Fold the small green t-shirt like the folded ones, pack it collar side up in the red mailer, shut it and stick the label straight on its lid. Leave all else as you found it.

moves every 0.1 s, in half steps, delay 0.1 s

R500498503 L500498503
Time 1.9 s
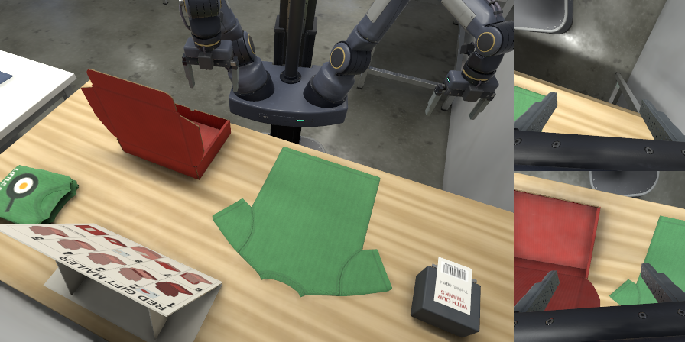C553 R471641427500600500599500487110e453586503 L638659420500600500599500487110e611586492

B501503498
B505511493
B511523486
B516534478
R506500497 B520543473
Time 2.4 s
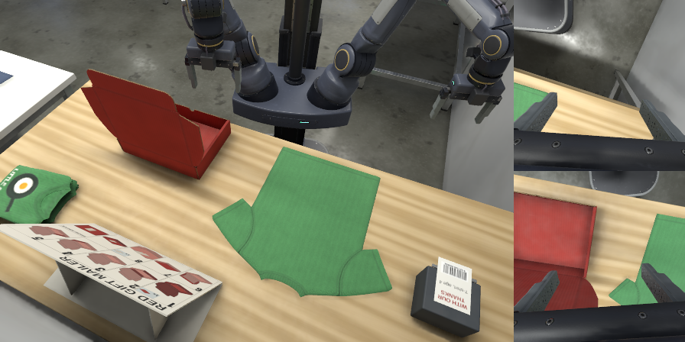C553 R474641425500600500599500484110e457586502 L641659413500600500599500484110e615586488

B524550468
B526554465
L500500500 B528557463
B528558462
B528558463
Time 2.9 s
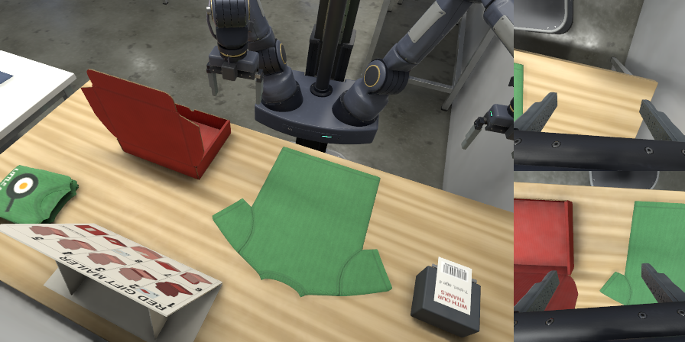C553 R489641416500600500596500472110e480586494 L652659383500600500596500472110e635586461

B525552467
B522547470
B518538475
B513527483
B508516490
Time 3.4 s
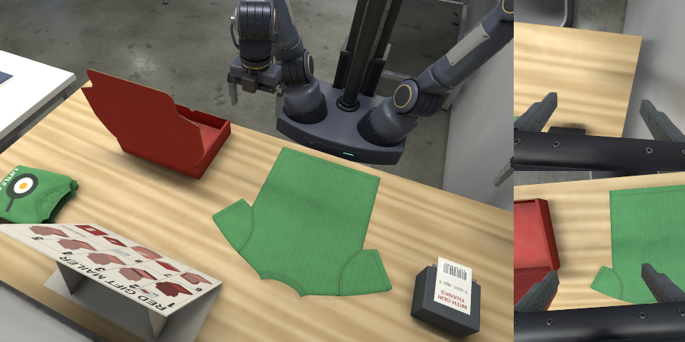C553 R501641405500600500592500461110e502586484 L659660354500600501592500461110e651586432

hold
hold
hold
hold
R517506500500498500497 L482502499500500500497
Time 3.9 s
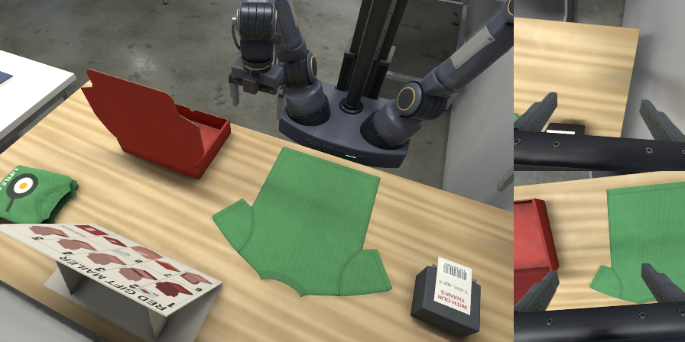C553 R501641404500600500592500460110e505586482 L659659351500600500592500460110e653586428

R533512501500494500492 L460502498500500500492
R545516502500492500500 L445502497
R552518500500490500489 L439506494500500500487
R561522500500490500500 L430508492
R565526498499490499493 L428510489500500500493
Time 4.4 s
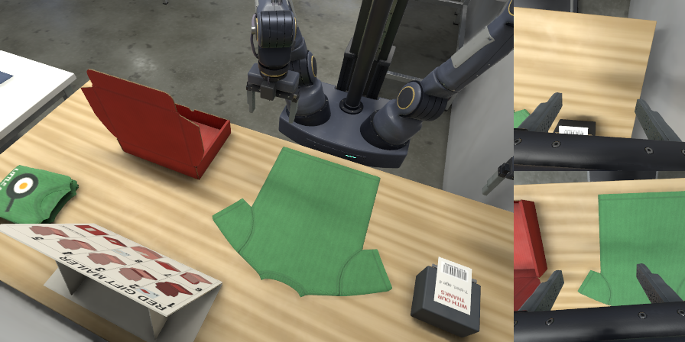C553 R512645403500600501594500466097e505585481 L647661350500600501592500460097e653586427

R572528500499488499500 L422514486
R575532500500486500493 L418518485499500501493
R579536498500484500500 L415522482
R582540498499484499493 L415522479499500501493
R583542497499484499500 L416524475
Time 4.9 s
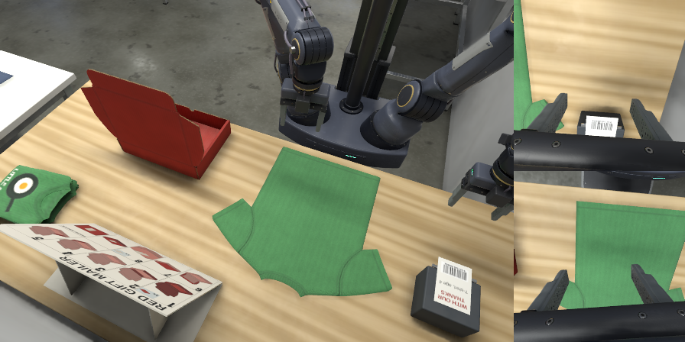C553 R532654402500600500598501478077e506585476 L625666345500600500592500460077e652588418

R585544498500484500492 L419528472500500500492
R586548497500484500500 L420530468
R585550495499484499494 L424532464499500501493
R589550494499482499500 L424536458
R593552495500482500493 L422540451499500501493
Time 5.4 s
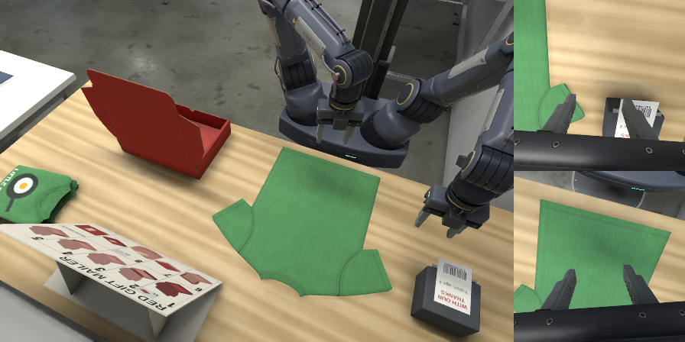C553 R555667400500600500600500493062e510586463 L604674336500600500592500460061e645593402

R592554494500482500500 L425546445500500500500
R592556494500482497494 L429550446500500500493
R586558494500482497500 L438550452
R575556494499482499494 L451550462499500501497
R561556497499482499500 L464548474
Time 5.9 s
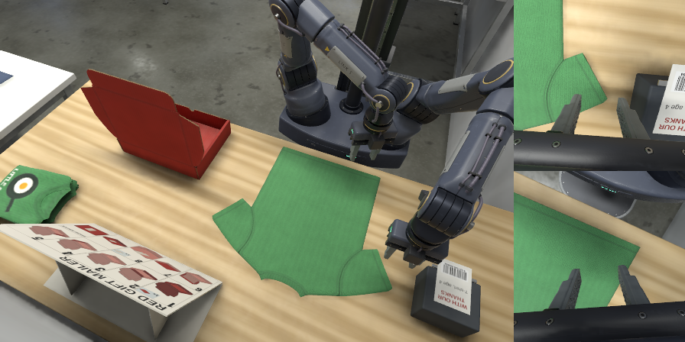C553 R579682398500600501599500510043e522590444 L585687322500600501592500460044e631604383

R547556497499484499500 L478546485
R534554499499490499500 L486542492
R523550499499496499500 L490538496
R516550501500498500500 L493538499
R510546501 L496534499
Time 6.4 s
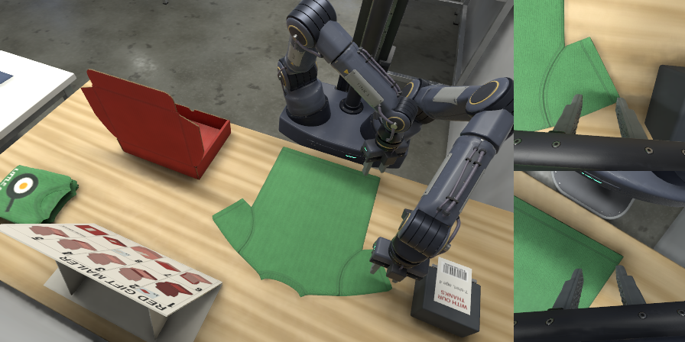C553 R589697397500600500598500520043e532596433 L580699319500600500592501460044e625611377

R507538501e511518477 L497528500
R504530501 L497522500
R501518501 L497514503
R500506503 Le504506496
hold
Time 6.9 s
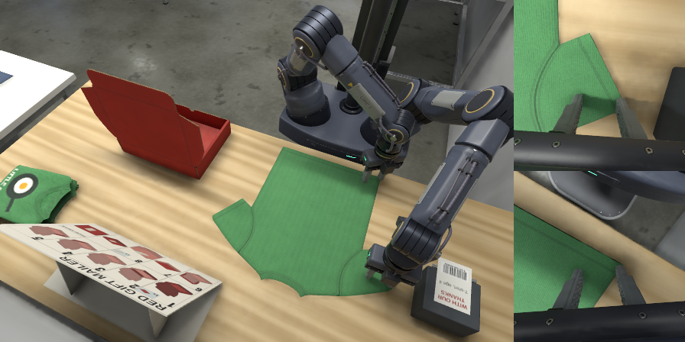C553 R591706397500600500598500520043e536600427 L579706318500600500592500460044e624614374

hold
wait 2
R497498503 L499496501
R497496503 L497494503
hold
R499498504
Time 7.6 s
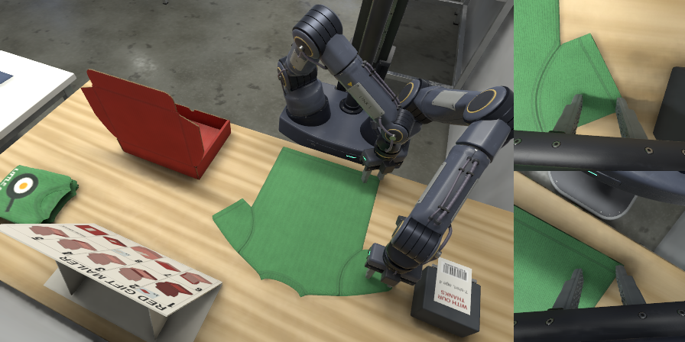C553 R591705397500600500598500520043e536600428 L579705318500600500592501460044e624615374

hold
hold
R500504503 L500502503
R500510503 L500510503
R499514501 L500516503
R499512501 L500514503
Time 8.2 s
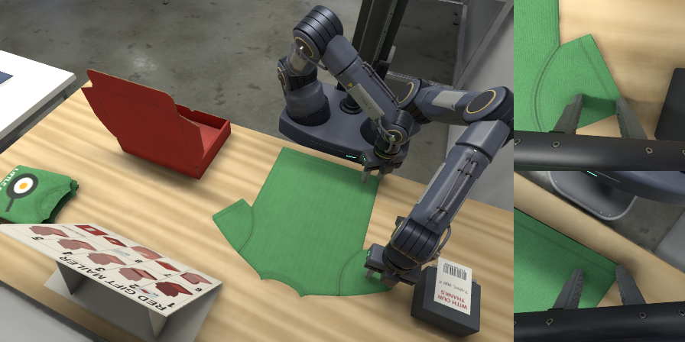C553 R591707397500600500598500520043e536601427 L579707318500600500592501460044e624615374

R499510501 L500510503
R499510501500500500497 L500510503
R499508501
R499506501500500500500 L500508503
R499504501500500500509 L500506503
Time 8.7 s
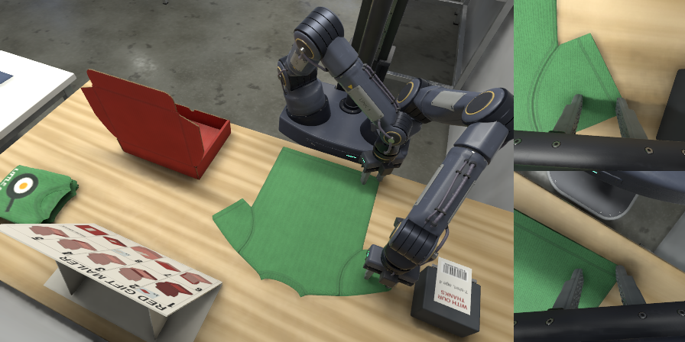C553 R591708397500600500598500520043e537601426 L579708318500600500592500460044e624616373

hold
hold
L500506503500500500500
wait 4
R499504501500500500494 L499504501500500500493
R496504502 L497504503
R494504500500500500490 L494504506500500500490
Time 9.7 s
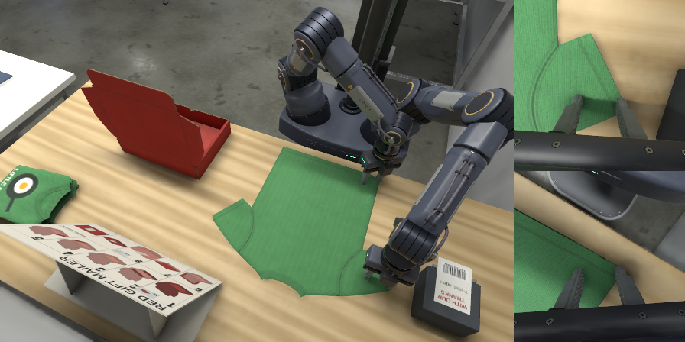C553 R591708397500600500598500520041e537601426 L579708318500600500592500461044e624616373

R492504500 L493504504
R493504502500500500490 L493504504501500501490
R493504502 L494506506501500501490
R493504502499500501495 L494504506500500500490
R493504502 L494504506
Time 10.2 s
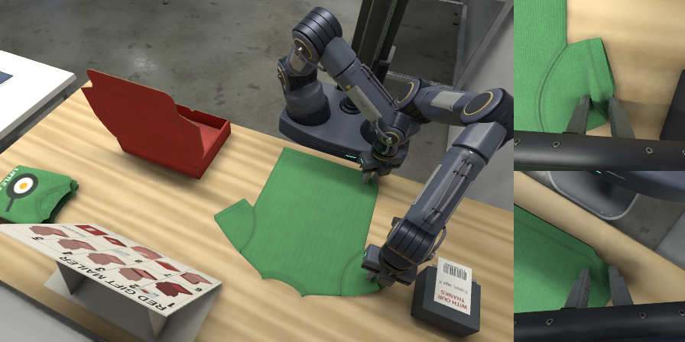C553 R589708397500600500598500520020e536601427 L578708319500600500592500461020e623616373

R493504502500500500495 L494506506500500500496
R492504500 L493506507
R492504500500500500495 L493504507501500501494
R492504500 L492504506
R493504502500500500497 L493506504500500500497
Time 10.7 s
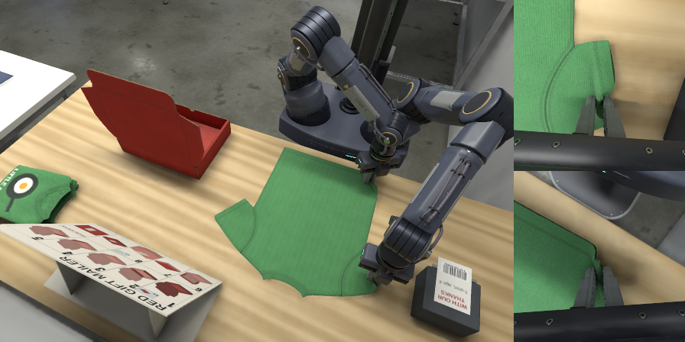C553 R588708396500600500598500520010e535601427 L576708319500600500592500461010e622615373

R493504502 L493506504
R493504502 L494504506
R492504500 L493504507
L493504507500502500495
hold
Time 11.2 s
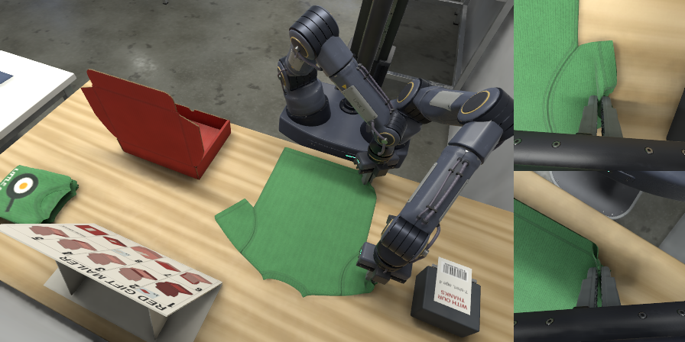C553 R587708396500600500598499520005e534601427 L575708320500600500592500461004e622615374

L497506503
hold
L497504503
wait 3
R494502503500502500500 L496496504500500500500
R494500503500506497500 L494488506499500499500
R496496504500510494500 L494480506498500496500
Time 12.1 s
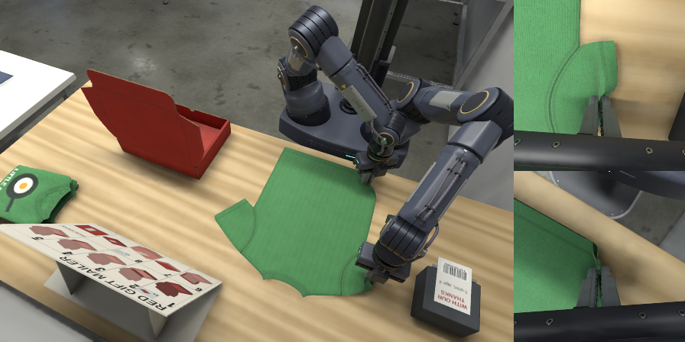C553 R586708396501600500598499519005e533601427 L574708320500600500592500461003e621615374

R496492504500510494500 L494474506497500494500
R496490504501512493500 L489470506496500496500
R496488504503514491500 L485468507496500496500
R494488503503514491500 L483466509496498493500
R494488503500514492500 L482466510496498493500
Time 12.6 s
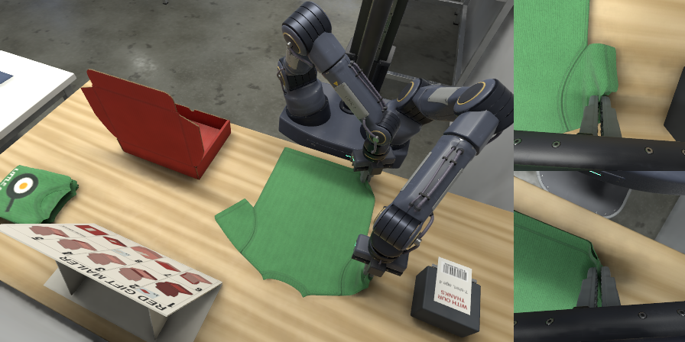C553 R585706396507600501599493508005e530599429 L572701321504600497592495461003e619612376

R492488506500516492500 L478466512496500493500
R492488506501518490500 L475466512494500492500
R489486506503518489500 L469466515494500492500
R487488507503518489500 L465466516494500492500
R487488507503520489500 L462468516494500492500
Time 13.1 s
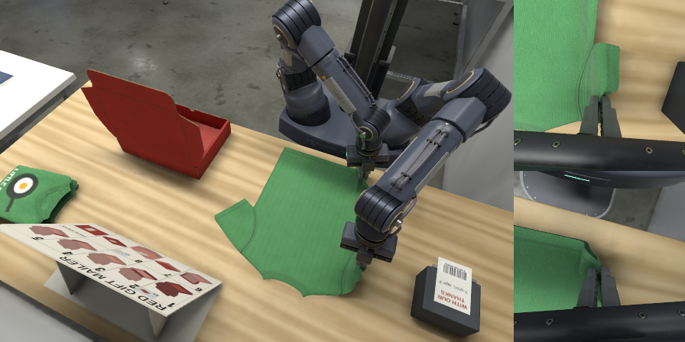C553 R583703397517599500598483492005e524597433 L565692324511599492591486462003e613609380

R487490507503520489500 L461472518493500493500
R486490506501520487500 L457476522493500493500
R486490509501520487500 L455480521494498492500
R483492509503520489500 L451484522494498492500
R483494509503520489500 L451490522494500492500
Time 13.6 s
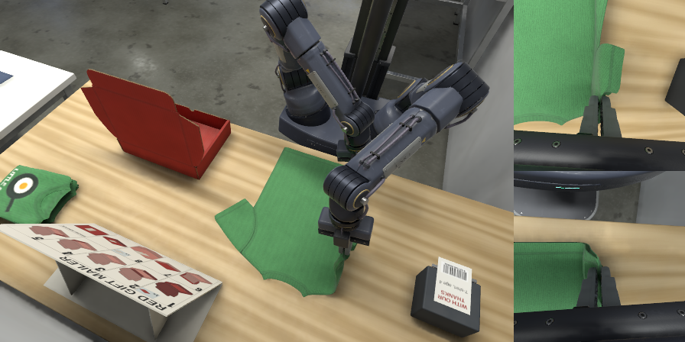C553 R579700399527596498593473473005e517595438 L553685329518597486591478464003e604608384

R486496509503522489500 L451496522494500492500
R486498509501522487500 L451500522494500492500
R483500509501520487500 L452506521491500492500
R483500509503520489500 L455510521491500492500
R486502509503520489500 L455514521493498493500
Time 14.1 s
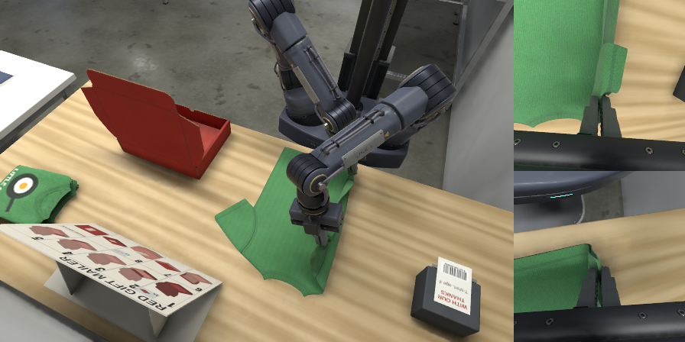C553 R575700401537593493582464456005e510594443 L540685335526595480588469466003e591611387

R489504506503520489500 L461518518494498492500
R489506506503520489500 L464524518494500492500
R489506506501518490500 L468526516494500494500
R492506506501518490500 L471526516494500494500
R493508504501518490500 L475528512496500493500
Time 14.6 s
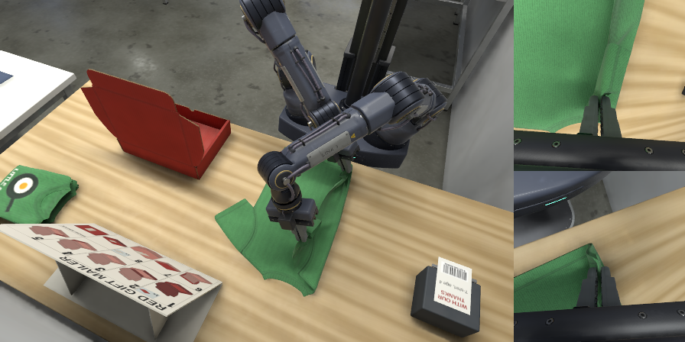C553 R571701402545588487568457441005e505594447 L530692339532591475586461468003e579618390

R493508504501516490500 L476530510496500493500
R493508504501516490500 L480530509494500494500
R496508504501514493500 L486528509494500494500
R499508504501514493500 L487528507494500494500
R500508503501512493500 L492524506496500496500
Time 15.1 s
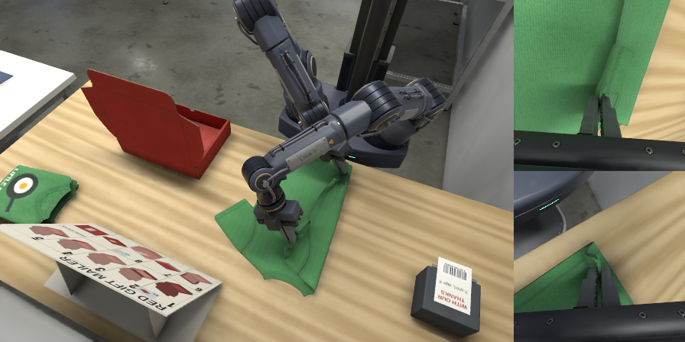C553 R570704403550585481555453431005e500595448 L524700342538588471584454470003e570626393

R499508501501512493500 L494522506497500497500
R499506501500510494500 L497520503497498497500
R500504503501508496500 L497516503498498496500
L499508501
hold
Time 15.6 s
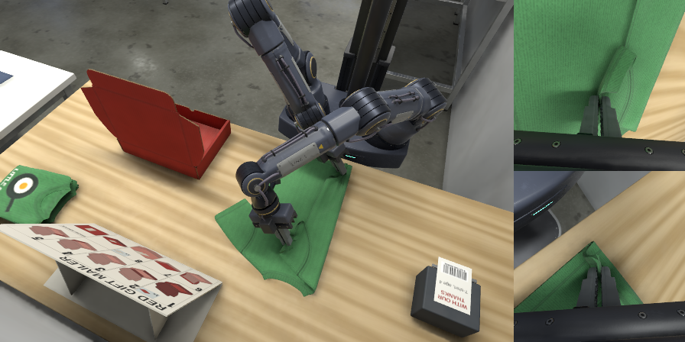C553 R569705403553582478545451426005e498597447 L522705343541586470582451472003e566632394

hold
hold
L501500501
R503500500 L503500503
R506502500 L504502501
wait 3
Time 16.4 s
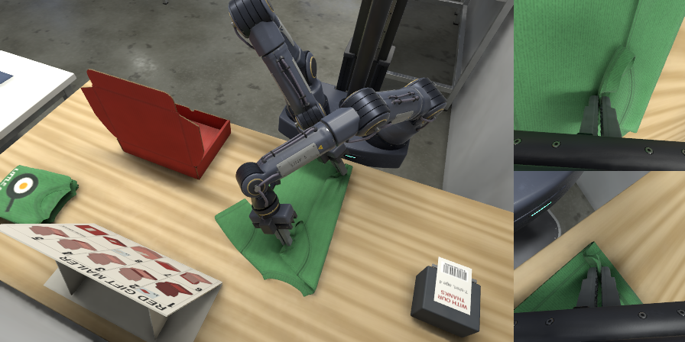C553 R570706403553582478546451426005e498598446 L522706342541586470582451472003e565632394

R503496500499498501500 L507492498
R506494500497496503500 L511486497501502501500e515488490
R508494500499496504500 L515480495503502503500
R510492498499494504500 L518478495503500503500
R510492496497494506500 L521476495504500504500
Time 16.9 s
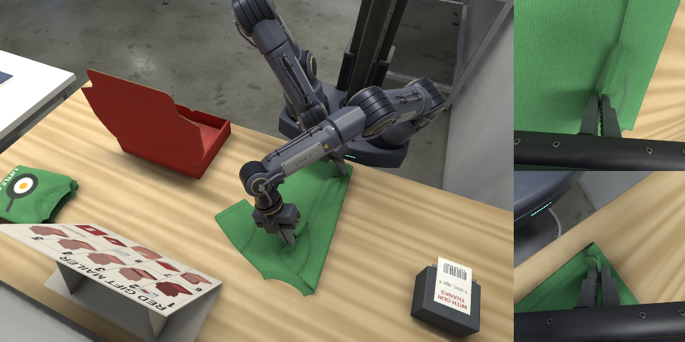C553 R570705403551583478548451428005e500596446 L525703342540587471583452471003e568629392

R511492497497494506500 L522476494504500504500
R513492498497492506500 L525476491504500504500
R511492497497492506500 L527476489504500504500
R511494497496492507500 L528474488504500504500
R514496497496490507500 L529476489504500504500
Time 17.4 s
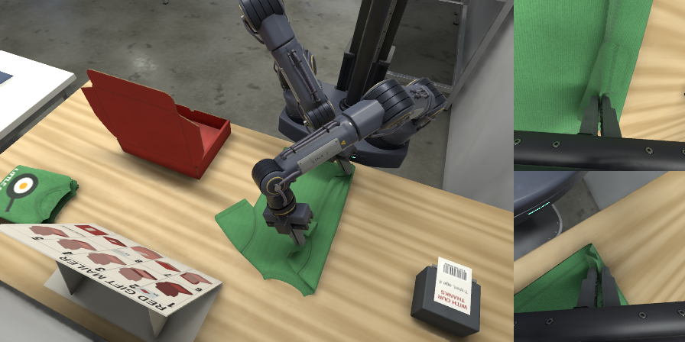C553 R573703402548585479556452433005e504594446 L531697339537589474584457469003e575622390

R515496495497490509500 L534478488506500506500
R517498494497490509500 L539478485506502506500
R518500495497490509500 L545478485506502506500
R520502494496488507500 L550478482506500506500
R520502494496488507500 L552480480506500506500
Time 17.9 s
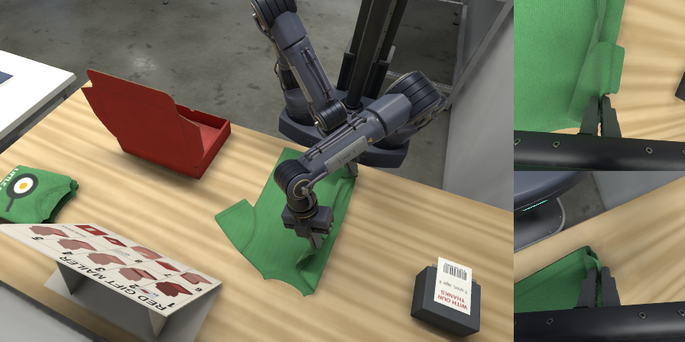C553 R577702400544588481566455440005e511592445 L541691335532592479586462466003e585615387

R520502494497488509500 L549482480506500506500
R515500495497490509500 L539486485506500506500
R511500497497490509500 L528490491503500506500
R503500500499498501500 L508498500
R497500503501506496500 L492504506497500497500
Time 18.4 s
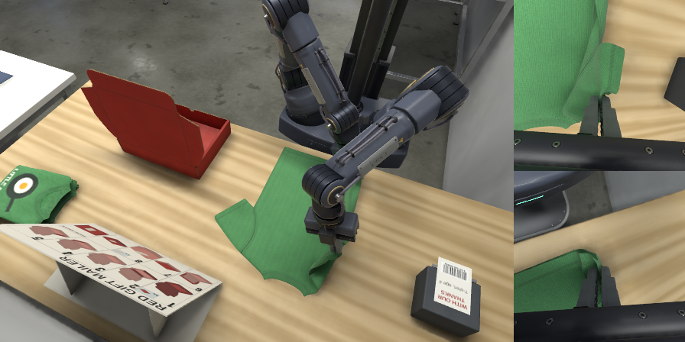C553 R581703398539590483574458448005e518592442 L551688330527595483588468464003e596610385

R493500504503512491500 L475512512496500493500
R492500506503512491500 L466518515493500493500
R490500507503512491500 L464522518493500493500
R490498507503512491500 L464524518494500494500
R489500506503510491500 L466522515494500494500
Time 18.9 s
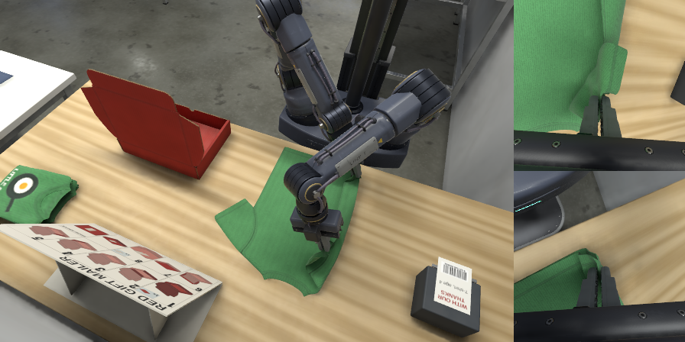C553 R579703399544588481565454439005e514593443 L543692334532592478586462466003e589613386

R490500504503510491500 L471520513494500494500
R492502506504510493500 L473520513494498494500
R494502506503510494500 L476520513496498496500
R496502504503508494500 L479520510496500496500
R496504504504508493500 L479520510496500496500
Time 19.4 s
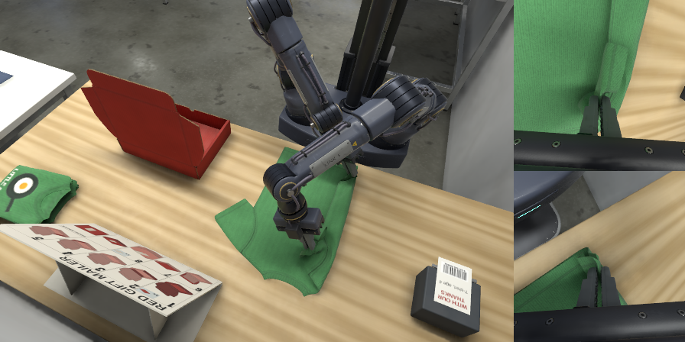C553 R576704400548585479556452432005e509594444 L536698337537589475584456469003e579619389

R494504503504508493500 L482518510496500496500
R494504503503508494500 L485518510496500496500
R496504504501506496500 L486516509496500496500
R496504504501506496500 L486514509
R497502503501506496500 L489512506497500497500
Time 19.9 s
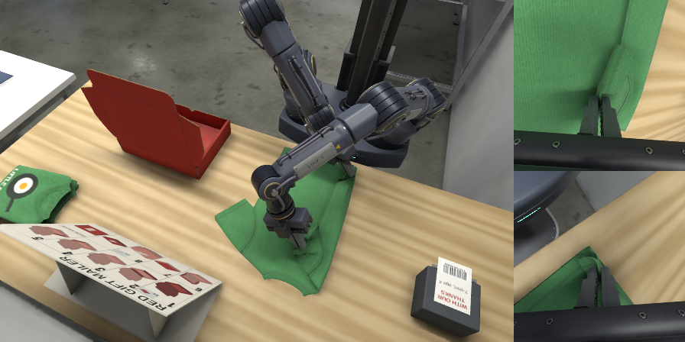C553 R575705401551583478549451428005e504596443 L531704339540587471583452471003e573625391

R499502504501504496500 L490510504
L494506503499500499500
hold
hold
hold
R500500500
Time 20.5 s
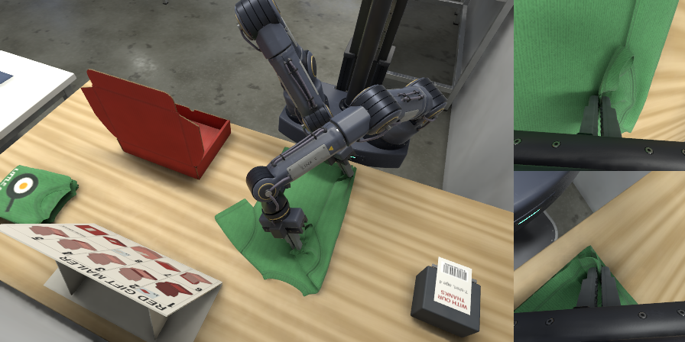C553 R574706401553582477545450426005e502597443 L529706340542586470582450471003e570628391

hold
L501498501
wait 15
R501498501502496513509 L501496501506500508511
R501496501503490525517 L501494501512502517519e532486478
R504494501503488528500 L504492501513502521500
R503496500506488528523e562478507 L501496501515502522525
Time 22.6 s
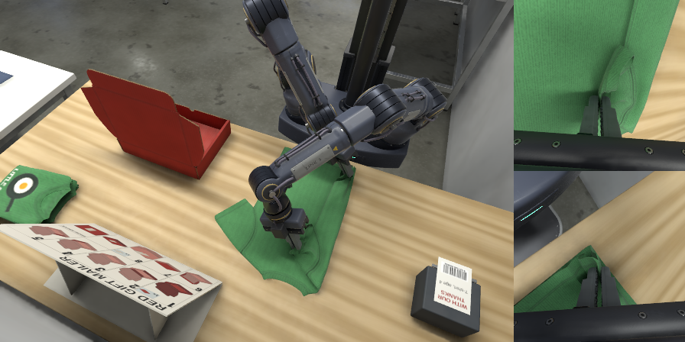C553 R574705401546586480552455427005e509594444 L529705340536589474584456469003e573626389

R500496503506488528500 L499496501516502524500
R500498503505488527500 L500498500513502524500
R500498503503492517500 L501498501507502515500
L500498503
hold
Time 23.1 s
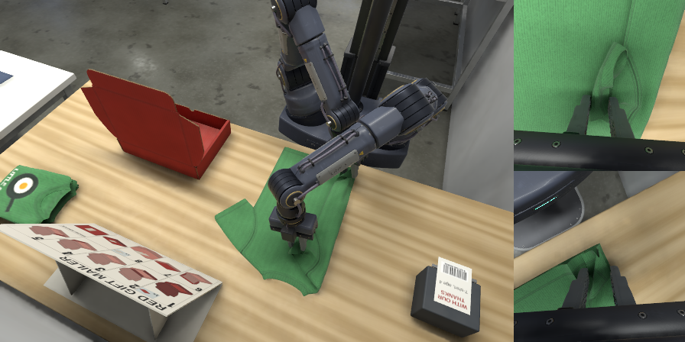C553 R574705401527595488568472432028e523589446 L529704340518597484590477463028e583621384

hold
hold
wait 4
R501498501500498506500 L501500501502500504500
R501498501503496511500 L500500503506500508500
R501500501505494515500 L500500503507500513500
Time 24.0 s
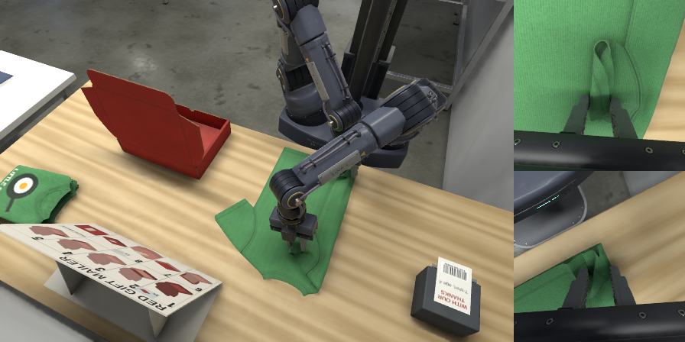C553 R574704402525596489569475432028e524589446 L529705340516598486591480463028e584621384

R500502503506492517500 L497502503506502514500
R500500506506492520500 L499502504507502515500
R497500506508492521500 L496500504509500517500
R497502506508492521500 L494500506510500518500
R497502506509490522500 L493502507509502517500
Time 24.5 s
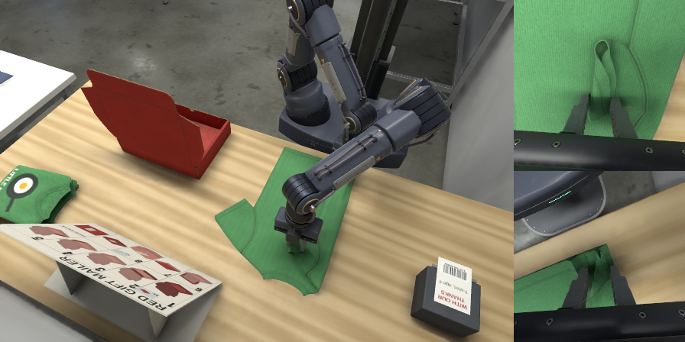C553 R574705402508600497577492436028e532589444 L528705340502600493592495461028e590620381

R492500509509490522500 L489500509506502517500
R485500513509490520500 L482498510506500517500
R481500517509490520500 L478500515507500515500
R478500517508490518500 L475500515506502514500
R478500517505490513500 L473500513503502508500
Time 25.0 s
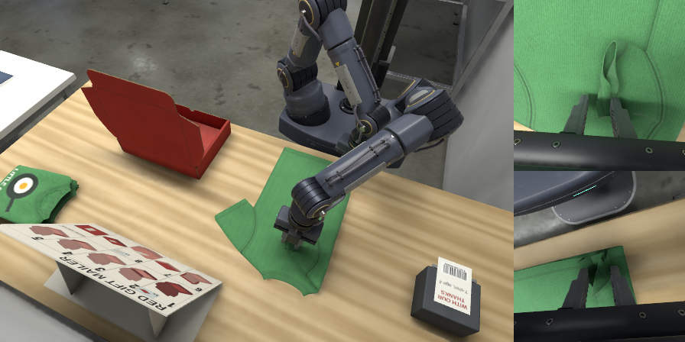C553 R570705405489599505582512444028e539591442 L523706343488599500591511460028e595620378

R475502520504492507500 L469498515502500504500
R474502522503492503500 L468498516502500504500
R474500519503492503500 L469498515502500504500
R475500518503492503500 L469500515
R478500515501494501500 L471498513500500503500
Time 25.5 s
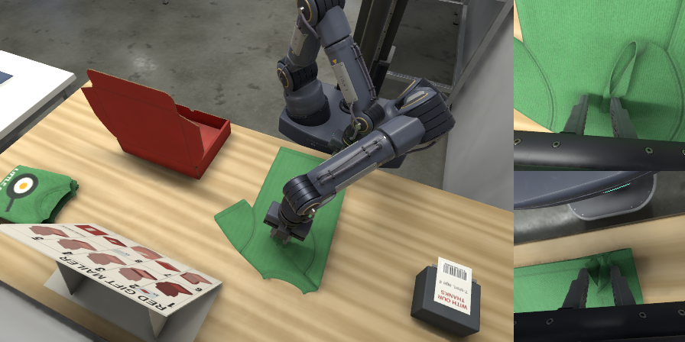C553 R563706410483598507585518451028e538590444 L515706346483599502590516460028e592622378

R480498512 L475496512
R485494507 L479494510
R487492507 L482492510
R489490506 L486490509
R492490506 L489488506
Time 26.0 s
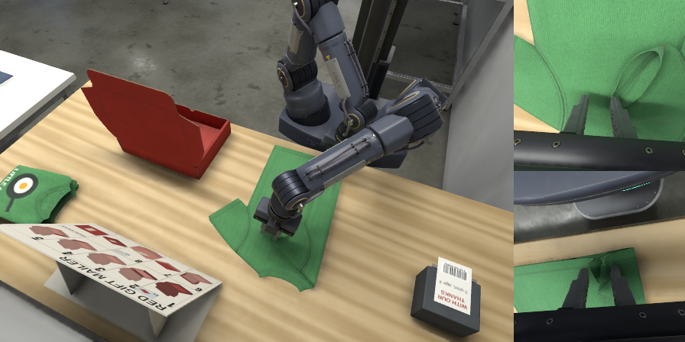C553 R559705412483598507586518453028e535588446 L509705349482598502590517460028e588623380

R493492504 L492490506
L494494506
hold
R501498501
hold
hold
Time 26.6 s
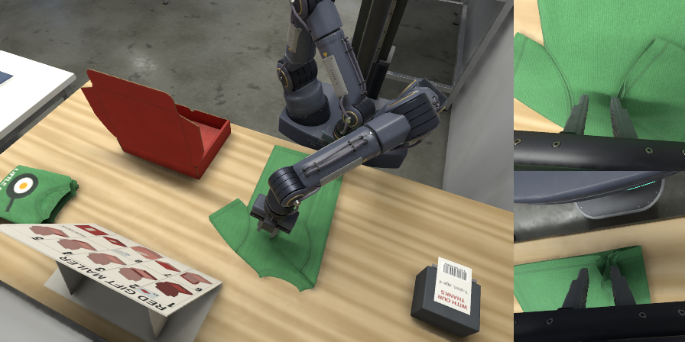C553 R558703413483598507586519453028e533588448 L507703350482598502590517460028e586623381

R500494503 L501494501
R500490503500498500500 L501488501501500499500
R497484503499498499500 L501482501500500497500
R494482503 L503482503500500497500
R492478506500498497500 L506478506500500497500
R487474507498498496500 L509472505500500497500
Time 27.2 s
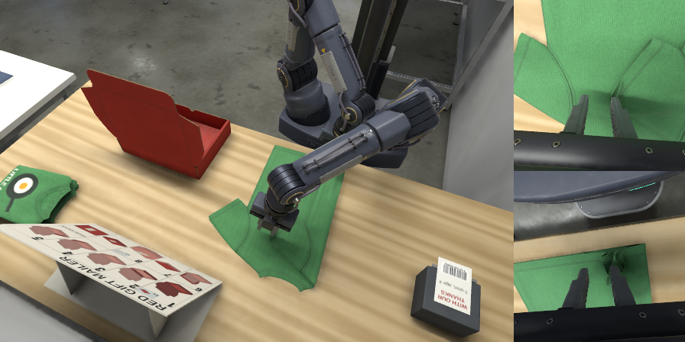C553 R557700413484598507587518454028e531586451 L508701350484599502590516460028e586622381

R478468509498496493500 L519466509500502494500
R464464512498494493500 L530462515500504492500e518478504
R440458517497492492500 L553458523498506490500
R417454520496490490500 L576454531498508490500
R407456519497490489500 L590454539497508489500
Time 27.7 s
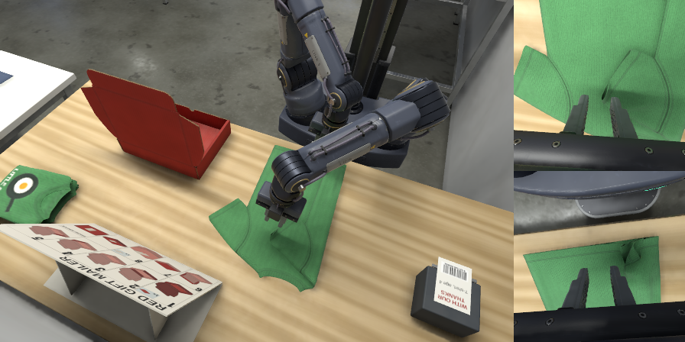C553 R548692415490599504590511458028e520583463 L515692353489599502590511458028e591616383

R406462515498490490500 L589460543498508490500
R414472506498492493500 L577472546500510492500
R422480498498492496500 L568480551500512494500
R432486487499492499500 L559486551500512494500
R434486479500494500500 L555488552500512497500
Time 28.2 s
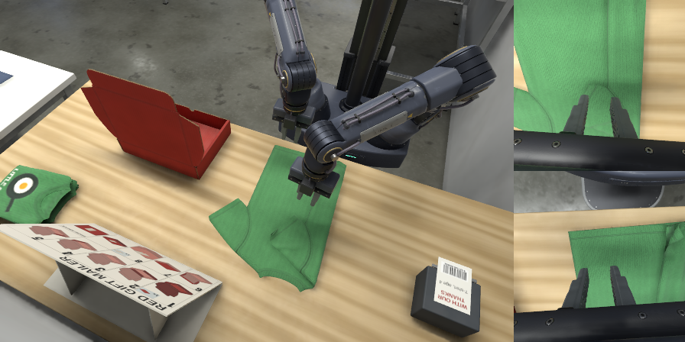C553 R524683418498600501594502466028e509584483 L536683364497600501586503450028e608601390

R437488473500494500500 L549490553500512497500
R444492472499494499500 L544492550500510497500
R448496470497494500500 L538494550500508497500
R455496471499496501500 L534496546500508497500
R463496473500496500500 L526496539501508499500
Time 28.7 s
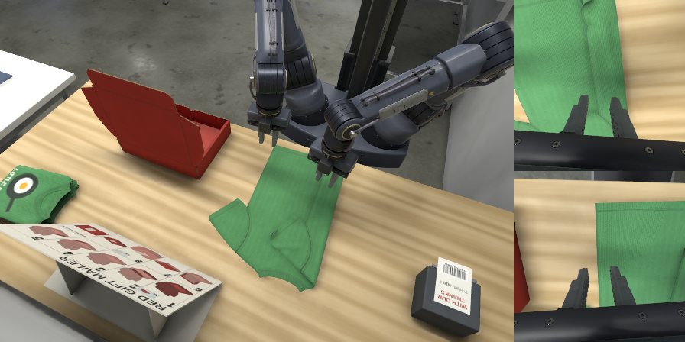C553 R508680411500600500596500472028e507584480 L548680378499600500581501442028e619593398

R470498477 L521496533500506500500
R484498488 L512498520
R497498497
hold
hold
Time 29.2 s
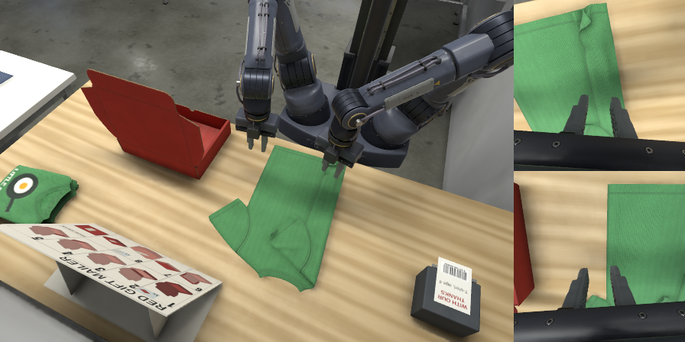C553 R501680406500600501596500473028e507585475 L553680384500600500579500438028e623591401

R497500489500498500500 L492500517500504500500
R489500473500496500500 L481502534500508500500
R485500464 L473504546500510500500
R483502457499496501500 L469504550500510500500e474506495
R480504451497496500500 L465506557500514500500
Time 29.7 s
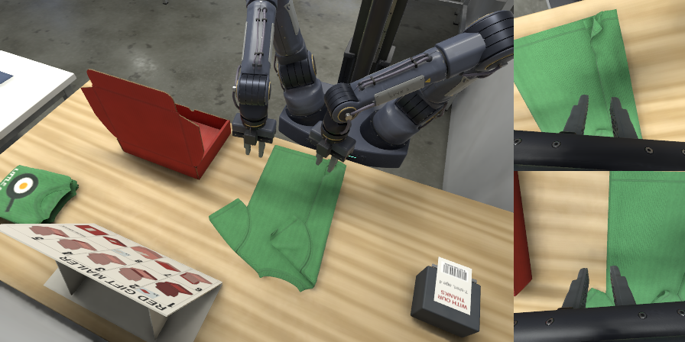C553 R499680400500600501597500475028e506586470 L548681391500600500575500434028e620591401

R477504445499496499500 L462510560500514500500
R476506444500494500500 L458514565500516500500
R476510441500494500500 L455516565500518500500
R476512441499494501500 L456516560500518500500
R473514438499494501500 L456518560501518501500
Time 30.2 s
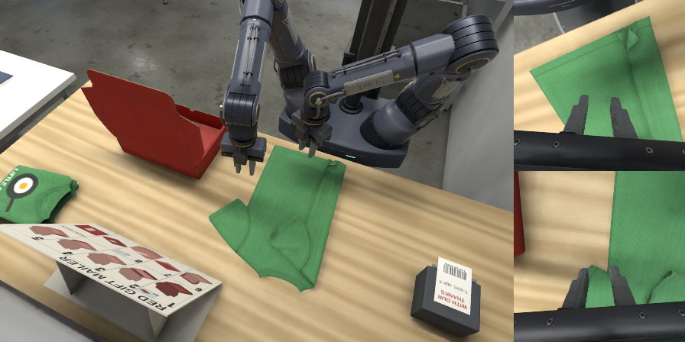C553 R492683385501600501598499480028e504590456 L537684408500600500564499424028e609593402

R465520439499494501500 L452522562501518501500
R453528442500492500500 L449528559500516500500
R442538448500492500500 L450532555500516500500
R439546453499492501500 L455536551500516500500
R448546464499492501500 L464536540500516503500
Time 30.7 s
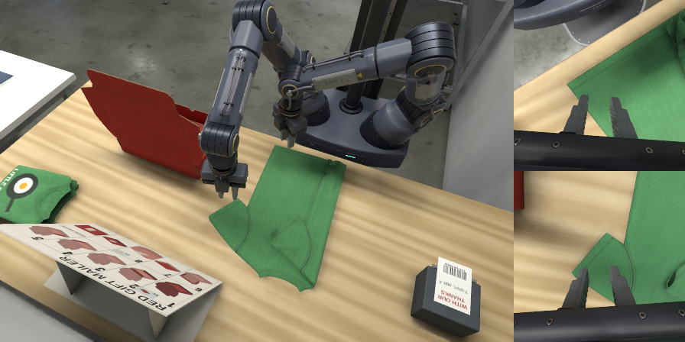C553 R479691369500600501599500487028e500600440 L523692423501600500551500414028e592597404

R460544475499494501500 L474534530500516503500
R477536486 L486532520500510500500
R490530493 L493530513500504500500
R496526496 L497526506
R497524497 L499524504500502503500
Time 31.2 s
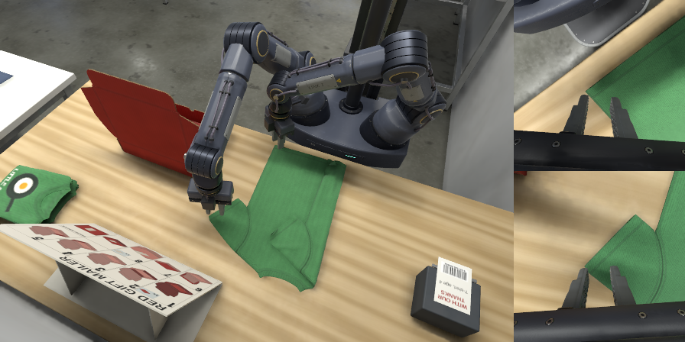C553 R471701364500600500600500490028e495610431 L518701429501600500543500410028e582603406

R499520499 L502522504e490514490
R500514500 L503516503500502500500e491512492
R501508501 L501508501
hold
hold
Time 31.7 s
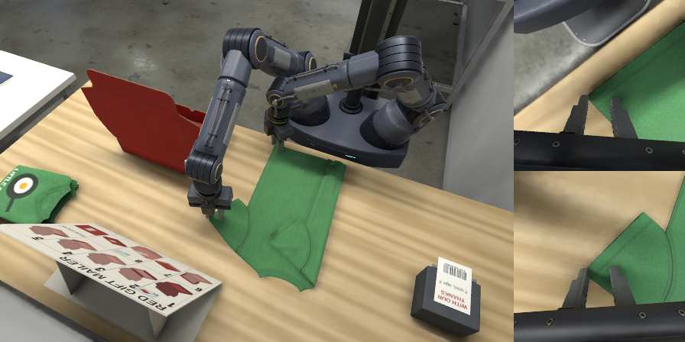C553 R470706363500600500600500490028e494612430 L517706430500600500542500409028e579605405

hold
hold
hold
L503498500
R503496500
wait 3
R503502503 L504504501
R503510503 L506510500
R501516501 L506514500
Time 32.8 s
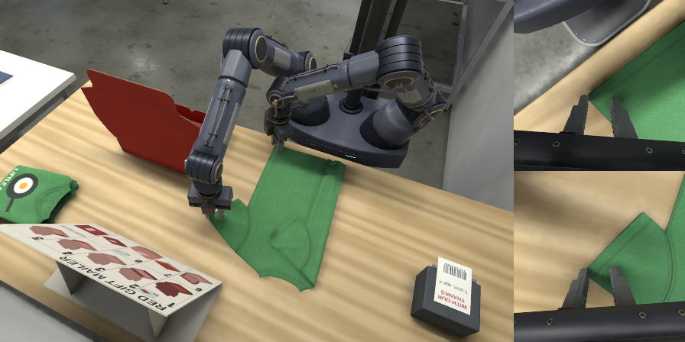C553 R470706363500600500600500490028e494612430 L518706430500600500542500409028e579605405

R501514501 L506514500
R501510501500498500497 L504510501500500500497
R501512501500498500496 L503510500500500500500
R501508501500500500509 L503508500
R501506501 L503506500500500500496
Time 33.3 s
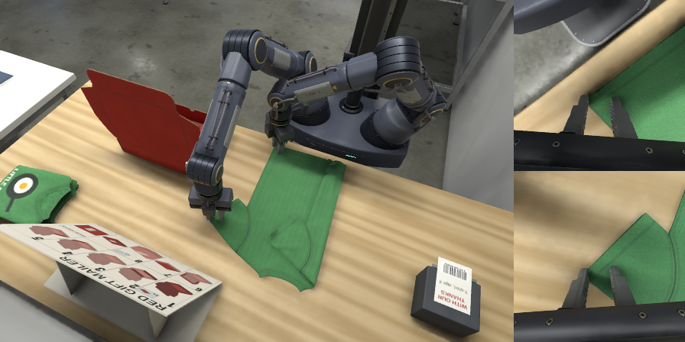C553 R471708363500600500600500491028e494613429 L518708430500600500542500409028e578606405

L503504500500500500508
R501504501
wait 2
R504504501500500500495 L503502500500500500496
L504502498
R507502501500500500490 L504504496500500500490
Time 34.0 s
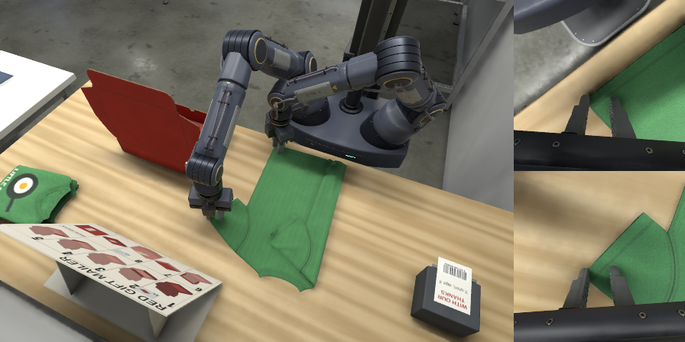C553 R471708363500600500600500491027e494613429 L518708430500600500542500409026e578606405

R510504501 L506504494500500500490
R510504501500500500497 L506504494500500500495
R510504501 L506504494
R510504501500500500496 L507504493500500500493
R510504501 L507504493
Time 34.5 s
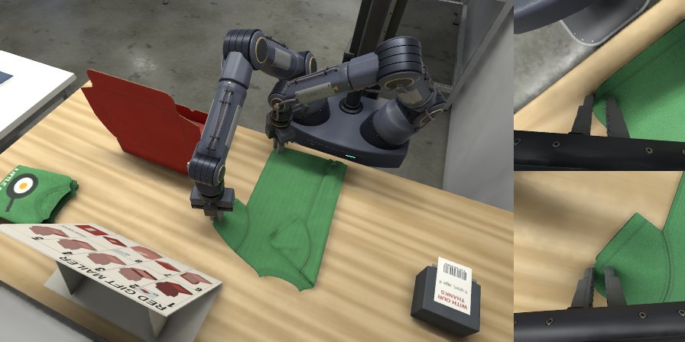C553 R472708363500600500600500491014e494613429 L519708429500600500542500409016e579606405

R510504501500500500495 L507504493500500500492
R510504501500500500495 L506504494
R510504501 L504504496500500500495
hold
L504504498
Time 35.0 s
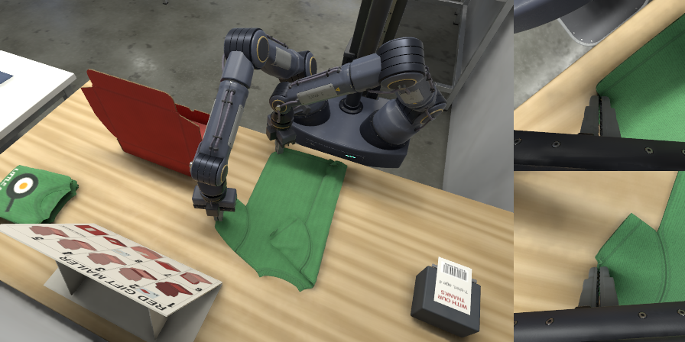C553 R473708363499600500600501490002e495612429 L519708427500600500542500409002e580605404

hold
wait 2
R504496501 L504502498500496500500
R507488501500502503500 L504500498501492501500
R510480498500504506500 L506496500503492503500
R510474498500504506500 L506492500503490506500
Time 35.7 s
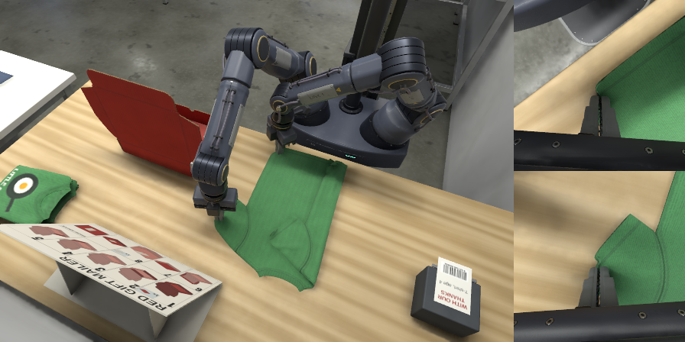C553 R474707363499600500599501490002e496611429 L519708427499600501544501410002e581605404

R511470497500504506500 L506490500504488507500
R513470498500506506500 L506488500506488506500
R517468497500506508500 L507488498506486506500
R518466495500506508500 L507486498504484507500
R522464494500506508500 L508486500504484507500
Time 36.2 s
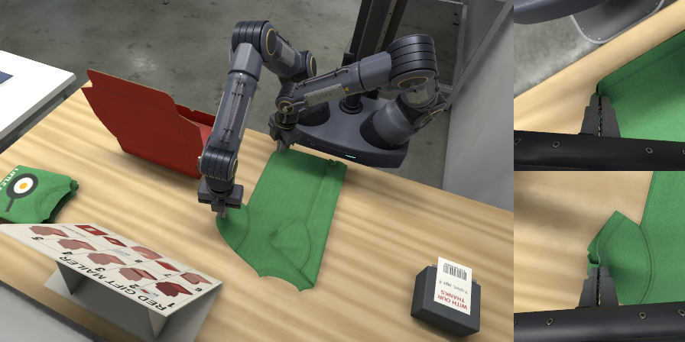C553 R477700362493600500599507485002e500607430 L520706426494600505554507416002e585603402

R524464492500508508500 L510486498504484507500
R528464491499508510500 L511488497506484508500
R532466489499508510500 L511488497506482508500
R537466491502508510500 L513486498507482507500
R539468488502508510500 L514486497506480508500
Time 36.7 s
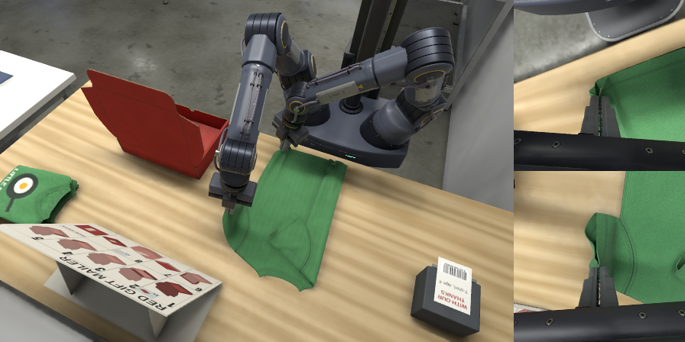C553 R483691360485599501597515479002e508603430 L523703425486599508565515426002e592599402

R542472485500506511500 L515488495506480508500
R546474486500508511500 L517490497507480510500
R548476485500508511500 L515490495507480510500
R549478483499508510500 L515490495506480508500
R551484485499508510500 L518492495506480508500
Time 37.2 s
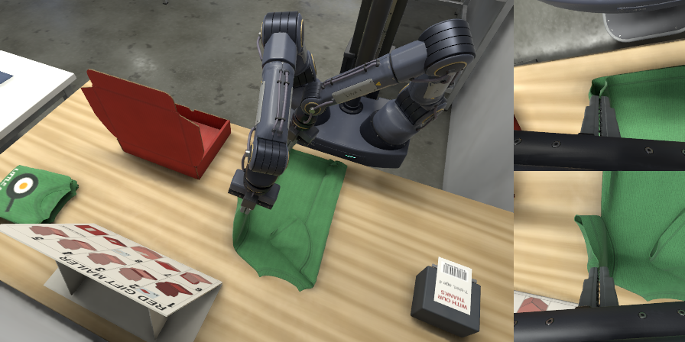C553 R494683355475597503593525472002e517602428 L526699424476597511576525440002e600595403

R551490485500508511500 L518496495507478510500
R552496483500508511500 L517496497507478510500
R553498482500510511500 L518498495507480510500
R552502483499510513500 L517498494507480510500
R549508483499508513500 L515500495506478508500
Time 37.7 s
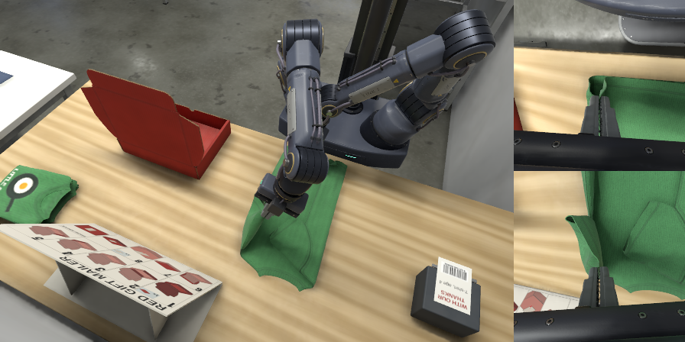C553 R508681350466594505587534464002e529605423 L531698423466593511584535458002e608591404

R546514486499508510500 L514502497507480507500
R544518486499508510500 L514504497506480508500
R542520488500508511500 L515506495506480508500
R539522488500508511500 L514506497506480508500
R535524489500508508500 L511506497506482508500
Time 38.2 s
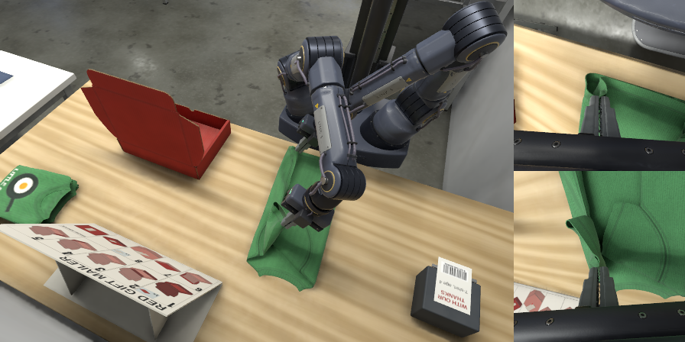C553 R520685346456590508580543458002e540611417 L535699421457590509587544477002e612589407

R531528491500508508500 L510508498506482508500
R527530492499506510500 L508510500506482508500
R524528492497506509500 L508510500506484508500
R522528494499506507500 L507510501504484507500
R518528495500506508500 L506508500506484506500
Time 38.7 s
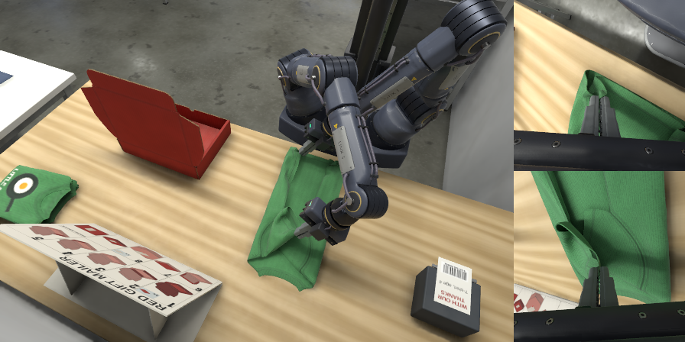C553 R528693343450586511573549452002e548621411 L537702420448585507585552494002e612587411

R514528497499506507500 L506508500504486504500
R511526497500506506500 L504508498503488506500
R508524500500504506500 L501508501503488506500
R508524500500504506500 L501508501504488504500
R506520500499504504500 L501506501504490504500
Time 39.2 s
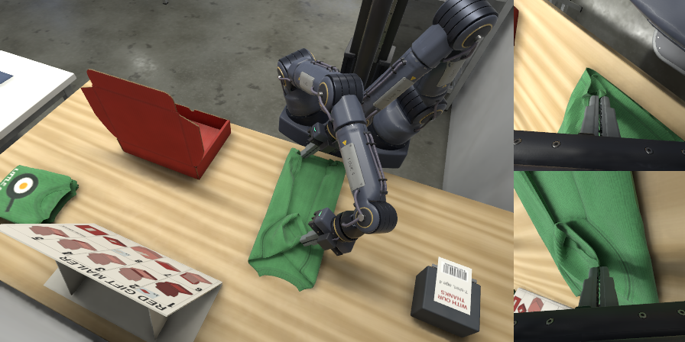C553 R532701341445582514567554449002e553630407 L539704420444582503582556507002e609587415

R503516500499504504500 L503506500502492504500
R501508501
L500500503
hold
hold
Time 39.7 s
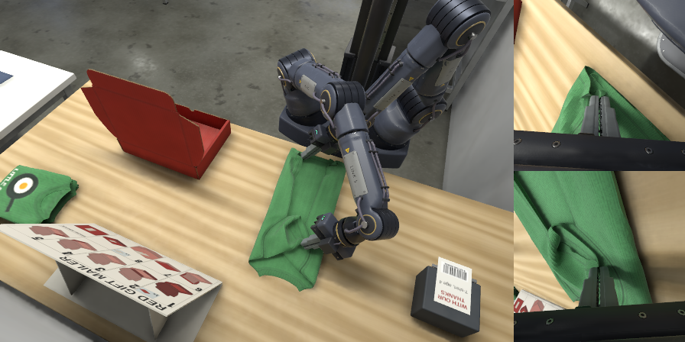C553 R533704341443580515564556447002e554634406 L539705419441581501580558513002e606587417

hold
hold
L497500503
R497500503
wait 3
R503496500 L503498503
R507494498 L506496500
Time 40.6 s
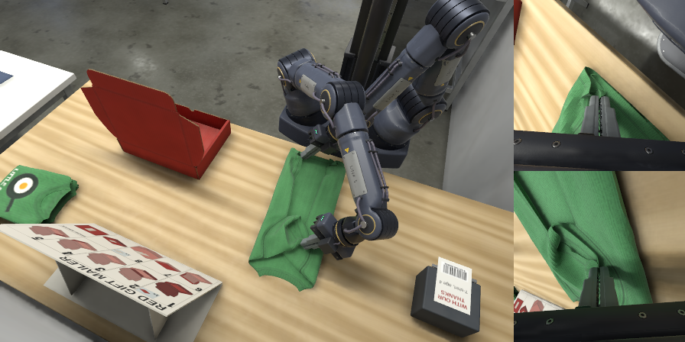C553 R533704341443581515564556447002e554633406 L539706419441581501580558513002e606587417

R511492500 L508494500
R513492498 L511494500
R514494497 L513496498
R514496497 L514498497
R514498497 L514498497
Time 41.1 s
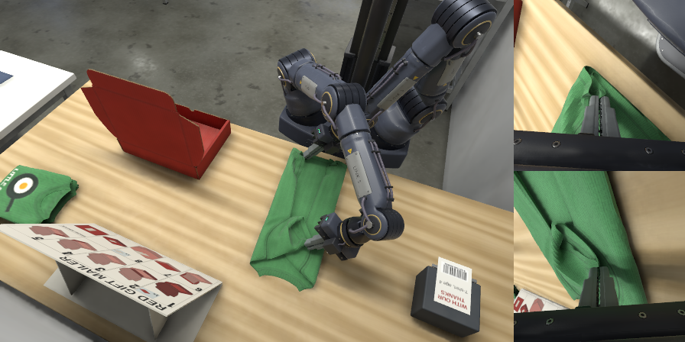C553 R536703340443581515564556447002e555635406 L541704419441581501580558513002e609586416

R513500498 L513500498
R513504498 L511502497
R513504498 L511504497
R510504498 L510504498
R506504500 L508504500
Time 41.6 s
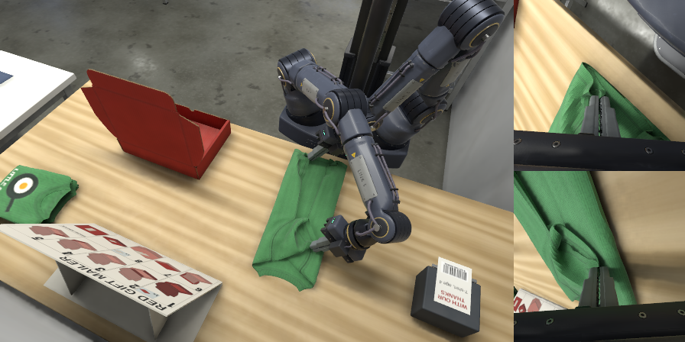C553 R539703339443581515564556447002e557639405 L545705417441581501580558513002e612586414

R503502500
hold
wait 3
R500498503
R500498503500500500511 L499498501500500500511
R500496503 L499496501
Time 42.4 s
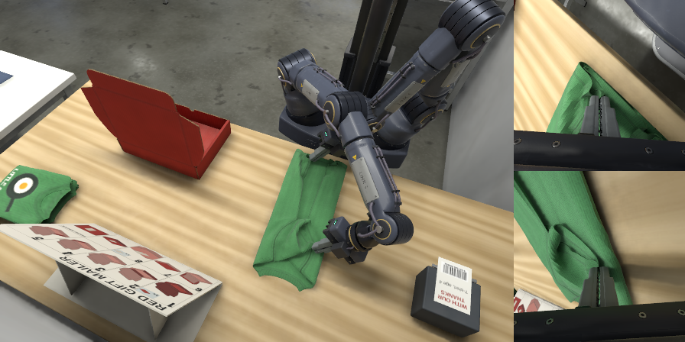C553 R540704338443581515564556447002e557640404 L546706417441581501580558513002e612586414

R500494503500500500520 L500494503500500500520
R500492503 L501494501
R499492501500500500520 L501494501500500500519
R500492500 L501494501
R503494500500500497500 L503494503500500497500
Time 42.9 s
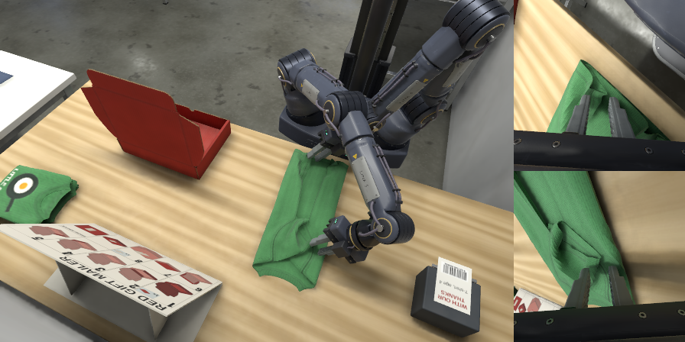C553 R540703338443580515564556447024e557640404 L546704417441581502580558513024e614586414

R508494500500498494500 L504494504498502496500
R510490498498496490500 L507490504497504492500
R510484498498496487500 L511486503495506487500
R507480498497494483503 L513480498495508485503
R504474498497494477500 L517476494495510482500
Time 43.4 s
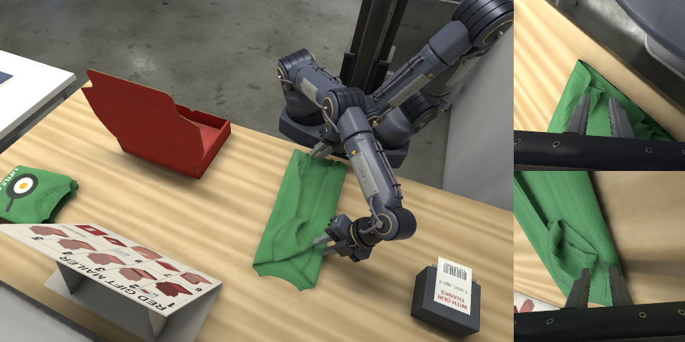C553 R543700338449585513570550448024e556638405 L548702417448585502585552509024e619585416

R499466499495492473505 L518470487494512478504e549504483
R491458497495492470500 L518464481495514473500
R489454497494492472500 L518462478497514475500
R487458496495494476500 L515464481498512479500
R490468499497496483500 L511474486498508484500
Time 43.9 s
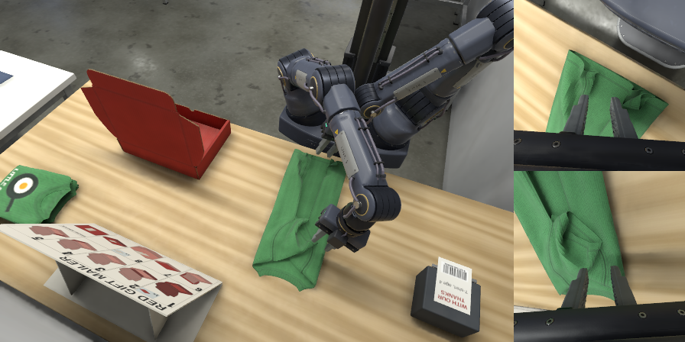C553 R541691336470595506583529452029e546624409 L553693412467594503594533497028e630586413

R497486500 L504488496
L501498501
hold
hold
R490498504500498497500 L510496493500504500500
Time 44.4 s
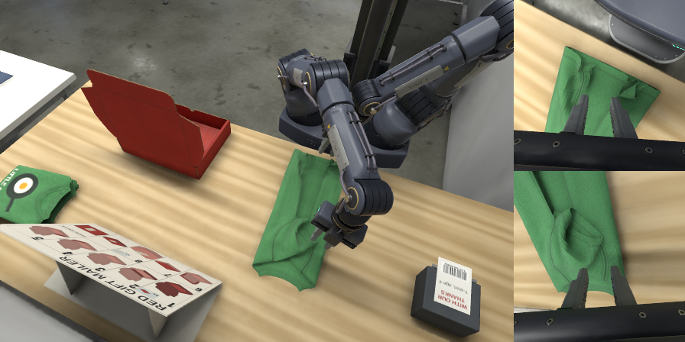C553 R541688336475597505585524453029e543622410 L554690411472596503596529494028e632586413

R482496510498496496500 L522492483499506499500
R475494512500494494500 L529488475499506499500
R475494512500492494500 L532486472500506497500
R471496513498492493500 L532486464498508496500
R468494513498492493500 L533486460498508496500
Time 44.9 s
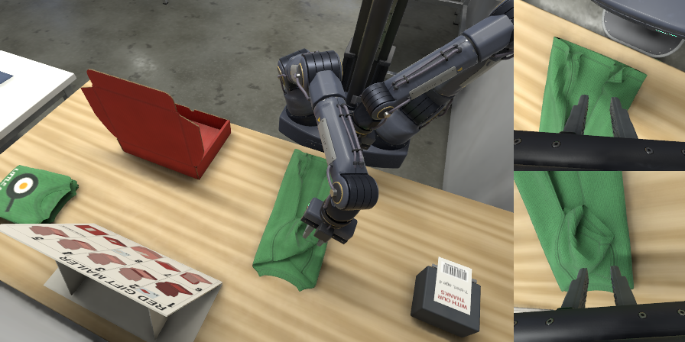C553 R535687338479598503588520457029e538617412 L561688404473596505596527489028e638586415

R466494512500492492500 L531486455497508497500
R464496512500490492500 L531486450498510496500
R464496512498490490500 L528486444497512494500
R464496512498488490500 L524488443497512494500
R464496512498488490500 L517492439497512494500
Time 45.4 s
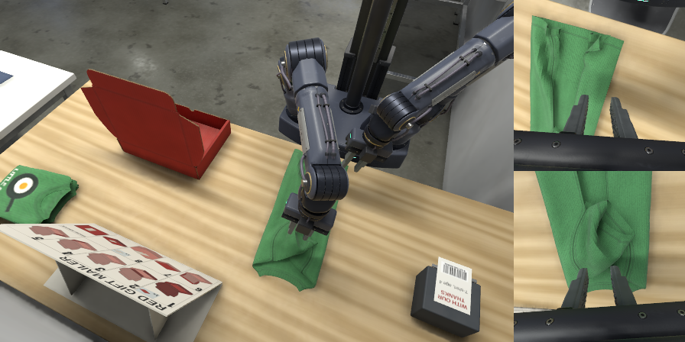C553 R526687341487599501593512465029e530612416 L569684391477597505595524479028e643586416

R463498509498488490500 L507496438498512496500
R462498505497486489500 L500498428497516497500
R460500504498484490500 L492500421496518499500
R456502500498482490500 L485500408496520499500
R456502494497482489500 L479500403496520499500
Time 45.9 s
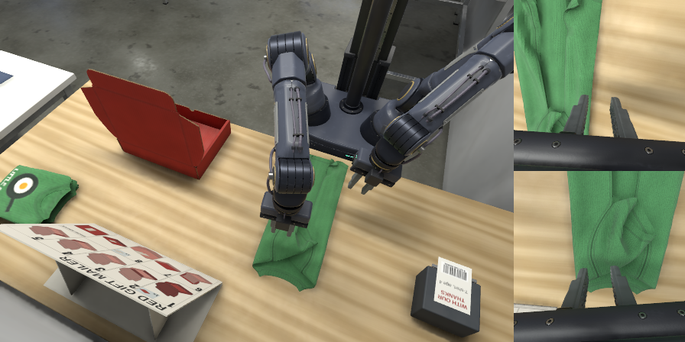C553 R516687342497600498597503478029e519610420 L569684371480598506591521465028e639589407

R456504491497484489500 L475502399496522499500
R460504487498484490500 L472502396496522499500
R467506485498482490500 L469502402496520499500
R474508484497482492500 L468504409496520499500
R481508482496484493500 L463506417496520499500
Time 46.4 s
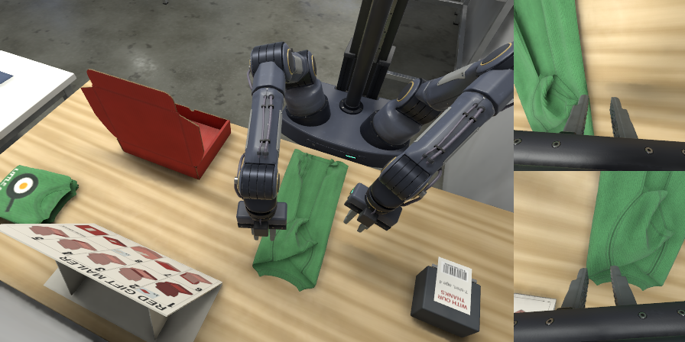C553 R505688338507600496600493494029e510615418 L562685343483598507583518447028e629599389

R490510479497486494500 L457510426496520499500
R491512478497488497500 L448514433496518499500
R491514478499488499500 L439520439494516500500
R490516482499488499500 L439526448494516500500
R492518482497488500500 L441528455494516500500
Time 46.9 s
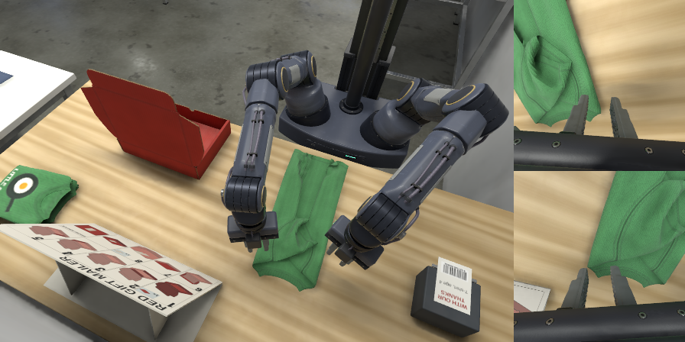C553 R502692332511599495599489507029e508624413 L548689324485599507573516433028e613614376

R494518486497488500500 L448528464496514499500
R495518487499488499500 L457526473496514499500
R497518492499492499500 L470526482496512499500
R498520496497496500500 L480524489497508500500
R500518497497498500500 L489520495
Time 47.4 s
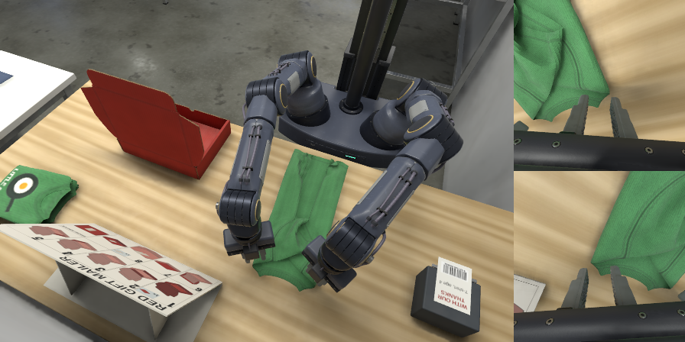C553 R500697328513599495598488516029e507633408 L536697316488599506564513424028e598630371

R501518499 L491520497
R503518497 L494520497
R504518498 L497518500
R504516501 L500516500
R503512503 L500514500
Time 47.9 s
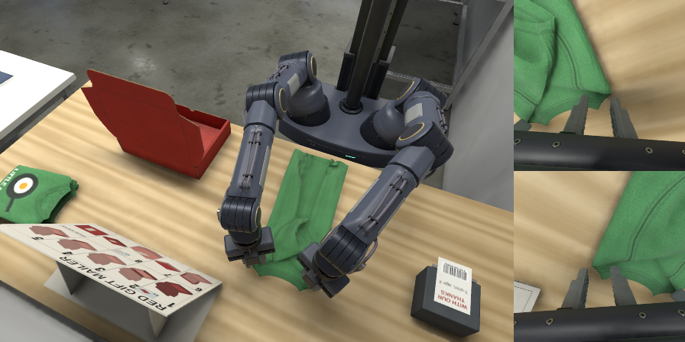C553 R501702327513599494598488517029e507636407 L534702315487599506563513424028e595635370

R501506501
hold
hold
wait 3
R502498504 L503498503
hold
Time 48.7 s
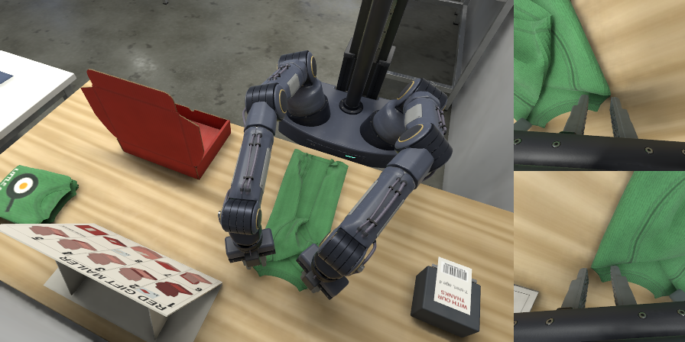C553 R501704327513599494598488517029e507636407 L534704315487599506563513424028e594636369

hold
hold
R503502506 L503502506
R504510510 L506510508
R503516514 L509516511
R502516513 L509516511
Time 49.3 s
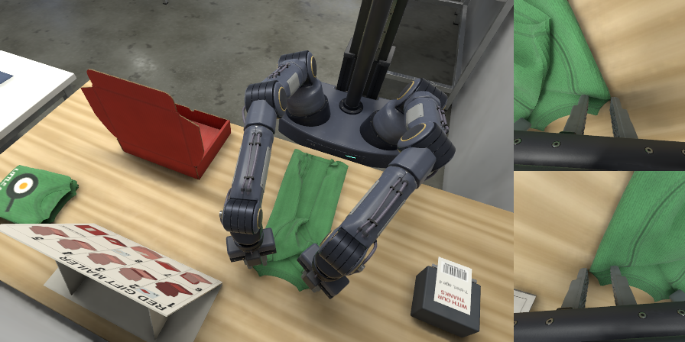C553 R501706328513599494598488517029e507635408 L535705316487599506563513424028e595635369

R502516510 L507514510
R502516507 L504516507
R502514504 L500514503
L500514503
L501514501500500500503
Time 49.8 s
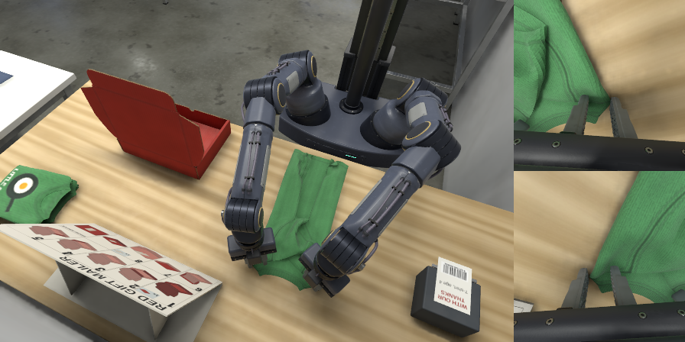C553 R501708329512599493598489517029e506633409 L536708317487599505563512424028e597634369

R502512504 L501510501500500500503
R502510504 L501510501503500500503
R502508504 L501508501503500500503
hold
R500506506 L503506500
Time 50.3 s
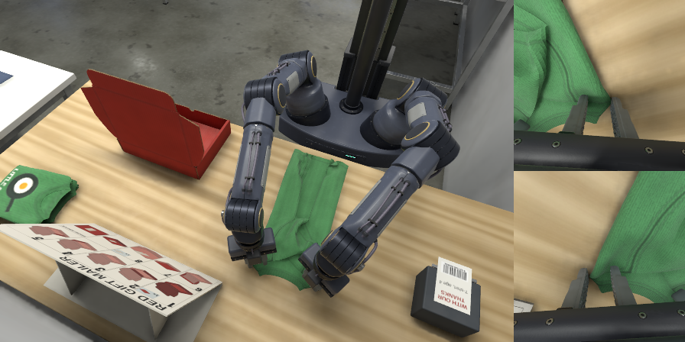C553 R501708329512599494598489517029e506633409 L536708317487599506563513424030e597634369

R502506504501500499495 L501506501500500500493
R503506506 L500504503
R506506506501500499490 L497504506500502500497
R509504505501500499490 L497504509
R507504504501500499495 L497504509500500500494
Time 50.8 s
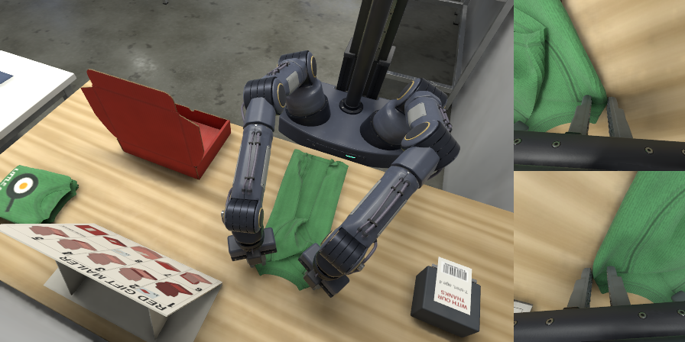C553 R502708329513599494598489517018e506633409 L536708317488599506563512423021e597634369

R507504504 L496504507
R504506504500500500495 L497504506500500500495
R507506504 L496504507
R504506504500498500495 L497506506500500500495
R506504503500498500495 L496506507500500500495
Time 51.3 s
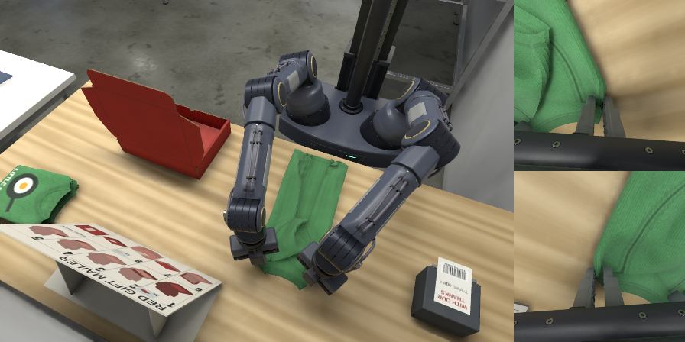C553 R503708330513599494598488517006e506633409 L535708318487599506563512424005e597633369

R503506503
R503506503501500501500
L500504503
L500504503500500500490
hold
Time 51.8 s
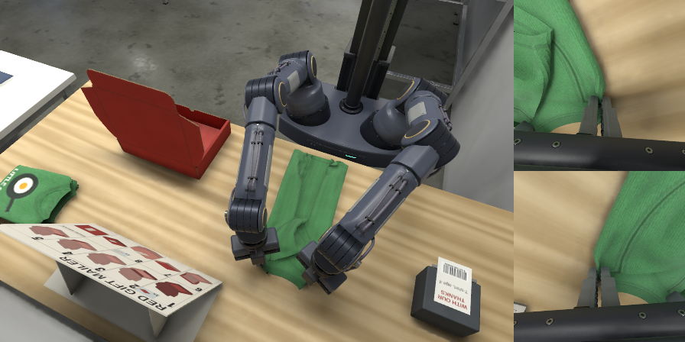C553 R504708330513599495598488517004e507632409 L535708319487599505563512424004e597633370

hold
R504498507500500500500 L502498507
R506492511499502499500 L503490511
R506484514497502500500 L503484514499498501500
R506478517497502500500 L505478515
R508474518499504501500 L506474517499496501500
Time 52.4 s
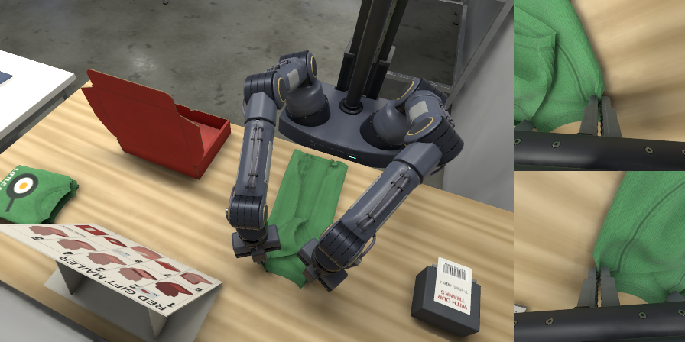C553 R504706331513599494598488516004e506629411 L535707320487599505564512424004e598630370

R506474517 L505474518499496501500
R508474518497504500500 L506472520499496501500
R509472522 L508472521
R509470525497504500500 L510470524499496501500
R509470528 L511470527499496501500
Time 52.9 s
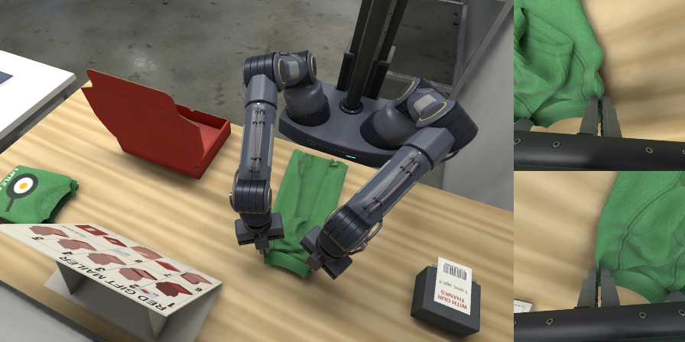C553 R506700336512599491598489513004e506620416 L537700324486599503566512426004e603622373

R509468528497504500500 L511468529499496501500
R511466529497506500500 L509468531499496501500
R511466532 L511466532499496501500
R512464534499504499500 L513464532499494501500
R511462535497506500500 L514462535497494503500
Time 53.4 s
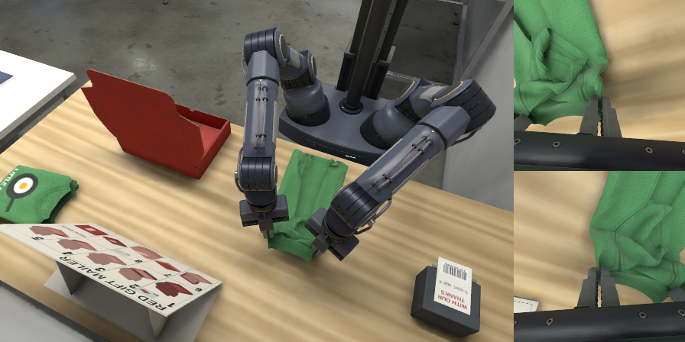C553 R509691343512599489599489510004e506609425 L539691332484599501569512429004e608612378

R511462535497506500500 L514462535497496503500
R512460536497506500500 L514460538499496501500
R514462538497506500500 L512462536499494501500
R514462541497504500500 L514460541499494501500
R514462541497504500500 L515462542499494501500
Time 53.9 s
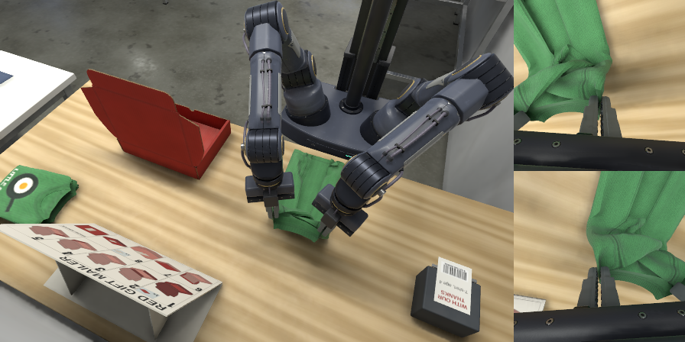C553 R512681352511598485599489504004e507599436 L543681341482598498572512432004e615602386

R515462545497506500500 L517462543497494503500
R517462546497506500500 L518464545497494503500
R515464548497506500500 L518464548499494501500
R517466549497506500500 L517466549499494501500
R517474549497506500500 L517474549499494501500
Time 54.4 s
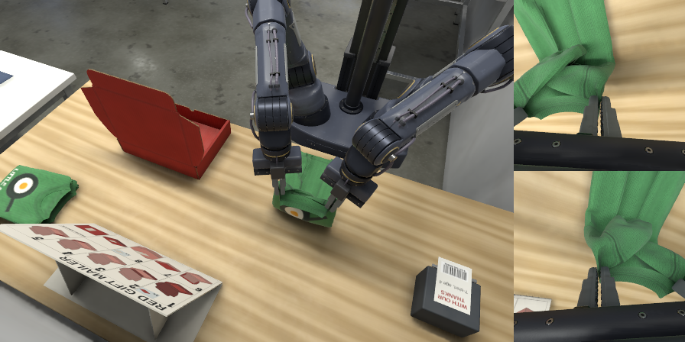C553 R516672364510598481599490500004e508591450 L547672353480598495576512436004e623594396

R518482550497506500500 L518482550497494503500
R518494553497506500500 L520494552497494503500
R517506552497506500500 L518506550499494501500
R518518550497506500500 L518518550499494501500
R517524546497506500500 L518524548499494501500
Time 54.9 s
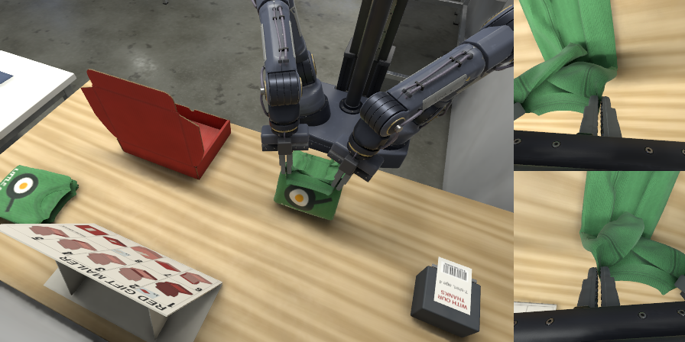C553 R521669377509597478599490494004e509586464 L552669366478597491579512440004e631588406

R512516534 L513516532499496501500
hold
hold
hold
hold
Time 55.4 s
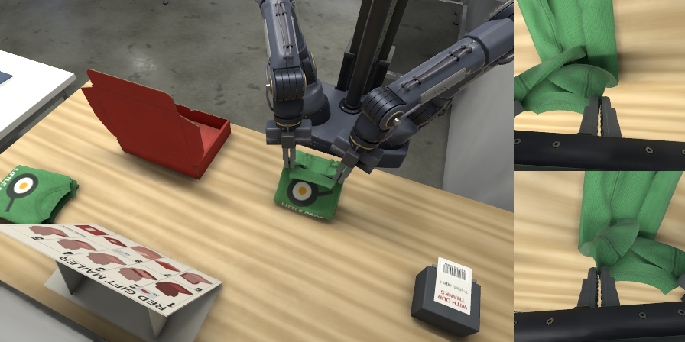C553 R523672384508597476599490492004e509585470 L554672372478597490581512442004e634587409

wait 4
R500500500
R500500497 L499500499 B498500500
R498498496 L497500494 B497500500
R497498494 L497498492 B495500500
R494498489 L497498489 B493500500
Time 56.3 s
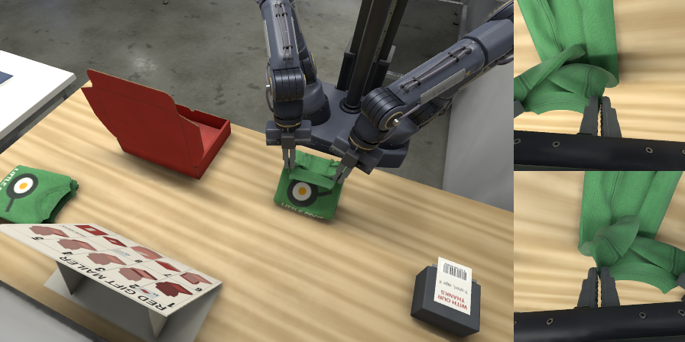C553 R523672384508597476599490492004e509585470 L554672372478597490581513442004e633587410

R494498486 L495498487 B491500500
R494498483 L493498485 B490500500
R492500482 L491500480 B489500500
R491500478 L491500478 B488500500
R491498478 L491498478 B487500500
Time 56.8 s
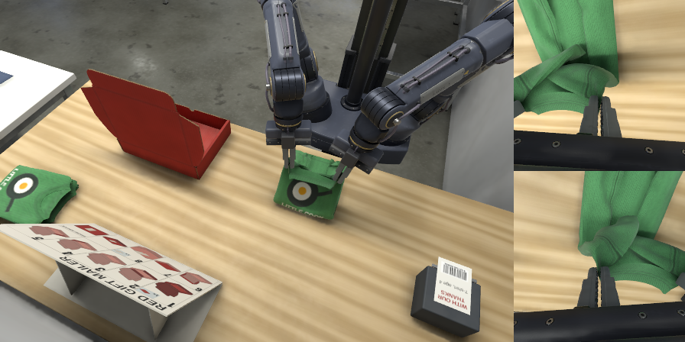C553 R523672383508597476599490492004e511586470 L554672372478597490581513442004e633588411

R488498475 L491498475499500501500 B485500500
R490498476 L490498476 B484500500
R489498473 L488500472 B484500500
R489498473 L488498472 B484500500
R487500471 L488500469 B483500500
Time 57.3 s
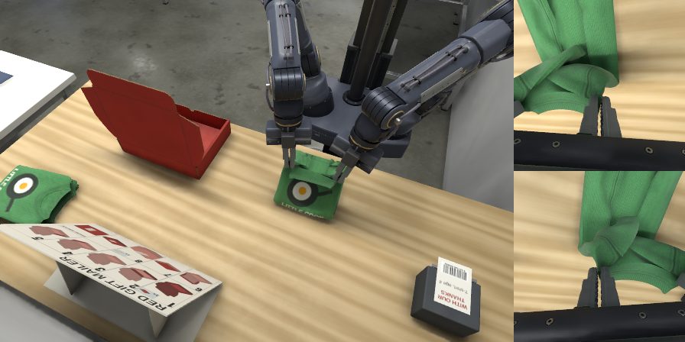C553 R523672384508597476599490492004e514588471 L554672372477597490580513442004e633590414

R488498472 L489498473 B483500500
R488498472 L489498473 B484500500
R489500473 L488498472 B484500500
R489500473 L489500473 B485500500
R490498476 L490498476 B486500500
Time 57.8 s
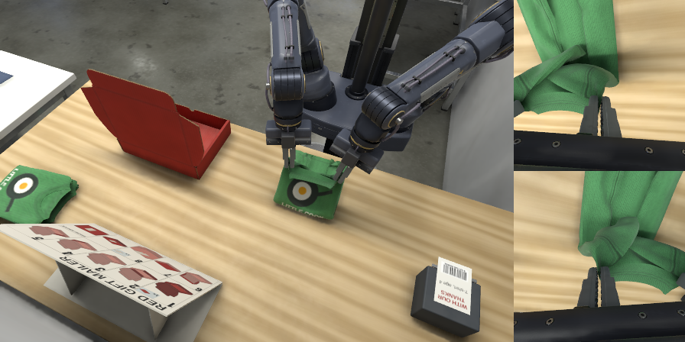C553 R523672384508597477599490492004e517590472 L554672372477597490580513442004e632593418

R491498478 L490498479 B487500500
R490498479 L490498479 B487500500
R492498482 L492498482 B488500500
R494498483 L494498483 B490500500
R495498485 L494500486 B491500500
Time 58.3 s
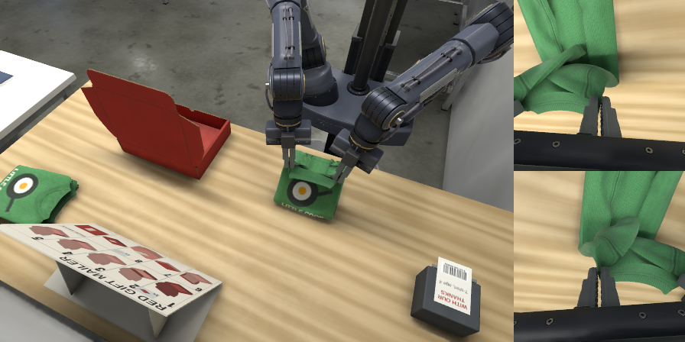C553 R523672384508597476599490492004e519593473 L554672372477597490580513442004e631596421

R496500490 L494500489 B493500500
R497498494 L497496494 B495500500
R498498496 L498498496 B497500500
hold
R500498500
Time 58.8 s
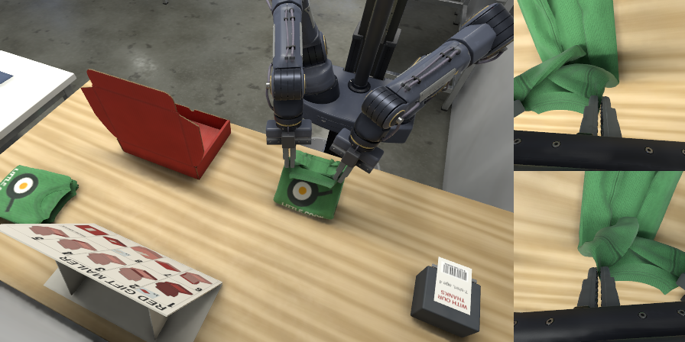C553 R523672384508597476599490492004e521594474 L554672372477597490580513442004e631597422

hold
hold
R502502507496500502500 L503502506496500502500
R505506513493502502500 L506506511494498503500
R505510515492502503500 L506508517492498503500
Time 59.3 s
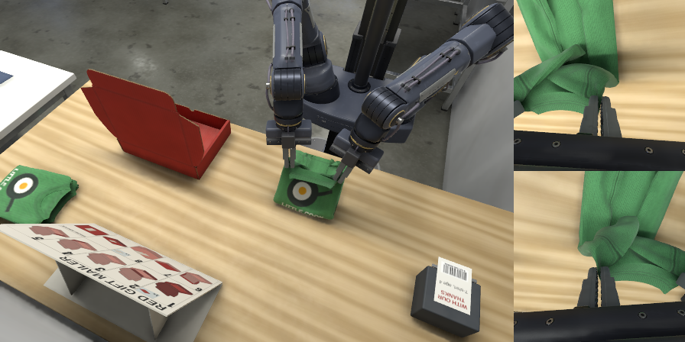C553 R523672384508597475599490492004e521594474 L555673373477597489580512442004e631597423

R505512518490502504500 L506512517490498504500
R505514521489504506500 L508514518489496506500
R506514522486504506500 L509514520486496506500
R508516524485504505500 L509516522485496507500
R508518524485504505500 L509518525485496507500
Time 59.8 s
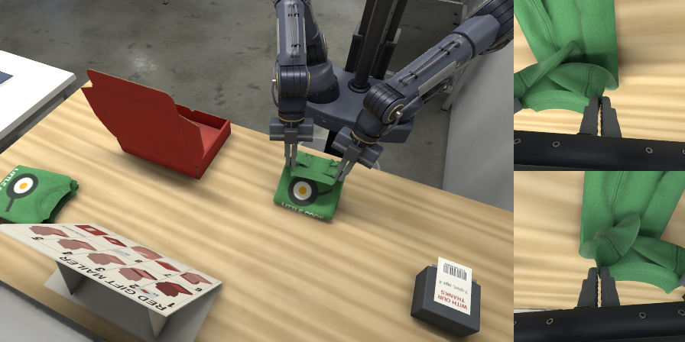C553 R524676389503594466599493490004e522590481 L556676377473594479581510443004e635593428

R508522524485504507500 L512522525485496507500
R508522527482504508500 L512522525482496508500
R509524528479504508500 L511524527480496509500
R509524528479504508500 L509524528482496510500
R511526529479504505500 L511526527480494512500
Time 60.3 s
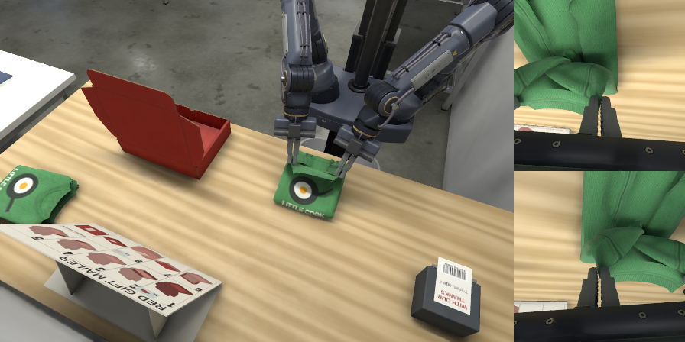C553 R526682395496587451599497487004e525587489 L559682383467587463583508444004e636588436

R512526528479504505500 L512526528480494512500
R510522524485504505500 L508520524483496509500e449486556
R509514517489502503500 L506512517489498506500e454492545
R505512513490502502500 L507512513493498504500e465496533
R505510513492502503500 L507512513492496503500e475500520
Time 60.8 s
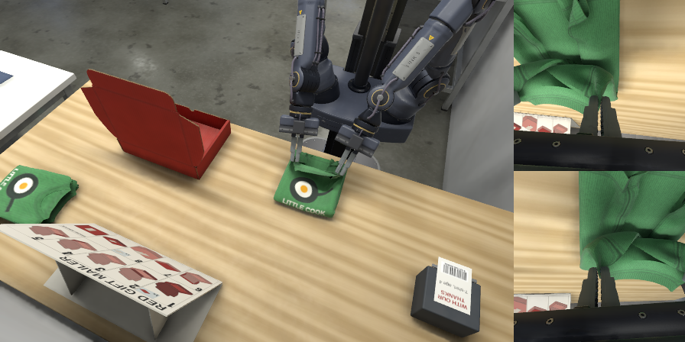C553 R529689401491578438599499484004e540584489 L561688389461577449584507446004e626584449

R506512517489502503500 L507514515490496504500e490502499
R508518521485504505500e619520467 L508518521486496509500e510508463
R510522524480504506500e636538456 L509522525482496513500
R512522525476504508500e622550453 L509520525481498515500e499520443
R508520527476504505500e599556454 L505520527482498513500e485524447
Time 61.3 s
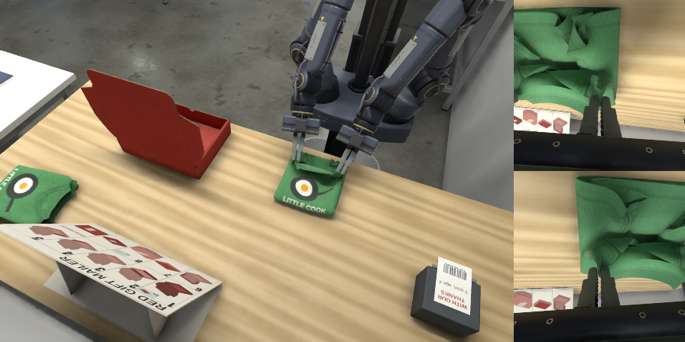C553 R531693406487569429598500482004e566588482 L563693394458568440585506448004e624586445

R506520525478504506500e584560453 L506520525480498512500e470530447
R508518521480502506500e565558455 L508518521482498510500e462534450
R506518520485502505500e551556458 L508518521486498509500e458534457
R505516518486500503500e539552462 L506516520487498507500e458534466
R505514518489500503500 L505514515489498506500e463534470
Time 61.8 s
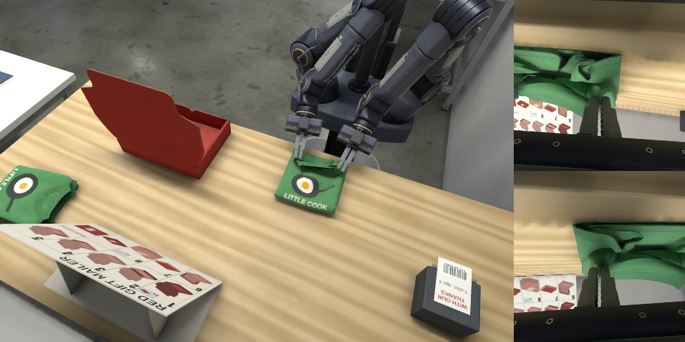C553 R533699412481553418598502479004e587603470 L565699400453553430585507448004e617594432

R505514515490500502500 L505512513490498504500e465532473
R506510511490500502500 L505508513492500506500e471528475
R502508510493502502500 L504506510493500504500e478524479
R502504507 Le488514486
hold
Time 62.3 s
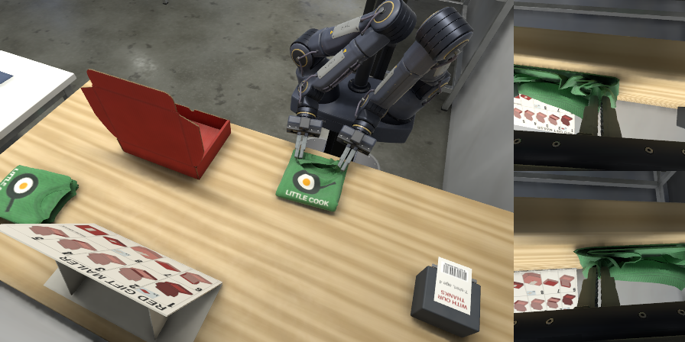C553 R534702415480545413598502478004e594614463 L566702403451545426585507448004e608602426

hold
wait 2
R500498500500500500508 L501500501500500500510
L500500503500500500508
hold
R500500503
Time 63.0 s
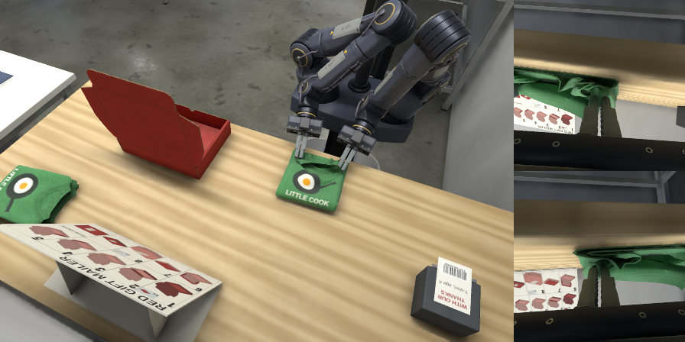C553 R534702415480545413598502478005e594614463 L566702404451545425585507448004e608602425

hold
hold
R500498503500500500506 L500498500500500500506
hold
R501496501 L500496500e511500494
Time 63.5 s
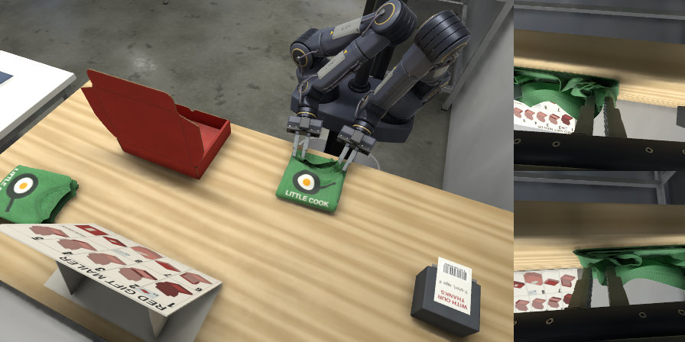C553 R534702415480545413598502478018e594614463 L566702403451545425585507448012e608602425

R500494500 L500494503e514502488
Le514502488
R502496504503500500500 L502496504503500500500e518500490
R503498508507500498500 L502498507506500497500e527494492
R503496511510500496500 L506496511510500496500e534488496
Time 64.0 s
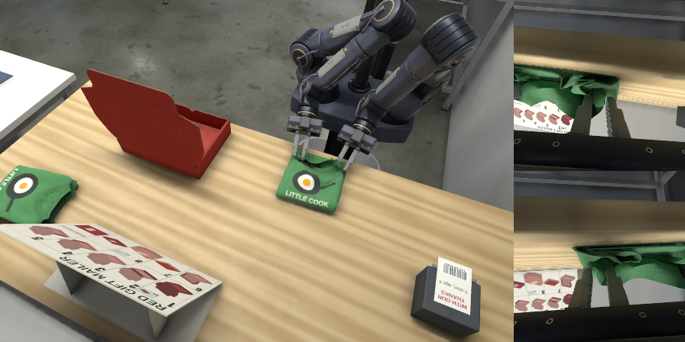C553 R534701416480547414598502478018e593612465 L566701404451546426585508448018e611602423

R503498514511500494500 L507498513514500494500e540482502
R505496518514500494500 L507496515514500494500e543478510
R505496521517500494500 L508496518517500494500e543474522
R505494524518500492500 L513494521520500491500e547468529
R505494527522500491500 L515492522521500490500e550466534
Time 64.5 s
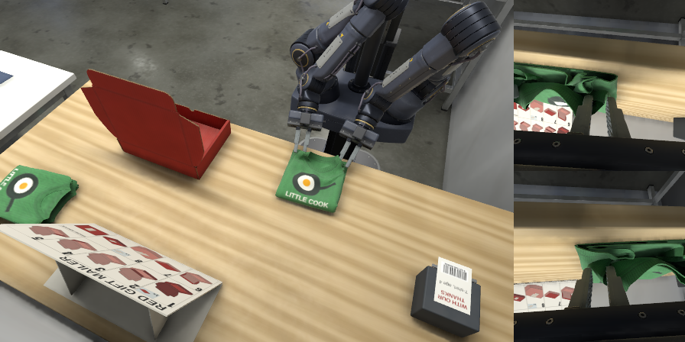C553 R535701420483558421598499478018e587602473 L569701407454558433586509449018e622597424

R508494530525500491500 L516492526522498488500
R509490534525502491500 L518492531525498488500
R504488531527502489500 L518490525527498487500
R498488520528502491503 L516486512527498487503
R490482513530502492500 L514480502525498485500
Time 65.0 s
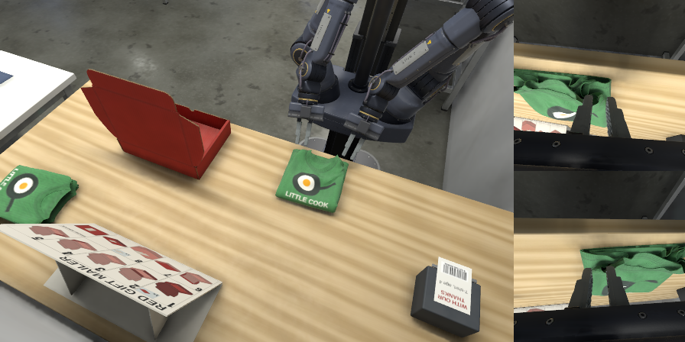C553 R537698427489576436597495477018e569586491 L573698414463576447588510453018e635589435

R488476510528502494500 L516474498524498487500
R482470510525504494500 L515470495521498487500
R479468510524504495504 L517468494521498487504
R482468510520502497500 L518472495520500488500
R486472509517502497500 L517476497515500490500
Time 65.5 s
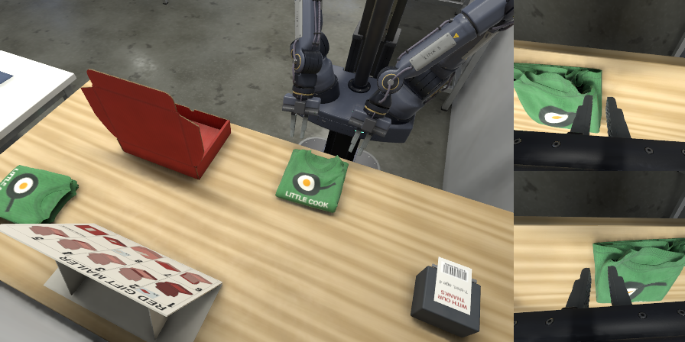C553 R532691429492590456596496474022e535581507 L577691412474589464590509457018e648586444

R492482506511502497500 L511484500508500494500
R497494503504500498500 L504494501504500498500
L504498501
hold
hold
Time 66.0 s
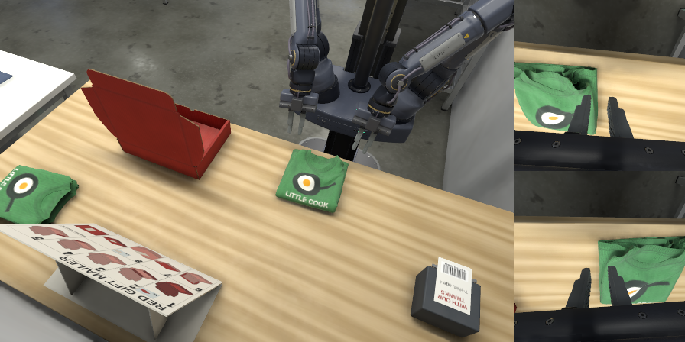C553 R531688430494592462596496473022e530582511 L579688411477592469590509457022e652586445

hold
R498498490503500497503 L494500492504500498503
R497498480508502494507 L487500482510500498507
R495500470511502491500 L482500475514498500500
R495500465512500490512 L481498471516498498512
R493500461514500488500 L477498467518500498500
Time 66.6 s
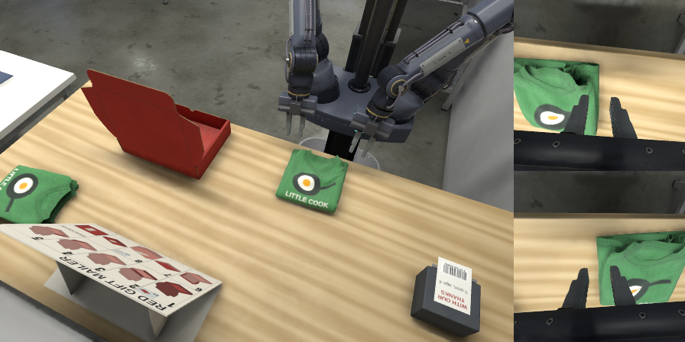C553 R530688426497594467596493472029e531582505 L577688408478594475590510459029e650587441

R493500458515502487504 L475500465521500498505
R495500459517502485500 L475500465521498498500
R495502459515500484500 L474502467521498498500
R495510459514500486500 L475510468518498498500
R495520462511502488503 L477520472517498500500
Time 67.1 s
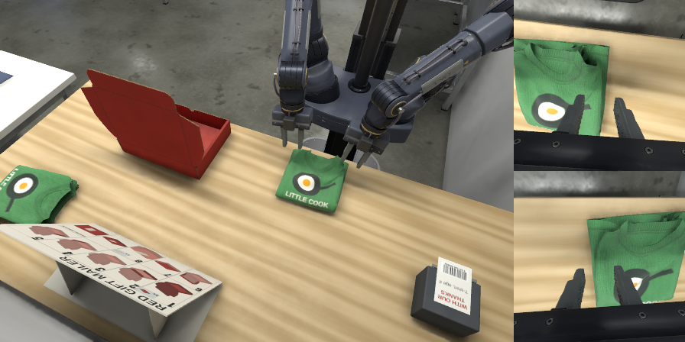C553 R528689415509598481594486470038e530585489 L570689398480598493591516462039e645592428

R498528465510502490500 L478528476514498500500
R498532470508502491500 L480532481513500501503
R499530477507500493500 L483530483510500501500
R500524483506500494500 L488524489508498500500
R500512492 L494514494
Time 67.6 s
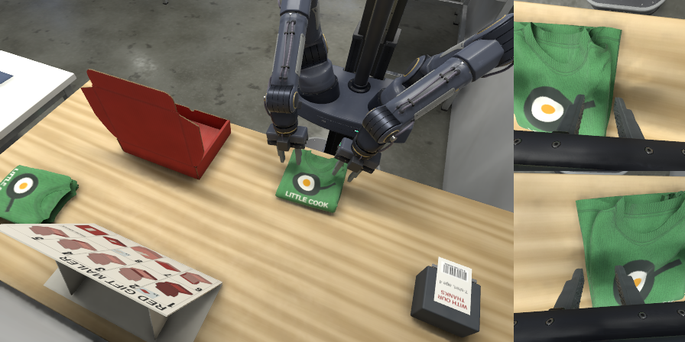C553 R527696406518598490592480467041e529592473 L564696392480598506592521465039e638601417

L499504499500500500500
R501498501
hold
hold
hold
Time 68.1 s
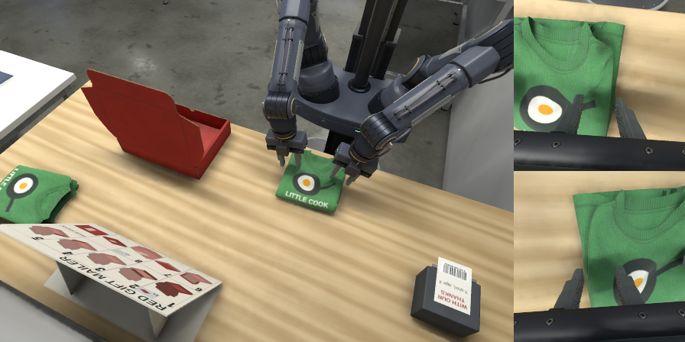C553 R527698404519598492592479467041e528593471 L563698391481598508592521466042e637602415

R500504503 L501504501
R497514503 L501512501
R496520504 L503520500
R496520504 L503522500
R499518504 L503520503
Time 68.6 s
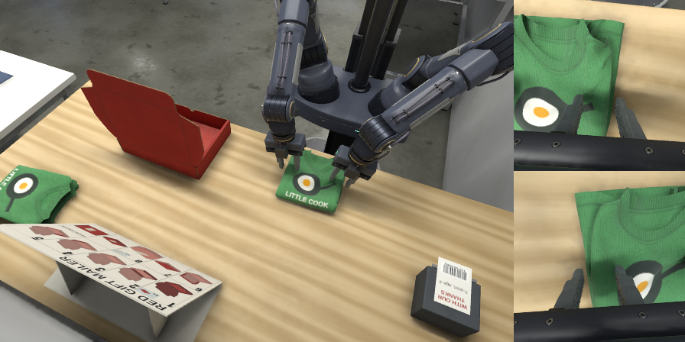C553 R526701405519598492592479466041e528594470 L564701391481598508592521466042e636603414

R500516503 L501516501
R501514501 L501514501
R500510500 L499510501
R501508501 L500508503
R501506501 L500504503
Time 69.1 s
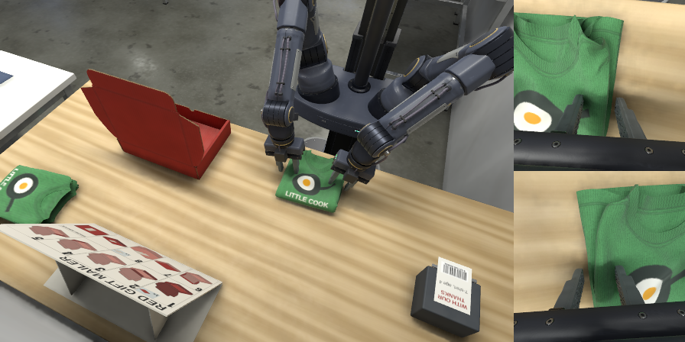C553 R526705405519598491592479467041e527596467 L563706391481598508592521466042e635605413

R501504501 L500504503
R501502501 L499504501
R501502501 L499504501
R501504501
R503504500500500500496 L499502501500500500495
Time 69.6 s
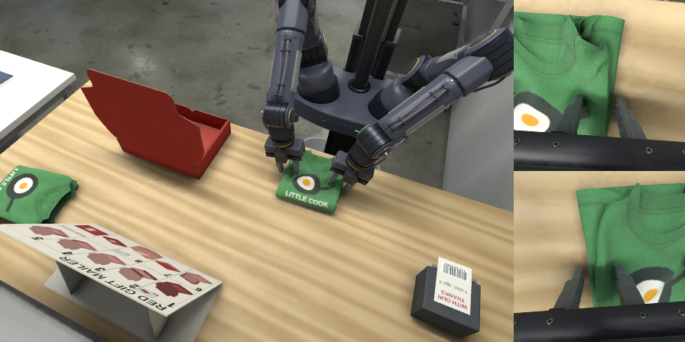C553 R527707405519598491592479467041e527596467 L563707391481598508592521466042e634605412

R504504501 L497504503
R506504500500500500491 L497504503500500500490
hold
R503500500500500500494 L497502503500500500492
R504502498 L497502503
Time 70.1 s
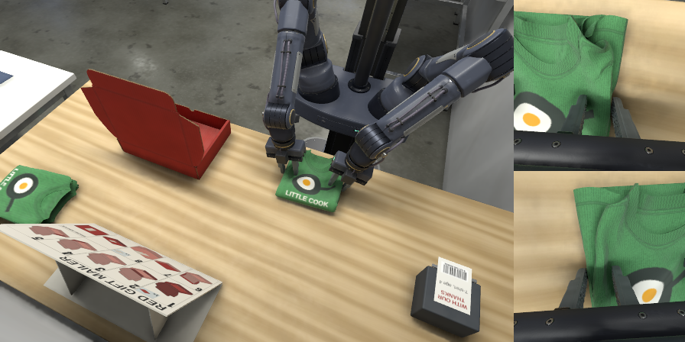C553 R527707404519598492592479466027e527597466 L563707391481598508592521466026e634606412

R503502500500500500493 L499502501500500500495
R504500501 L499502501
R501502501500502500494 L500502503500500500494
R503502500 L499502504
R501502501501500501494 L500504503499500499493
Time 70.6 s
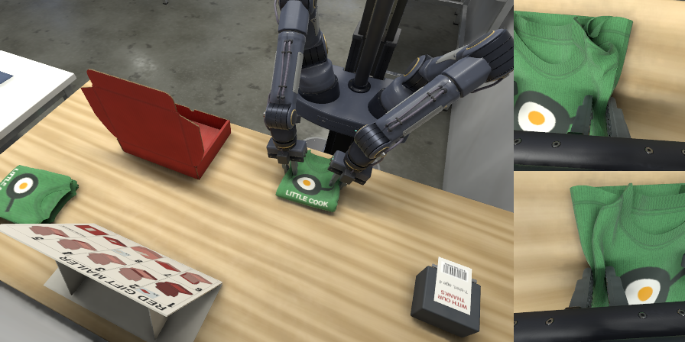C553 R528707404520598491592478466017e527597466 L562707391480598508592522466017e633606412

R501502501 L500504503
R501504501499500501493 L500504503500500497494
R501504501499500501493 L499504504501500499494
R500504503 L500506503501500499495
R500502503 L503504503
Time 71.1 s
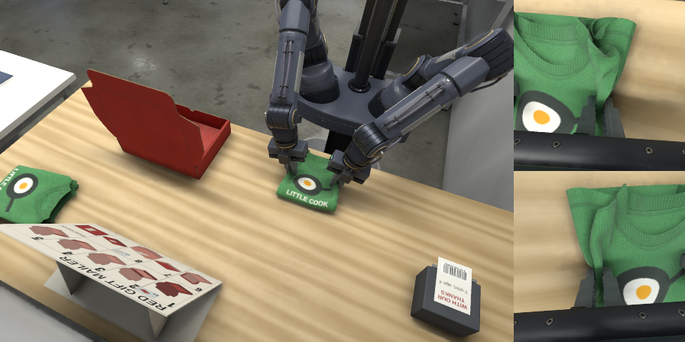C553 R529707404519598491592479466009e528597466 L561707392480598508592521466007e633606412

hold
R499504501
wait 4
R500500503500500500500 L503502503500500500500
R501498501500500497500 L500498503501500501500
R501494501498500496500 L499496504502500504500
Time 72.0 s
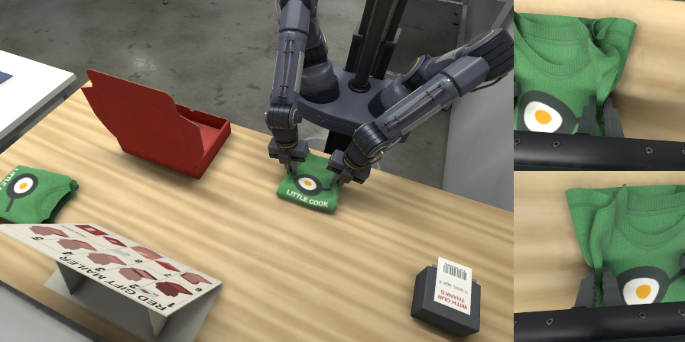C553 R529707403520598491592478466008e528597466 L561706392480598508592522466007e633606412

R504490501498500496500 L499492504502500504500
R507486501498500496500 L497486506502500504500
R506484500497500494500 L496484504503500506500
R504480498497500494500 L494482503504500507500
R506478500497500494500 L494478503503500508500
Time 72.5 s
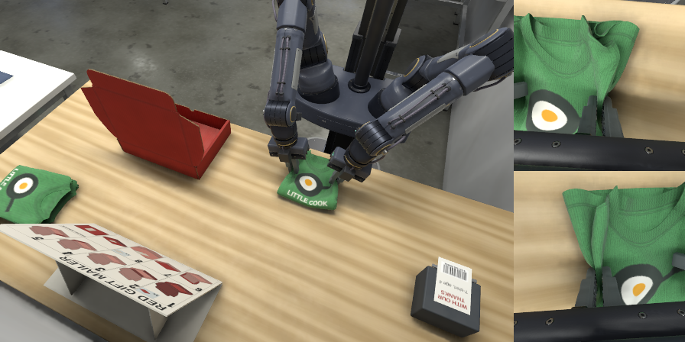C553 R530704403525596489590473467007e526596468 L560704392476596510591526467006e635605412

R507476498496500493500 L494476506502500507500
R507476498497500492500 L494474506502500507500
R507474498497500492500 L493474504504500507500
R507474501497500494500 L496474502504500507500
R506476503497500494500 L497474503503500506500
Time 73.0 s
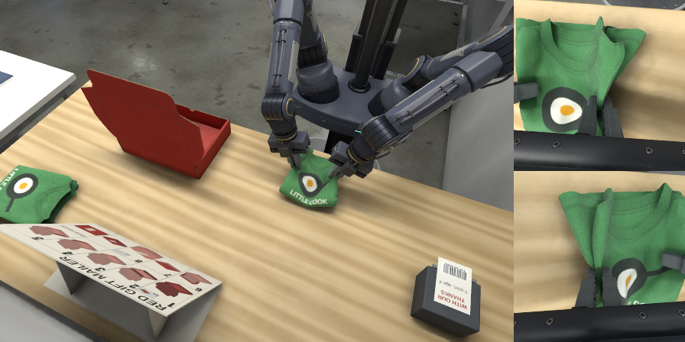C553 R532697402531594487588467468007e524594471 L558697393469594513589533468006e639604413

R506476500497500494500 L494476503500500506500
R504478498498500496500 L494480503502500504500
R504484501498500496500 L497484503502500504500
R503490503 L500490500
hold
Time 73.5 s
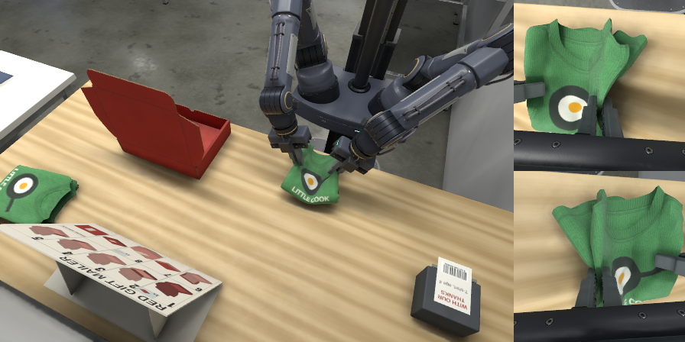C553 R533692402534593485587462468007e523593475 L557692393466593515587537468006e641603414

L500498503
hold
hold
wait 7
R500490500503500500500 L500490500503500500500
R500480500504500498500 L500480500504502498500
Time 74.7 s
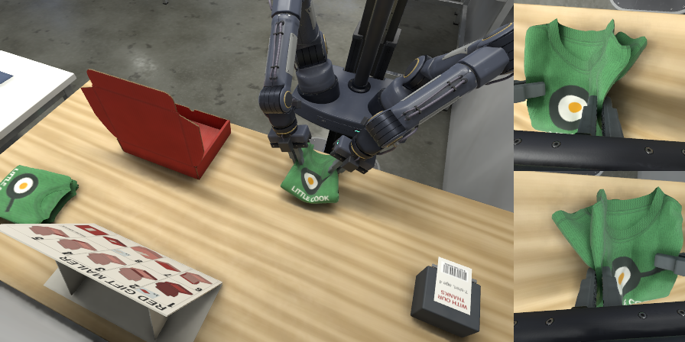C553 R533692402535593485587462468007e523593475 L557692393465593515587537468006e641603414

R500472500507502496500 L500472500506502497500
R500468500510502496500 L499468499507502498500
R500464500511502497500 L499464499508502497500
R500462500511502497500 L499462499510502496500
R500458500510502496500 L499458499510502496500
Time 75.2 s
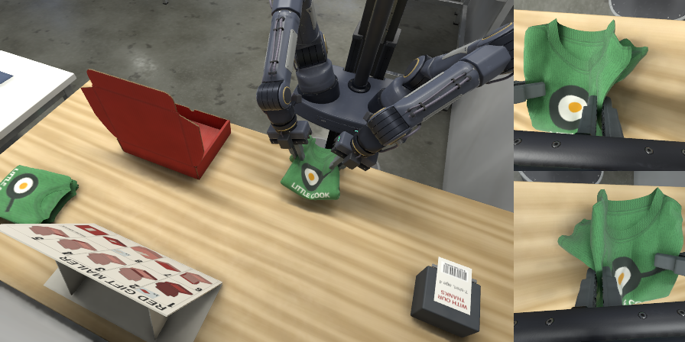C553 R533685402537593491586463464007e524593475 L557685393468592521588537469006e641603414

R500456500511502494500 L497458497511502497500
R500458500511502494500 L499458499511504497500
R499460499513502495500 L499460499508504497500
R500462500511502497500 L497462500508502497500
R500464500510502496500 L499464499508500497500
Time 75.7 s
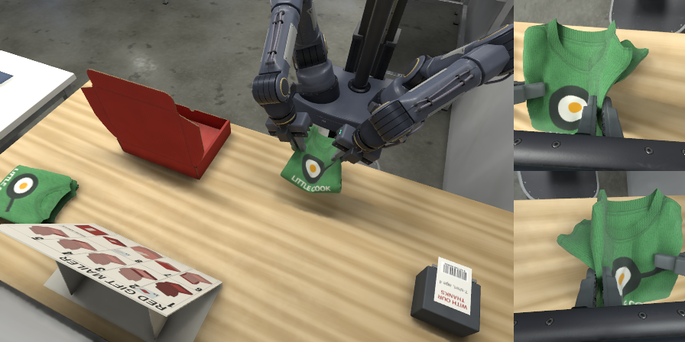C553 R533674401541591500583463459007e524593473 L556674392472591530588537470006e638603414

R501472501507502496500 L500472500507502498500
R501478501506502497500 L500478500504502498500
hold
R500496503 L500496503501500499500
hold
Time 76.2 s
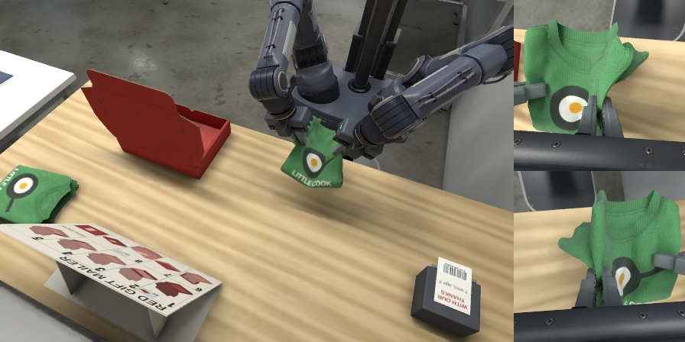C553 R533667401543590505582464455007e524594472 L556667391474590535589536471006e636604413

hold
hold
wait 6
B500498500
B500493500
R499498501 B500485500
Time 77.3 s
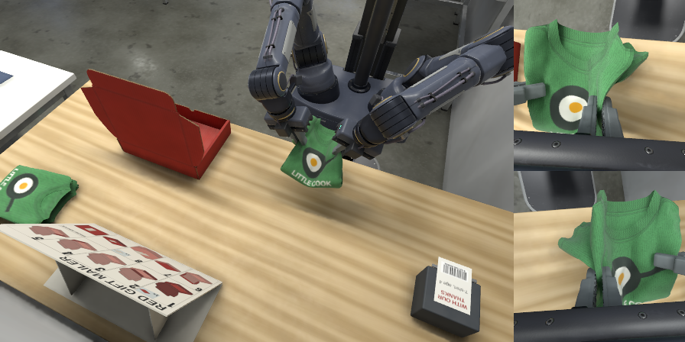C553 R532667401543590505582464455007e524594472 L555667391475590535589536471006e636604413

B500476500
L497498503 B500468500
B500460501
B500453501
B500447500
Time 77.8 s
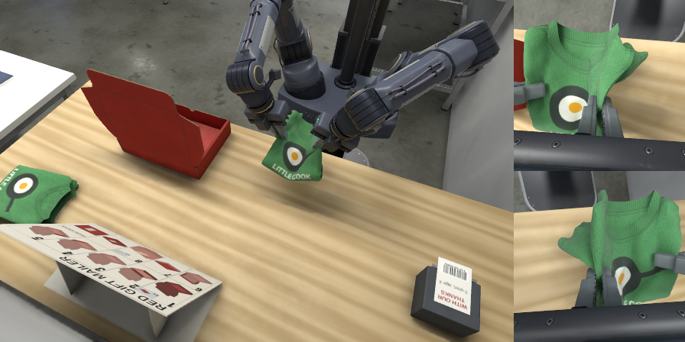C553 R517667408543590506582464455007e511594478 L540667398475590535589536472006e623604419

B500441500
B500436501
B500433501
B500431500
B500430500
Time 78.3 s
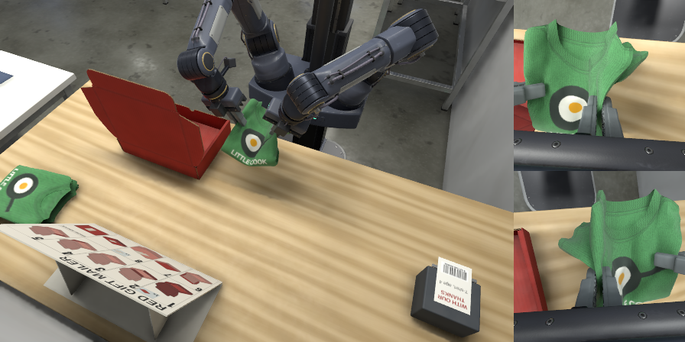C553 R486667421543590506582464455007e481594490 L510667411475590535589536472006e593604432

B500429501
B500429501
B500430501
B500436500
B500439500
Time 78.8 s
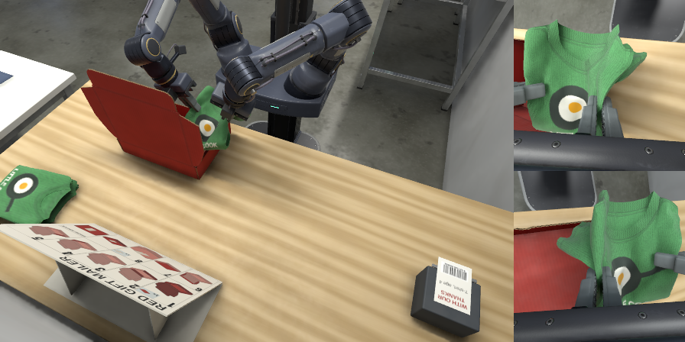C553 R452667436543590506582463455007e446594505 L475667426475590535589536472006e559604447

B500442500
B500449500
B500454501
B500463501
B500471500
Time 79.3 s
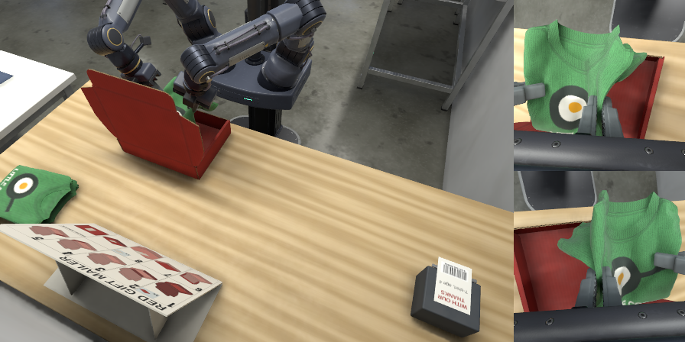C553 R426667447543590506582463456007e419594517 L449667437475590535589536472006e532604458

B500479500
B500487500
hold
hold
hold
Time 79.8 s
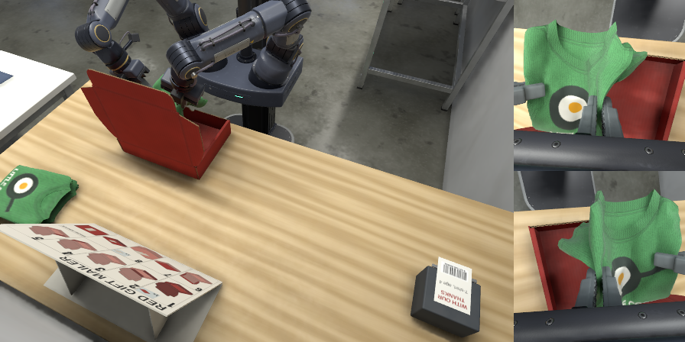C553 R419667450543590506582463456007e410594520 L442667440475590535589536472006e523604462

hold
hold
hold
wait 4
R506500506 L506500506
R512502511 L510500510
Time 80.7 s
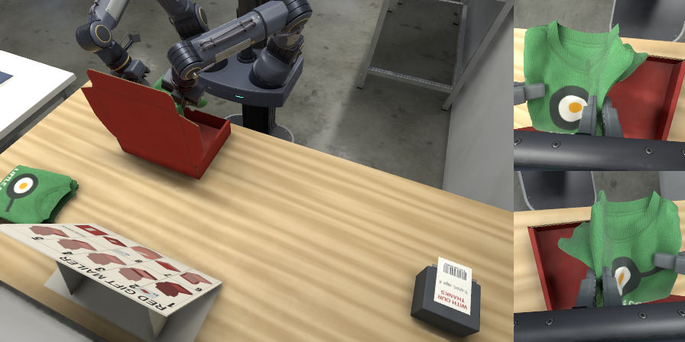C553 R419667450543590506582463456007e410594520 L443667440474590535589536472006e523604462

R514502514 L513502515
R513502515 L513504515
R515504517 L516504515
R515506517 L516504515
R515506517 L515506517
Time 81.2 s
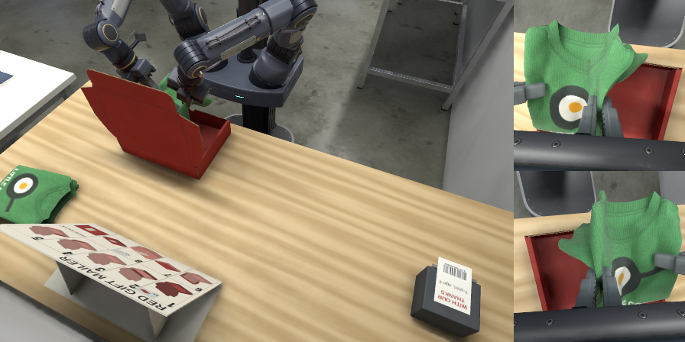C553 R423669453543590506582463456007e411592523 L446669443474590535589536472006e526602464

R515508517 L513508515
R515510517 L512510517
R512512517 L512512517
R509512517 L509514517
R506516517 L507516515
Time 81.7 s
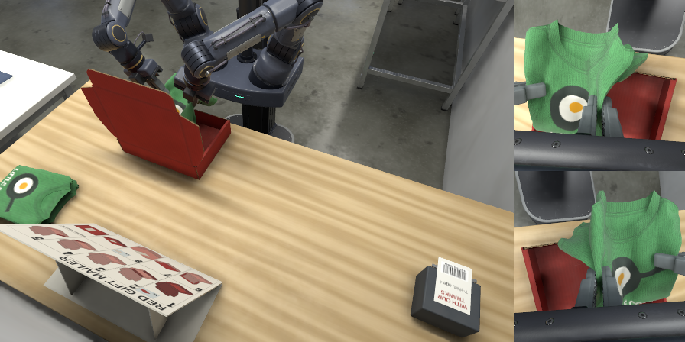C553 R426672457543590506582464456007e412591526 L449672447474590535589536472006e529601466

R506520517 L506520517
R506524514499500501500 L506524514499498501500
R505526513 L505524513
R504526510 L504524510497500500500
R502524504496500502500 L502526504
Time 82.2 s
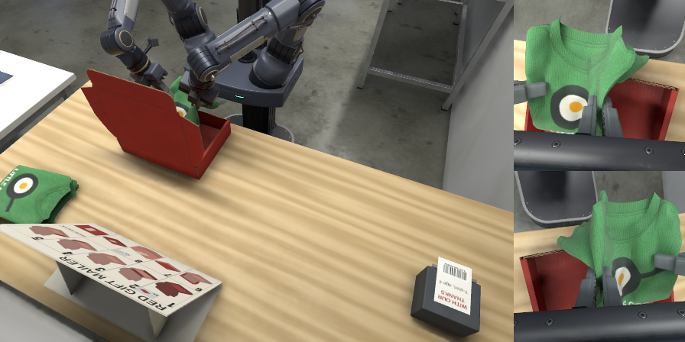C553 R428678460543590505582464456007e411590527 L451678451474590534589536472006e531600467

R499524499 L500524500496500502500
R496524496496500504500 L500524494493500502500
R494524492496498504500 L497524489
R494522489496498504500 L495524487494500500500
R493524485496500504500 L494524486494500500500
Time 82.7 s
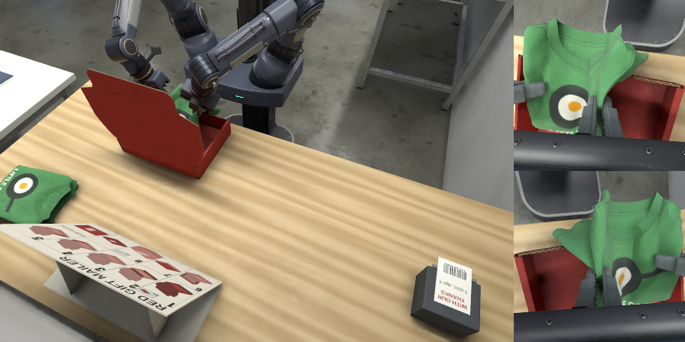C553 R427685459540592502583464458007e411591525 L450685449473591531589536471006e530601466

R493522485496500504500 L495522485494500500500
R491520486494500503500 L495520485494500500500
R494512492 L496512490494500500500
hold
R501498501 L501498501
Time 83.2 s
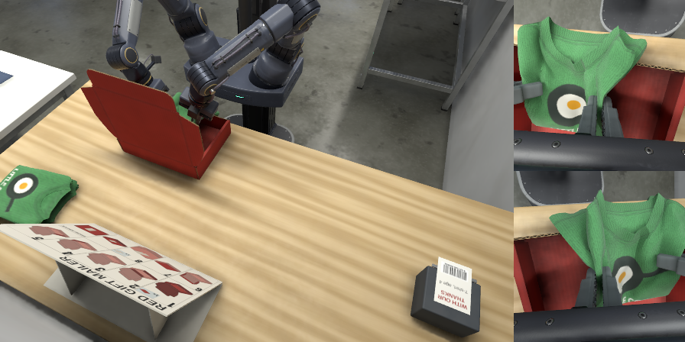C553 R425690455538593500584465459007e411593521 L449690445474593526589534469006e528603463

hold
hold
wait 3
R496508493497500503500 L497508492497502500500
R491516483496500504500 L494516483494502500500
R490520479496500504500 L492520479494500500500
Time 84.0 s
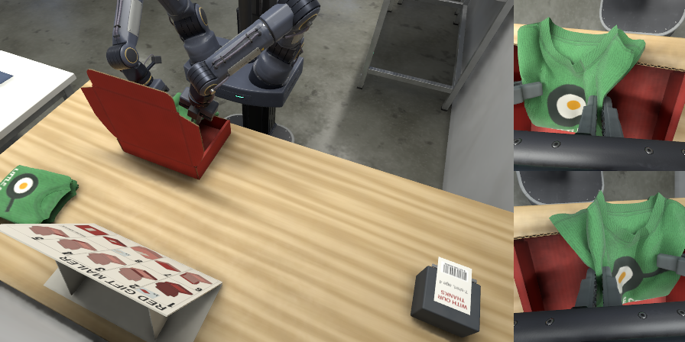C553 R425691455537593499585466459007e411594521 L449691444474593525589534468006e527604463

R490520482496500504500 L495520479494500500500
R491518483496500507500 L495518482493500499500
R490516485496500507500 L497516483493500499500
R490516488494500506500 L497516483492500500500
R490516488494500506500 L498516484493500499500
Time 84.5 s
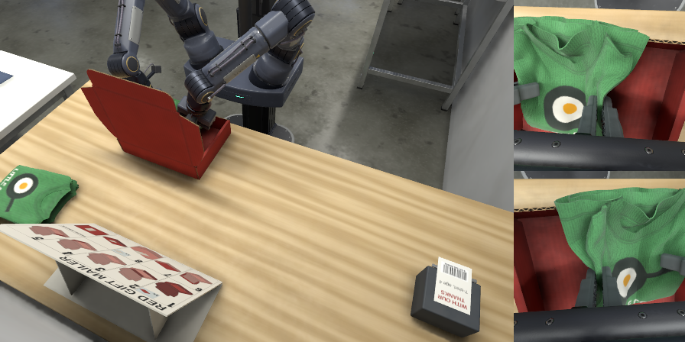C553 R422696449532595496587469461007e412596516 L447696439475595520589531466006e524606460

R491516489497500506500 L498516487493500499500
R491516492497500506500 L498514487493500499500
R493512493497500506500 L501512490494500497500
R494510494497500506500 L501512493494500497500
R494512494497500506500 L501512493494500497500
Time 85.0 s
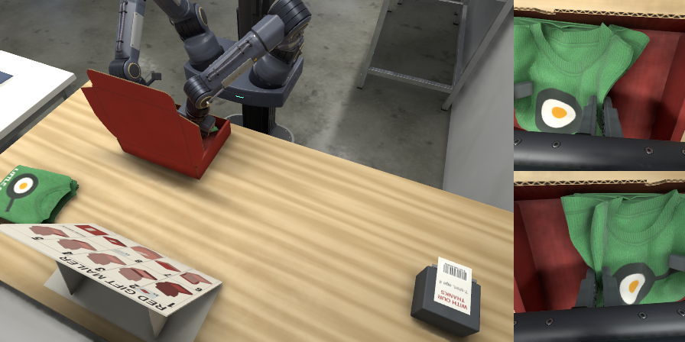C553 R419701446527596493588472462007e412598513 L447701435476596515589528464006e522607459

R493512496499500507500 L501512493494500497500
R494510497 L501510493496500496500
R496508499499500504500 L501508496496500496500
R496508499499500504500 L501506496
R496506499500500506500 L503506497496500499500
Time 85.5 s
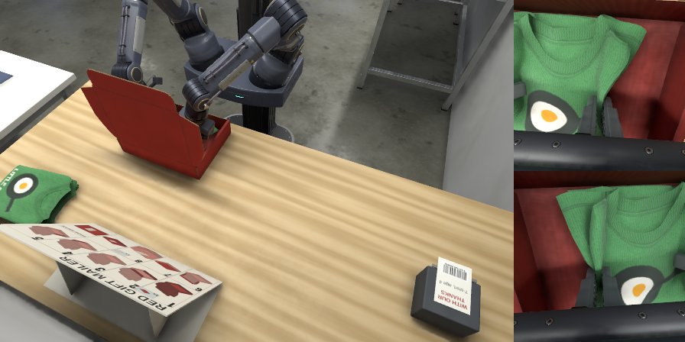C553 R417704445523597492589476462007e413599511 L447704433479597510590523463006e519608459

R496506499500500506500 L503506497496500496500
R497504500 L501506499
L501504499499500499500
R499502501
hold
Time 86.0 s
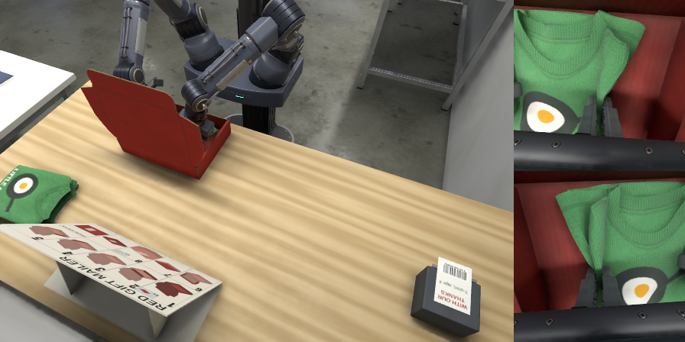C553 R417705444520598492590479462007e414599510 L447705432481598508590521462007e518608459

L501502501
hold
R500500503499500501508 L501502501499500499509
R499498501 L504500501
R497496503501500501518 L506496500500500500519
R493496504 L507496498
R493494504500500500517 L507492498500500500509
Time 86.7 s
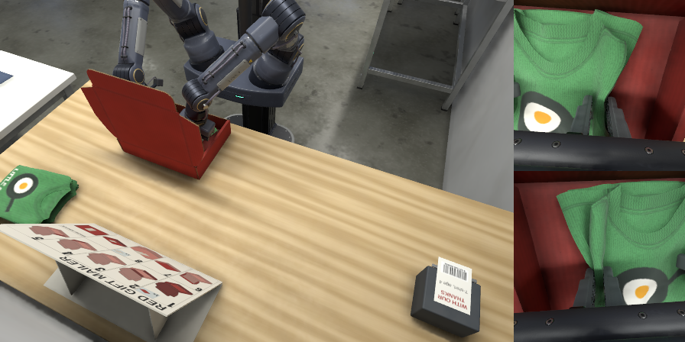C553 R416705445519598492590479462017e414599511 L448705431481598508590521462025e518608459

R492492506 L508492500
R492492506500500500504 L508492500500500500504e511502497
R493490504 L508492500
R496488502 L507490498
R497486503499498501500 L503486500499502499500
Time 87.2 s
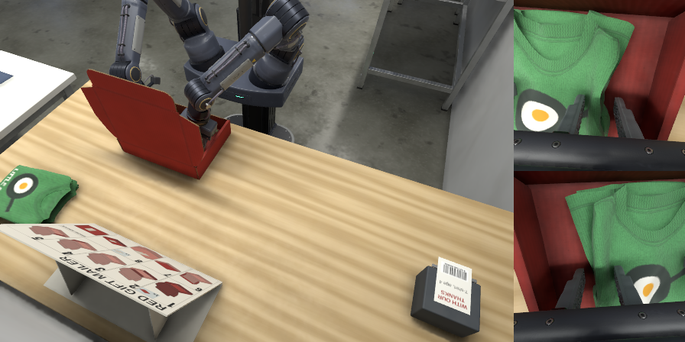C553 R414703445519598493590479462038e414599512 L450703431481598508590521462038e521607459

R499486504500496503500 L501484501499504499500
R500482503500496503500 L501480501497506497500
R499476501500494503497 L504476501497506497500
R496470504500492506497 L506470500497506497500
R494466506500492506500 L507466498496508496497
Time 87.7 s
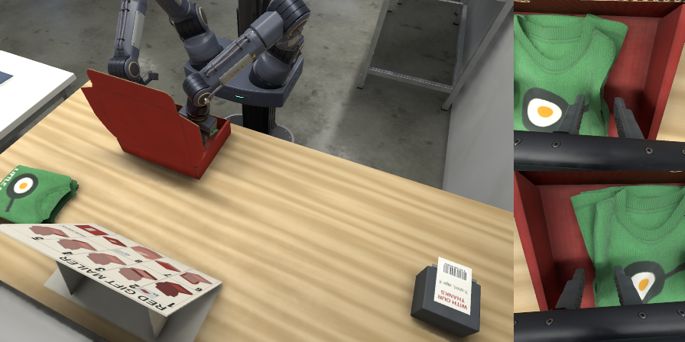C553 R413699446518598493592481465038e414597514 L450699430483598507589519459038e521606461

R492464506500486506500 L511464497496514496500
R486462506500478506500 L514462497496522496500
R482458508499470507500 L520460494494530494497
R478458512500466508497 L524458492494534494497
R472456515499464510500 L529456489494536494500
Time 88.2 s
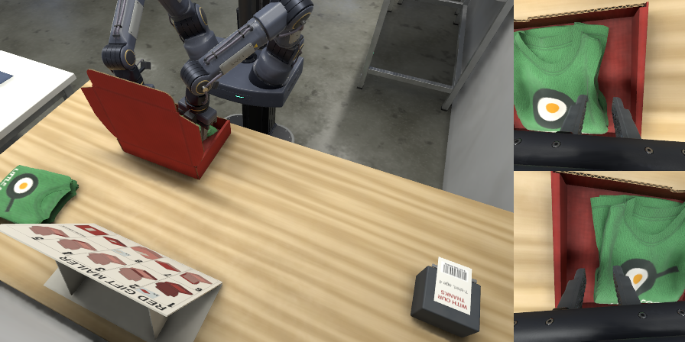C553 R410689447513599495597486482035e414594518 L454689429488599505581513443033e524603464

R466456515500464508500 L534456488494536494500
R466460515499468507500 L534458488494532494500
R466464515499472507500 L534464488494528494500
R472468515500476506500e498494514 L529468489496524496500
R478474512500482503497 L524474492497520497497
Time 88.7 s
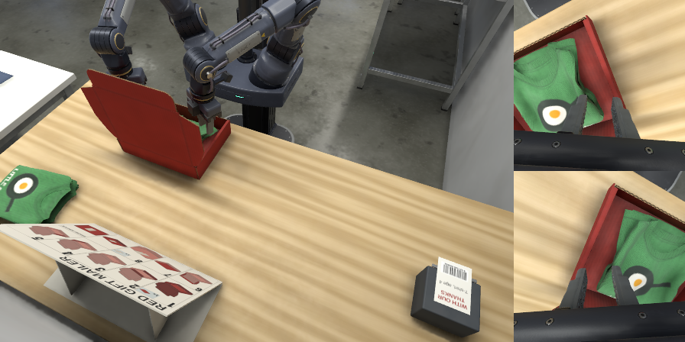C553 R402678451507600497599494512032e411592524 L462678425494600503561506421032e529600467

R489484506500490503500 L514486497499510499497
L506494500499502499497
hold
R500500503 L500500503500500500500
hold
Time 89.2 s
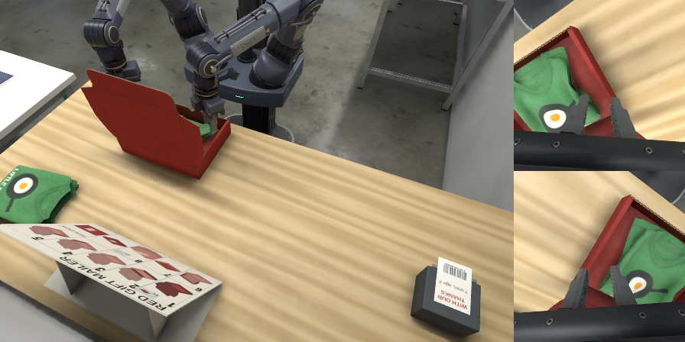C553 R399675452505600498598496521029e411591526 L465675424495600502553504415029e530599468

hold
hold
R504500504500494500500 L500500506500506500500
R509502508500488500500 L500500511499512499500
R512502514499484501500 L500502517499516499500
R513502515499482501500 L500502520499518499500
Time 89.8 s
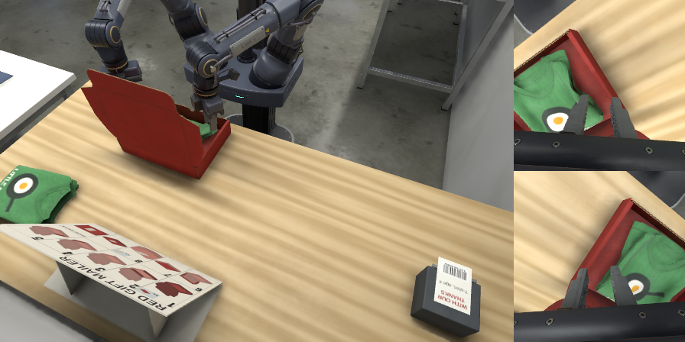C553 R400675453505600499596496527029e411591527 L465675425496600502548504413029e530599468

R513504515500480503500 L502504521499520499500
R513506515500476503500 L501508523499522499500
R516510518501474501500 L501510523499524499500
R515512519501474501497 L501510525499528499500
R515512519500472503497 L501512525499528499500
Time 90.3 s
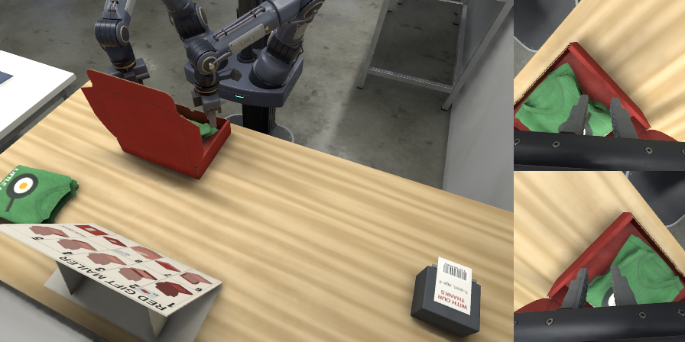C553 R403678457503600500589498546029e411589529 L465678431498600501529502404029e532598469

R515512519499470501500 L502514524499528499497
R513514518499470501500 L503516523499530499500
R512518520500470503500 L502518524499532499500
R513520518500468503500 L502518524499532499500e507506493
R513520518500468503500 L503520523499532499500
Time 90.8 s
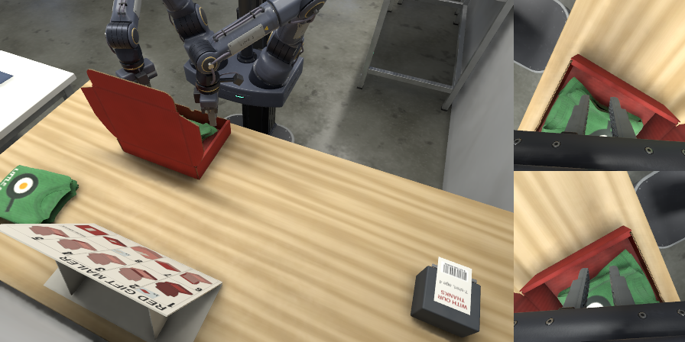C553 R407682462501600500572500569026e410589532 L466682437499600501502501400026e533598470

R512524520500468503500 L505524521499532499500
R510526521500470500500 L505524521499530499500
R509528520500470500500 L505528521500530500500
R507530515500472500500 L505530518500528500500
R506532511500474500500 L505532513500526500500
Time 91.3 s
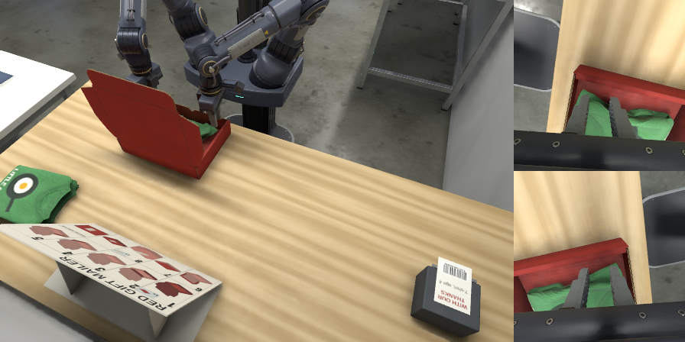C553 R409689466500600500549500587026e409589533 L467689442500600500473500404026e534599468

R504530507500480500500 L502530507500520500500
R502530504 L502530504
R500528503 L501530501500502500500
R500528503500500500500 L501530501
R501528501 L500526503
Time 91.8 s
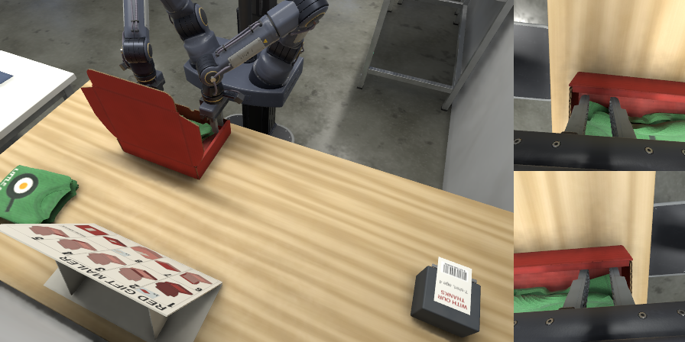C553 R410698467500600500539500592026e408590530 L467698443500600500462500408026e533602465

R501526501 L500522503
R499522501 L501522501
R499518501 L501520501
R501516501 L501516501
R501508501 L500508503
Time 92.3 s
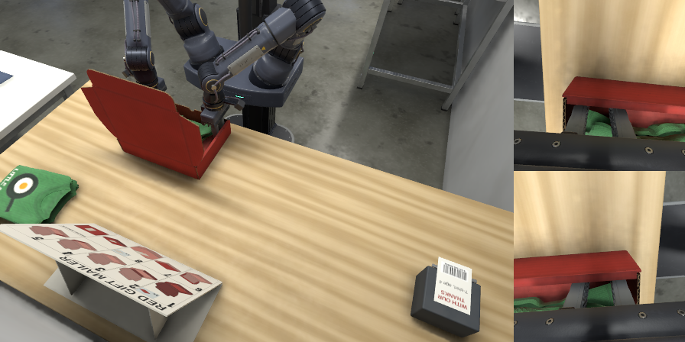C553 R410704467500600500539500592026e407592525 L467704443500600500462500408026e531604462

L499502501
hold
hold
R501502501 L501502501
R500506500 L500504500
R500508500 L500506500
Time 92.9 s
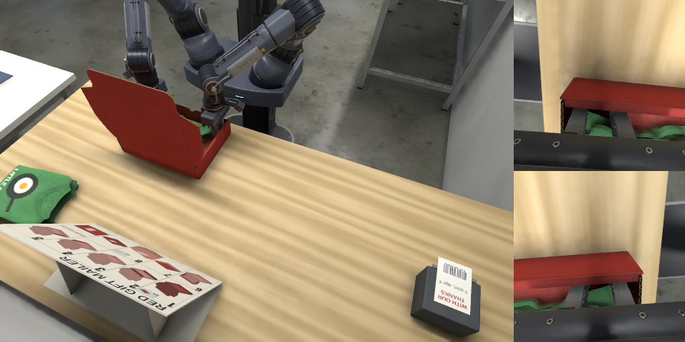C553 R410705467500600500539500592026e407593524 L467705443500600500462500408026e531605462

R501506499 L497508500
R501506499 L497508500
R503506497 L497504500
R504504498 L496502502
R507500498 L493502504
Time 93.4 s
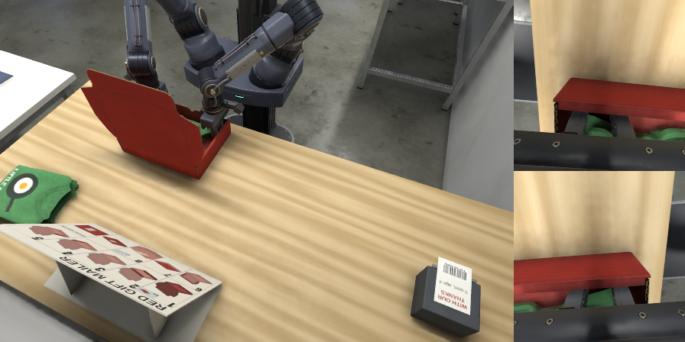C553 R410708466500600500539500592026e407594522 L466707443500600500462500408026e530606460

R510500496 L490500504
R514500494 L487498505
R515498495 L486498506
R514498497 L487498507
R513498495 L489498506
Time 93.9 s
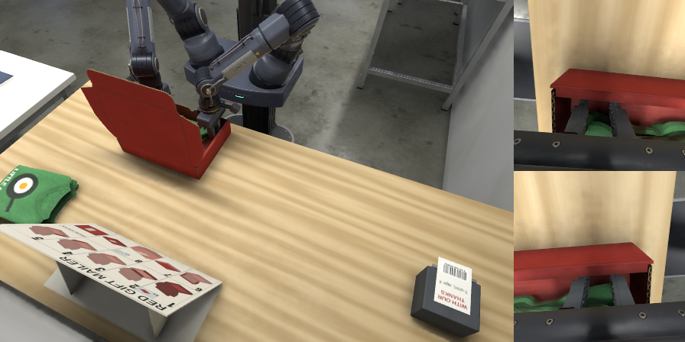C553 R413708465500600500539500592026e409594521 L463708444500600500462500408026e527607460

R513498495 L489498506
R511498497 L492500506
R510500498 L492500506
R507500498 L493498504
R506498500 L493498504
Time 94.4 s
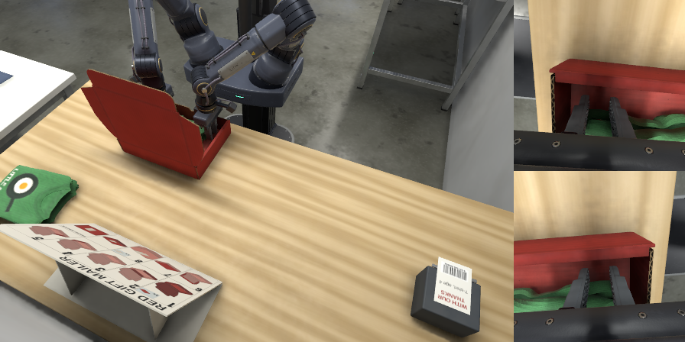C553 R416708463500600500539500592026e410594520 L460708445500600500462500408026e525607459

R504498501
hold
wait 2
R499496501 L501496501
R497494503e504498501 L504494501
R496490504e503496506 L506490500
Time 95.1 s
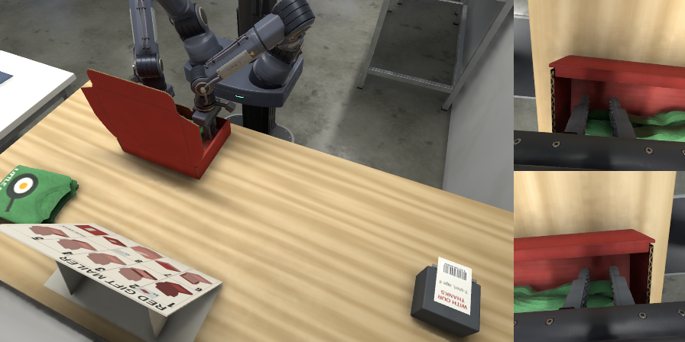C553 R417707463500600500539500592026e410594520 L460707445500600500462500408026e525607459

R493486504e500496508 L507486498
R492480506 L510482498
R490474504 L511476497
R487466505 L514464494
R483456503 L514456491
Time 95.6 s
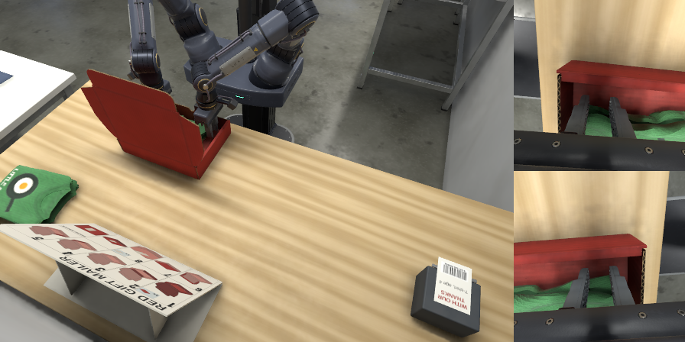C553 R415703464500600500539500592026e410593523 L462703445500600500462500408026e528605461

R480448500 L515448487
R474442498500500500497 L515442481e526490514
R470444496500500500497 L516442477
R469448492 L518448473500500500497
R466454487 L518454467
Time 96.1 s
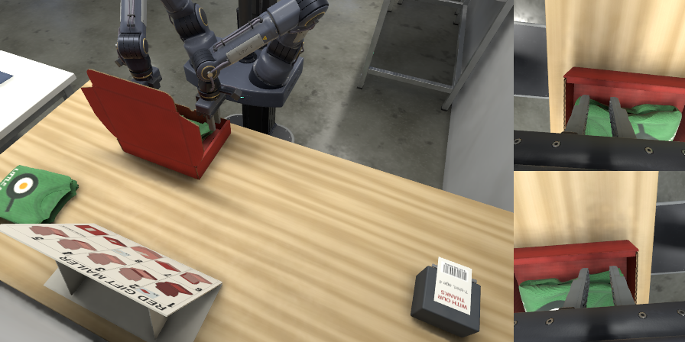C553 R409690464500600500539500592026e408590531 L466690440500600500462500408026e534601466

R463456484 L517458461500500500495
R463462484 L516462460
R464468482500500500497 L515466461
R468474484 L513474466
R474480486 L509480473
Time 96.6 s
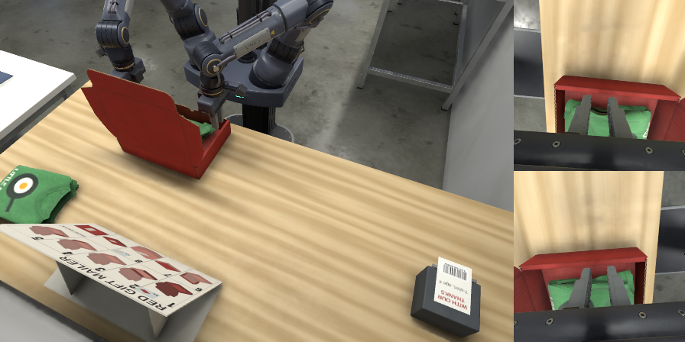C553 R399679459500600500539500592020e406590532 L470679430500600500462500408021e536601467

R484486493 L507488484
hold
L501498501
hold
hold
hold
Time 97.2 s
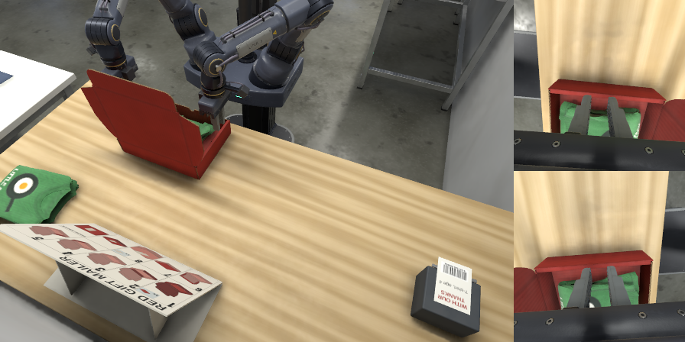C553 R395676457500600500539500592020e405591531 L471676426500600500462500408021e537601466

R501496501 L500496503
R501488501e503488497 L500488503e500490497
R501474501e503474497 L499474501e500476497
R501462501e500464497 L501462501e500464497
R501454501e499460499 L501454501e500460500
R500446503e500458500 L501446501e500456500
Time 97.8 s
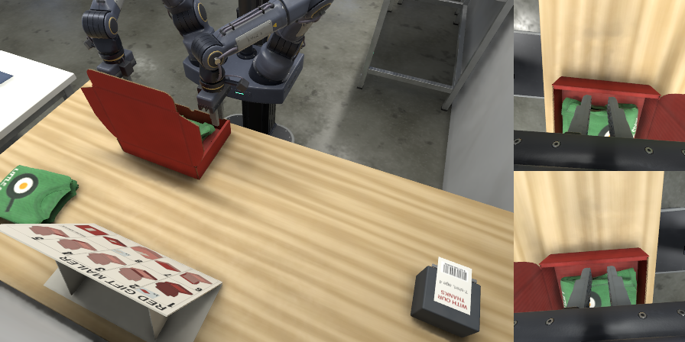C553 R395670457500600500539500592020e406586531 L471670426500600500462500408021e537597466

R500450503e500458500 L500450503e500458500
R501456501e501458499 L500454503e499460499
R501458501e500460497 L500458503e499460499
R500456503e500460497 L499458501e499460499
R500460503e500460497 L500460503e499462499
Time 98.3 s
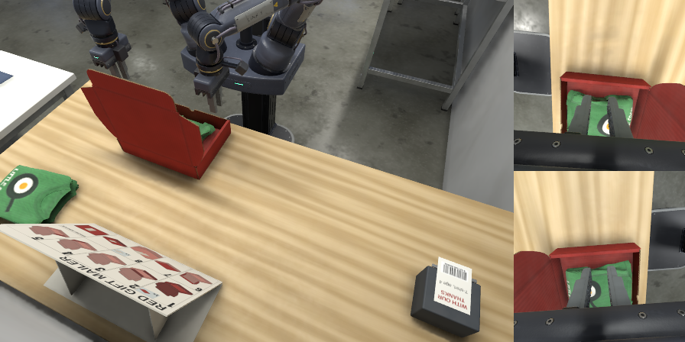C553 R395657457500600500539500592020e406574531 L471657426500600500462500408021e537585467

R501460501e500460497 L501460501e500460497
R501460501e498458496 L501458501e500458497
R500458503e500458497 L501458501e500458497
R500454503e501458499 L500454503e500458500
R500454503e499460499 L500456503e500460500
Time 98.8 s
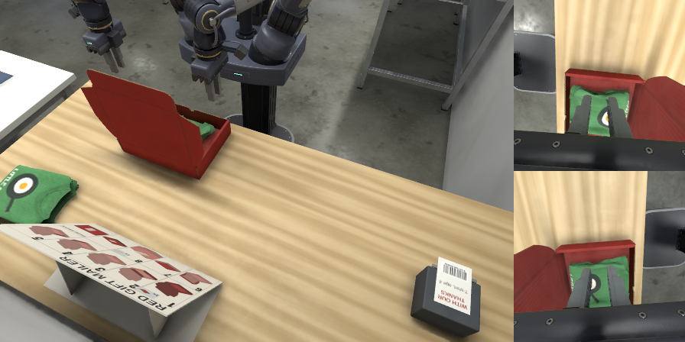C553 R395646457500600500539500592020e406563531 L471646426500600500462500408021e537574467

R501458501e499460499 L500458503e499460499
R501462501e498460496 L501462501e500462497
R501470501e500462494 L501470501e500462494
R500482503e500474494 L501482501e498476496
hold
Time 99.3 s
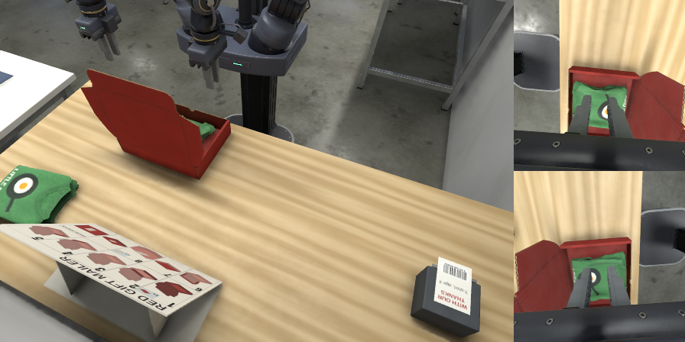C553 R395636457500600500539500592020e406552531 L471636426500600500462500408021e537563466

hold
hold
hold
hold
R494498492499500499500 L498498490500500503500
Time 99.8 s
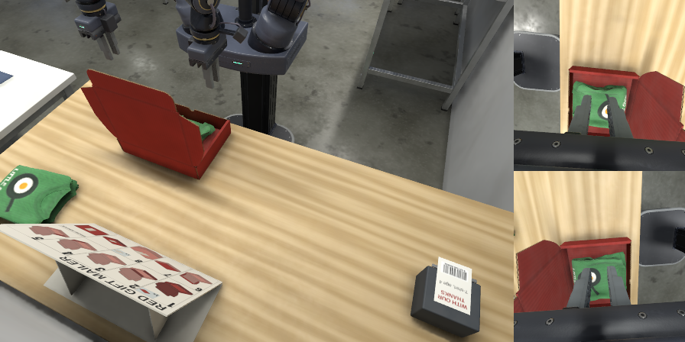C553 R395636457500600500539500592020e406551531 L471636426500600500462500408021e537561466

R484498482498500496500 L495496476502502504500
R478498474497500494500 L495498465503502506500
R475498471496500493500 L495498462502500507500
R475496468497500492500 L495496459503500508500
R474496467497500492500 L492496456503500508500
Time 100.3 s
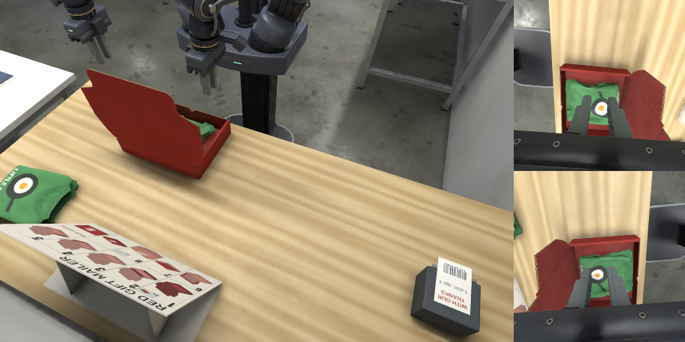C553 R390636451505600498539500592020e403553527 L470636417495600502461500408021e536564463

R475496462496500490500 L489498454503500511500
R477498464496500490500 L489498456503500511500
R477498464494502489500 L489496456503502511500
R478498465494502489500 L488496458503502511500
R481498465494500492500 L486498462503500511500
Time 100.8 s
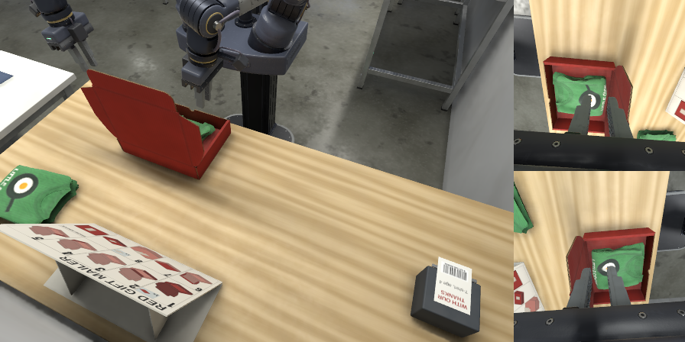C553 R383635441514599494540500592020e398560519 L467636405486599506460500408021e533571456

R485500466496500493500 L487500468503500508500
R488506469 L485506469
R489512471 L484510471
R492516476499500499500 L487516479
R498518484 L491518489
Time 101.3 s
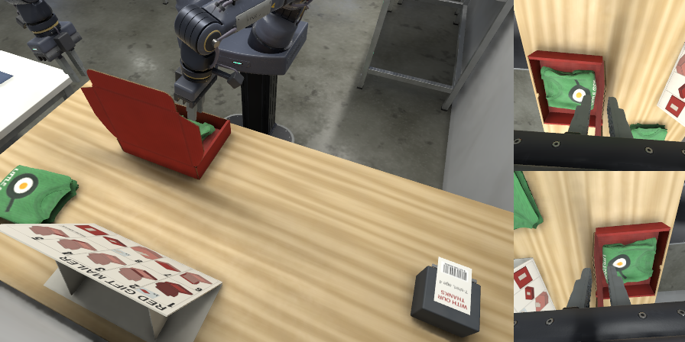C553 R379638432519598492539500592020e395568511 L463637395481598508460500408021e527579450

R503518494 L494518497
R504518498 L496518502
R506520500 L496522504
R506522500 L496522504
R504518501 L497518503
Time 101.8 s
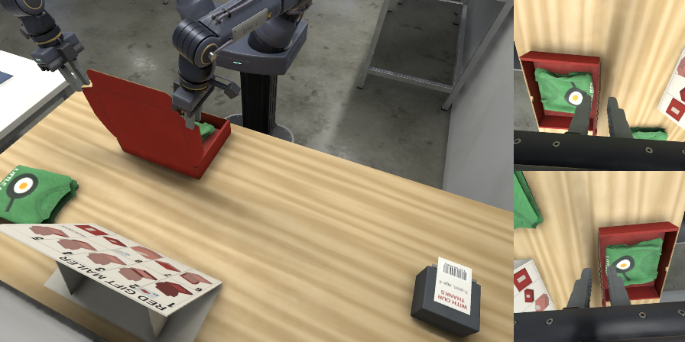C553 R380643429519598492540500592020e394571508 L461643395481598508460500408021e525582448

R504516501 L499514504
L499508504
L500502503
hold
hold
R500498503500500500487 L501498501500500500487
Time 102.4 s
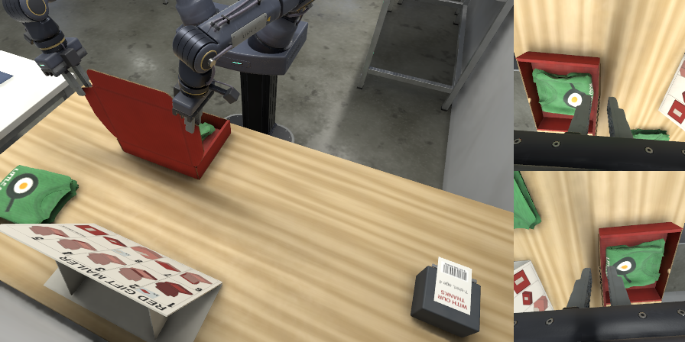C553 R380646429519598492540500592020e394572507 L460646395481598508460500408021e525583448

hold
R501500501 L500498503
hold
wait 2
R502498504500502500500 L502498504499498501500
R503498506500508500500 L503498506499492501500
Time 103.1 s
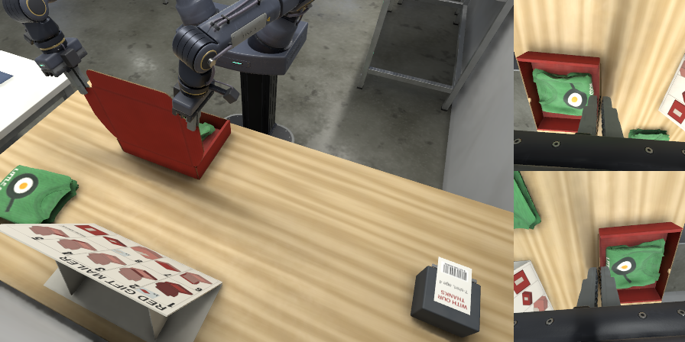C553 R381646429519598492540500592004e394572507 L460646395481598508460500408006e525583448

R504498507500514500500 L504498507500486500500
R503498508500518500500 L504498507500482500500
R503498508500520500500 L503500508500480500500
R503498508499522501500 L503498508500478500500e509496503
R504498507499524501500 L502498510500476500500
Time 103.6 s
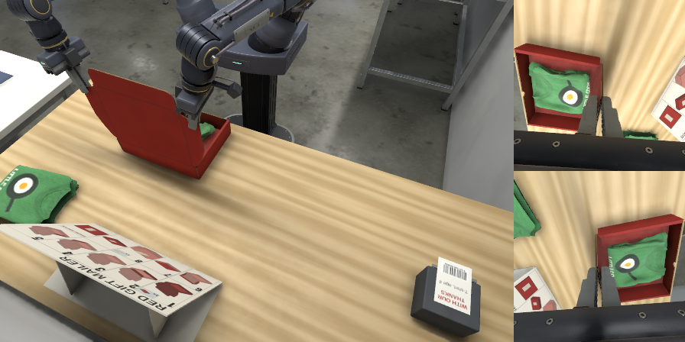C553 R381646430518598490551500586005e395570509 L461646396480598505472499404006e527580450

R506498508500526500500 L503498511500476500500
R507498510500528500500 L500498511500474500497
R507498510500528500500 L499498513500472500500
R509498508500530500500 L498498514501470501500
R510498507500532500500 L499498513501468501504
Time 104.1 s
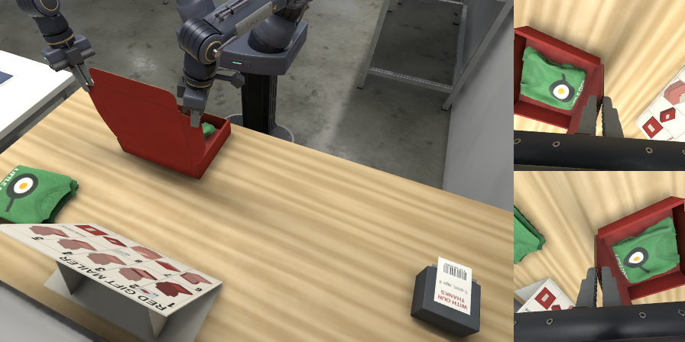C553 R382646432514598485570500571007e398565513 L461646398480598500496499400004e530576452

R512498508500532500500 L499498513500466500500
R514498508499534499500 L499498513500466500500
R513498507499536499500 L496498516500466500500
R514496505500536500500 L493498516501464501500
R516496504500536500500 L490498516500464503500
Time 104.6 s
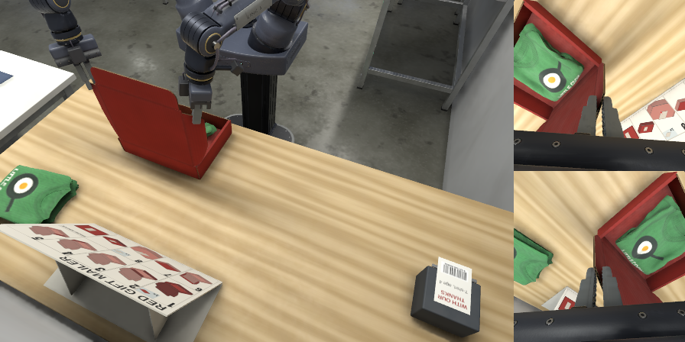C553 R384646434509598482589500546008e402561515 L461646401481598494526499404007e530571456

R518498504499538499500 L490498516499462501500
R518498504499538499500e531488499 L489498517500462500500
R517496502500538500500 L490498516501464501500
R518496501500538500500 L489498514501462501500
R518498501499538499500 L488498513500462500500
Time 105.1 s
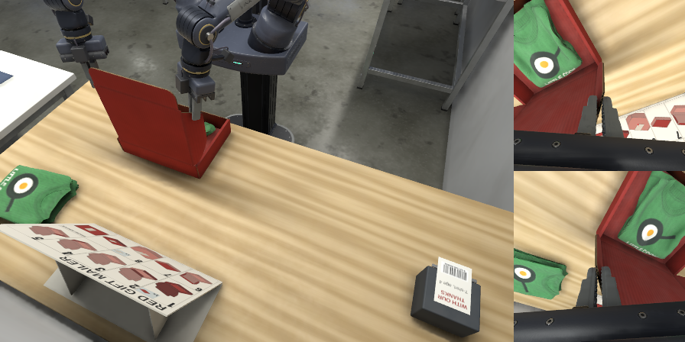C553 R387646435502598480599500514006e409557516 L460646404484598488558499418007e527566460

R517498500499538499500 L486498514500462500500
R517498500500538500500 L488498513500462503500
R516498498500530500500 L488498510500470503500
L493498507
hold
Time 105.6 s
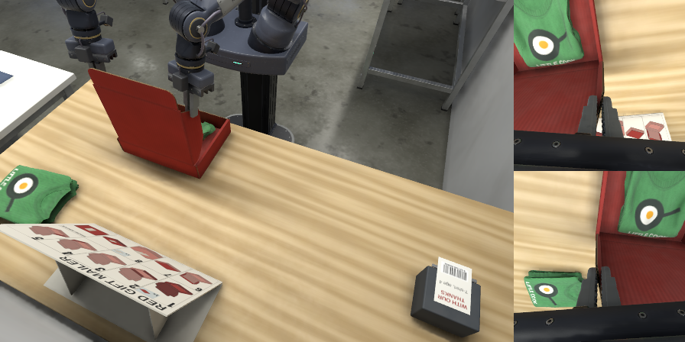C553 R391646435495598480598501480005e416556515 L458646406488598483581500442006e523563463

L497498503500500500500
hold
hold
R500498503500500500500 L500498503500500500500
hold
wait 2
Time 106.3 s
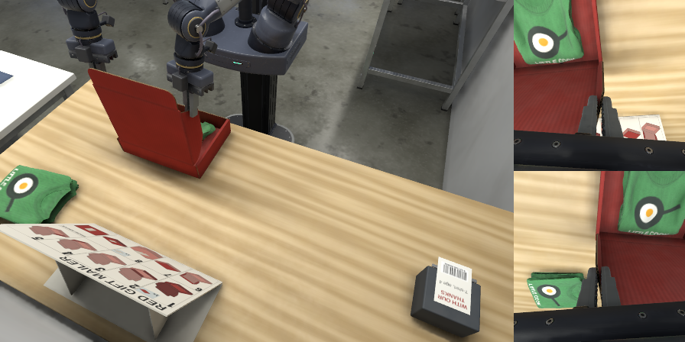C553 R391646435495598480598501478005e416556515 L458646406489598482583499444006e522563464

hold
R509498503499506499500 L496498507501496501500
R514500502499512499500 L492500512501490501500
R514500502500516500500 L490500510499484501500
R511498500500520500500 L490498507499480501500
R511498497499524499500 L490498507500476500500
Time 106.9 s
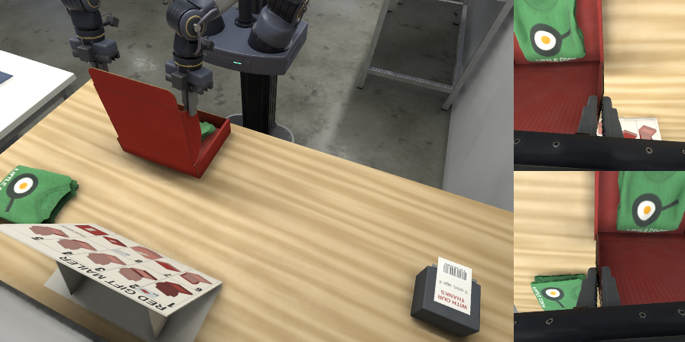C553 R392646435493598480596500471005e418555515 L457646407490598482587500450006e521562464

R513498495499526499500 L487498507501474501500
R513498495500528500500 L487498507501472501500
R513498495500530500500 L489498506500470500500
R514498494500530500500 L489498506500470500500
R514498494499530499500 L486498506500468500500
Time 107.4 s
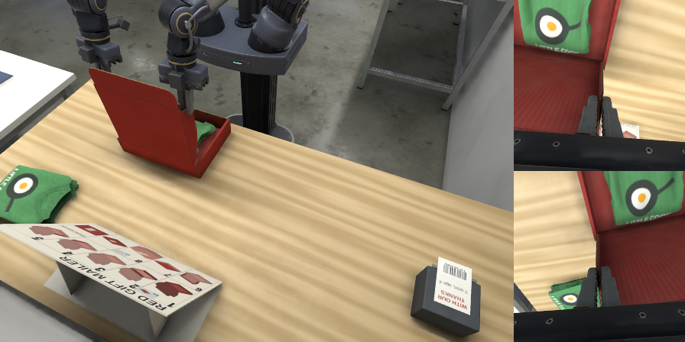C553 R394646434489598482585500447005e424556513 L455646408495598480596500473006e516562466

R514500494499530499500 L486498506500468500500
R514498494500530500500 L485498505499470501500
R513498493500530500500 L486498503500472503500
R513498493499526499500 L486498503501474501500
R511500494500524497500 L487500505500476500500
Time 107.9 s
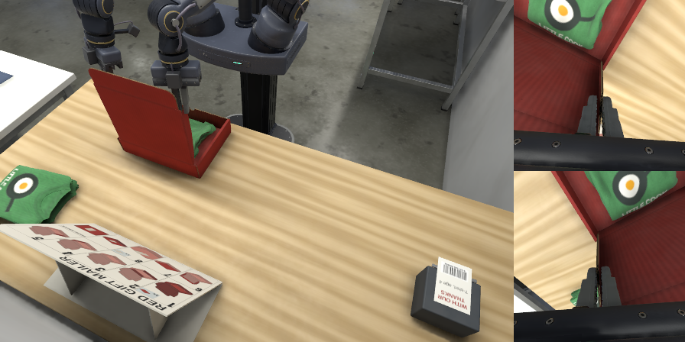C553 R396646433484598486566501425006e430558509 L452646408501598479600500503007e510562467

R510500496501522499500 L487500505500478500500
R507500496500518500500 L492498503501482501500
R507498496500514500500 L492498503501486501500
R506498497499508499500 L494498503500492500500
hold
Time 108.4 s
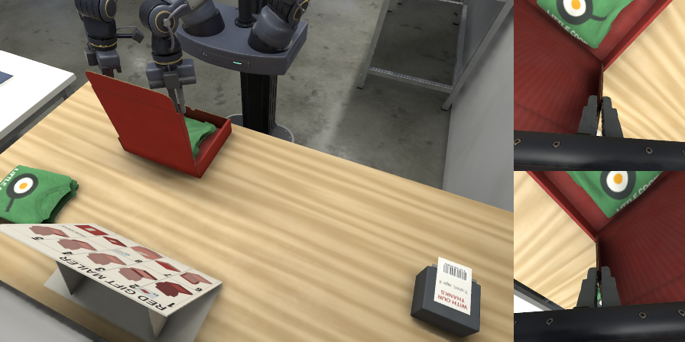C553 R398646431482598490551500414005e433560506 L450646408505598480598500522006e505563467

hold
hold
R502500504500492500508 L500500503500506500507
R500500506500486500512 L503500503500514500511
R497498509500480500500 L507498504500520500500
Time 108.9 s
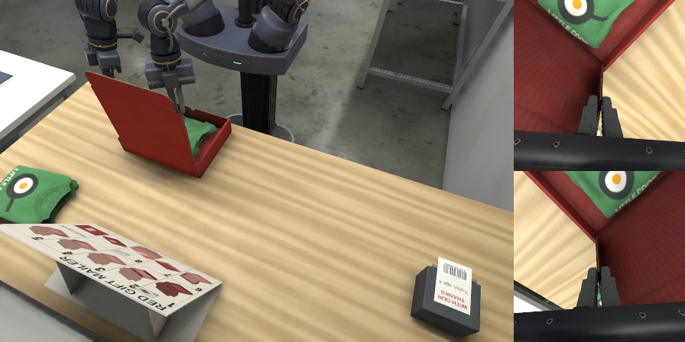C553 R398646431482598489553500415005e433560506 L450646408505598479598500520006e505563467

R497498509500476500516 L509498503501524501511
R496498507500474500500 L509498503501528501500
R495498509500472500504 L509498503499530501504
R495498509500470500500 L509498503499528501500
R495498509500472500500 L510498504500528500500
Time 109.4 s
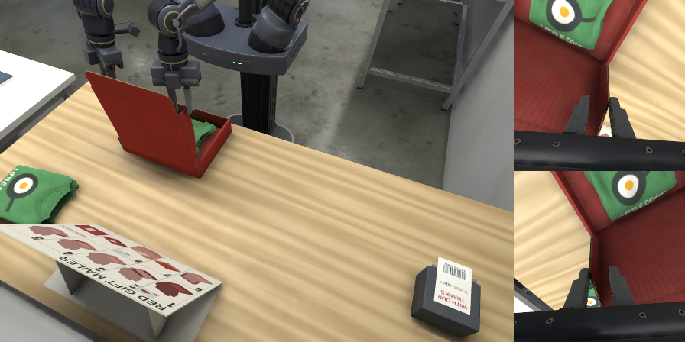C553 R396646433485598485571500430025e429558510 L452646409499598479600500496025e510562467

R495498509500474500500 L510498501500526500500
R493500507500474500500 L508498500500526500500
R494498506499478499500 L508498500500522500500
R496498504500484500500 L506498500500516500500
R499498504500492500500 L504498501500508500500
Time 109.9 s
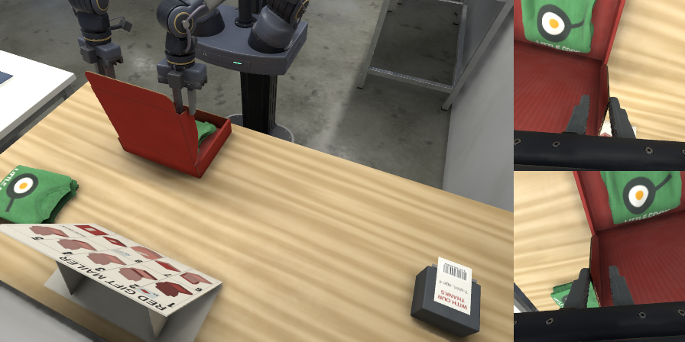C553 R395646434489598482585500448025e423556513 L454646408494598480596500473025e515561466

hold
L500498503
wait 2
R497498503500490500486 L503498500500510500487
R494498503500482500475 L504496498500518500475
R494498503500482500500 L504496498500516500500
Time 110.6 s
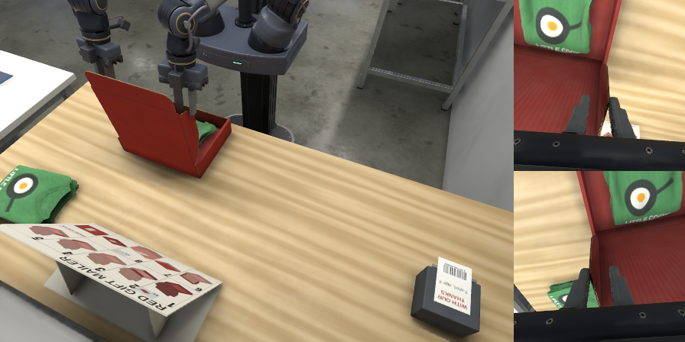C553 R394646434490598481588500452025e422556513 L455646408494598480595500469025e516562466

R497498503500488500500 L503498500499512501500
R499498501500494500500
hold
L496500504500496500500
L494500506500490500500e494506494
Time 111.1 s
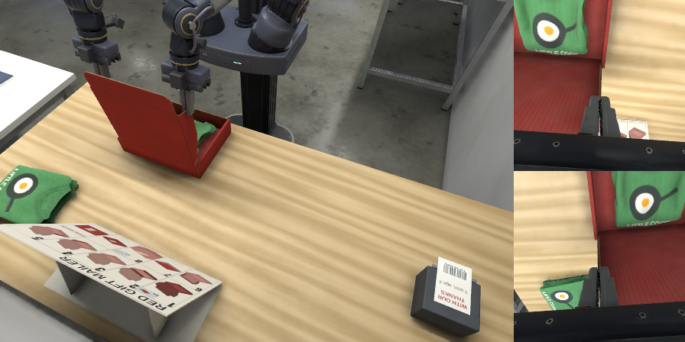C553 R393646434491598481592500460002e420556514 L456646407491598480592500460002e518562466

L493500507500484500500
L492500506501480501500
L489500506501478501500
L489500506501474501500
L489500506501472501500
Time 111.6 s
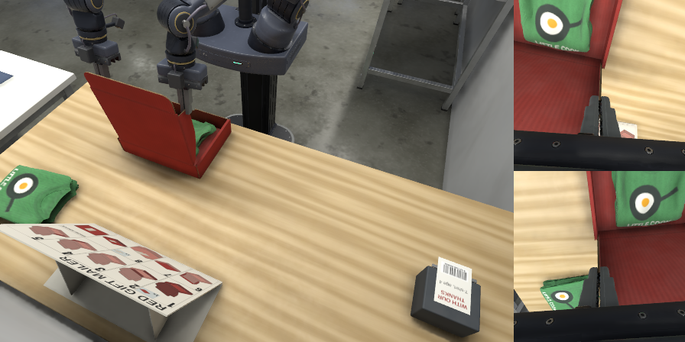C553 R393646434491598481592500460002e420556514 L454646408495598479597500475002e516562466

L487500505501472501500
L487500505501470501500
L487500505501468501500
L486500503501468501500
L486500503501466501500
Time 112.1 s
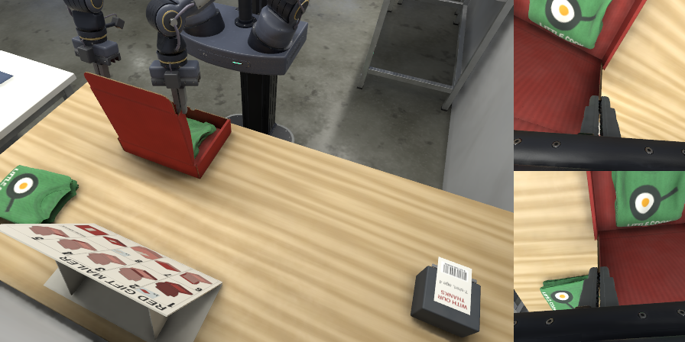C553 R393646434491598481592500460002e420556514 L451646408501598478600499502002e509562467

L486500503501466501500
L487500502500468503500
L487498502502470504500
L489498500502468504500
L489498500501470501500
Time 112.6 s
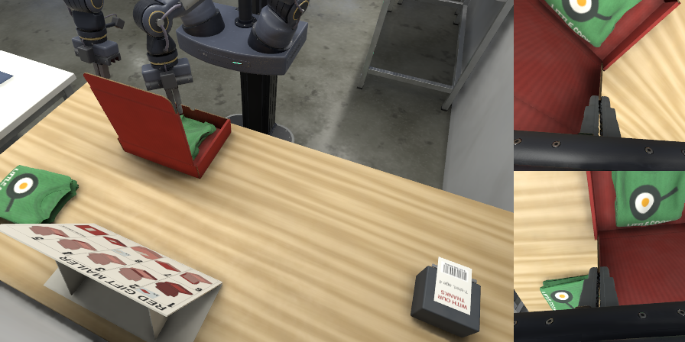C553 R393646434491598481592500460002e420556514 L448646408508598479595499531002e502564467

L490498499501472501500
L490498499501474501500
L492498500501474501500
L494498500501478501500
L494498500501482501500
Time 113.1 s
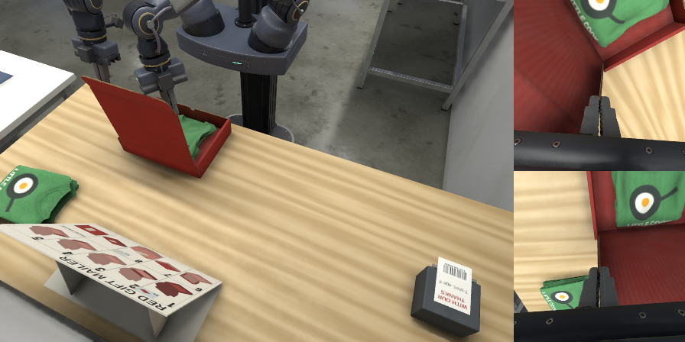C553 R393646434492598481592500460002e420556514 L446646407512598481585500552002e497567467

hold
hold
hold
R507498501499506499500 L500498506503502503500
R508498500499512499500 L502498507503508503500
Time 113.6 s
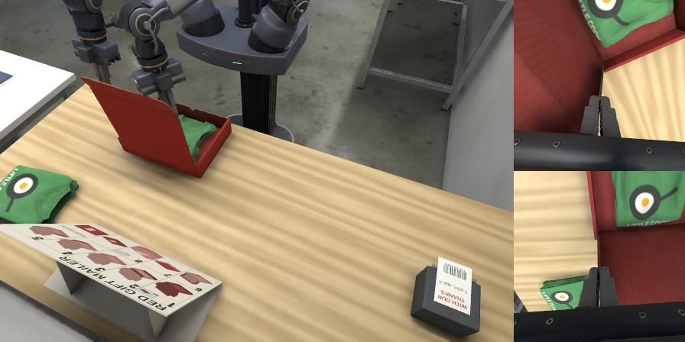C553 R393646434492598481592500460002e420556514 L446646406513597482582500558003e495568467

R510498498499516501500 L504498507503514500500
R511498497499518501500 L507498507503518500500
R513498495497522500500 L509498508501522499500
R513498495497526500500 L509498508501526499500
R511498494497528500500 L510498510503528497500
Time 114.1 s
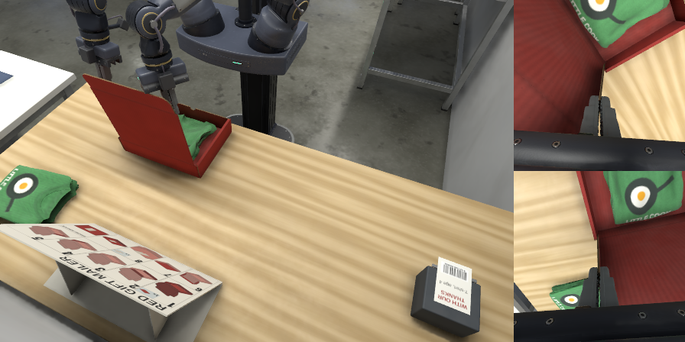C553 R394646434489598483584500446002e423556512 L447646407508598481589502546003e499566467

R513498493497530500500e531510482 L512500508501530496500
R513498493497530500500 L511500505500532497500
R511498491499532499500 L511500505500534497500
R510498490499534499500 L511500505500534497500
R511498491499534499500 L511500505499534499500
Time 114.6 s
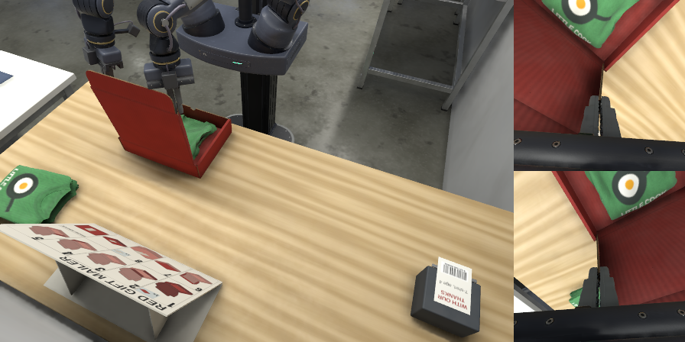C553 R397646432484598486567501426002e430558509 L449646408503598480598501520002e505563467

R511498491499534499500 L513500504499534499500
R510498490499532499500 L511500503499532501500
R507498490499532499500 L510500501499532501500e529500489
R508498491499530499500 L510500501500530500500
R508498491500530497500 L510500501500528500500
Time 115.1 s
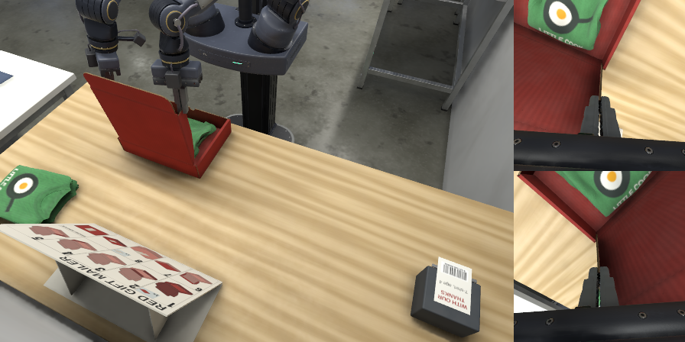C553 R398646429480598492542501409002e436562504 L453646408498598479599500489002e512562466

R507496493498528496500 L509500503499526501500
R505496491497526497500 L507500501499524501500
R506498494498526496500 L506500503500522500500
R504498496501522496500 L504500501500520500500
R503496497501516499500 L503500503499516501500
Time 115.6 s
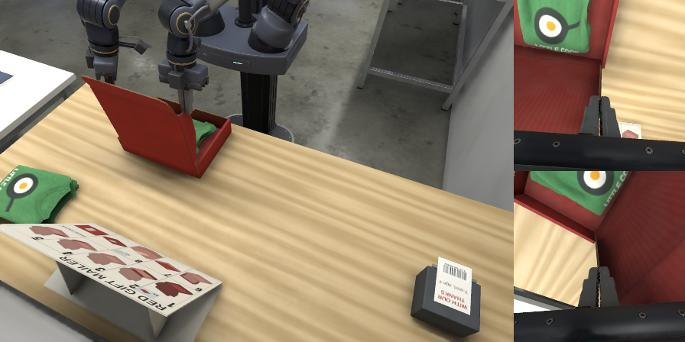C553 R399646427478597495520499402002e438566500 L455646408493598481594500467002e517562465

R503496500500506497500 L502500504
R503496506500494497500
R503498508501486496500
R502498510503482497500
R500498511503478500500
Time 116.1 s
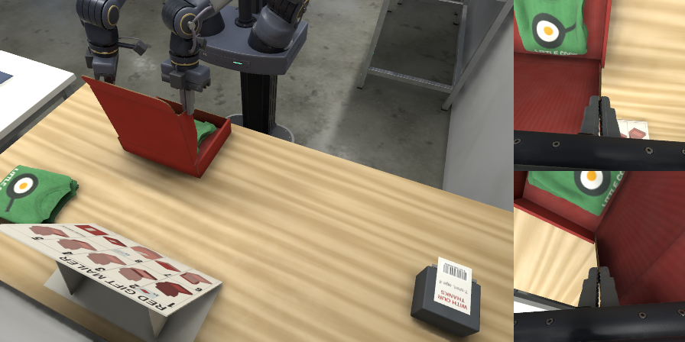C553 R399646427479598495520499402003e438565501 L456646407492598481592500460002e519562465

R500498511503474500500
R499498513503470500500
R496498513501470501500
R496500513503468503500
R496500513503466503500
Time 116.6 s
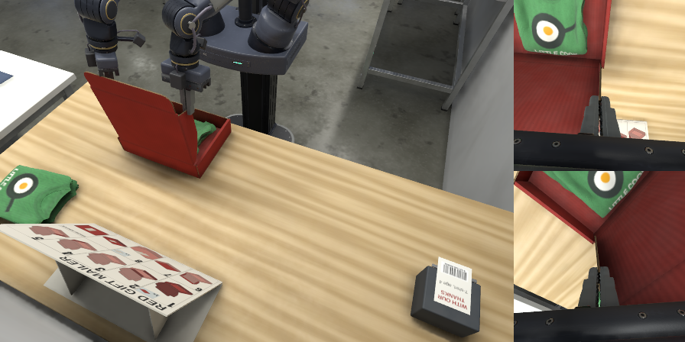C553 R399646429482598490542498409002e435561505 L456646408492598481592500460002e519562465

R496500513501466501500
R496498513501466501500
R495498511501464501500
R495498509500464503500
R495498509499468501500
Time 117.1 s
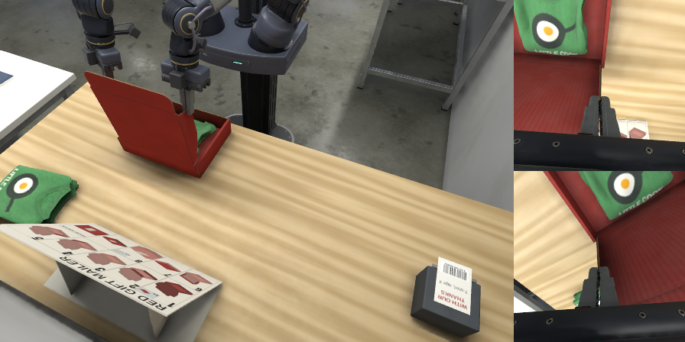C553 R397646432485598486567500426002e429558509 L456646408492598480592500460002e519562465

R496498507499470499500
R496498507499470499500
R496498507499472499500
R497498506500474500500
R497498503500476500500
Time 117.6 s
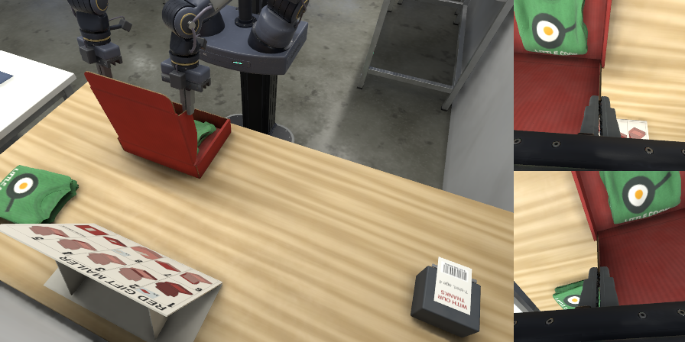C553 R394646434489598482585500447002e423556512 L456646407492598480592500460002e519562465

R497498503499480499500
R500498503499484499522 L497500503501500501522
hold
R504498501
hold
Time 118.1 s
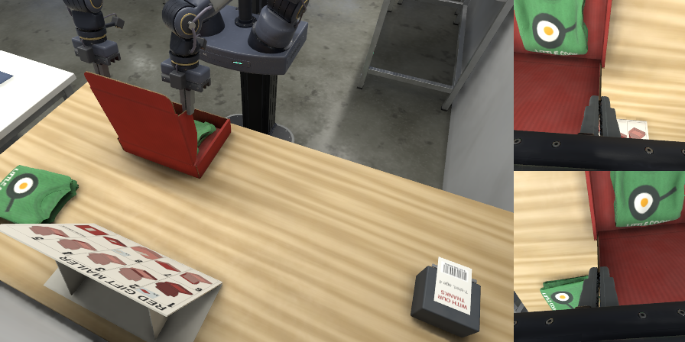C553 R393646434492598481592500460002e419556514 L456646407492598480592500460002e519562465

L501498501
hold
hold
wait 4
R500494503500498500500 L500494503500502500500
R502488504 L502490504
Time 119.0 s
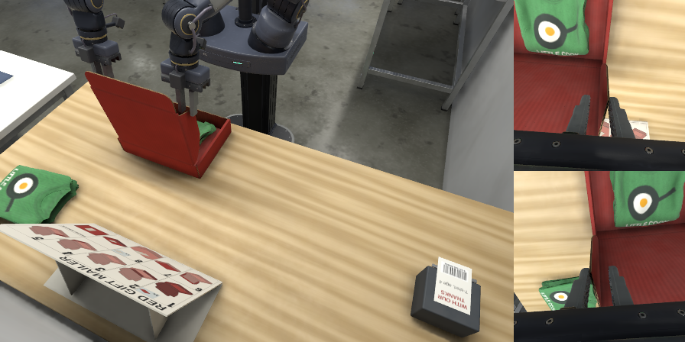C553 R393646434492598481592499460024e419555514 L455646408491598481592500460024e519562465

R503484506499498501500 L503484506499502501500
R502484507499498501500 L503484506499502501500
R502484507499498499500 L503482506499502501500
R502482504499496499500 L502482504500502500500
R502482504 L502482504500504500500
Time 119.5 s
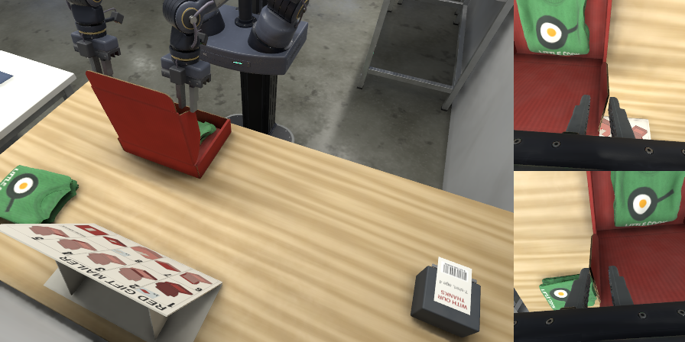C553 R394642435492598480593499462024e419554516 L456642408490598481591501458024e520561466

R500482506499496499500 L502482504499504501500
R500484506499496499500 L504484504499504501500
R499486504497496500503 L504486504500504503503
R499490504496490499500 L503490503499510504500
R496492504493484496500 L506492500496516507500
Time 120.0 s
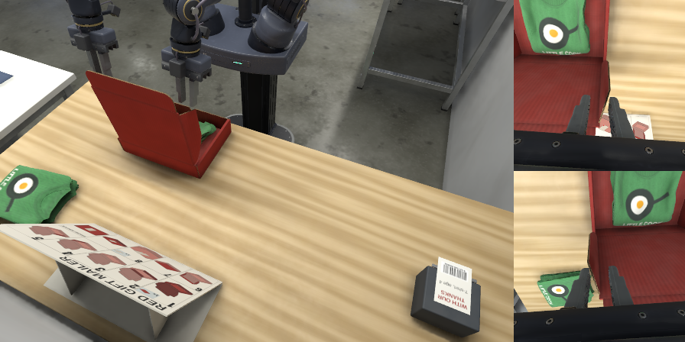C553 R394638436494597478594498466024e418553519 L456638409488597481589502455024e522559468

R490494504489478495500 L511494497495522511500
R485496507487472496504 L514494494495528514504
R479496510486468495500 L520496491495532514500
R478494509484468493500 L522496491495532514500
R476496510484468493500 L524496490493532516500
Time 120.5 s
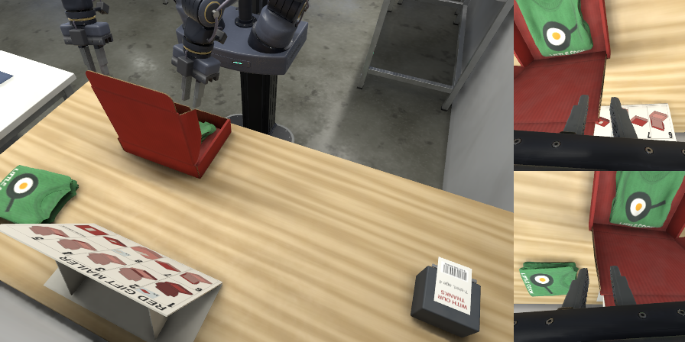C553 R390637437504595468599492487028e410552525 L459637407474595481577508436028e531559468

R479498510486468495500e465508516 L522496491493532516500
R479498508486468495503 L520498491493532516503
R485498505484466493500 L514498491495532514500
R490500502484466493500 L507500493495534514500
R491502497484466493500 L503502494493534516500
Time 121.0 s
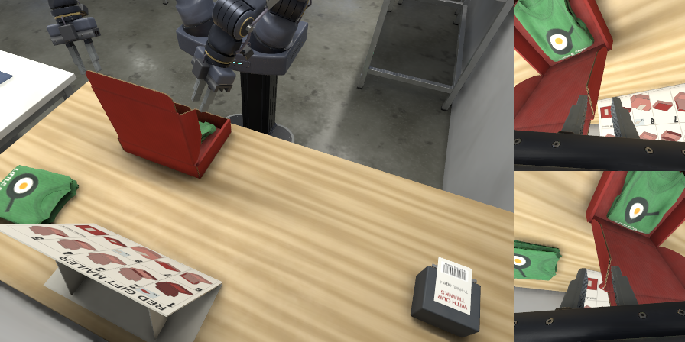C553 R385637439520589459597487519031e399554530 L465637404456589486553513416031e543563466

R494506494484466493500 L501506493493534516500
R494508492484468493500 L500508489493534516500
R494512492486468495500 L498512487493532516500
R493514490486468495500 L497514489495532514500
R493514490484468493500 L498516490495532514500
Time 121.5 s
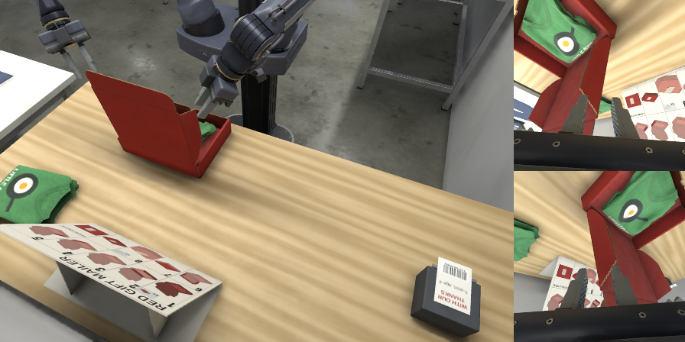C553 R383639437538581456586486550031e389560529 L464639401441581498522513403031e550573459

R494514492486470495503 L497516492495530514503
R496514493486470495500 L497514492493530513500
R497514494486470495500 L497512492493530513500
R498514496487474496500 L498512496496526513500
R500510497489476495500 L499512499496524513500
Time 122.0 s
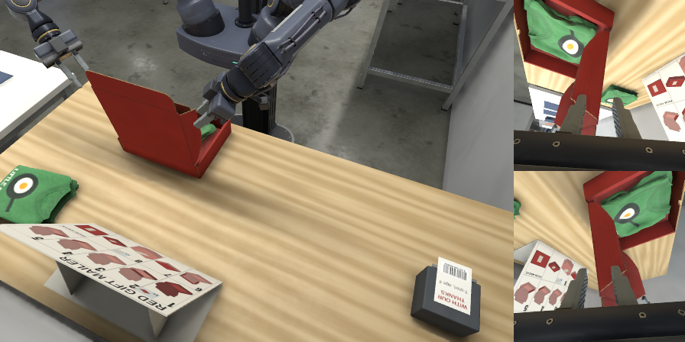C553 R381643434555573460567491574031e380570523 L464643398433573512492509401034e552586451

R503508497490478496500 L497508500495522511500
R504510498490480496500 L496508502495520509500
R507508498493482496500 L493508504496518507500
R507506498493484496500 L492508506497516506500
R508506497493486499500 L492506506497514506500
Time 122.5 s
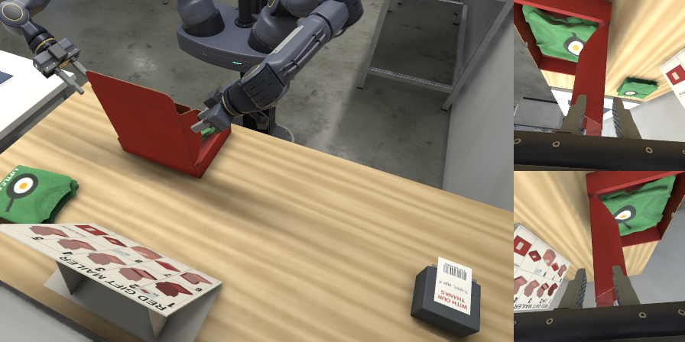C553 R382646433565568465550496586034e376579519 L462646398430568523472504404034e551595446

R510506498493488499500 L490504504497512506500
R510504498494488497500 L492504506497512506500
R507504498497490497500 L494504503499510504500
L497502503
R503500503
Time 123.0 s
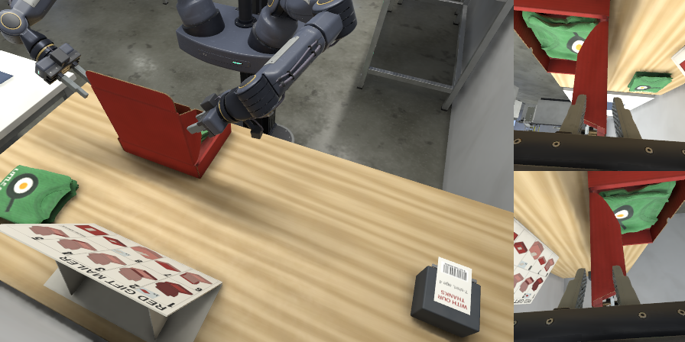C553 R384648431570564470540499592034e375584516 L460648398430565530460500408034e548600444

L502498504499500501500
hold
R501498501
hold
R507498498 L496498504
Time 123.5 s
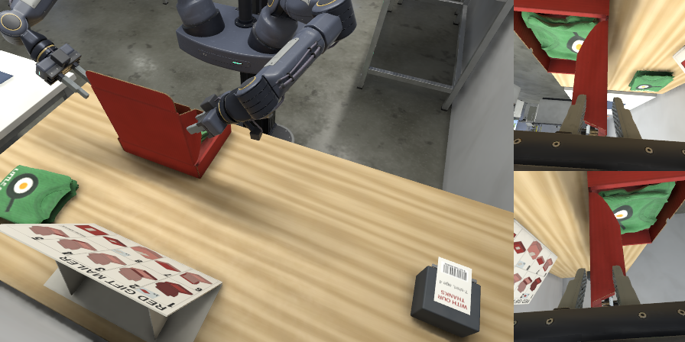C553 R384648431570564470540499592034e375584516 L460648399430564531460500408034e548600443

R513498498 L489498506
R518498495 L483498509
R520498494 L480498512e491508495
R524498492 L476498513
R528498491 L475498515
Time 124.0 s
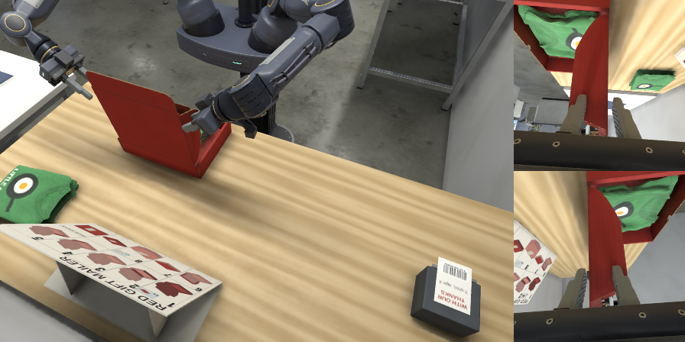C553 R387648430570564470540499592034e376583515 L456648400430564530460500408034e547600443

R529498489 L472498515
R529498489 L472498515
R531498491 L472498515
R531498491 L472498515
R528498491497500500500 L473498513
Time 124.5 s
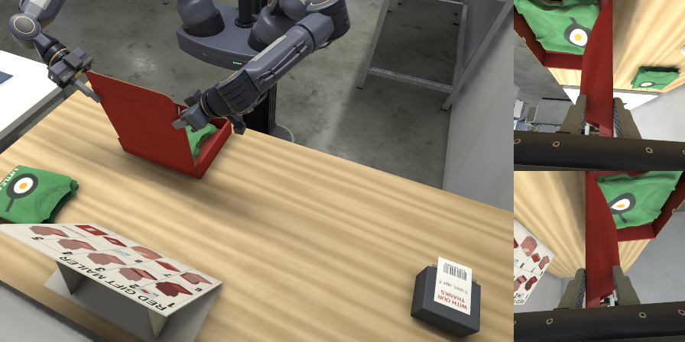C553 R395648427570564470540499592035e378582514 L449648403430564530460500408035e544600443

R525500494497500500497 L476500513
R521500495500500500496 L480500512500500500497
R517498494 L485500507
R510498493500500500490 L489498500
R501498493 L494498494
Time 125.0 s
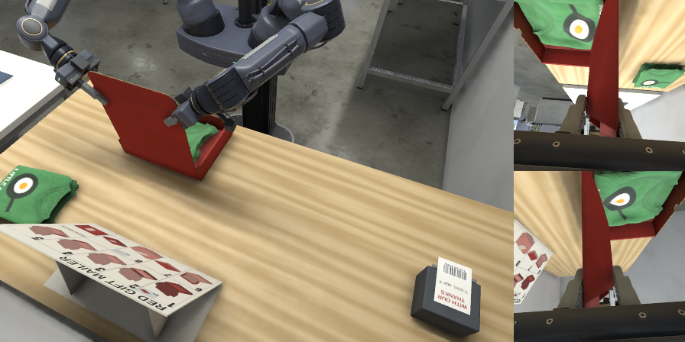C553 R400648424570564470539500592029e380581512 L444648405430564531459500409035e541599442

R497498492500500500489 L497498492500500500490
R496500493 L498498493500500500490
L500498494500498500490
hold
L501500501499500501497
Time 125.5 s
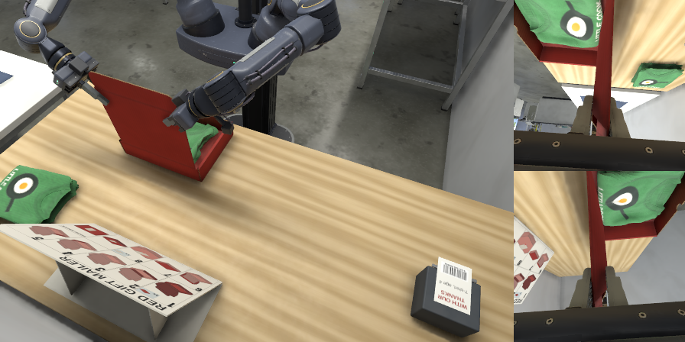C553 R399648422571564470539500592016e380583511 L443648403430564531460500408017e539601441

hold
hold
hold
R497498500500500500493 L501498501499500499494
R497498497 L501498499
hold
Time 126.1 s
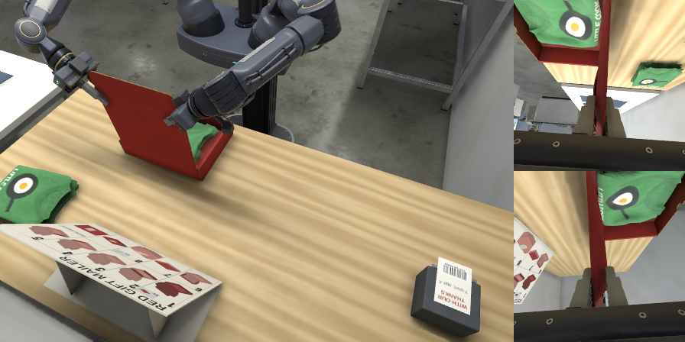C553 R399648422571564470539500592016e380583510 L443648403430564531460500409010e539601441

hold
L501498501
hold
L501498501500500500503
hold
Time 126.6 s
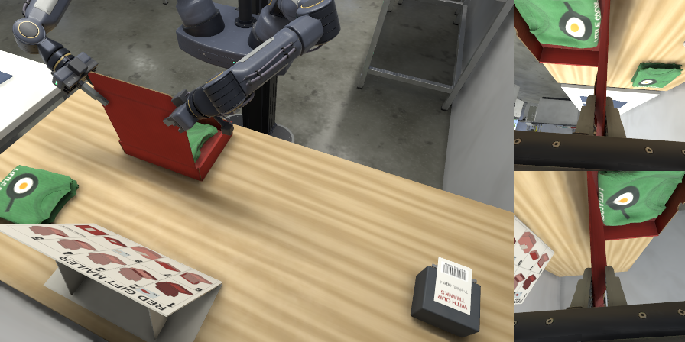C553 R399648422571564470539500592010e380584510 L443648403430564531459500409010e538601441

hold
L500498503500500500496
hold
hold
R500498506500500500512 L503498506499500501510
R500498508500500500517 L507498507499500501516
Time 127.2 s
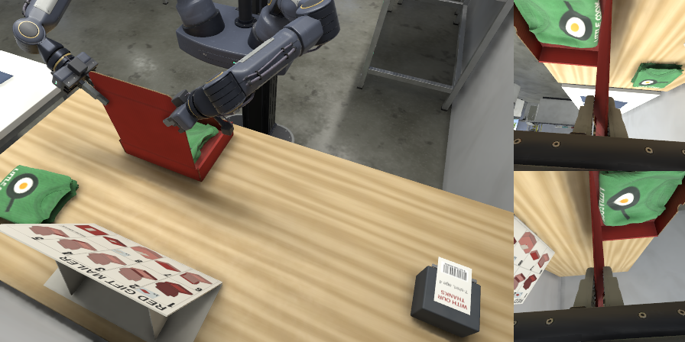C553 R399648422571564470539500592010e380583510 L443648403430564531459500409011e538601441

R497498511 L510498507
R493496513500500500523 L511496503500500500517
R492494512 L514494502
R489494512500500500505 L517492500500500500505
R483492515 L523490497
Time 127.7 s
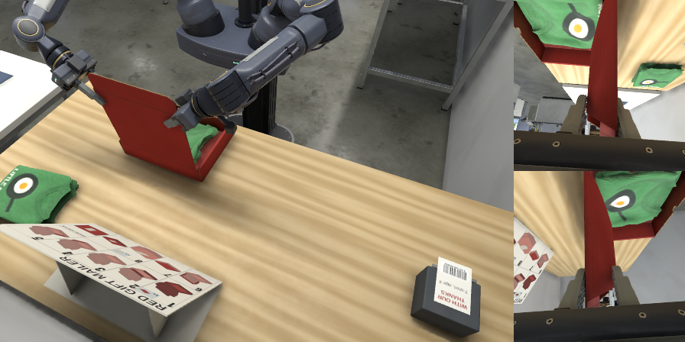C553 R398648424571564470539500592033e379582512 L445648404430564531459500409034e541600442

R478488515 L525488494500500500497
R472484515 L529484489
R466482515 L535480486
R464478515 L536476485499500499496
R466476515500500503496 L534474485499500499505
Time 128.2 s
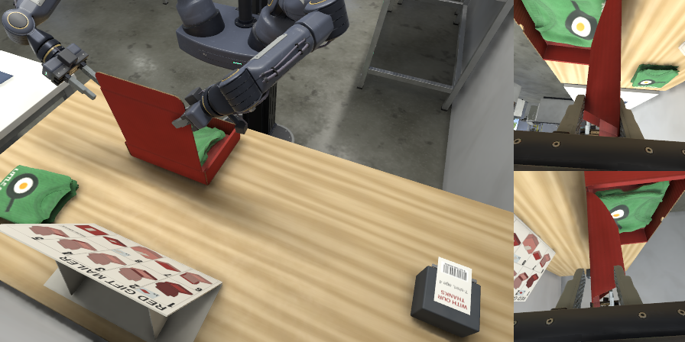C553 R391645427571564470539500592038e377582514 L452645401430564531459500409038e544599443

R469472512502500504500 L528472488498500496500
R475472509503500506494 L524472490498500493507
R479472508503500508500 L520470491497500492500
R482472508503500508500 L518472492496500493506
R486474506503500506500 L515474495497500494500
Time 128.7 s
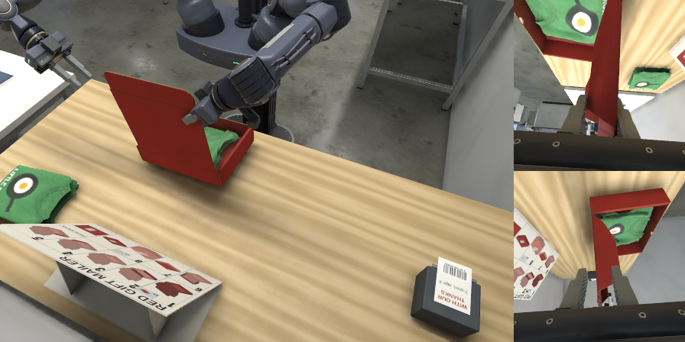C553 R383638430568568471539500592032e377580516 L460638397433568530460500409033e544595444

R490480504502500504500 L511480497498500496500
R496488504 L504486498
R500494503500500500497 L501494501
R501498501500500500497
hold
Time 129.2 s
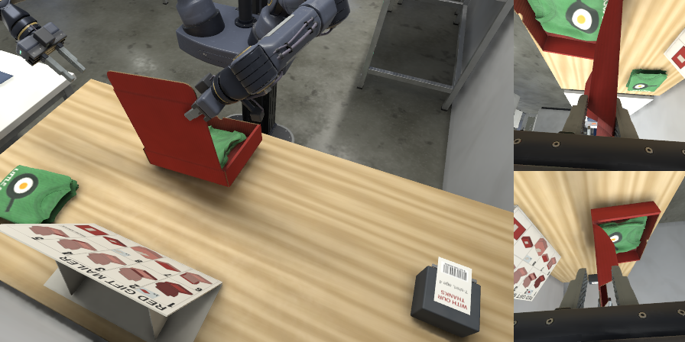C553 R380633430565570472539500592032e378579516 L462634395435571528460500409030e543593445

hold
L499502504
L494508506
L489514506501500501500
L486516509502500504500
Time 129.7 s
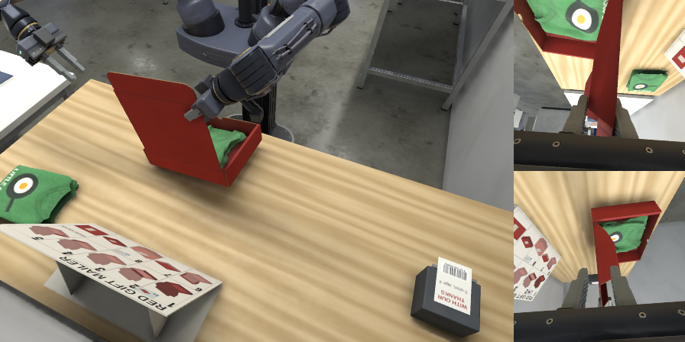C553 R380634430565571472539500592029e378579516 L461635396435571528460500409030e543593445

L485518510502500504500
L482518510502498504500
L479520510502498504500
L479520510
L478520512500500503500
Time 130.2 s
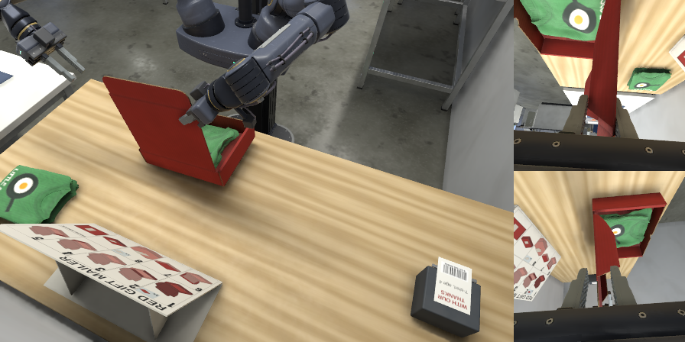C553 R380634430565571472539500592029e378579516 L456640397433568530460500408030e543596444

L475518515502500504500
L475518515
L474518516500500503500
L475514515500500503500
L478510515500500503500
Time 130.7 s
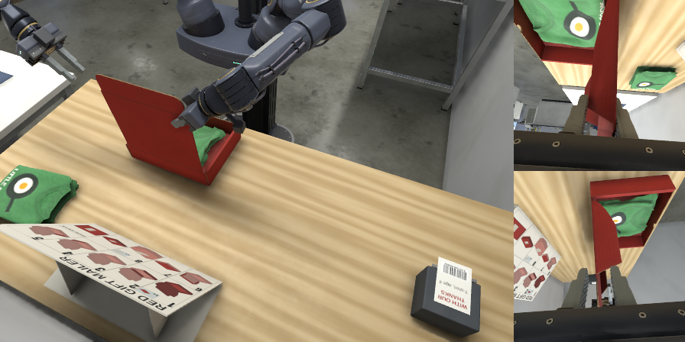C553 R380634430565571472539500592029e378579516 L449646401431566530460500408029e541598442

L479508513
L480508512
L482506513
L485504513
L488506510
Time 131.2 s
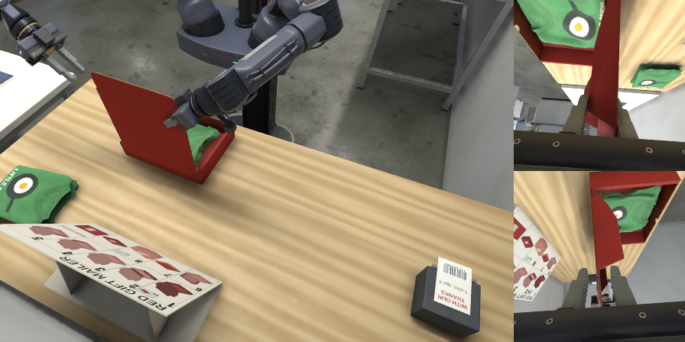C553 R380634430565571472539500592029e378579516 L444648404430565531460500408029e539599442

L490506507
L494506506
hold
hold
hold
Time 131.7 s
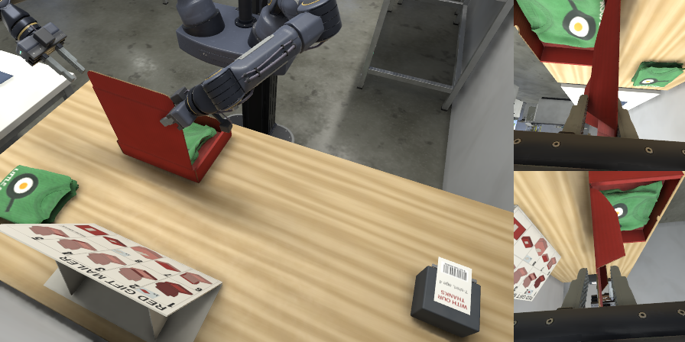C553 R380634430565571472539500592029e378580515 L442648405430564530460499408030e539599442

L502502507501500499510
L503500508501500499517
L503500511
L505498513500500500526
L506498514
L505498513501500499521
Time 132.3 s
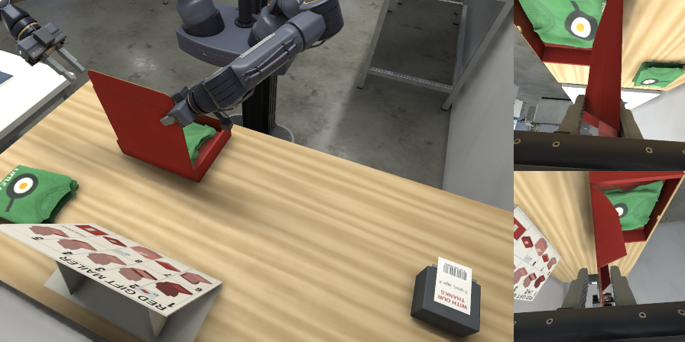C553 R380634430565571472539500592029e378580516 L442648406430564530460499408044e540598442

L504498510
L506498508500500500511
L504498507
L503498506
hold
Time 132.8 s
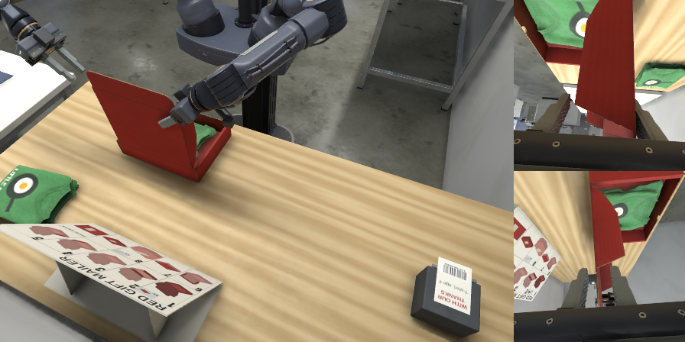C553 R380634430565571472539500592029e378579516 L443648408430564531460500408076e542597443

hold
hold
L501492501499500499497
L499486499498500496492
L497480497497500494500
L497476494497500494493
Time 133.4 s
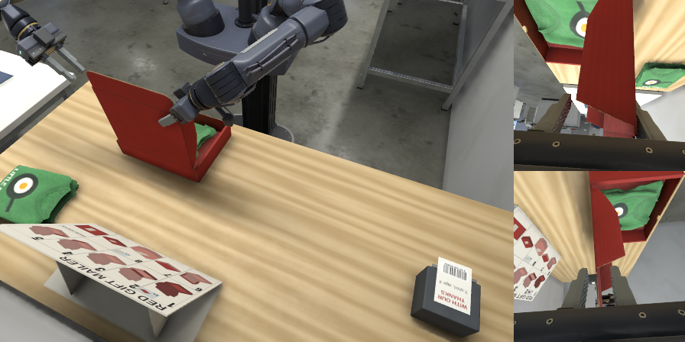C553 R380634430565571472539500592029e378579516 L443647408431565530460500408068e541596443

L497474494497500492500
L496472493497500492492
L493468493496500490500
L491466495494500489492
L483460498494502486500
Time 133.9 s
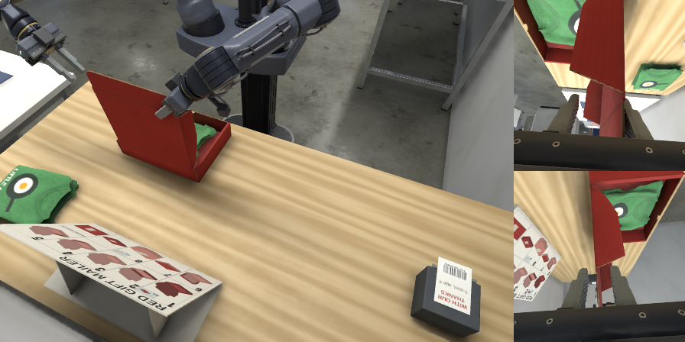C553 R380634430565571472539500592029e378579516 L442640406436571528460500408053e536591444

L473454499494502483491
L466458501492502482500
L463466504493502485494
L470480505494500489500
L478490506496500490497
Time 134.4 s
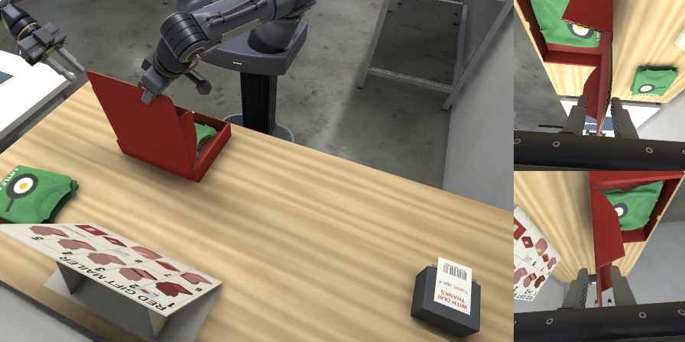C553 R380634430565571472539500592029e378579516 L434629405447581525459501409030e521586446

L483498506
L487502505500500500497
L490504504
L493502504
L497502503
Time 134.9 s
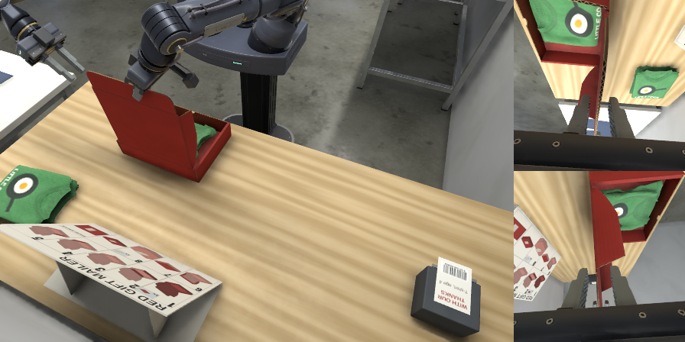C553 R380634430565571472539500592029e378579516 L429629406451584523459501409024e515586447

hold
hold
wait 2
L503498503500500500476
hold
hold
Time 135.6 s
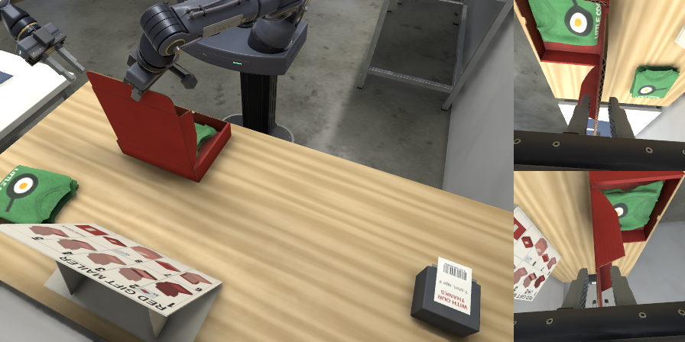C553 R380634430565571472539500592029e378579516 L429629406451584523459501409023e515586447

hold
hold
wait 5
L501498501497500500500
L502498504493500502500
L503498506490500504500
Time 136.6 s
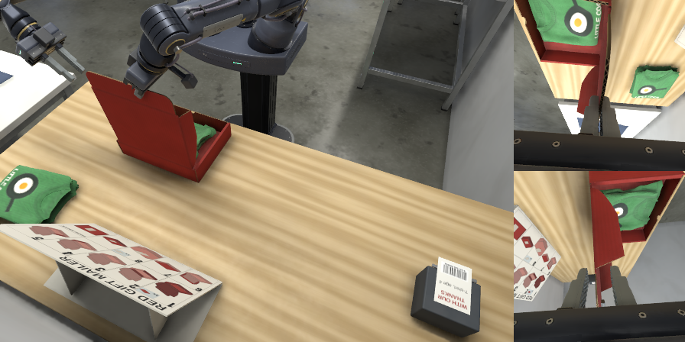C553 R380634430565571472539500592029e378579516 L429629406450584523459500409002e515586447

L504498507486500506500
L504498507482500508500
L506498508480500509500
L506498508479500508500
L506500508478500509500e540484510
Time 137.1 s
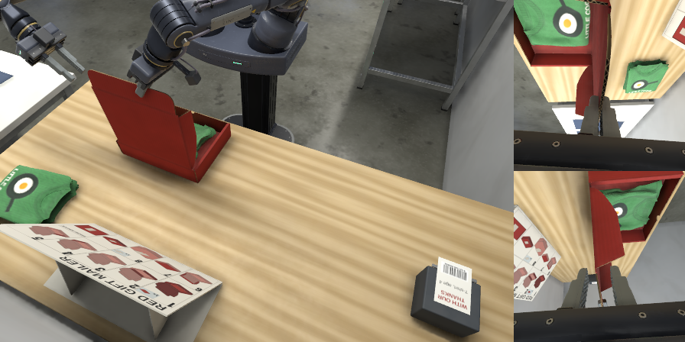C553 R380634430565571472539500592029e378579516 L429629408445583512459486410002e523580449

L506500508476500510500
L504500510472500512500
L504500510472500512500
L506502508469500512500
L507502510468500513500
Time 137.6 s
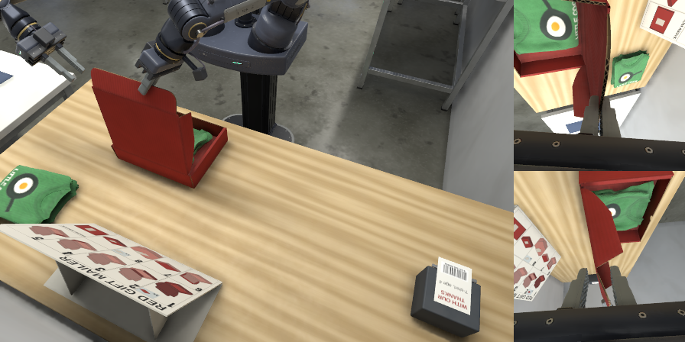C553 R380634430565571472539500592029e378579515 L430630410437578494462463415002e534575453

L507502510468500513500
L504504510468500513500
L504504510468500513500
L506506508466500515500
L506506508464500515500
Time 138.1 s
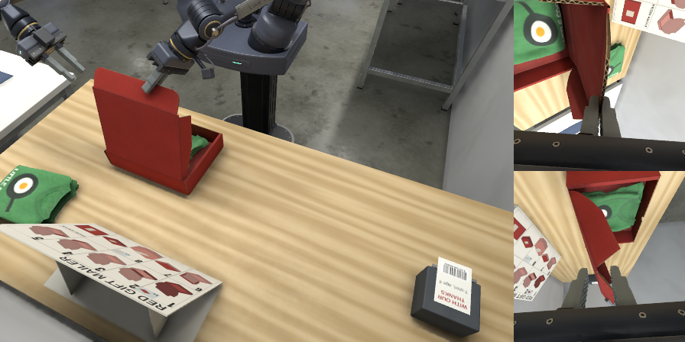C553 R380634430565571472539500592029e378580515 L431632412429565475468437429002e541569459

L503506511464500515500
L502506510465500516500
L503506508465500516500
L506504506465500516500
L506504503465498516500
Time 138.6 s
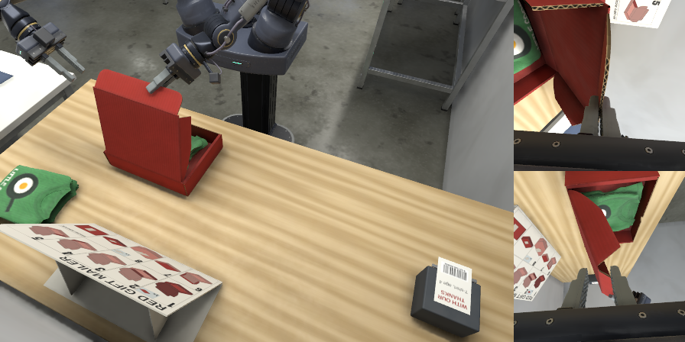C553 R380634430565571472539500592029e378580515 L432634415421544458478415452002e531558469

L506506503465498516500
L504508504465500516500
L503508503466500515500
L503508503466500515500
L503508503468500516500
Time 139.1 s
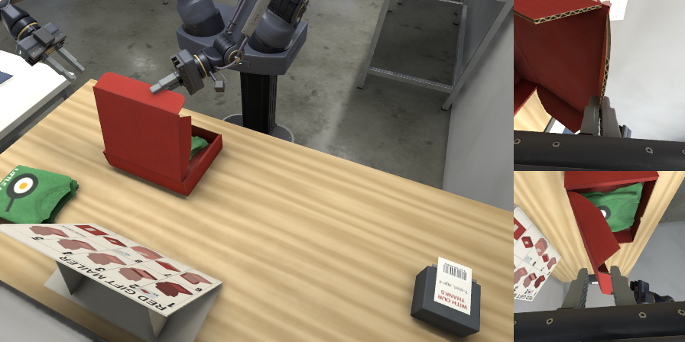C553 R380634430565571472539500592029e378580515 L433636415417518448491402481002e521561466

L503508503469500515500
L503506503471500513500
L503506503471500513500
L503506503472500515500
L501506501473500513500
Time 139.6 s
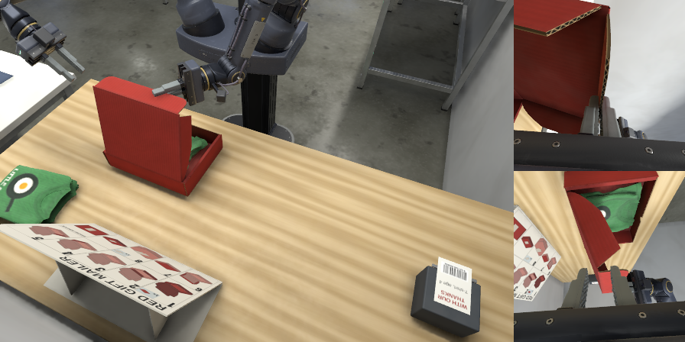C553 R380634430565571472539500592029e378579515 L433639416416494446503400508002e514571457

L501506501476500510500
L501506501479500510500
L501504499479500510500
L501504499480500509500
L501502501483500509500
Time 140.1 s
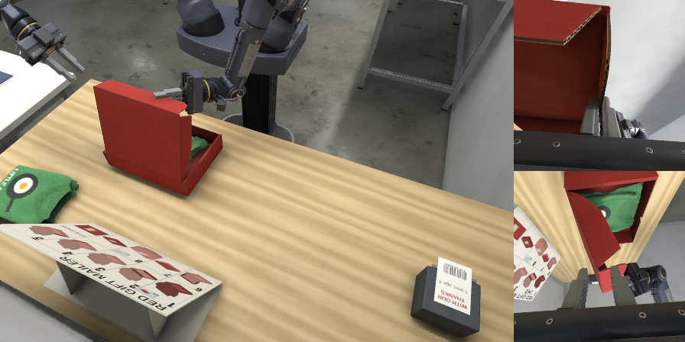C553 R380634430565571472539500592029e378579515 L433641416417475450512405528002e509582450

L503502503487500507500
L503500503492500506500
hold
L501498501499500501500
hold
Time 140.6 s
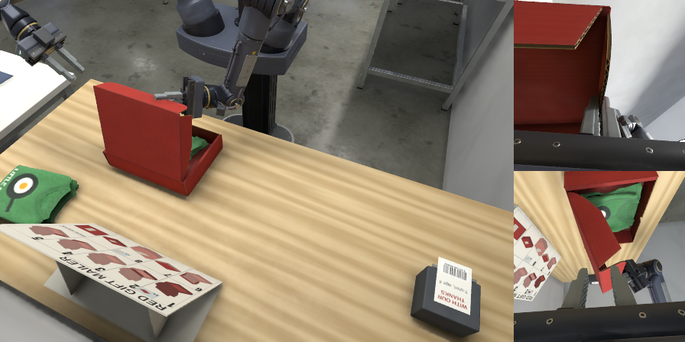C553 R380634430565571472539500592029e378579515 L433641416419466452516408537002e507587448

R501498501500500500503
R501498501503504500500 L503498506501500501500
R500498500507508501504 L504496507504500498500
R499498499509510503500 L504496510506500497500
R497498497511512503503 L506496511507500498500
R498498496513514504500 L506498514507500498500
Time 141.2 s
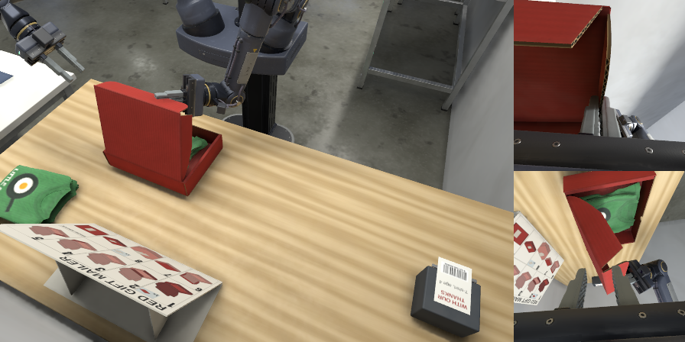C553 R380634430563572472544496590033e379579515 L433641417418469451515407534002e507585449

R498500496514514502503 L507498515507500498500
R498500496514516502500 L507496515508500497500
R497500494516516504504 L507496515510500496500
R497500494517518505500 L509496517510500496500
R498502493518520504504 L509496517508502497500
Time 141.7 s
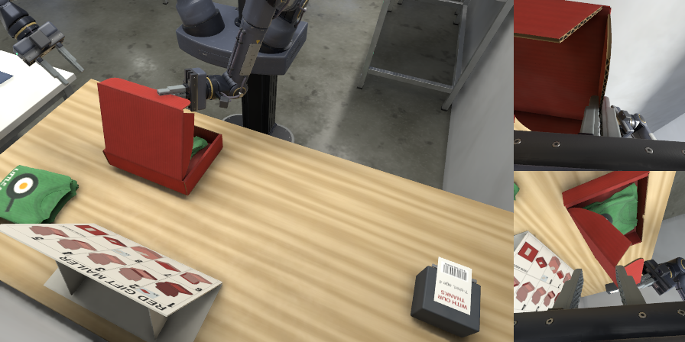C553 R378634428558577474556486581043e382579513 L435641420417477449511404526002e509581451

R500502494518520504500 L508498518508502497500
R500502494520520505506 L509498517510500496500
R500502494520522505500 L509500520510500496500
R498502493519524507507 L509500520510500496500
R501506493517526508500 L509500520510500496500
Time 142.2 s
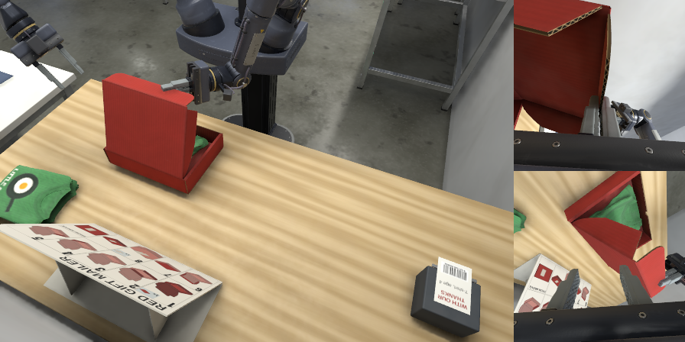C553 R378635426550584478571475565053e385579508 L437641424416485447507402517002e512576454

R505508491517528508508 L509500520510500496500
R508508488517530511500 L509502520508500497500
R511512486517530511508 L510502518508500497500
R517514485517530511500 L510502521508500497500
R518516487519528509508 L509502520508500497500
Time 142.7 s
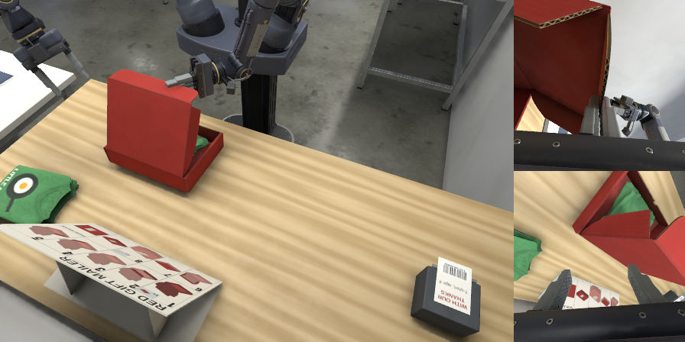C553 R379637423537591481588472540076e391578504 L439641429416493446503400508002e514571457

R521518487519528509500 L509502520508500497500
R521520487517530511507 L509502520507502498500
R522518488514528511500 L509504520506502497500
R524518490514528511504 L509504517506500497500
R524518492513526510500 L508504518506500497500
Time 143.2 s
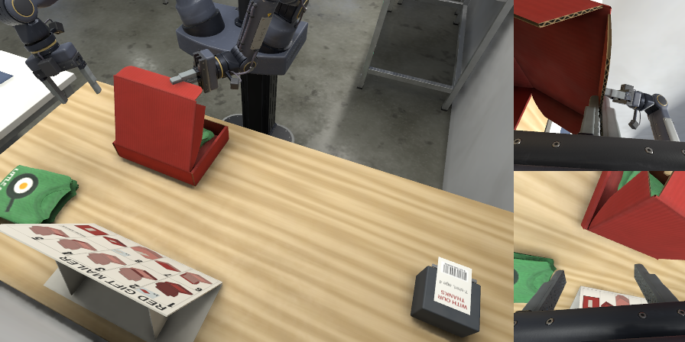C553 R384643418524596488597477510091e399580498 L441642434416500446500400501002e516569459

R524520492510524510504 L508504518504500498500
R525520494506524511500 L506506517504500498500
R527522492506524511504 L507506515504500498500
R525522494507522510500 L507506515506500497500
R527524492507520510503 L506506514
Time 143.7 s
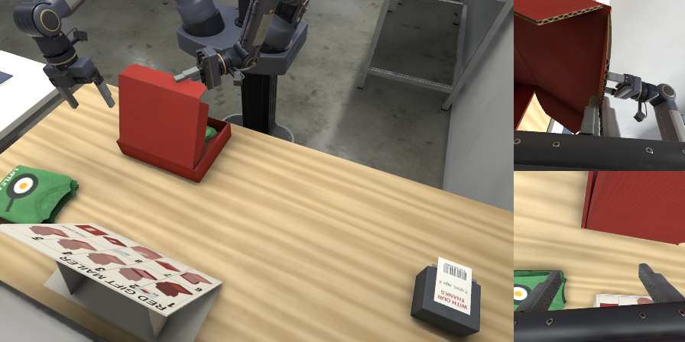C553 R390648416513599493598486485103e407580494 L443644437416504446498400496002e516568460

R527520492506518508500 L505508513504500498500
R525520494506518508500 L505508513
R522518494506516508500 L505506513
R522518494504514507504 L504506510503500497500
R518516495503512506500 L503506508
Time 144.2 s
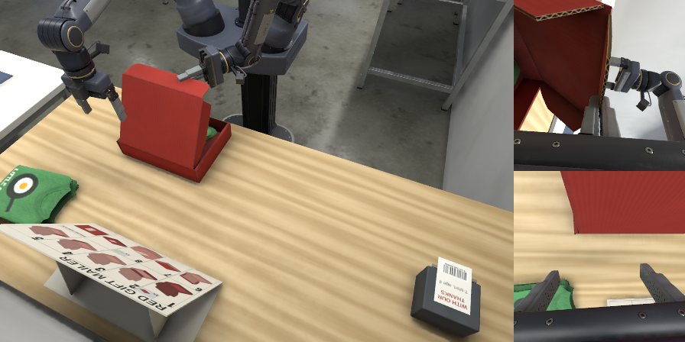C553 R397654413504600498594496468106e414583489 L444645441416506446497400494002e516568459

R516512498503510506500 L503506508
R511506500502506504500
hold
hold
hold
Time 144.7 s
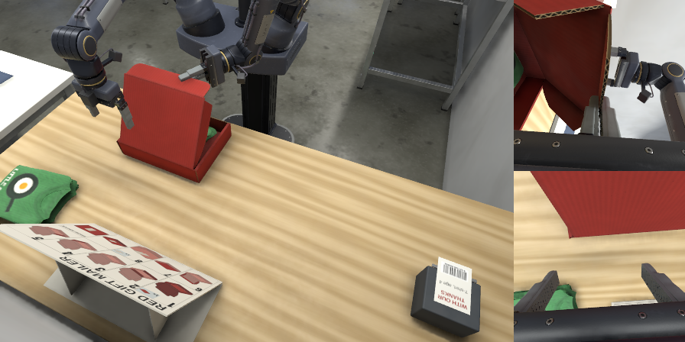C553 R400657412500600500592500461110e418585488 L445646442416507446497400493002e515568459

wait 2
R510510498 L500502506
R521520492 L500506508500498500500
R531528488 L502508510
R534532488 L503508511500500500500
R538540489 L503510511497500500500
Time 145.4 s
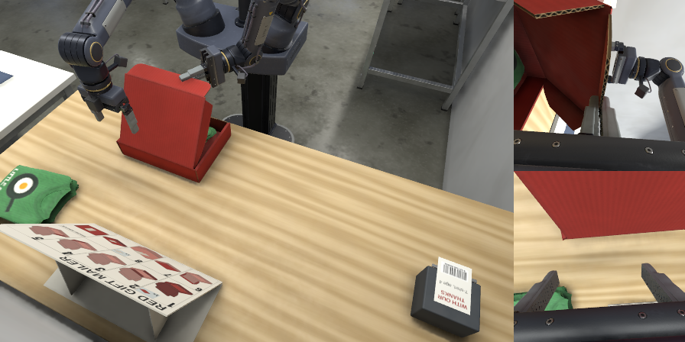C553 R404661410500600500592500460110e420588486 L445647443416506446497400493002e514570458

R538544486 L505510513
R538548486 L505512513497500500500
R534550488 L505512513497500500500
R531554491 L506514514497500500500
R528558491 L506514514497500500500
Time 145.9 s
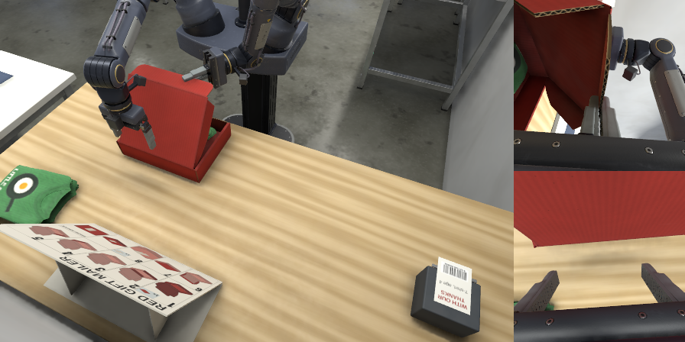C553 R414674406500600500592500461110e424596482 L446650446416503445498400497002e511575455

R525558494 L506514514497500500500
R520556494 L505514513497500500500
R515552495 L505514513497500500500
R513548498500502500500 L505516513497500500500
R509538503 L505514513499500501500
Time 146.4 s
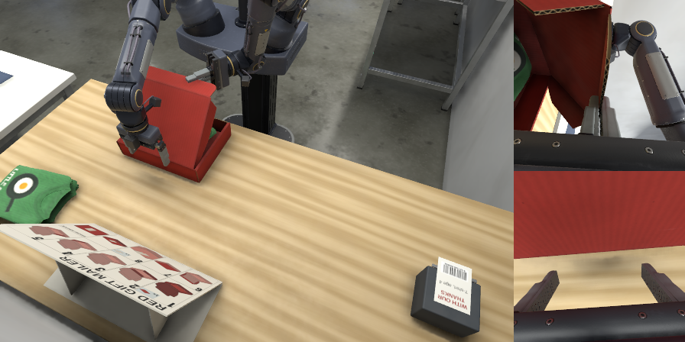C553 R420689403500600500592500461110e427607478 L448653449416500445500400500002e507582451

R509532505 L504514510499500501500
R507524507 L503512508497500500500
R506520508 L503512508497500500500
R503514508 L502510507
R503510508 L503508506500500500500
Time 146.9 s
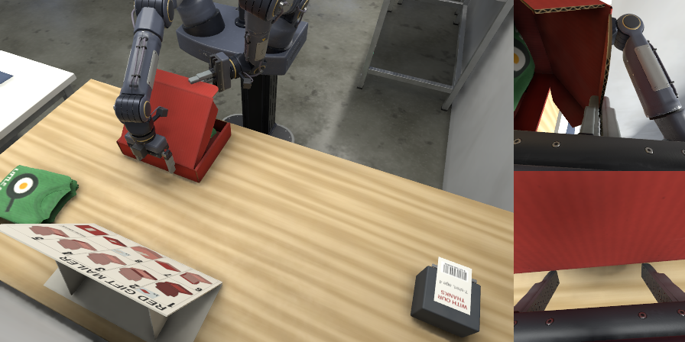C553 R422698404500600500592500460110e428611477 L449656452416497445501400503002e504589448

R503504506
hold
hold
L499502501
hold
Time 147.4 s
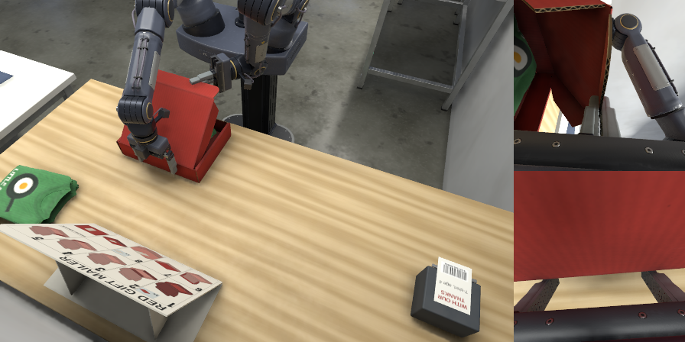C553 R422700405500600500592500460110e429611477 L449657452416497445502400503002e503591447

L499502501501500499511
L500502500
L500504500504500498500
L501506501506498497500
L500506503506498497506
L500506506507498496500
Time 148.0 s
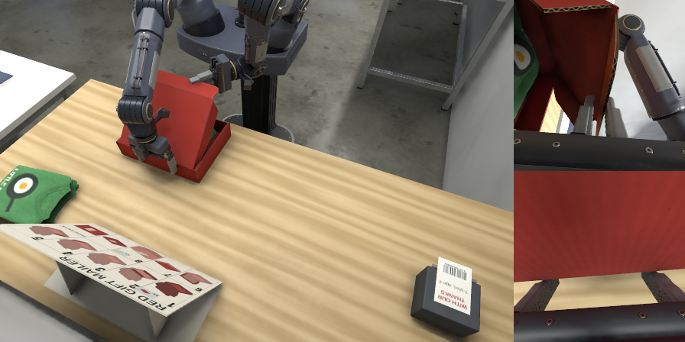C553 R422700405500600500592500460110e429611477 L449658452417499445501400501014e503591447

L500506506507498496504
L500506503508498497500
L500506503508496497503
L502508504510494496500
L502510507511492494504
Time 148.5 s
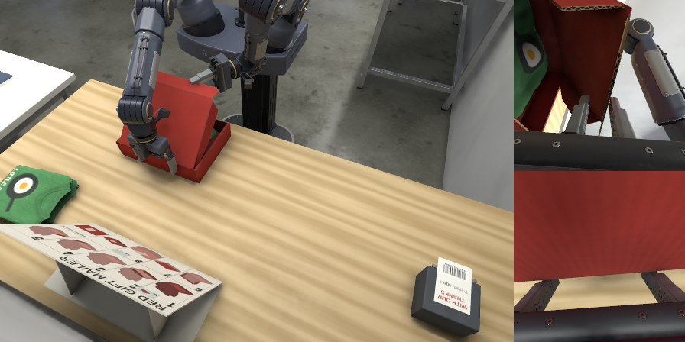C553 R422700405500600500592500460110e429611477 L449660452418505443498400494026e504589448

L500510506513490493500
L502512507513490493504
L502514507514490491500
L503514508515490490500
L503516508515488490500
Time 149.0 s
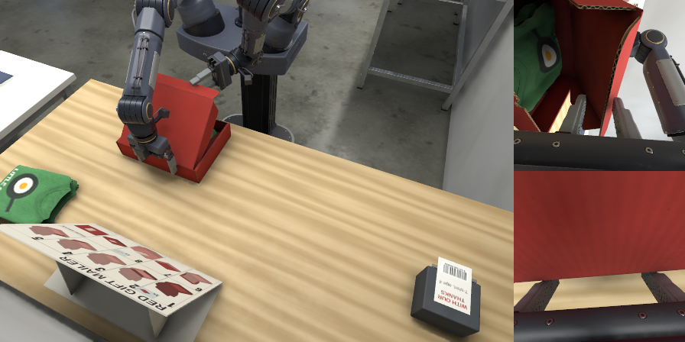C553 R422700405500600500592500460110e429611477 L450663454424517437492402482035e503588449

L503516508515486490500
L502516510517486488500
L502516507515486487500
L502516507517488485500e506480511
L500514506517488485500e509478511
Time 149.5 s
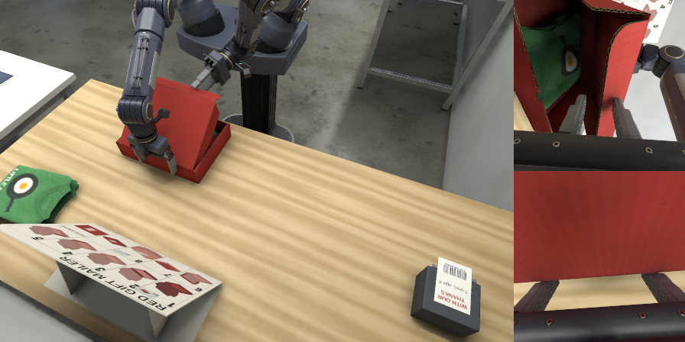C553 R422700405500600500592500460110e429611477 L451668456435534432486407467035e501585451

R500498503 L500514506517488485500
L500514506517488485500
L500516506517488485500
L500516503515490487500
L500516503515490487500
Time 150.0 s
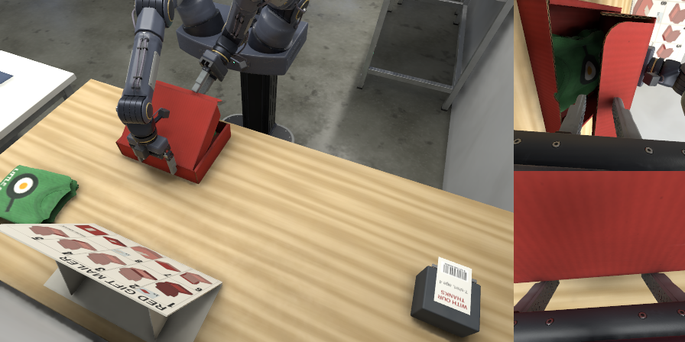C553 R422700405500600500592500460110e429611477 L451672457449552431478415452035e501579455

L499516501515492487500
L499516501515492487500
L500514503514494486500
L500514503512494487500e509494503
L499516501512494490500e507500498
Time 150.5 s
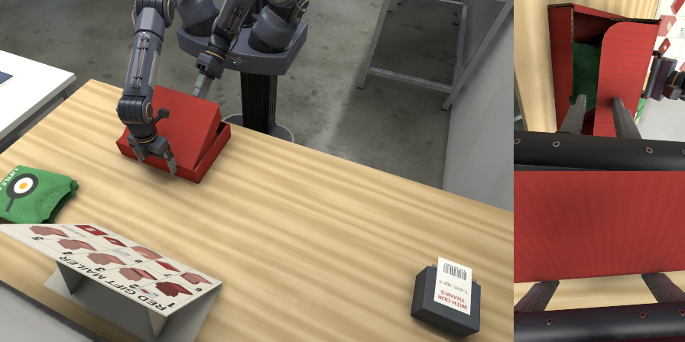C553 R422700405500600500591500460110e429611477 L452676458462567436473426439034e502574458

L500518500512496490500e504500498
L500516500510498490503e501500499
L499516501508498491503
L499518501508496491503
R502500504501500499500 L499516499508498494500
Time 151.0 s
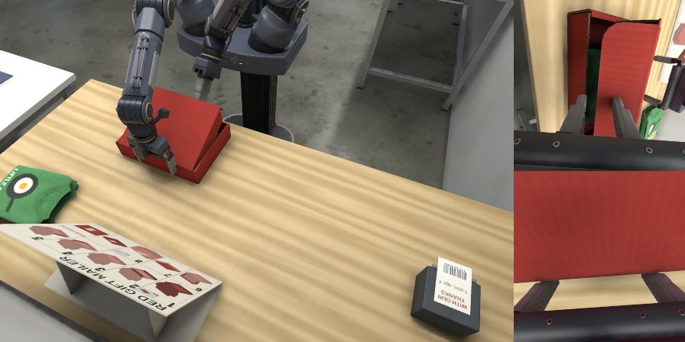C553 R422699405499600500591500460110e429611477 L452680459472576442469435430035e502574458

L499516499507500496500
L498514496504500496500
L498512496504500496500
L498510496
L498510496501500499500
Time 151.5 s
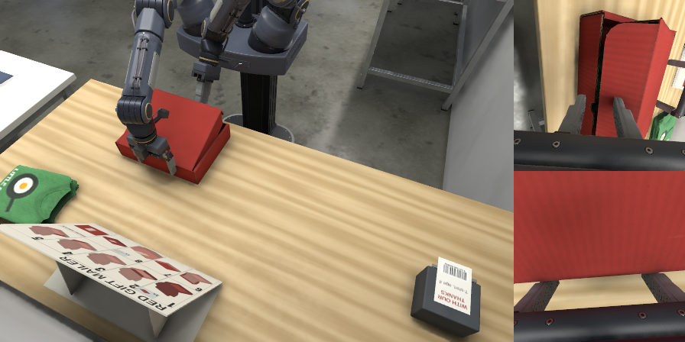C553 R422700404500600499591500459110e428612477 L452684460476581447467441426036e501575458

L498510496
L498508496500500500500
L498506496500500500500
hold
L498500493
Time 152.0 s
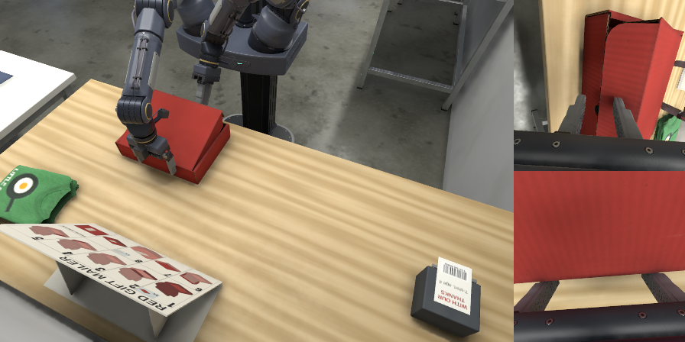C553 R422700404500600499591500459110e428612477 L453686461477582448467443425036e500577457

hold
hold
L497502492
L497502489
L495502487
L494502486
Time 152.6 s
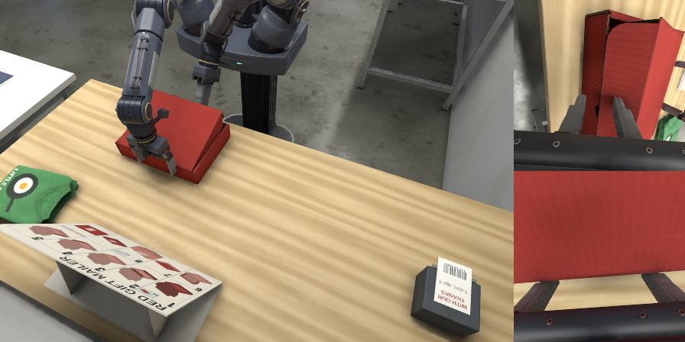C553 R422699404500600499591500459110e428612477 L452686460477582448467443425036e501577457

L494502483
R503500508 L494502483
L495502485
L495500487
L497500489
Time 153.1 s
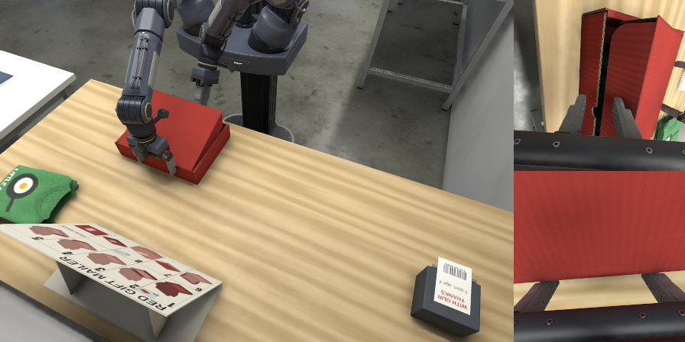C553 R422699404500600499591500459110e428611477 L452687458477582448467443425035e501577456

hold
hold
L497502492
L498506493
L498508493e500516489
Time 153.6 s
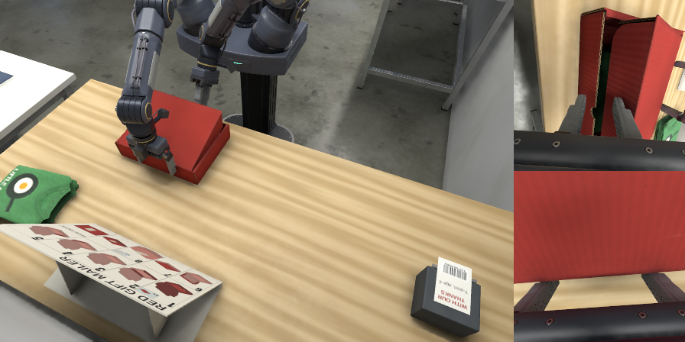C553 R422699404500600499591500459110e428611477 L451687458477582448467443425035e501577456

L500510494
L498510496
L498512496
L498514496
L498512496
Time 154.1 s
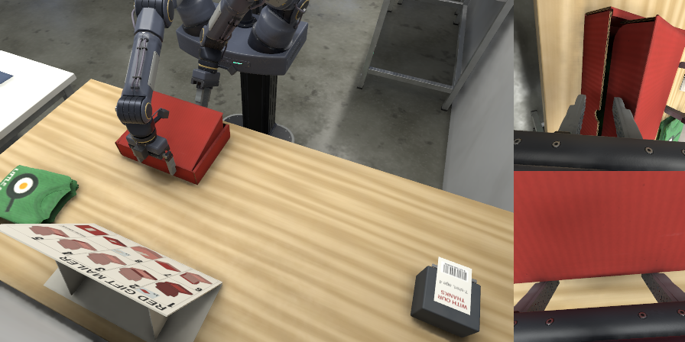C553 R422699404500600499591500459110e428611477 L452690458477582448467443425036e500580455

L500510497
L500510497
L500508497
L500504497
L501502501
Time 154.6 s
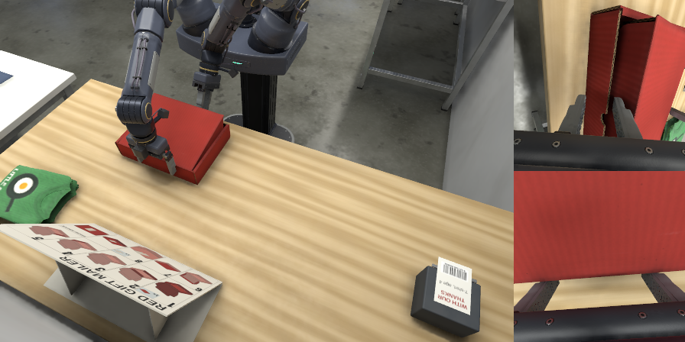C553 R422699404500600499591500459110e428611477 L452692459477582448467443425036e498583454

L503500506
L503498508
L504496510
L506490511
L504482510
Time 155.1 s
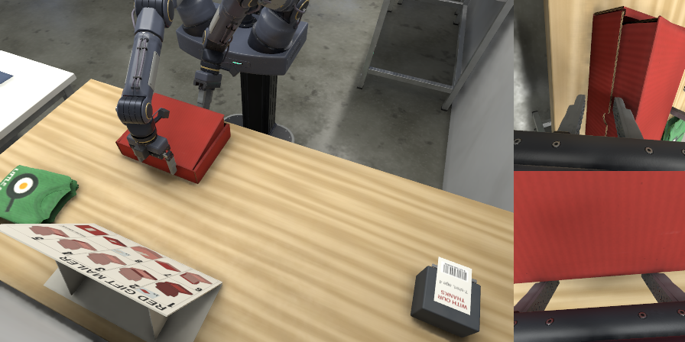C553 R422700405500600500591500459110e429611477 L453692461477582448467443425037e497583454

L502472504e519478507
L499464499
L497464492
L494468489
L493478485
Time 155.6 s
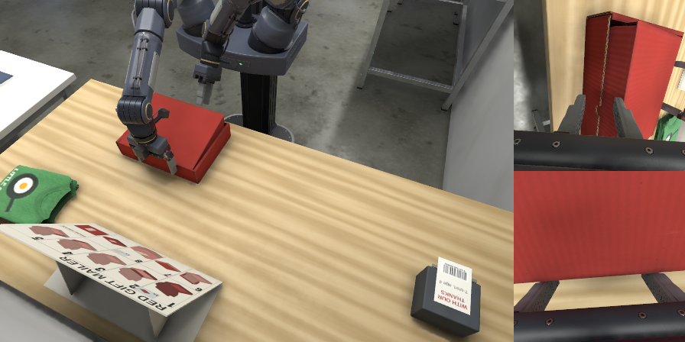C553 R422700405500600500591500460110e428611477 L453685461477582448467443425037e501576457

L491486480
L492496482
L494502486
hold
hold
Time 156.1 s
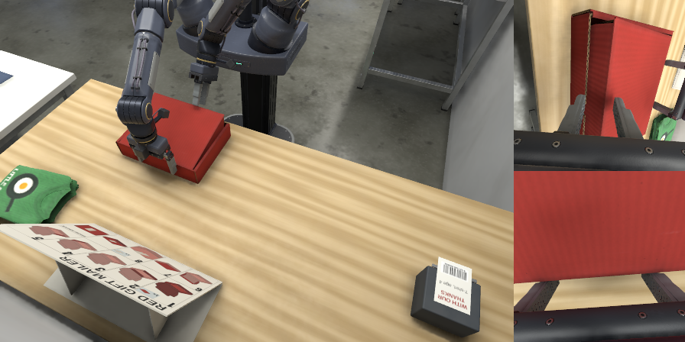C553 R422700405500600500591500460110e428611477 L451683456477582448467443425037e504574458

hold
L499502501
L500506500
L500510500
L500514500
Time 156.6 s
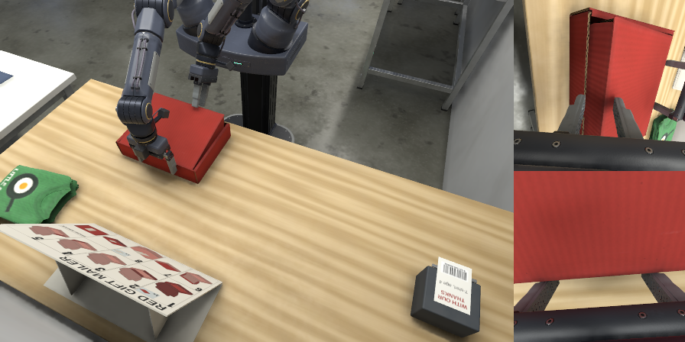C553 R422700405500600500591500460110e428611477 L451684456477582448467443425037e504574457

L500516503e494520486
L500516503
L502516504
L500518503
L500518503
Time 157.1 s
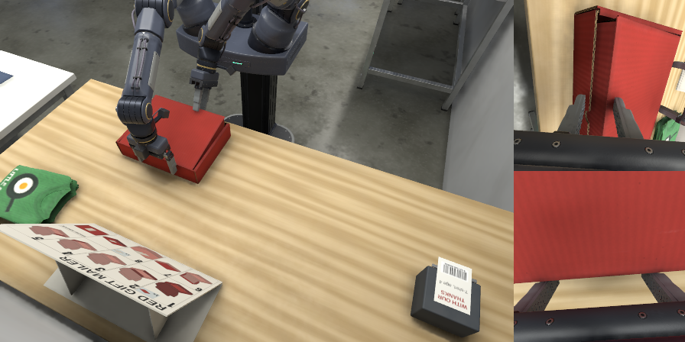C553 R422700405500600500591500460110e428611477 L451688456477582447467443425037e501579455

L500516503
L500514503
L500514503
L500512503
L500508503
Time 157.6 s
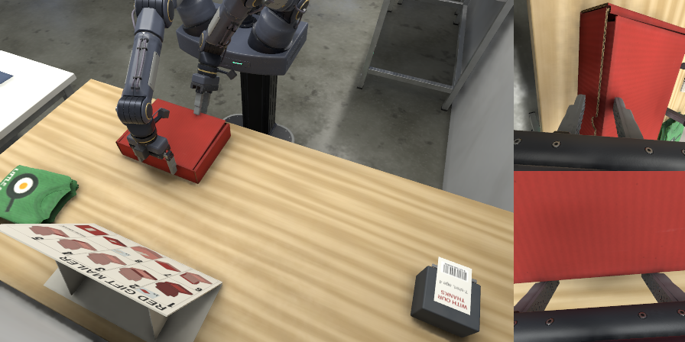C553 R422700405500600500591500460110e428611477 L451692456477582447467443425037e499583453

hold
L501502501
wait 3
L500502503
hold
L500504500
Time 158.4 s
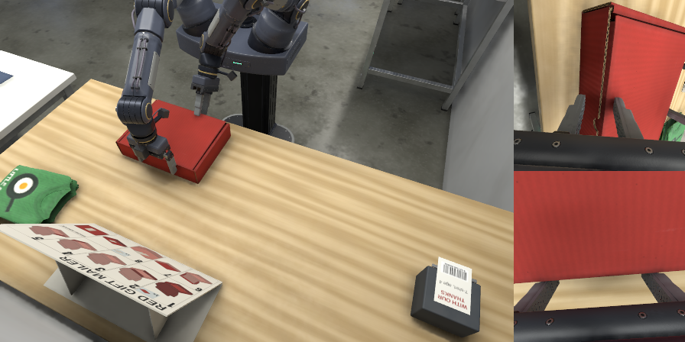C553 R422700405500600500591500460110e428611477 L451693456477582447467443425037e498584453

L500504500
L501504501
L500504503
L500506503
hold
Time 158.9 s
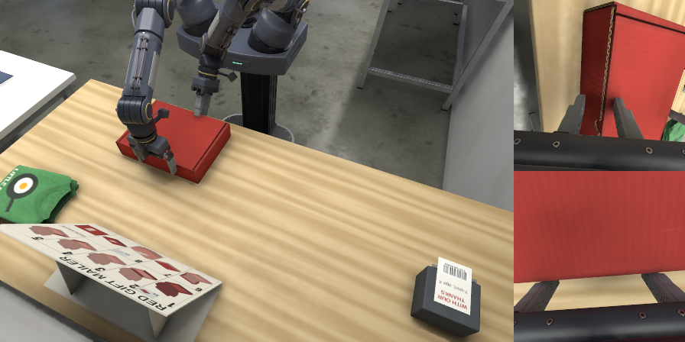C553 R422700405500600500591500460110e428611477 L451695456477582447467443425037e498585453

L500504503
hold
L500506500
hold
L500506503
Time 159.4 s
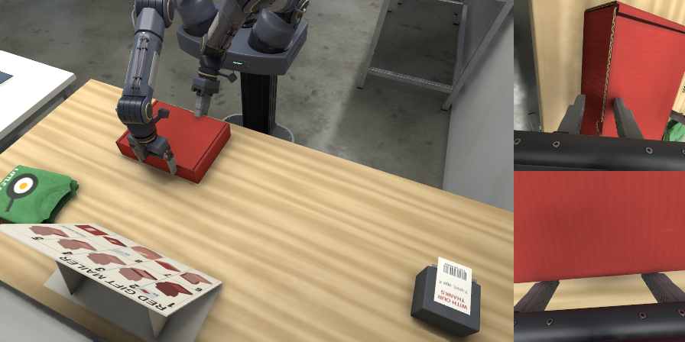C553 R422700405500600500591500460110e428611477 L451695456477582447467442425038e497585452

L500500503
L500498503501500499497
L500500503
hold
hold
hold
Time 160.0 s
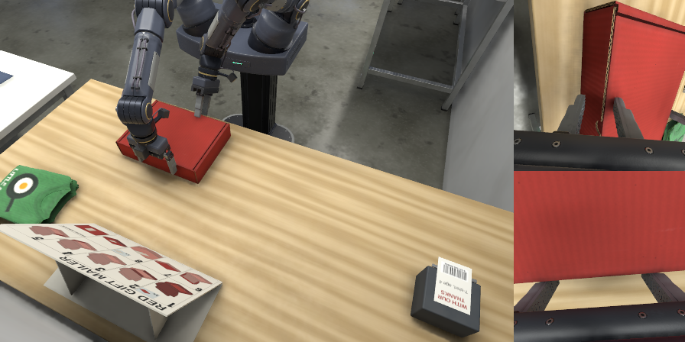C553 R422700405500600500591500460110e428611477 L451695456477582447467442425036e497585453

R499494501 L502498504
R500492500 L502496504
R500488500 L502492504
R500488503 L502488504
R499484501 L502486504500500500503
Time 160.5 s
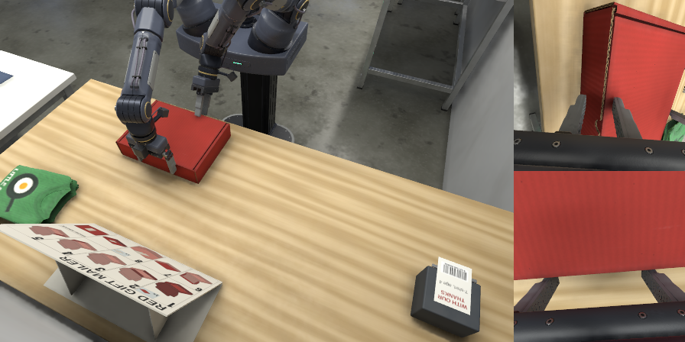C553 R422698404500600500591500460110e428611477 L451694457477582447467443425035e497584453

R500484500 L503486503
R500482500 L503486503
R500480503 L501482501
R500478503 L503480500
R500476503500500500497 L506480500
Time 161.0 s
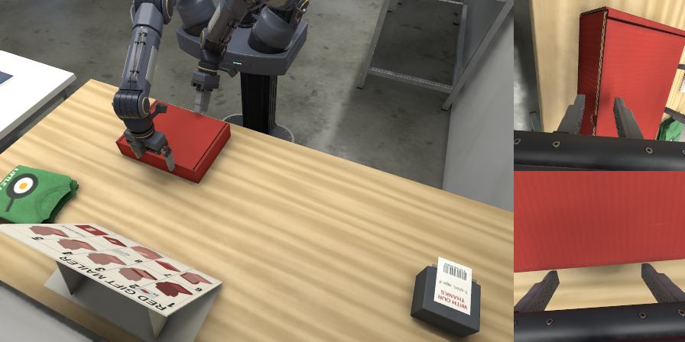C553 R422694404500600500591500460110e428609478 L452690457477582448467443425038e499580455

R500474503 L510478496496500502500
R499470504 L514474491493500504500
R499464507 L522468485492500503500e535480503
R499462510500500500484 L531464479492500503497e545476505
R499458513 L538464472490500504500
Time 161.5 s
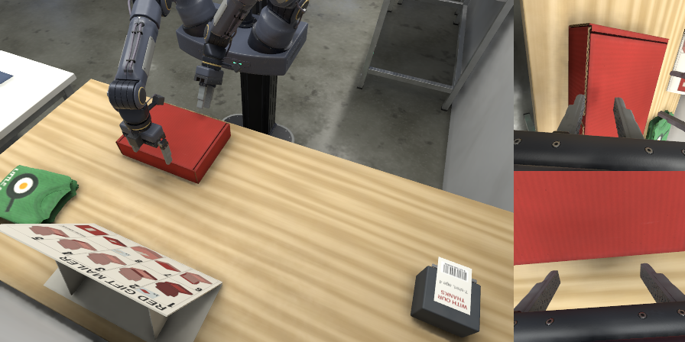C553 R422686405500600500591500460100e428604479 L456683454475579444468439428038e505575457

R498456514500500500490 L545466468490500504500
R496460516 L549472463492500503500
R495464517500500500493 L551476461492500503500
R498470517 L551486461489498506500e559498499
R498476517500500500493 L553494459486498506500e558510489
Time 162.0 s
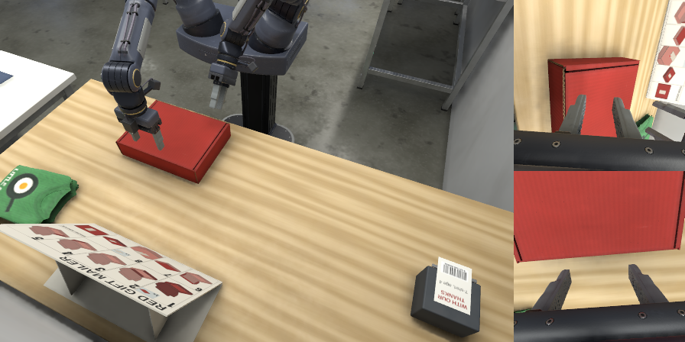C553 R421676408500600500591500460076e428593482 L468675444472573438470432433035e520567460

R496480516 L560498452486500506500e561514489
R498482514500500500494 L562498449486500506500e563514491
R499482516 L568500443483500506500e571516496
R499484516500500500494 L572500439483500506500e575518502
R499486516 L575498436483500506500e578516508
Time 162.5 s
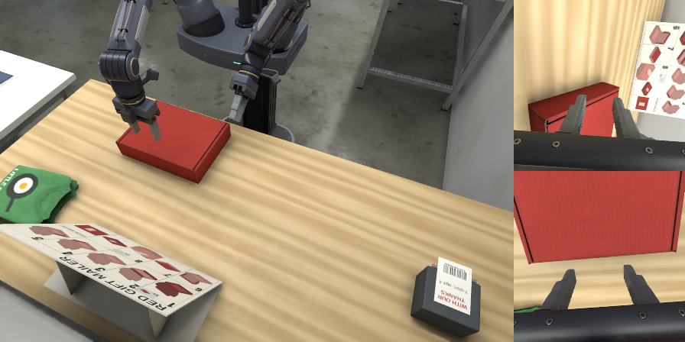C553 R420671412500600500591500460058e428587485 L485676430469562428475422443035e538571457

R499486516500500500495 L575496433485500507500e575516511
R499488516 L578498433485500507500
R499490516500500500495 L578496433483500506497
R498492514 L578498433483500506500
R499494513500500500497 L575498436483500506500
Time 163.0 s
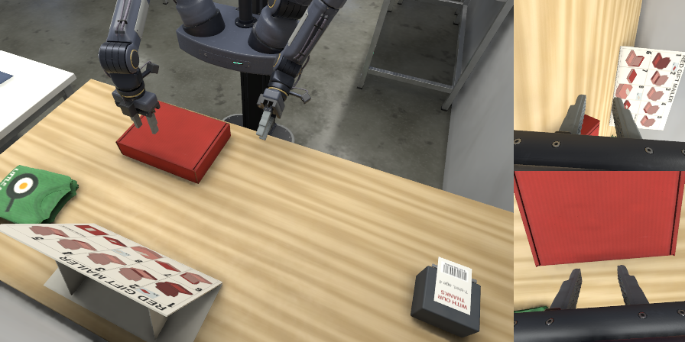C553 R420668415500600500591500460047e428582488 L506675411465549420480413455035e557575461

R500496511 L569498442483500506500e554530510
R499496513500500500497 L567498445485500507500
R497496511 L564498448486500506500
R499498510 L561498450487500505500
R499498507 L555502453490500504500
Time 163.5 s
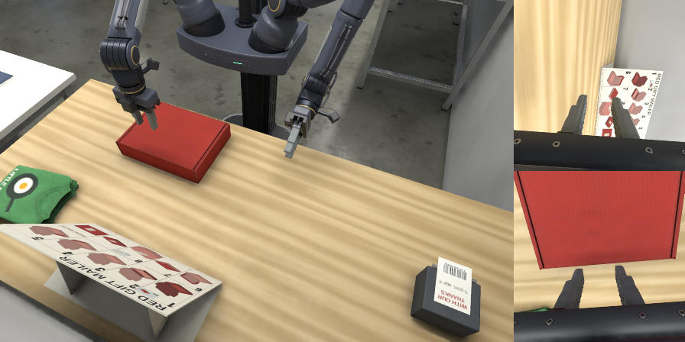C553 R420667417500600500591500460041e428579490 L524675395463536415485407467032e570582464

R500498506 L554504455490500504500
L556506456490500504500
L554508458492500503500
L550508459492500503500e523538497
L549508461490498504500e523542497
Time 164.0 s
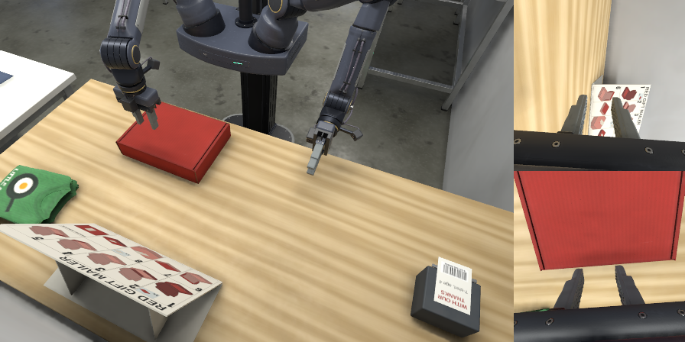C553 R421667418500600500591500460041e428578490 L539678382461528412489404475032e577590464

L549510463490498504500
L544510465492500503500
L542512468493500502500
L538512472493500502500
L536510474492500503500
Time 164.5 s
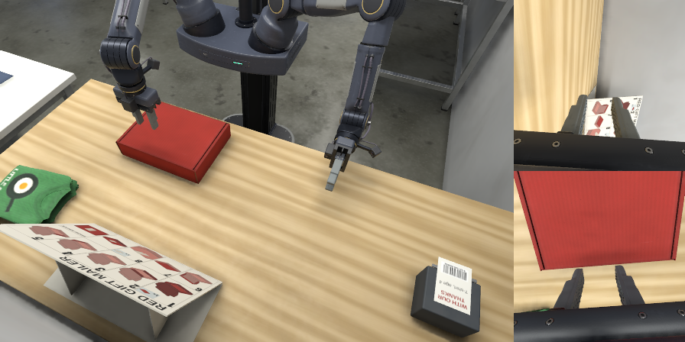C553 R421667418500600500591500460041e428578490 L551681372460520410492402482032e581600462

L536510474492500503500
L532510478493498502500
L529510478494498503500
L528508480494500503500
L525508482496500502497
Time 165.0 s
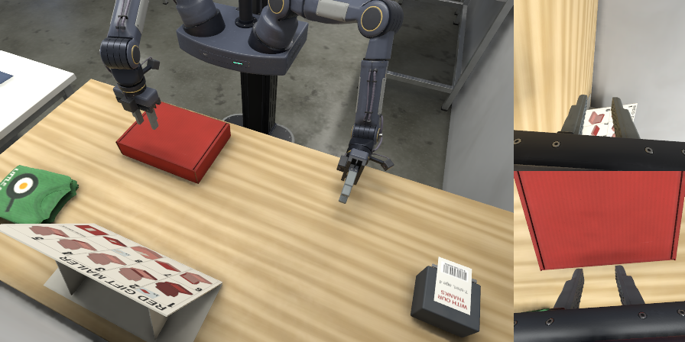C553 R421667418500600500591500460041e428578490 L560685364460513409495401488032e582610460

L521506487496498502497
L515504490496500502497
L511502494497500500500
hold
hold
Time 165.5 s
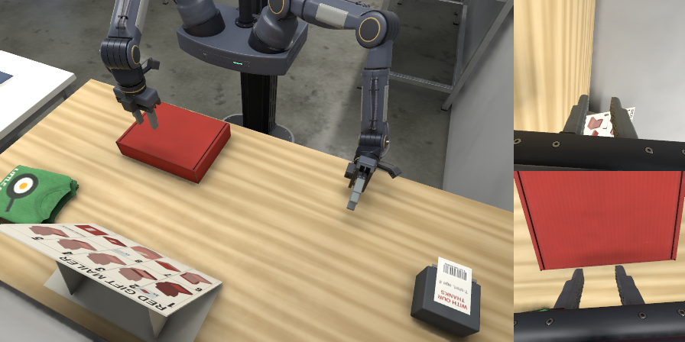C553 R421667418500600500591500460041e428578490 L565687361460510409496400491029e582616459

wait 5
R497498503 L496496502
hold
hold
hold
hold
R497498503
R496498504 B500501500
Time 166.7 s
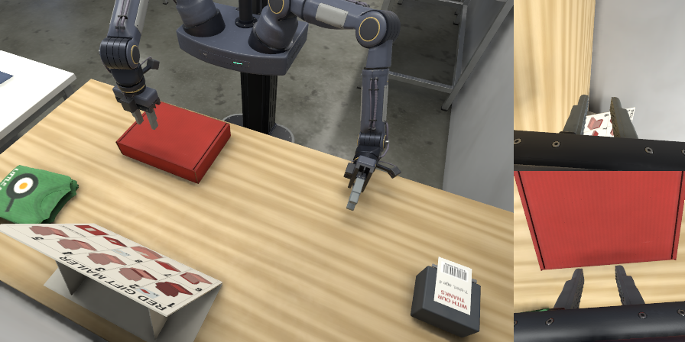C553 R420667418500600500591500460041e428578490 L564686361460510409496400491029e582616459

R493498504 B500503500
R492500506 B500504500
R492500506 B500504500
R487498507 B500505500
R485498507 B500507500
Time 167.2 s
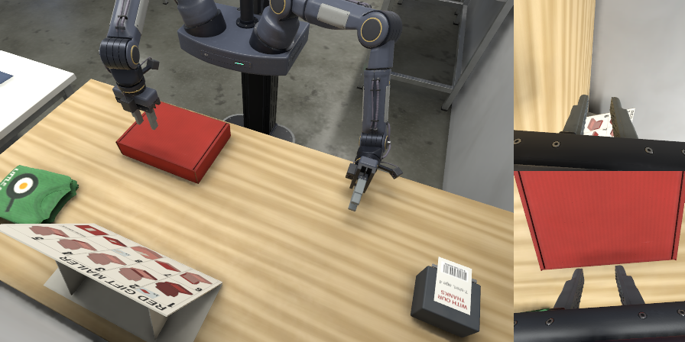C553 R420668418500600500591500460041e428578490 L566687360460510409496400491029e583616458

R486498509 B500508500
R486498509 L501498501 B499508500
R480498509 B499509500
R479500510 B500510500
R479500510 B500511500
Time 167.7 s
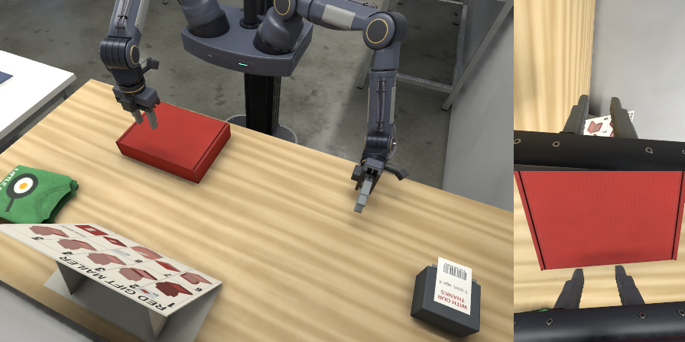C553 R420667418500600500591500460041e430577490 L570686359460510409496400491029e587616457

R478498512 B500511500
R476496513 B500512500
R473498513 B499513501
R472500512 B499513501
R475498512 B500514500
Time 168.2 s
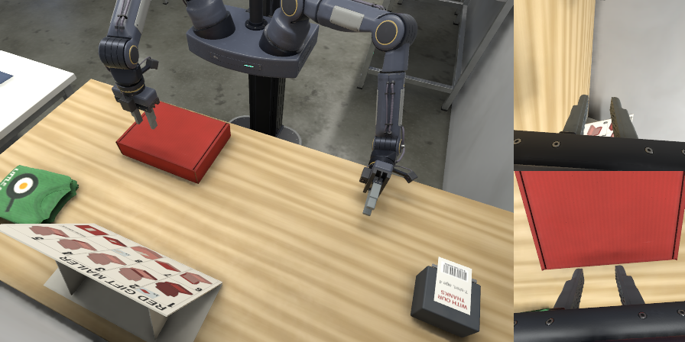C553 R420667418500600500592500460041e432576489 L575686357460510409496400491029e593616455

R471498513 B500515500
R468500513 B499515500
R471498513 B499515500
R468498516 B500516500
R466498515 B500517500
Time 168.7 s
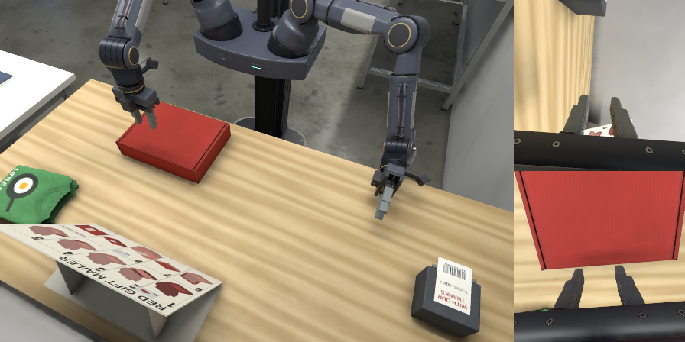C553 R420667418500600500592500460041e436575488 L583687354460510409496400491029e601616452

R468500513 B499517500
R466498515 B499518500
R465498516 B500518500
R465498516 B500517500
R464500515 B499517501
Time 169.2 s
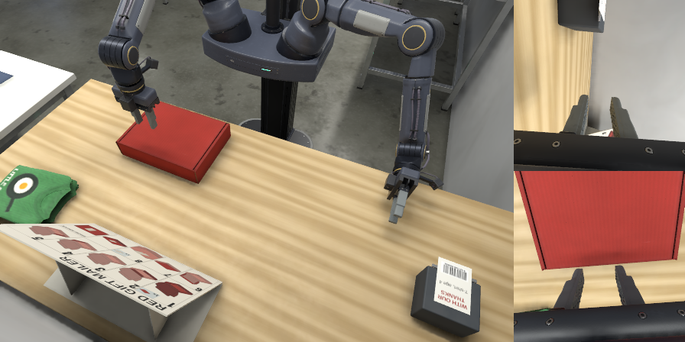C553 R420667418500600500592500460041e440574486 L592686350460510409496400491029e609616448

R465500516 B499517501
R466498515 B499518500
R464498515 B500518500
R466498515 B500517500
R466498515 B500517500
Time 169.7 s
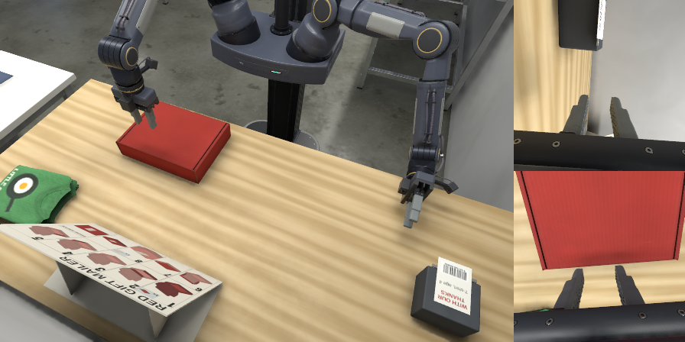C553 R419667418500600500592500460041e444574484 L601686347460510409496400491029e618616445

R466500515 B499517500
R471498513 B499516500
R469500515 B499516500
R469500515 B500516500
R469500515 B500516500
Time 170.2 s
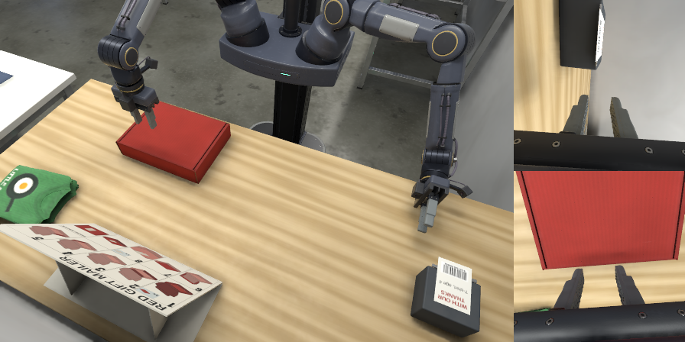C553 R419667418500600500592500460041e448574483 L609686344460510409496400491029e627616442

R472498512 B500514501
R472498512 B499514501
R473498513 B499513500
R473498513 B500513500
R478498509 B500512500
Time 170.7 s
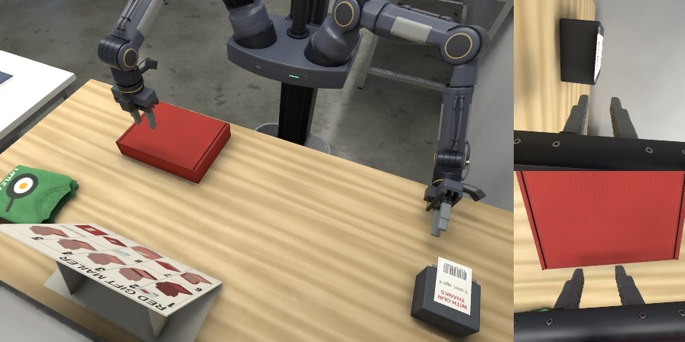C553 R419667419500600500592500460041e452574481 L617686341460510409496400491029e634616439

R478500509 B499511500
R480500512 B499510500
R480498512 B500510500
R483498509 B500509500
R485500507 B500508500
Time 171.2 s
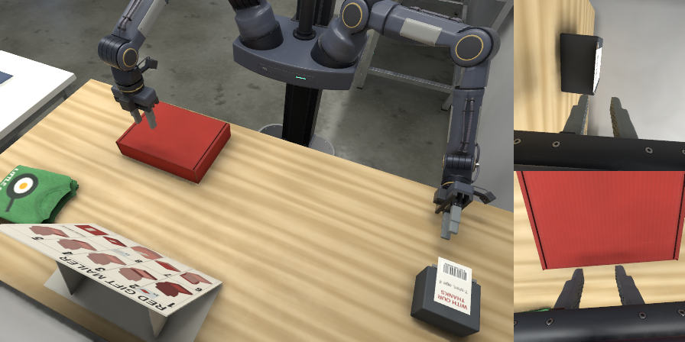C553 R419667418500600500592500460041e454575480 L622686339460510409496400491029e640616437

R485500507 B500507500
R487498507 B500506500
R489498506 B500505500
R492498506 B500504500
R493500504 B500503500
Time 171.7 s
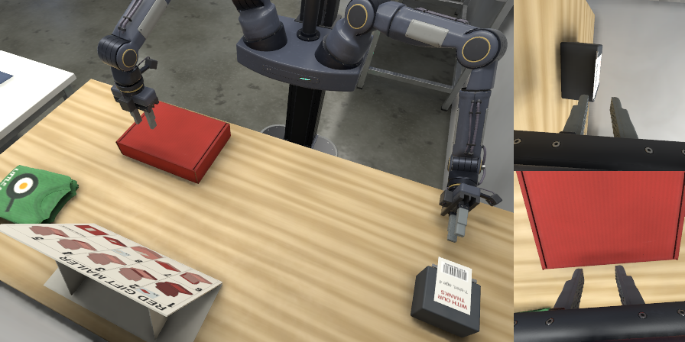C553 R419667418500600500592500460041e456576480 L626686338460510409496400491029e643616436

R496500504
hold
hold
hold
hold
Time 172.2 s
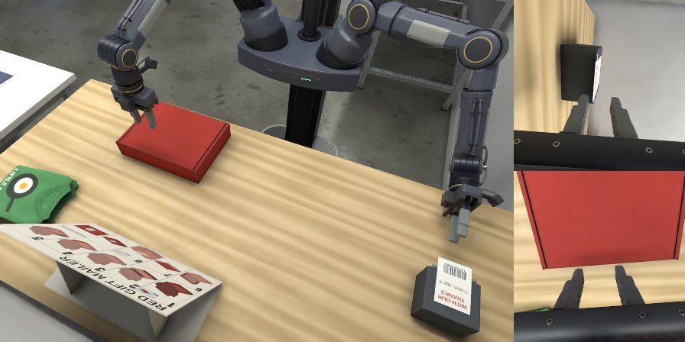C553 R419667418500600500592500460041e456576479 L626686337460510409496400491029e644616435

L498500496
L497502489497500500497
L494506483496500502500
L494506480494500503500
L491506478494500503500
L491504475496498502497
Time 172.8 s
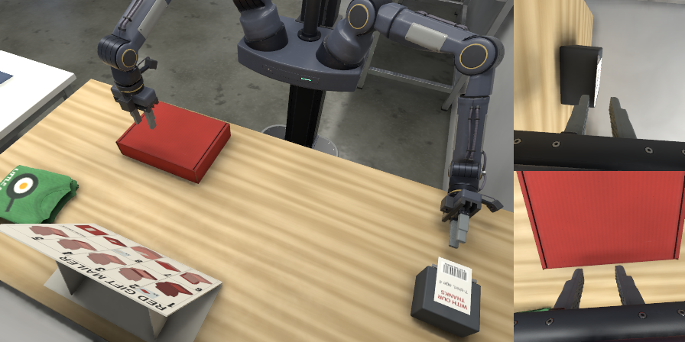C553 R419667418500600500592500460041e456576479 L626688334460507409497400494026e642621434

L489504473496498502500
L488504472496500502500
L488502472
L488500475499500501496
L490498476
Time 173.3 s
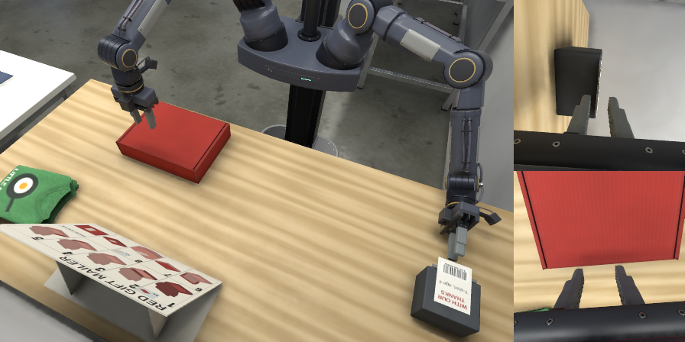C553 R419667418500600500592500460041e456576479 L623690326460503408499400497023e638628430

L490498479
L491498483499498499500
L493498487
hold
hold
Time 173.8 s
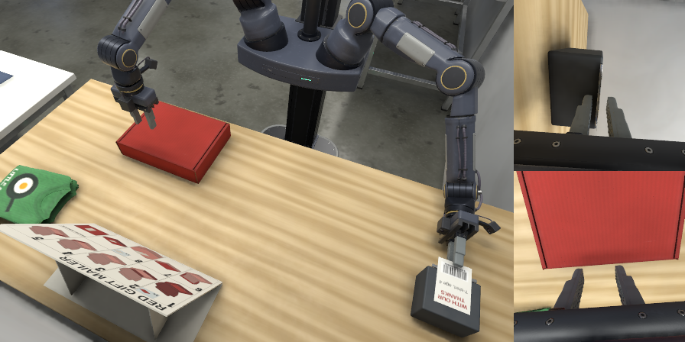C553 R419667418500600500592500460041e456576479 L620690320461502408499400498019e634632428

L500498503
hold
L499498501500500500481
hold
hold
hold
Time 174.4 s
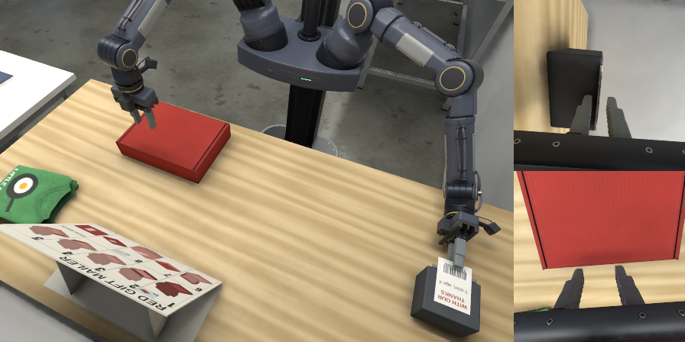C553 R419667418500600500592500460041e456576479 L620690319461503408499400498015e634632427

hold
hold
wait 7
L500496503
L500494503504500498500
L499492504506500497500
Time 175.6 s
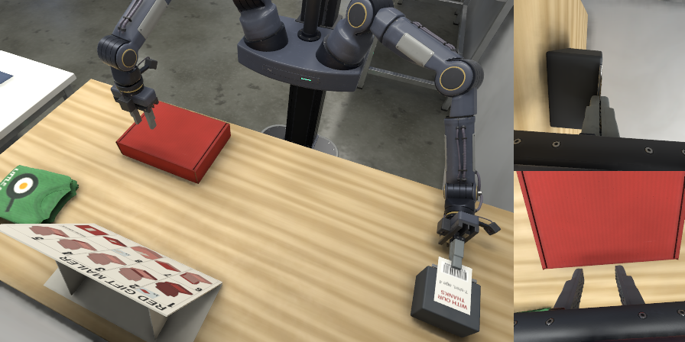C553 R419667418500600500592500460041e456576479 L620690319461503408499400498000e634632427

L499488504506500497500
L500488503508500497500
L500488503508502497500
L499488504508500497500
L497488503507500496500
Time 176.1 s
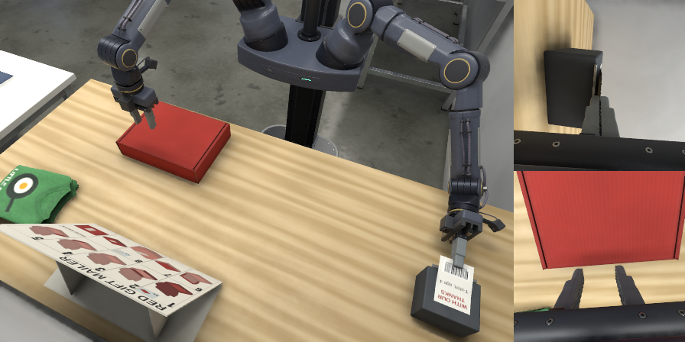C553 R419667418500600500592500460041e456576479 L620688320461510409496401490000e634626427

L497484500507500496500
L499488501507500498500
hold
hold
hold
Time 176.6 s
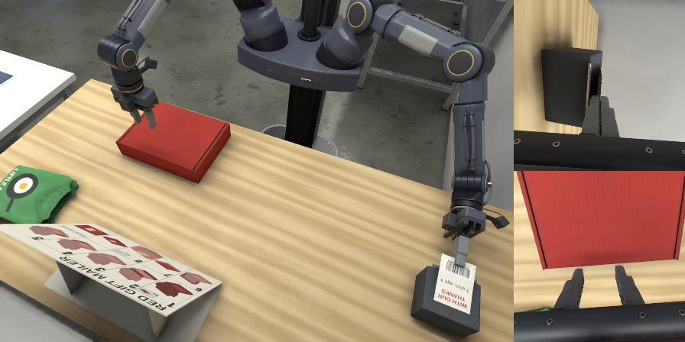C553 R419667418500600500592500460041e456576479 L620686320461516409494401485000e634620427

L499492501
L499486501
L499480504
L497476506
L495474509
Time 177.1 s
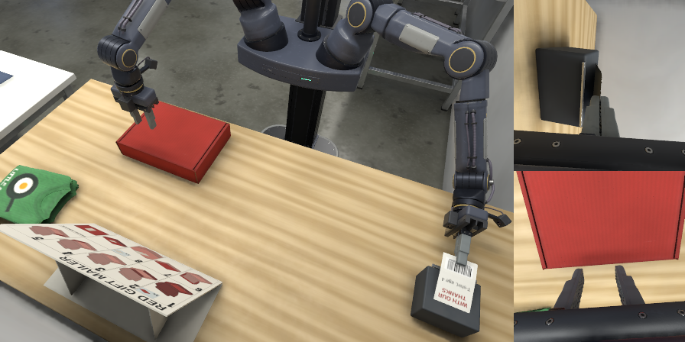C553 R419667418500600500592500460041e456576479 L620683320461516409494401485000e634618427

L495470511
L491470519
L486470523
L482472527
L481474529e510468515
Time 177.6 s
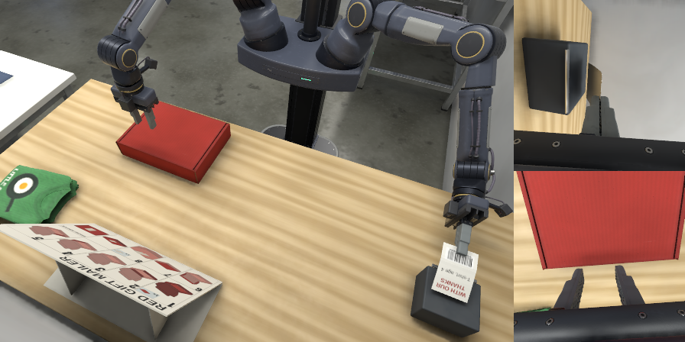C553 R419667418500600500592500460041e456576479 L618677324462516409494401485000e635610430

L482476527
L485482524
L492490514
L496496507
hold
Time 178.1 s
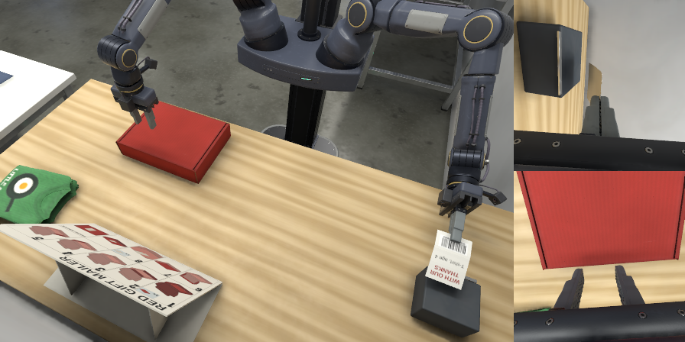C553 R419667418500600500592500460041e456576479 L614673329462516409494401485000e637603433

L499496501
hold
hold
L488498510
L474498519
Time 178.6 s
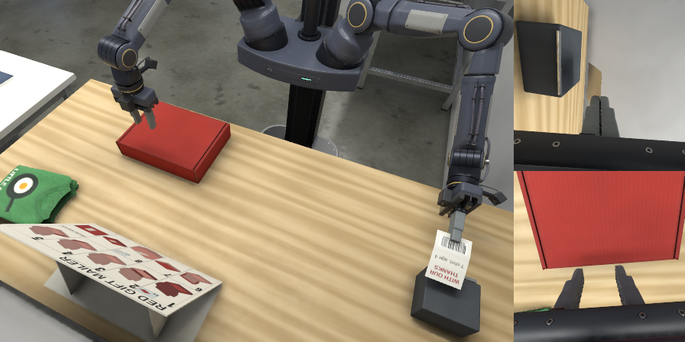C553 R419667418500600500592500460041e456576479 L614672329461516409494401485000e637603433

L467496523
L464494523
L458496526
L455496529
L451496531501502499500
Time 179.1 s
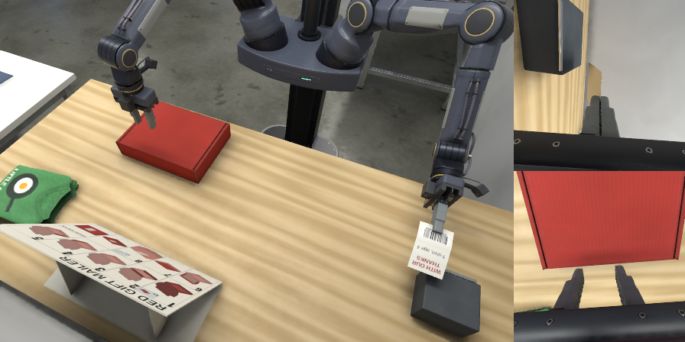C553 R419667418500600500592500460041e456576479 L605672335461516409494401485000e636599433

L447496532
L446496534
L441496538
L439496541e489490497
L439496541e486492495
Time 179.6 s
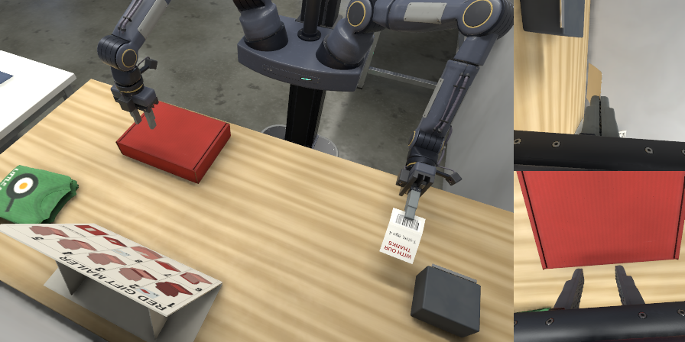C553 R419667418500600500592500460041e456576479 L590672344461517410493401485000e633595433

L435496543500500500500e481494491
L433496541e478496488
L430498544e476498485
L426498546e468500481
L425496547e467502480
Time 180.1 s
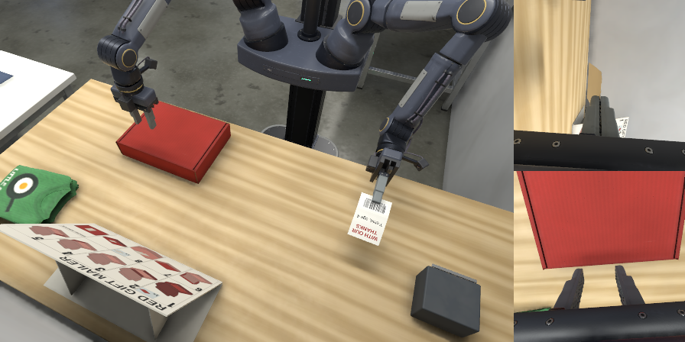C553 R419667418500600500592500460041e456576479 L572671355461517409493401484000e628593431

L425498547e466506478
L422498550501500499500e461508477
L422498550e457512476
L421498551e453516474
L418500551e447520472
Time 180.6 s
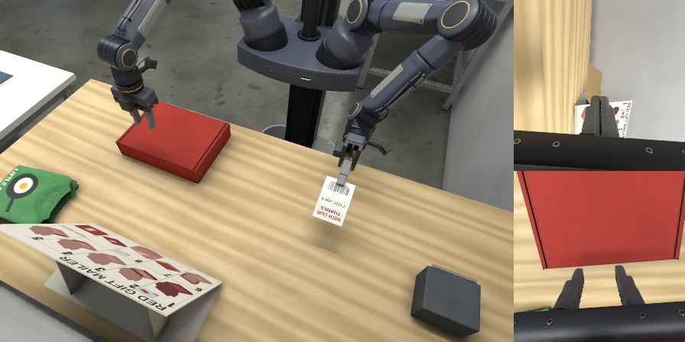C553 R419667418500600500592500460041e456576479 L552671368461518409493402484000e618594425

L416498553e441522472
L416498553e436524472
L416500553e434528473
L412500554501500501500e429530476
L414500556e418530482
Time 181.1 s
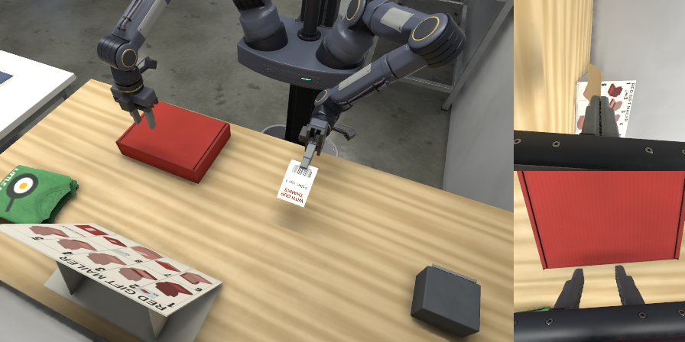C553 R419667418500600500592500460041e456576479 L529671382461518410493402484000e602600418

L415498554501500499500e415528488
L416498553e419530492
L418498551e418532496
L418500551e417530501
L418500551e417530506
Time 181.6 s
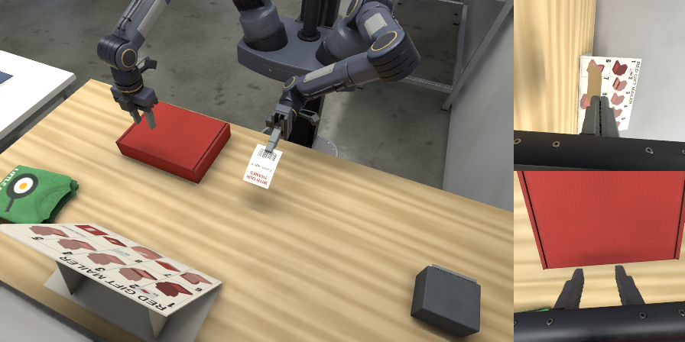C553 R419667418500600500592500460041e456576479 L506671396462519410492402483000e580608415

L419500553e417526512
L422498550501500501500e424524516
L421498551e420526523
L425500547e427524524
L425498547e427522530
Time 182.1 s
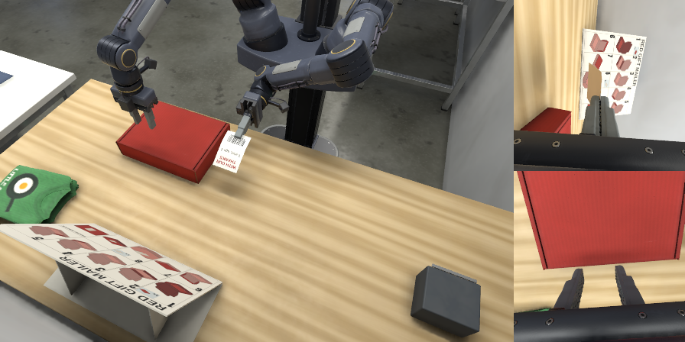C553 R419667418500600500592500460041e456576479 L484671410462520410493402482000e557615419

L425500547501500499500e430516533
L428500547e432516537
L428500547e439518538
L430502544e442510541
L435502543503502500500e440492548
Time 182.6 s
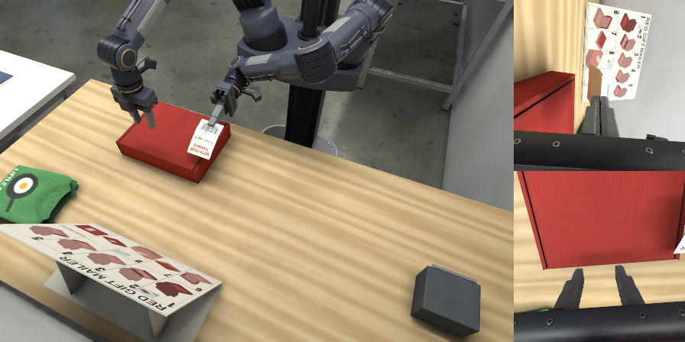C553 R419668419500600500592500460041e456576479 L464672422462520410492402481000e538621429

L437498540
L441504538
L447504535
L454502531
L458502526
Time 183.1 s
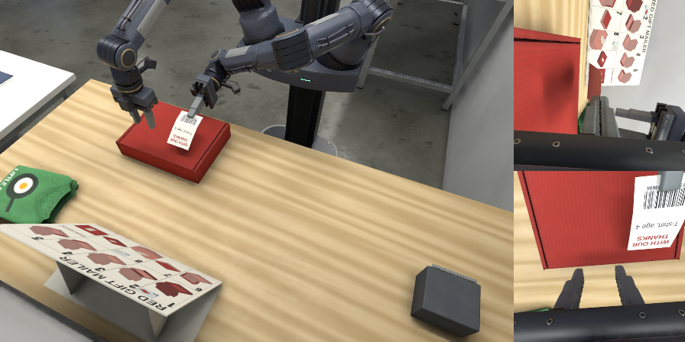C553 R419667418500600500592500460041e456576480 L448673432462521410491402480000e524621442

L462504525
L469504521e475496535
L474506519503500500500
L476504516
L481506515
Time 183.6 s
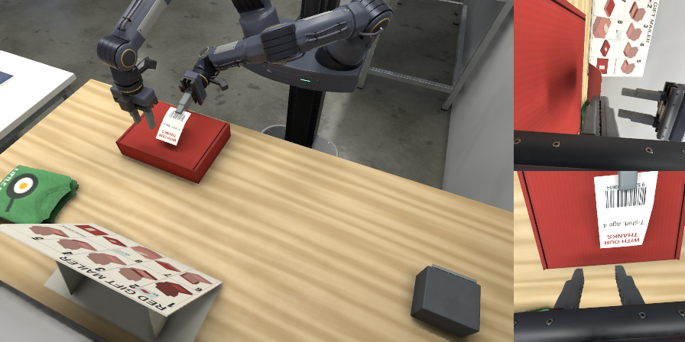C553 R419667418500600500592500460041e457577480 L438675438462522410491403479000e517622451

L483506512
L488504510
L494502506
hold
L501498501
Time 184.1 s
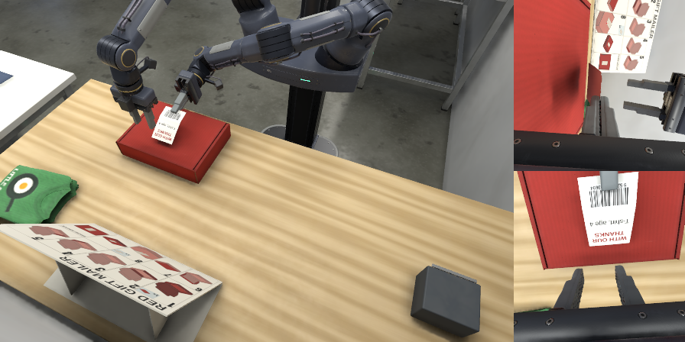C553 R419667418500600500592500460041e457576480 L434676440462523410491403479000e514624456

hold
hold
R507502504 L504502501
R512506508 L504506501
R514508511 L506510503
R516510512 L504512504500502500500
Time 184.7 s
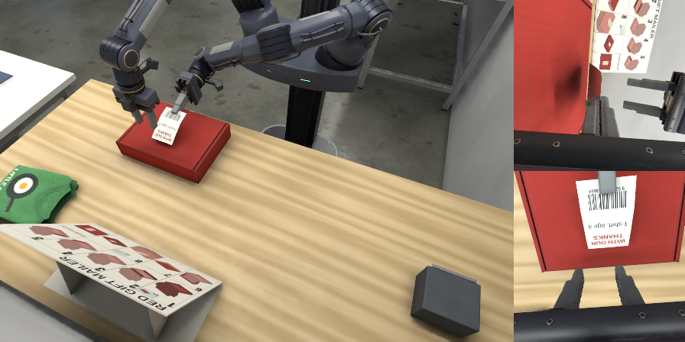C553 R420669419500600500592500460041e457576480 L434677440462522410491403479000e514625456

R517514511 L504514504
R519516512 L504514504
R519520512 L504514504
R517520511 L504510507
R514522511 L504510507
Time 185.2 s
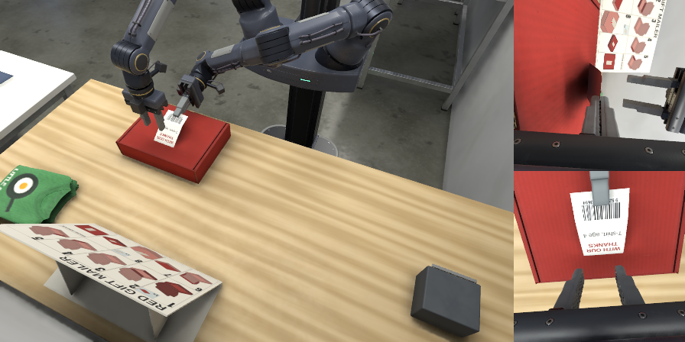C553 R424674422500600500592500460041e458574481 L435682441461523411491403479000e513627457

R513522510 L506510506e495502509
R512524508 L506512506e492496512
R509526505e500510497 L503512506e493498513
R509524505e498508490 L503512506
R507524504 L504510504
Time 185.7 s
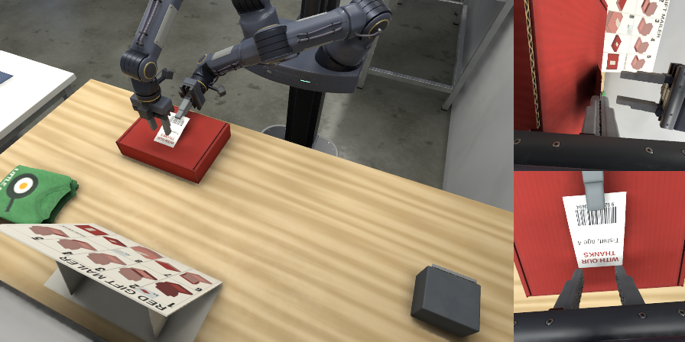C553 R426681424500600500592500460041e458576480 L435685442461523411491403479000e512627459

R506526506 L504512504
R504524504 L503510503
R506518503 L504506501
R504518501 L504504501
R504516501 L504504501
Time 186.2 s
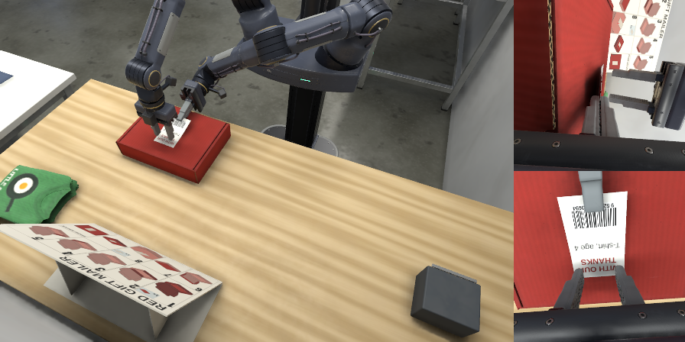C553 R427687425500600500592500460041e458578478 L436688443461523411491403479000e512629460

R504512501 L501502501
L501500501
R501500501
hold
hold
hold
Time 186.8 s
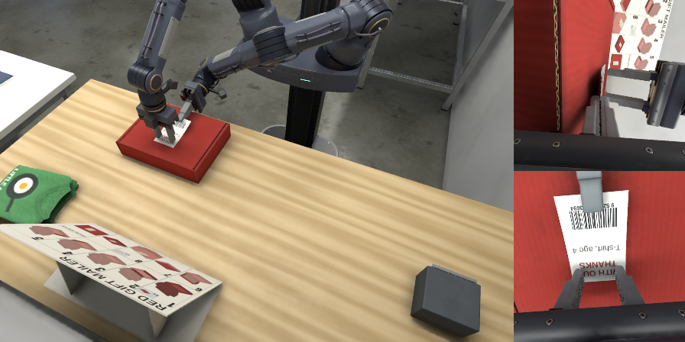C553 R427690425500600500592500460041e457580477 L435689443461523411491403479000e511630460

hold
R504498501 L504498501
R506498500 L506498500
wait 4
R501502501
R501506501
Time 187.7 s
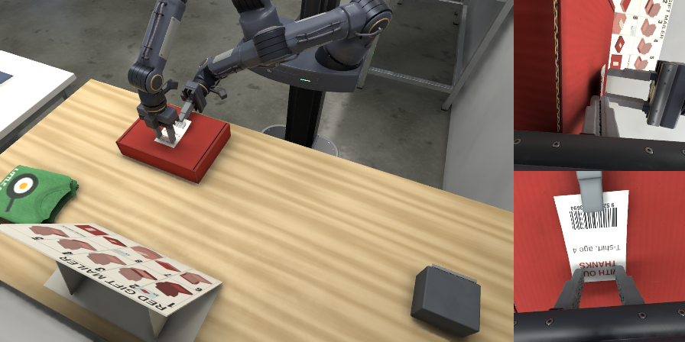C553 R428690425500600500592500460041e457580476 L436689443461523411491403479000e512629460

R501508501
R501508501
R501508501
R501508501
R501508501
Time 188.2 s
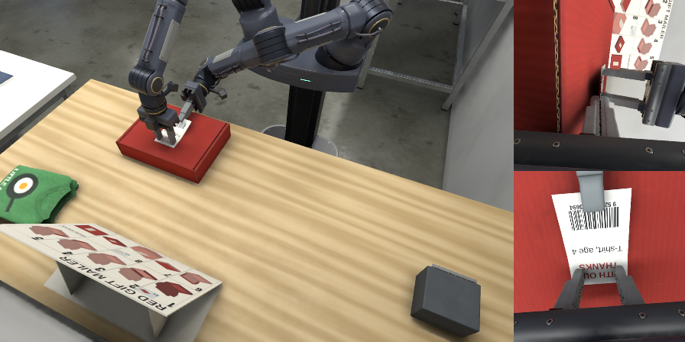C553 R428692425500600500592500460041e457581476 L436689443461523411491403479000e512629460

hold
hold
hold
hold
hold
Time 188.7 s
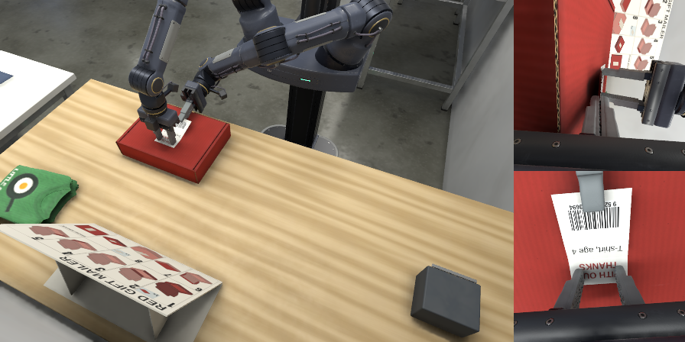C553 R428692425500600500592500460041e457581476 L436689443461523411491403479000e512630460

R501506501
hold
hold
L503494500
L503490500500500500513
L503492500
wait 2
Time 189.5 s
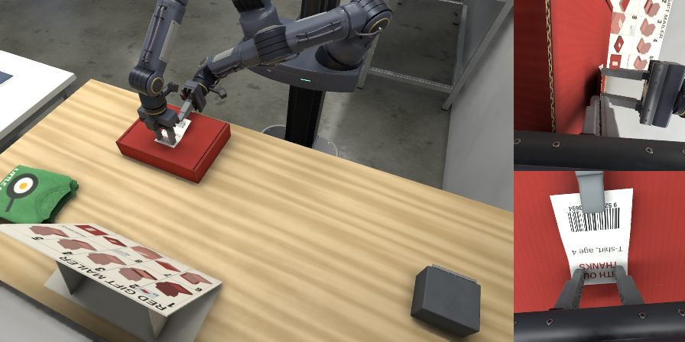C553 R428692425500600500592500460041e457581476 L436688443461523411491403479002e512629460

L503496503
L504496504
L506498508
L506498511
L507498513
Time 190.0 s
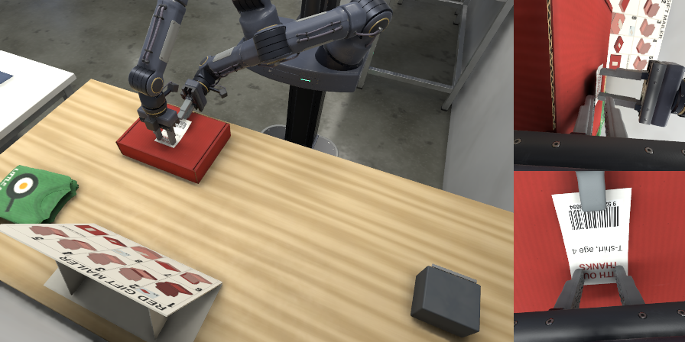C553 R428692425500600500592500460041e457581476 L436688443461523411491403479013e512628460

L507496513
L506496514
L507496515
L509496517
L510496515
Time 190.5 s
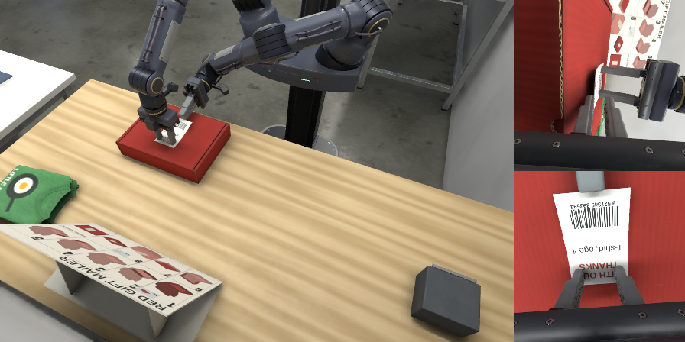C553 R427692425500600500592500460041e457581476 L438687447461523411491403479013e511628461

L512494514e494488506
Re496506499 L521490509501498499500e499474504
L531484505503498500503
L540480499
L545478490504500498508
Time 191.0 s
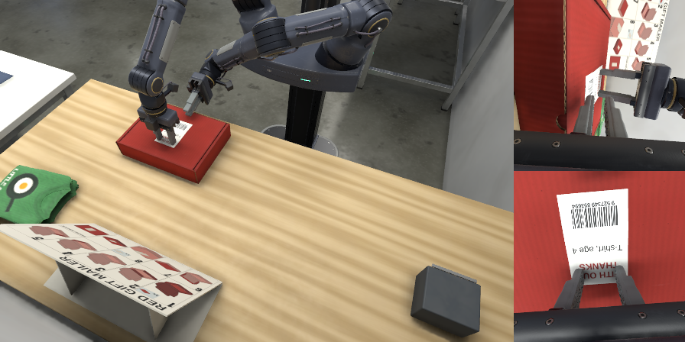C553 R427692425500600500592500460041e457581476 L442685450461524411490403478013e511623461

L555474480
L565472476506498497506
L573470473506498497500e544464442
L580468468506500497506
L580472468506500497500
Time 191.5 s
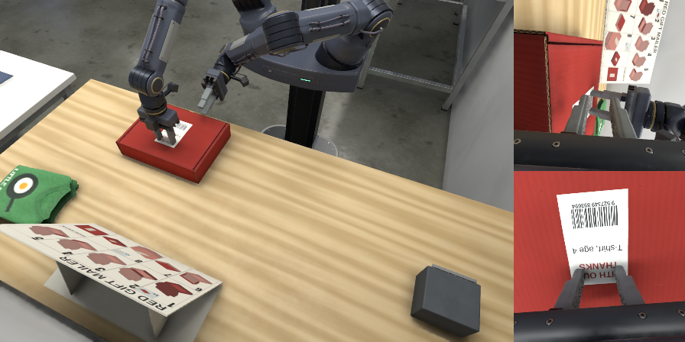C553 R427692425500600500592500460041e457581476 L458678445462528412489404474027e519613449

L576476470506498497507
L570480470507498498500e554472455
L569480469507498498507
L567482470504500498500
L563484472503500497505
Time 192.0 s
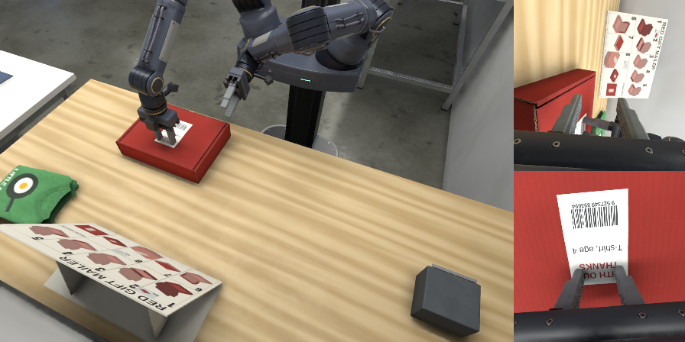C553 R427692425500600500592500460041e456581476 L477672436463535414487406468047e534603436

L559484473504498498500e555474472
L557486475504498498505e556482470
L553490476504500498500
L546490478504500498503
L539492482503500497500
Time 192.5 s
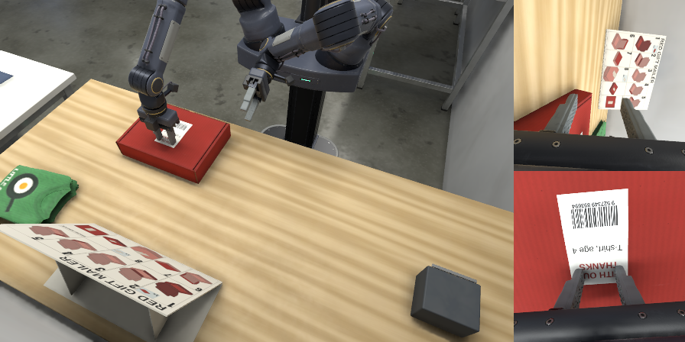C553 R427692425500600500592500460041e456581476 L493669429463539415485408465057e548596429

L534492485503500497500
L520496491
hold
hold
hold
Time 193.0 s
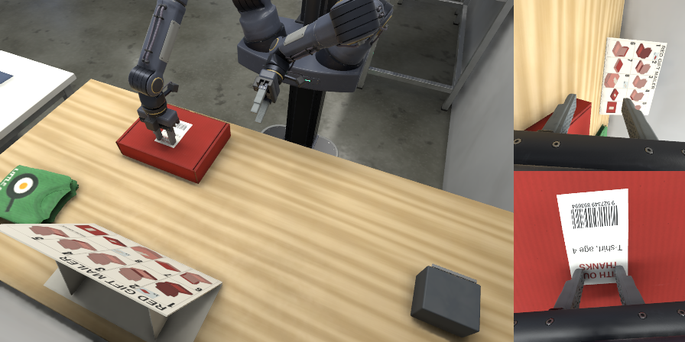C553 R427692425500600500592500460041e456581476 L500667425464541416483409463060e556592427

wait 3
L499500501
hold
hold
L501498501
R501498501
R501496501
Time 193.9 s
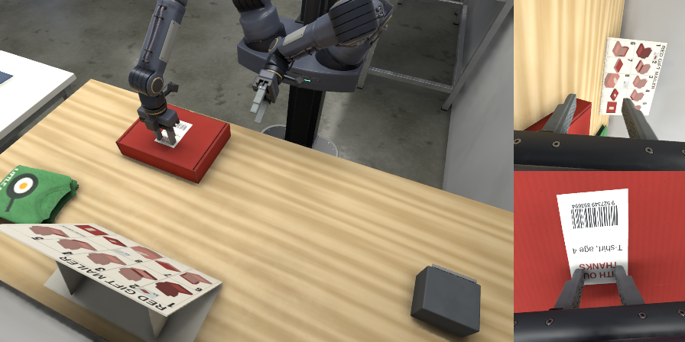C553 R427692425500600500592500460041e456581476 L499667425464541416484409463060e555592427

R503494503
R504488510
R509484517
R512486525
R515492531
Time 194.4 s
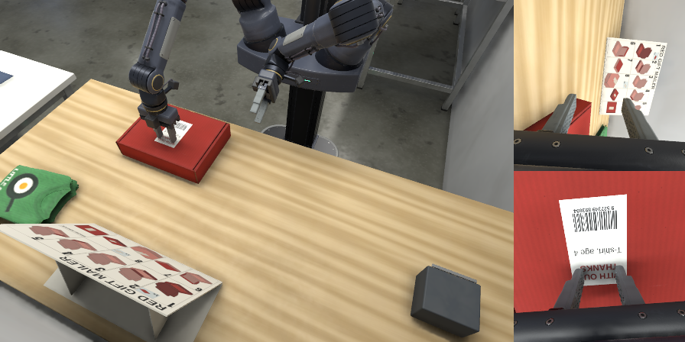C553 R428690426500600500592500460041e457579477 L499667425464541416483409463060e555592427

R513498532
R512502528
R510506518
R507508510
R503504506
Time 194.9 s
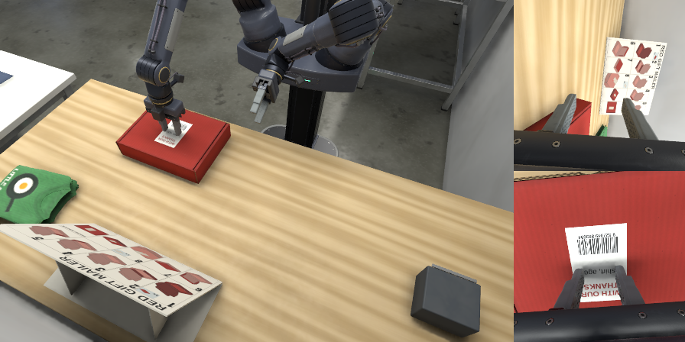C553 R431690433500600500592500460041e458574480 L499667425464541416483409463060e555592427

hold
hold
hold
R503500500
R503504500
R501508501
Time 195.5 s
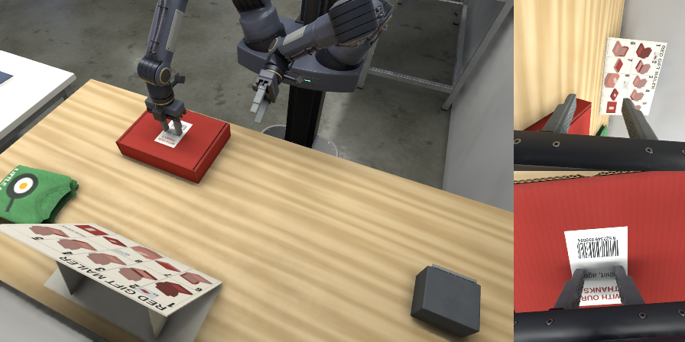C553 R432691434500600500592500460041e458575480 L499667425464541416483409463060e555592427

R501508501
R501508501
hold
hold
hold
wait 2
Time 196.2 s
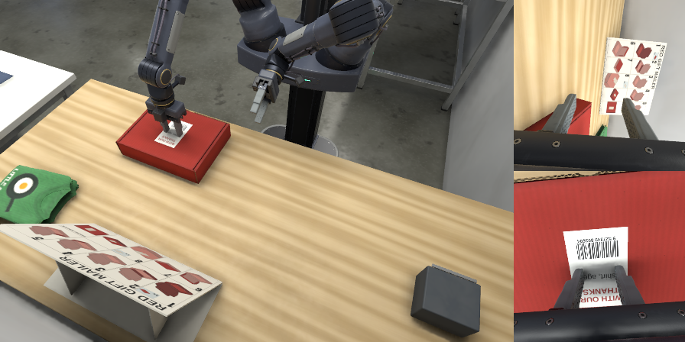C553 R432692434500600500592500460041e457575480 L499667425464541416484409463060e555592427

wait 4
R501496501
R503494503
R506490508
R509486517
R512486525
R513492532
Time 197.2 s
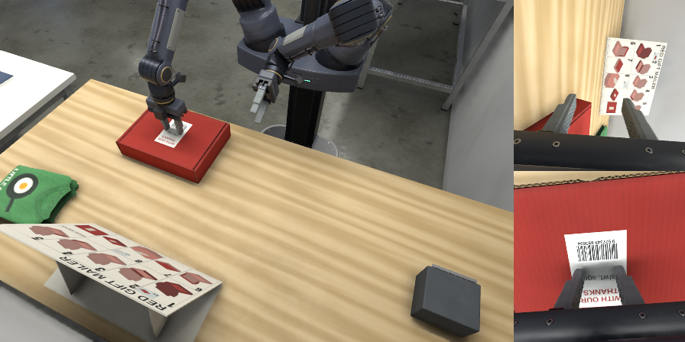C553 R432690435500600500592500460041e458573481 L499667425464541416483409463060e555592427

R513498532
R512502528
R509506517
R506508511
hold
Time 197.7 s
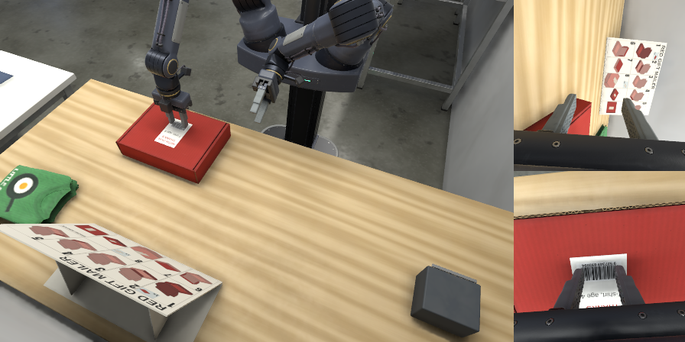C553 R435690442500600500592500460041e459570484 L499667425464541416483409463060e555592427

hold
hold
R501500501
R501504501
R501506501
R501506501
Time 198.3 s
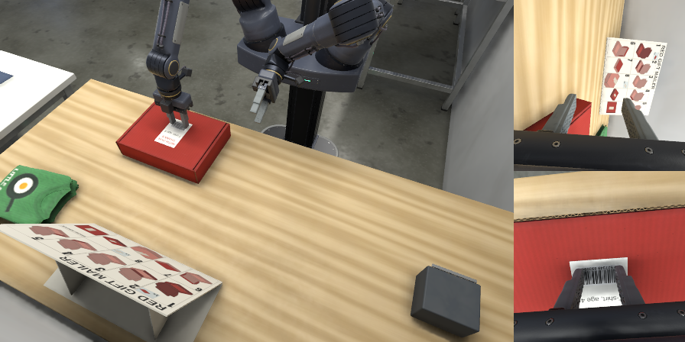C553 R435692442500600500592500460041e458570484 L499667425464541416483409463060e555592427

R501508501
hold
hold
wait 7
R501500501
R501498501
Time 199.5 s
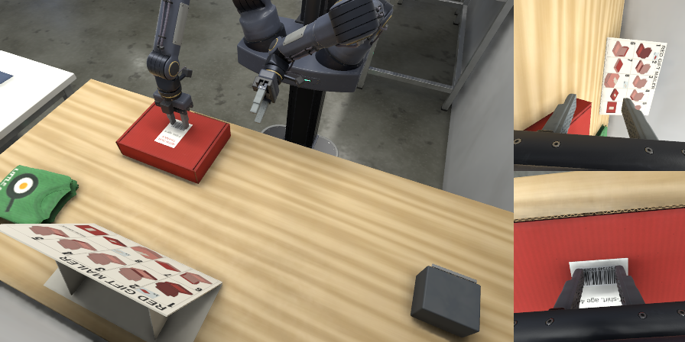C553 R435692443500600500592500460041e458571484 L499667425464541416483409463060e555592427

R503494503
R503488503
R503480503
R503476503500500500507
R502470504
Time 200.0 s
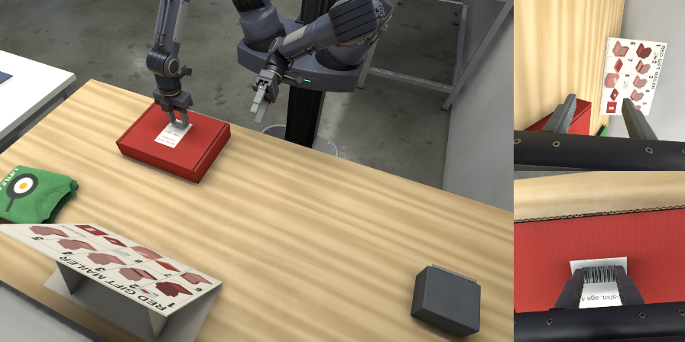C553 R436690443500600500592500460041e459569485 L499667425464541416483409463060e555592427

R499464507500500500515
R496454516
R493446524500500500519
R492444531
R492442534500500500509
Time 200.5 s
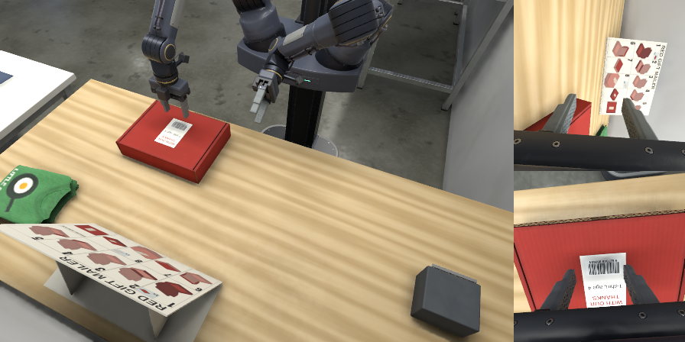C553 R435680446500600500592500460065e460563492 L499667425464541416483409463060e555592427

R491444536
R490448537500500500508
R488452541
R488458544500500500508
R485460544
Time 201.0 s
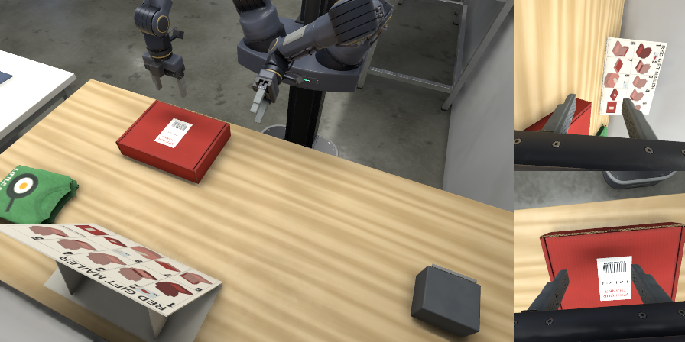C553 R432666455500600500592500460082e462554506 L499667425464541416483409463060e555592427

R487462546501500501506
R487466543
R488472541500500500504
R490476537
R492480531
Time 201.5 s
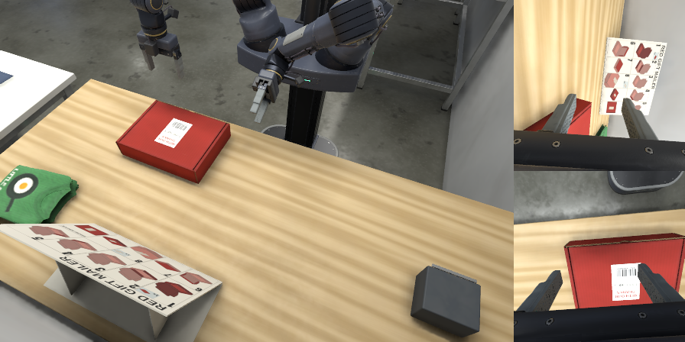C553 R428656467500600500592500460100e462550519 L499667425464541416483409463060e555592427

R496488518
hold
hold
hold
hold
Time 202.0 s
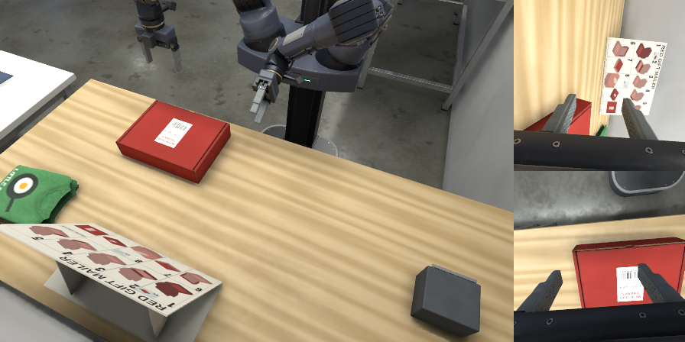C553 R426654471500600500592500460100e463549523 L499667425464541416483409463060e555592427

hold
hold
hold
hold
hold
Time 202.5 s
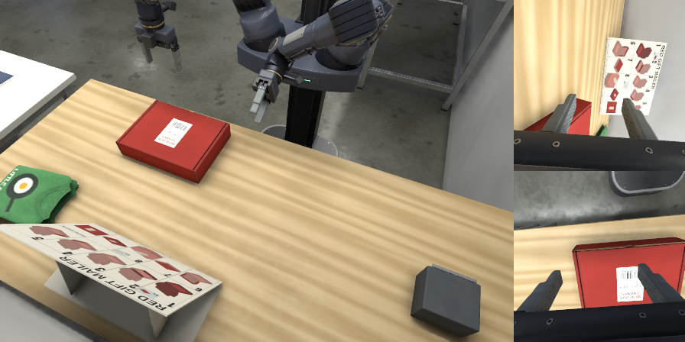C553 R426654471500600500592500460100e463549523 L499667425464541416483409463060e555592427

hold
hold
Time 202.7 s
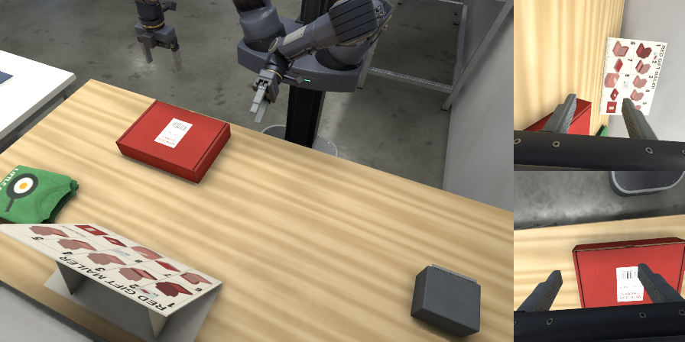C553 R426654471500600500592500460100e463549523 L499667425464541416483409463060e555592427

hold
hold
hold
hold
hold
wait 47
done
